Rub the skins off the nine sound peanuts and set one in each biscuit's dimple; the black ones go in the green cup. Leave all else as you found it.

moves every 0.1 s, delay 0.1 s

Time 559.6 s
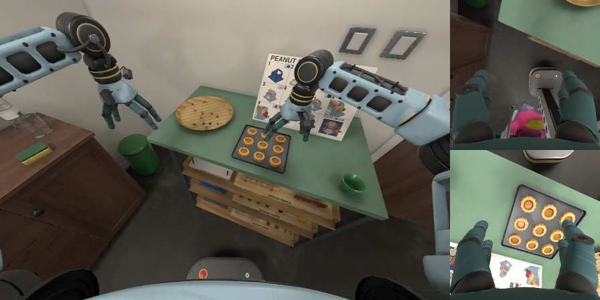C550 R553595344500600500400500501111t519434631i519566631m481566631r481434631e602550286 L429578341500600500600500499112t519566631i519434631m481434631r481566631e390535275 E501550

R500499499 L500499499
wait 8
R502500497 L499500497t500499500i500501500m500501500r500499500
R510500488 L489502491500496500500t500495500i500505500m500505500r500495500
R519500476 L477505482500492500500
R530499463 L464508473500487500500t500495500i500505500m500505500r500495500
R536499455 L456510466500485500500t500495500i500505500m500505500r500495500
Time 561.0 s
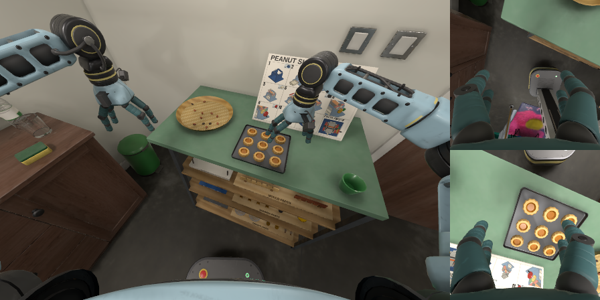C550 R557595339500600500400500501111t519434631i519566631m481566631r481434631e608550280 L424580337500600500600500504107t519562631i519438631m481438631r481562631e385537269 E501550

R540499451 L451511463500483500500t500495500i500505500m500505500r500495500
R541500450 L449512463500482500500t500495500i500504500m500504500r500495500
R542500450 L449512463499482501500t500496500i500504500m500504500r500496500
R542500450 L449512463499482501500t500496500i500504500m500504500r500496500
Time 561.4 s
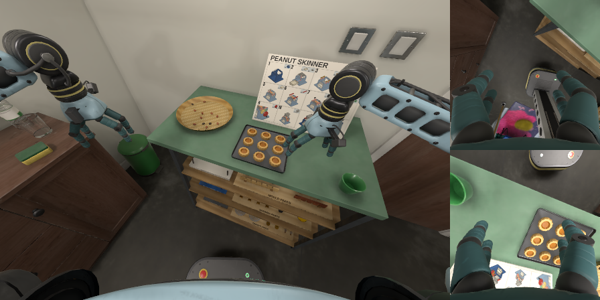C550 R570595324500600501400500501111t519434631i519566631m481566631r481434631e621552263 L408584325501600501597499525096t519556631i519443631m481443631r481556631e376545254 E501550

R542500449 L449512463499483501500t500496500i500504500m500504500r500496500
R542500449 L449512463499482501500t500496500i500504500m500504500r500496500
R542500449 L449512463499482501500t500495500i500504500m500504500r500496500
R542500449 L449511462499482501500t500495500i500504500m500504500r500496500
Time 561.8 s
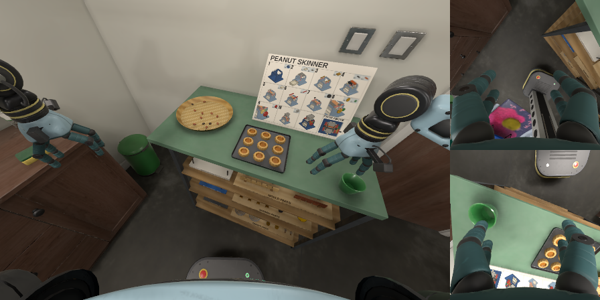C550 R585595307500600501400500501111t519434631i519566631m481566631r481434631e627553241 L390588313501600500590499544087t519551631i519448631m481448631r481552631e373554239 E501550

R542500449e500505432 L449512463500483501500t500495500i500504500m500504500r500496500e501524462
R542500449e493508433 L450511464500483501500t500495500i500504500m500504500r500496500e503524467
R542500450 L456510468499485501500t500495497i500504500m500504500r500496500e504518471
R541500451 L464508473499487500500t500495495i500504500m500504500r500495500e503506478
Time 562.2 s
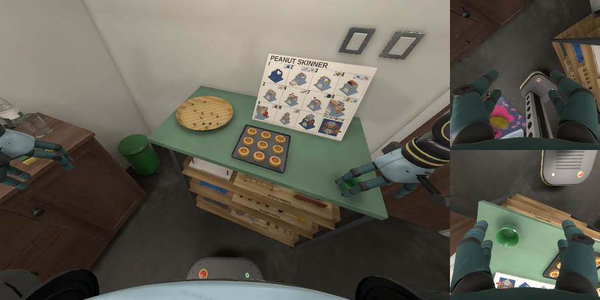C550 R599595290500600501400500501111t519434631i519566631m481566631r481434631e626555217 L373592301500600501578499562077t519545631i519452631m481452631r481548631e373562227 E501550

R536500456 L477505483t500495491i500504499m500504499r500495498
R530500463e482498457 L488503491t500496491i500504497m500504497r500495496
R519500477 L496500498500499501500t500495492i500505494m500505494r500495492
R510500489 Lt500494493i500505491m500505491r500495491
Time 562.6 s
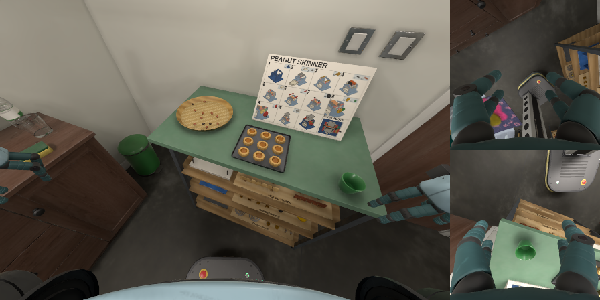C550 R611595276500600501400500501111t519434631i519566631m481566631r481434631e620556201 L365594295501600500572499569066t519538622i519457630m481457630r481542629e374562223 E501550

Lt500493494i500505491m500505491r500496491
L501500500t500493494i500505492m500505492r500495492
Lt500494495i500506493m500506493r500494493
Lt500496496i500507494m500507494r500493494
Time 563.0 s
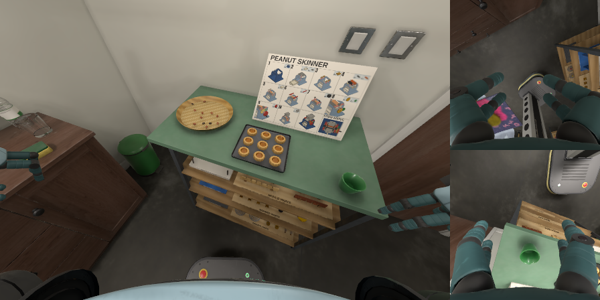C550 R612595274500600500400500501111t519434631i519566631m481566631r481434631e619555200 L365593295500600500572500569053t519531615i519462621m481462621r481537620e374562223 E501550

Lt500497497i500507494m500507494r500493494 B500500499
Lt500497497i500506494m500506494r500494495 B501501494
Lt500497498i500505495m500505495 B503504485
Lt500497498r500497497 B505506474
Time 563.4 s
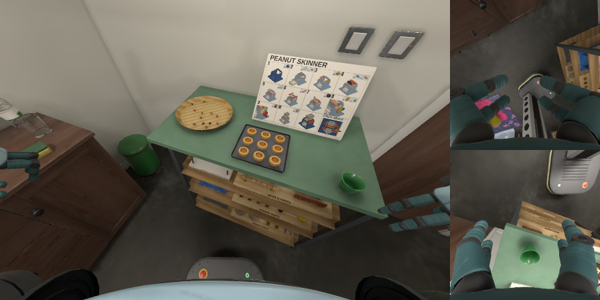C550 R612595274500600500400500501111t519434631i519566631m481566631r481434631e619555199 L365593295500600500572500569039t519526610i519471613m481471613r481528613e373562225 E501550

Lt500496499i500503497m500503497r500497497 B507509464
Lt500495500i500503498m500503498 B509511455
Lt500495500i500503498m500503498r500497498 B511513446
Lt500495500i500504499m500504499r500496499 B513514439
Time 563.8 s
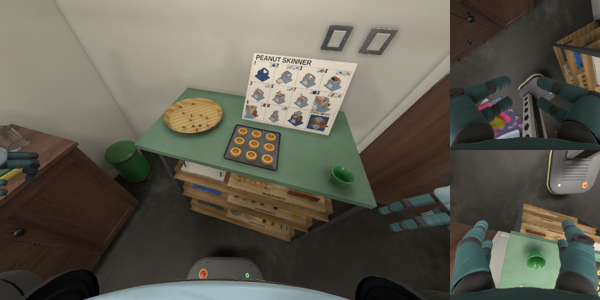C550 R612595274500600500400500501111t519434631i519566631m481566631r481434631e618555198 L365593295500600500572500569030t519521609i519474610m481474610r481525610e373562227 E501550

Lt500495500r500495500 B514515432
Lt500495500i500504499m500504499r500495500 B515516426
Lt500495500i500505500m500505500r500495500 B516517422
Lt500495500i500505500m500505500r500495500 B517518419
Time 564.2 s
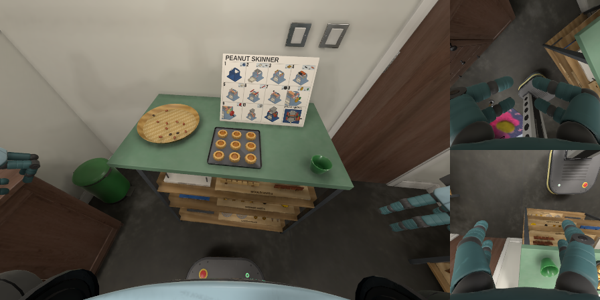C550 R612595274500600500400500501111t519434631i519566631m481566631r481434631e618555197 L365593295500600500572500569021t519515609i519478609m481478609r481521609e373562228 E501550

Lt500495500i500505500m500505500r500495500 B517519417
Lt500495500i500505500m500505500r500495500 B517519417
Lt500495500i500505500m500505500r500495500 B517519418
Lt500495500i500505500m500505500r500495500 B517518421
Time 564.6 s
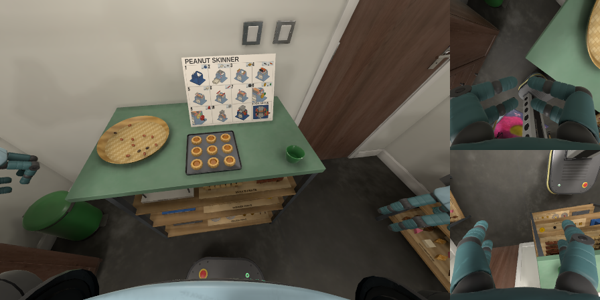C550 R613595274500600500400500501111t519434631i519566631m481566631r481434631e618555197 L365594295500600500572500569009t519509609i519484609m481484609r481515609e373562228 E501550

Lt500496500i500505500m500505500r500495500 B516517425
Lt500497500i500505500m500505500r500495500 B514515430
Li500505500m500505500r500495500 B513514436
Li500505500m500505500r500495500 B511513443
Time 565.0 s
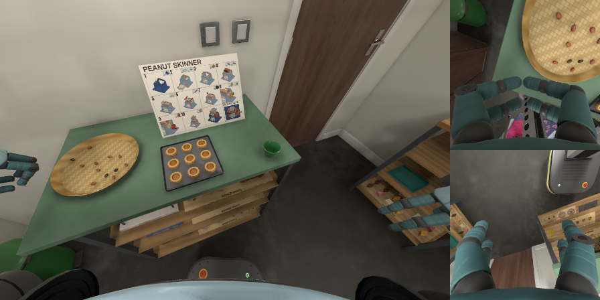C550 R613595274500600500400500501111t519434631i519566631m481566631r481434631e619555197 L365594295500600500572500569000t519505609i519489609m481489609r481510609e374562227 E501550

Li500505500m500505500r500495500 B510512451
Li500501499m500501499r500499499 B508509460
Lt500498498i500503497m500502498r500498498 B506507470
Li500503497 B503504481
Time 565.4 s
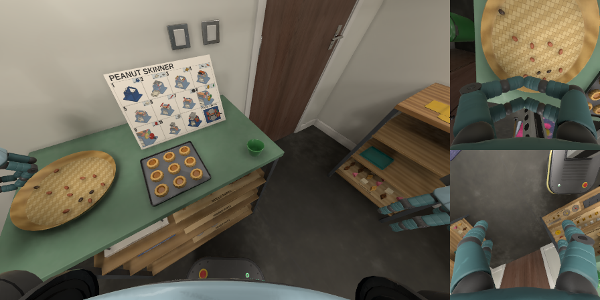C550 R613595274500600500400500501111t519434631i519566631m481566631r481434631e619555199 L365594295500600500572500569000t519505610i519492610m481492609r481506609e374562225 E501550

B501502491
R501500498 Lt500498499
Lm500502499
hold
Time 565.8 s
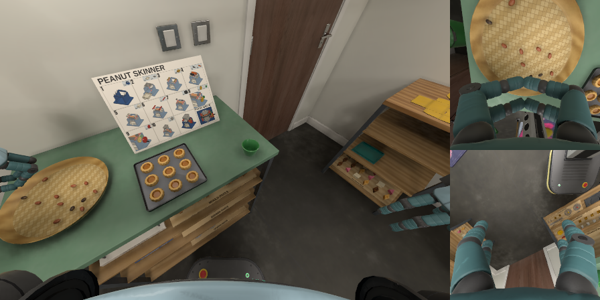C550 R612595274500600500400500501111t519434631i519566631m481566631r481434631e619555200 L365593295500600500572500569000t519504609i519492609m481493609r481506608e374562223 E501550

hold
Lt500499499i500502498
E513500
E539499
E574498
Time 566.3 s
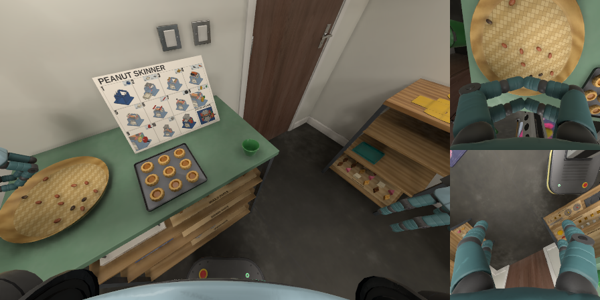C550 R614595272500600500400500504111t519434631i519566631m481566631r481434631e619555197 L366593298500600500574500567000t519504609i519492609m481493609r481506608e374562226 E502550

E606497
E629496
E637495
Li500502499 E630496
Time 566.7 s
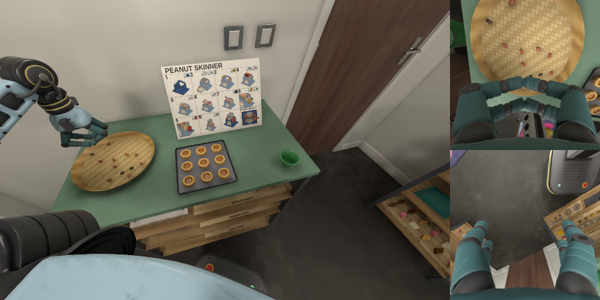C550 R621595220500600500411500546111t519434631i519566631m481566631r481434631e594555150 L408594348500600500595500530000t519504609i519492609m481493609r481506608e384563280 E527549

Lt500500499 E608497
E573498
hold
hold
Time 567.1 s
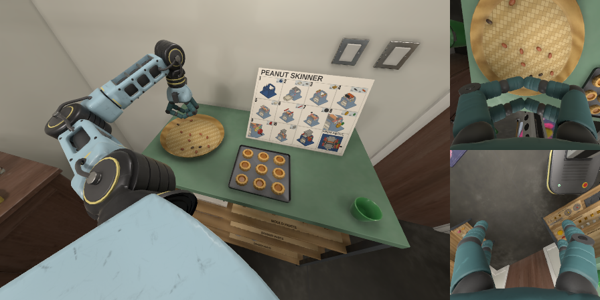C549 R606595169500600500439500579111t519434631i519566631m481566631r481434631e552556117 L468594376500600500599500487000t519505608i519492609m481493609r481506608e417563324 E552548

Li500501499
hold
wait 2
L500499500500499500500
L500496503498493499500t500499500i500502499
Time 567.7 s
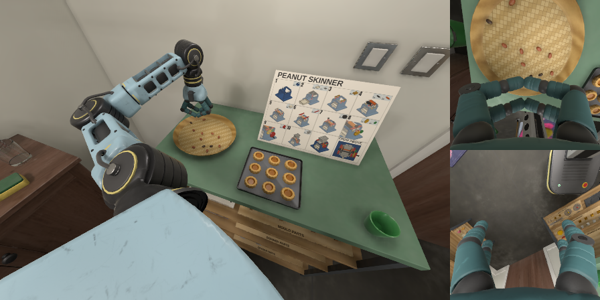C549 R604595165500600500441500581111t519434631i519566631m481566631r481434631e548556115 L473594377500600500599500483000t519505608i519492609m481493609r481506608e420563327 E554548

L500492506497485498500e503493504
L500489508496480498500
L500488508495478498500
L500488508495478498500
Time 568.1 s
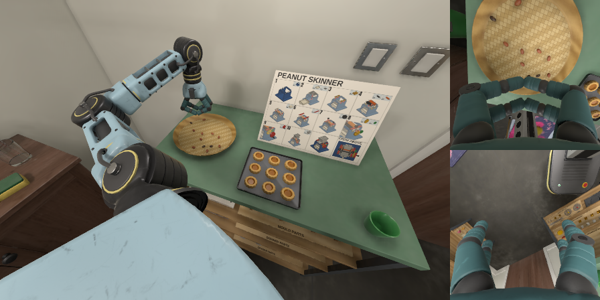C549 R604596165500600500441500581111t519434631i519566631m481566631r481434631e548556115 L473592378502600497600498497000t519505609i519492609m481493609r481506608e421561328 E554548

L500488508495478498500
L500488509495478498500
L500488509495478499500
L500488509494478499500
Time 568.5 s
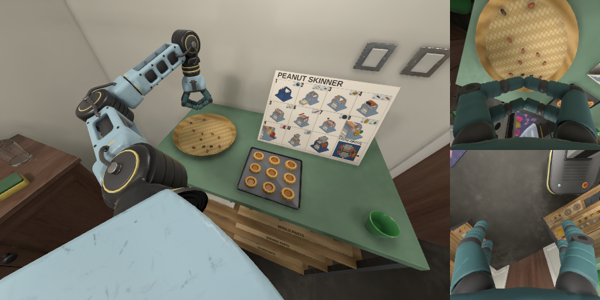C549 R604596165500600500441500581111t519434631i519566631m481566631r481434631e548556115 L473588382507599491596496527000t519505609i519492609m481493609r481506608e425559331 E554548

L500488508494479500500t500498499
L501488508494479500500
L500488508494480500500
L500491505496486500500t500499499
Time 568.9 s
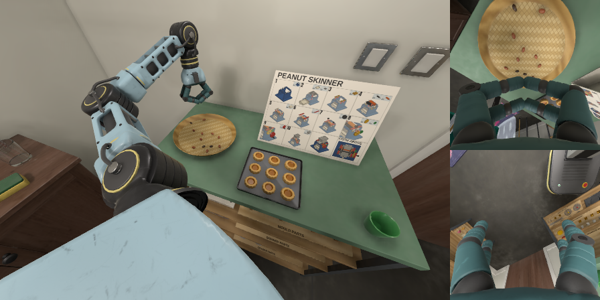C549 R604596165500600500441500581111t519434631i519566631m481566631r481434631e548556115 L473584385510598486586498551000t519504609i519492609m481493609r481506608e428556334 E554548

L500495502498492500500
hold
hold
hold
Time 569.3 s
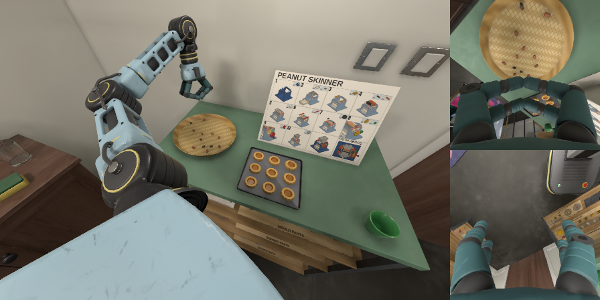C549 R604596165500600500441500581111t519434631i519566631m481566631r481434631e548556115 L473582386512598484580500559000t519505608i519492609m481493609r481506608e429556334 E554548

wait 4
L499499499
Li500501499
hold
hold
L506510497501493502500
L513521496501486504500
L518529494501480505500
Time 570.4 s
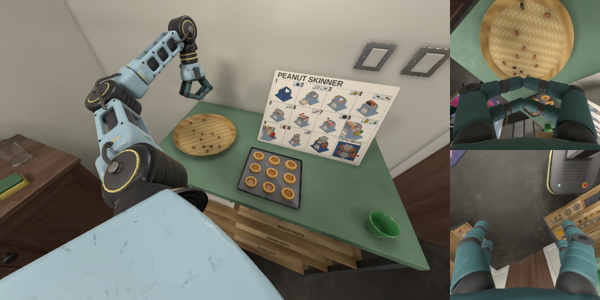C549 R604596165500600500441500581111t519434631i519566631m481566631r481434631e548556115 L474584385511598485578501563000t519505608i519491609m481493609r481506608e428556334 E554548

L520531494501478505500
L521531494502478505500
L521532494502478505500
L520531494503478505500
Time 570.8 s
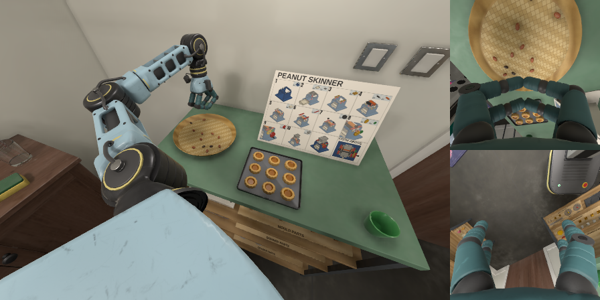C549 R604596165500600500441500581111t519434631i519566631m481566631r481434631e548556115 L481595384508599489559504580000t519505608i519491609m481493609r481506608e428557334 E554548

L520532493503477504500
L520531493503477504500
L520531493503477504500
L520531494503477504500
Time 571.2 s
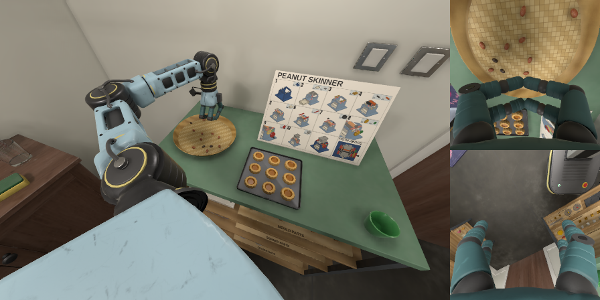C549 R604596165500600500441500581111t519434631i519566631m481566631r481434631e548556115 L488606382504600494535504594000t519505608i519491609m481493609r481506608e429557335 E554548

L520531494503477503500
L520531494504478503500
L519530494504479502500
L513521496503485501500
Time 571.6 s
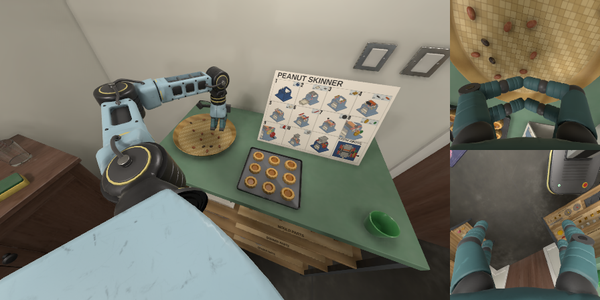C549 R604596165500600500441500581111t519434631i519566631m481566631r481434631e548556115 L495617380501600498509502600000t519505608i519491609m481493609r481506608e433556338 E554548

hold
L501502499
hold
hold
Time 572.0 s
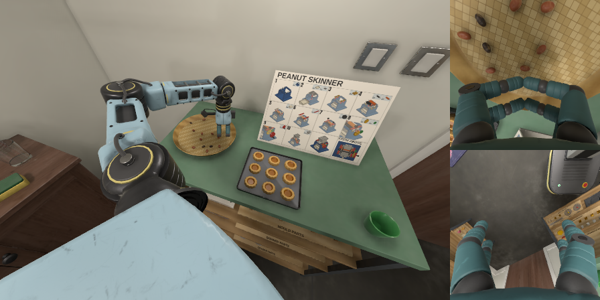C549 R604596165500600500441500581111t519434631i519566631m481566631r481434631e548556115 L498621380500600500498500600000t519505608i519491609m481493609r481506608e434556338 E554548

L498509498500507500500
L496519498500512500500
L496522498500511500500
L496518498
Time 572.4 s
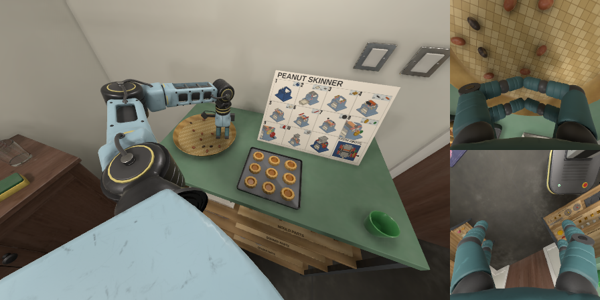C549 R604596165500600500441500581111t519434631i519566631m481566631r481434631e548556115 L497626379500600500508500600000t519505608i519491609m481493609r481506608e434557338 E554548

L496510499i500502499
L495504499
L501502500t500498500i500504498m500503498r500497498
L507502500m500504498r500496498
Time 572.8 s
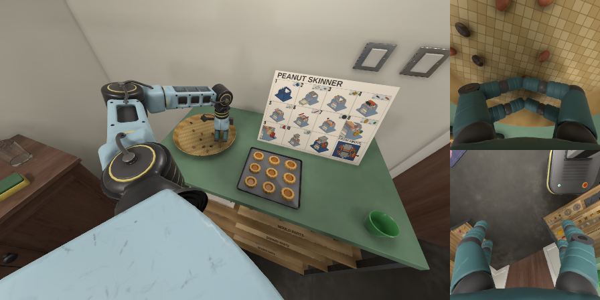C549 R604596166500600500441500581111t519434631i519566631m481566631r481434631e548556116 L496628379500600500510500600000t519504607i519491609m481493609r481506608e434557338 E554548

L502502500t500498500i500505497m500504497r500496497
L494502500i500504498m500503498r500497498
L497502500t500498500i500505497m500504497
L504502499m500503498r500497498
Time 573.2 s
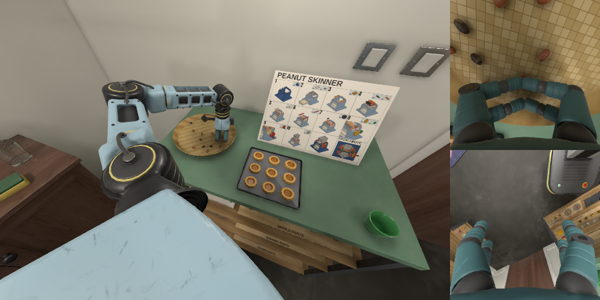C549 R604596166500600500441500581111t519434631i519566631m481566631r481434631e548556116 L496628379500600500510500600000t519503607i519491609m481493608r481506608e434557338 E554548

L502501500i500506497m500504497r500496497
L494501501m500505497r500495497
L497501501t500498499i500507496m500505496r500495496
L505501500t500497499i500508495m500506496r500494496
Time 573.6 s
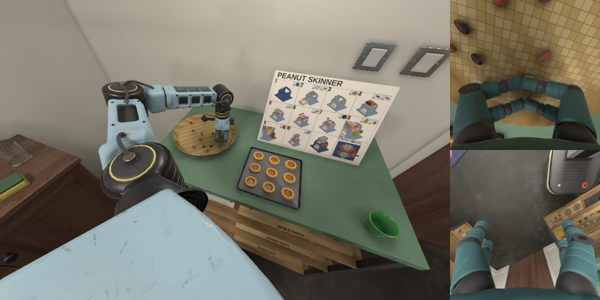C549 R604596166500600500441500581111t519434631i519566631m481566631r481434631e548556116 L496628379500600500510500600000t519503607i519492609m481494608r481505608e434557338 E554548

L505501500
L498500500t500498499i500506496m500504497r500496497
L494495500t500501501i500502499m500500499r500500499
L495489498i500501499
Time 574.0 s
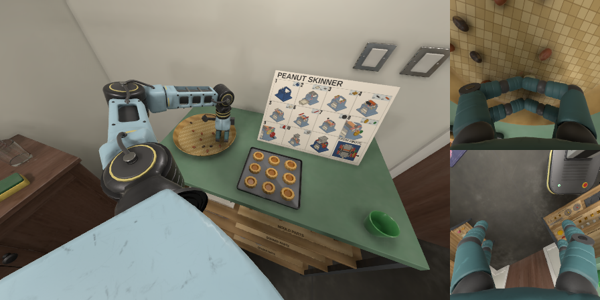C549 R604596165500600500441500581111t519434631i519566631m481566631r481434631e548556115 L497628379500600500510500600000t519503608i519492609m481493608r481505608e434557338 E554548

L500485487498498503500t500501500
L504484473496496506500
L506483462494494508500
L506484459494494508500r500499500
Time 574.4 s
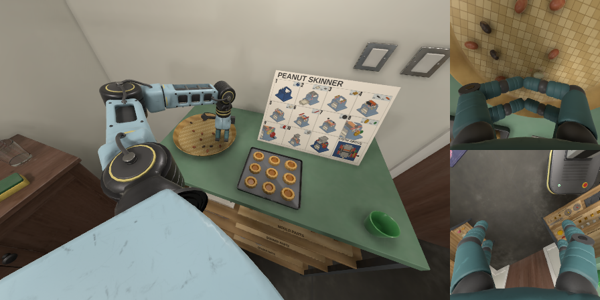C549 R604596165500600500441500581111t519434631i519566631m481566631r481434631e548556115 L497624373496600498507503600000t519505608i519491609m481493608r481506608e434557338 E554548

L503489470495496506500
hold
L500499495
hold
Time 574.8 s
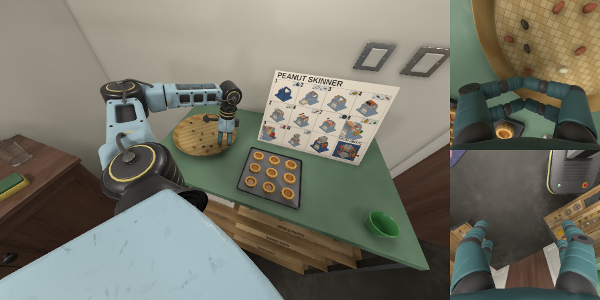C549 R604596165500600500441500581111t519434631i519566631m481566631r481434631e548556115 L498620364490599493502508600000t519505608i519491609m481493608r481506608e434556338 E554548

hold
L491505501502507500500t500499500
L482510503505514499500
L474514505506520499500i500502499r500498499
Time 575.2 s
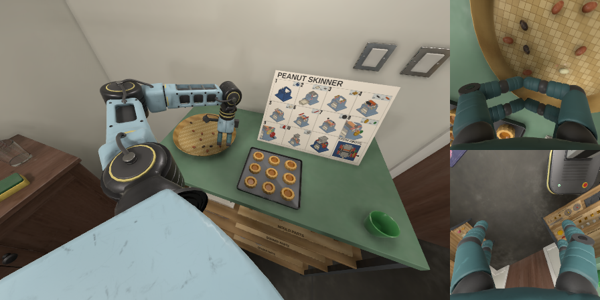C549 R604596165500600500441500581111t519434631i519566631m481566631r481434631e548556115 L496622365490599495509506599000t519505608i519491609m481493608r481506608e432556337 E554548

L474515505506520499500
L481515504504515500500m500502500
L490514502
L494509500m500502499
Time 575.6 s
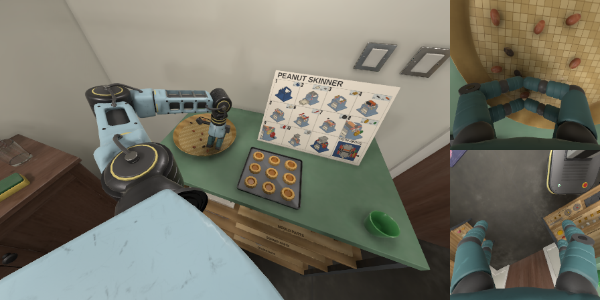C549 R604596165500600500441500581111t519434631i519566631m481566631r481434631e548556115 L490626366490599502527501596000t519505608i519491609m481493608r481506608e428557334 E554548

L495505499501500500500m500502499
L501503500
L507502501m500501500
L503502501
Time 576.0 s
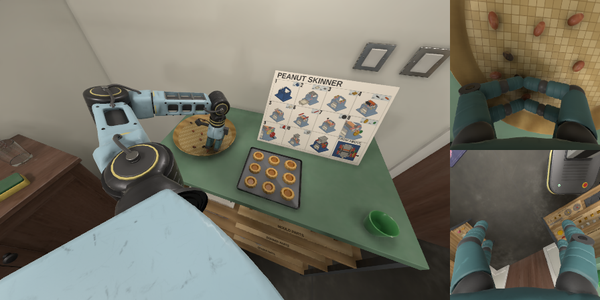C549 R604596166500600500441500581111t519434631i519566631m481566631r481434631e548556116 L490628367490599503528500596000t519505608i519491609m481493608r481506607e427557334 E554548

L494502500
L497502500r500499500
L504502500
L502502500r500500501
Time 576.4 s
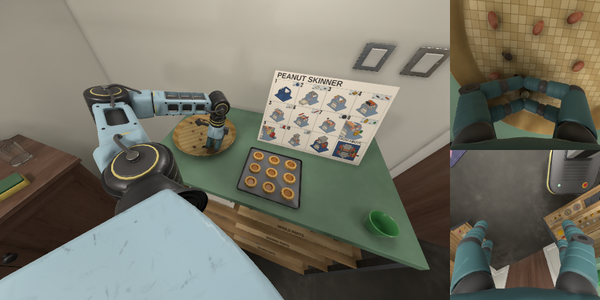C549 R604596166500600500441500581111t519434631i519566631m481566631r481434631e548556116 L489628367490599503528500596000t519505608i519491609m481493607r481506607e427557334 E554548

L494502499m500501500
L497501500
L504501501t500498499r500499499
L505501501t500498500
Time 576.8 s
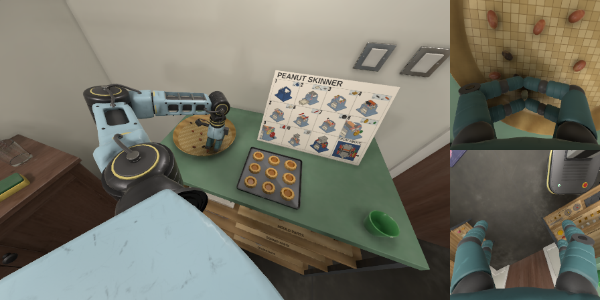C549 R604596166500600500441500581111t519434631i519566631m481566631r481434631e548556116 L489628367490599503528500596000t519504608i519491609m481493607r481507609e427557334 E554548

L499499500t500499500
L495493499
L495487497500500499500r500498499
L494484490497498497500
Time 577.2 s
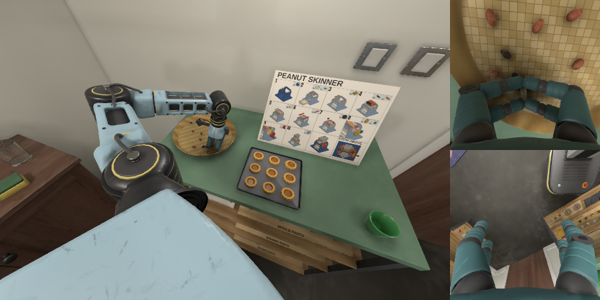C549 R604596165500600500441500581111t519434631i519566631m481566631r481434631e548556115 L489627367490599503528500596000t519504609i519491609m481493608r481507608e427557333 E554548

L493485481495496496500
L491486474492495495500e482502483
L491487472492495494500e482505482
L493491480493496495500
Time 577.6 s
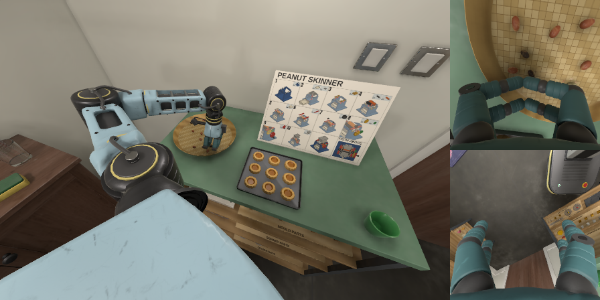C549 R604596165500600500441500581111t519434631i519566631m481566631r481434631e548556115 L487622360495600497524504597000t519504609i519491609m481493608r481506608e422557329 E554548

L496496489
Li500502498
L500500499m500502500r500498499
hold
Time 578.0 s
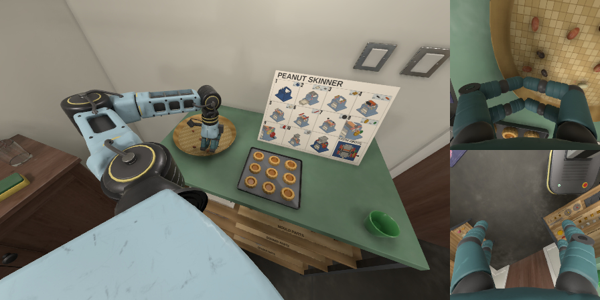C549 R604596165500600500441500581111t519434631i519566631m481566631r481434631e548556115 L486620356499600492521508597000t519504609i519491609m481493608r481506609e419558326 E554548

L498501500500499500500
L490506502498494500500
L481511503496489501500
L474515504494485501500
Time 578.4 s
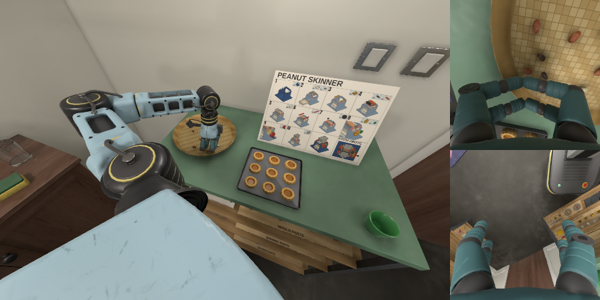C549 R604596165500600500441500581111t519434631i519566631m481566631r481434631e548556115 L484622357499600491518509598000t519504609i519491609m481493608r481507609e418558325 E554548

L474516504494485501500t500500499
L481515503496490501500
L490514502498495501500
L494509501
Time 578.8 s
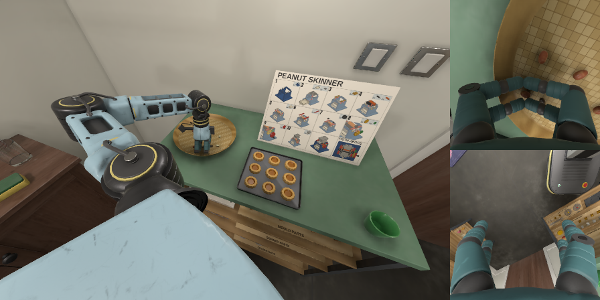C549 R604596165500600500441500581111t519434631i519566631m481566631r481434631e548556115 L476628358500599484502516599000t519505608i519491609m481493609r481506608e416557322 E554548

L496505501m500501499
L501503499t500499500r500499500
L507503498500500500500
L502503499m500501500
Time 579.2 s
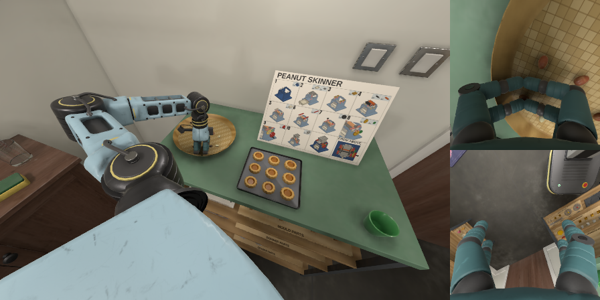C549 R604596166500600500441500581111t519434631i519566631m481566631r481434631e548556116 L476628358500599484502516599000t519505608i519491609m481493607r481505607e416557323 E554548

L494502501r500500501
L498502500m500501500
L505502499
L502502500r500501501
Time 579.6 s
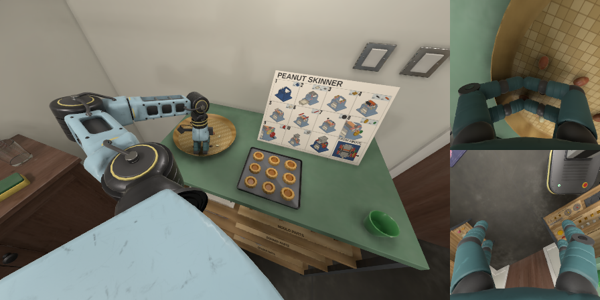C549 R604596166500600500441500581111t519434631i519566631m481566631r481434631e548556116 L476628358500599484502516599000t519504608i519491609m481493607r481505607e416557322 E554548

L494502501m500500501
L498502500
L506502498
L505502499m500500501
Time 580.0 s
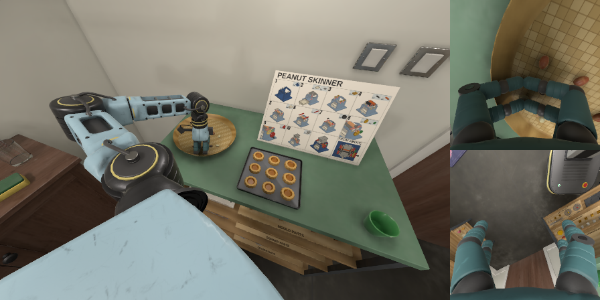C549 R604596166500600500441500581111t519434631i519566631m481566631r481434631e548556116 L476628358500599484502516599000t519504608i519491609m481493607r481506606e416557323 E554548

L499501501
L495496501
L496490503e498503497
L499488512502496501500e502504502
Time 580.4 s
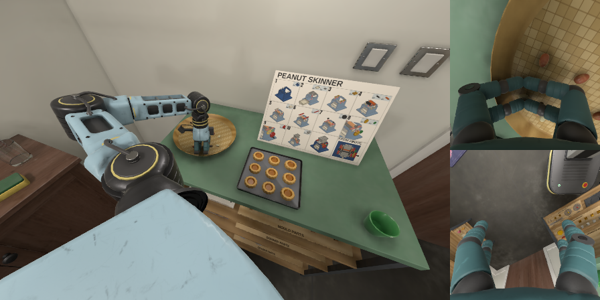C549 R604596165500600500441500581111t519434631i519566631m481566631r481434631e548556115 L476627358500599484502516599000t519504608i519491609m481492608r481507608e416557322 E554548

L501490524504491502500
L502492536506486502500
L502493543507483502500m500501499r500499500
L502493547508482501500
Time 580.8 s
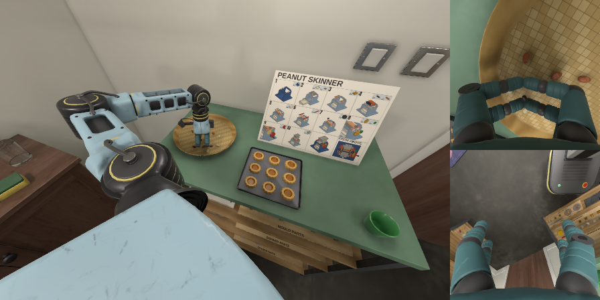C549 R604596165500600500441500581111t519434631i519566631m481566631r481434631e548556115 L476624367500599488490512599000t519504608i519491609m481492608r481507608e418558324 E554548

L502493548508481501500
L502493546508482501500m500502500
L502493540507484501500r500498500
L501495527505490500500
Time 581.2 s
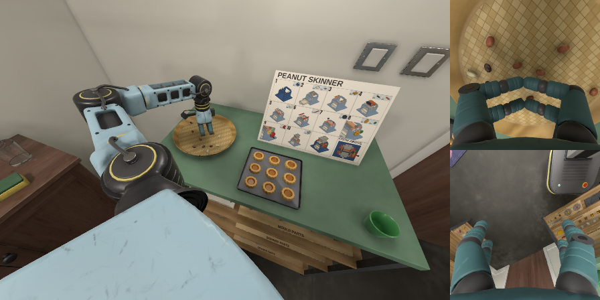C549 R604596165500600500441500581111t519434631i519566631m481566631r481434631e548556115 L477622385500600497467503594000t519504608i519491609m481493609r481506608e425557331 E554548

L501497513503495500500m500502499r500498499
hold
hold
hold
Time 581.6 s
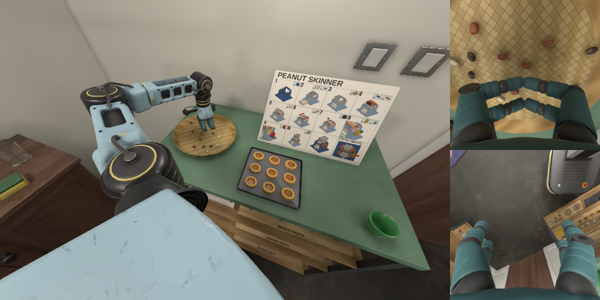C549 R604596165500600500441500581111t519434631i519566631m481566631r481434631e548556115 L477621388500600500463500593000t519504608i519491609m481493609r481506608e426557332 E554548

L497505498500504500500
L496510497500508500500
L494514496500512500500
L495515496500512500500
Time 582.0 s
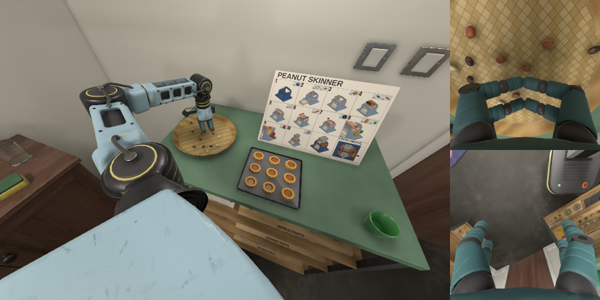C549 R604596165500600500441500581111t519434631i519566631m481566631r481434631e548556115 L476624388500600500470500595000t519504608i519491609m481493609r481506608e425557332 E554548

L496514497501509500500
L498513498
L502509499
L504504500t500498500
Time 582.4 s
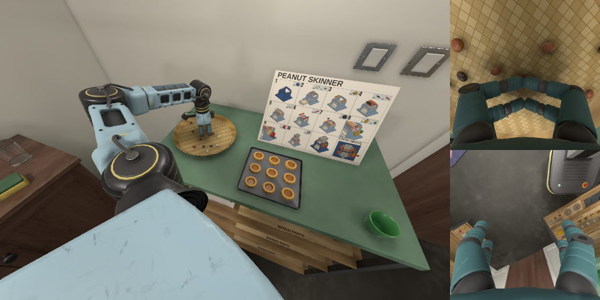C549 R604596166500600500441500581111t519434631i519566631m481566631r481434631e548556115 L475628387500600500477500597000t519504607i519491609m481493609r481506608e425557332 E554548

L498503500t500498500i500504498m500504498r500497498
L492502500i500505497m500504497
L497502500i500505498
L504502500t500498501m500503498
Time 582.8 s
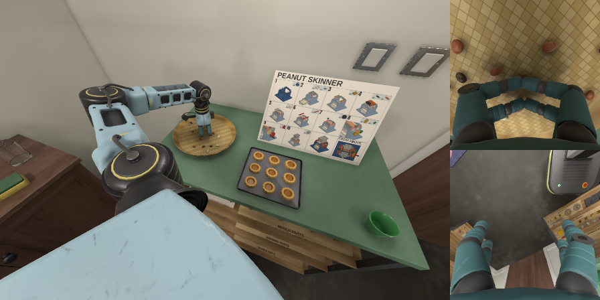C549 R604596166500600500441500581111t519434631i519566631m481566631r481434631e548556116 L474628387500600501477499597000t519503607i519491609m481493608r481506608e425557332 E554548

L502502500
L494502500t500499500i500506497m500503498r500496498
L497502500t500499500i500507496m500504497r500496497
L504502500r500495497
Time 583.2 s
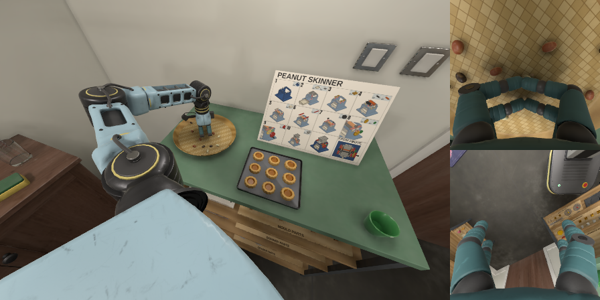C549 R604596166500600500441500581111t519434631i519566631m481566631r481434631e548556116 L474628387500600501477499597000t519502607i519491609m481493608r481506608e425557332 E554548

L502502500t500498499i500508495m500505496r500495496
L494502500m500506496r500494496
L494502500t500497498i500508494m500506495
L501500500t500500501i500503498m500502499r500498499
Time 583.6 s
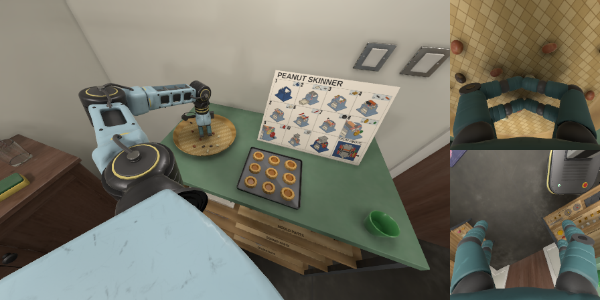C549 R604596166500600500441500581111t519434631i519566631m481566631r481434631e548556116 L474628387500600501477499597000t519502607i519492609m481494608r481505608e424556331 E554548

L505495500t500501501i500502498m500500499r500500499
L502489501499499500500t500501501
L491485505500496499500i500502498r500500499e496503496
L480484509500492499500e494502494
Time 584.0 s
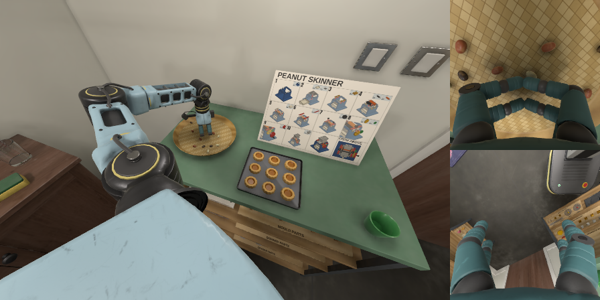C549 R604595165500600500441500581111t519434631i519566631m481566631r481434631e548556115 L474625387500600500476500597000t519504608i519491609m481493608r481506608e425556331 E554548

L470486512500489500500e492503492
L469487513500489500500
L477491510500492500500
hold
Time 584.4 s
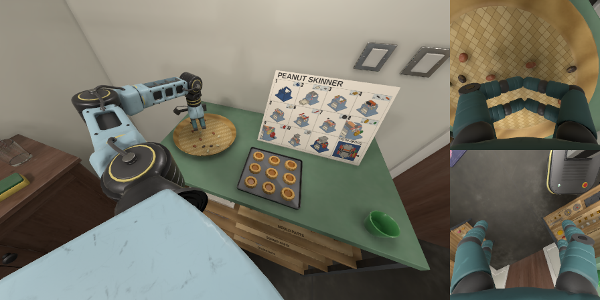C549 R604596165500600500441500581111t519434631i519566631m481566631r481434631e548556115 L465621392501600500465500593000t519504608i519491609m481493608r481506608e422557329 E554548

Lr500499500
Lr500498500
hold
Li500502498m500502499r500498499
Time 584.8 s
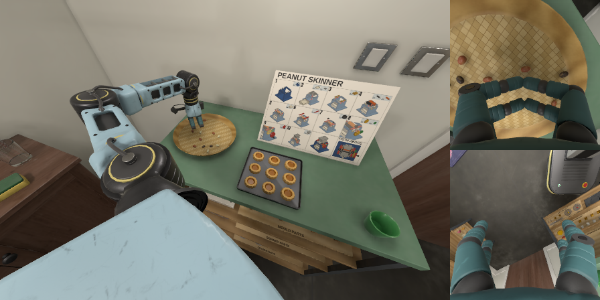C549 R604596165500600500441500581111t519434631i519566631m481566631r481434631e548556115 L464621392500600500463500593000t519504608i519491609m481493608r481506608e422557329 E554548

L499501499t500500499
L499510500500499500500t500500499
L498519500500498500500t500501500
L498522500t500500501
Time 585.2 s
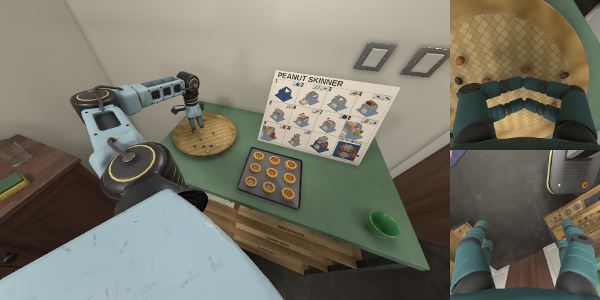C549 R604596165500600500441500581111t519434631i519566631m481566631r481434631e548556115 L464624392500600500463500593000t519505607i519491609m481493608r481506608e422557329 E554548

L499518500
L502511501t500499500
L503504501
L499503499t500498500i500504498m500504498r500497498
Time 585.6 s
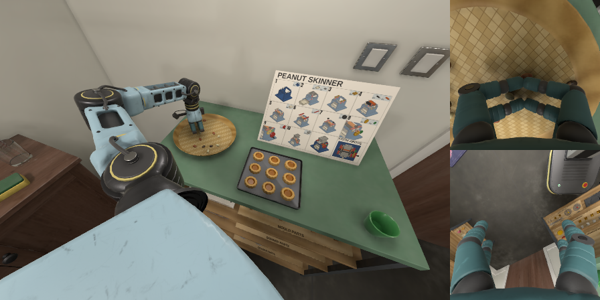C549 R604596166500600500441500581111t519434631i519566631m481566631r481434631e548556116 L464628393500600500462500592000t519504607i519491608m481493608r481506608e423557331 E554548

L493502496
L497502499
L504502503t500498501
L502502502t500499501i500505498r500496498
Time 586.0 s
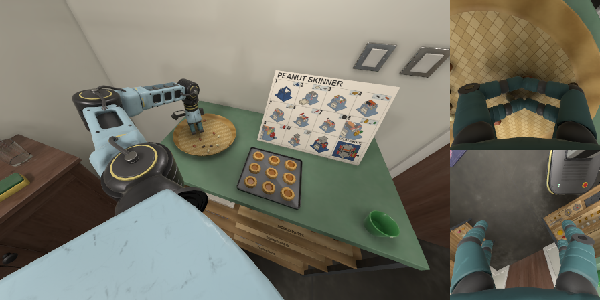C549 R604596166500600500441500581111t519434631i519566631m481566631r481434631e548556116 L463628393500600500462500592000t519503606i519491609m481493608r481506608e423557330 E554548

L496502497t500498501i500506497
L497501499t500498500i500507496m500504497r500496497
L504501502m500505497r500495497
L502501501t500498499i500508495m500506496r500495496
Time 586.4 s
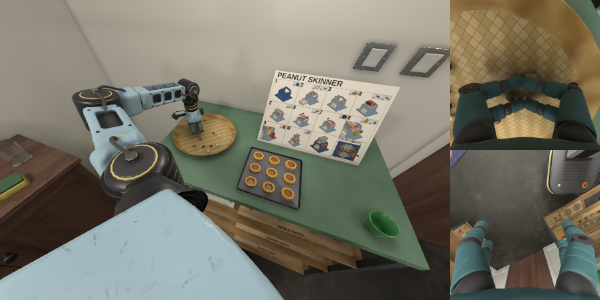C549 R604596166500600500441500581111t519434631i519566631m481566631r481434631e548556116 L464628393500600500462500592000t518502607i519491609m481493608r481505608e423557330 E554548

L495502497t500497499r500494496
L495502497t500497498i500509494m500507495r500494495
L500500500
L503495503t500500501i500504498m500502499r500498499
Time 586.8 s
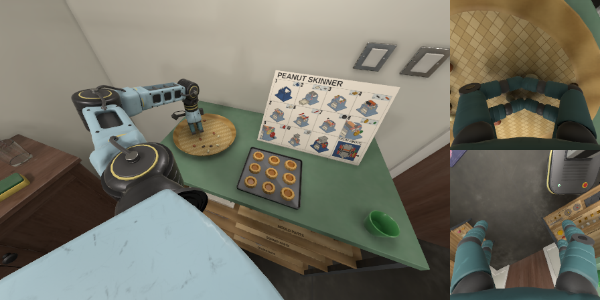C549 R604596166500600500441500581111t519434631i519566631m481566631r481434631e548556116 L463628392500600500462500592000t518502607i519492609m481494608r481505608e422557329 E554548

L505489502500499500500t500501501i500502498m500500499r500500499
L515487499500495500500t500501500
L529488496500490500500t500501500i500502498m500500499r500500499
L544489495500485500500i500502498
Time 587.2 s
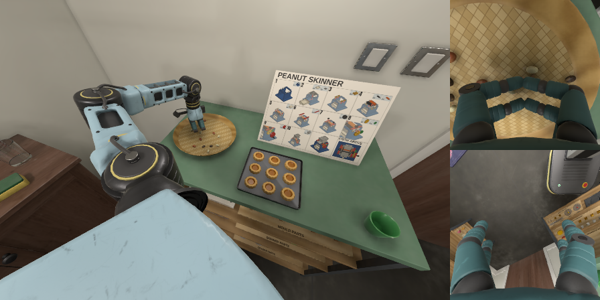C549 R604596165500600500441500581111t519434631i519566631m481566631r481434631e548556115 L468625392500600500457500590000t518504608i519491609m481493608r481506608e424557331 E554548

L554489494500482500500
L554490494500482500500
L548491494500484500500m500501499
L531494496500489499500r500499499
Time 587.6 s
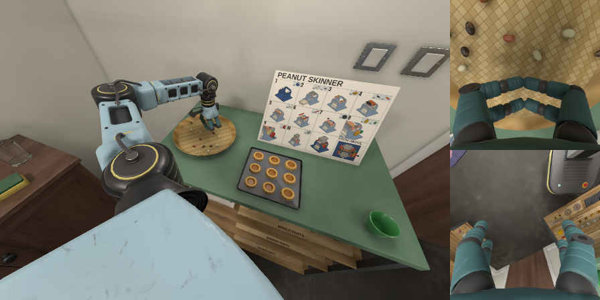C549 R604596165500600500441500581111t519434631i519566631m481566631r481434631e548556115 L486622390500600500439500580000t518505608i519491609m481493608r481506608e432556337 E554548

L515497497
Lr500498500
Lm500502500
L499499499500500500500
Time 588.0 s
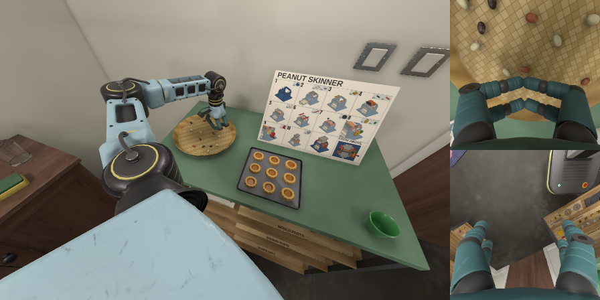C549 R604596165500600500441500581111t519434631i519566631m481566631r481434631e548556115 L490621390500600500436500576000t518505608i519491609m481493608r481506608e434556338 E554548

Lm500502499
Lt500499500
L500501500r500498499
L499510500500501500500
L499519500500502500500
L499522499
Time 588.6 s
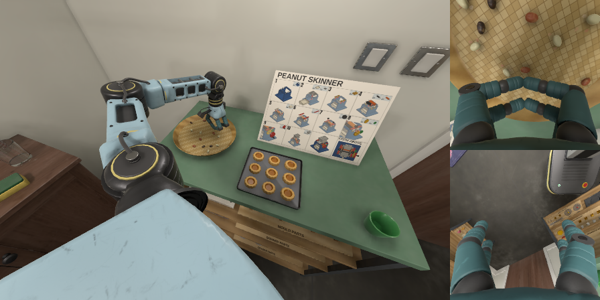C549 R604596165500600500441500581111t519434631i519566631m481566631r481434631e548556115 L490623390500600500436500577000t518504608i519491609m481493609r481506609e435556339 E554548

L499518499
L497510497
L496504497
L500503501t500498500i500504498m500503498r500497498
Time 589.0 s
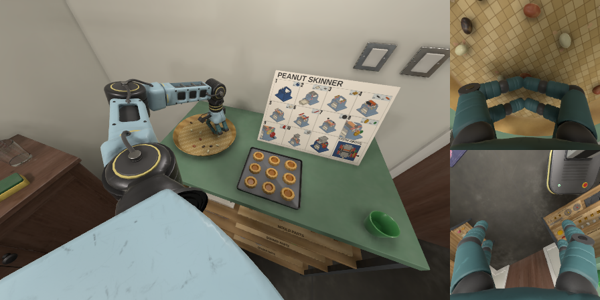C549 R604596165500600500441500581111t519434631i519566631m481566631r481434631e548556115 L489628390500600500437500577000t518504607i519491609m481493609r481506609e435557339 E554548

L505502505
L501502502
L495502497
L497501498t500498501i500506497m500504498
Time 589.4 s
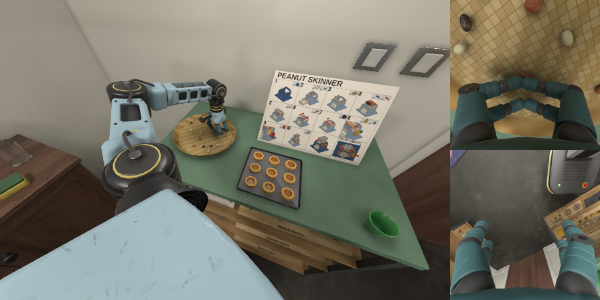C549 R604596165500600500441500581111t519434631i519566631m481566631r481434631e548556115 L490628390500600499437500577000t518502607i519491609m481493608r481506609e435557339 E554548

L502501503t500499501m500503498
L501501501t500499500m500504497r500496497
L495502497i500507496m500504497
L497502499t500498499i500507495m500505496r500495496
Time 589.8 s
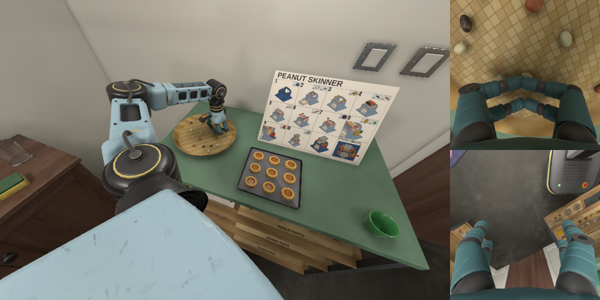C549 R604596166500600500441500581111t519434631i519566631m481566631r481434631e548556116 L490628390500600500437500577000t518502607i519491610m481493608r481506608e435557339 E554548

L503501503i500508495
L504501503m500506496r500495496
L499500499t500497499i500508494m500506496r500494496
L495495497t500500501i500503498m500501499r500499499
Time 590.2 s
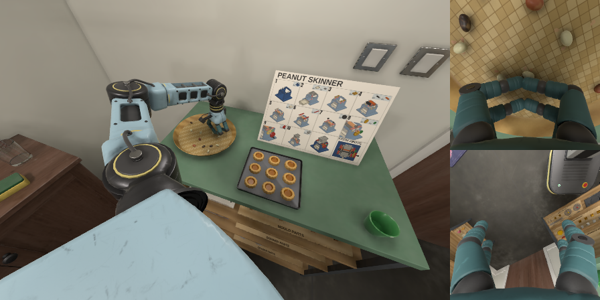C549 R604596165500600500441500581111t519434631i519566631m481566631r481434631e548556115 L490628391500600500437500577000t518502607i519492609m481494608r481505608e436557339 E554548

L494489496t500501501i500502498m500500499r500500499
L490487493t500502500i500501498
L484488488m500500499r500500499
L475489482500501500500
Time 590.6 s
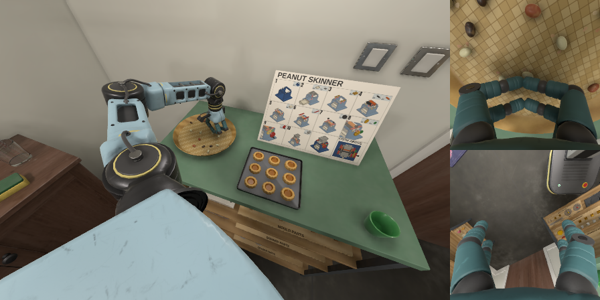C549 R604596165500600500441500581111t519434631i519566631m481566631r481434631e548556115 L489626389500600500437500578000t518504608i519491610m481493608r481506608e434557338 E554548

L469489478
L468489477500502500500m500501500
L472491480r500499500
L482494487t500499501i500502499m500502500
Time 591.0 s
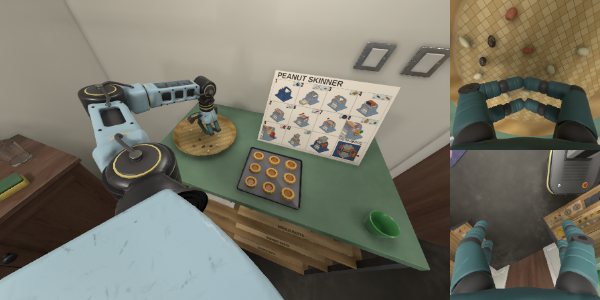C549 R604596165500600500441500581111t519434631i519566631m481566631r481434631e548556115 L478622382500600501438500578000t518505608i519491609m481492608r481506608e422555329 E554548

L491497493r500498500
Lt500499500
Lr500498499
L500500500
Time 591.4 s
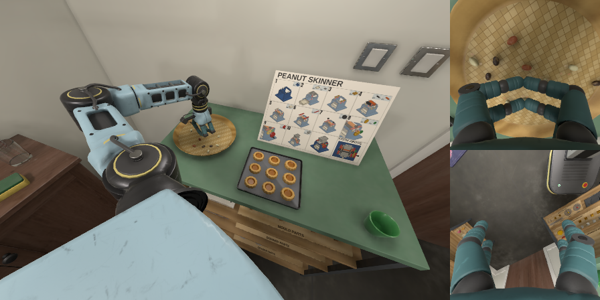C549 R604596165500600500441500581111t519434631i519566631m481566631r481434631e548556115 L475621379500600500438500579000t518504608i519491609m481493609r481506609e420555327 E554548

hold
hold
Lm500502499
L499505499500502500500
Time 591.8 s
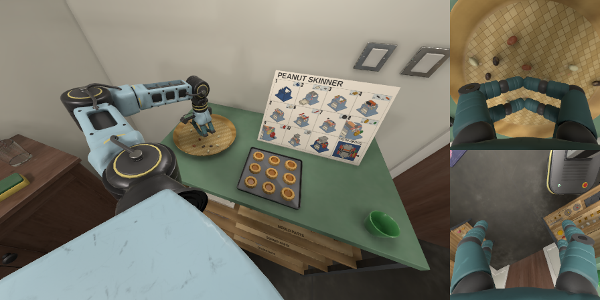C549 R604596165500600500441500581111t519434631i519566631m481566631r481434631e548556115 L475621379500600500438500579000t518504608i519491609m481493609r481506609e420555327 E554548

L497515498500508500500
L496522497500510500500
L496521498500508500500
L499515499i500503498
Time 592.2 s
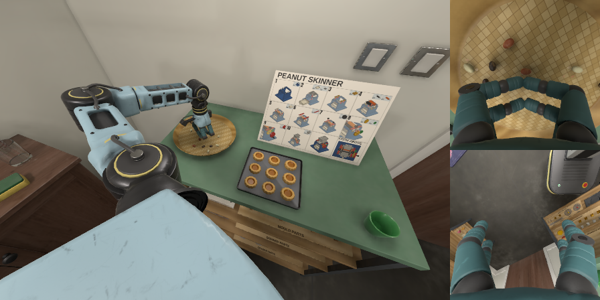C549 R604596165500600500441500581111t519434631i519566631m481566631r481434631e548556115 L474626379500600500445500583000t518504608i519491609m481493609r481506609e420555327 E554548

L503508501
L502503500t500499500m500503498r500497498
L496502497t501497499i500506495m500505496r500494496
L494502497t501496499i500508494m500507495r500493495
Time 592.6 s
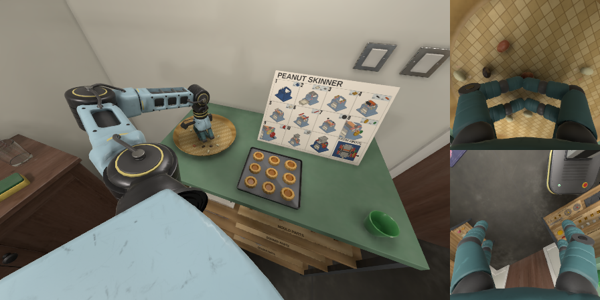C549 R604596166500600500441500581111t519434631i519566631m481566631r481434631e548556116 L474628379500600500447500585000t518503606i519491609m481493608r481506608e421555328 E554548

L500501501t501496499i500509494
L504501503t500497500i500507495m500505496r500495496
L499501500t500498501i500506497m500504497r500496497
L496502498i500507496
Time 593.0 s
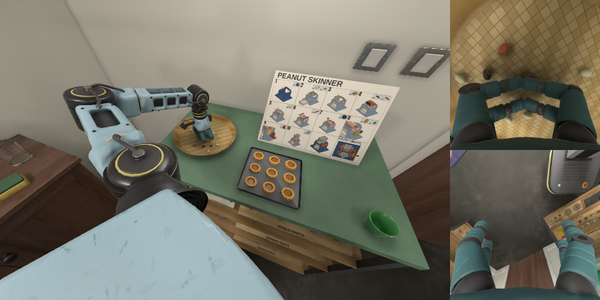C549 R604596166500600500441500581111t519434631i519566631m481566631r481434631e548556116 L474628379500600500447500585000t519502606i519491609m481494608r481505608e421555328 E554548

L501502501t500498500m500505496r500495496
Li500508495m500506496
L499502500i500509494r500494495
L494502497
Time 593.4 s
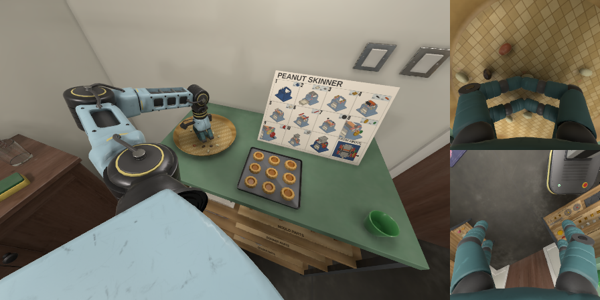C549 R604596166500600500441500581111t519434631i519566631m481566631r481434631e548556116 L474628379500600500447500584000t519502606i519491609m481494608r481505608e421555328 E554548

L498502499
L502499502i500507495m500505497r500496497
L504493503t500499501i500505497m500502498r500498498
L500488498501497499500m500503498r500497498
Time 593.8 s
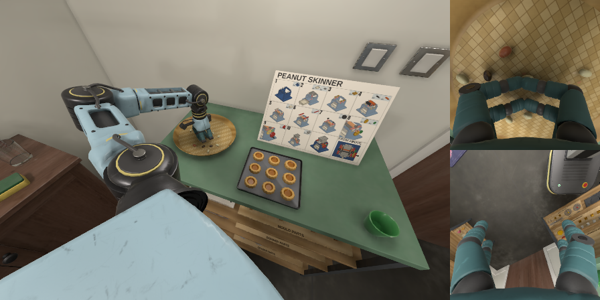C549 R604596166500600500441500581111t519434631i519566631m481566631r481434631e548556116 L474628379500600500447500584000t519502607i519491609m481494608r481505608e421554328 E554548

L494484487503491497500i500506496e483499482
L488483478504486495500t500498498i500507495m500504497r500496497e475499471
L485484472505482494500i500508495m500505497r500495497
L486487476504484494500t500497498i500508494m500506496r500494496
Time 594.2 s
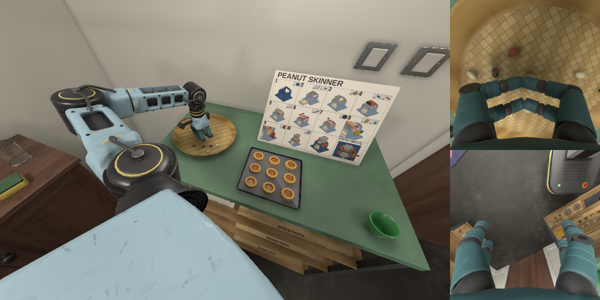C549 R604596165500600500441500581111t519434631i519566631m481566631r481434631e548556115 L472623374503600504438499578000t519503608i519491610m481494608r481506608e414554319 E554548

L492492485i500508494
Li500507495m500505497r500495497
Lt500501501i500502498m500500499r500500499
L500500500500499500500t500501500
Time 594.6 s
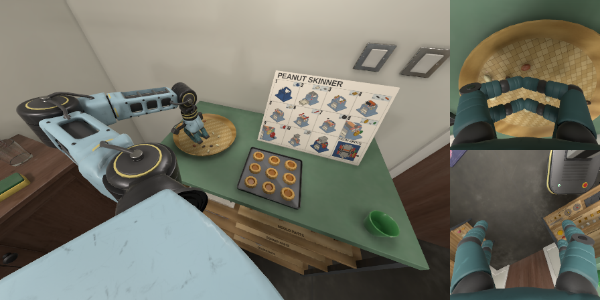C549 R604596166500600500441500581111t519434631i519566631m481566631r481434631e548556116 L469621370507599507429500570000t519503608i519492610m481494608r481505608e410553314 E554548

Li500501498
Lr500500499
hold
L497503497498497501500i500502498m500501500r500499500
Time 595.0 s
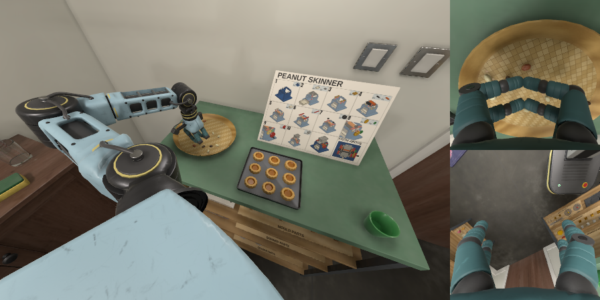C549 R604596165500600500441500581111t519434631i519566631m481566631r481434631e548556115 L469620369507599508428500570000t519504608i519491610m481493608r481507608e410553314 E554548

L490508490496491502500
L485513483495485504500
L481516479494481505500
L484516481495483504500
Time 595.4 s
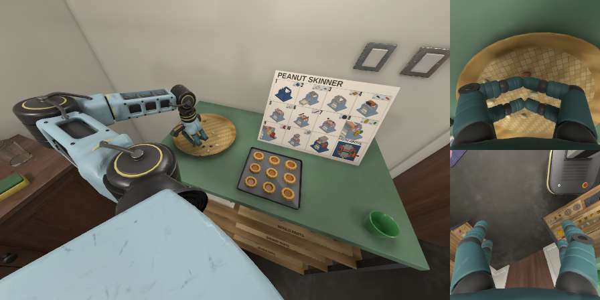C549 R604596165500600500441500581111t519434631i519566631m481566631r481434631e548556115 L466623366503600504421500561000t519504608i519491609m481493608r481506608e409552312 E554548

L490515488m500502499r500498499e498501496
L496512496498496501500e501503502
L501508502e502505504
L501504502e502501504
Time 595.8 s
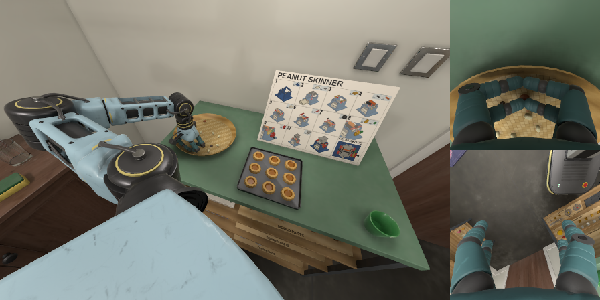C549 R604596166500600500441500581111t519434631i519566631m481566631r481434631e548556116 L462628362500600500414500551000t519504608i519491609m481493608r481506607e409553312 E554548

L498503495m500501500e498500496
Lr500500501
L500503502
L502502506m500501500
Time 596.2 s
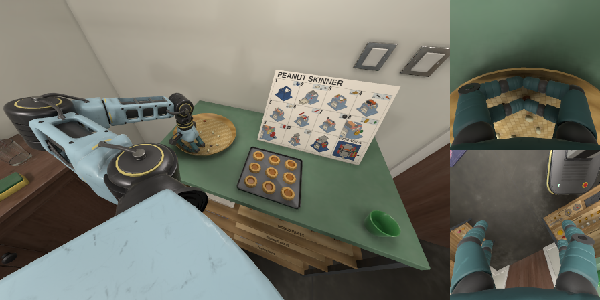C549 R604595166500600500441500581111t519434631i519566631m481566631r481434631e548556116 L462627361500600500414500551000t519504608i519491609m481493608r481505606e408552311 E554548

L500502500t500499500
L498502496m500501499
L499501501
L501501505r500501502
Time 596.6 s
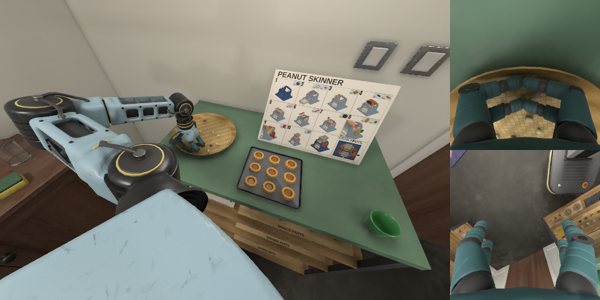C549 R604595166500600500441500581111t519434631i519566631m481566631r481434631e548556116 L462628361500600500414500551000t519504608i519491609m481492608r481505606e408551311 E554548

L499501499
L498501495
L499501497
L501498503
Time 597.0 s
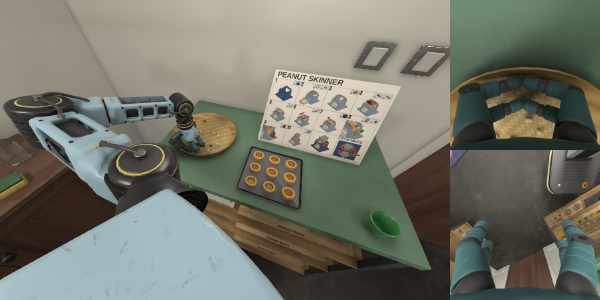C549 R604595165500600500441500581111t519434631i519566631m481566631r481434631e548556116 L462628361500600500414500551000t519504608i519491609m481492608r481505606e408551311 E554548

L501493505
L501487503
L501483501
L500484500
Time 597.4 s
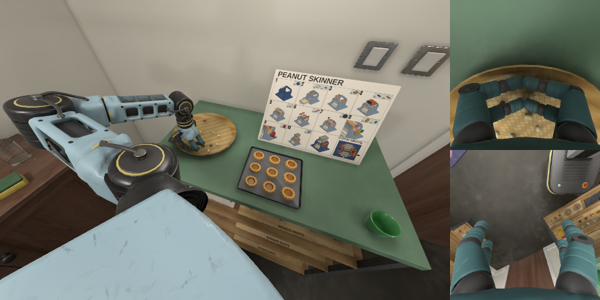C549 R604595165500600500441500581111t519434631i519566631m481566631r481434631e548556115 L462625362500600500414500551000t519504608i519491609m481492608r481506608e409551311 E554548

hold
Lt499500500m500502499r500499500
hold
hold
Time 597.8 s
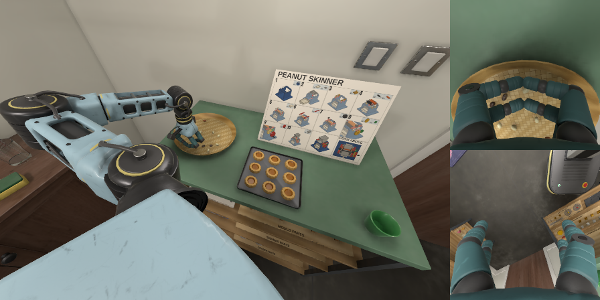C549 R604595166500600500441500581111t519434631i519566631m481566631r481434631e548556116 L462622362500600500414500551000t519504608i519491609m481492608r481506608e408551310 E554548

hold
Lt501500500m500502499
L501500500
hold
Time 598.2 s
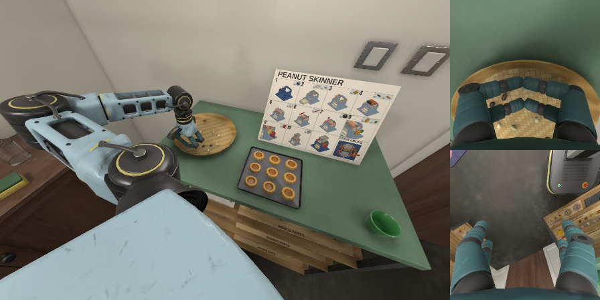C549 R604595165500600500441500581111t519434631i519566631m481566631r481434631e548556116 L462622362500600500414500551000t518504608i519491609m481492608r481506608e408551310 E554548

hold
Li500503498m500502499r500498499
hold
Lt500499500
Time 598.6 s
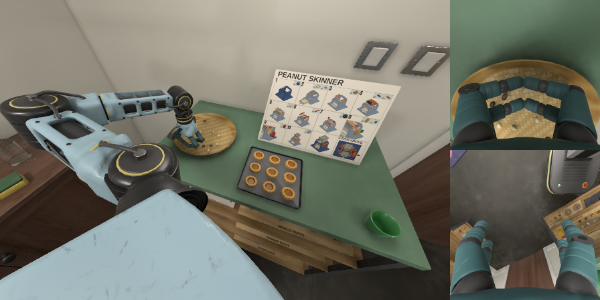C549 R604595165500600500441500581111t519434631i519566631m481566631r481434631e548556115 L462622362500600500414500551000t519504608i519491609m481493608r481506608e409551311 E554548

hold
L500500501
L502499509501498500500t500502500i500499499m500499500r500502500
L506498520502495500500t500510501i500493500m500492500r500509501
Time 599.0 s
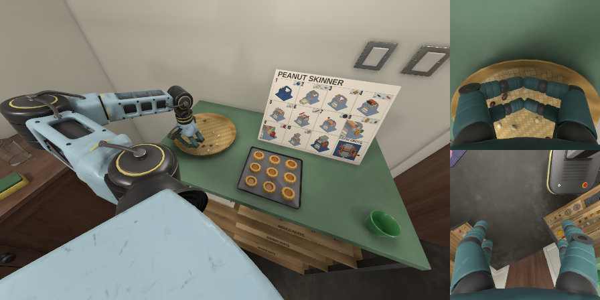C549 R604595165500600500441500581111t519434631i519566631m481566631r481434631e548556116 L462622362500600500414500551000t519504608i519491609m481493609r481506608e409551311 E554548

L510497534503491499500t500516501i500487500m500487501r500515501e513507523
L513497545503489499500t500516501i500487500m500487500r500514501e518508529
L514496551504488499500i500491500e522507532
L515496553504488499500i500496500r500505500e525505532
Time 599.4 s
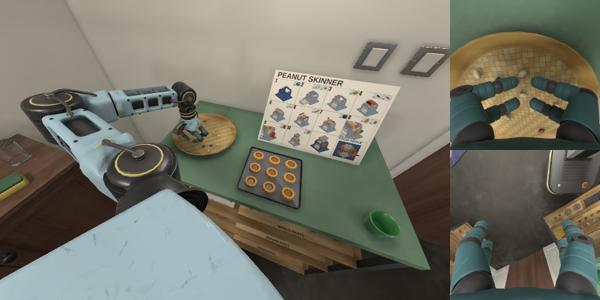C549 R604596165500600500441500581111t519434631i519566631m481566631r481434631e548556115 L466622374501600502409500542023t519520609i519480609m481481609r481519609e414554320 E554548

L514496549504488498500m500498500
L512497543504490498500
L508498529503493499500
L504498515
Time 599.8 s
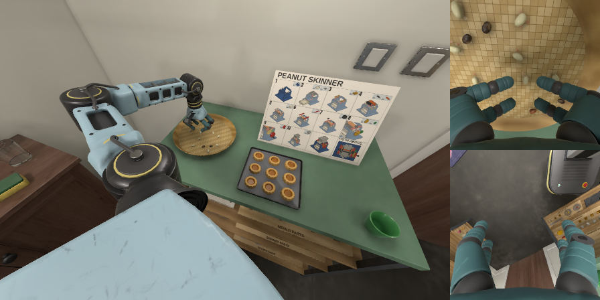C549 R604596165500600500441500581111t519434631i519566631m481566631r481434631e548556115 L470621391502600506405500530028t519523610i519478609m481478609r481522609e422555329 E554548

hold
hold
hold
hold
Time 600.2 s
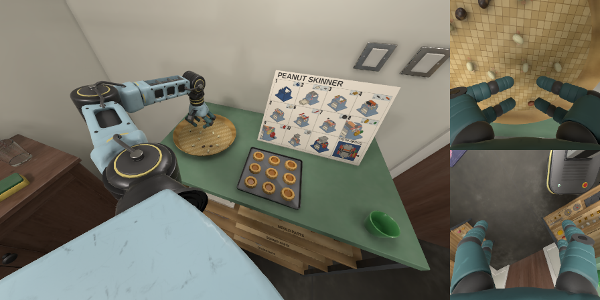C549 R604596165500600500441500581111t519434631i519566631m481566631r481434631e548556115 L471620393502600507404500528028t519523610i519478609m481478609r481522609e423555330 E554548

hold
L499512498t499495500i500505500m500505500r500495500
L498523497
L498527496t500495500i500505500m500505500r500495500
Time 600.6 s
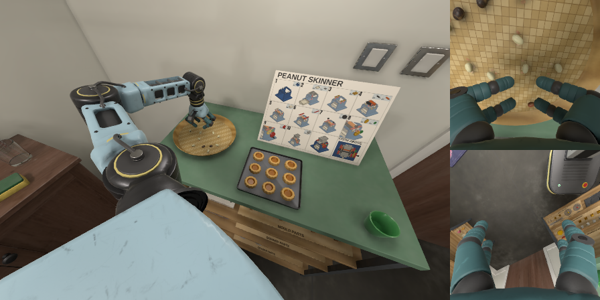C549 R604596165500600500441500581111t519434631i519566631m481566631r481434631e548556115 L471624393502600507404500528022t518519610i519481609m481481609r481519609e423555330 E554548

L499521497t500495500i500505500m500505500r500495500
L499512499t500495500i500505500m500505500r500495500
Lt500495500i500505500m500505500r500495500
Lt500495500i500505500m500505500r500495500
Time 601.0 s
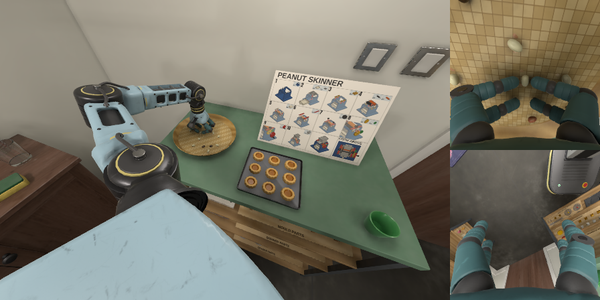C549 R604596165500600500441500581111t519434631i519566631m481566631r481434631e548556115 L471629393502600507404500528011t518514609i519486609m481486609r481514609e424555331 E554548

Lt500495500i500505500m500505500r500495500
Lt500495500i500505500m500505500r500495500
Lt500501500i500499500m500505500r500495500
Lt500501500i500499500m500505500r500495500
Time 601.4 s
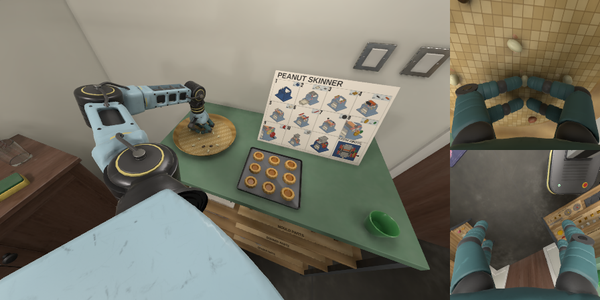C549 R604596166500600500441500581111t519434631i519566631m481566631r481434631e548556116 L471629393502600507404500528005t518510609i519489609m481492609r481508609e424555331 E554548

Lt500499499i500502499m500500499r500499499
Lm500500499
Lt500498500
hold
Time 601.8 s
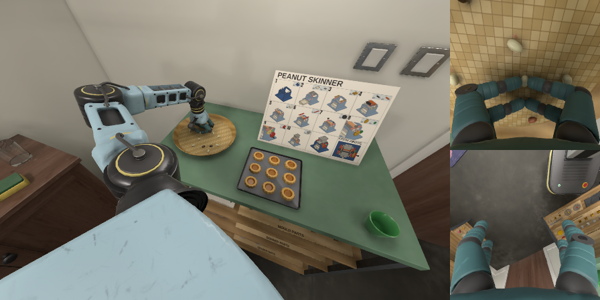C549 R604596165500600500441500581111t519434631i519566631m481566631r481434631e548556115 L471629393502600507404500528005t518510609i519489609m481493608r481508609e424555331 E554548

L500500499
L500497500
L500493500
L499487500
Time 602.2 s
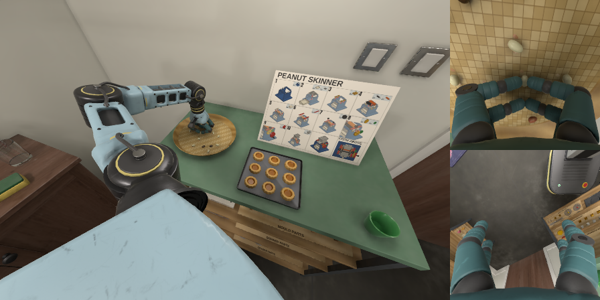C549 R604596165500600500441500581111t519434631i519566631m481566631r481434631e548556115 L471629393502600507404500528005t518510609i519489609m481493608r481508608e424555330 E554548

L499484499
L500481499
L500481499
L500486500
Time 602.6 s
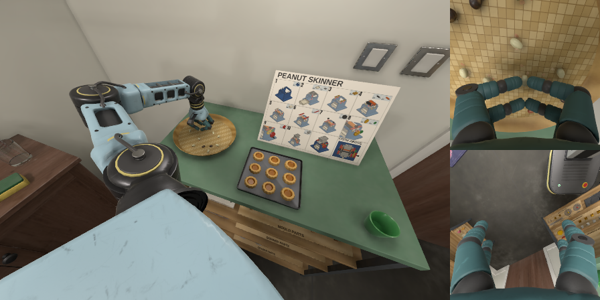C549 R604596165500600500441500581111t519434631i519566631m481566631r481434631e548556115 L471623392502600508404500528005t518510609i519489609m481493608r481508608e423555330 E554548

hold
hold
hold
hold
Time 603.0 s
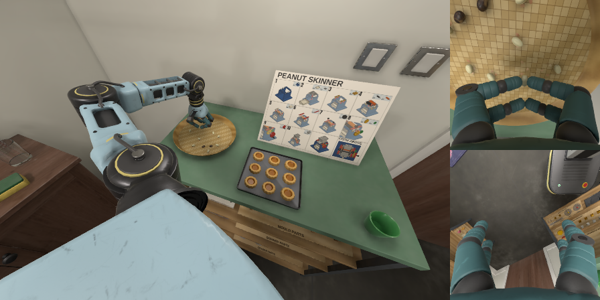C549 R604596165500600500441500581111t519434631i519566631m481566631r481434631e548556115 L471621393502600508404500528005t518510609i519489609m481493608r481508608e422554329 E554548

L511498491500504500500
L524497482500508500500
L538495472500513500500
L546494466500517500500
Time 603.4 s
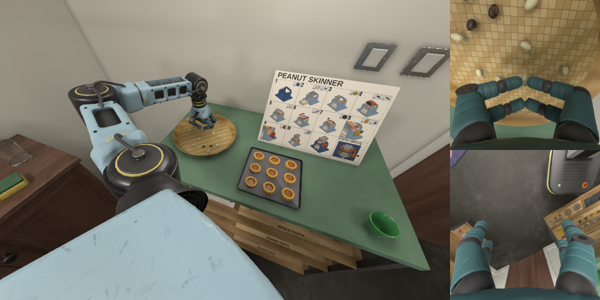C549 R604596165500600500441500581111t519434631i519566631m481566631r481434631e548556115 L475620389502600508406500533005t518510609i519489609m481493608r481508608e423554329 E554548

L550494463499519500500
L551495462499519500500
L552496462499519500500
L552497461499519499500
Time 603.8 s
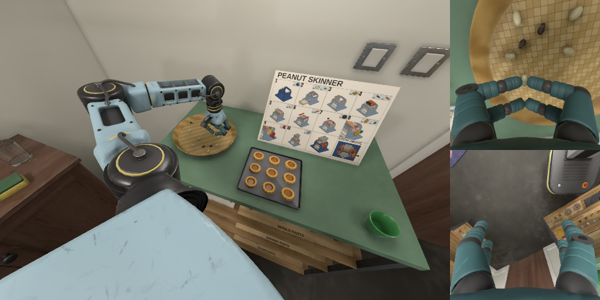C549 R604596165500600500441500581111t519434631i519566631m481566631r481434631e548556115 L495619375503600507417499555005t518510609i519489609m481493608r481508608e427555334 E554548

L552498461499519499500
L551499461499519499500
L551499462499519499500
L551499462500519499500e535503518
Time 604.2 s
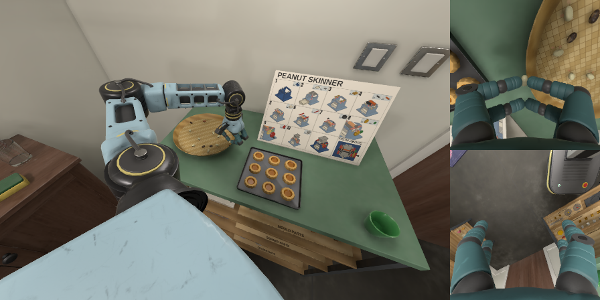C549 R604596165500600500441500581111t519434631i519566631m481566631r481434631e548556115 L513618362505600505432500573005t518510609i519489609m481493608r481508608e437556340 E554548

L551500462500519499500e539502518
L551501462500520499500e542502516
L551501462500520499500e546503514
L551502462500519499500e548501512
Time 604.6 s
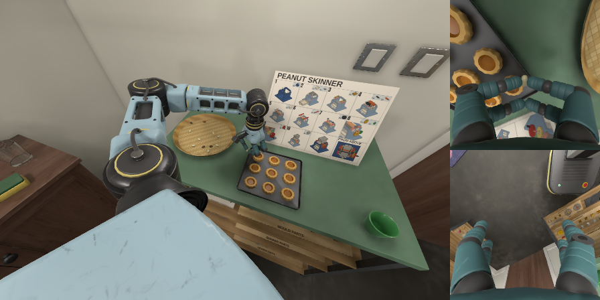C549 R604596165500600500441500581111t519434631i519566631m481566631r481434631e548555115 L529619351506600504448500585005t518510609i519489609m481493608r481508608e447557344 E554548

L551503462500519498500e551502508
L551504462500519498500
L550506462500519498500
L549508463500518498500
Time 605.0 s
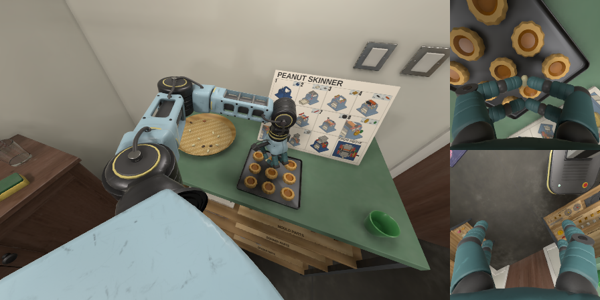C549 R603595165500600500441500581111t519434631i519566631m481566631r481434631e548556115 L547619338508600502469500595005t518510609i519489609m481493608r481508608e465558348 E554548

L543510468500516498500
L535510473500514498500
L523511482500510499500
L513512489
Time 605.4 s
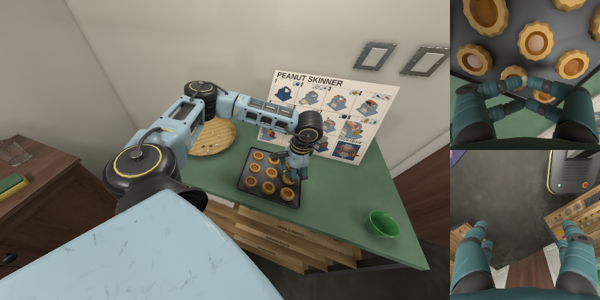C549 R603596165500600500441500581111t519434631i519566631m481566631r481434631e547556115 L562623326509600501489500599005t518510609i519489609m481493608r481508608e484561346 E554548

L506509496
hold
hold
hold
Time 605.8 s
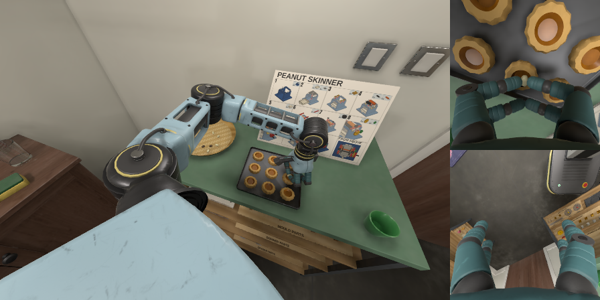C549 R603596165500600500441500581111t519434631i519566631m481566631r481434631e547556115 L564626325509600501491500600005t518510609i519489609m481493608r481508608e486562345 E554548

hold
hold
hold
L498499500
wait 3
L500500497
L501500495
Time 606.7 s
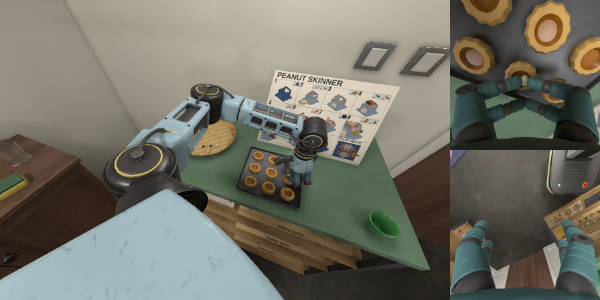C549 R603596165500600500441500581111t519434631i519566631m481566631r481434631e547556115 L564626325510600501490500600005t518510609i519489609m481493608r481508608e486562346 E554548

hold
hold
hold
hold
L499499500i500501500
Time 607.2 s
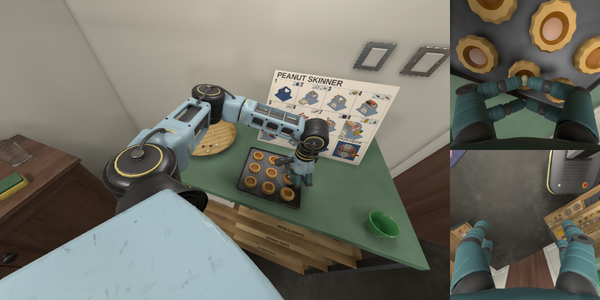C549 R603596165500600500441500581111t519434631i519566631m481566631r481434631e547556115 L565626324510600501490500600005t518510609i519489609m481493608r481508608e487562345 E554548

L499498500t500499500i500500501
L499492500t500502500i500498500m500498500r500502500
L497487501500501500500t500505500i500496499m500495500r500505500
L487485506500504500500t500512499i500489498m500488500r500512500
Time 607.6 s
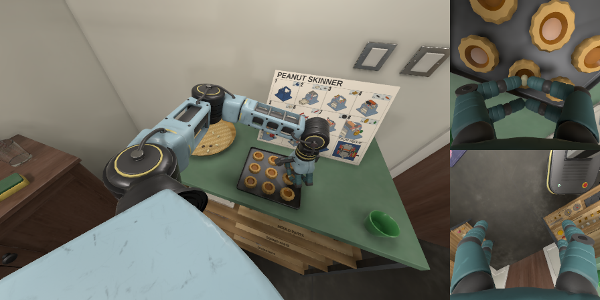C549 R603596165500600500441500581111t519434631i519566631m481566631r481434631e547556115 L565624324510600501490500600007t518511610i519488610m481492608r481508608e487562345 E554548

L475486513501507500500t500511499i500490499m500487500r500513500
L460488521501511500500i500493500
L450489527500514501500t500503500m500494500
L444491530500515501500
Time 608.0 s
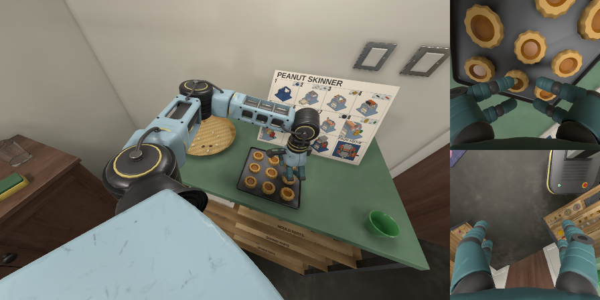C549 R603596165500600500441500581111t519434631i519566631m481566631r481434631e547556115 L553619330510600500502499600028t518522609i519478609m481479608r481521609e474559348 E554548

L442493531500516501500
L441496531500516501500
L441497531500516502500
L441498531500516502500
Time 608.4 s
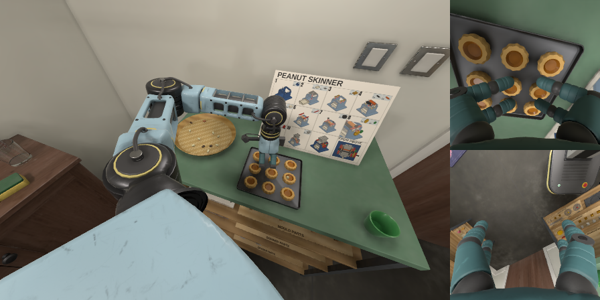C549 R603596165500600500441500581111t519434631i519566631m481566631r481434631e548556115 L534617340509600499521499598028t518522609i519478609m481478609r481522609e453558346 E554548

L441499531500516501500
L442499531500516501500
L442500531500516501500
L442500530500516501500
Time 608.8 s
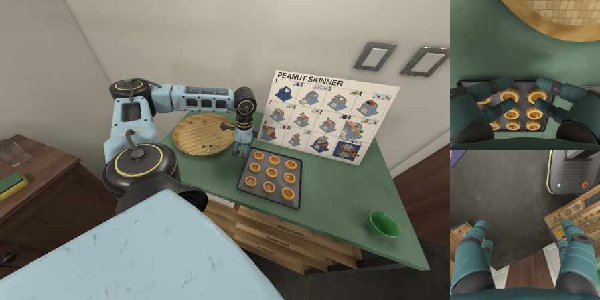C549 R604596165500600500441500581111t519434631i519566631m481566631r481434631e548556115 L516617350508600497537500593028t518522609i519478609m481478609r481522609e439556341 E554548

L441501530501516501500
L442502530501516501500e466498475
L442503531501516501500e471500476
L443504530500516501500e476501478
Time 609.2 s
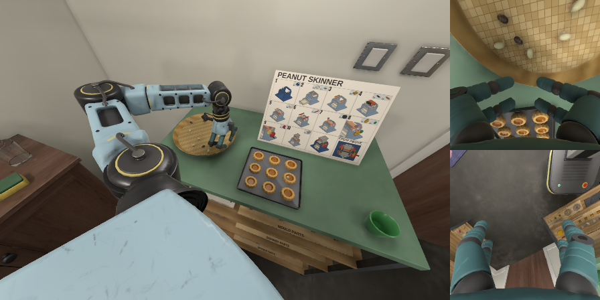C549 R604595165500600500441500581111t519434631i519566631m481566631r481434631e548556115 L494618362507600496556499583028t518522609i519478609m481478609r481522609e422554329 E554548

L443505530500515501500
L448506527500514501500
L455505523500512500500
L471503515500509500500
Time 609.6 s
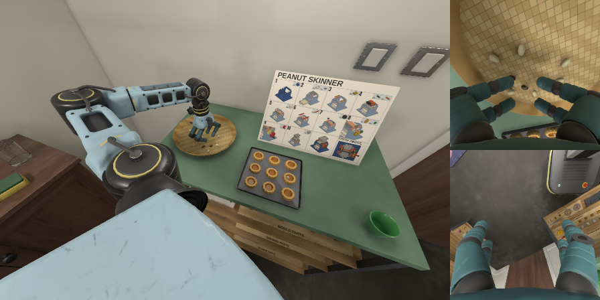C549 R604596165500600500441500581111t519434631i519566631m481566631r481434631e548556115 L477620370506600494568500573028t518522609i519478609m481478609r481522609e418554324 E554548

hold
L496500502
hold
hold
hold
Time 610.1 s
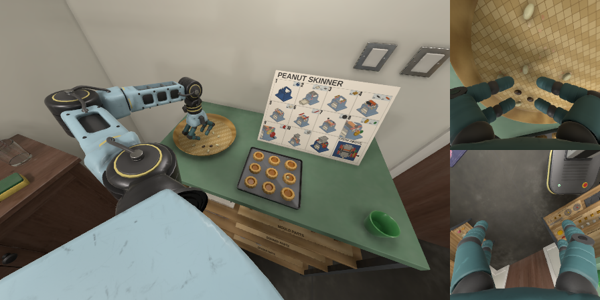C549 R604596165500600500441500581111t519434631i519566631m481566631r481434631e548556115 L472620373506600494573500569028t518522609i519478609m481478609r481522609e416554322 E554548

hold
hold
L501500499
hold
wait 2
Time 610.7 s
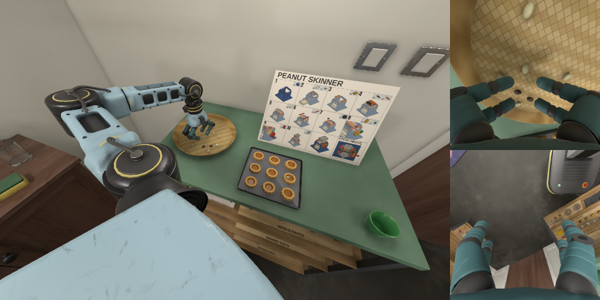C549 R604596165500600500441500581111t519434631i519566631m481566631r481434631e548556115 L472620373506600494573500569028t518522609i519478609m481478609r481522609e416554323 E554548

L501512500t500495500i500505500m500505501r500495501
L501523500
L500527500t500495500i500505500
L500521500t500495500i500505500m500505500r500495500
L499512500t500495500i500505500m500505500r500495500
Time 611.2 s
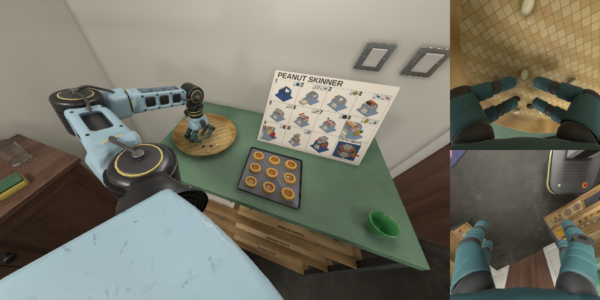C549 R604596165500600500441500581111t519434631i519566631m481566631r481434631e548556115 L472626373506600494573500569019t518518609i519482609m481482609r481518609e417554324 E554548

L500505499t500495500i500505500m500505500r500495500
Lt500495500i500505500m500505500r500495500
Lt500495500i500505500m500505500r500495500
Lt500495500i500505500m500505500r500495500
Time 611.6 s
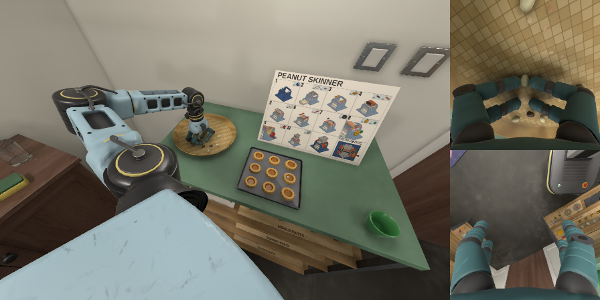C549 R604596166500600500441500581111t519434631i519566631m481566631r481434631e548556116 L473629373506600494573500569007t518511609i519488609m481488609r481512609e418554324 E554548

Lt500501500i500499500m500505500r500495500
L499501500m500505500r500495500
Lm500505500r500495500
Lm500505500r500495500
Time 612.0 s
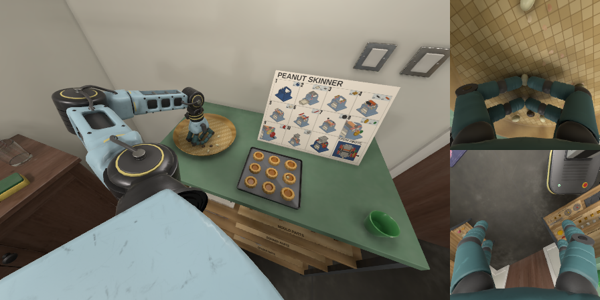C549 R604596165500600500441500581111t519434631i519566631m481566631r481434631e548556116 L472629373506600494573500569006t518511609i519488609m481493610r481507610e418554324 E554548

Lm500506499r500494499
Lm500502498r500497498
L500500500t500499500i500501500m500503497r500497497
L500496500
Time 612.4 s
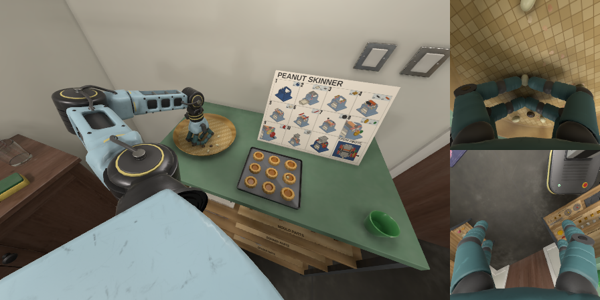C549 R604596166500600500441500581111t519434631i519566631m481566631r481434631e548556116 L472629373506600494573500569007t518511609i519488608m481494611r481506611e417554324 E554548

L500492500i500502500
L500487500e497503498
L500484500
L500482500i500501499
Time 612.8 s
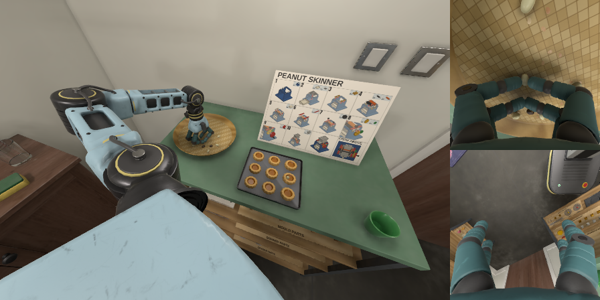C549 R604596165500600500441500581111t519434631i519566631m481566631r481434631e548556115 L472627373506600494572500569006t518511609i519489609m481494610r481506610e417555323 E554548

L500482499
L500487499
L500493499
hold
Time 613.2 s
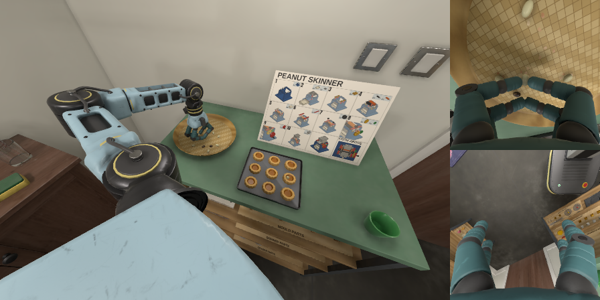C549 R604596165500600500441500581111t519434631i519566631m481566631r481434631e548556115 L472621373506600494572500569006t518511609i519489609m481494610r481506610e416554323 E554548

hold
hold
L511498490
L524496480
L538494469
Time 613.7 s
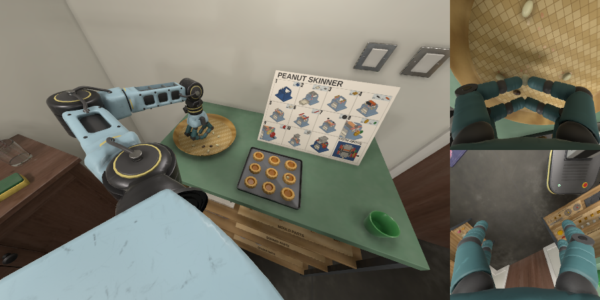C549 R604596165500600500441500581111t519434631i519566631m481566631r481434631e548556115 L474621372506600494572500569006t518511609i519489608m481494610r481506610e417554323 E554548

L546494462
L551494458
L552496457
L552497457
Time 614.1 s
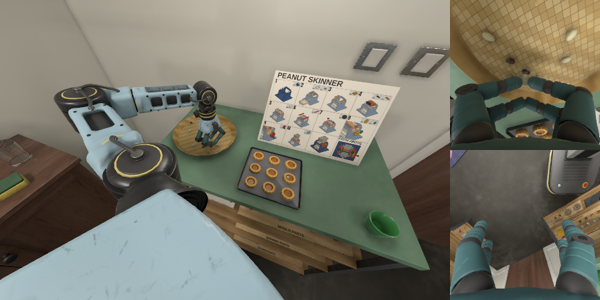C549 R604596165500600500441500581111t519434631i519566631m481566631r481434631e548556115 L490619359505600495572500569006t518511609i519489608m481494610r481506610e421554328 E554548

L551498457
L551498457
L552498457
L552499457499501499500
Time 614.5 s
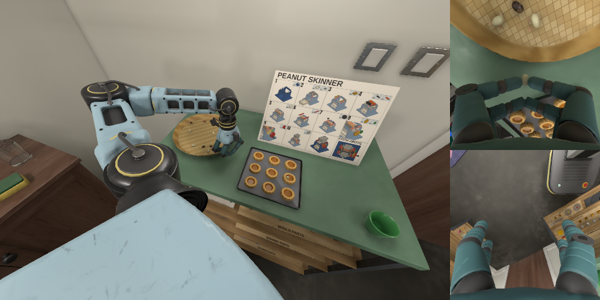C549 R604596165500600500441500581111t519434631i519566631m481566631r481434631e548556115 L506618346505600495572500569006t518511609i519489608m481494610r481506610e429555335 E554548

L552500457t500499499e549505526
L552501457e554504523
L552502457499500499500i500501500e558502520
L551503458
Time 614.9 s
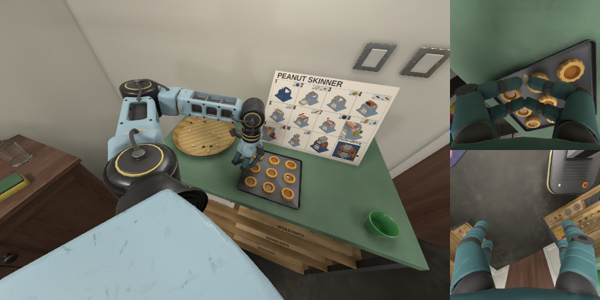C549 R604596165500600500441500581111t519434631i519566631m481566631r481434631e548556115 L526619330505600494573500568005t518511608i519489608m481494610r481506610e451558345 E554548

L551504458
L551506458
L550508458499500498500
L545510463i500501499
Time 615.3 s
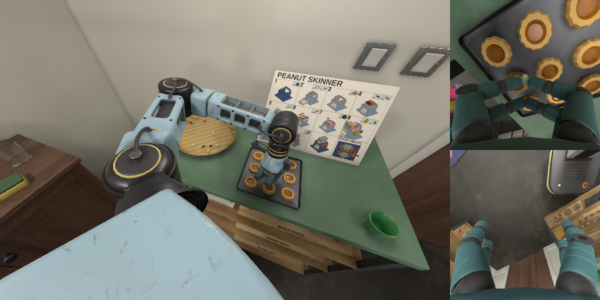C549 R603596165500600500441500581111t519434631i519566631m481566631r481434631e548556115 L544620315505600493573501568005t518511608i519489609m481494610r481506610e474559348 E554548

L537511469
L526512479
L515513487
L506510495
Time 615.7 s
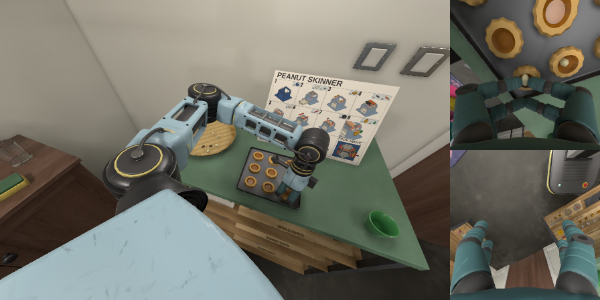C549 R603596165500600500441500581111t519434631i519566631m481566631r481434631e547556116 L556624305506600493573501568005t518511608i519489609m481494610r481506610e487562345 E554548

hold
hold
hold
L499499500
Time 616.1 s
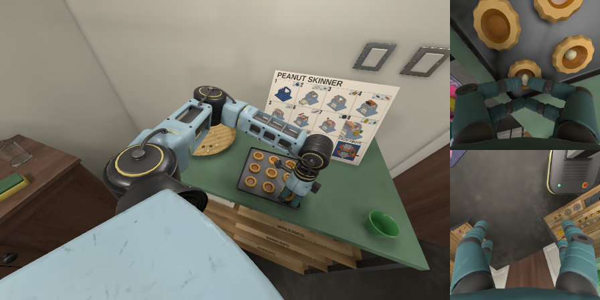C549 R603596165500600500441500581111t519434631i519566631m481566631r481434631e547556115 L558626304507599493573500568005t518511608i519489609m481494610r481506610e487563345 E554548

hold
hold
hold
L498499500
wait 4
L499498501m500501499r500499499
L499493501t500501500i500499500m500499500r500501500e500492501
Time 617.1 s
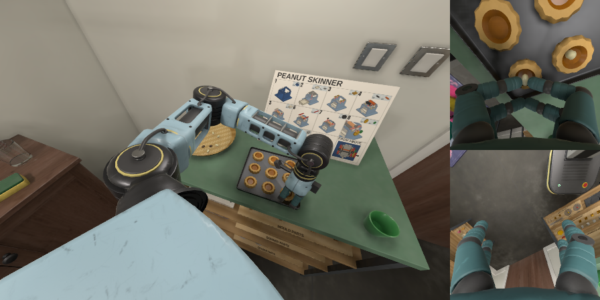C549 R603596165500600500441500581111t519434631i519566631m481566631r481434631e547556115 L558626304507599493573500568005t518511608i519489609m481494610r481506610e487563345 E554548

L497487502t500504500i500496500m500496500r500503500e499490501
L490485510501501500500t500506500i500494500m500495500r500505500e488491504
L481486521501502501500t500512500i500488500m500485499r500515499
L471489533502504501500t500508501i500492501
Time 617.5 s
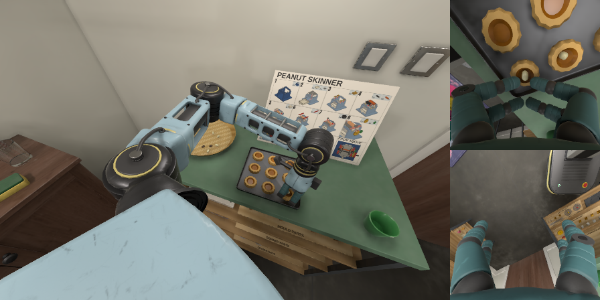C549 R603596165500600500441500581111t519434631i519566631m481566631r481434631e547556116 L555621307507600493574500568017t518517608i519484609m481488611r481512611e483560346 E554548

L464490542502505501500i500494500
L460492547503506501500i500498500m500495499r500505499
L459494549503506502500
L458496549503506502500
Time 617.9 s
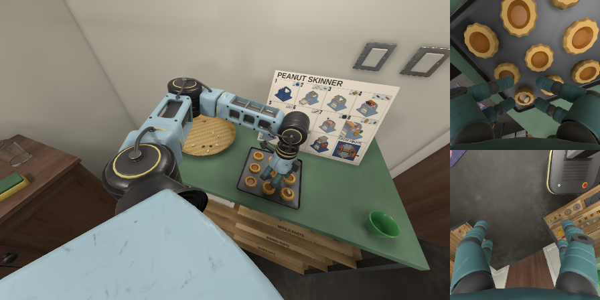C549 R603596165500600500441500581111t519434631i519566631m481566631r481434631e547556115 L542618322505600496578499563027t518522609i519478609m481478610r481522610e467558348 E554548

L458497549503505502500
L458497549503505502500
L458498549503506502500
L458499549503506502500
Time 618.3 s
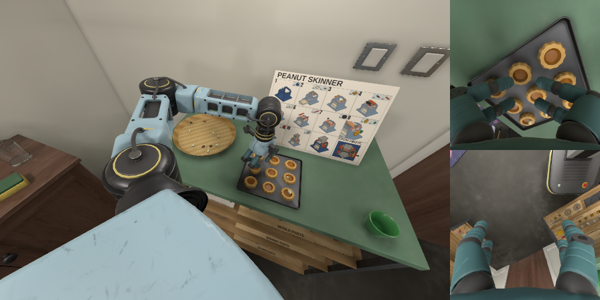C549 R604596165500600500441500581111t519434631i519566631m481566631r481434631e548556115 L528617339503600498582498558028t518522609i519478609m481478609r481522609e450557345 E554548

L458500549503506502500
L458500549503506502500
L458500548503506502500
L458500549503505502500
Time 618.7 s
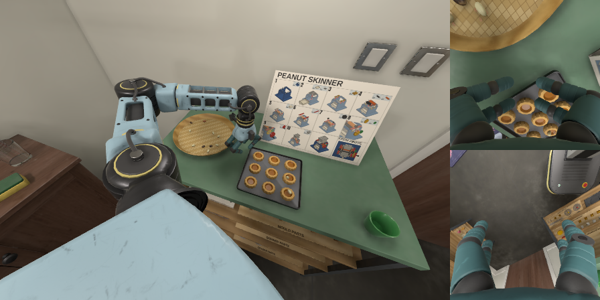C549 R604596165500600500441500581111t519434631i519566631m481566631r481434631e548556115 L514617356502600501586498551028t518522609i519478609m481478609r481522609e438556341 E554548

L458501549503505502500
L458502549503506502500
L458503548503506503500
L459504548503506503500
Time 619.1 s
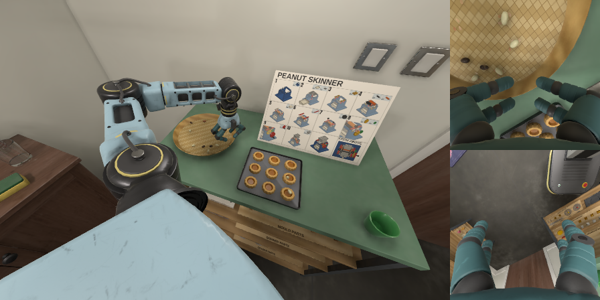C549 R604596165500600500441500581111t519434631i519566631m481566631r481434631e548556115 L499618374500600503589499545028t518522609i519478609m481478609r481522609e432556337 E554548

L460505547503505502500
L463505544503505502500
L468504537503504502500
L479502524
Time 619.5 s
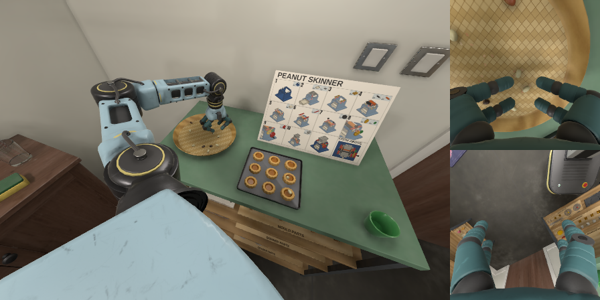C549 R604596165500600500441500581111t519434631i519566631m481566631r481434631e548556115 L486620389497600506592500540028t518522609i519478609m481478609r481522609e431555336 E554548

L490501512
hold
L500500500501500500500
hold
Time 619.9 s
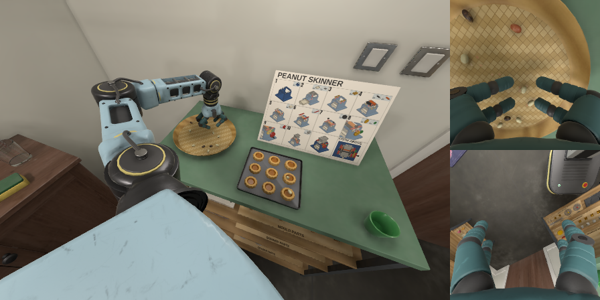C549 R604596165500600500441500581111t519434631i519566631m481566631r481434631e548556115 L484620392497600507592500539028t518522609i519478609m481478609r481522609e431555336 E554548

hold
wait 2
L501499499
L501500498
hold
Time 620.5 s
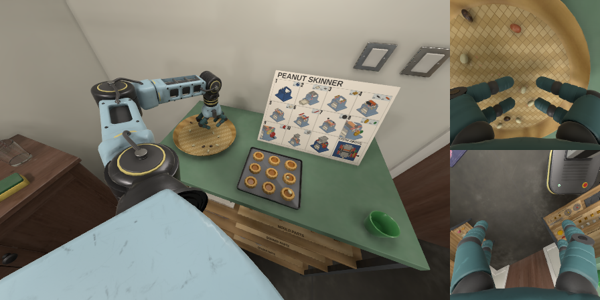C549 R604596165500600500441500581111t519434631i519566631m481566631r481434631e548556115 L484620392497600507592500539028t518522609i519478609m481478609r481522609e431555336 E554548

L500500499
hold
hold
L499511499500505500500t500495500i500505500m500505500r500495500
L498522499500510500500
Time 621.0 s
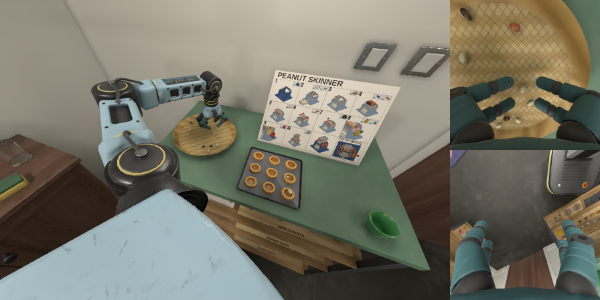C549 R604596165500600500441500581111t519434631i519566631m481566631r481434631e548556115 L484621392497600507593500538026t518521609i519478609m481478609r481522609e431555336 E554548

L499526499500512500500t500495500i500505500m500505500r500495500
L500521499500511500500t500495500i500505500m500505500r500495500
L500512499t500495500i500505500m500505500r500495500
Lt500495500i500505500m500505500r500495500
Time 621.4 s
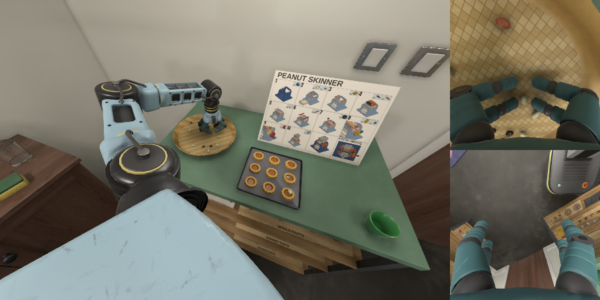C549 R604596165500600500441500581111t519434631i519566631m481566631r481434631e548556115 L484629392497600507597501525013t518514609i519484609m481484609r481516609e432556336 E554548

Lt500495500i500505500m500505500r500495500
Lt500495500i500505500m500505500r500495500
Lt500495500i500505500m500505500r500495500
Lt500495500i500505500m500501500r500499500
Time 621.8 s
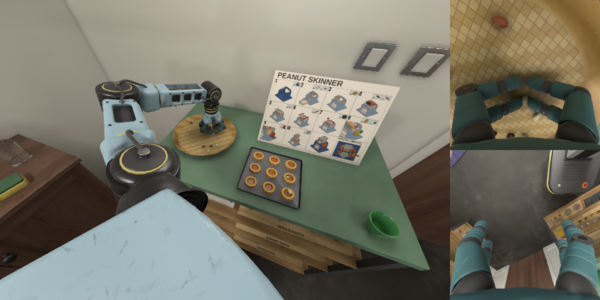C549 R604596165500600500441500581111t519434631i519566631m481566631r481434631e548556115 L484629392498600507597500525004t518509609i519489609m481489609r481511609e432556337 E554548

L500501500t500496500i500505500m500499500r500501500
Lt500500499i500501499m500501499r500499499
Lt500500499m500503499r500498499
Lm500503499
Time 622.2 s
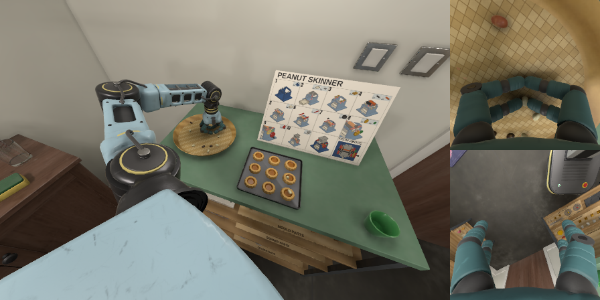C549 R604596165500600500441500581111t519434631i519566631m481566631r481434631e548556115 L484629392498600507597500525000t518507609i519492609m481489609r481511609e432556337 E554548

hold
L500499500
L500496500
L500492500
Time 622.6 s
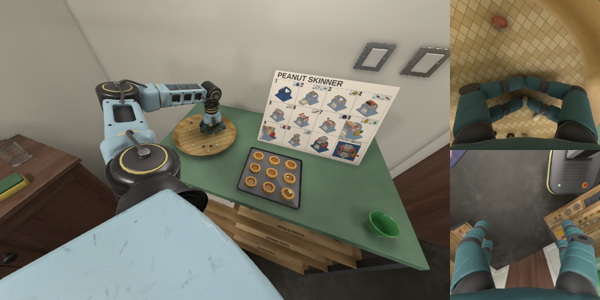C549 R604596165500600500441500581111t519434631i519566631m481566631r481434631e548556115 L484629392498600507597500525000t518506609i519492608m481490609r481511609e432556337 E554548

L499487500
L499484499
L500482499
L500482499500501500500
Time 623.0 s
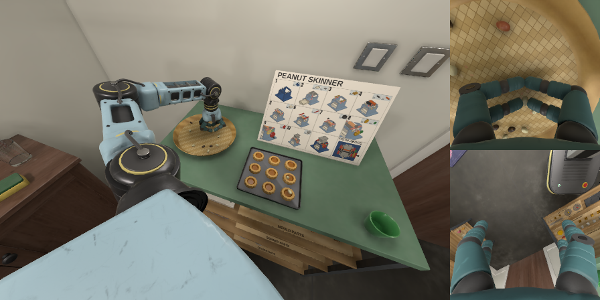C549 R604596165500600500441500581111t519434631i519566631m481566631r481434631e548556115 L484625392498600508597500525000t518506609i519492608m481490609r481511609e431556336 E554548

L500486500
hold
hold
hold
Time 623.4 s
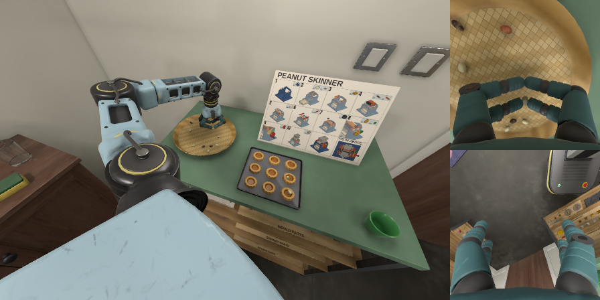C549 R604596165500600500441500581111t519434631i519566631m481566631r481434631e548556115 L484621392498600508597500524000t518506609i519492608m481490609r481511609e430555336 E554548

L511494492
L523490485
L539487476
L548489470
L554491466501500500500
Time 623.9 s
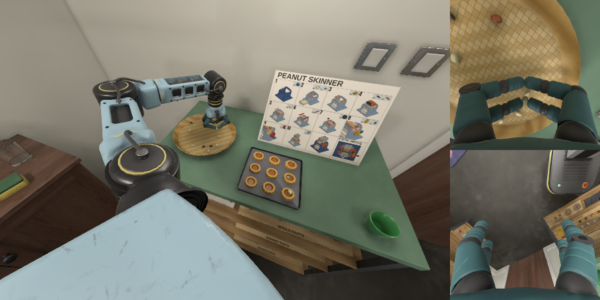C549 R604596165500600500441500581111t519434631i519566631m481566631r481434631e548556115 L493618387498600508597500524000t518506609i519492608m481490609r481511609e434556338 E554548

L556494465
L556496465
L556497465
L556498465e541504515
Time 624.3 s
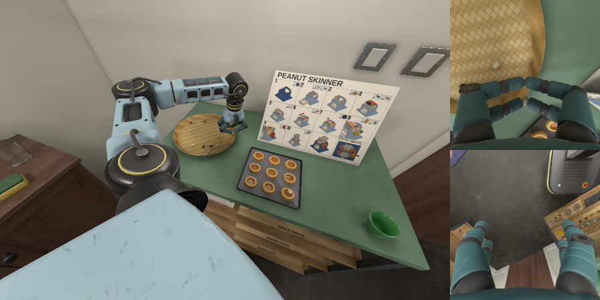C549 R604596165500600500441500581111t519434631i519566631m481566631r481434631e548556115 L512616375497600509597500524000t518506609i519492608m481490609r481511609e444558343 E554548

L556499465e545503513
L556500465
L556501465
L556503465
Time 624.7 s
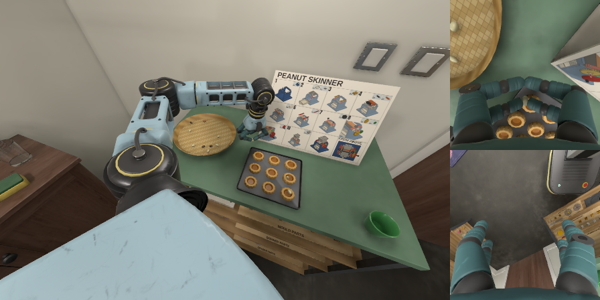C549 R604596165500600500441500581111t519434631i519566631m481566631r481434631e548556115 L532616363497600509597501524000t518506609i519492608m481490609r481511609e460559347 E554548

L556505465501500499500
L555508465
L553511466
L547514470
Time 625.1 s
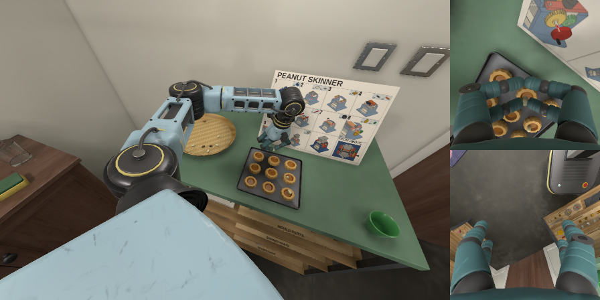C549 R603596165500600500441500581111t519434631i519566631m481566631r481434631e547556115 L552618351497600510597500525000t518506609i519492608m481490609r481511609e479562347 E554548

L538516475
L524517484
L512516492
L503512497
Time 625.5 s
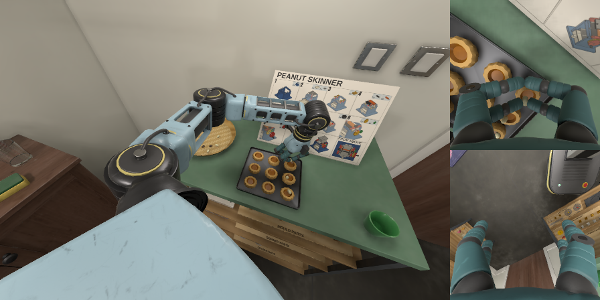C549 R603596165500600500441500581111t519434631i519566631m481566631r481434631e547556115 L564624344497599510597500524000t518506609i519492608m481490609r481511609e490565344 E554548

hold
hold
hold
hold
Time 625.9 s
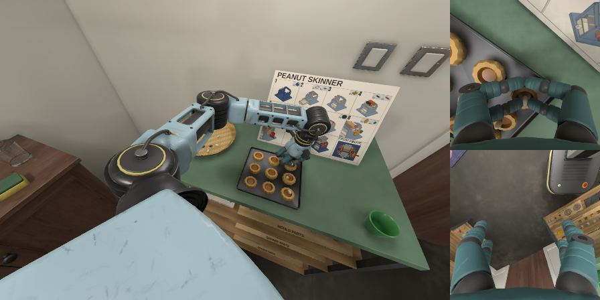C549 R603596165500600500441500581111t519434631i519566631m481566631r481434631e547556115 L565626343498600510597500524000t518506609i519492608m481490609r481511609e490566344 E554548

hold
L499499501
hold
L498499501
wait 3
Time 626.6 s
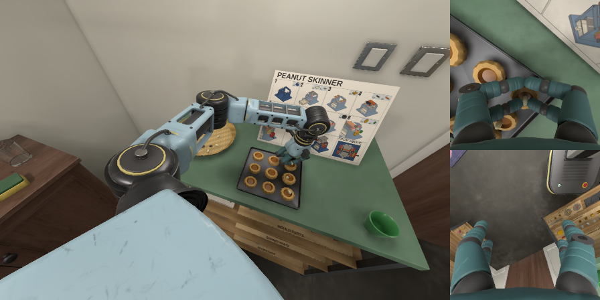C549 R603596165500600500441500581111t519434631i519566631m481566631r481434631e547556115 L565626343498600510597500524000t518506609i519492608m481490609r481511609e490565344 E554548

L499499500
L499498500t500503500i500497500m500499499r500501499
L499492500t500510501i500491501m500493500r500507500
L497487501t500515500i500487501m500489500r500511500
L487485504m500490500
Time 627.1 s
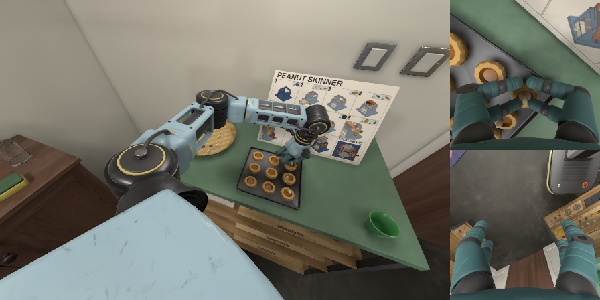C549 R603596165500600500441500581111t519434631i519566631m481566631r481434631e547556115 L565624343498600510597500524013t518515610i519486609m481485609r481516609e489565344 E554548

L473487509499501500500i500492500m500493500e475490508
L458490514499503500500
L448492519498504500500
L442494522498504501500
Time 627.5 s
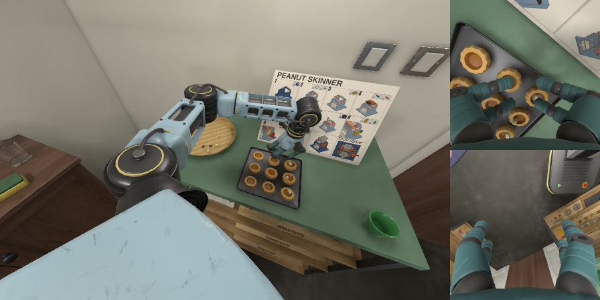C549 R603596165500600500441500581111t519434631i519566631m481566631r481434631e547556115 L553620348499600509598499522027t518522609i519478609m481478609r481522609e477562347 E554548

L441495525498504501500
L442496527498503501500
L443497530498503501500
L444498531498504501500
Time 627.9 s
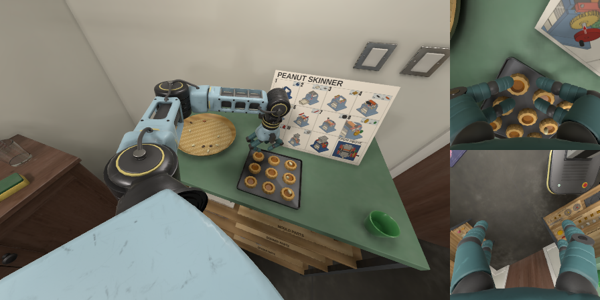C549 R603596165500600500441500581111t519434631i519566631m481566631r481434631e548556115 L533618357499600507598500518028t518522609i519478609m481478609r481522609e458560347 E554548

L445498533498504500500
L446498533498504500500
L446499534499503500500
L447500535499504501500
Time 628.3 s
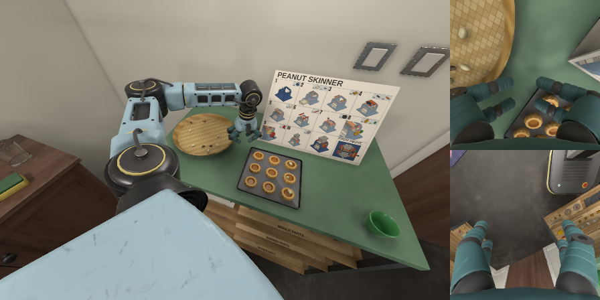C549 R604596165500600500441500581111t519434631i519566631m481566631r481434631e548556115 L517618367499600505599500513028t518522609i519478609m481478609r481522609e446558344 E554548

L448500536499504501500
L449500537499504500500
L449501538499503500500
L450502540499503500500
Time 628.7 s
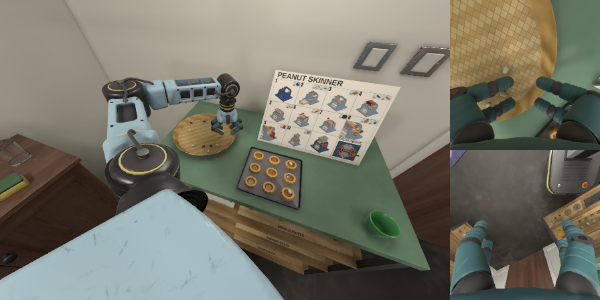C549 R604596165500600500441500581111t519434631i519566631m481566631r481434631e548556115 L499618379500600503600500509028t518522609i519478609m481478609r481522609e435556339 E554548

L452503541499503500500
L455504543499504500500
L457504544499504500500
L462504541499504500500
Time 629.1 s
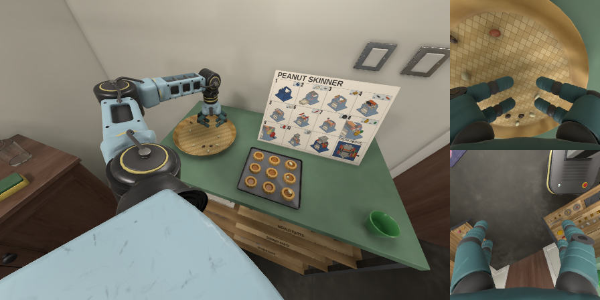C549 R604595165500600500441500581111t519434631i519566631m481566631r481434631e548556115 L481619396500600500600500504028t518522609i519478609m481478609r481522609e432555337 E554548

L468504536
L480503523
L490501511501501501500
hold
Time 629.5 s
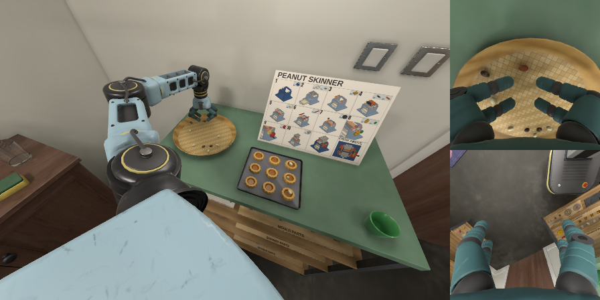C549 R604595165500600500441500581111t519434631i519566631m481566631r481434631e548556115 L472621405500600499600500502028t518522609i519478609m481478609r481522609e436556339 E554548

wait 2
L500500499
hold
Lt500495500i500505500m500505500r500495500
hold
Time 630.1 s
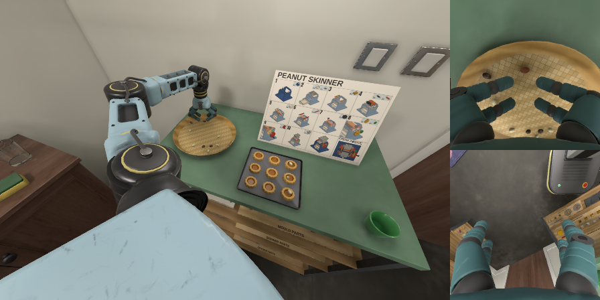C549 R604595165500600500441500581111t519434631i519566631m481566631r481434631e548556115 L472621405500600500600500501028t518522609i519478609m481478609r481522609e436556339 E554548

Lt500495500i500505500m500505500r500495500
Lt500495500i500505500m500505500r500495500
Lt500495500i500505500m500505500r500495500
Lt500495500i500505500m500505500r500495500
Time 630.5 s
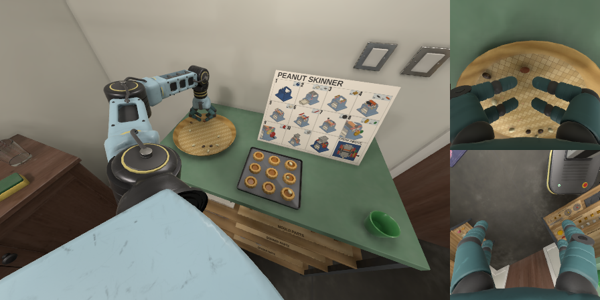C549 R604595165500600500441500581111t519434631i519566631m481566631r481434631e548556115 L472621405500600500600500501015t518515609i519483609m481484609r481516609e436556339 E554548

Lt500495500i500505500m500505500r500495500
Lt500495500i500505500m500505500r500495500
Lt500495500i500505500m500505500r500495500
Lt500495500i500505500m500505500r500495500
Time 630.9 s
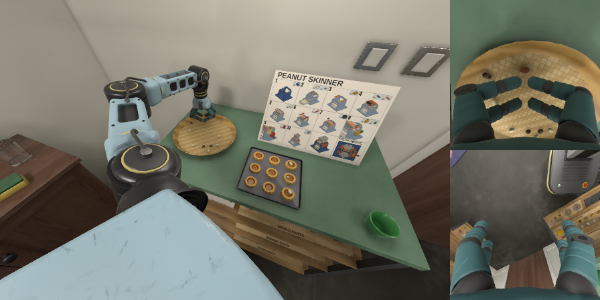C549 R604595165500600500441500581111t519434631i519566631m481566631r481434631e548556115 L472621405500600500600500501004t518509609i519489609m481489609r481510609e436556339 E554548

Lt500496500i500505500m500505500r500495500
Lt500499500i500501500m500501500r500499500
Lt500498499i500503498m500503498r500497498
hold
Li500503498r500497498
Li500503498
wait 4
L500499499
Lt500499499
hold
L500499499i500502498
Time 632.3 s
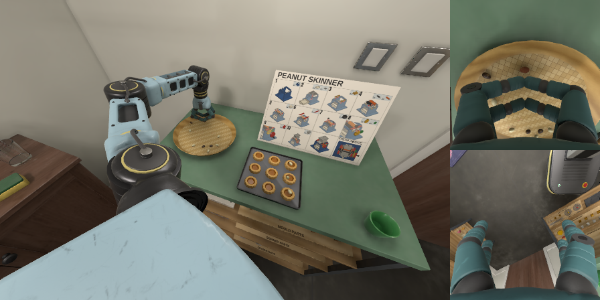C549 R604595165500600500441500581111t519434631i519566631m481566631r481434631e548556115 L472621405500600500600500501000t518506609i519493609m481493609r481506609e436556339 E554548

Lm500502499
hold
L500501499
L500510500500498500500
L500519501500497500500
L500522501500497500500
L500518499
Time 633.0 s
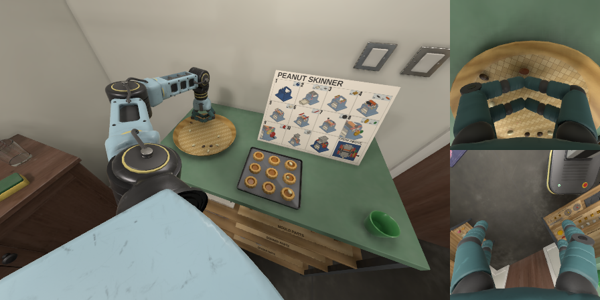C549 R604595165500600500441500581111t519434631i519566631m481566631r481434631e548556115 L472625406500600500600500503000t518505609i519493609m481493609r481506609e437557340 E554548

L500510496r500498498
L499504494t500500499i500501499
L499503501t500498499i500504498m500504497r500496497
L499503508t500496498i500507496m500507495r500493495
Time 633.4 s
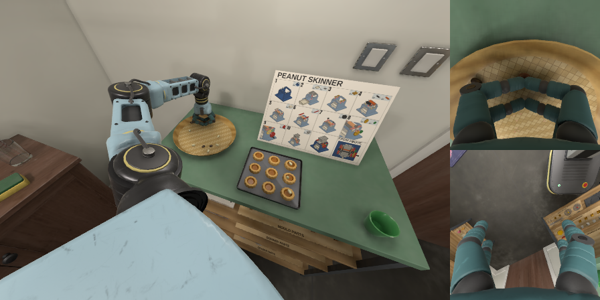C549 R604596166500600500441500581111t519434631i519566631m481566631r481434631e548556116 L472628405500600501600500504000t518505607i519493608m481493609r481506609e436558340 E554548

L500503503
L500502495m500507495r500493495
L500502497i500507496r500493495
L499502505
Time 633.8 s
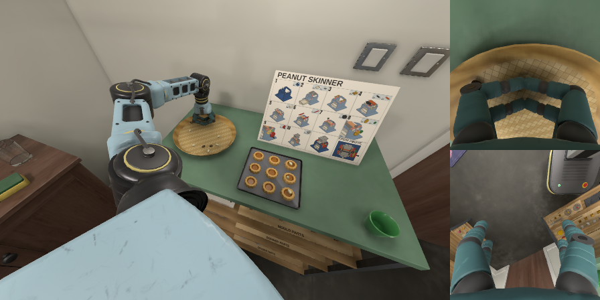C549 R604596166500600500441500581111t519434631i519566631m481566631r481434631e548556116 L472628405500600501600500504000t518504607i519493607m481494608r481506608e436558340 E554548

L500502502
L501502495
L500502497t500496499
L499502505
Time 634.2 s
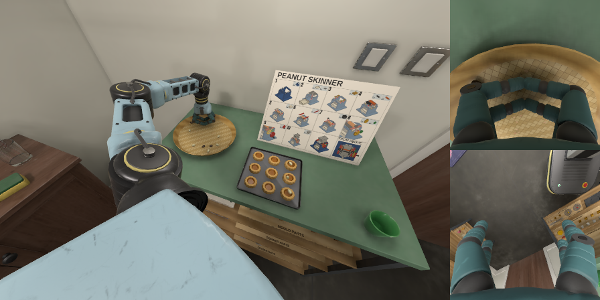C549 R604596166500600500441500581111t519434631i519566631m481566631r481434631e548556116 L472628406500600501600500504000t518504607i519493607m481494608r481505608e437558340 E554548

L500502505
L501501499
L501496495i500508496
L500489496t500498499i500506497m500505497r500495497
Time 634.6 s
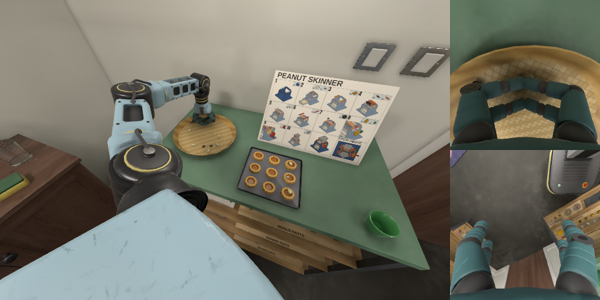C549 R604596165500600500441500581111t519434631i519566631m481566631r481434631e548556115 L472628406500600500600500504000t518504607i519493608m481494608r481505608e437558340 E554548

L499484498
L499483499t500497498i500506496r500494496
L499487499i500507496m500506496
Lt500496497i500508495m500507495r500493495
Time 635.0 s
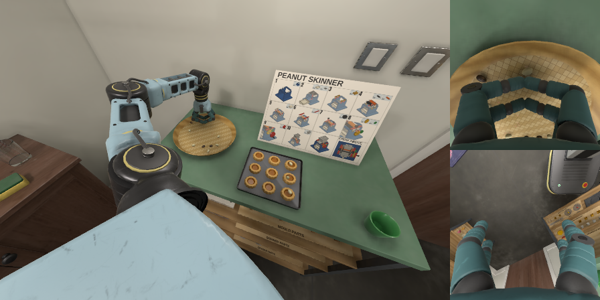C549 R604595165500600500441500581111t519434631i519566631m481566631r481434631e548556115 L472623405500600500600500504000t519505608i519493609m481494608r481506609e436557339 E554548

hold
hold
hold
L502499500498493498500t500499499i500502498m500502498r500498498
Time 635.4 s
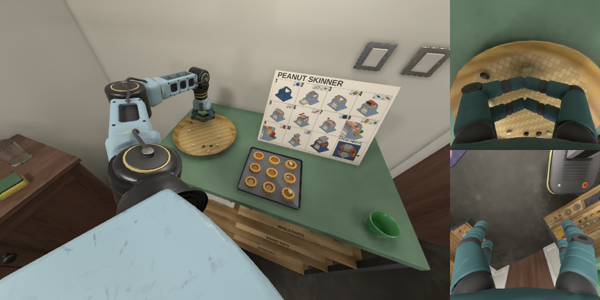C549 R604595165500600500441500581111t519434631i519566631m481566631r481434631e548556115 L472622405500600500600500504000t519505608i519494609m481494608r481506609e436557339 E554548

L503498500497486496500t500500499i500501499m500500499r500499499
L504497501495480494500r500500499
L505497501495479494500t500500499
L505497501494479495500i500501499
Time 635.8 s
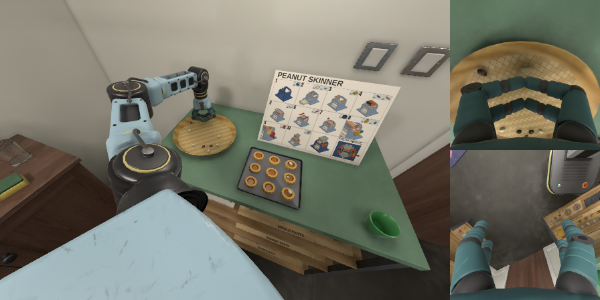C549 R604595165500600500441500581111t519434631i519566631m481566631r481434631e548556115 L474622406505600496598496520000t519506608i519493609m481493609r481506609e437557340 E554548

L505497501494480495500
L504496501493480495500
L504496501493480496500
L504496501492479496500
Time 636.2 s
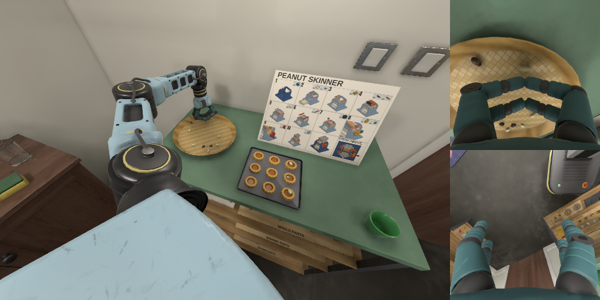C549 R604595165500600500441500581111t519434631i519566631m481566631r481434631e548556115 L475621406512599491589493544000t519506608i519493609m481493608r481507609e440558341 E554548

L505497501492479496500r500498499
L505497501492480497500
L504497501492480497500
L504496501491481497500
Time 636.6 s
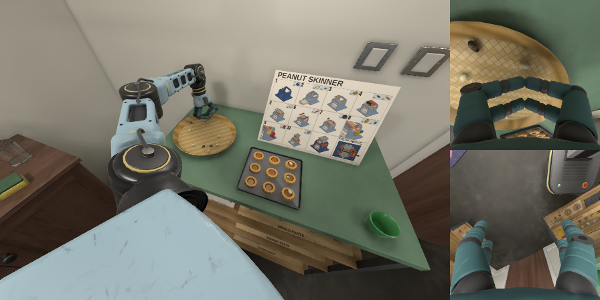C549 R604595165500600500441500581111t519434631i519566631m481566631r481434631e548556115 L477620407520597485575495565000t519506608i519493609m481493608r481506608e444559343 E554548

L504497501491482498500
L503497500494487498500
Lm500502499
hold
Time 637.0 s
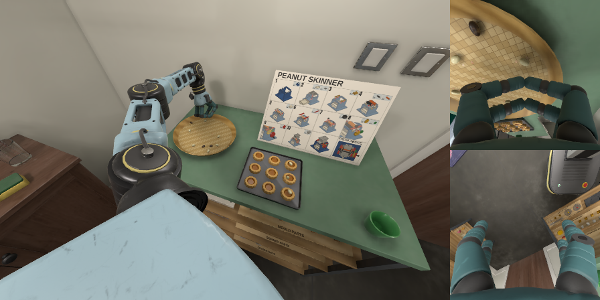C549 R604595165500600500441500581111t519434631i519566631m481566631r481434631e548556115 L479619407525595480562500578000t519506608i519493609m481493608r481506608e447560344 E554548

L500499499500500500500
hold
Li500502499
hold
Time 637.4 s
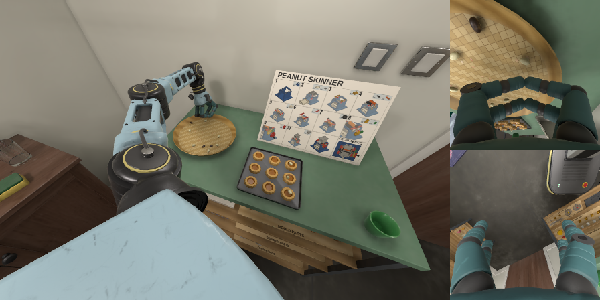C549 R604595165500600500441500581111t519434631i519566631m481566631r481434631e548556115 L479619407526595480560500580000t519506608i519493609m481493608r481506609e447560344 E554548

L498500500
L493506504500498500500
L488513509500497500500
L489517508
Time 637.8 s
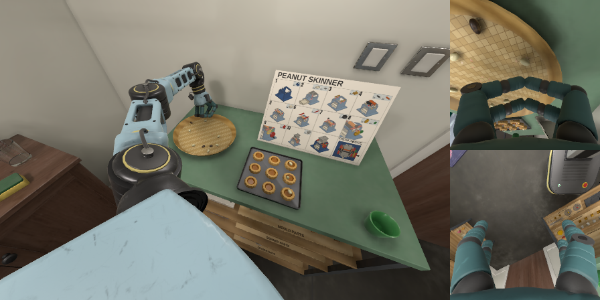C549 R604595165500600500441500581111t519434631i519566631m481566631r481434631e548556115 L478620408526595481560500580000t519506608i519493609m481493608r481506609e449561344 E554548

L494517504
L503513497
L510509492
L514506488t500499500
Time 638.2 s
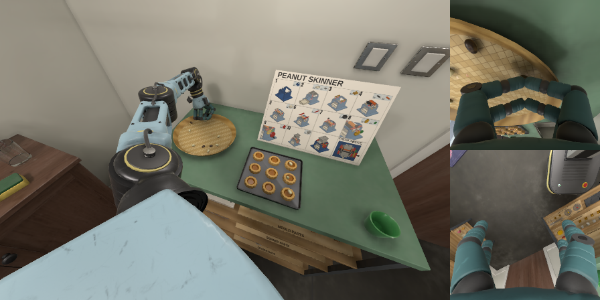C549 R604595165500600500441500581111t519434631i519566631m481566631r481434631e548556115 L476625409527594481558500581000t519506608i519493609m481493608r481506609e451563345 E554548

L514505489
L510503492t500497499i500504498m500504497r500496497
L505501495t500495497i500507495m500507495r500493495
L501494498t500497499i500505497m500504497r500496497
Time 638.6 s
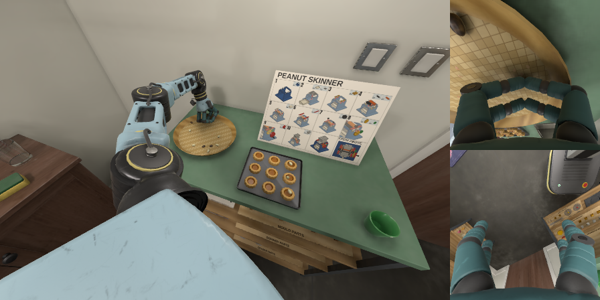C549 R604596165500600500441500581111t519434631i519566631m481566631r481434631e548556116 L481627406526595481558500581000t519506608i519493608m481494608r481506608e447562344 E554548

L499487500i500504498m500503498r500497498
L498482501i500504498m500504498r500496498
L498481500t500497499i500505497
L499487499i500506496m500505497r500495497
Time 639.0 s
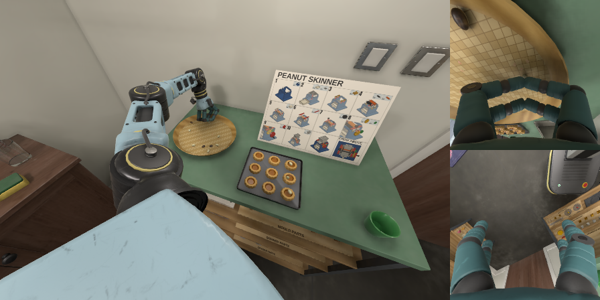C549 R604595165500600500441500581111t519434631i519566631m481566631r481434631e548556115 L481624406526595481558500581000t519505608i519493609m481494608r481506608e446561343 E554548

Lt500496498m500506496r500494496
Li500507495
Lt500496497m500507495r500493495
Lt500497498i500506496m500505497r500495496
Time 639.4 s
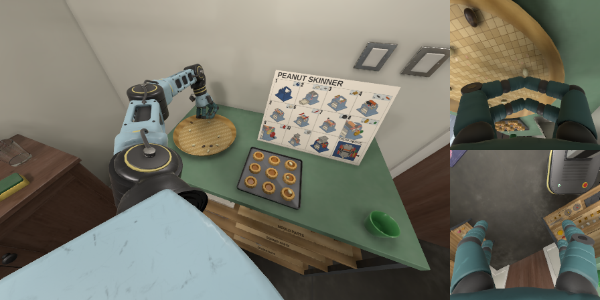C549 R604595165500600500441500581111t519434631i519566631m481566631r481434631e548556115 L480620406526595481558500581000t519505608i519493609m481494608r481506608e446560343 E554548

Lt500500499i500502499m500501499r500499499
Li500501499
L502499490502501503500t500503500i500498499m500498500r500502500
L504499475505502506500t500510501i500491500m500491501r500509501
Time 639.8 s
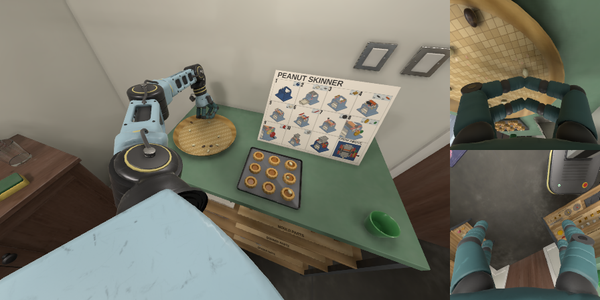C549 R604595165500600500441500581111t519434631i519566631m481566631r481434631e548556115 L480621406526595481558500581000t519506608i519493609m481494608r481506609e446560343 E554548

L507498458509503510500t500515500i500485500m500485500r500515500
L509498444511504512500t500515500i500486500m500485500r500515500
L511498436512504514500i500490500
L512498434512504515500t500504500m500495500r500505500
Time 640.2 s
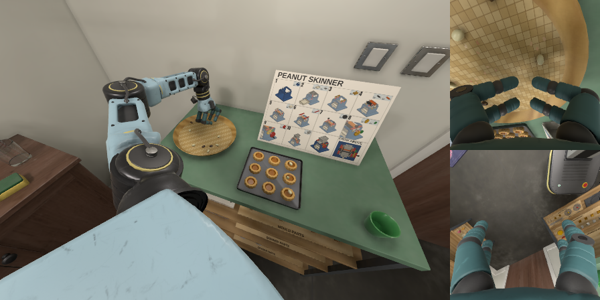C549 R604595165500600500441500581111t519434631i519566631m481566631r481434631e548556115 L483621393514599491561499579024t519520609i519480609m481480609r481520609e430554335 E554548

L511498438511504514500i500498500e479491484
L510498445509504513500
L507499461506503509500t500499500i500501500r500499500
L503500478
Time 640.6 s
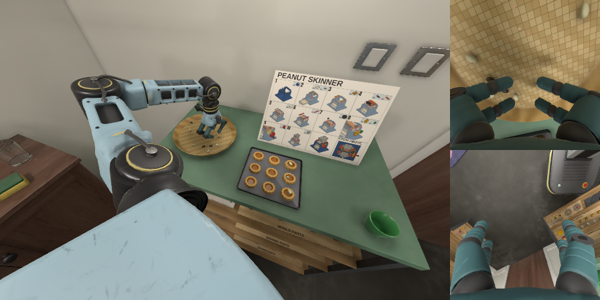C549 R604596166500600500441500581111t519434631i519566631m481566631r481434631e548556116 L486620373497600504565499576029t519523609i519477609m481477609r481523609e424551331 E554548

hold
hold
hold
L500512501498496502500t500498500i500502500m500502500r500498500
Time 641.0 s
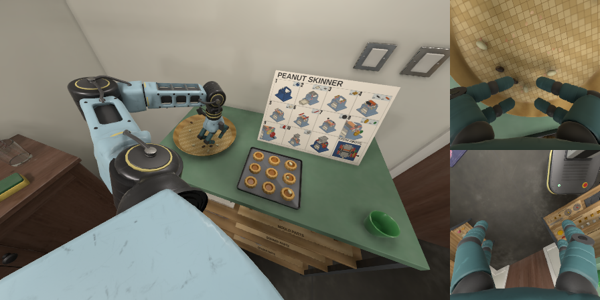C549 R604596165500600500441500581111t519434631i519566631m481566631r481434631e548556115 L487620369494600506566500575027t519522609i519478609m481477609r481522609e424551331 E554548

L500523501496492503500t500495500i500505500m500505500r500495500
L499527501495490504500
L499522500495491504500t500495500i500505500m500505500r500495500
L499512499t500495500i500505500m500505500r500495500
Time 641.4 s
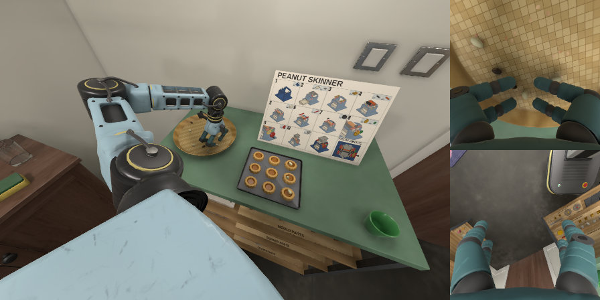C549 R604596165500600500441500581111t519434631i519566631m481566631r481434631e548556115 L487626370491600501560505580020t519518609i519481609m481481609r481518609e427553333 E554548

Li500505500m500505500r500495500
L499501498500499500500t500495500i500505500m500505500r500496500
L499501499t500495500i500505500m500505500r500496501
Li500505500m500505500r500496501
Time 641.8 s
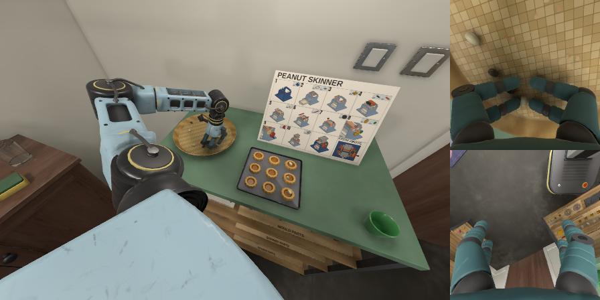C549 R604596165500600500441500581111t519434631i519566631m481566631r481434631e548556115 L487629369489599498556508583009t519512609i519487609m481487609r481512608e429554335 E554548

Lt500495500i500505500m500505500r500496501
Lt500495500i500505500m500499500r500501501
Li500505500m500499500
Lt500495500i500505500
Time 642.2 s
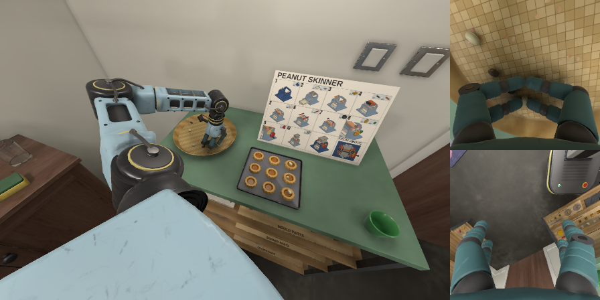C549 R604596166500600500441500581111t519434631i519566631m481566631r481434631e548556116 L487629369489599498556508583000t519506609i519492609m481489609r481510608e429554335 E554548

Lt500495500i500505500
Lt500495500i500506499
L500500500t500495499i500507498
L500496500t500497497i500504496m500502499r500499500
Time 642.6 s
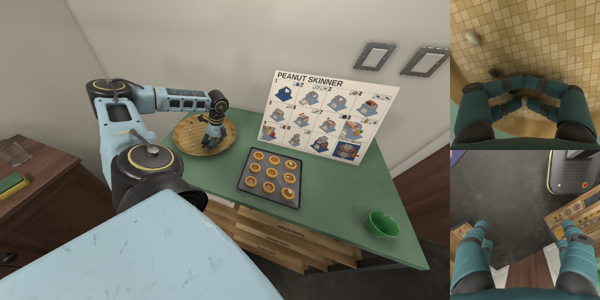C549 R604596165500600500441500581111t519434631i519566631m481566631r481434631e548556115 L487629369489599498556508583000t519505611i519493612m481488609r481511608e429554335 E554548

L500492500i500505496m500503499r500498500
L500487500
L499484499
L499482499t500497498
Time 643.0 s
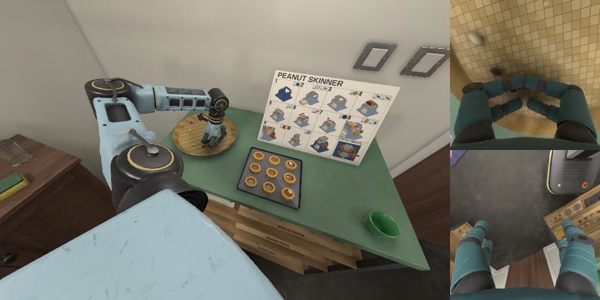C549 R604596165500600500441500581111t519434631i519566631m481566631r481434631e548556115 L487627369489599498556508583000t519505610i519493611m481489609r481511609e428553334 E554548

L499482500
L500487500
hold
hold
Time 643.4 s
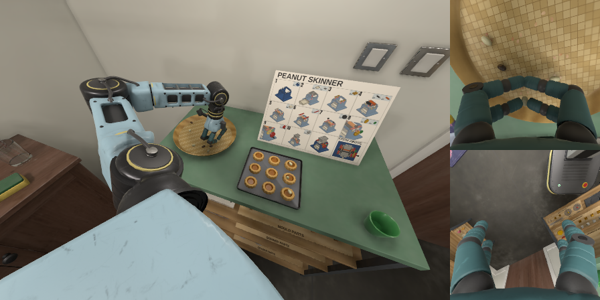C549 R604596165500600500441500581111t519434631i519566631m481566631r481434631e548556115 L487621369489599498556508583000t519505610i519493611m481489609r481511609e427552334 E554548

Li500504497
Lt500498498
L501499498
L509498489i500503497
L519496478501500500500t500498498
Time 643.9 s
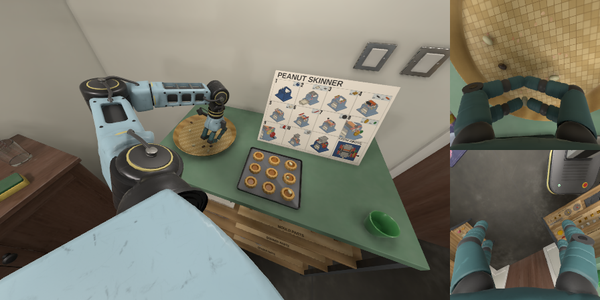C549 R604596165500600500441500581111t519434631i519566631m481566631r481434631e548556115 L488621368489599498556508583000t519505610i519493611m481489609r481511609e428553334 E554548

L530495465
L538495457502500499500t500499498
L542496453i500503497
L543497452502500499500
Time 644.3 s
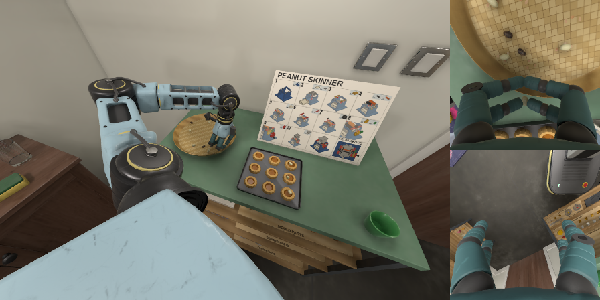C549 R604596165500600500441500581111t519434631i519566631m481566631r481434631e548556115 L498619357489599500556506583000t519505610i519493610m481489609r481511609e430554336 E554548

L543498451i500502498
L543499451502500499500t500499499
L543501451
L543502452502500498500e548518515
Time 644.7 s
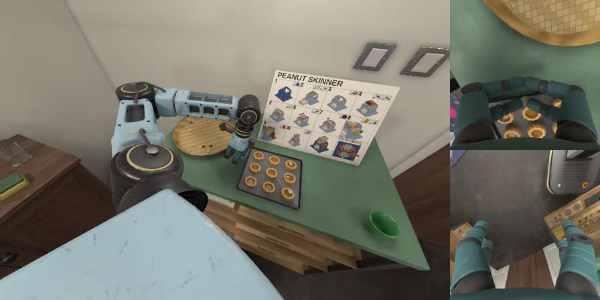C549 R604596165500600500441500581111t519434631i519566631m481566631r481434631e548556115 L515619339490599503556503583000t519506609i519493610m481489609r481511609e444561343 E554548

L542505452i500502498e551515513
L541507453501501498500t500499499e554515509
L536509458501501499500e551516505
L530510465
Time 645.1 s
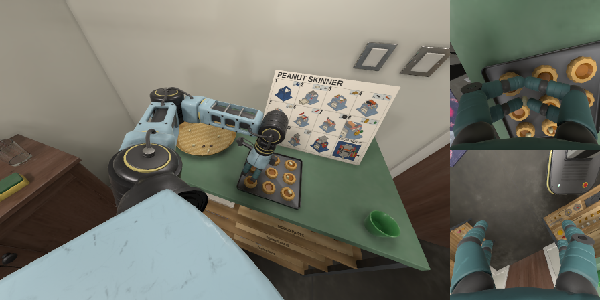C549 R604595165500600500441500581111t519434631i519566631m481566631r481434631e548556115 L528621324491599505556501583000t519506609i519493609m481489609r481511609e458565346 E554548

L520513477501500499500
L511513486
L504510494i500501499
hold
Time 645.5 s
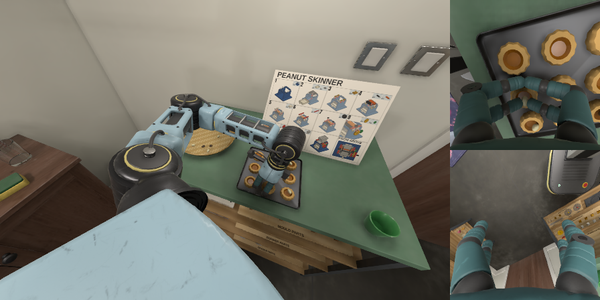C549 R603595165500600500441500581111t519434631i519566631m481566631r481434631e547556115 L535625316491599506556500583000t519506609i519493609m481489609r481511609e471570346 E554548

hold
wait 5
L499500501
hold
hold
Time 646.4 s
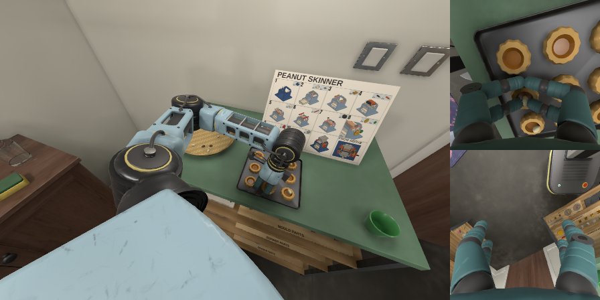C549 R603595165500600500441500581111t519434631i519566631m481566631r481434631e548556115 L535626317492599506556500583000t519506609i519492609m481489609r481511609e471570346 E554548

hold
L499499500t500500499
L499498500t500505500i500497499m500499499r500502500
L499492500t500513501i500489500m500493500r500507500
L497487501500501500500t500516500i500483500m500489500r500511500
L491485509499506500500t500515500
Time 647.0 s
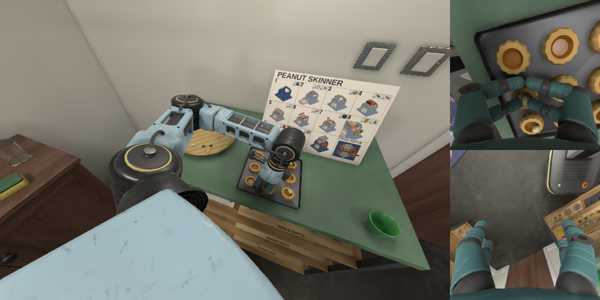C549 R603595165500600500441500581111t519434631i519566631m481566631r481434631e548556115 L535624317492599506556500583009t519513609i519487609m481487609r481514609e470569347 E554548

L484486519498513500500t500508500i500491500
L478488528496518500500t500503500i500497500
L475490533496521500500
L474493535496522500500t500499500i500501500
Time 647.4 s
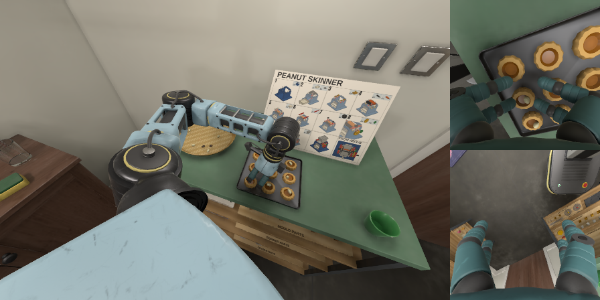C549 R603595165500600500441500581111t519434631i519566631m481566631r481434631e548556115 L530620323493600504568502573031t519524609i519476609m481479609r481521609e460565347 E554548

L473495536496523500500
L473496536497523500500
L473497535497523500500
L473498535497523500500t500499500i500501500
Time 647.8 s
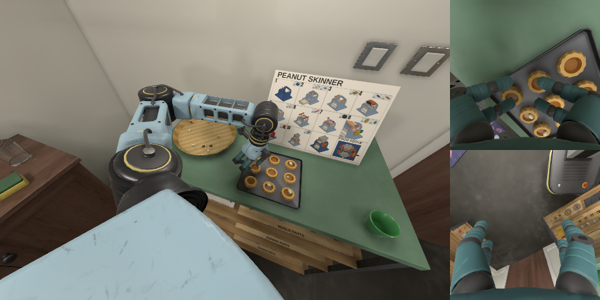C549 R604595165500600500441500581111t519434631i519566631m481566631r481434631e548556115 L521618336494600501586505552030t519523609i519477609m481478609r481522609e447561344 E554548

L473499535497523499500
L472499535497523499500
L472499535497523499500
L473500535497523499500
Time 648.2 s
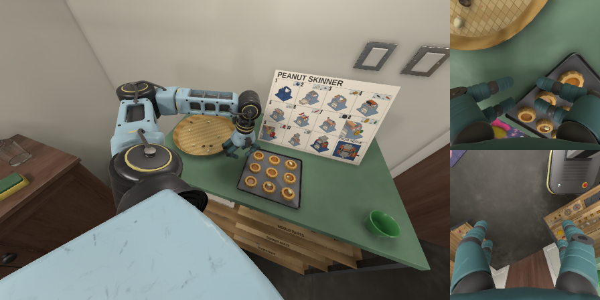C549 R604595165500600500441500581111t519434631i519566631m481566631r481434631e548556115 L512618348495600499596506526028t519522609i519478609m481478609r481522609e438557340 E554548

L473500535497523499500
L473501535497523498500
L473501535497523498500
L473503535498523498500
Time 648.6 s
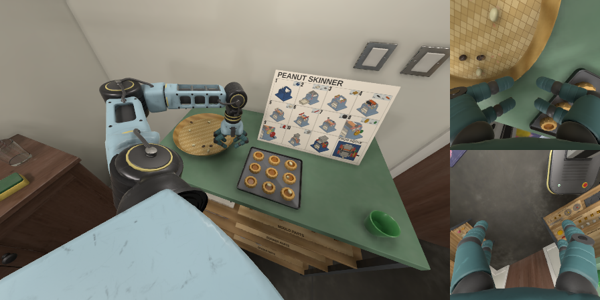C549 R604595165500600500441500581111t519434631i519566631m481566631r481434631e548556115 L502618360496600496600504499028t519522609i519478609m481478609r481522609e432555337 E554548

L474503535498523498500
L474504534498523498500
L476504531498521498500
L483503522499515499500
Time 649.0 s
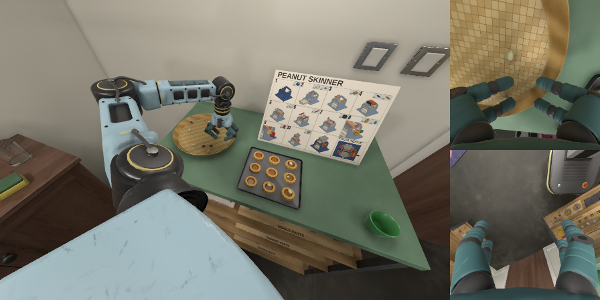C549 R604595165500600500441500581111t519434631i519566631m481566631r481434631e548556115 L493619372497600493596501471028t519522609i519478609m481478609r481522609e431554336 E554548

L491501511
hold
hold
hold
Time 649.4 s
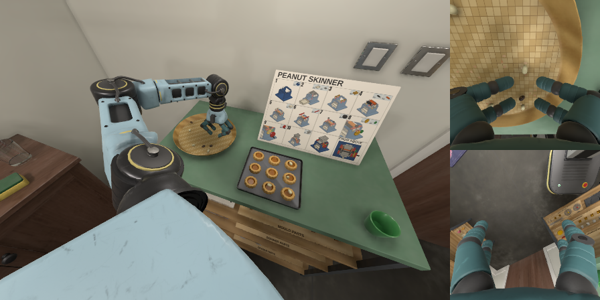C549 R604595165500600500441500581111t519434631i519566631m481566631r481434631e548556115 L490620376497600493593500462028t519522609i519478609m481478609r481522609e431554336 E554548

hold
hold
L500499499
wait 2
L499513499500505500500t500495500i500505500m500505500r500495500
L498524499500509500500
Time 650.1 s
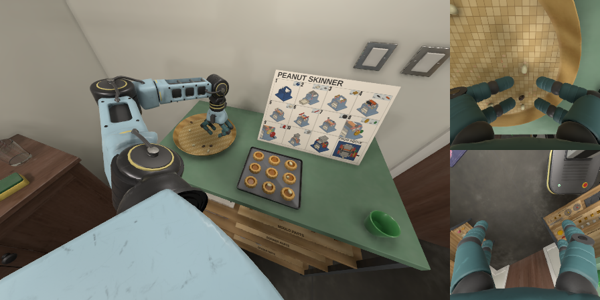C549 R604595165500600500441500581111t519434631i519566631m481566631r481434631e548556115 L490620376497600493592500461027t519521609i519478609m481479609r481521609e431554336 E554548

L498528499500512500500t500495500i500505500m500505500
L498522500500511499500t500495500i500505500m500505500r500495500
L499512500500508499500t500495500i500505500m500505500r500495500
Lt500495500i500505500m500505500r500495500
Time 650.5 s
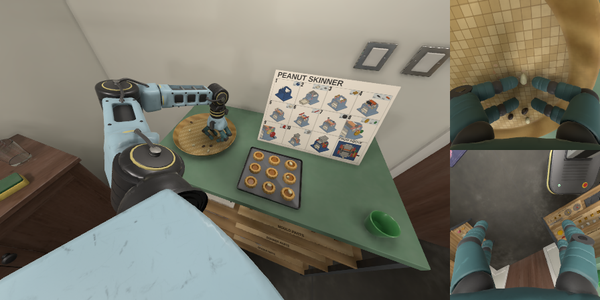C549 R604595165500600500441500581111t519434631i519566631m481566631r481434631e548556115 L490629376496600493586500450014t519515609i519485609m481485609r481515609e432555337 E554548

L499501499t500495500i500505500m500505500r500495500
Lt500495500i500505500m500505500r500495500
Lt500495500i500505500m500505500r500495500
Lt500501500i500499500m500505500r500495500
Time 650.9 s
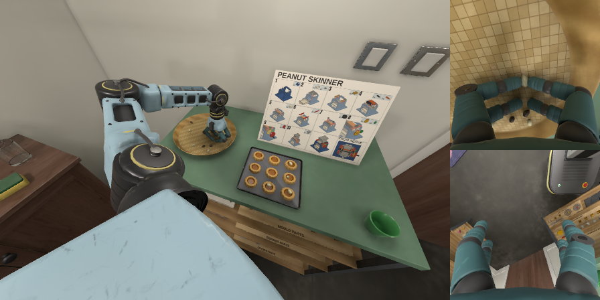C549 R604595165500600500441500581111t519434631i519566631m481566631r481434631e548556116 L490629377496600494586500449004t519510609i519489609m481490609r481510609e432555337 E554548

Li500499500m500505500r500495500
Lt500499499i500501499m500500499r500500499
Li500502499m500500499r500500499
Lt500497500
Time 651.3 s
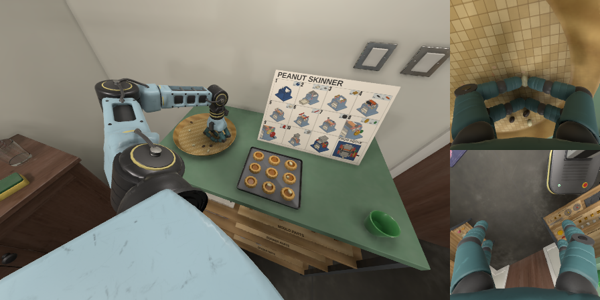C549 R604595165500600500441500581111t519434631i519566631m481566631r481434631e548556115 L490629376496600494586500449005t519510609i519488609m481493609r481508609e432555337 E554548

hold
L500500500
L500497500
L500492500
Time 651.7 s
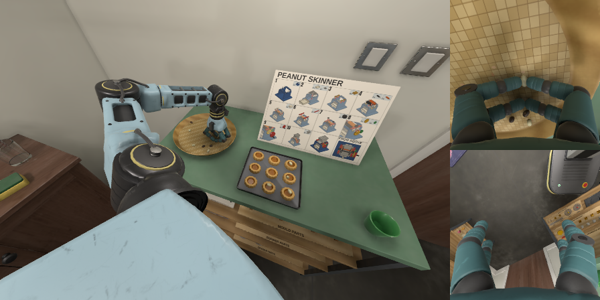C549 R604595165500600500441500581111t519434631i519566631m481566631r481434631e548556115 L490629376496600493586500449004t519509609i519488609m481493609r481507608e432555337 E554548

L500487500
L499484499
L499482499
L499482499
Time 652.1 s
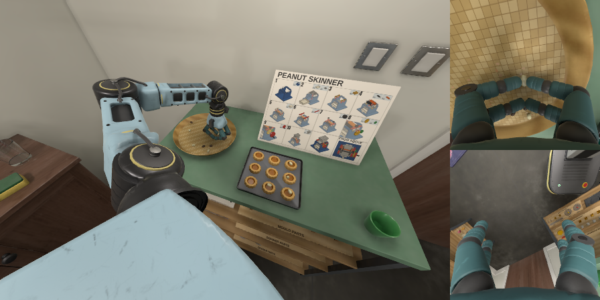C549 R604595165500600500441500581111t519434631i519566631m481566631r481434631e548556115 L490624376496600493586500449004t519509609i519488609m481493609r481507608e431554336 E554548

L500486500
hold
hold
hold
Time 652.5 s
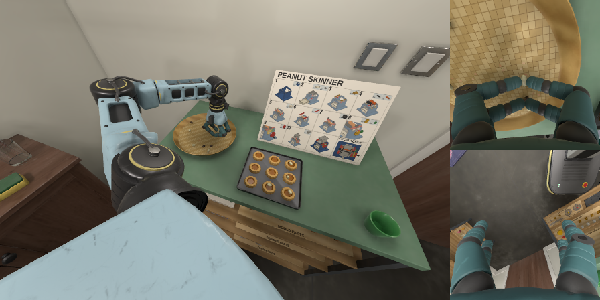C549 R604595165500600500441500581111t519434631i519566631m481566631r481434631e548556115 L490621376496600493586500449004t519509609i519488609m481493609r481507608e431554336 E554548

hold
L510498489
L521496477
L534494465
L542494458499500501500
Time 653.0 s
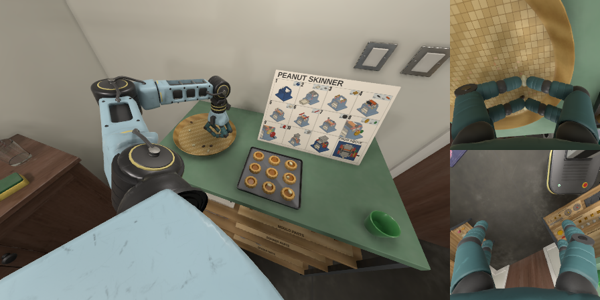C549 R604595165500600500441500581111t519434631i519566631m481566631r481434631e548556115 L494620372496600493586500449004t519509609i519488609m481493609r481507608e432554337 E554548

L546495454
L547497453
L546498453e530510515
L546500452
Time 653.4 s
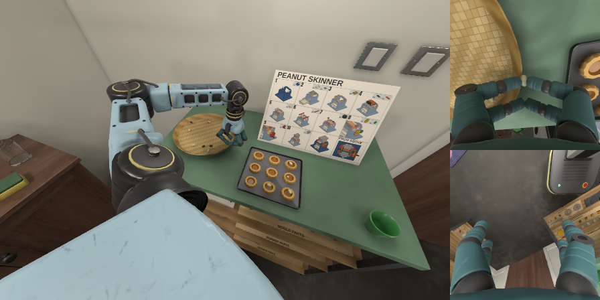C549 R604595165500600500441500581111t519434631i519566631m481566631r481434631e548556115 L510618357495600493586501449004t519509609i519488609m481493609r481507608e441559342 E554548

L546500453
L547502453
L547504453
L545507454499500500500
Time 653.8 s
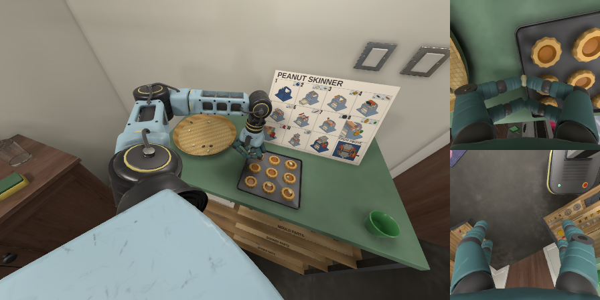C549 R604596165500600500441500581111t519434631i519566631m481566631r481434631e548556115 L527619341495600493586501449004t519509609i519488609m481493609r481507608e455563346 E554548

L540510459
L533511465
L522513477499500499500
L512513486e514505499
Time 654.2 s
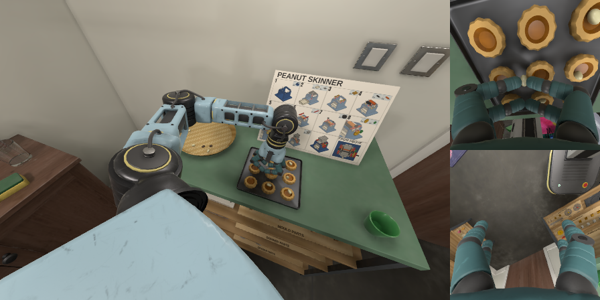C549 R603596165500600500441500581111t519434631i519566631m481566631r481434631e547556115 L539622328494600492586501449004t519509609i519488609m481493609r481507608e467568347 E554548

L504510494e505500500
Le502499500
hold
hold
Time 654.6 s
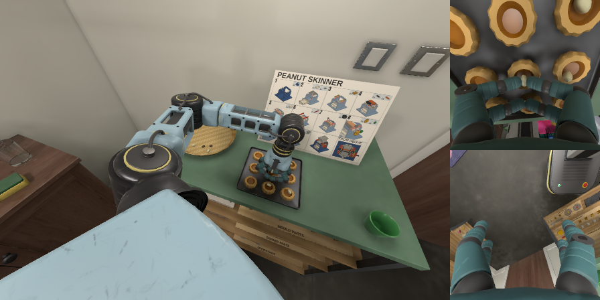C549 R603596165500600500441500581111t519434631i519566631m481566631r481434631e547556115 L542626324494599491586500449004t519509609i519488609m481493609r481507608e471569347 E554548

hold
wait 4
L499499501t500499499i500501500
L499498501t500499500i500499500
L499493500t500502500i500498500m500498500r500502500
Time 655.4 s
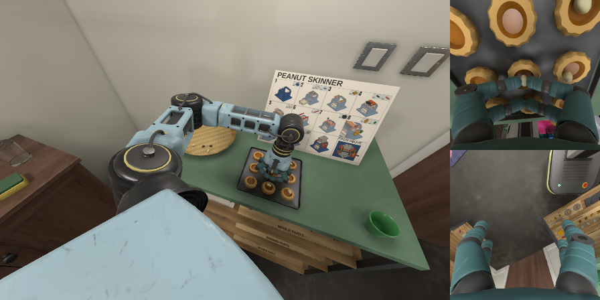C549 R603596165500600500441500581111t519434631i519566631m481566631r481434631e547556115 L542626325495599491586500449005t519509609i519488609m481493609r481507608e471569347 E554548

L497487501t500505500i500496500m500495500r500505500
L487485508500498500500t500512499i500490499m500488500r500512500
L475486517500495501500t500512499i500490499m500487500r500513500
L462488526500492501500t500509500i500494500r500510501
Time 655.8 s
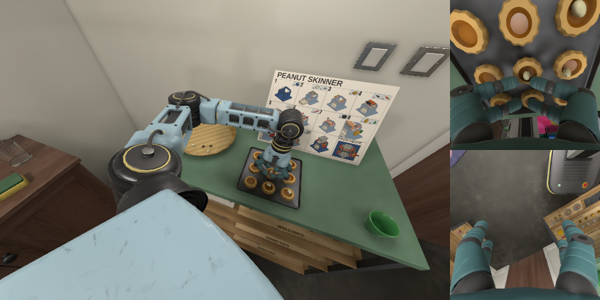C549 R603596165500600500441500581111t519434631i519566631m481566631r481434631e547556115 L539621327495599491587500451022t519519609i519480609m481484609r481516608e467567347 E554548

L453489533501491501500t500504500m500494500
L448491536501490502500t500501500
L446493538501490502500
L446495538500490502500r500501500
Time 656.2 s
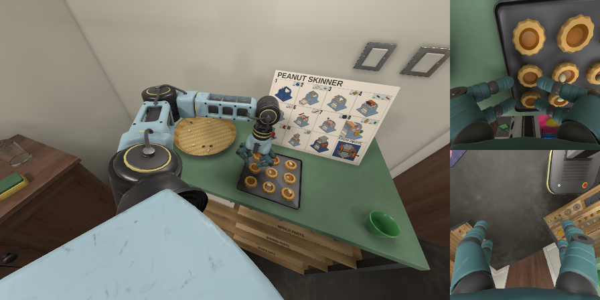C549 R603596165500600500441500581111t519434631i519566631m481566631r481434631e548556115 L525618337495600492591501460028t519522609i519478609m481478609r481521609e454563346 E554548

L446497539501490502500
L446498538501490502500
L445498538501489502500
L445499538501489502500
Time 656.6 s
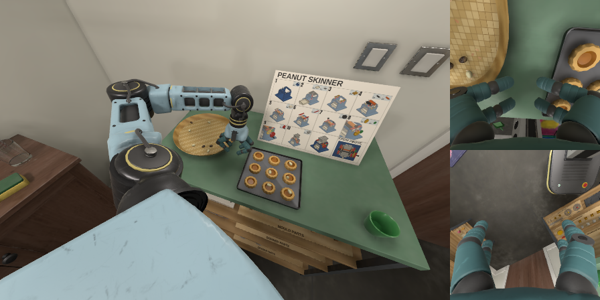C549 R604596165500600500441500581111t519434631i519566631m481566631r481434631e548556115 L504617352494599491596503473028t519522609i519478609m481478609r481522609e434555338 E554548

L445500538501489502500
L446500539501490502500
L446500538501490502500e481492484
L446501538501490502500e483495485
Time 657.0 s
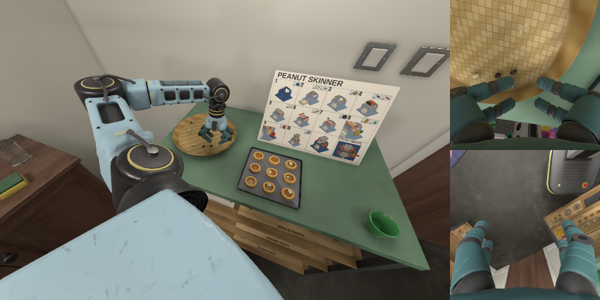C549 R604596165500600500441500581111t519434631i519566631m481566631r481434631e548556115 L485617366494599491599505485028t519522609i519478609m481478609r481522609e425550331 E554548

L446503538502490502500
L446504538502490502500
L448505537501490502500
L452505535501491502500
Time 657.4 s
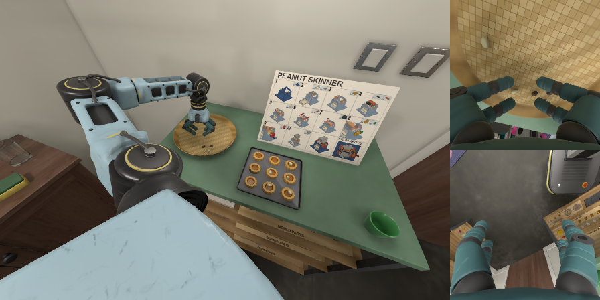C549 R604596165500600500441500581111t519434631i519566631m481566631r481434631e548556115 L466619379493599491600507498028t519522609i519478609m481478609r481522609e421549328 E554548

L459505530501492502500
L473504519
L487502509
hold
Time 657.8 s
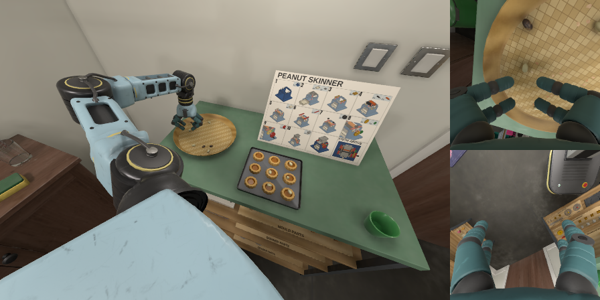C549 R604596165500600500441500581111t519434631i519566631m481566631r481434631e548556115 L455620387493599491600508505028t519522609i519478609m481478609r481522609e421549328 E554548

L500500500501500500500
hold
hold
L501512499500502500500t500495500i500505500m500505500r500495500
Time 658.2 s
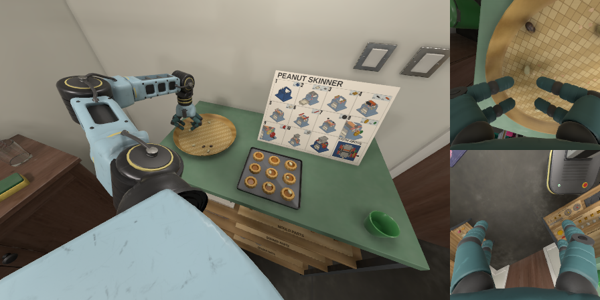C549 R604596165500600500441500581111t519434631i519566631m481566631r481434631e548556115 L455620387493599492600508505028t519522609i519478609m481478609r481522609e421549328 E554548

L501523498500504500500
L501527498500505500500t500495500i500505500r500495500
L500521498500505500500t500495500i500505500m500505500r500495500
L500512499t500495500i500505500m500505500r500495500
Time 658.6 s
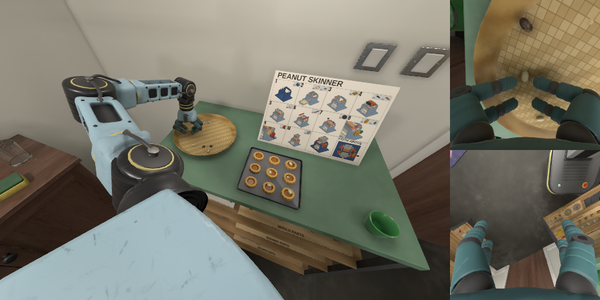C549 R604596165500600500441500581111t519434631i519566631m481566631r481434631e548556115 L455628387492599492600508500017t519517609i519483609m481483609r481517609e422550329 E554548

Lt500495500i500505500r500495500
Lt500496501i500505500m500505501r500495500
Lt500496501i500505500m500505500r500495500
Lt500496501i500505500m500505500r500495500
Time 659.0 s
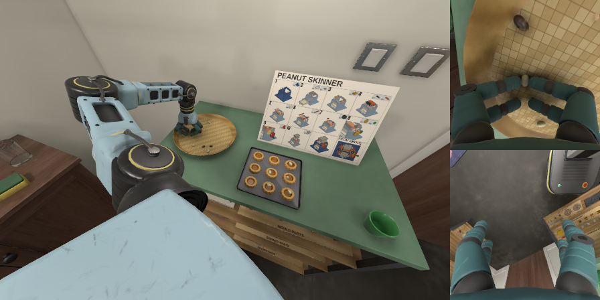C549 R604596166500600500441500581111t519434631i519566631m481566631r481434631e548556116 L456629387492599492600508499007t519511608i519488609m481488609r481512609e423550330 E554548

Lt500501501i500500499m500505500r500495500
Lm500505500r500495500
Lm500505500r500496500
Lt500498500i500503499m500500499r500499499
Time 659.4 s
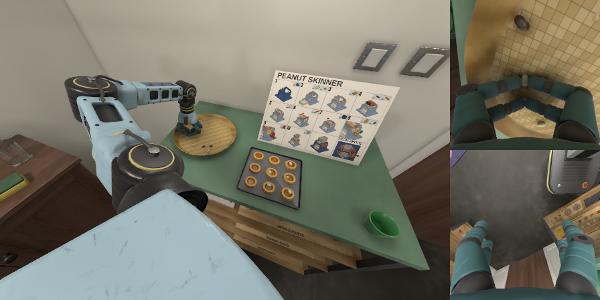C549 R604596165500600500441500581111t519434631i519566631m481566631r481434631e548556115 L455629387492599492600508499006t519511609i519488609m481493610r481507610e423550329 E554548

hold
Lt500498500r500500498
L499500500
L499497500
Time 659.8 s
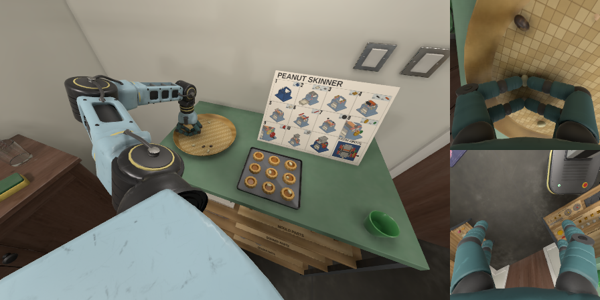C549 R604596166500600500441500581111t519434631i519566631m481566631r481434631e548556115 L455629387492599492600508499004t519510609i519489609m481492609r481507608e423550329 E554548

L499493500
L500488500
L500484499
L500481499
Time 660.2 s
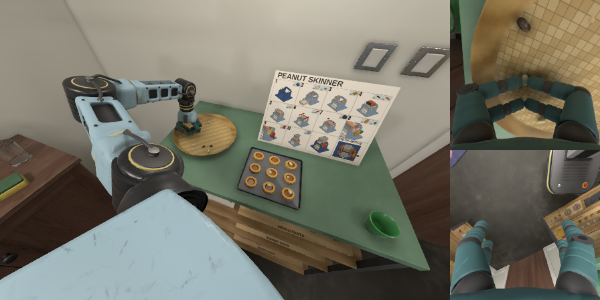C549 R604596165500600500441500581111t519434631i519566631m481566631r481434631e548556115 L455626387492599492600508499005t519510609i519489610m481492608r481507608e422550329 E554548

L500481499
L500486499
hold
hold
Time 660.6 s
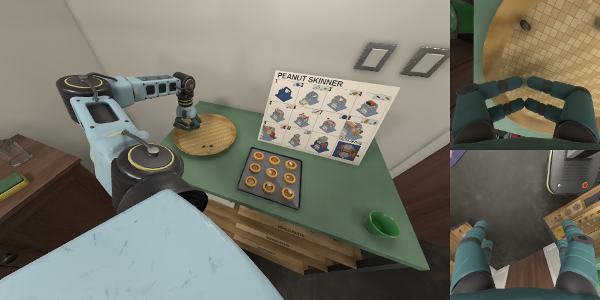C549 R604596165500600500441500581111t519434631i519566631m481566631r481434631e548556115 L455621387492599492600508499005t519510609i519489610m481492608r481507608e421549328 E554548

hold
hold
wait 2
L501500499
hold
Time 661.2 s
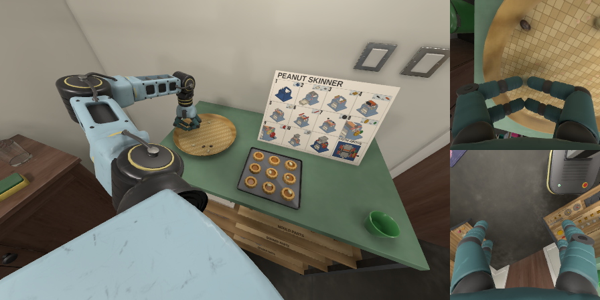C549 R604596165500600500441500581111t519434631i519566631m481566631r481434631e548556115 L455621387492599492600508499005t519510609i519489610m481492608r481507608e421549328 E554548

hold
hold
L512498493e499503499
L526496486e501503501
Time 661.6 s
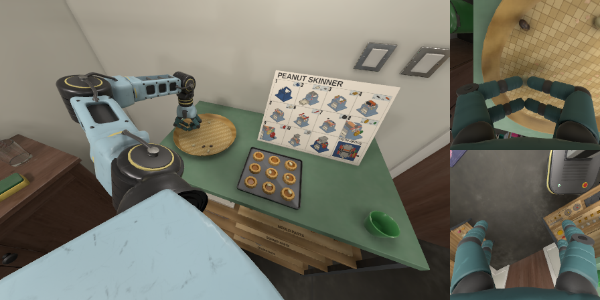C549 R604596165500600500441500581111t519434631i519566631m481566631r481434631e548556115 L457621386492599492600508499005t519510609i519489610m481492608r481507608e421549328 E554548

L542494478500500499500e503506504
L552494474
L557494471500500498500
L558495470
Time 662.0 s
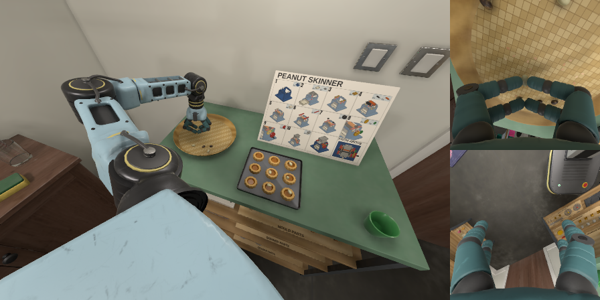C549 R604596165500600500441500581111t519434631i519566631m481566631r481434631e548556115 L473619378493599492600507499005t519510609i519489610m481492608r481507608e423551330 E554548

L558496470499500498500
L558498470499500498500
L558499470499500498500
L558499470499500498500
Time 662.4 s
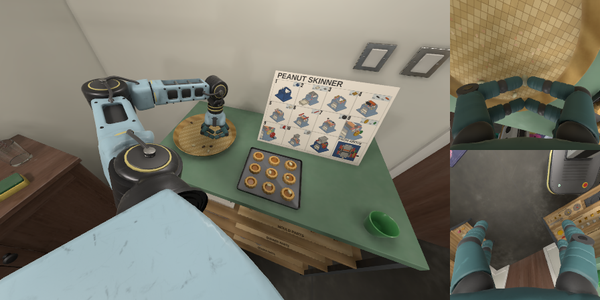C549 R604596165500600500441500581111t519434631i519566631m481566631r481434631e548556115 L491619369494599492600506499005t519510609i519489610m481492608r481507608e428553334 E554548

L558499470499500498500
L558500470
L558501470499500498500
L558502470499500498500
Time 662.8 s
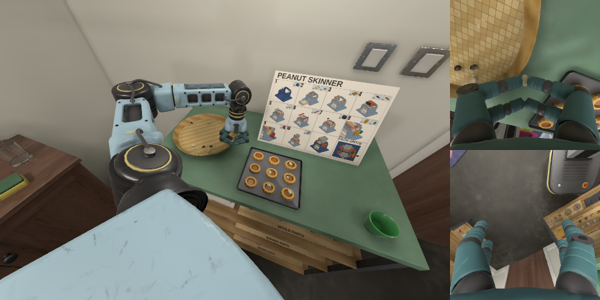C549 R604596165500600500441500581111t519434631i519566631m481566631r481434631e548556115 L514619358496599491600504498005t519510609i519489610m481492608r481507608e443559342 E554548

L557503470500499497500
L557504470
L557506471500500497500
L556508471
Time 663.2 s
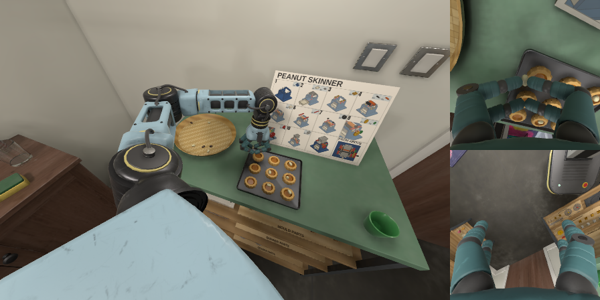C549 R604596165500600500441500581111t519434631i519566631m481566631r481434631e548556115 L534620348498600491600502499005t519510609i519489610m481492608r481507608e459565346 E554548

L549510474
L540510478500500498500
L527512486e526504499
L516512492e515503499
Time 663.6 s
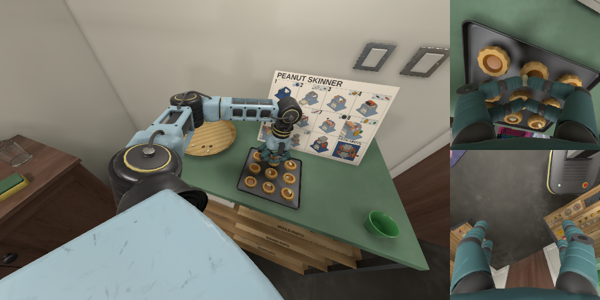C549 R603596165500600500441500581111t519434631i519566631m481566631r481434631e547556115 L549624340499600490600501499005t519510609i519489610m481492608r481507608e473568347 E554548

L507509496
hold
hold
hold
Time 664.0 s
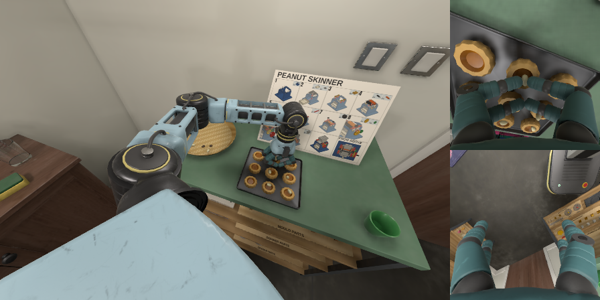C549 R603595165500600500441500581111t519434631i519566631m481566631r481434631e547556115 L551626339500600490600500499005t519510609i519489610m481492608r481507608e475568346 E554548

hold
hold
hold
L498499501
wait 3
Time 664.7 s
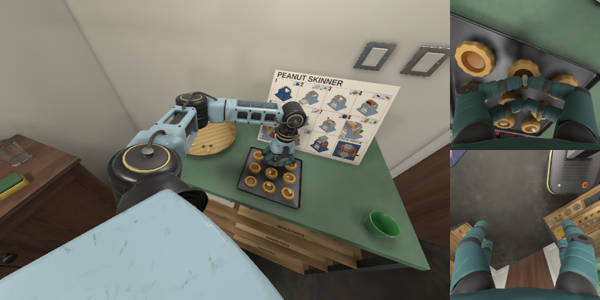C549 R603595165500600500441500581111t519434631i519566631m481566631r481434631e547556115 L551626339500600490600500499005t519510609i519489610m481492608r481507608e475568346 E554548

Lt500499499
L499498500i500501500
L499493500t500501500i500499500m500499500r500501500
L497487501500499500500t500504500i500496500m500496500r500504500
L487485506500495500500t500506500i500494499m500494500r500506500
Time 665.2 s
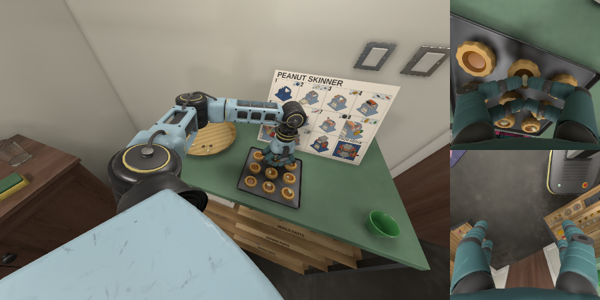C549 R603595165500600500441500581111t519434631i519566631m481566631r481434631e547556115 L551625339500600491600500499005t519510609i519489610m481492608r481507608e474568346 E554548

L473485513501491500500t500512500i500488499m500487500r500514500
L458488521501487500500t500509500i500491499
L448489527502484500500r500509501
L444492533502482499500i500498500
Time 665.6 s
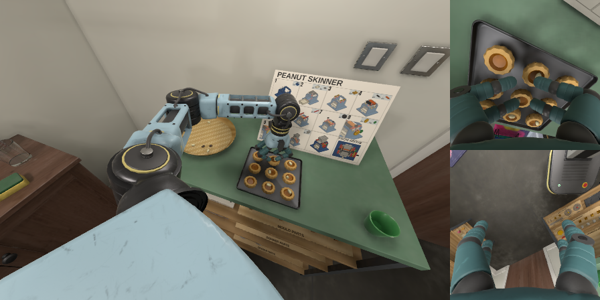C549 R603595165500600500441500581111t519434631i519566631m481566631r481434631e547556115 L541620344501600492600500510026t519521609i519479609m481481609r481519609e462565347 E554548

L444493537502481499500
L446496540501480499500m500499501r500501500
L448497542501480500500
L449498544501481500500
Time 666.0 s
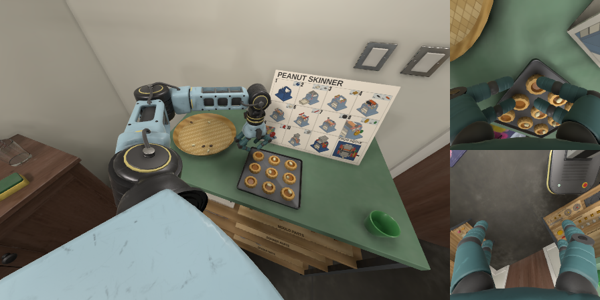C549 R604595165500600500441500581111t519434631i519566631m481566631r481434631e548556115 L525618355504600494596498529028t519522609i519478609m481478609r481521609e448561344 E554548

L450499545502481500500
L451499546502481499500
L452500548502481499500
L454501549501481498500
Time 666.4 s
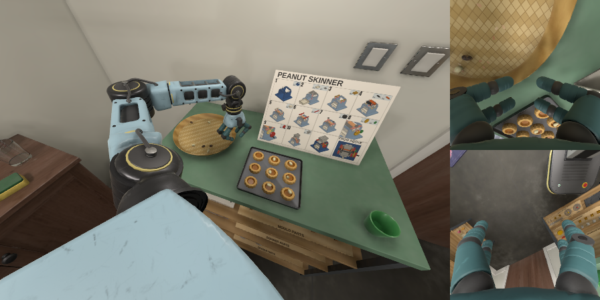C549 R604595165500600500441500581111t519434631i519566631m481566631r481434631e548556115 L506617373507600497585496553028t519522609i519478609m481478609r481522609e434556338 E554548

L457502551501481498500
L460504553501481498500
L463505554502481499500
L468505551502482499500
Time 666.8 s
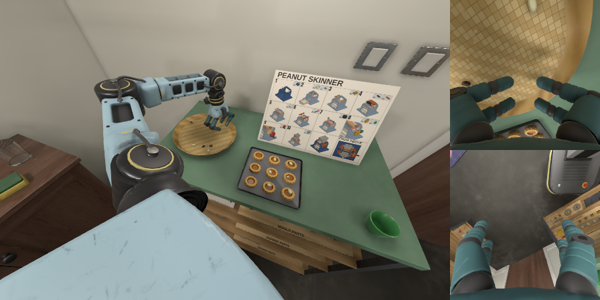C549 R604595165500600500441500581111t519434631i519566631m481566631r481434631e548556115 L491618391510600499570494571028t519522609i519478609m481478609r481522609e433555338 E554548

L474505544501485499500
L484504529501490499500
hold
L499500503
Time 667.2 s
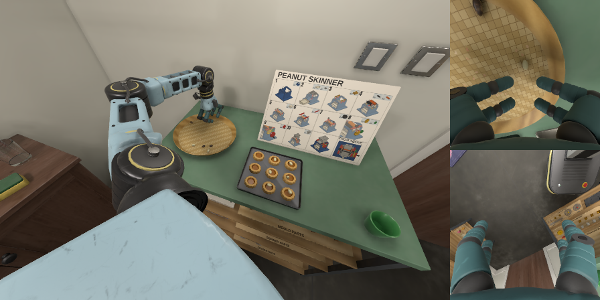C549 R604595165500600500441500581111t519434631i519566631m481566631r481434631e548556115 L482620405511599501557493582028t519522609i519478609m481478609r481522609e437557339 E554548

hold
hold
hold
hold
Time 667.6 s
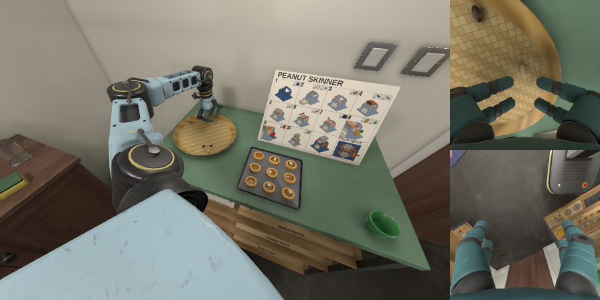C549 R604595165500600500441500581111t519434631i519566631m481566631r481434631e548556115 L483620406511599502557492582028t519522609i519478609m481478609r481522609e437557340 E554548

hold
L501499499
hold
hold
hold
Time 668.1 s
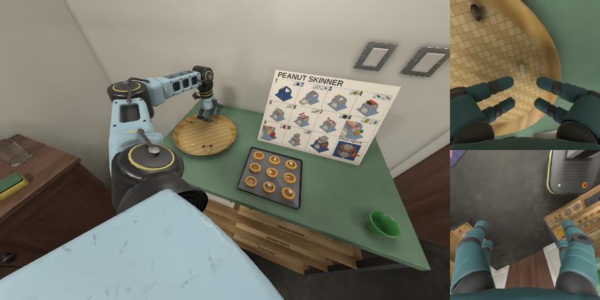C549 R604595165500600500441500581111t519434631i519566631m481566631r481434631e548556115 L483620406511599502557492582028t519522609i519478609m481478609r481522609e437557340 E554548

L499512499500497500500t500495500i500505500m500505500r500495500
L499523499500494500500
L499527499500492500500t500495500i500505500m500505500r500495500
L499521500500493500500t500495500i500505500m500505500r500495500
L499512500501495500500t500495500i500505500m500505500r500495500
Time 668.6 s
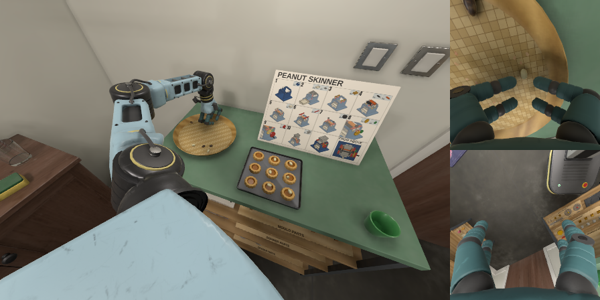C549 R604595165500600500441500581111t519434631i519566631m481566631r481434631e548556115 L483626406511599502552492585020t519518609i519482609m481482609r481518609e438558340 E554548

Lt500495500i500505500m500505500r500495500
Lt500495500i500505501m500505500r500495500
Lt500495500i500504501m500505500r500495500
Lt500495500i500504501m500505500r500495500
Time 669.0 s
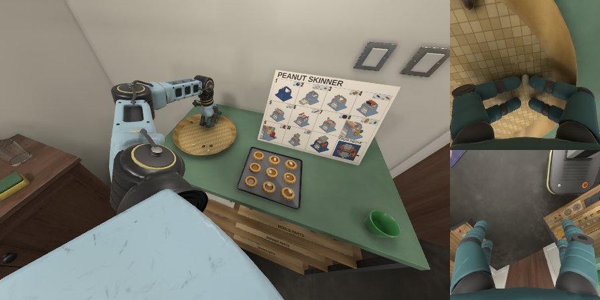C549 R604595166500600500441500581111t519434631i519566631m481566631r481434631e548556116 L483629406511599504548492587007t519511609i519488608m481488609r481512609e438559340 E554548

Lt500500499i500499501m500505500r500495500
Lt500501499m500505499r500495500
Lt500498499i500501499m500501499r500499499
hold
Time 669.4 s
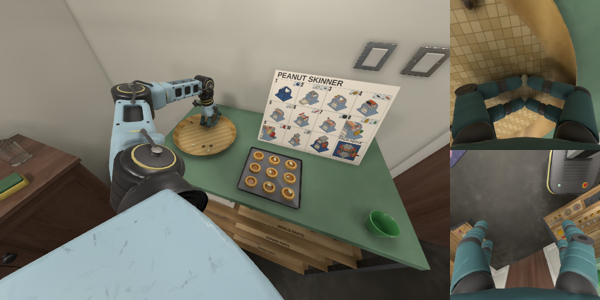C549 R604595165500600500441500581111t519434631i519566631m481566631r481434631e548556115 L483629406511599504548492587006t519511609i519488608m481493609r481507609e438559340 E554548

Li500502500
hold
hold
L500497500
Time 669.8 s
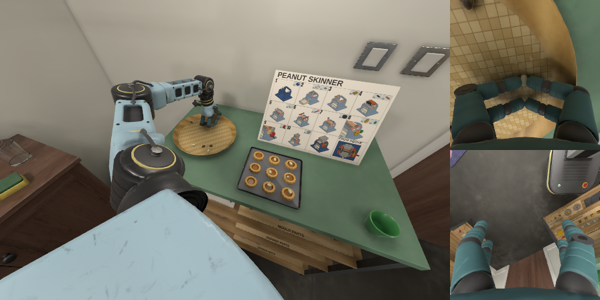C549 R604595165500600500441500581111t519434631i519566631m481566631r481434631e548556115 L483629406511599504548492587004t519509609i519488608m481492609r481507608e438559340 E554548

L500493500
L500488500
L499484499
L499481499
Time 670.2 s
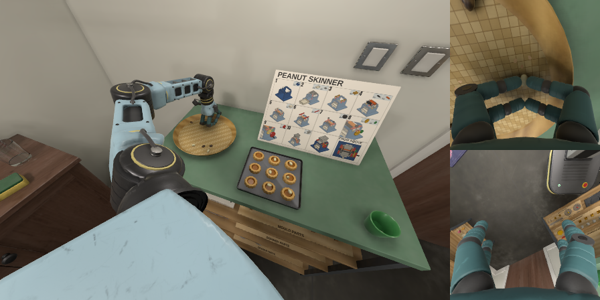C549 R604595165500600500441500581111t519434631i519566631m481566631r481434631e548556115 L483627406511599504549492587004t519509610i519488609m481492609r481507608e437558340 E554548

L500480499
L500486499
hold
hold
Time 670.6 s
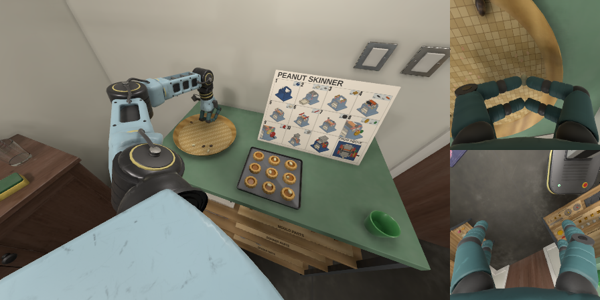C549 R604595165500600500441500581111t519434631i519566631m481566631r481434631e548556115 L483621406511599504549492587004t519509610i519488609m481492609r481507608e437557339 E554548

hold
L510497489499500500500
L520496478
L532494466498500500500
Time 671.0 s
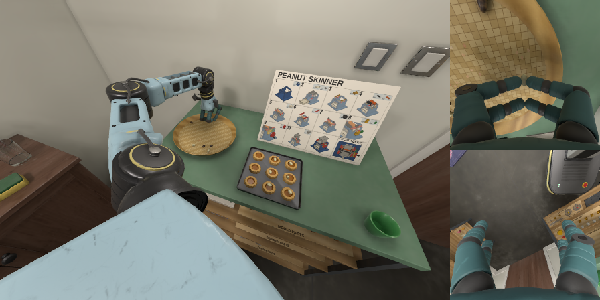C549 R604595165500600500441500581111t519434631i519566631m481566631r481434631e548556115 L486620403511599503549492587004t519509610i519488609m481492609r481507608e436557339 E554548

L538494459
L542495455498500500500
L544496454498500500500
L545497454498500501500
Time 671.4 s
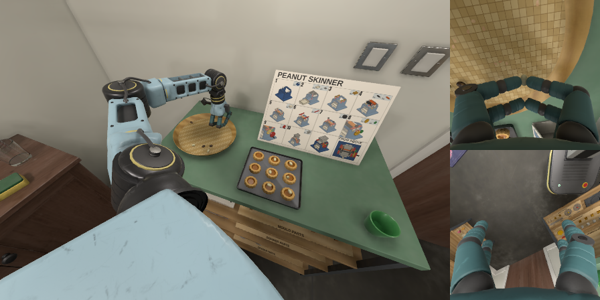C549 R604595165500600500441500581111t519434631i519566631m481566631r481434631e548556115 L500619389510599502548494587004t519509610i519488609m481492609r481507608e436556339 E554548

L545498453497500501500
L544500453e516506509
L544501453497501500500e519506509
L544502454i500503498e523505510
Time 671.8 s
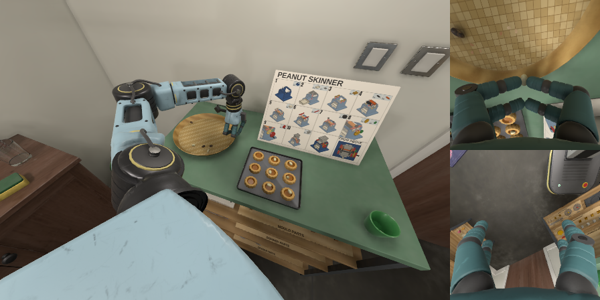C549 R604596165500600500441500581111t519434631i519566631m481566631r481434631e548556115 L515619373509600499549496587004t519509610i519488609m481492609r481507608e441559342 E554548

L544503454498500500500
L544505454498500500500
L542507456498500500500
L537509461498500500500
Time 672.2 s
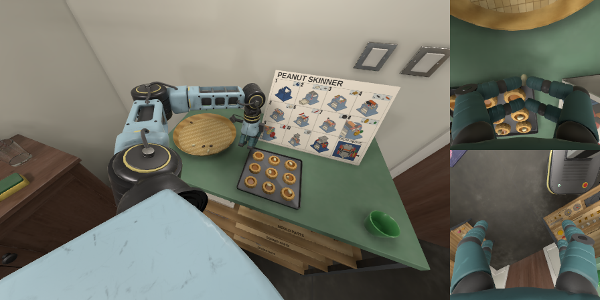C549 R604596165500600500441500581111t519434631i519566631m481566631r481434631e548556115 L531621357508600497549498587004t519509610i519488609m481492609r481507608e451562345 E554548

L530511468498500500500
L520512478
L511513487
L504509494
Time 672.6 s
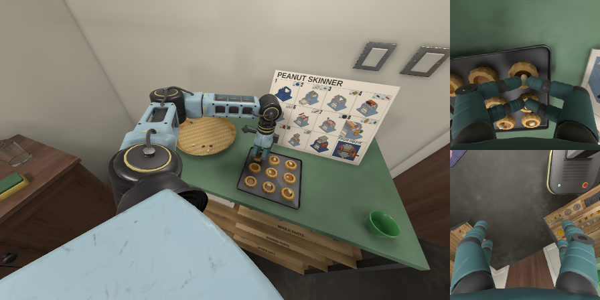C549 R603596165500600500441500581111t519434631i519566631m481566631r481434631e547556115 L539625348508600496549500587004t519509610i519488609m481492609r481507608e459565346 E554548

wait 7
L499500500
hold
hold
L499499500t500499500i500501499
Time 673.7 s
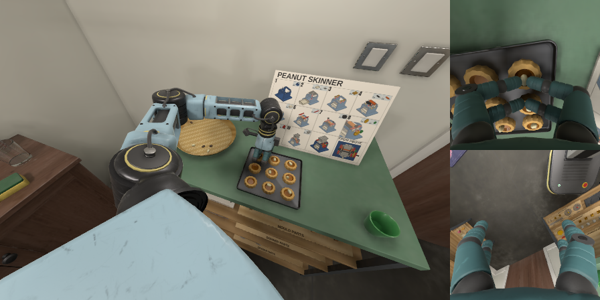C549 R603596165500600500441500581111t519434631i519566631m481566631r481434631e548556115 L540626348508600495549500587004t519509610i519488609m481492609r481507608e459566346 E554548

L499497500t500501500i500501500
L499492500t500502500i500498500m500498500r500502500
L497487500t500504500i500495500m500495500r500505500
L486484502499496501500t500511499i500489499m500488500r500511500
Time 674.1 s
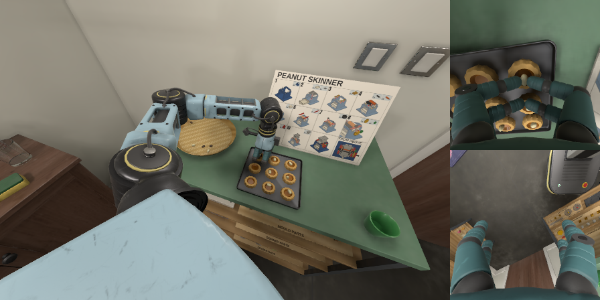C549 R603596165500600500441500581111t519434631i519566631m481566631r481434631e548556115 L540625348508600495549500587007t519511610i519488609m481492609r481508608e459565346 E554548

L472485506498492502500t500512499i500489499m500487500r500513500
L457486509497488504500t500509499i500494500r500510501
L445488511496485505500
L439491512495483506500
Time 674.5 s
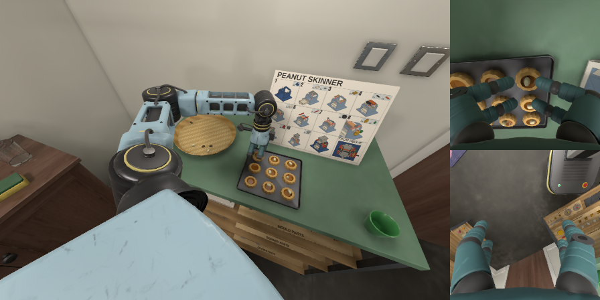C549 R603596165500600500441500581111t519434631i519566631m481566631r481434631e547556115 L530620350506600494540503592028t519522609i519478609m481479609r481520609e448561344 E554548

L437494513496482507500
L436496513496482507500r500501500
L436497513496482508500
L435498514496482508500
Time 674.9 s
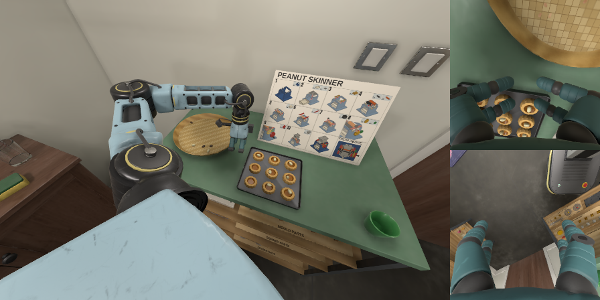C549 R604596165500600500441500581111t519434631i519566631m481566631r481434631e548556115 L511618354502600490522509597028t519523609i519478609m481478609r481521609e436557340 E554548

L436500513497482508500
L436501513497482508500
L436501513498482508500e473487475
L436503513498483508500
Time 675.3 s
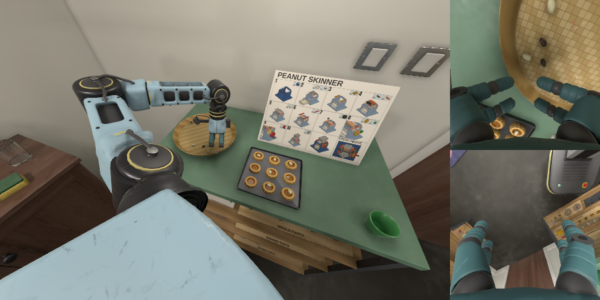C549 R604595165500600500441500581111t519434631i519566631m481566631r481434631e548556115 L486618359495599485497514599028t519523609i519478609m481478609r481522609e422549329 E554548

L437504513498483508500
L442505512499484508500
L451504510499486507500
L468503506500491505500
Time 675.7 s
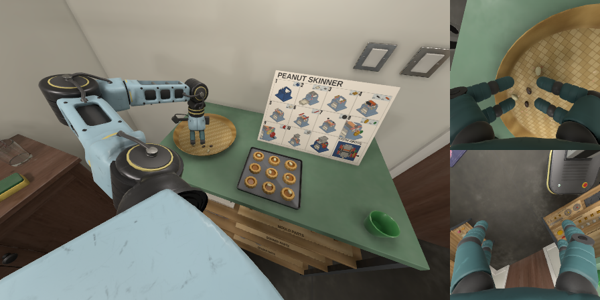C549 R604596165500600500441500581111t519434631i519566631m481566631r481434631e548556115 L465619363490598482475515596028t519523609i519478609m481478609r481522609e417546322 E554548

L484502503500496503500
hold
hold
hold
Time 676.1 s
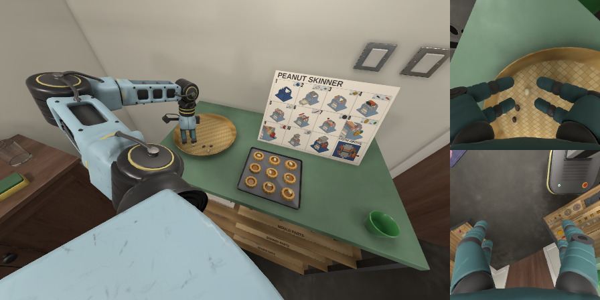C549 R604596165500600500441500581111t519434631i519566631m481566631r481434631e548556115 L459620364488597481470515594028t519523609i519478609m481478609r481522609e416545321 E554548

hold
hold
L501499499
hold
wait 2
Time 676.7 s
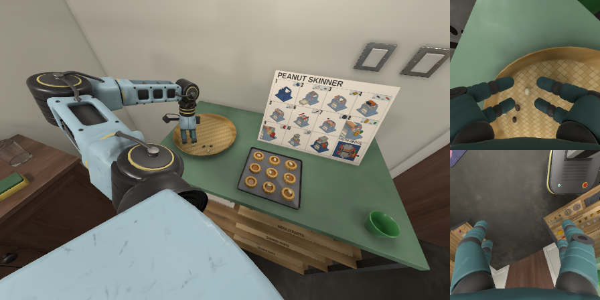C549 R604596165500600500441500581111t519434631i519566631m481566631r481434631e548556115 L459620364487597481470515594028t519523609i519478609m481478609r481522609e416545321 E554548

L501513501500504500500t500495500i500505500m500505500r500495500
L501525501500508500500
L501528502500511500500t500495500i500505500r500495500
L500522501500510500500t500495500i500505500m500505500r500495500
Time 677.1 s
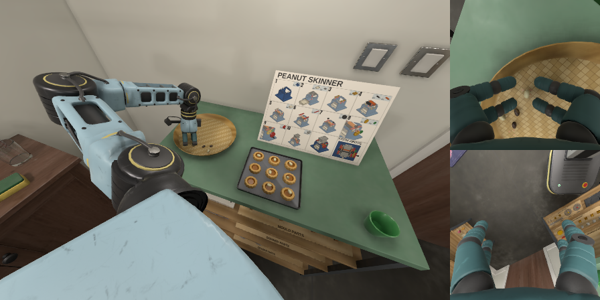C549 R604596165500600500441500581111t519434631i519566631m481566631r481434631e548556115 L459626365486597482477515596019t519518609i519482609m481482609r481518609e418546323 E554548

L500512501t500495500i500505500m500505500r500495500
L500505500500503500500t500495500i500505500r500495500
Lt500495500i500505500m500505500r500496501
Lt500495500i500505500m500505500r500497501
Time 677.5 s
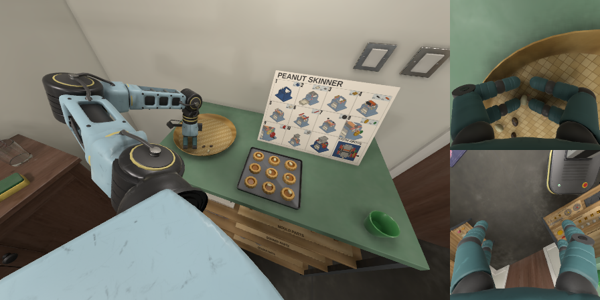C549 R604596166500600500441500581111t519434631i519566631m481566631r481434631e548556116 L459629365485597482482515597010t519513609i519487609m481486609r481512607e418546324 E554548

Lt500495500i500505500r500497502
Lt500495500i500505500m500500501r500502502
Lt500495500i500505500m500499500
Lt500495500i500505500
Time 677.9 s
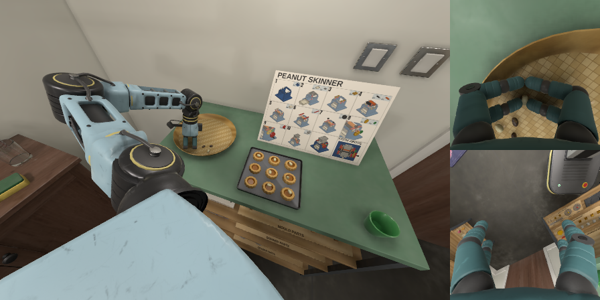C549 R604596165500600500441500581111t519434631i519566631m481566631r481434631e548556115 L459629365485597482482515597000t519507609i519492609m481489609r481510607e418546324 E554548

L499501499t500495500i500505500
Lt500499499i500501498m500501499r500501501
Li500502497m500502499r500500501
L499500499t500499498i500503497m500503499r500499501
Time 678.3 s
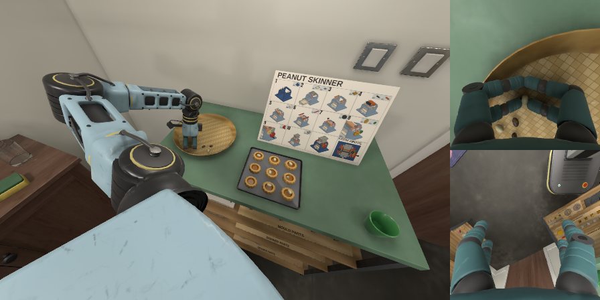C549 R604596165500600500441500581111t519434631i519566631m481566631r481434631e548556115 L459629365485597482483515597000t519506610i519493610m481488609r481511607e418546324 E554548

L499497499
L499492499
L500487500
L500484500e496502496
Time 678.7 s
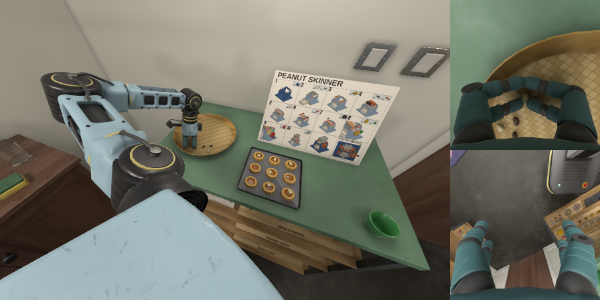C549 R604596165500600500441500581111t519434631i519566631m481566631r481434631e548556115 L459627365485597482482515597000t519506610i519493610m481491608r481510608e418546324 E554548

L500482500
L500482499i500502498
L500487499t500499499
hold
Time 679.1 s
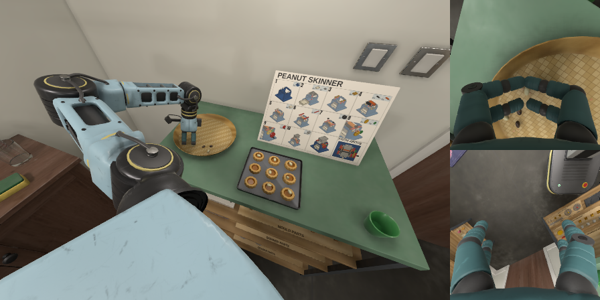C549 R604596165500600500441500581111t519434631i519566631m481566631r481434631e548556115 L459621365485597482482515597000t519506610i519493610m481491608r481510608e417546322 E554548

hold
L500499500
hold
hold
L500498500t500504500i500497500m500497501r500503501
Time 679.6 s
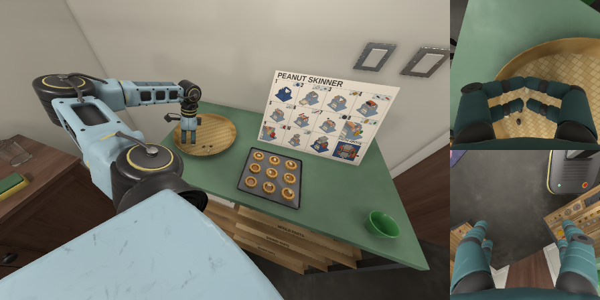C549 R604596165500600500441500581111t519434631i519566631m481566631r481434631e548556115 L459621365485597482482515597000t519506609i519493609m481491608r481510608e417546322 E554548

L500497500t500512500i500489500m500492501r500508501
Lt500516500i500484500m500488501r500512501
Lt500514500
Lm500493500
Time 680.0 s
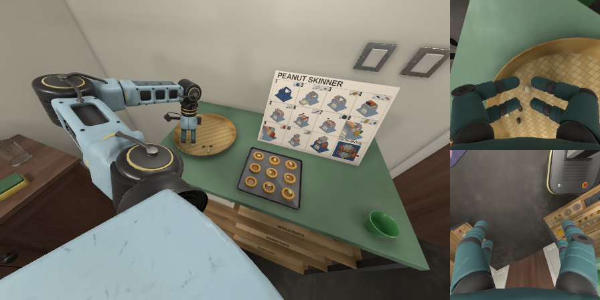C549 R604596165500600500441500581111t519434631i519566631m481566631r481434631e548556115 L459620365485597482482515597023t519520609i519480610m481481609r481519609e417546322 E554548

Lt500503500
Li500499500
hold
Lt500499500i500501500
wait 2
L498512499501503500500t500495500i500505500m500505500r500495500
L496523499501505500500t500495500i500505500
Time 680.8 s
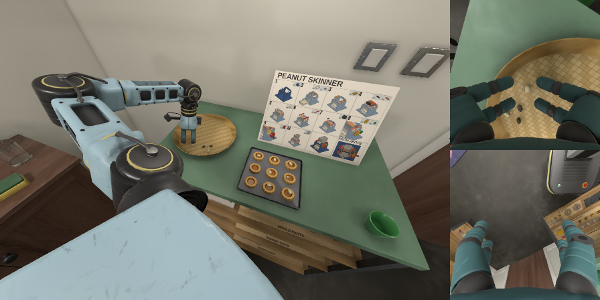C549 R604596165500600500441500581111t519434631i519566631m481566631r481434631e548556115 L459621365485597482483515597027t519521609i519478609m481479609r481521609e417546322 E554548

L496527500500507500500t500495500i500505500m500505500r500495500
L497521500500506500500t500495500i500505500m500505500r500495500
L499512500t500495500i500505500m500505500r500495500
L499505500501502500500t500495500i500505500m500505500r500495500
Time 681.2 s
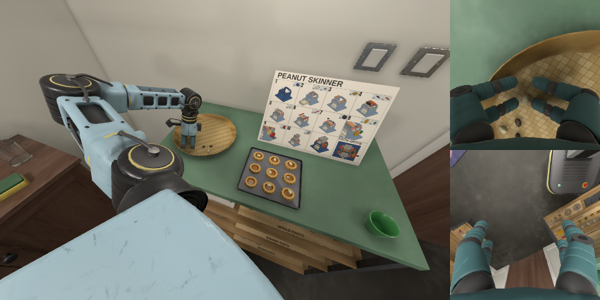C549 R604596165500600500441500581111t519434631i519566631m481566631r481434631e548556115 L458629365484597484490515598014t519515609i519484609m481485609r481515608e418547323 E554548

L500502499t500495500i500505500m500505500r500496501
Lt500495500i500505500m500505500r500496502
Lt500495500i500505500m500505500r500497502
Lt500495500i500505500m500500499r500502502
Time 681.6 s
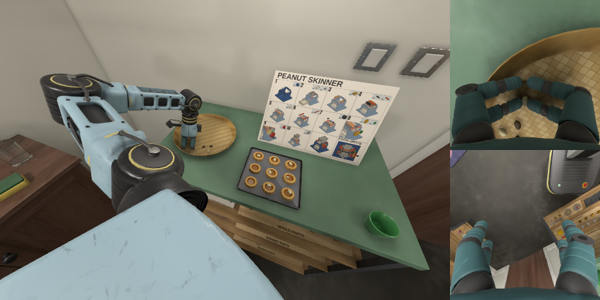C549 R604596165500600500441500581111t519434631i519566631m481566631r481434631e548556115 L458629365484597485491514599003t519509609i519490609m481489610r481510608e418547324 E554548

Lt500495499i500505499m500499499r500502501
Lt500495500i500505500
Lt500495500i500505500
Lt500495499i500506499
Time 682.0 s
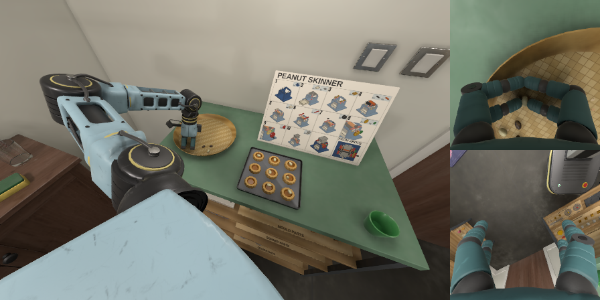C549 R604596165500600500441500581111t519434631i519566631m481566631r481434631e548556116 L458629365484597485491514599000t519505610i519493611m481488609r481511607e418547324 E554548

Li500507498
Lt500497497i500504496m500502499r500500501
L500497500i500504496
L500493500r500499501
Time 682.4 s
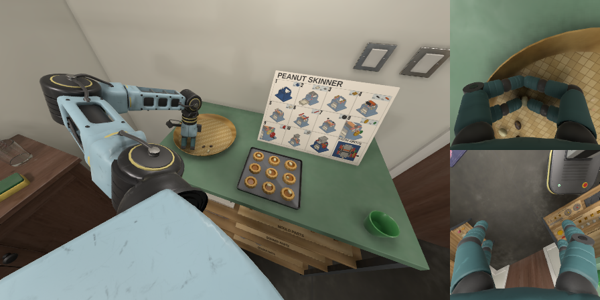C549 R604596165500600500441500581111t519434631i519566631m481566631r481434631e548556115 L458629365484597485491514599000t519504611i519493611m481489609r481511608e418547324 E554548

L500487499
L500484499r500499500
L500482499
L500482500t500499498
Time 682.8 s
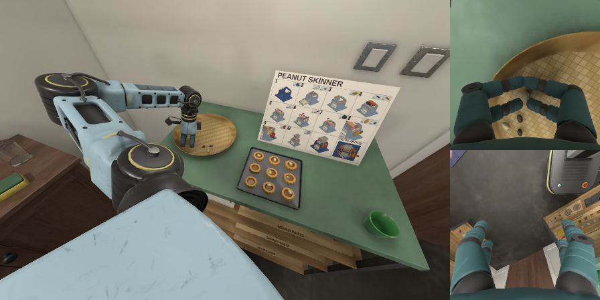C549 R604596165500600500441500581111t519434631i519566631m481566631r481434631e548556115 L458624365483597485491514599000t519504610i519493611m481490608r481510608e417546322 E554548

L499487500i500504497
Lt500499498
Lt500499498i500503497
L500499499
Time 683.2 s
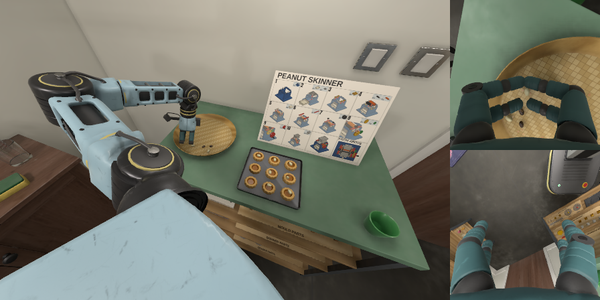C549 R604596165500600500441500581111t519434631i519566631m481566631r481434631e548556115 L458621365483597484491514599000t519506609i519493610m481490608r481510608e416545322 E554548

hold
Lt500499499i500502498
L500498500t500504500i500497499m500497500r500503500
L500497500t500512500i500489500m500492501r500508501
Lt500517500i500484500m500489501r500511501
Lm500490501r500510501
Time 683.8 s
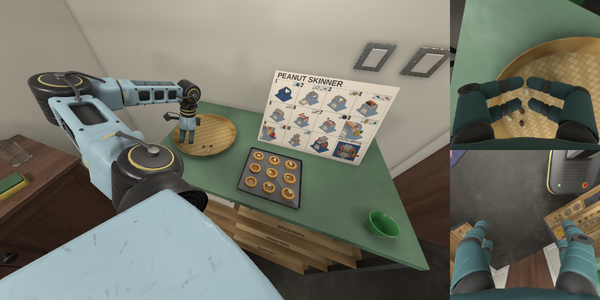C549 R604596165500600500441500581111t519434631i519566631m481566631r481434631e548556115 L458620365483597484491514599013t519515609i519486609m481484609r481516609e416545321 E554548

Lm500494500
Lr500503500
hold
hold
Lt500499500i500501500
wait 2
L502510500502500500500t500495500i500505500m500505500r500495500
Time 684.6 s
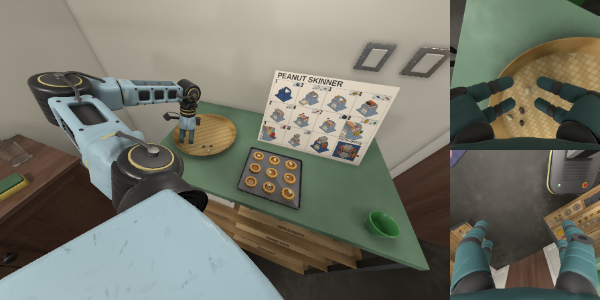C549 R604596165500600500441500581111t519434631i519566631m481566631r481434631e548556115 L458620365483597484491514599028t519522609i519478609m481478609r481522609e416545321 E554548

L503519499504500500500t500495500i500505500
L503523499505500500500t500495500i500505500m500505500r500495500
L501519499505500500500t500495500i500505500m500505500r500495500
L501511500t500495500i500505500m500505500r500495500
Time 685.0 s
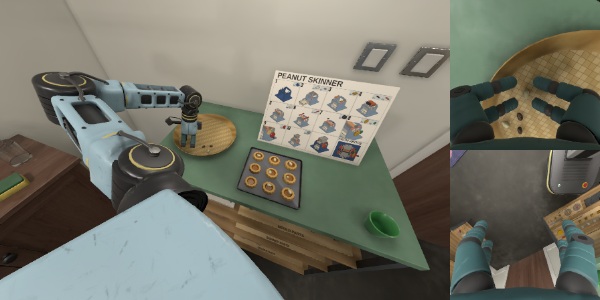C549 R604596165500600500441500581111t519434631i519566631m481566631r481434631e548556115 L459627365483598489491510599017t519517609i519483609m481483609r481517609e417545322 E554548

L500505500t500495500i500505500m500505500r500495500
Lt500495500i500505500m500505500r500495500
Lt500495500i500505500m500505500r500495500
Lt500495500i500505500m500505500r500495500
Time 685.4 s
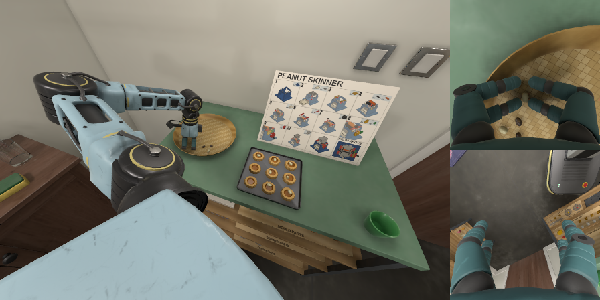C549 R604596165500600500441500581111t519434631i519566631m481566631r481434631e548556115 L459628365483598490491508599006t519511609i519489609m481489609r481511609e417545322 E554548

Lt500495500i500505500m500505500r500495500
Lt500495500i500505500m500505500r500495500
Lt500500499i500501499m500501499r500499499
Lt500500499i500501498m500502498r500498498
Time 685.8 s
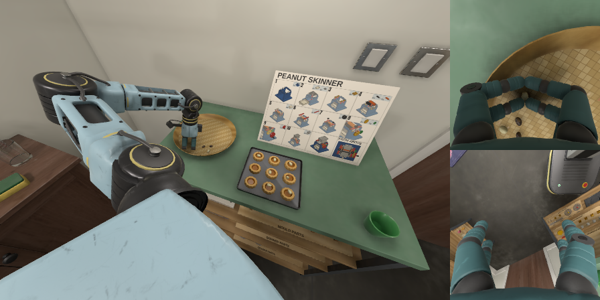C549 R604596165500600500441500581111t519434631i519566631m481566631r481434631e548556115 L459628365483598490491508599000t519506610i519493610m481492610r481508610e417545322 E554548

Lr500498497
Lt500498499i500503498m500503498r500497498
hold
Li500502499
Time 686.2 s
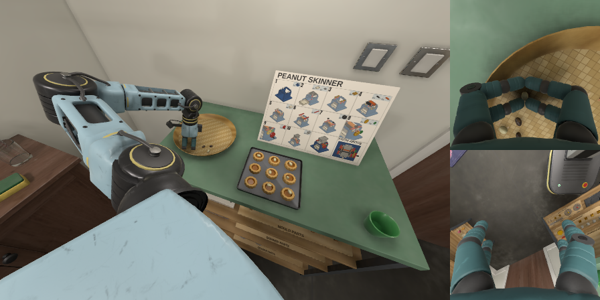C549 R604596165500600500441500581111t519434631i519566631m481566631r481434631e548556115 L459628365483598490491508599000t519506609i519493608m481492609r481508609e417545322 E554548

hold
L500496500
L500492500e497503497
L499487500
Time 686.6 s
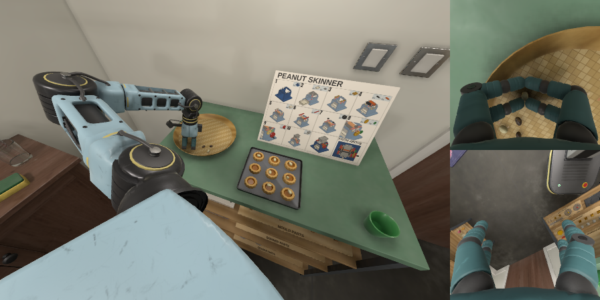C549 R604596165500600500441500581111t519434631i519566631m481566631r481434631e548556115 L459627365483598490491508599000t519506609i519493608m481492609r481508609e417545322 E554548

L500484499
L500482499
L500482499
L499487500
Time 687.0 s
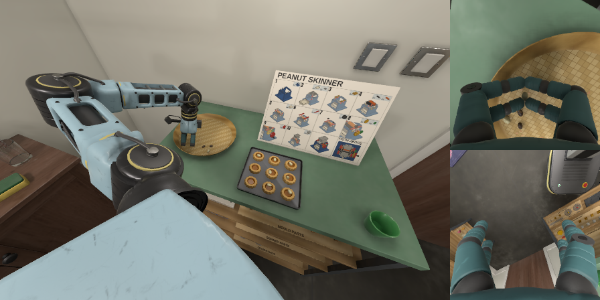C549 R604596165500600500441500581111t519434631i519566631m481566631r481434631e548556115 L459621365483598490491508599000t519506609i519493608m481492609r481508609e415545320 E554548

L500493500
hold
hold
hold
L513498493
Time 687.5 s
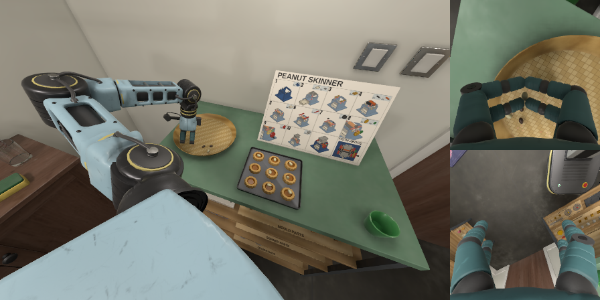C549 R604596165500600500441500581111t519434631i519566631m481566631r481434631e548556115 L459619365483598490491508599000t519506609i519493608m481492609r481508609e415545320 E554548

L527496486501500500500
L544495479502501499500
L553495475502501498500
L558496473502500498500
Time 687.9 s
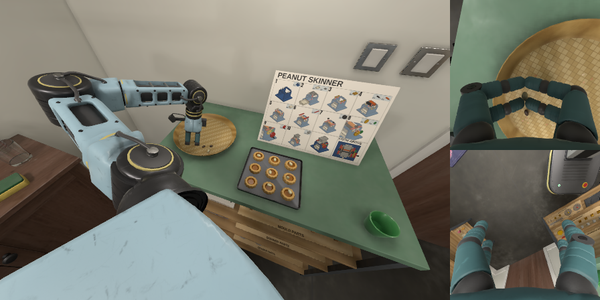C549 R604596165500600500441500581111t519434631i519566631m481566631r481434631e548556115 L469618361484598492491507599000t519506609i519493608m481492609r481508609e418546324 E554548

L559497471502500498500
L559498471502500498500
L559499471502500497500
L560501472
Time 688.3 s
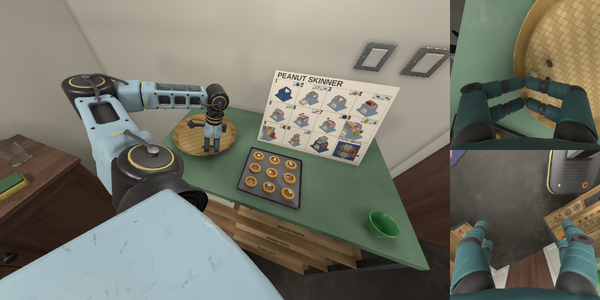C549 R604596165500600500441500581111t519434631i519566631m481566631r481434631e548556115 L490617351485599495491504600000t519506609i519493608m481492609r481508609e427552333 E554548

L560503471501500497500
L559506472502500497500
L557509472502500497500t500499499
L550511475502500497500
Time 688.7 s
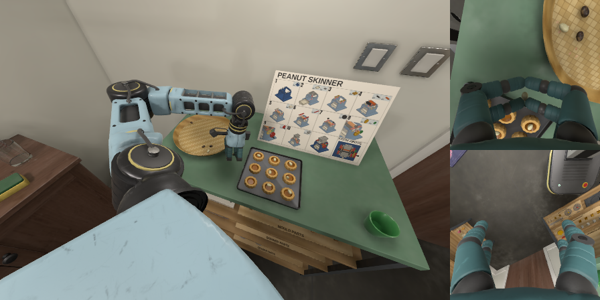C549 R604596165500600500441500581111t519434631i519566631m481566631r481434631e548556115 L508618343487599497491502600000t519506609i519493608m481492609r481508609e439558341 E554548

L542513479e542517511
L528514486501500498500i500501499e529511506
L516514492e517507503
L506510496e507503501
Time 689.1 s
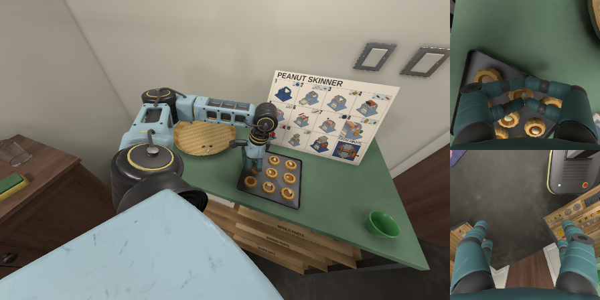C549 R603596165500600500441500581111t519434631i519566631m481566631r481434631e547556115 L524623335489599499491500600000t519506608i519493608m481492609r481508609e455566346 E554548

hold
hold
L499500500
hold
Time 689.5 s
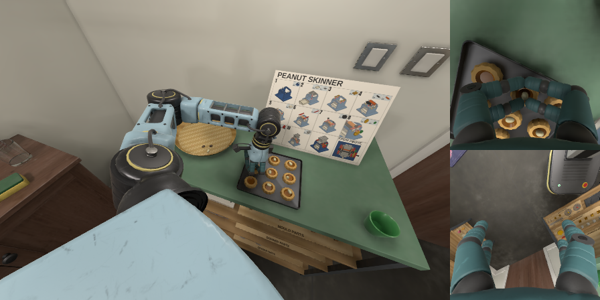C549 R604596165500600500441500581111t519434631i519566631m481566631r481434631e548556115 L525625335490600499491500600000t519506608i519493608m481492609r481508609e455566346 E554548

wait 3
L498499499
Li500502499
hold
hold
L499499500t500499500
L499498500t500503500i500498500m500499499r500501499
L499493500t500510501i500490501m500492500r500508500
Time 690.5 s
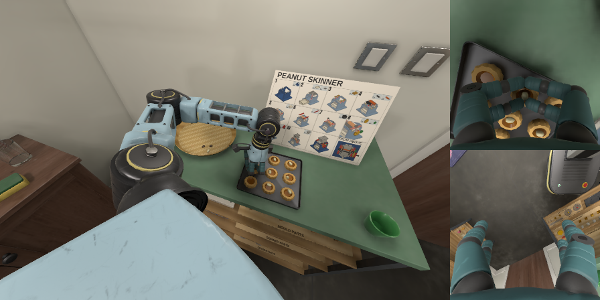C549 R604596165500600500441500581111t519434631i519566631m481566631r481434631e548556115 L525625335490600499491500600000t519506609i519493608m481492609r481508609e455565346 E554548

L497487501500501500500t500515501i500486501m500487500r500513500
L489484505501503502500i500487500m500487500r500513500
L478485511501506504500t500508500
L465488519501510506500i500496500m500496500
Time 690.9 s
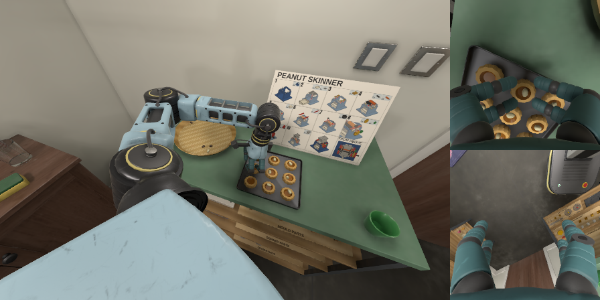C549 R603596165500600500441500581111t519434631i519566631m481566631r481434631e547556115 L522620336488599500495500600025t519521610i519480609m481479609r481520609e453564345 E554548

L455491525502513507500
L449494528502515508500
L446497528502515509500
L446500529501515510500
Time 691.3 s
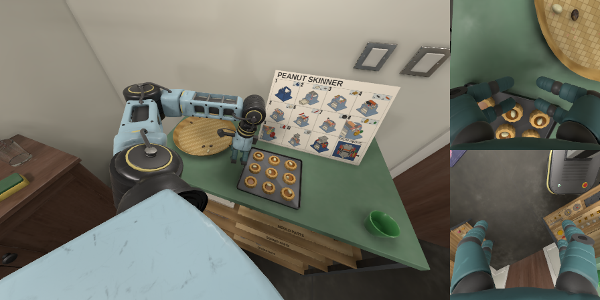C549 R604596165500600500441500581111t519434631i519566631m481566631r481434631e548556115 L506618345480598504511498599027t519522609i519478609m481478609r481522609e441559342 E554548

L447501528501514510500
L452503526500513509500
L459503522500511508500
L473503514500507505500
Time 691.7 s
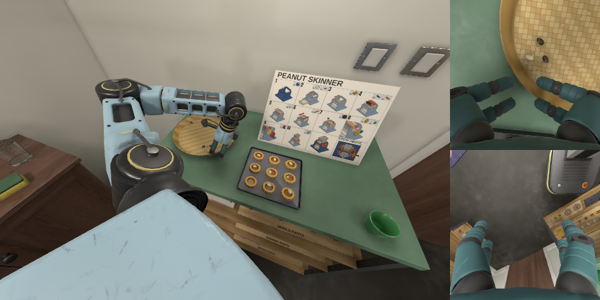C549 R604596165500600500441500581111t519434631i519566631m481566631r481434631e548556115 L491619354472596508525500597027t519522609i519478609m481478609r481522609e432555337 E554548

L487501507501504503500
L496500501
hold
hold
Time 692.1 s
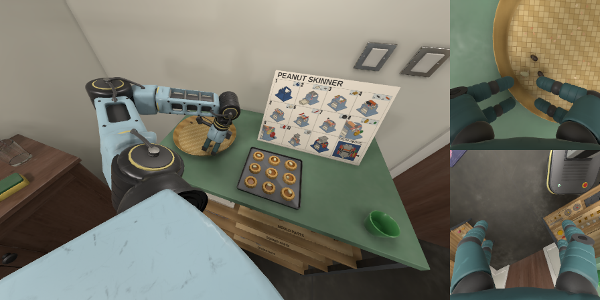C549 R604596165500600500441500581111t519434631i519566631m481566631r481434631e548556115 L486619356469595510530500595027t519522609i519478609m481478609r481522609e429553335 E554548

Lt500495500i500505500m500505500r500495500
hold
Lt500495500i500505500m500505500r500495500
Lt500495500i500505500m500505500r500495500
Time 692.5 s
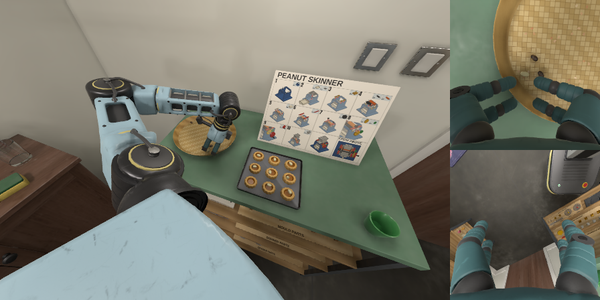C549 R604596165500600500441500581111t519434631i519566631m481566631r481434631e548556115 L486619356469595510530500595020t519518609i519482609m481482609r481519609e429553335 E554548

Lt500495500i500505500m500505500r500495500
Lt500495500i500505500m500505500r500495500
Lt500495500i500505500m500505500r500495500
Lt500495500i500505500m500505500r500495500
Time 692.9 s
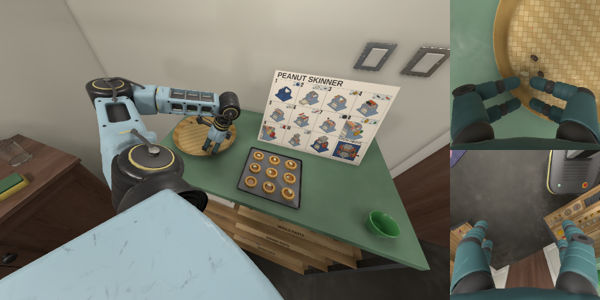C549 R604596165500600500441500581111t519434631i519566631m481566631r481434631e548556115 L486619356469595510530500595009t519513609i519487609m481487609r481513609e429553335 E554548

Lt500495500i500505500m500505500r500495500
Lt500495500i500505500m500505500r500495500
Lt500495500i500505500m500505500r500495500
Lt500499500i500501500m500501500r500499500
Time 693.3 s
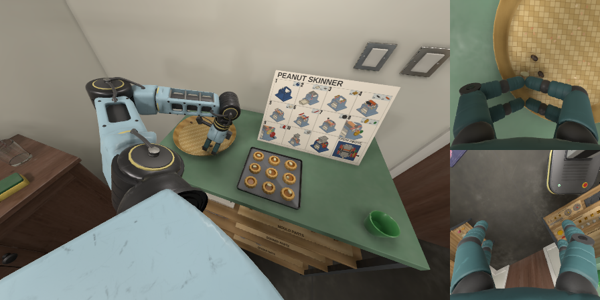C549 R604596165500600500441500581111t519434631i519566631m481566631r481434631e548556115 L486619356469595510530500595000t519506610i519493610m481493609r481507609e429553335 E554548

Lt500498498i500503498m500503498r500497498
Lt500498498i500504498m500503498r500497498
Li500504498
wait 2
L491495503500505500500
L484493506500511500500
L480501507500514500500i500502498
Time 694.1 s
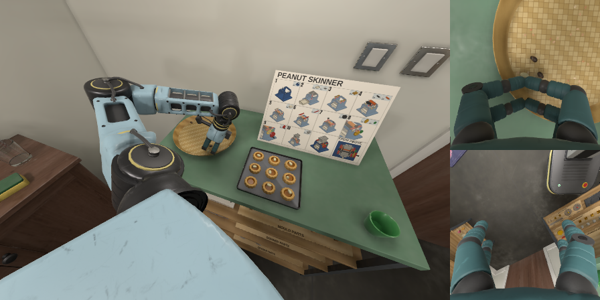C549 R604596165500600500441500581111t519434631i519566631m481566631r481434631e548556115 L483618357470595511535500594000t519506609i519494609m481494609r481507609e427552333 E554548

L483513505500514500500
L490520503500510500500t500499499
L495520502
L493515504
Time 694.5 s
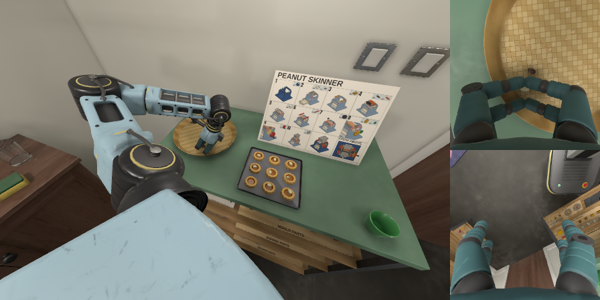C549 R604596165500600500441500581111t519434631i519566631m481566631r481434631e548556115 L479623359471595515547500588000t519506609i519493609m481494609r481507609e425550331 E554548

L487510507r500498499
L483506508e491498492
L483505508
L484504508m500501499
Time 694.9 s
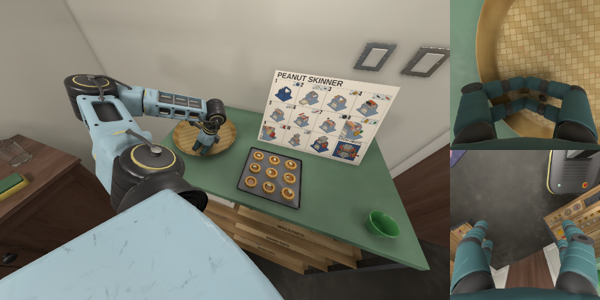C549 R604596166500600500441500581111t519434631i519566631m481566631r481434631e548556116 L475626362472595515547500588000t519506609i519493609m481494609r481507609e422549329 E554548

L485504508i500501499
L489502506t500499499r500499499
L494500503
L499493500i500502498
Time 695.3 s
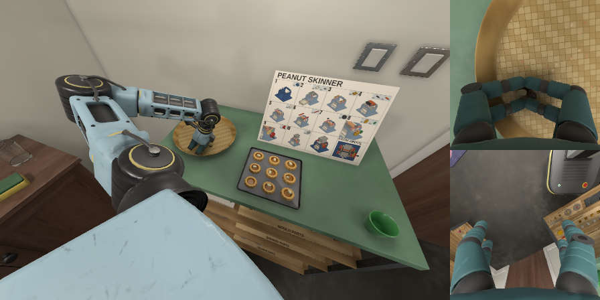C549 R604596165500600500441500581111t519434631i519566631m481566631r481434631e548556115 L471627364471595515547500588000t519506609i519493609m481494608r481507609e421548327 E554548

L502486498
L502482498
L501482499
L500488499i500501499
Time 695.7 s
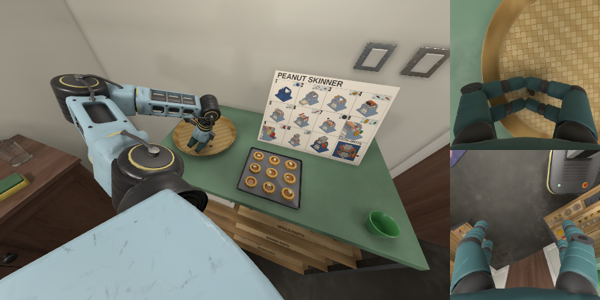C549 R604596165500600500441500581111t519434631i519566631m481566631r481434631e548556115 L471622363472595515547500588000t519506609i519493609m481494608r481507609e420548326 E554548

hold
L500498500
hold
hold
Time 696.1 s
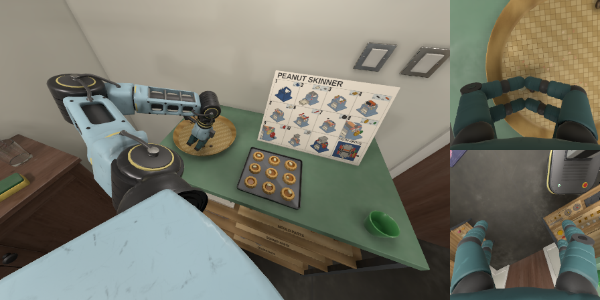C549 R604596165500600500441500581111t519434631i519566631m481566631r481434631e548556115 L471621363471595515547500588000t519506609i519493609m481494608r481507609e420548326 E554548

hold
hold
hold
L501500500m500502499
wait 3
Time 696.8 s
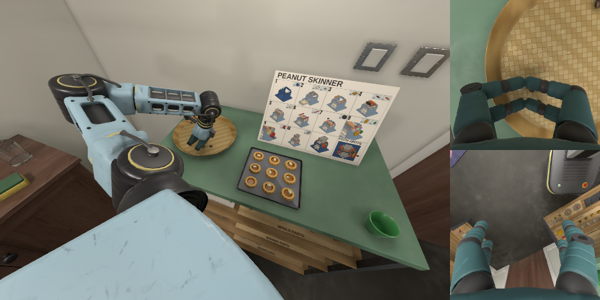C549 R604596165500600500441500581111t519434631i519566631m481566631r481434631e548556115 L472621363471595515547500588000t519506609i519493609m481494608r481507609e420548326 E554548

L505500500498494496500
L510500501497489491500t500504500i500497500m500497500r500502499
L514500502496484488500t500512500i500489500m500489500r500510500
L516500503496483487500t500515500i500485500m500484500r500515500
L516499503495483488500t500513500i500486500
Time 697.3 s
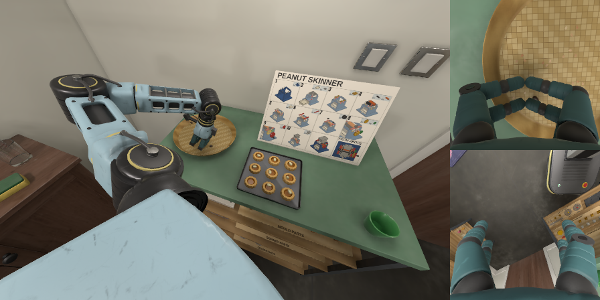C549 R604596165500600500441500581111t519434631i519566631m481566631r481434631e548556115 L475621364479597509535499594008t519513609i519488609m481489609r481511609e420548327 E554548

L516499503495483488500i500492500m500491500
L515499502494483489500
L515500502493482489500
L515500502493482490500
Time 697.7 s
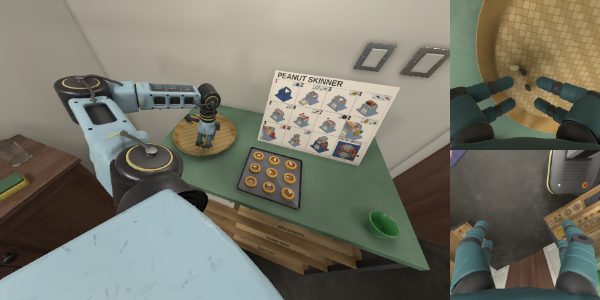C549 R604596165500600500441500581111t519434631i519566631m481566631r481434631e548556115 L481621365492600499515502599029t519523609i519478609m481478609r481522609e421549328 E554548

L516500502492482490500t500499500
L516499502492483490500m500501500
L515499502492484491500i500501500
L510499502494488494500
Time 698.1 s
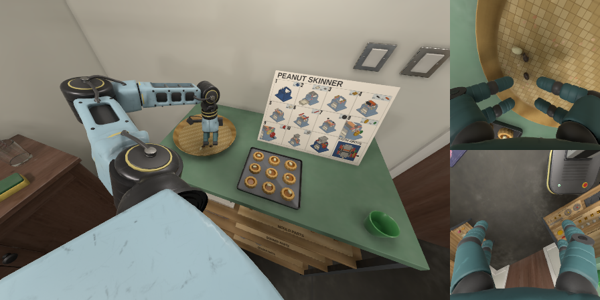C549 R604596165500600500441500581111t519434631i519566631m481566631r481434631e548556115 L487621365505599489495511599028t519522609i519477609m481478609r481522609e423550329 E554548

hold
hold
hold
hold
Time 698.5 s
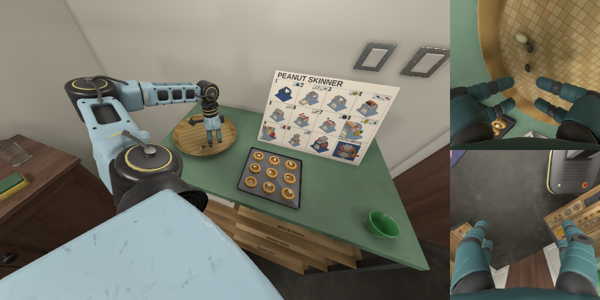C549 R604596165500600500441500581111t519434631i519566631m481566631r481434631e548556115 L489621366510598486487515598027t519522609i519478609m481478609r481522609e423551330 E554548

hold
L498512500502495500500t500495500i500505500m500505500r500495500
L497524500505489501500
L497527501506485501500i500505500r500495500
L498521501505486501500t500495500i500505500m500505500r500495500
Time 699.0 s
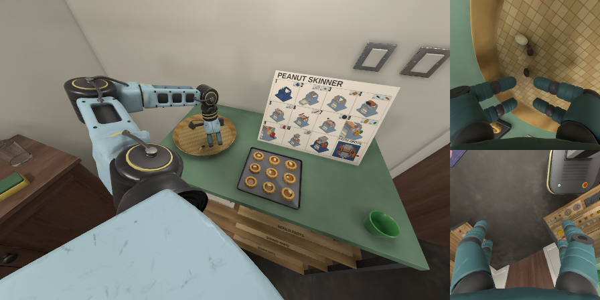C549 R604596165500600500441500581111t519434631i519566631m481566631r481434631e548556115 L488627366510599491477511597018t519517609i519482609m481482609r481518609e423550329 E554548

L499511501504491501500t500495500i500505500m500505500r500495500
Li500505500r500495500
Lt500496500i500505500m500505500r500495500
L500501499t500496501i500505500m500505500r500495500
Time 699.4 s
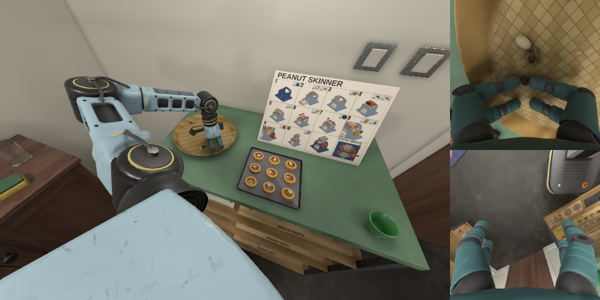C549 R604596165500600500441500581111t519434631i519566631m481566631r481434631e548556115 L488629367510599495469508595009t519512608i519487609m481487609r481513609e423550329 E554548

Lt500496501i500505500r500495500
Lt500500501i500501500m500505500r500495500
Lt500502501i500499500m500505501r500495500
Lr500495500
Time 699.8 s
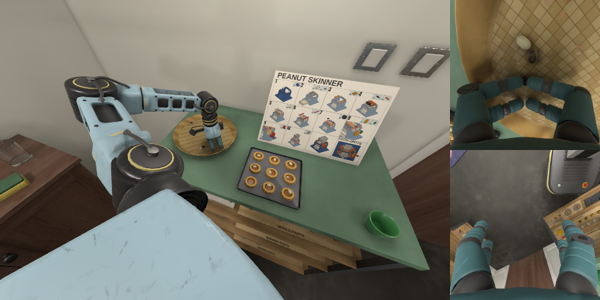C549 R604596166500600500441500581111t519434631i519566631m481566631r481434631e548556116 L488629366509599495470508595004t519510609i519489610m481492609r481507609e423550330 E554548

L500501500t500499500i500503498m500500499r500499499
hold
Li500503499m500500498
L500500500
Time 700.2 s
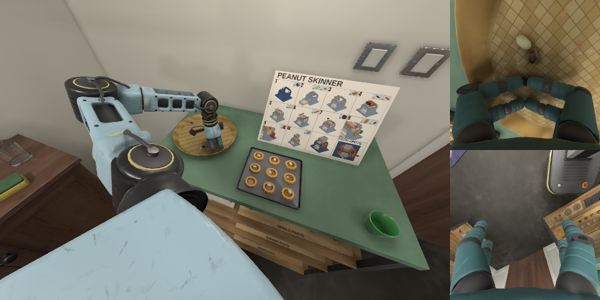C549 R604596165500600500441500581111t519434631i519566631m481566631r481434631e548556115 L488630366509599495469508595003t519510608i519490609m481492609r481507609e423550329 E554548

L500497500
L500493500
L500488500e495502496
L500484499
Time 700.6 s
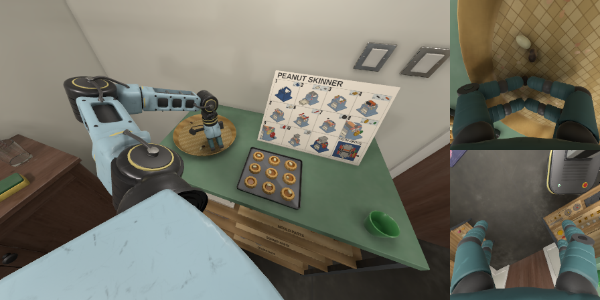C549 R604596165500600500441500581111t519434631i519566631m481566631r481434631e548556115 L488628366510599495470508595004t519510609i519490609m481492608r481507608e423550329 E554548

L500482499
L499482499
L499487500
hold
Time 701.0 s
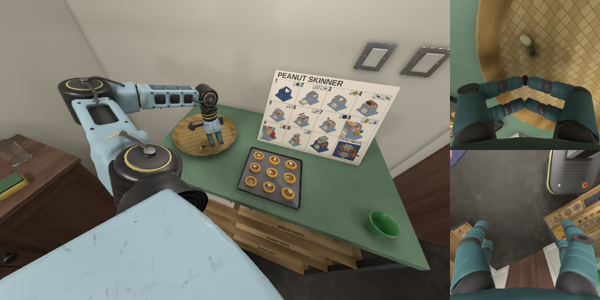C549 R604596165500600500441500581111t519434631i519566631m481566631r481434631e548556115 L488622366510599495470508595004t519510609i519490609m481492608r481507608e421550328 E554548

hold
L500499500
hold
L502498498
L511494492500500499500
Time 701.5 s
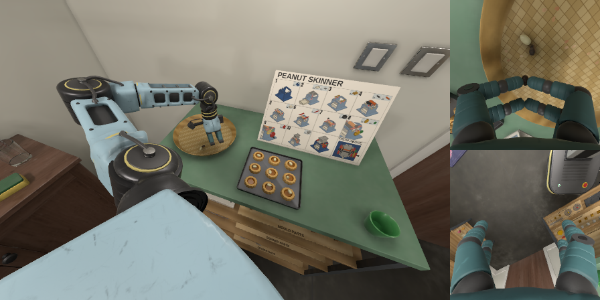C549 R604595165500600500441500581111t519434631i519566631m481566631r481434631e548556115 L488621366510599495470508595004t519510609i519490609m481492608r481507608e421550328 E554548

L522488485500501499500
L536484476501503498500
L546482470501503498500
L553484465501504498500
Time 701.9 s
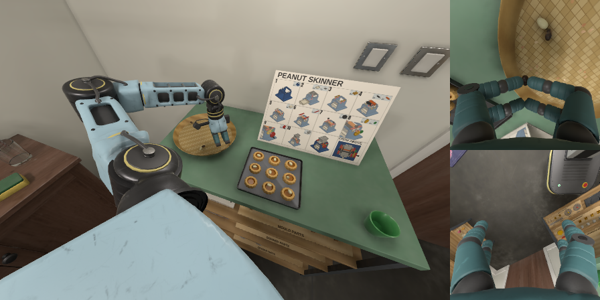C549 R604595165500600500441500581111t519434631i519566631m481566631r481434631e548556115 L499616360511599496472507596004t519510609i519490609m481492608r481507608e424551331 E554548

L555485464501504498500
L555488464501504497500
L555490464501504497500
L555492463501503497500
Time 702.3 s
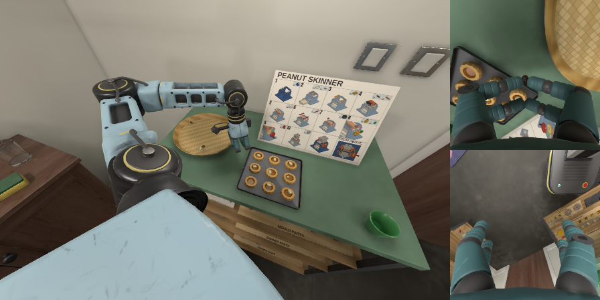C549 R604596165500600500441500581111t519434631i519566631m481566631r481434631e548556115 L518612347513599497476506597004t519510609i519490609m481492608r481507608e435556339 E554548

L555494463500503497500
L555495463500503497500t500498499e555514518
L556496463501504497500e557510515
L556497463501504498500
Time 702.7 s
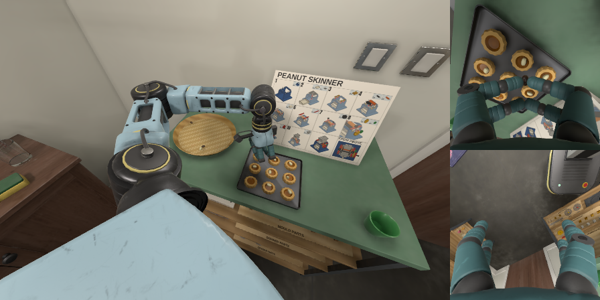C549 R604596165500600500441500581111t519434631i519566631m481566631r481434631e548556115 L538610335515599497480506598003t519510609i519490609m481492608r481507608e454561346 E554548

L555498463502504497500
L555499463501504497500
L555499463501504497500
L555500463501503497500
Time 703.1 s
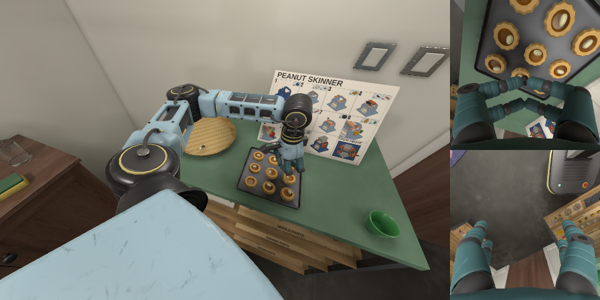C549 R603596165500600500441500581111t519434631i519566631m481566631r481434631e547556115 L558610322517598498485505599003t519510609i519490609m481492608r481507608e476564347 E554548

L555500463502503497500
L555501463502503497500
L555501464502504497500
L555502464501504497500
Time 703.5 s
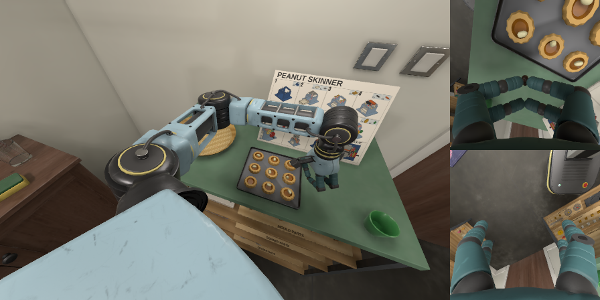C549 R603596165500600500441500581111t519434631i519566631m481566631r481434631e547556115 L577610309519598499489503599003t519510609i519490609m481492608r481507608e497565341 E554548

L555502464501504497500
L555503464501503497500
L554504464502503497500
L554506465502503497500
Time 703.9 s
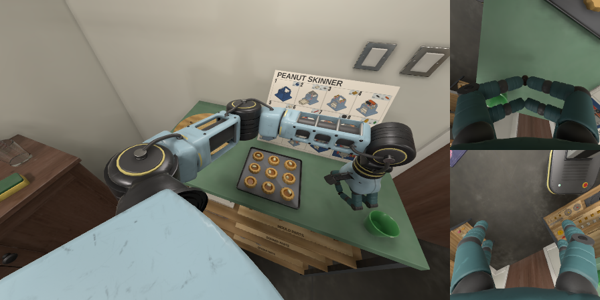C549 R603596165500600500441500581111t519434631i519566631m481566631r481434631e547556115 L597611297521598499493502600003t519510609i519490609m481492608r481507608e516565329 E554548

L553507466502504496500
L548509470
L540510475501503497500
L526513484
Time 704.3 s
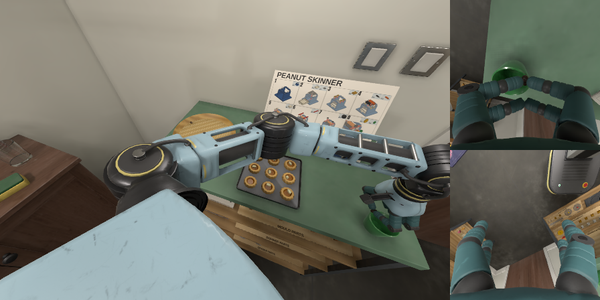C549 R603596166500600500441500581111t519434631i519566631m481566631r481434631e547556116 L614614286523597500497501600003t519510609i519490609m481492608r481507608e529564311 E554548

L513514492501501498500
L504511499
hold
hold
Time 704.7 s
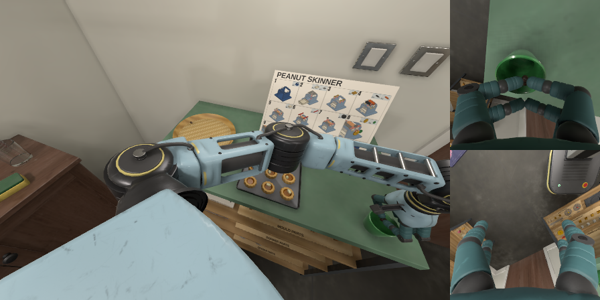C549 R603596166500600500441500581111t519434631i519566631m481566631r481434631e547556116 L618618283524597501498500600003t519510609i519490609m481492608r481507608e531565306 E554548

hold
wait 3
L498499501
L497499501
hold
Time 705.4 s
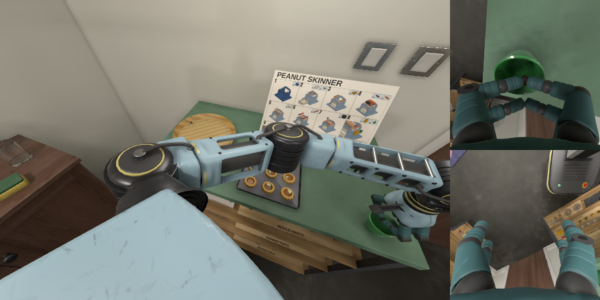C549 R603596166500600500441500581111t519434631i519566631m481566631r481434631e547556116 L618618284524597501498500600003t519510609i519490609m481492608r481507608e531565307 E554548

hold
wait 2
L499499500t500499500i500501500
L499497500t500501500i500501500m500501500
L499492500t500502500i500498500m500498500r500502500
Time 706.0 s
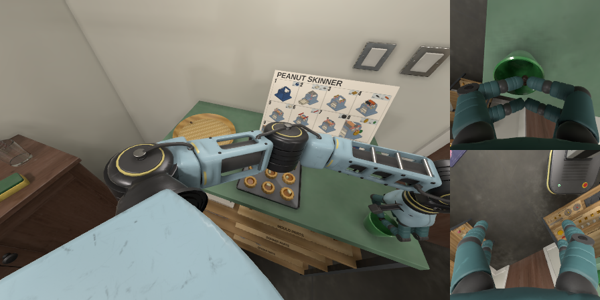C549 R603596166500600500441500581111t519434631i519566631m481566631r481434631e547556116 L617618284524597501498500600004t519510609i519490610m481492608r481507608e531565307 E554548

L496487501500501500500t500505500i500496500m500495500r500505500
L486486508501505500500t500511499i500489499m500488500r500512500
L473488515502509501500t500511499i500489499m500487500r500513500
L458491524504514502500t500507500
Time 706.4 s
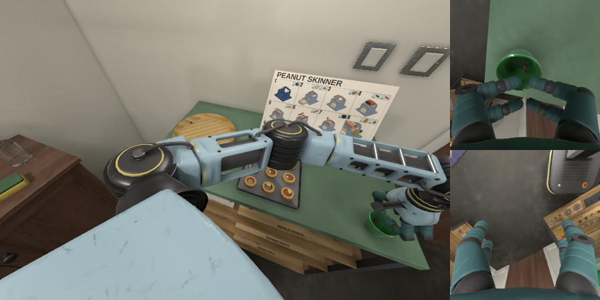C549 R603596166500600500441500581111t519434631i519566631m481566631r481434631e547556116 L615614285525597501501499600017t519517609i519484610m481486609r481513609e528564312 E554548

L448493530505518503500r500506500
L442495533505520503500
L441496534505521504500
L440497534505521504500
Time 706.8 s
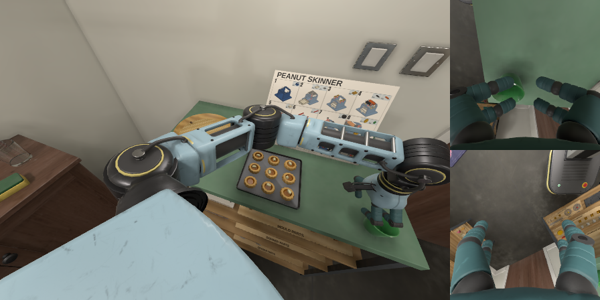C549 R603596166500600500441500581111t519434631i519566631m481566631r481434631e547556116 L598612295523597502522493597028t519522609i519478609m481478609r481521609e515564329 E554548

L440497533505521504500
L440498533505521504500
L440498534505521505500
L440499534505521505500
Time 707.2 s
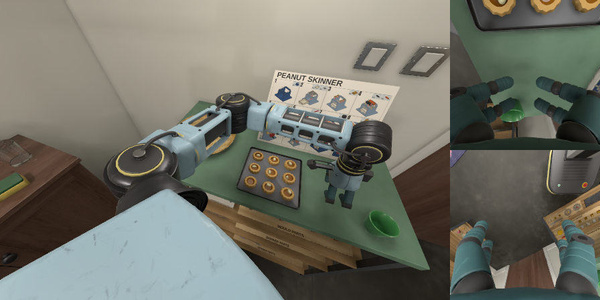C549 R603596165500600500441500581111t519434631i519566631m481566631r481434631e547556115 L581611305521598502542489590028t519522609i519478609m481478609r481522609e502564339 E554548

L441499534504521505500e443492520
L441500534504521505500
L441500534504521505500
L440500533504521505500
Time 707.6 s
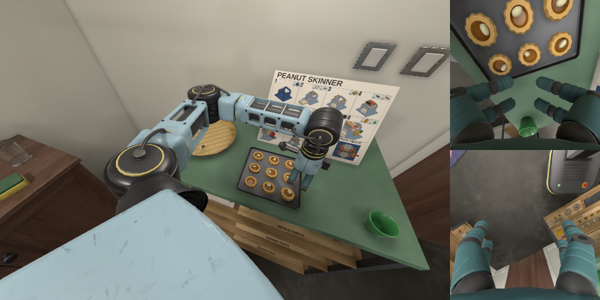C549 R603596165500600500441500581111t519434631i519566631m481566631r481434631e547556115 L558611318516599503566486574028t519522609i519478609m481478609r481522609e477561347 E554548

L440500533504521504500
L440500534504521504500
L441501534503522504500
L441502534503522505500
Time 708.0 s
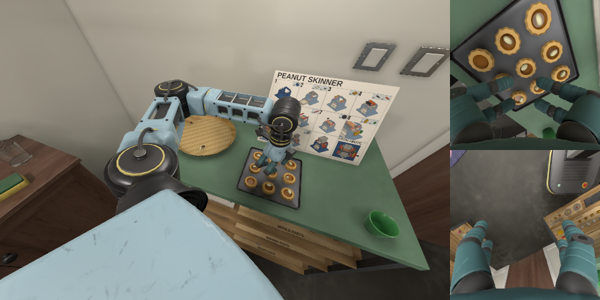C549 R603596165500600500441500581111t519434631i519566631m481566631r481434631e547556115 L538611329514599505583486554028t519522609i519478609m481478609r481522609e454559346 E554548

L441503533503521505500
L441503533503521505500
L441504533503521505500
L441505533503521505500
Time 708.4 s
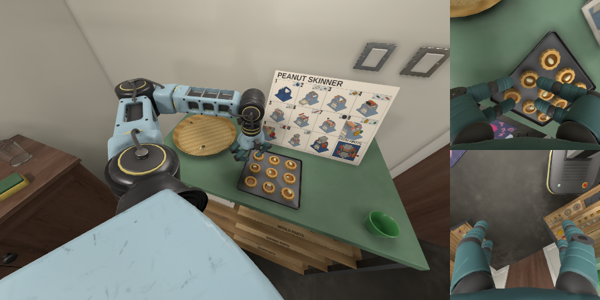C549 R604596165500600500441500581111t519434631i519566631m481566631r481434631e548556115 L521612339510599505593489534028t519522609i519478609m481478609r481522609e439556341 E554548

L441507533503521504500e456492468
L442509533503521504500
L443511532502521504500
L443512532502521505500
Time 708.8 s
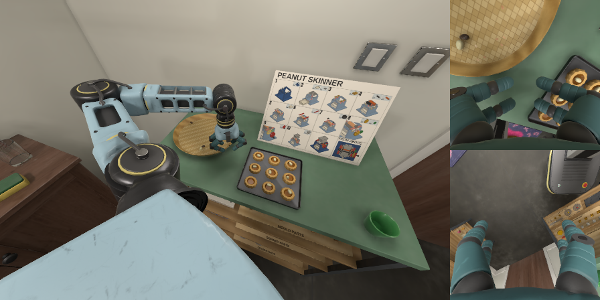C549 R604596165500600500441500581111t519434631i519566631m481566631r481434631e548556115 L500614351507600506599492509028t519522609i519478609m481478609r481522609e423553330 E554548

L444513532502521505500
L448513529502519505500
L455512525502517504500
L471508516e492499489
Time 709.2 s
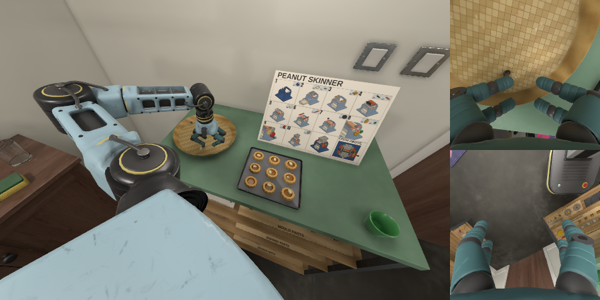C549 R604596165500600500441500581111t519434631i519566631m481566631r481434631e548556115 L479619363503600506598498482028t519522609i519478609m481478609r481522609e414549319 E554548

L486503508501506501500
hold
hold
L500500499
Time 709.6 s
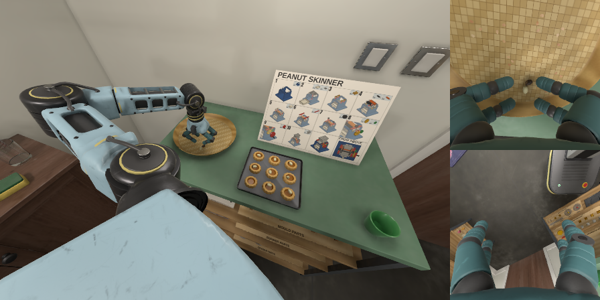C549 R604595165500600500441500581111t519434631i519566631m481566631r481434631e548556115 L474620366502600507597500474028t519522609i519478609m481478609r481522609e413549317 E554548

L500502499t500495500i500505500m500505500r500495500
L501513499
L502523498t500495500
L501526498t500495500i500505500m500504500r500495500
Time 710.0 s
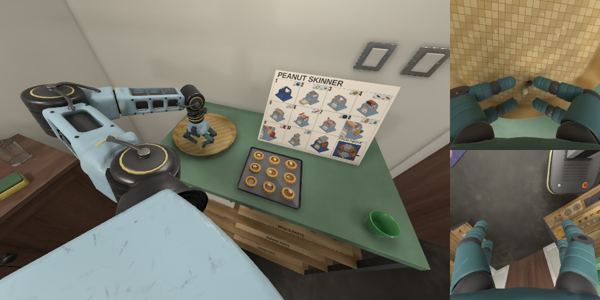C549 R604595166500600500441500581111t519434631i519566631m481566631r481434631e548556116 L474624366502600507597500474019t519517609i519482609m481482609r481517609e413549319 E554548

L500521499t500495500i500505500m500504500r500495500
L500512499t500495500i500505500m500504500
Lt500495500i500505500m500504500r500495500
Lt500495500i500505500m500504500r500495500
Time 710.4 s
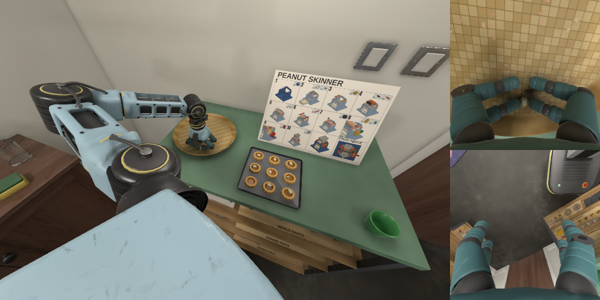C549 R604595165500600500441500581111t519434631i519566631m481566631r481434631e548556115 L474629366502600507597500474010t519512609i519486609m481486608r481513609e414549320 E554548

Lt500495500i500505500m500504501
Lt500495500i500505500m500504501r500496501
Lt500496500i500505500m500499500r500501500
Lt500497500i500505500r500501500
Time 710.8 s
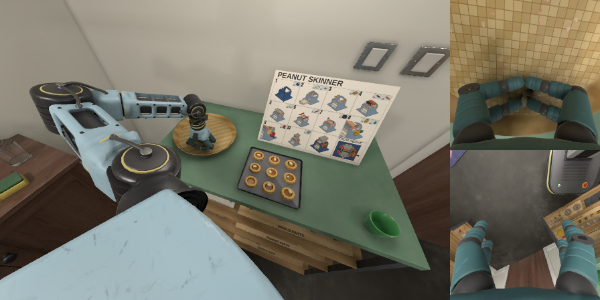C549 R604595166500600500441500581111t519434631i519566631m481566631r481434631e548556116 L474629366502600507597500474000t519506609i519492609m481489609r481510609e414549320 E554548

Lt500500499i500501499m500502499r500498499
hold
Lt500499498i500501498m500504499r500497499
hold
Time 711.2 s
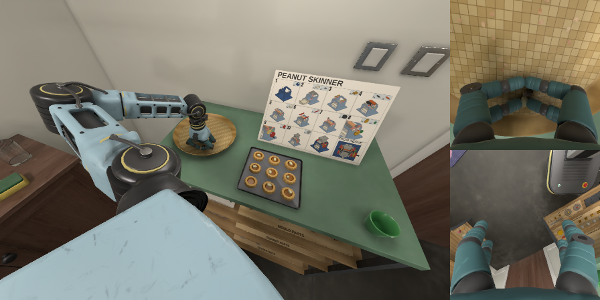C549 R604595166500600500441500581111t519434631i519566631m481566631r481434631e548556116 L474629366502600507597500474000t519506609i519492609m481489609r481510609e414549320 E554548

Lm500503499
L500497500
L500493500t500499500
L500488500
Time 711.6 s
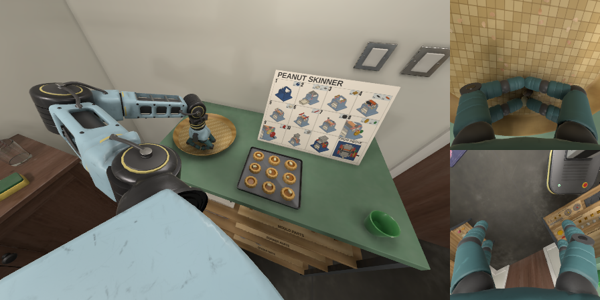C549 R604595165500600500441500581111t519434631i519566631m481566631r481434631e548556115 L474628366502600507597500474000t519506609i519492609m481489609r481510609e414549319 E554548

L500484500
L500482500
L500482499
L500487500
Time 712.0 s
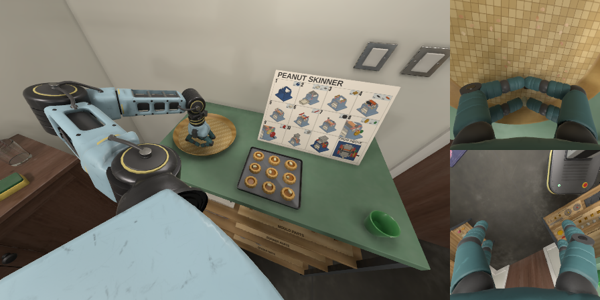C549 R604595165500600500441500581111t519434631i519566631m481566631r481434631e548556115 L474622366502600508597500474000t519506609i519492609m481489609r481510609e413549318 E554548

hold
hold
hold
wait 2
L500500499
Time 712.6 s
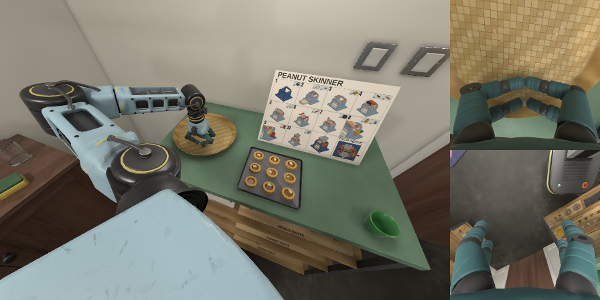C549 R604595165500600500441500581111t519434631i519566631m481566631r481434631e548556115 L474621366502600507597500474000t519506609i519492609m481489609r481510609e413548318 E554548

L501500498
hold
hold
hold
L511498490500495500500e503504504
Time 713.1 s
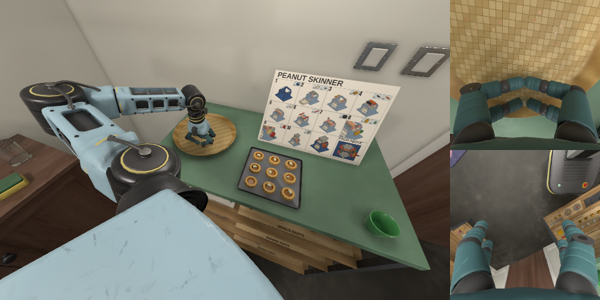C549 R604595165500600500441500581111t519434631i519566631m481566631r481434631e548556115 L475621365502600507597500474000t519506609i519492609m481489609r481510609e413548318 E554548

L523496479500491500500e504505507
L537495467500486500500e511506515
L545495461501484500500e516506521
L550497457500483500500e523509528
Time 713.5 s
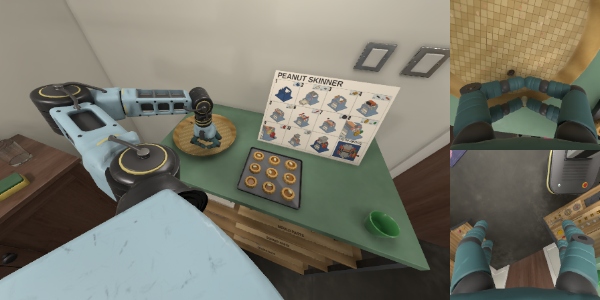C549 R604596166500600500441500581111t519434631i519566631m481566631r481434631e548556115 L485620356501600508599500488000t519506609i519492609m481489609r481510609e416551322 E554548

L551498456500482500500
L551499456500482500500
L550500455500482500500
L550503455500482500500
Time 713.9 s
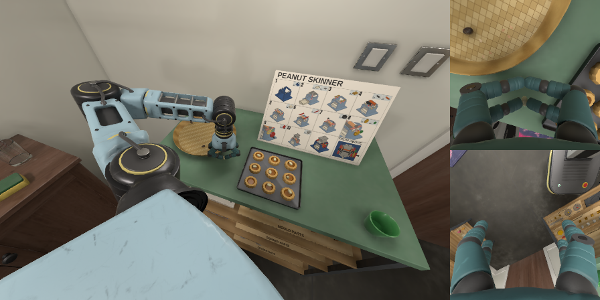C549 R604596165500600500441500581111t519434631i519566631m481566631r481434631e548556115 L503619341499600509600501509000t519506609i519492609m481489609r481510609e428554334 E554548

L549506456500482500500
L544509461501483499500
L537511468501486499500
L525513478500490499500
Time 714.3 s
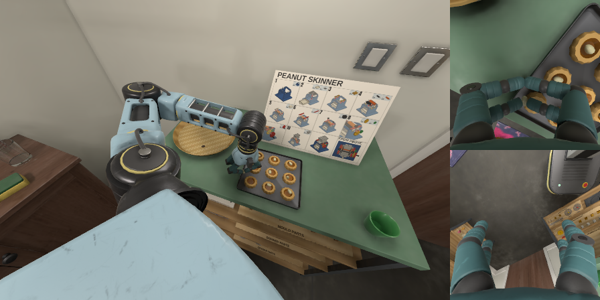C549 R604596165500600500441500581111t519434631i519566631m481566631r481434631e548556115 L518622327497599510596501529000t519506609i519492609m481489609r481510609e448560344 E554548

L514514486500494499500
L505510493
hold
hold
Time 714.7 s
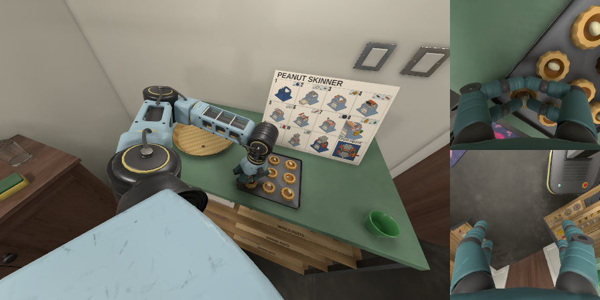C549 R603596165500600500441500581111t519434631i519566631m481566631r481434631e548556115 L522626324497599510594500534000t519506609i519492609m481489609r481510609e453563346 E554548

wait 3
Lt500500499i500500499m500501499r500499499
L499498500t500507500i500494500m500496500r500504500
L499493500t500513500i500488500m500491500r500510500
L498487501500499500500t500515501i500486501m500490500r500511500
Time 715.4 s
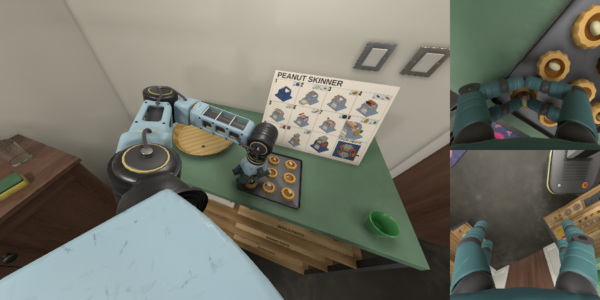C549 R604596165500600500441500581111t519434631i519566631m481566631r481434631e548556115 L522625324497600509594500534007t519511609i519488609m481486609r481513609e453563346 E554548

L493485507499493499500t500511500m500492500r500509500
L486486513499486498500i500494500m500495500
L481489518498481497500
L477492521498479496500
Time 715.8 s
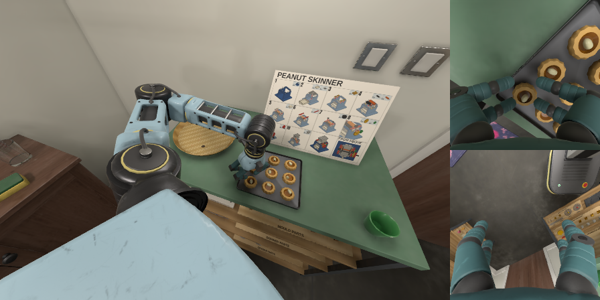C549 R604596165500600500441500581111t519434631i519566631m481566631r481434631e548556115 L519621327498600508589499546028t519522609i519478609m481478609r481522609e447560344 E554548

L477494522498478496500
L477496522498477497500
L477497522498477497500
L477498522498477498500
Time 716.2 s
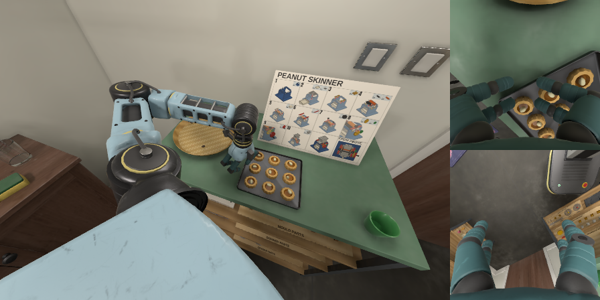C549 R604596165500600500441500581111t519434631i519566631m481566631r481434631e548556115 L512619334500600505576497565028t519522609i519478609m481478609r481522609e438557340 E554548

L477498522498478497500
L476499522498478498500
L476499522498478498500
L477499522497477498500e480497485
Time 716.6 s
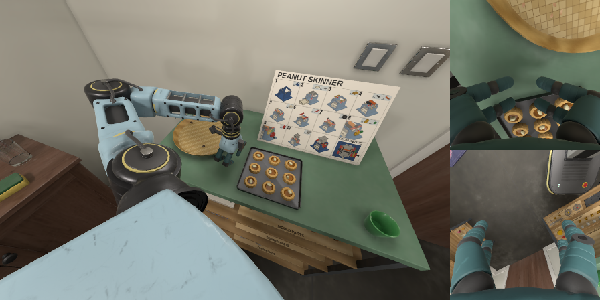C549 R604596165500600500441500581111t519434631i519566631m481566631r481434631e548556115 L503619343503600502552497585028t519522609i519478609m481478609r481522609e427553333 E554548

L477500522497477498500
L477500522497477498500
L477501522497478498500
L477501522497478498500
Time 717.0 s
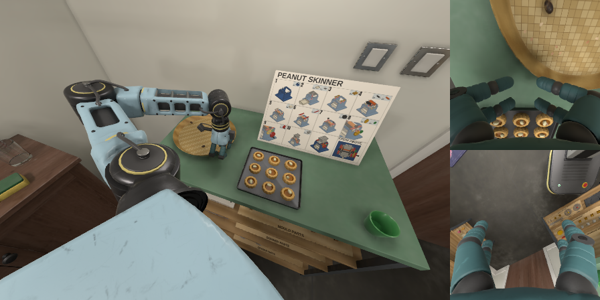C549 R604596165500600500441500581111t519434631i519566631m481566631r481434631e548556115 L496619350505600499527499596028t519522609i519478609m481478609r481522609e421552328 E554548

L477501522497478499500
L477501522497478499500
L477502522497478499500
L477503522496477499500
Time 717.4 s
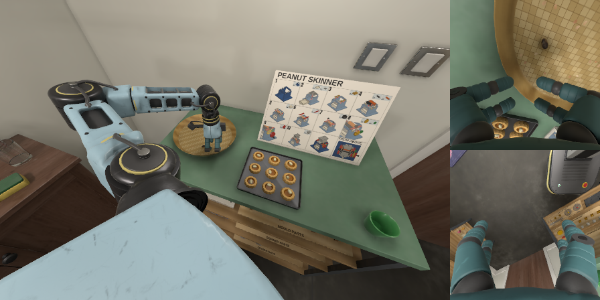C549 R604596165500600500441500581111t519434631i519566631m481566631r481434631e548556115 L488619358508600497501503600028t519522609i519478609m481478609r481522609e418551324 E554548

L477503522496477499500
L479503521496479499500
L485502515498485500500
hold
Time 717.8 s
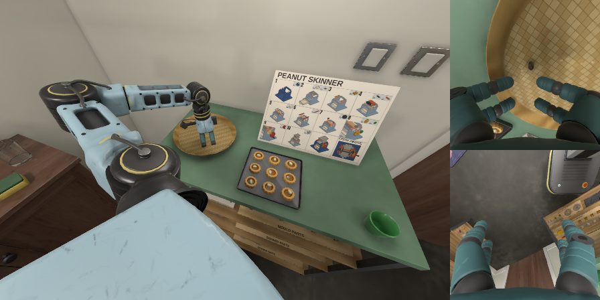C549 R604596165500600500441500581111t519434631i519566631m481566631r481434631e548556115 L481620365510599494476508597028t519522609i519478609m481478609r481522609e416550322 E554548

hold
hold
hold
L500512499500501500500t500495500i500505500m500505500r500495500
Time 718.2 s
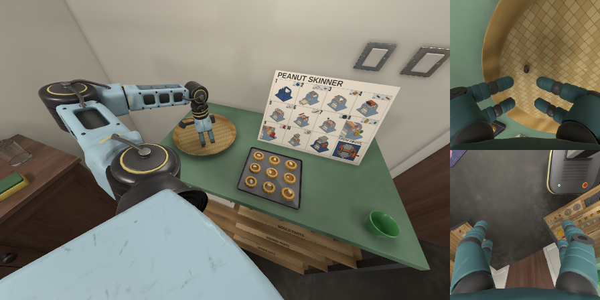C549 R604596165500600500441500581111t519434631i519566631m481566631r481434631e548556115 L480620366510599494474508596028t519522609i519478609m481478609r481522609e416550323 E554548

L499523499
L499527499500502500500t500495500i500505500m500505500r500495500e504505505
L499521499t500495500i500505500m500505500r500495500
L500511499t500495500i500505500m500505500r500495500
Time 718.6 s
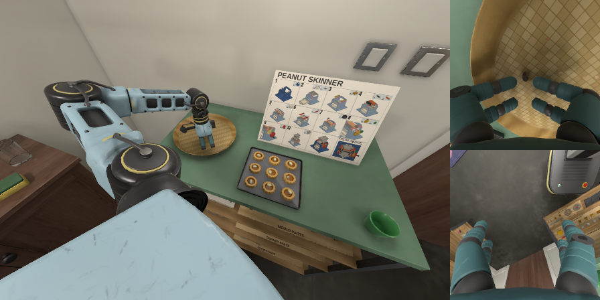C549 R604595165500600500441500581111t519434631i519566631m481566631r481434631e548556115 L480627366509599494475508597019t519517609i519482609m481482609r481517609e417550324 E554548

Lt500495500i500505500m500505500r500495500
Lt500495500i500505500m500505500r500495500
L500501499t500496501i500505500m500505500r500495500
Lt500496501i500505500m500505500r500495500
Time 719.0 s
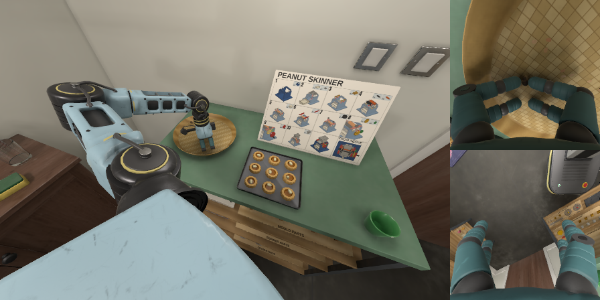C549 R604595165500600500441500581111t519434631i519566631m481566631r481434631e548556115 L480629366509599494476508597006t519510608i519488609m481489609r481511609e417551324 E554548

Li500503500m500505500r500495500
Lt500501500i500499500m500505500r500495500
Lt500499499i500502498m500501499r500499499
hold
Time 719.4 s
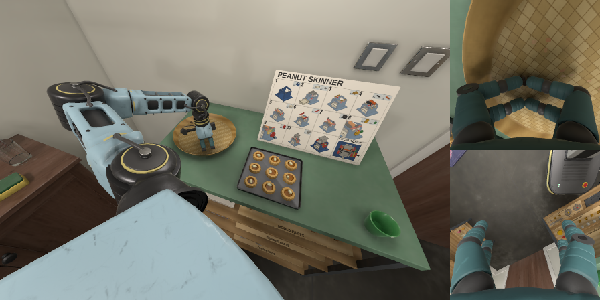C549 R604595166500600500441500581111t519434631i519566631m481566631r481434631e548556116 L480629366509599494476508597004t519510609i519489609m481493610r481507609e418551324 E554548

hold
Li500503499m500501499
L500500500
L500497500
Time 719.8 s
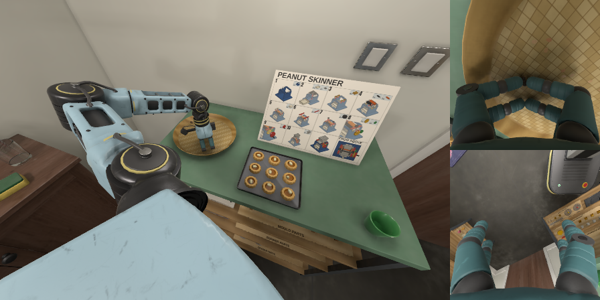C549 R604595165500600500441500581111t519434631i519566631m481566631r481434631e548556115 L480629366509599494476508597003t519509608i519490609m481493608r481508608e418551324 E554548

L500492500
L500487500
L500484500
L500482500
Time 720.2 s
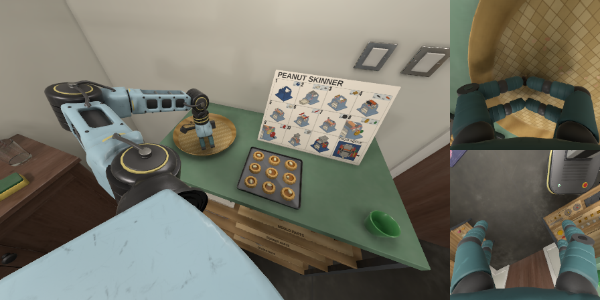C549 R604595165500600500441500581111t519434631i519566631m481566631r481434631e548556115 L480625366510599494476508597003t519510609i519490609m481493608r481508608e417551323 E554548

L499482499
L500487499
L500493500
hold
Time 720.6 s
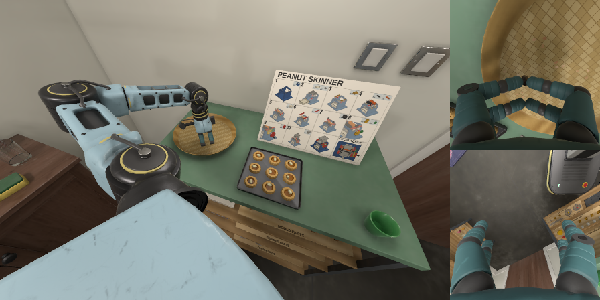C549 R604595165500600500441500581111t519434631i519566631m481566631r481434631e548556115 L480621365510599494476508597003t519510609i519490609m481493608r481508608e416550322 E554548

hold
hold
L510494492500501499500
L523489485500502499500
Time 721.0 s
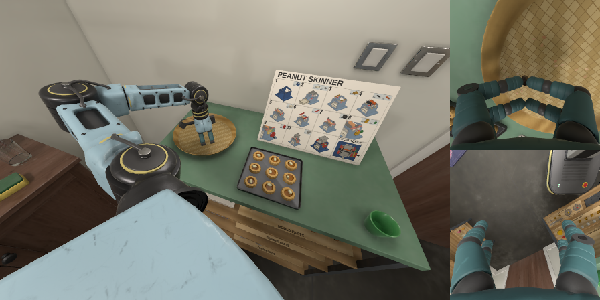C549 R604595165500600500441500581111t519434631i519566631m481566631r481434631e548556115 L480621366510599494476508597003t519510609i519490609m481493608r481508608e416550323 E554548

L538485476501503499500
L547484471501503498500
L553485467501503498500
L554486466501503498500
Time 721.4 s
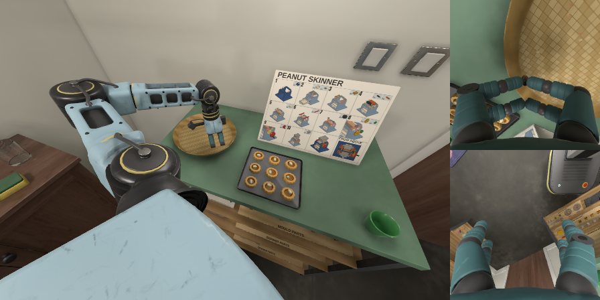C549 R604595165500600500441500581111t519434631i519566631m481566631r481434631e548556115 L496615356511599495479507598003t519510609i519490609m481493608r481508608e421551327 E554548

L555489466501504497500
L555491466
L555493465500504497500
L555494465501503497500
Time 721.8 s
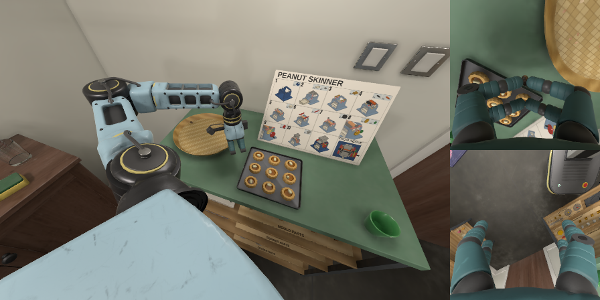C549 R604595165500600500441500581111t519434631i519566631m481566631r481434631e548556115 L513612346513599496483506598003t519510609i519490609m481493608r481508608e429553335 E554548

L555495465501504497500e549510525
L555496465501503497500e554506523
L555497465501503498500e557506519
L555498465501503498500
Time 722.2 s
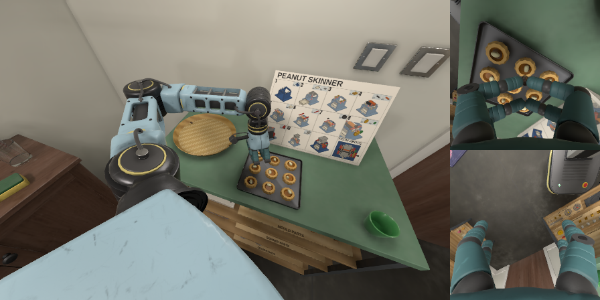C549 R604596165500600500441500581111t519434631i519566631m481566631r481434631e548556115 L532611334515599496487505599003t519510609i519490609m481493608r481508608e445558344 E554548

L555498465501504497500
L555499465501504497500
L555499465501503497500
L555500465501503497500
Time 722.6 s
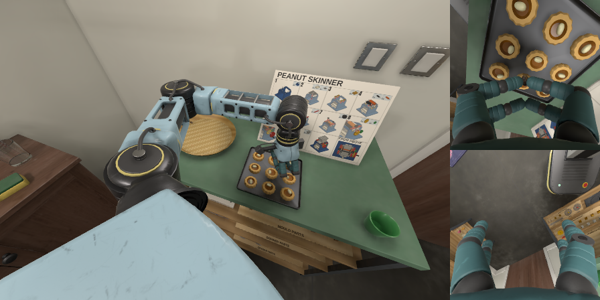C549 R603595165500600500441500581111t519434631i519566631m481566631r481434631e548556115 L554610321517599497492504600003t519510609i519490609m481493608r481508608e473561348 E554548

L555500465501503497500
L555501465501504497500e561501484
L555501465501504497500e558500480
L555501466502503497500e557499475
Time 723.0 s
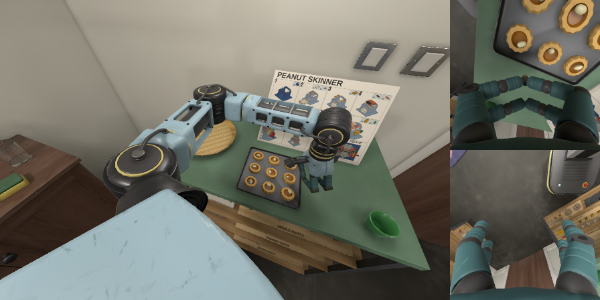C549 R603596165500600500441500581111t519434631i519566631m481566631r481434631e547556115 L573610308519598498496503600003t519510609i519490609m481493608r481508608e494561343 E554548

L555502466502503497500e554499471
L555503466502503497500
L555504466501503497500
L555504466501503497500
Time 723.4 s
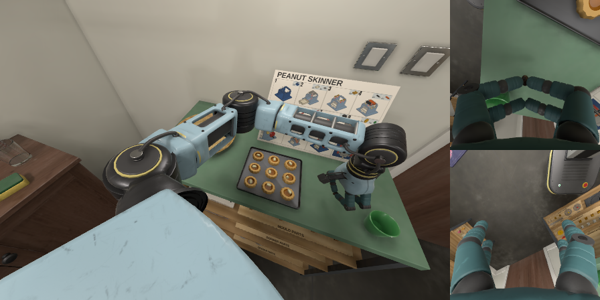C549 R603595165500600500441500581111t519434631i519566631m481566631r481434631e547556116 L593611296521598499500501600003t519510609i519490609m481493608r481508608e513561332 E554548

L554505467501503497500
L553507468502503496500
L547508472502503496500
L539510477
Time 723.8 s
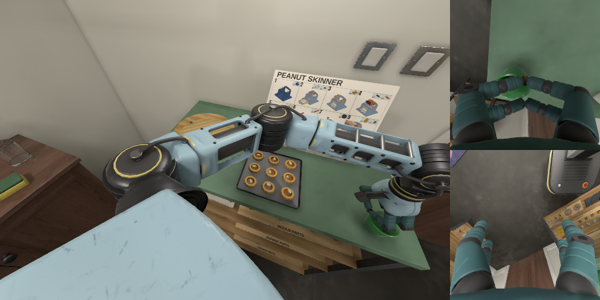C549 R603595166500600500441500581111t519434631i519566631m481566631r481434631e547556116 L611613285523597500503499600003t519510609i519490609m481493608r481508608e528561314 E554548

L525512485501502498500
L513514493
L505511499
hold
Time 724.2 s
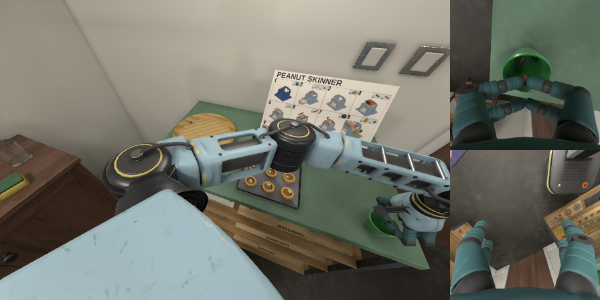C549 R603595166500600500441500581111t519434631i519566631m481566631r481434631e547556116 L619618281524597500505499600003t519510609i519490609m481493608r481508608e532562305 E554548

hold
L498500501500500499500
hold
hold
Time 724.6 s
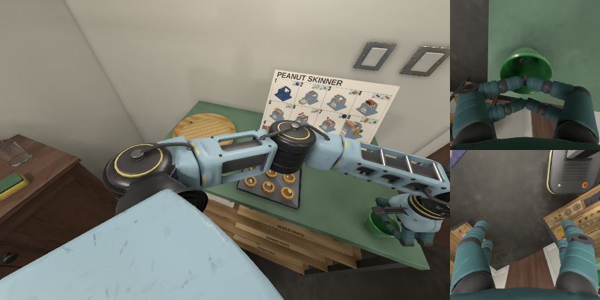C549 R603595166500600500441500581111t519434631i519566631m481566631r481434631e547556116 L619618281525597500505498600003t519510609i519490609m481493608r481508608e532563305 E554548

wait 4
L498499501
hold
hold
hold
L498498500i500501500
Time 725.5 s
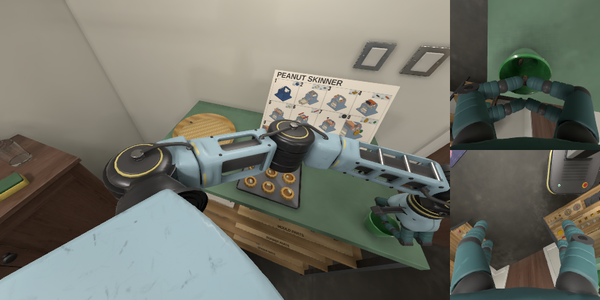C549 R603595166500600500441500581111t519434631i519566631m481566631r481434631e547556116 L619618281525597500505498600003t519510609i519490609m481493608r481508608e532563305 E554548

L498497500t500499500
L498492500t500501500i500499500m500499500r500501500
L497487501500501500500t500504500i500497499m500496500r500504500
L487485508500504501500t500506500i500495499m500494500r500506500
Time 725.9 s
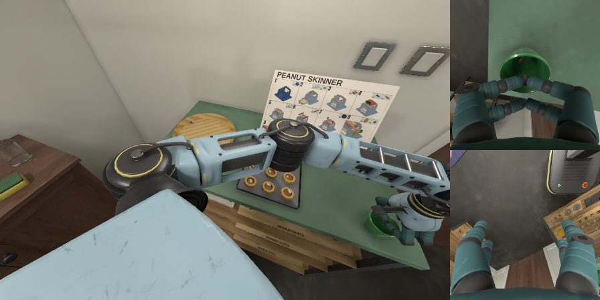C549 R603595166500600500441500581111t519434631i519566631m481566631r481434631e547556116 L618616281525597500505499600006t519511609i519489610m481492608r481509608e532562306 E554548

L475486517501508502500t500513500i500487499m500486500r500513500
L462489528501512503500t500510500i500490500
L453492535502515504500t500506500i500493500
L447495538502517505500m500496500r500504500
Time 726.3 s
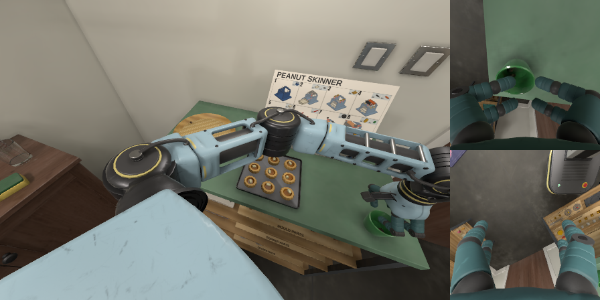C549 R603595166500600500441500581111t519434631i519566631m481566631r481434631e547556116 L608612289522597499517497598027t519522609i519478609m481480609r481520609e525561319 E554548

L445497539502518505500
L444499539501518505500
L444501539501518505500
L444503539501518505500
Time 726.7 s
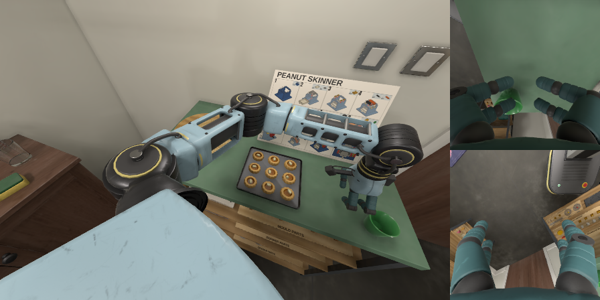C549 R603595165500600500441500581111t519434631i519566631m481566631r481434631e547556116 L589611302517598497538496593028t519522609i519478609m481479609r481521609e509561335 E554548

L445506539500518505500
L446511538500518505500
L448516537500518505500
L454519532500516505500
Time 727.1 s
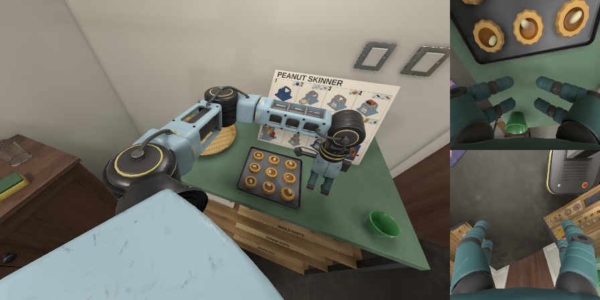C549 R603595165500600500441500581111t519434631i519566631m481566631r481434631e547556115 L573614313513599495554498584028t519522609i519478609m481479609r481521609e497562342 E554548

L463518526500513504500
L476512516500508503500
L488506508
hold
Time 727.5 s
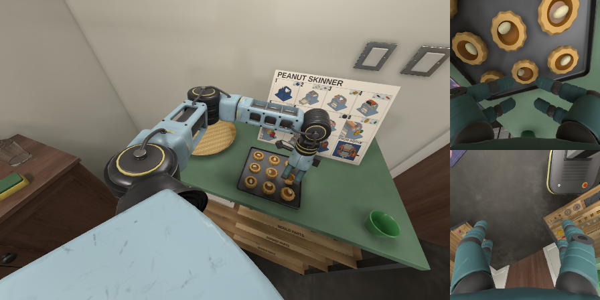C549 R603595165500600500441500581111t519434631i519566631m481566631r481434631e548556115 L562620322508599493566500575028t519522609i519478609m481479609r481521609e484563346 E554548

hold
hold
L500507500
L500513500
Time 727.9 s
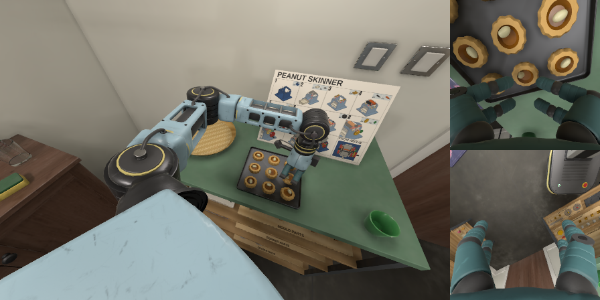C549 R603595165500600500441500581111t519434631i519566631m481566631r481434631e547556115 L561620322507600493566500575028t519522609i519478609m481479609r481521609e484564346 E554548

L500516499
L500513499
L501508501
L503504502
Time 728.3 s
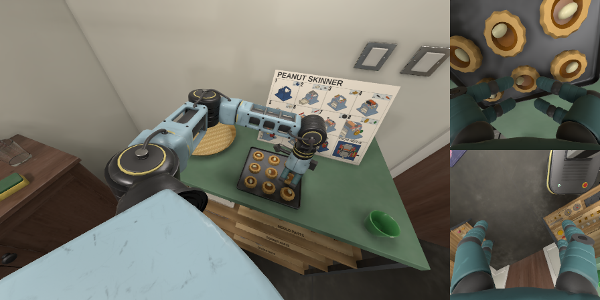C549 R603595165500600500441500581111t519434631i519566631m481566631r481434631e547556115 L562625322507600493566500575028t519522609i519478609m481479609r481521609e484565346 E554548

L504501502
L505500502
L505499503
L504499503
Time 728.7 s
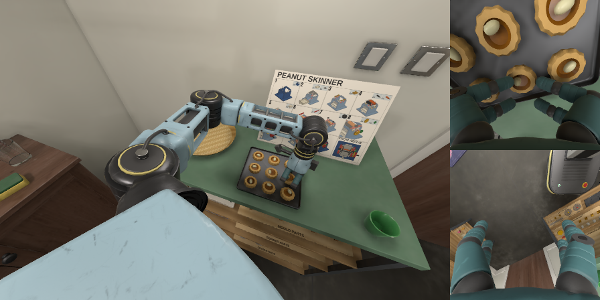C549 R603595165500600500441500581111t519434631i519566631m481566631r481434631e547556115 L564625323507600493566501575028t519522609i519478609m481479609r481521609e486566345 E554548

L503499502
L501499501
L500494500
L499488500
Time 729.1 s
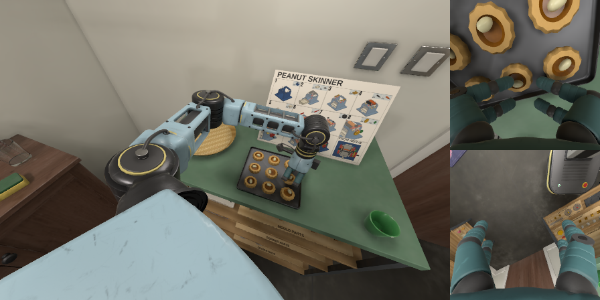C549 R603595165500600500441500581111t519434631i519566631m481566631r481434631e547556115 L565625323507600493566500575028t519522609i519478609m481479609r481521609e486566345 E554548

L499482500
L499480500
L499485500
hold
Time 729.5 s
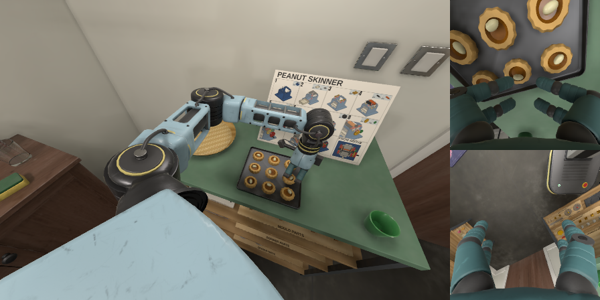C549 R603595165500600500441500581111t519434631i519566631m481566631r481434631e547556115 L565619323507599493566500575028t519522609i519478609m481479609r481521609e486564345 E554548

L499497500
hold
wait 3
L487500509
L474500520
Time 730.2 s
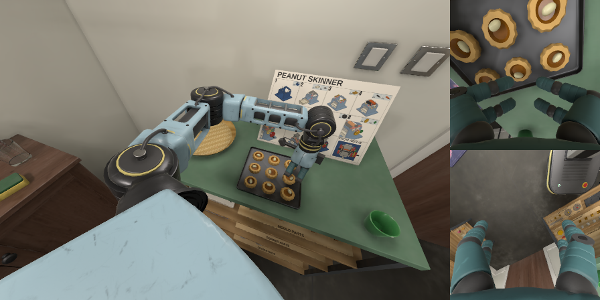C549 R603595165500600500441500581111t519434631i519566631m481566631r481434631e547556115 L565618323507600493566500575028t519522609i519478609m481479609r481521609e486563345 E554548

L459500531501499499500e455495508
L451500537e448493506
L446501540501499500500e443492503
L446501541501499500500
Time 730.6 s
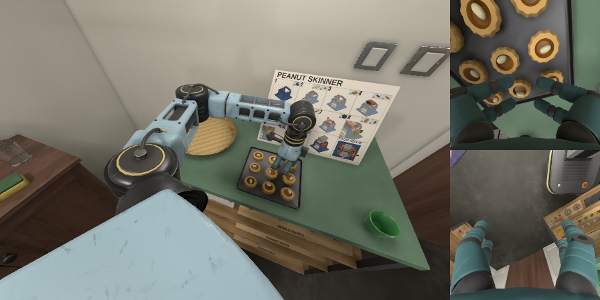C549 R603596165500600500441500581111t519434631i519566631m481566631r481434631e547556115 L554619332508599494565499576028t519522609i519478609m481479609r481521609e473562347 E554548

L446501541501499500500
L446500541501499500500
L446500541501499500500
L446500541501499500500
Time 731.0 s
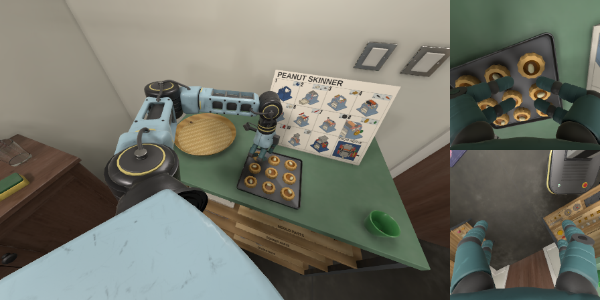C549 R603595165500600500441500581111t519434631i519566631m481566631r481434631e548556115 L533619348509599495564498576028t519522609i519478609m481479609r481521609e449559345 E554548

L446501541502498500500
L446501541
L446501541
L446500541501499500500
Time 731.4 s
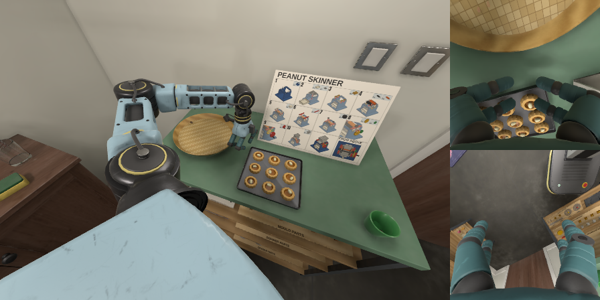C549 R604595165500600500441500581111t519434631i519566631m481566631r481434631e548556115 L514619362510599497563496577028t519522609i519478609m481479609r481521609e436556339 E554548

L446500541
L446500541502498500500
L447500541
L447501540502498500500
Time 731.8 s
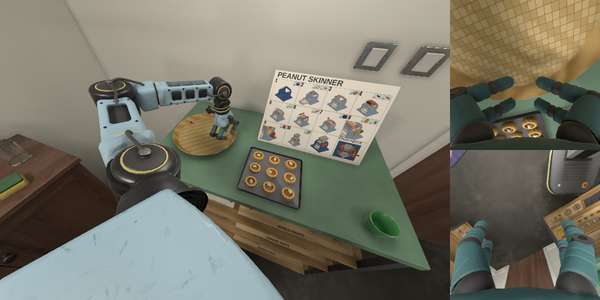C549 R604595165500600500441500581111t519434631i519566631m481566631r481434631e548556115 L496620377511599498562495578028t519522609i519478609m481479609r481521609e428554334 E554548

L447501541
L447500541502499500500e493501495
L447500541502499500500
L447500540
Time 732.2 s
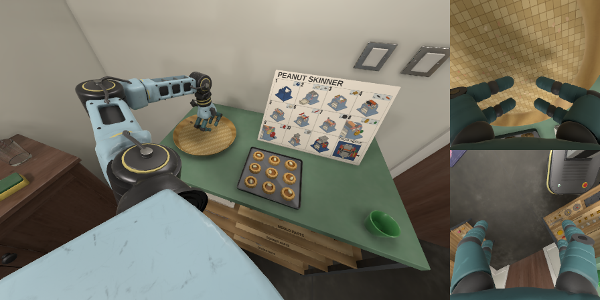C549 R604595165500600500441500581111t519434631i519566631m481566631r481434631e548556115 L477620391511599499561494579028t519522609i519478609m481479609r481521609e425553332 E554548

L451500537502498500500
L458500531
L473500520
L487500510
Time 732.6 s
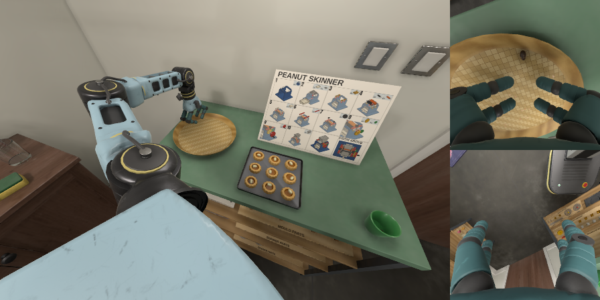C549 R604595165500600500441500581111t519434631i519566631m481566631r481434631e548556115 L461620404512599501559492580028t519522609i519478609m481479609r481521609e427554333 E554548

hold
L500499500
hold
hold
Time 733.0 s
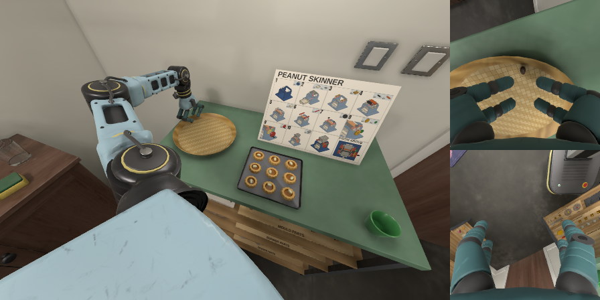C549 R604595165500600500441500581111t519434631i519566631m481566631r481434631e548556115 L459620405511599501560492580028t519522609i519478609m481479609r481521609e427554333 E554548

hold
L501500499
L502500498
hold
hold
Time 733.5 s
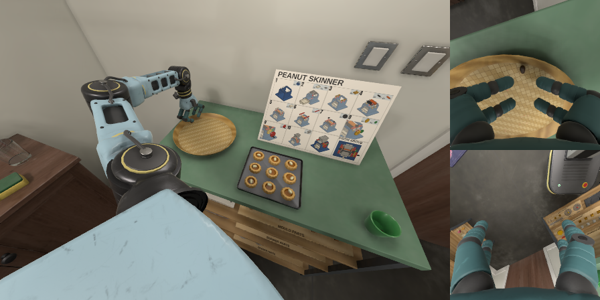C549 R604595165500600500441500581111t519434631i519566631m481566631r481434631e548556115 L460620405511599501559492580028t519522609i519478609m481479609r481521609e427554333 E554548

hold
L499511499500502500500t500495500i500505500m500505501r500495501
L498522499500503500500
L498525499500504500500t500495500i500505500m500505500r500495500
L498520499500503500500t500495500i500505500m500505500r500495500
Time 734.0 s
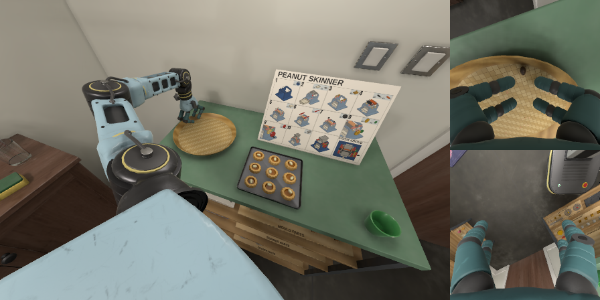C549 R604595165500600500441500581111t519434631i519566631m481566631r481434631e548556115 L459625405511599501561492579020t519518609i519481609m481482609r481518609e428554334 E554548

L499511499t500495500i500505500m500505500r500495500
L499505499t500495500i500505500m500505500r500495500
Lt500495500i500505500m500505500r500495500
Lt500495500i500504501m500505500r500495500
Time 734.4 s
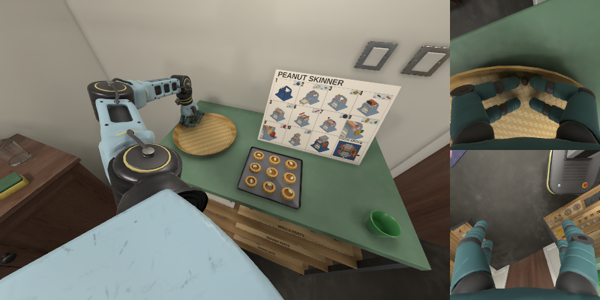C549 R604595165500600500441500581111t519434631i519566631m481566631r481434631e548556116 L459628405511599501563492577009t519512609i519487608m481487609r481513609e429555335 E554548

L500500500500501500500t500495500i500504501m500505500r500495500
Lt500500499i500499501m500505500r500495500
Lt500501500m500505500r500495500
L501501500t500498499i500502499m500501499r500499499
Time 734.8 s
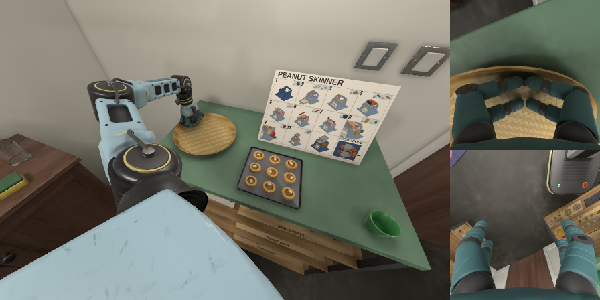C549 R604595165500600500441500581111t519434631i519566631m481566631r481434631e548556116 L459628405511599501563492577004t519509609i519489609m481493609r481507609e429555335 E554548

hold
hold
hold
L500500500
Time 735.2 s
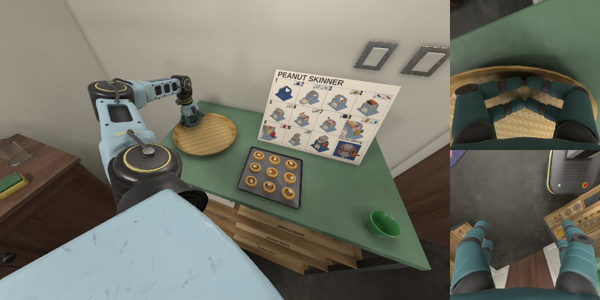C549 R604595165500600500441500581111t519434631i519566631m481566631r481434631e548556115 L459628405511599501564492577003t519508609i519489608m481493609r481507609e429555335 E554548

L500496500
L500492500
L500487499
L499484499
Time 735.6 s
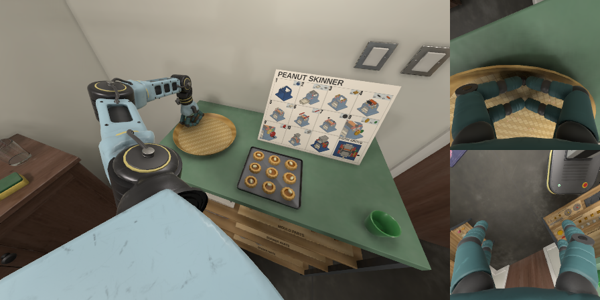C549 R604595165500600500441500581111t519434631i519566631m481566631r481434631e548556115 L459627405511599501564492577003t519508610i519489609m481493609r481507609e428554334 E554548

L500482499
L500482499
L500487499
hold
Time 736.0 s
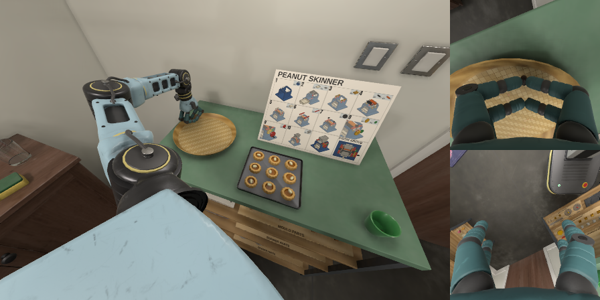C549 R604595165500600500441500581111t519434631i519566631m481566631r481434631e548556115 L459621405511599501564492577003t519508610i519489609m481493609r481507609e427554333 E554548

hold
hold
L511494491500498500500
L523489482500497499500
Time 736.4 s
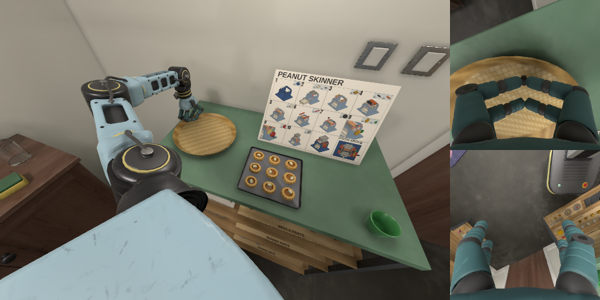C549 R604595165500600500441500581111t519434631i519566631m481566631r481434631e548556115 L460620404511599501563492577003t519508610i519489609m481493609r481507609e427553333 E554548

L536485471500496499500
L545485464499495498500e490499493
L550486459499495498500
L552487458498494498500
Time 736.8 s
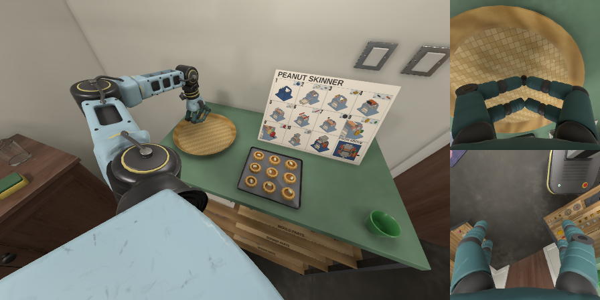C549 R604595165500600500441500581111t519434631i519566631m481566631r481434631e548556115 L474615394512599502559491581003t519508610i519489609m481493609r481507609e424553330 E554548

L552489458498494498500
L553490458498494498500
L554492458498495498500
L554493457498495498500
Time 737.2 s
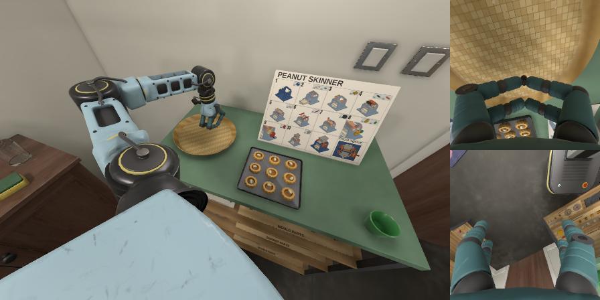C549 R604595165500600500441500581111t519434631i519566631m481566631r481434631e548556115 L492612379514599501553492585003t519508610i519489609m481493609r481507609e425553331 E554548

L554494457498495498500
L553495457499494498500
L553496457499494498500
L553497457499495498500
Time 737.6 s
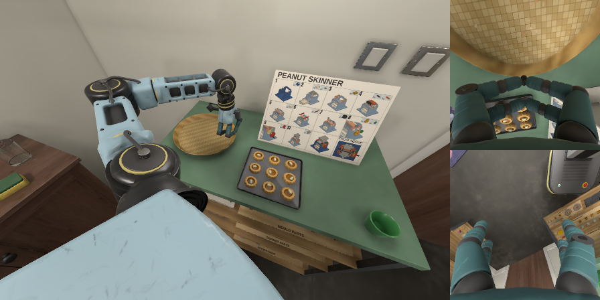C549 R604595165500600500441500581111t519434631i519566631m481566631r481434631e548556115 L511610365515599501547492588003t519508610i519489609m481493609r481507609e431554336 E554548

L553498458498495498500
L552498458498495498500e538507520
L552499458498494498500e542504519
L552498458499494498500e546504516
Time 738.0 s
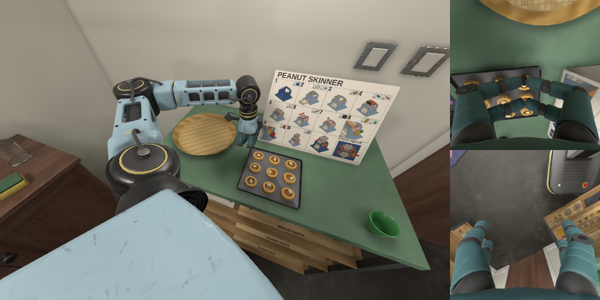C549 R604596165500600500441500581111t519434631i519566631m481566631r481434631e548556115 L529610350517599501541493591003t519508610i519489609m481493609r481507609e444557343 E554548

L552499458499495498500
L552499458499495498500
L552500458498495498500
L552500458498494498500
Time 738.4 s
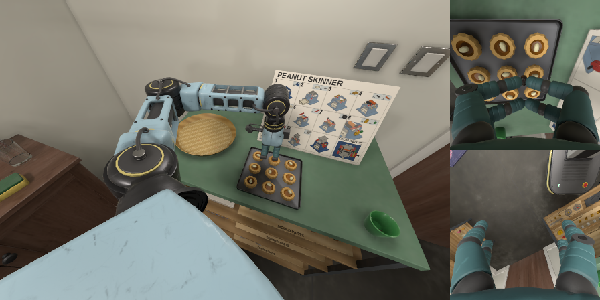C549 R604596165500600500441500581111t519434631i519566631m481566631r481434631e548556115 L548610336518598501535493594003t519508610i519489609m481493609r481507609e462559347 E554548

L552500458498494498500
L552500458499494498500
L552500458499495498500e559501490
L552500458499495497500
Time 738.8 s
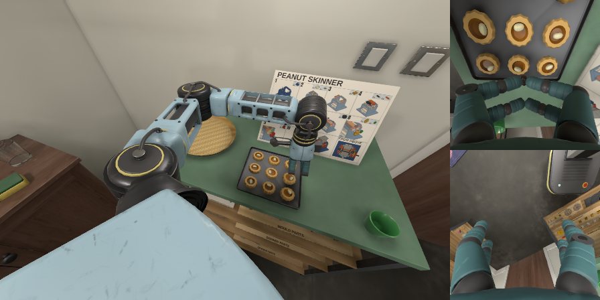C549 R603596165500600500441500581111t519434631i519566631m481566631r481434631e547556115 L566610322519598500528494596003t519508610i519489609m481493609r481507609e484561346 E554548

L552501458499495497500
L551501458499494497500
L551502459499494498500
L552503459498495498500
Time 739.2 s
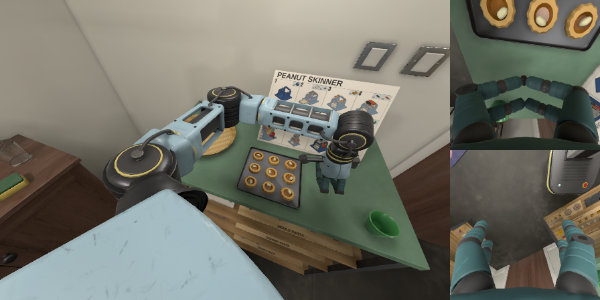C549 R603596165500600500441500581111t519434631i519566631m481566631r481434631e547556115 L585611307521598501521495598003t519508610i519489609m481493609r481507609e503562338 E554548

L552503459498495498500
L552504459499495497500
L551505459499494497500
L550506461499494497500
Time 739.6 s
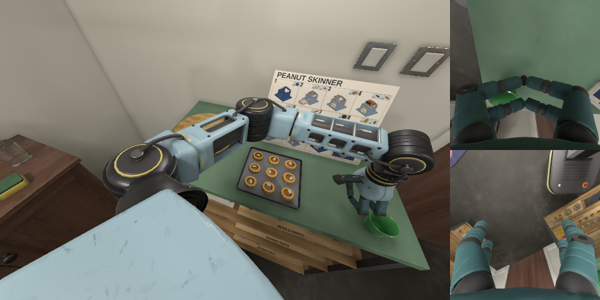C549 R603596165500600500441500581111t519434631i519566631m481566631r481434631e547556116 L603612293522598500515496599003t519508610i519489609m481493609r481507609e521562324 E554548

L545507465499495497500
L538508471499496497500
L525511481
L513513491
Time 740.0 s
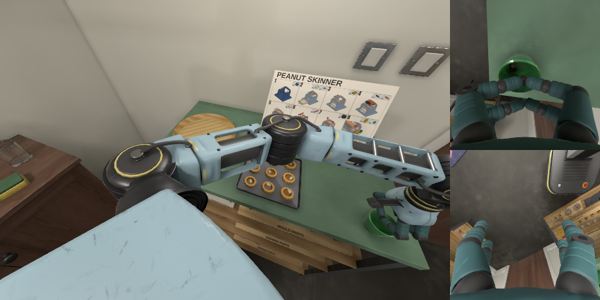C549 R603596166500600500441500581111t519434631i519566631m481566631r481434631e547556116 L617615282524597500510498600003t519508610i519489609m481493609r481507609e531562307 E554548

L504511498500499499500
hold
hold
hold
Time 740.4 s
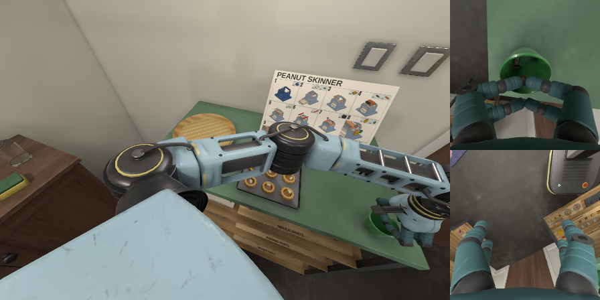C549 R603596166500600500441500581111t519434631i519566631m481566631r481434631e547556116 L619618281524597500509497600003t519508610i519489609m481493609r481507609e532563304 E554548

hold
hold
hold
L497499502
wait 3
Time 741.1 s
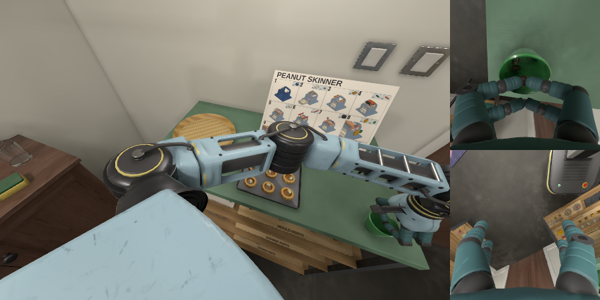C549 R603596166500600500441500581111t519434631i519566631m481566631r481434631e547556116 L618618281524597500509497600003t519508610i519489609m481493609r481507609e532564305 E554548

hold
Lt500499500i500501499
L499497500t500499500i500499500
L499492500t500502500i500498500m500498500r500502500
L498485500t500505500i500496500m500495500r500505500
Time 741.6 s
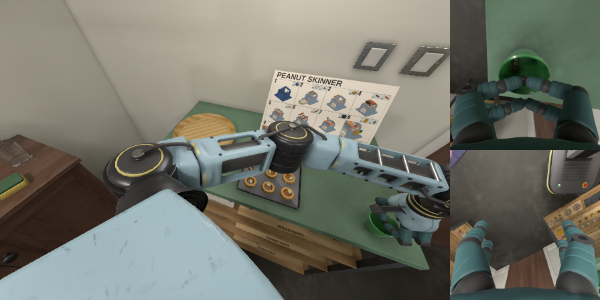C549 R603596166500600500441500581111t519434631i519566631m481566631r481434631e547556116 L618618281524597500509497600004t519508610i519488609m481493609r481507609e532563305 E554548

L498476500t500512499i500490499m500489500r500511500
L497468500499500501500t500513499i500489499m500487500r500513500
L497457500499500502500t500509499i500493499
L495451500498500503500i500497500
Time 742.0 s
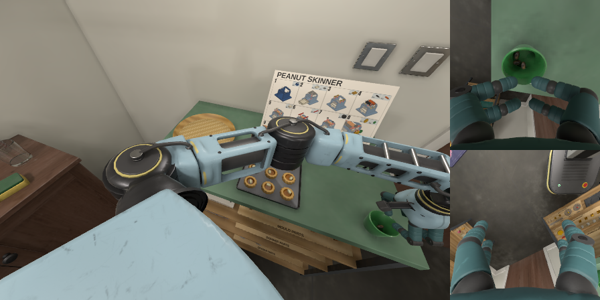C549 R603596166500600500441500581111t519434631i519566631m481566631r481434631e547556116 L618609281524597500509498600025t519520609i519479609m481482609r481518609e532558306 E554548

L490452501499500503500t500501500
L486460501499500503500
L488474501
hold
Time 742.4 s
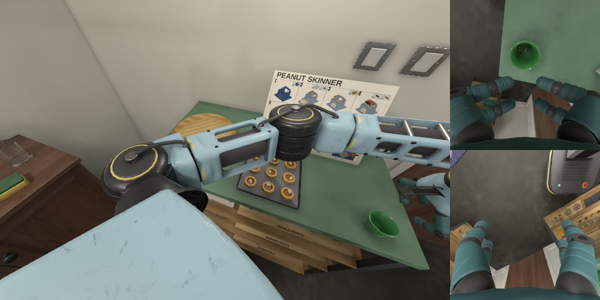C549 R603596166500600500441500581111t519434631i519566631m481566631r481434631e547556116 L615594281521598499509500600028t519522609i519478609m481478609r481522609e532552307 E554548

hold
L498500500
hold
hold
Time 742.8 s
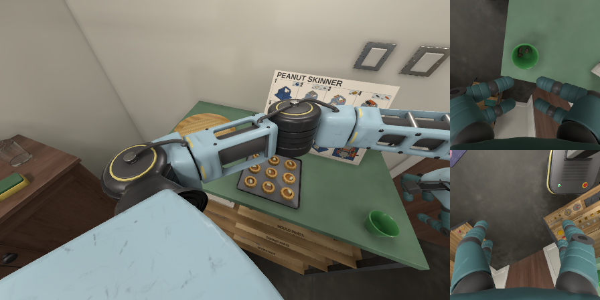C549 R603596166500600500441500581111t519434631i519566631m481566631r481434631e547556116 L614592281520598498509500600028t519522609i519478609m481478609r481522609e531551307 E554548

hold
hold
hold
hold
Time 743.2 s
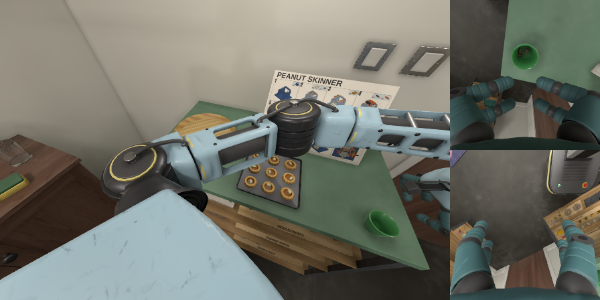C549 R603596166500600500441500581111t519434631i519566631m481566631r481434631e547556116 L614592281520598498509500600028t519522609i519478609m481478609r481522609e532551307 E554548

hold
hold
hold
hold
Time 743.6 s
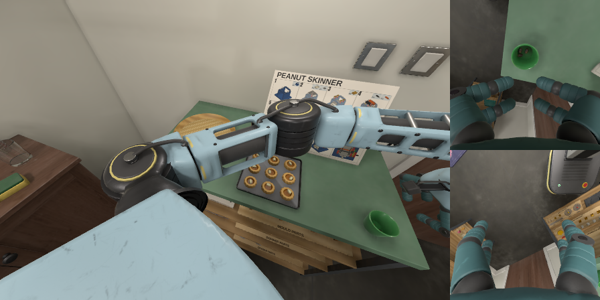C549 R603596166500600500441500581111t519434631i519566631m481566631r481434631e547556116 L614593281520598498509500600028t519522609i519478609m481478609r481522609e532551307 E554548

done
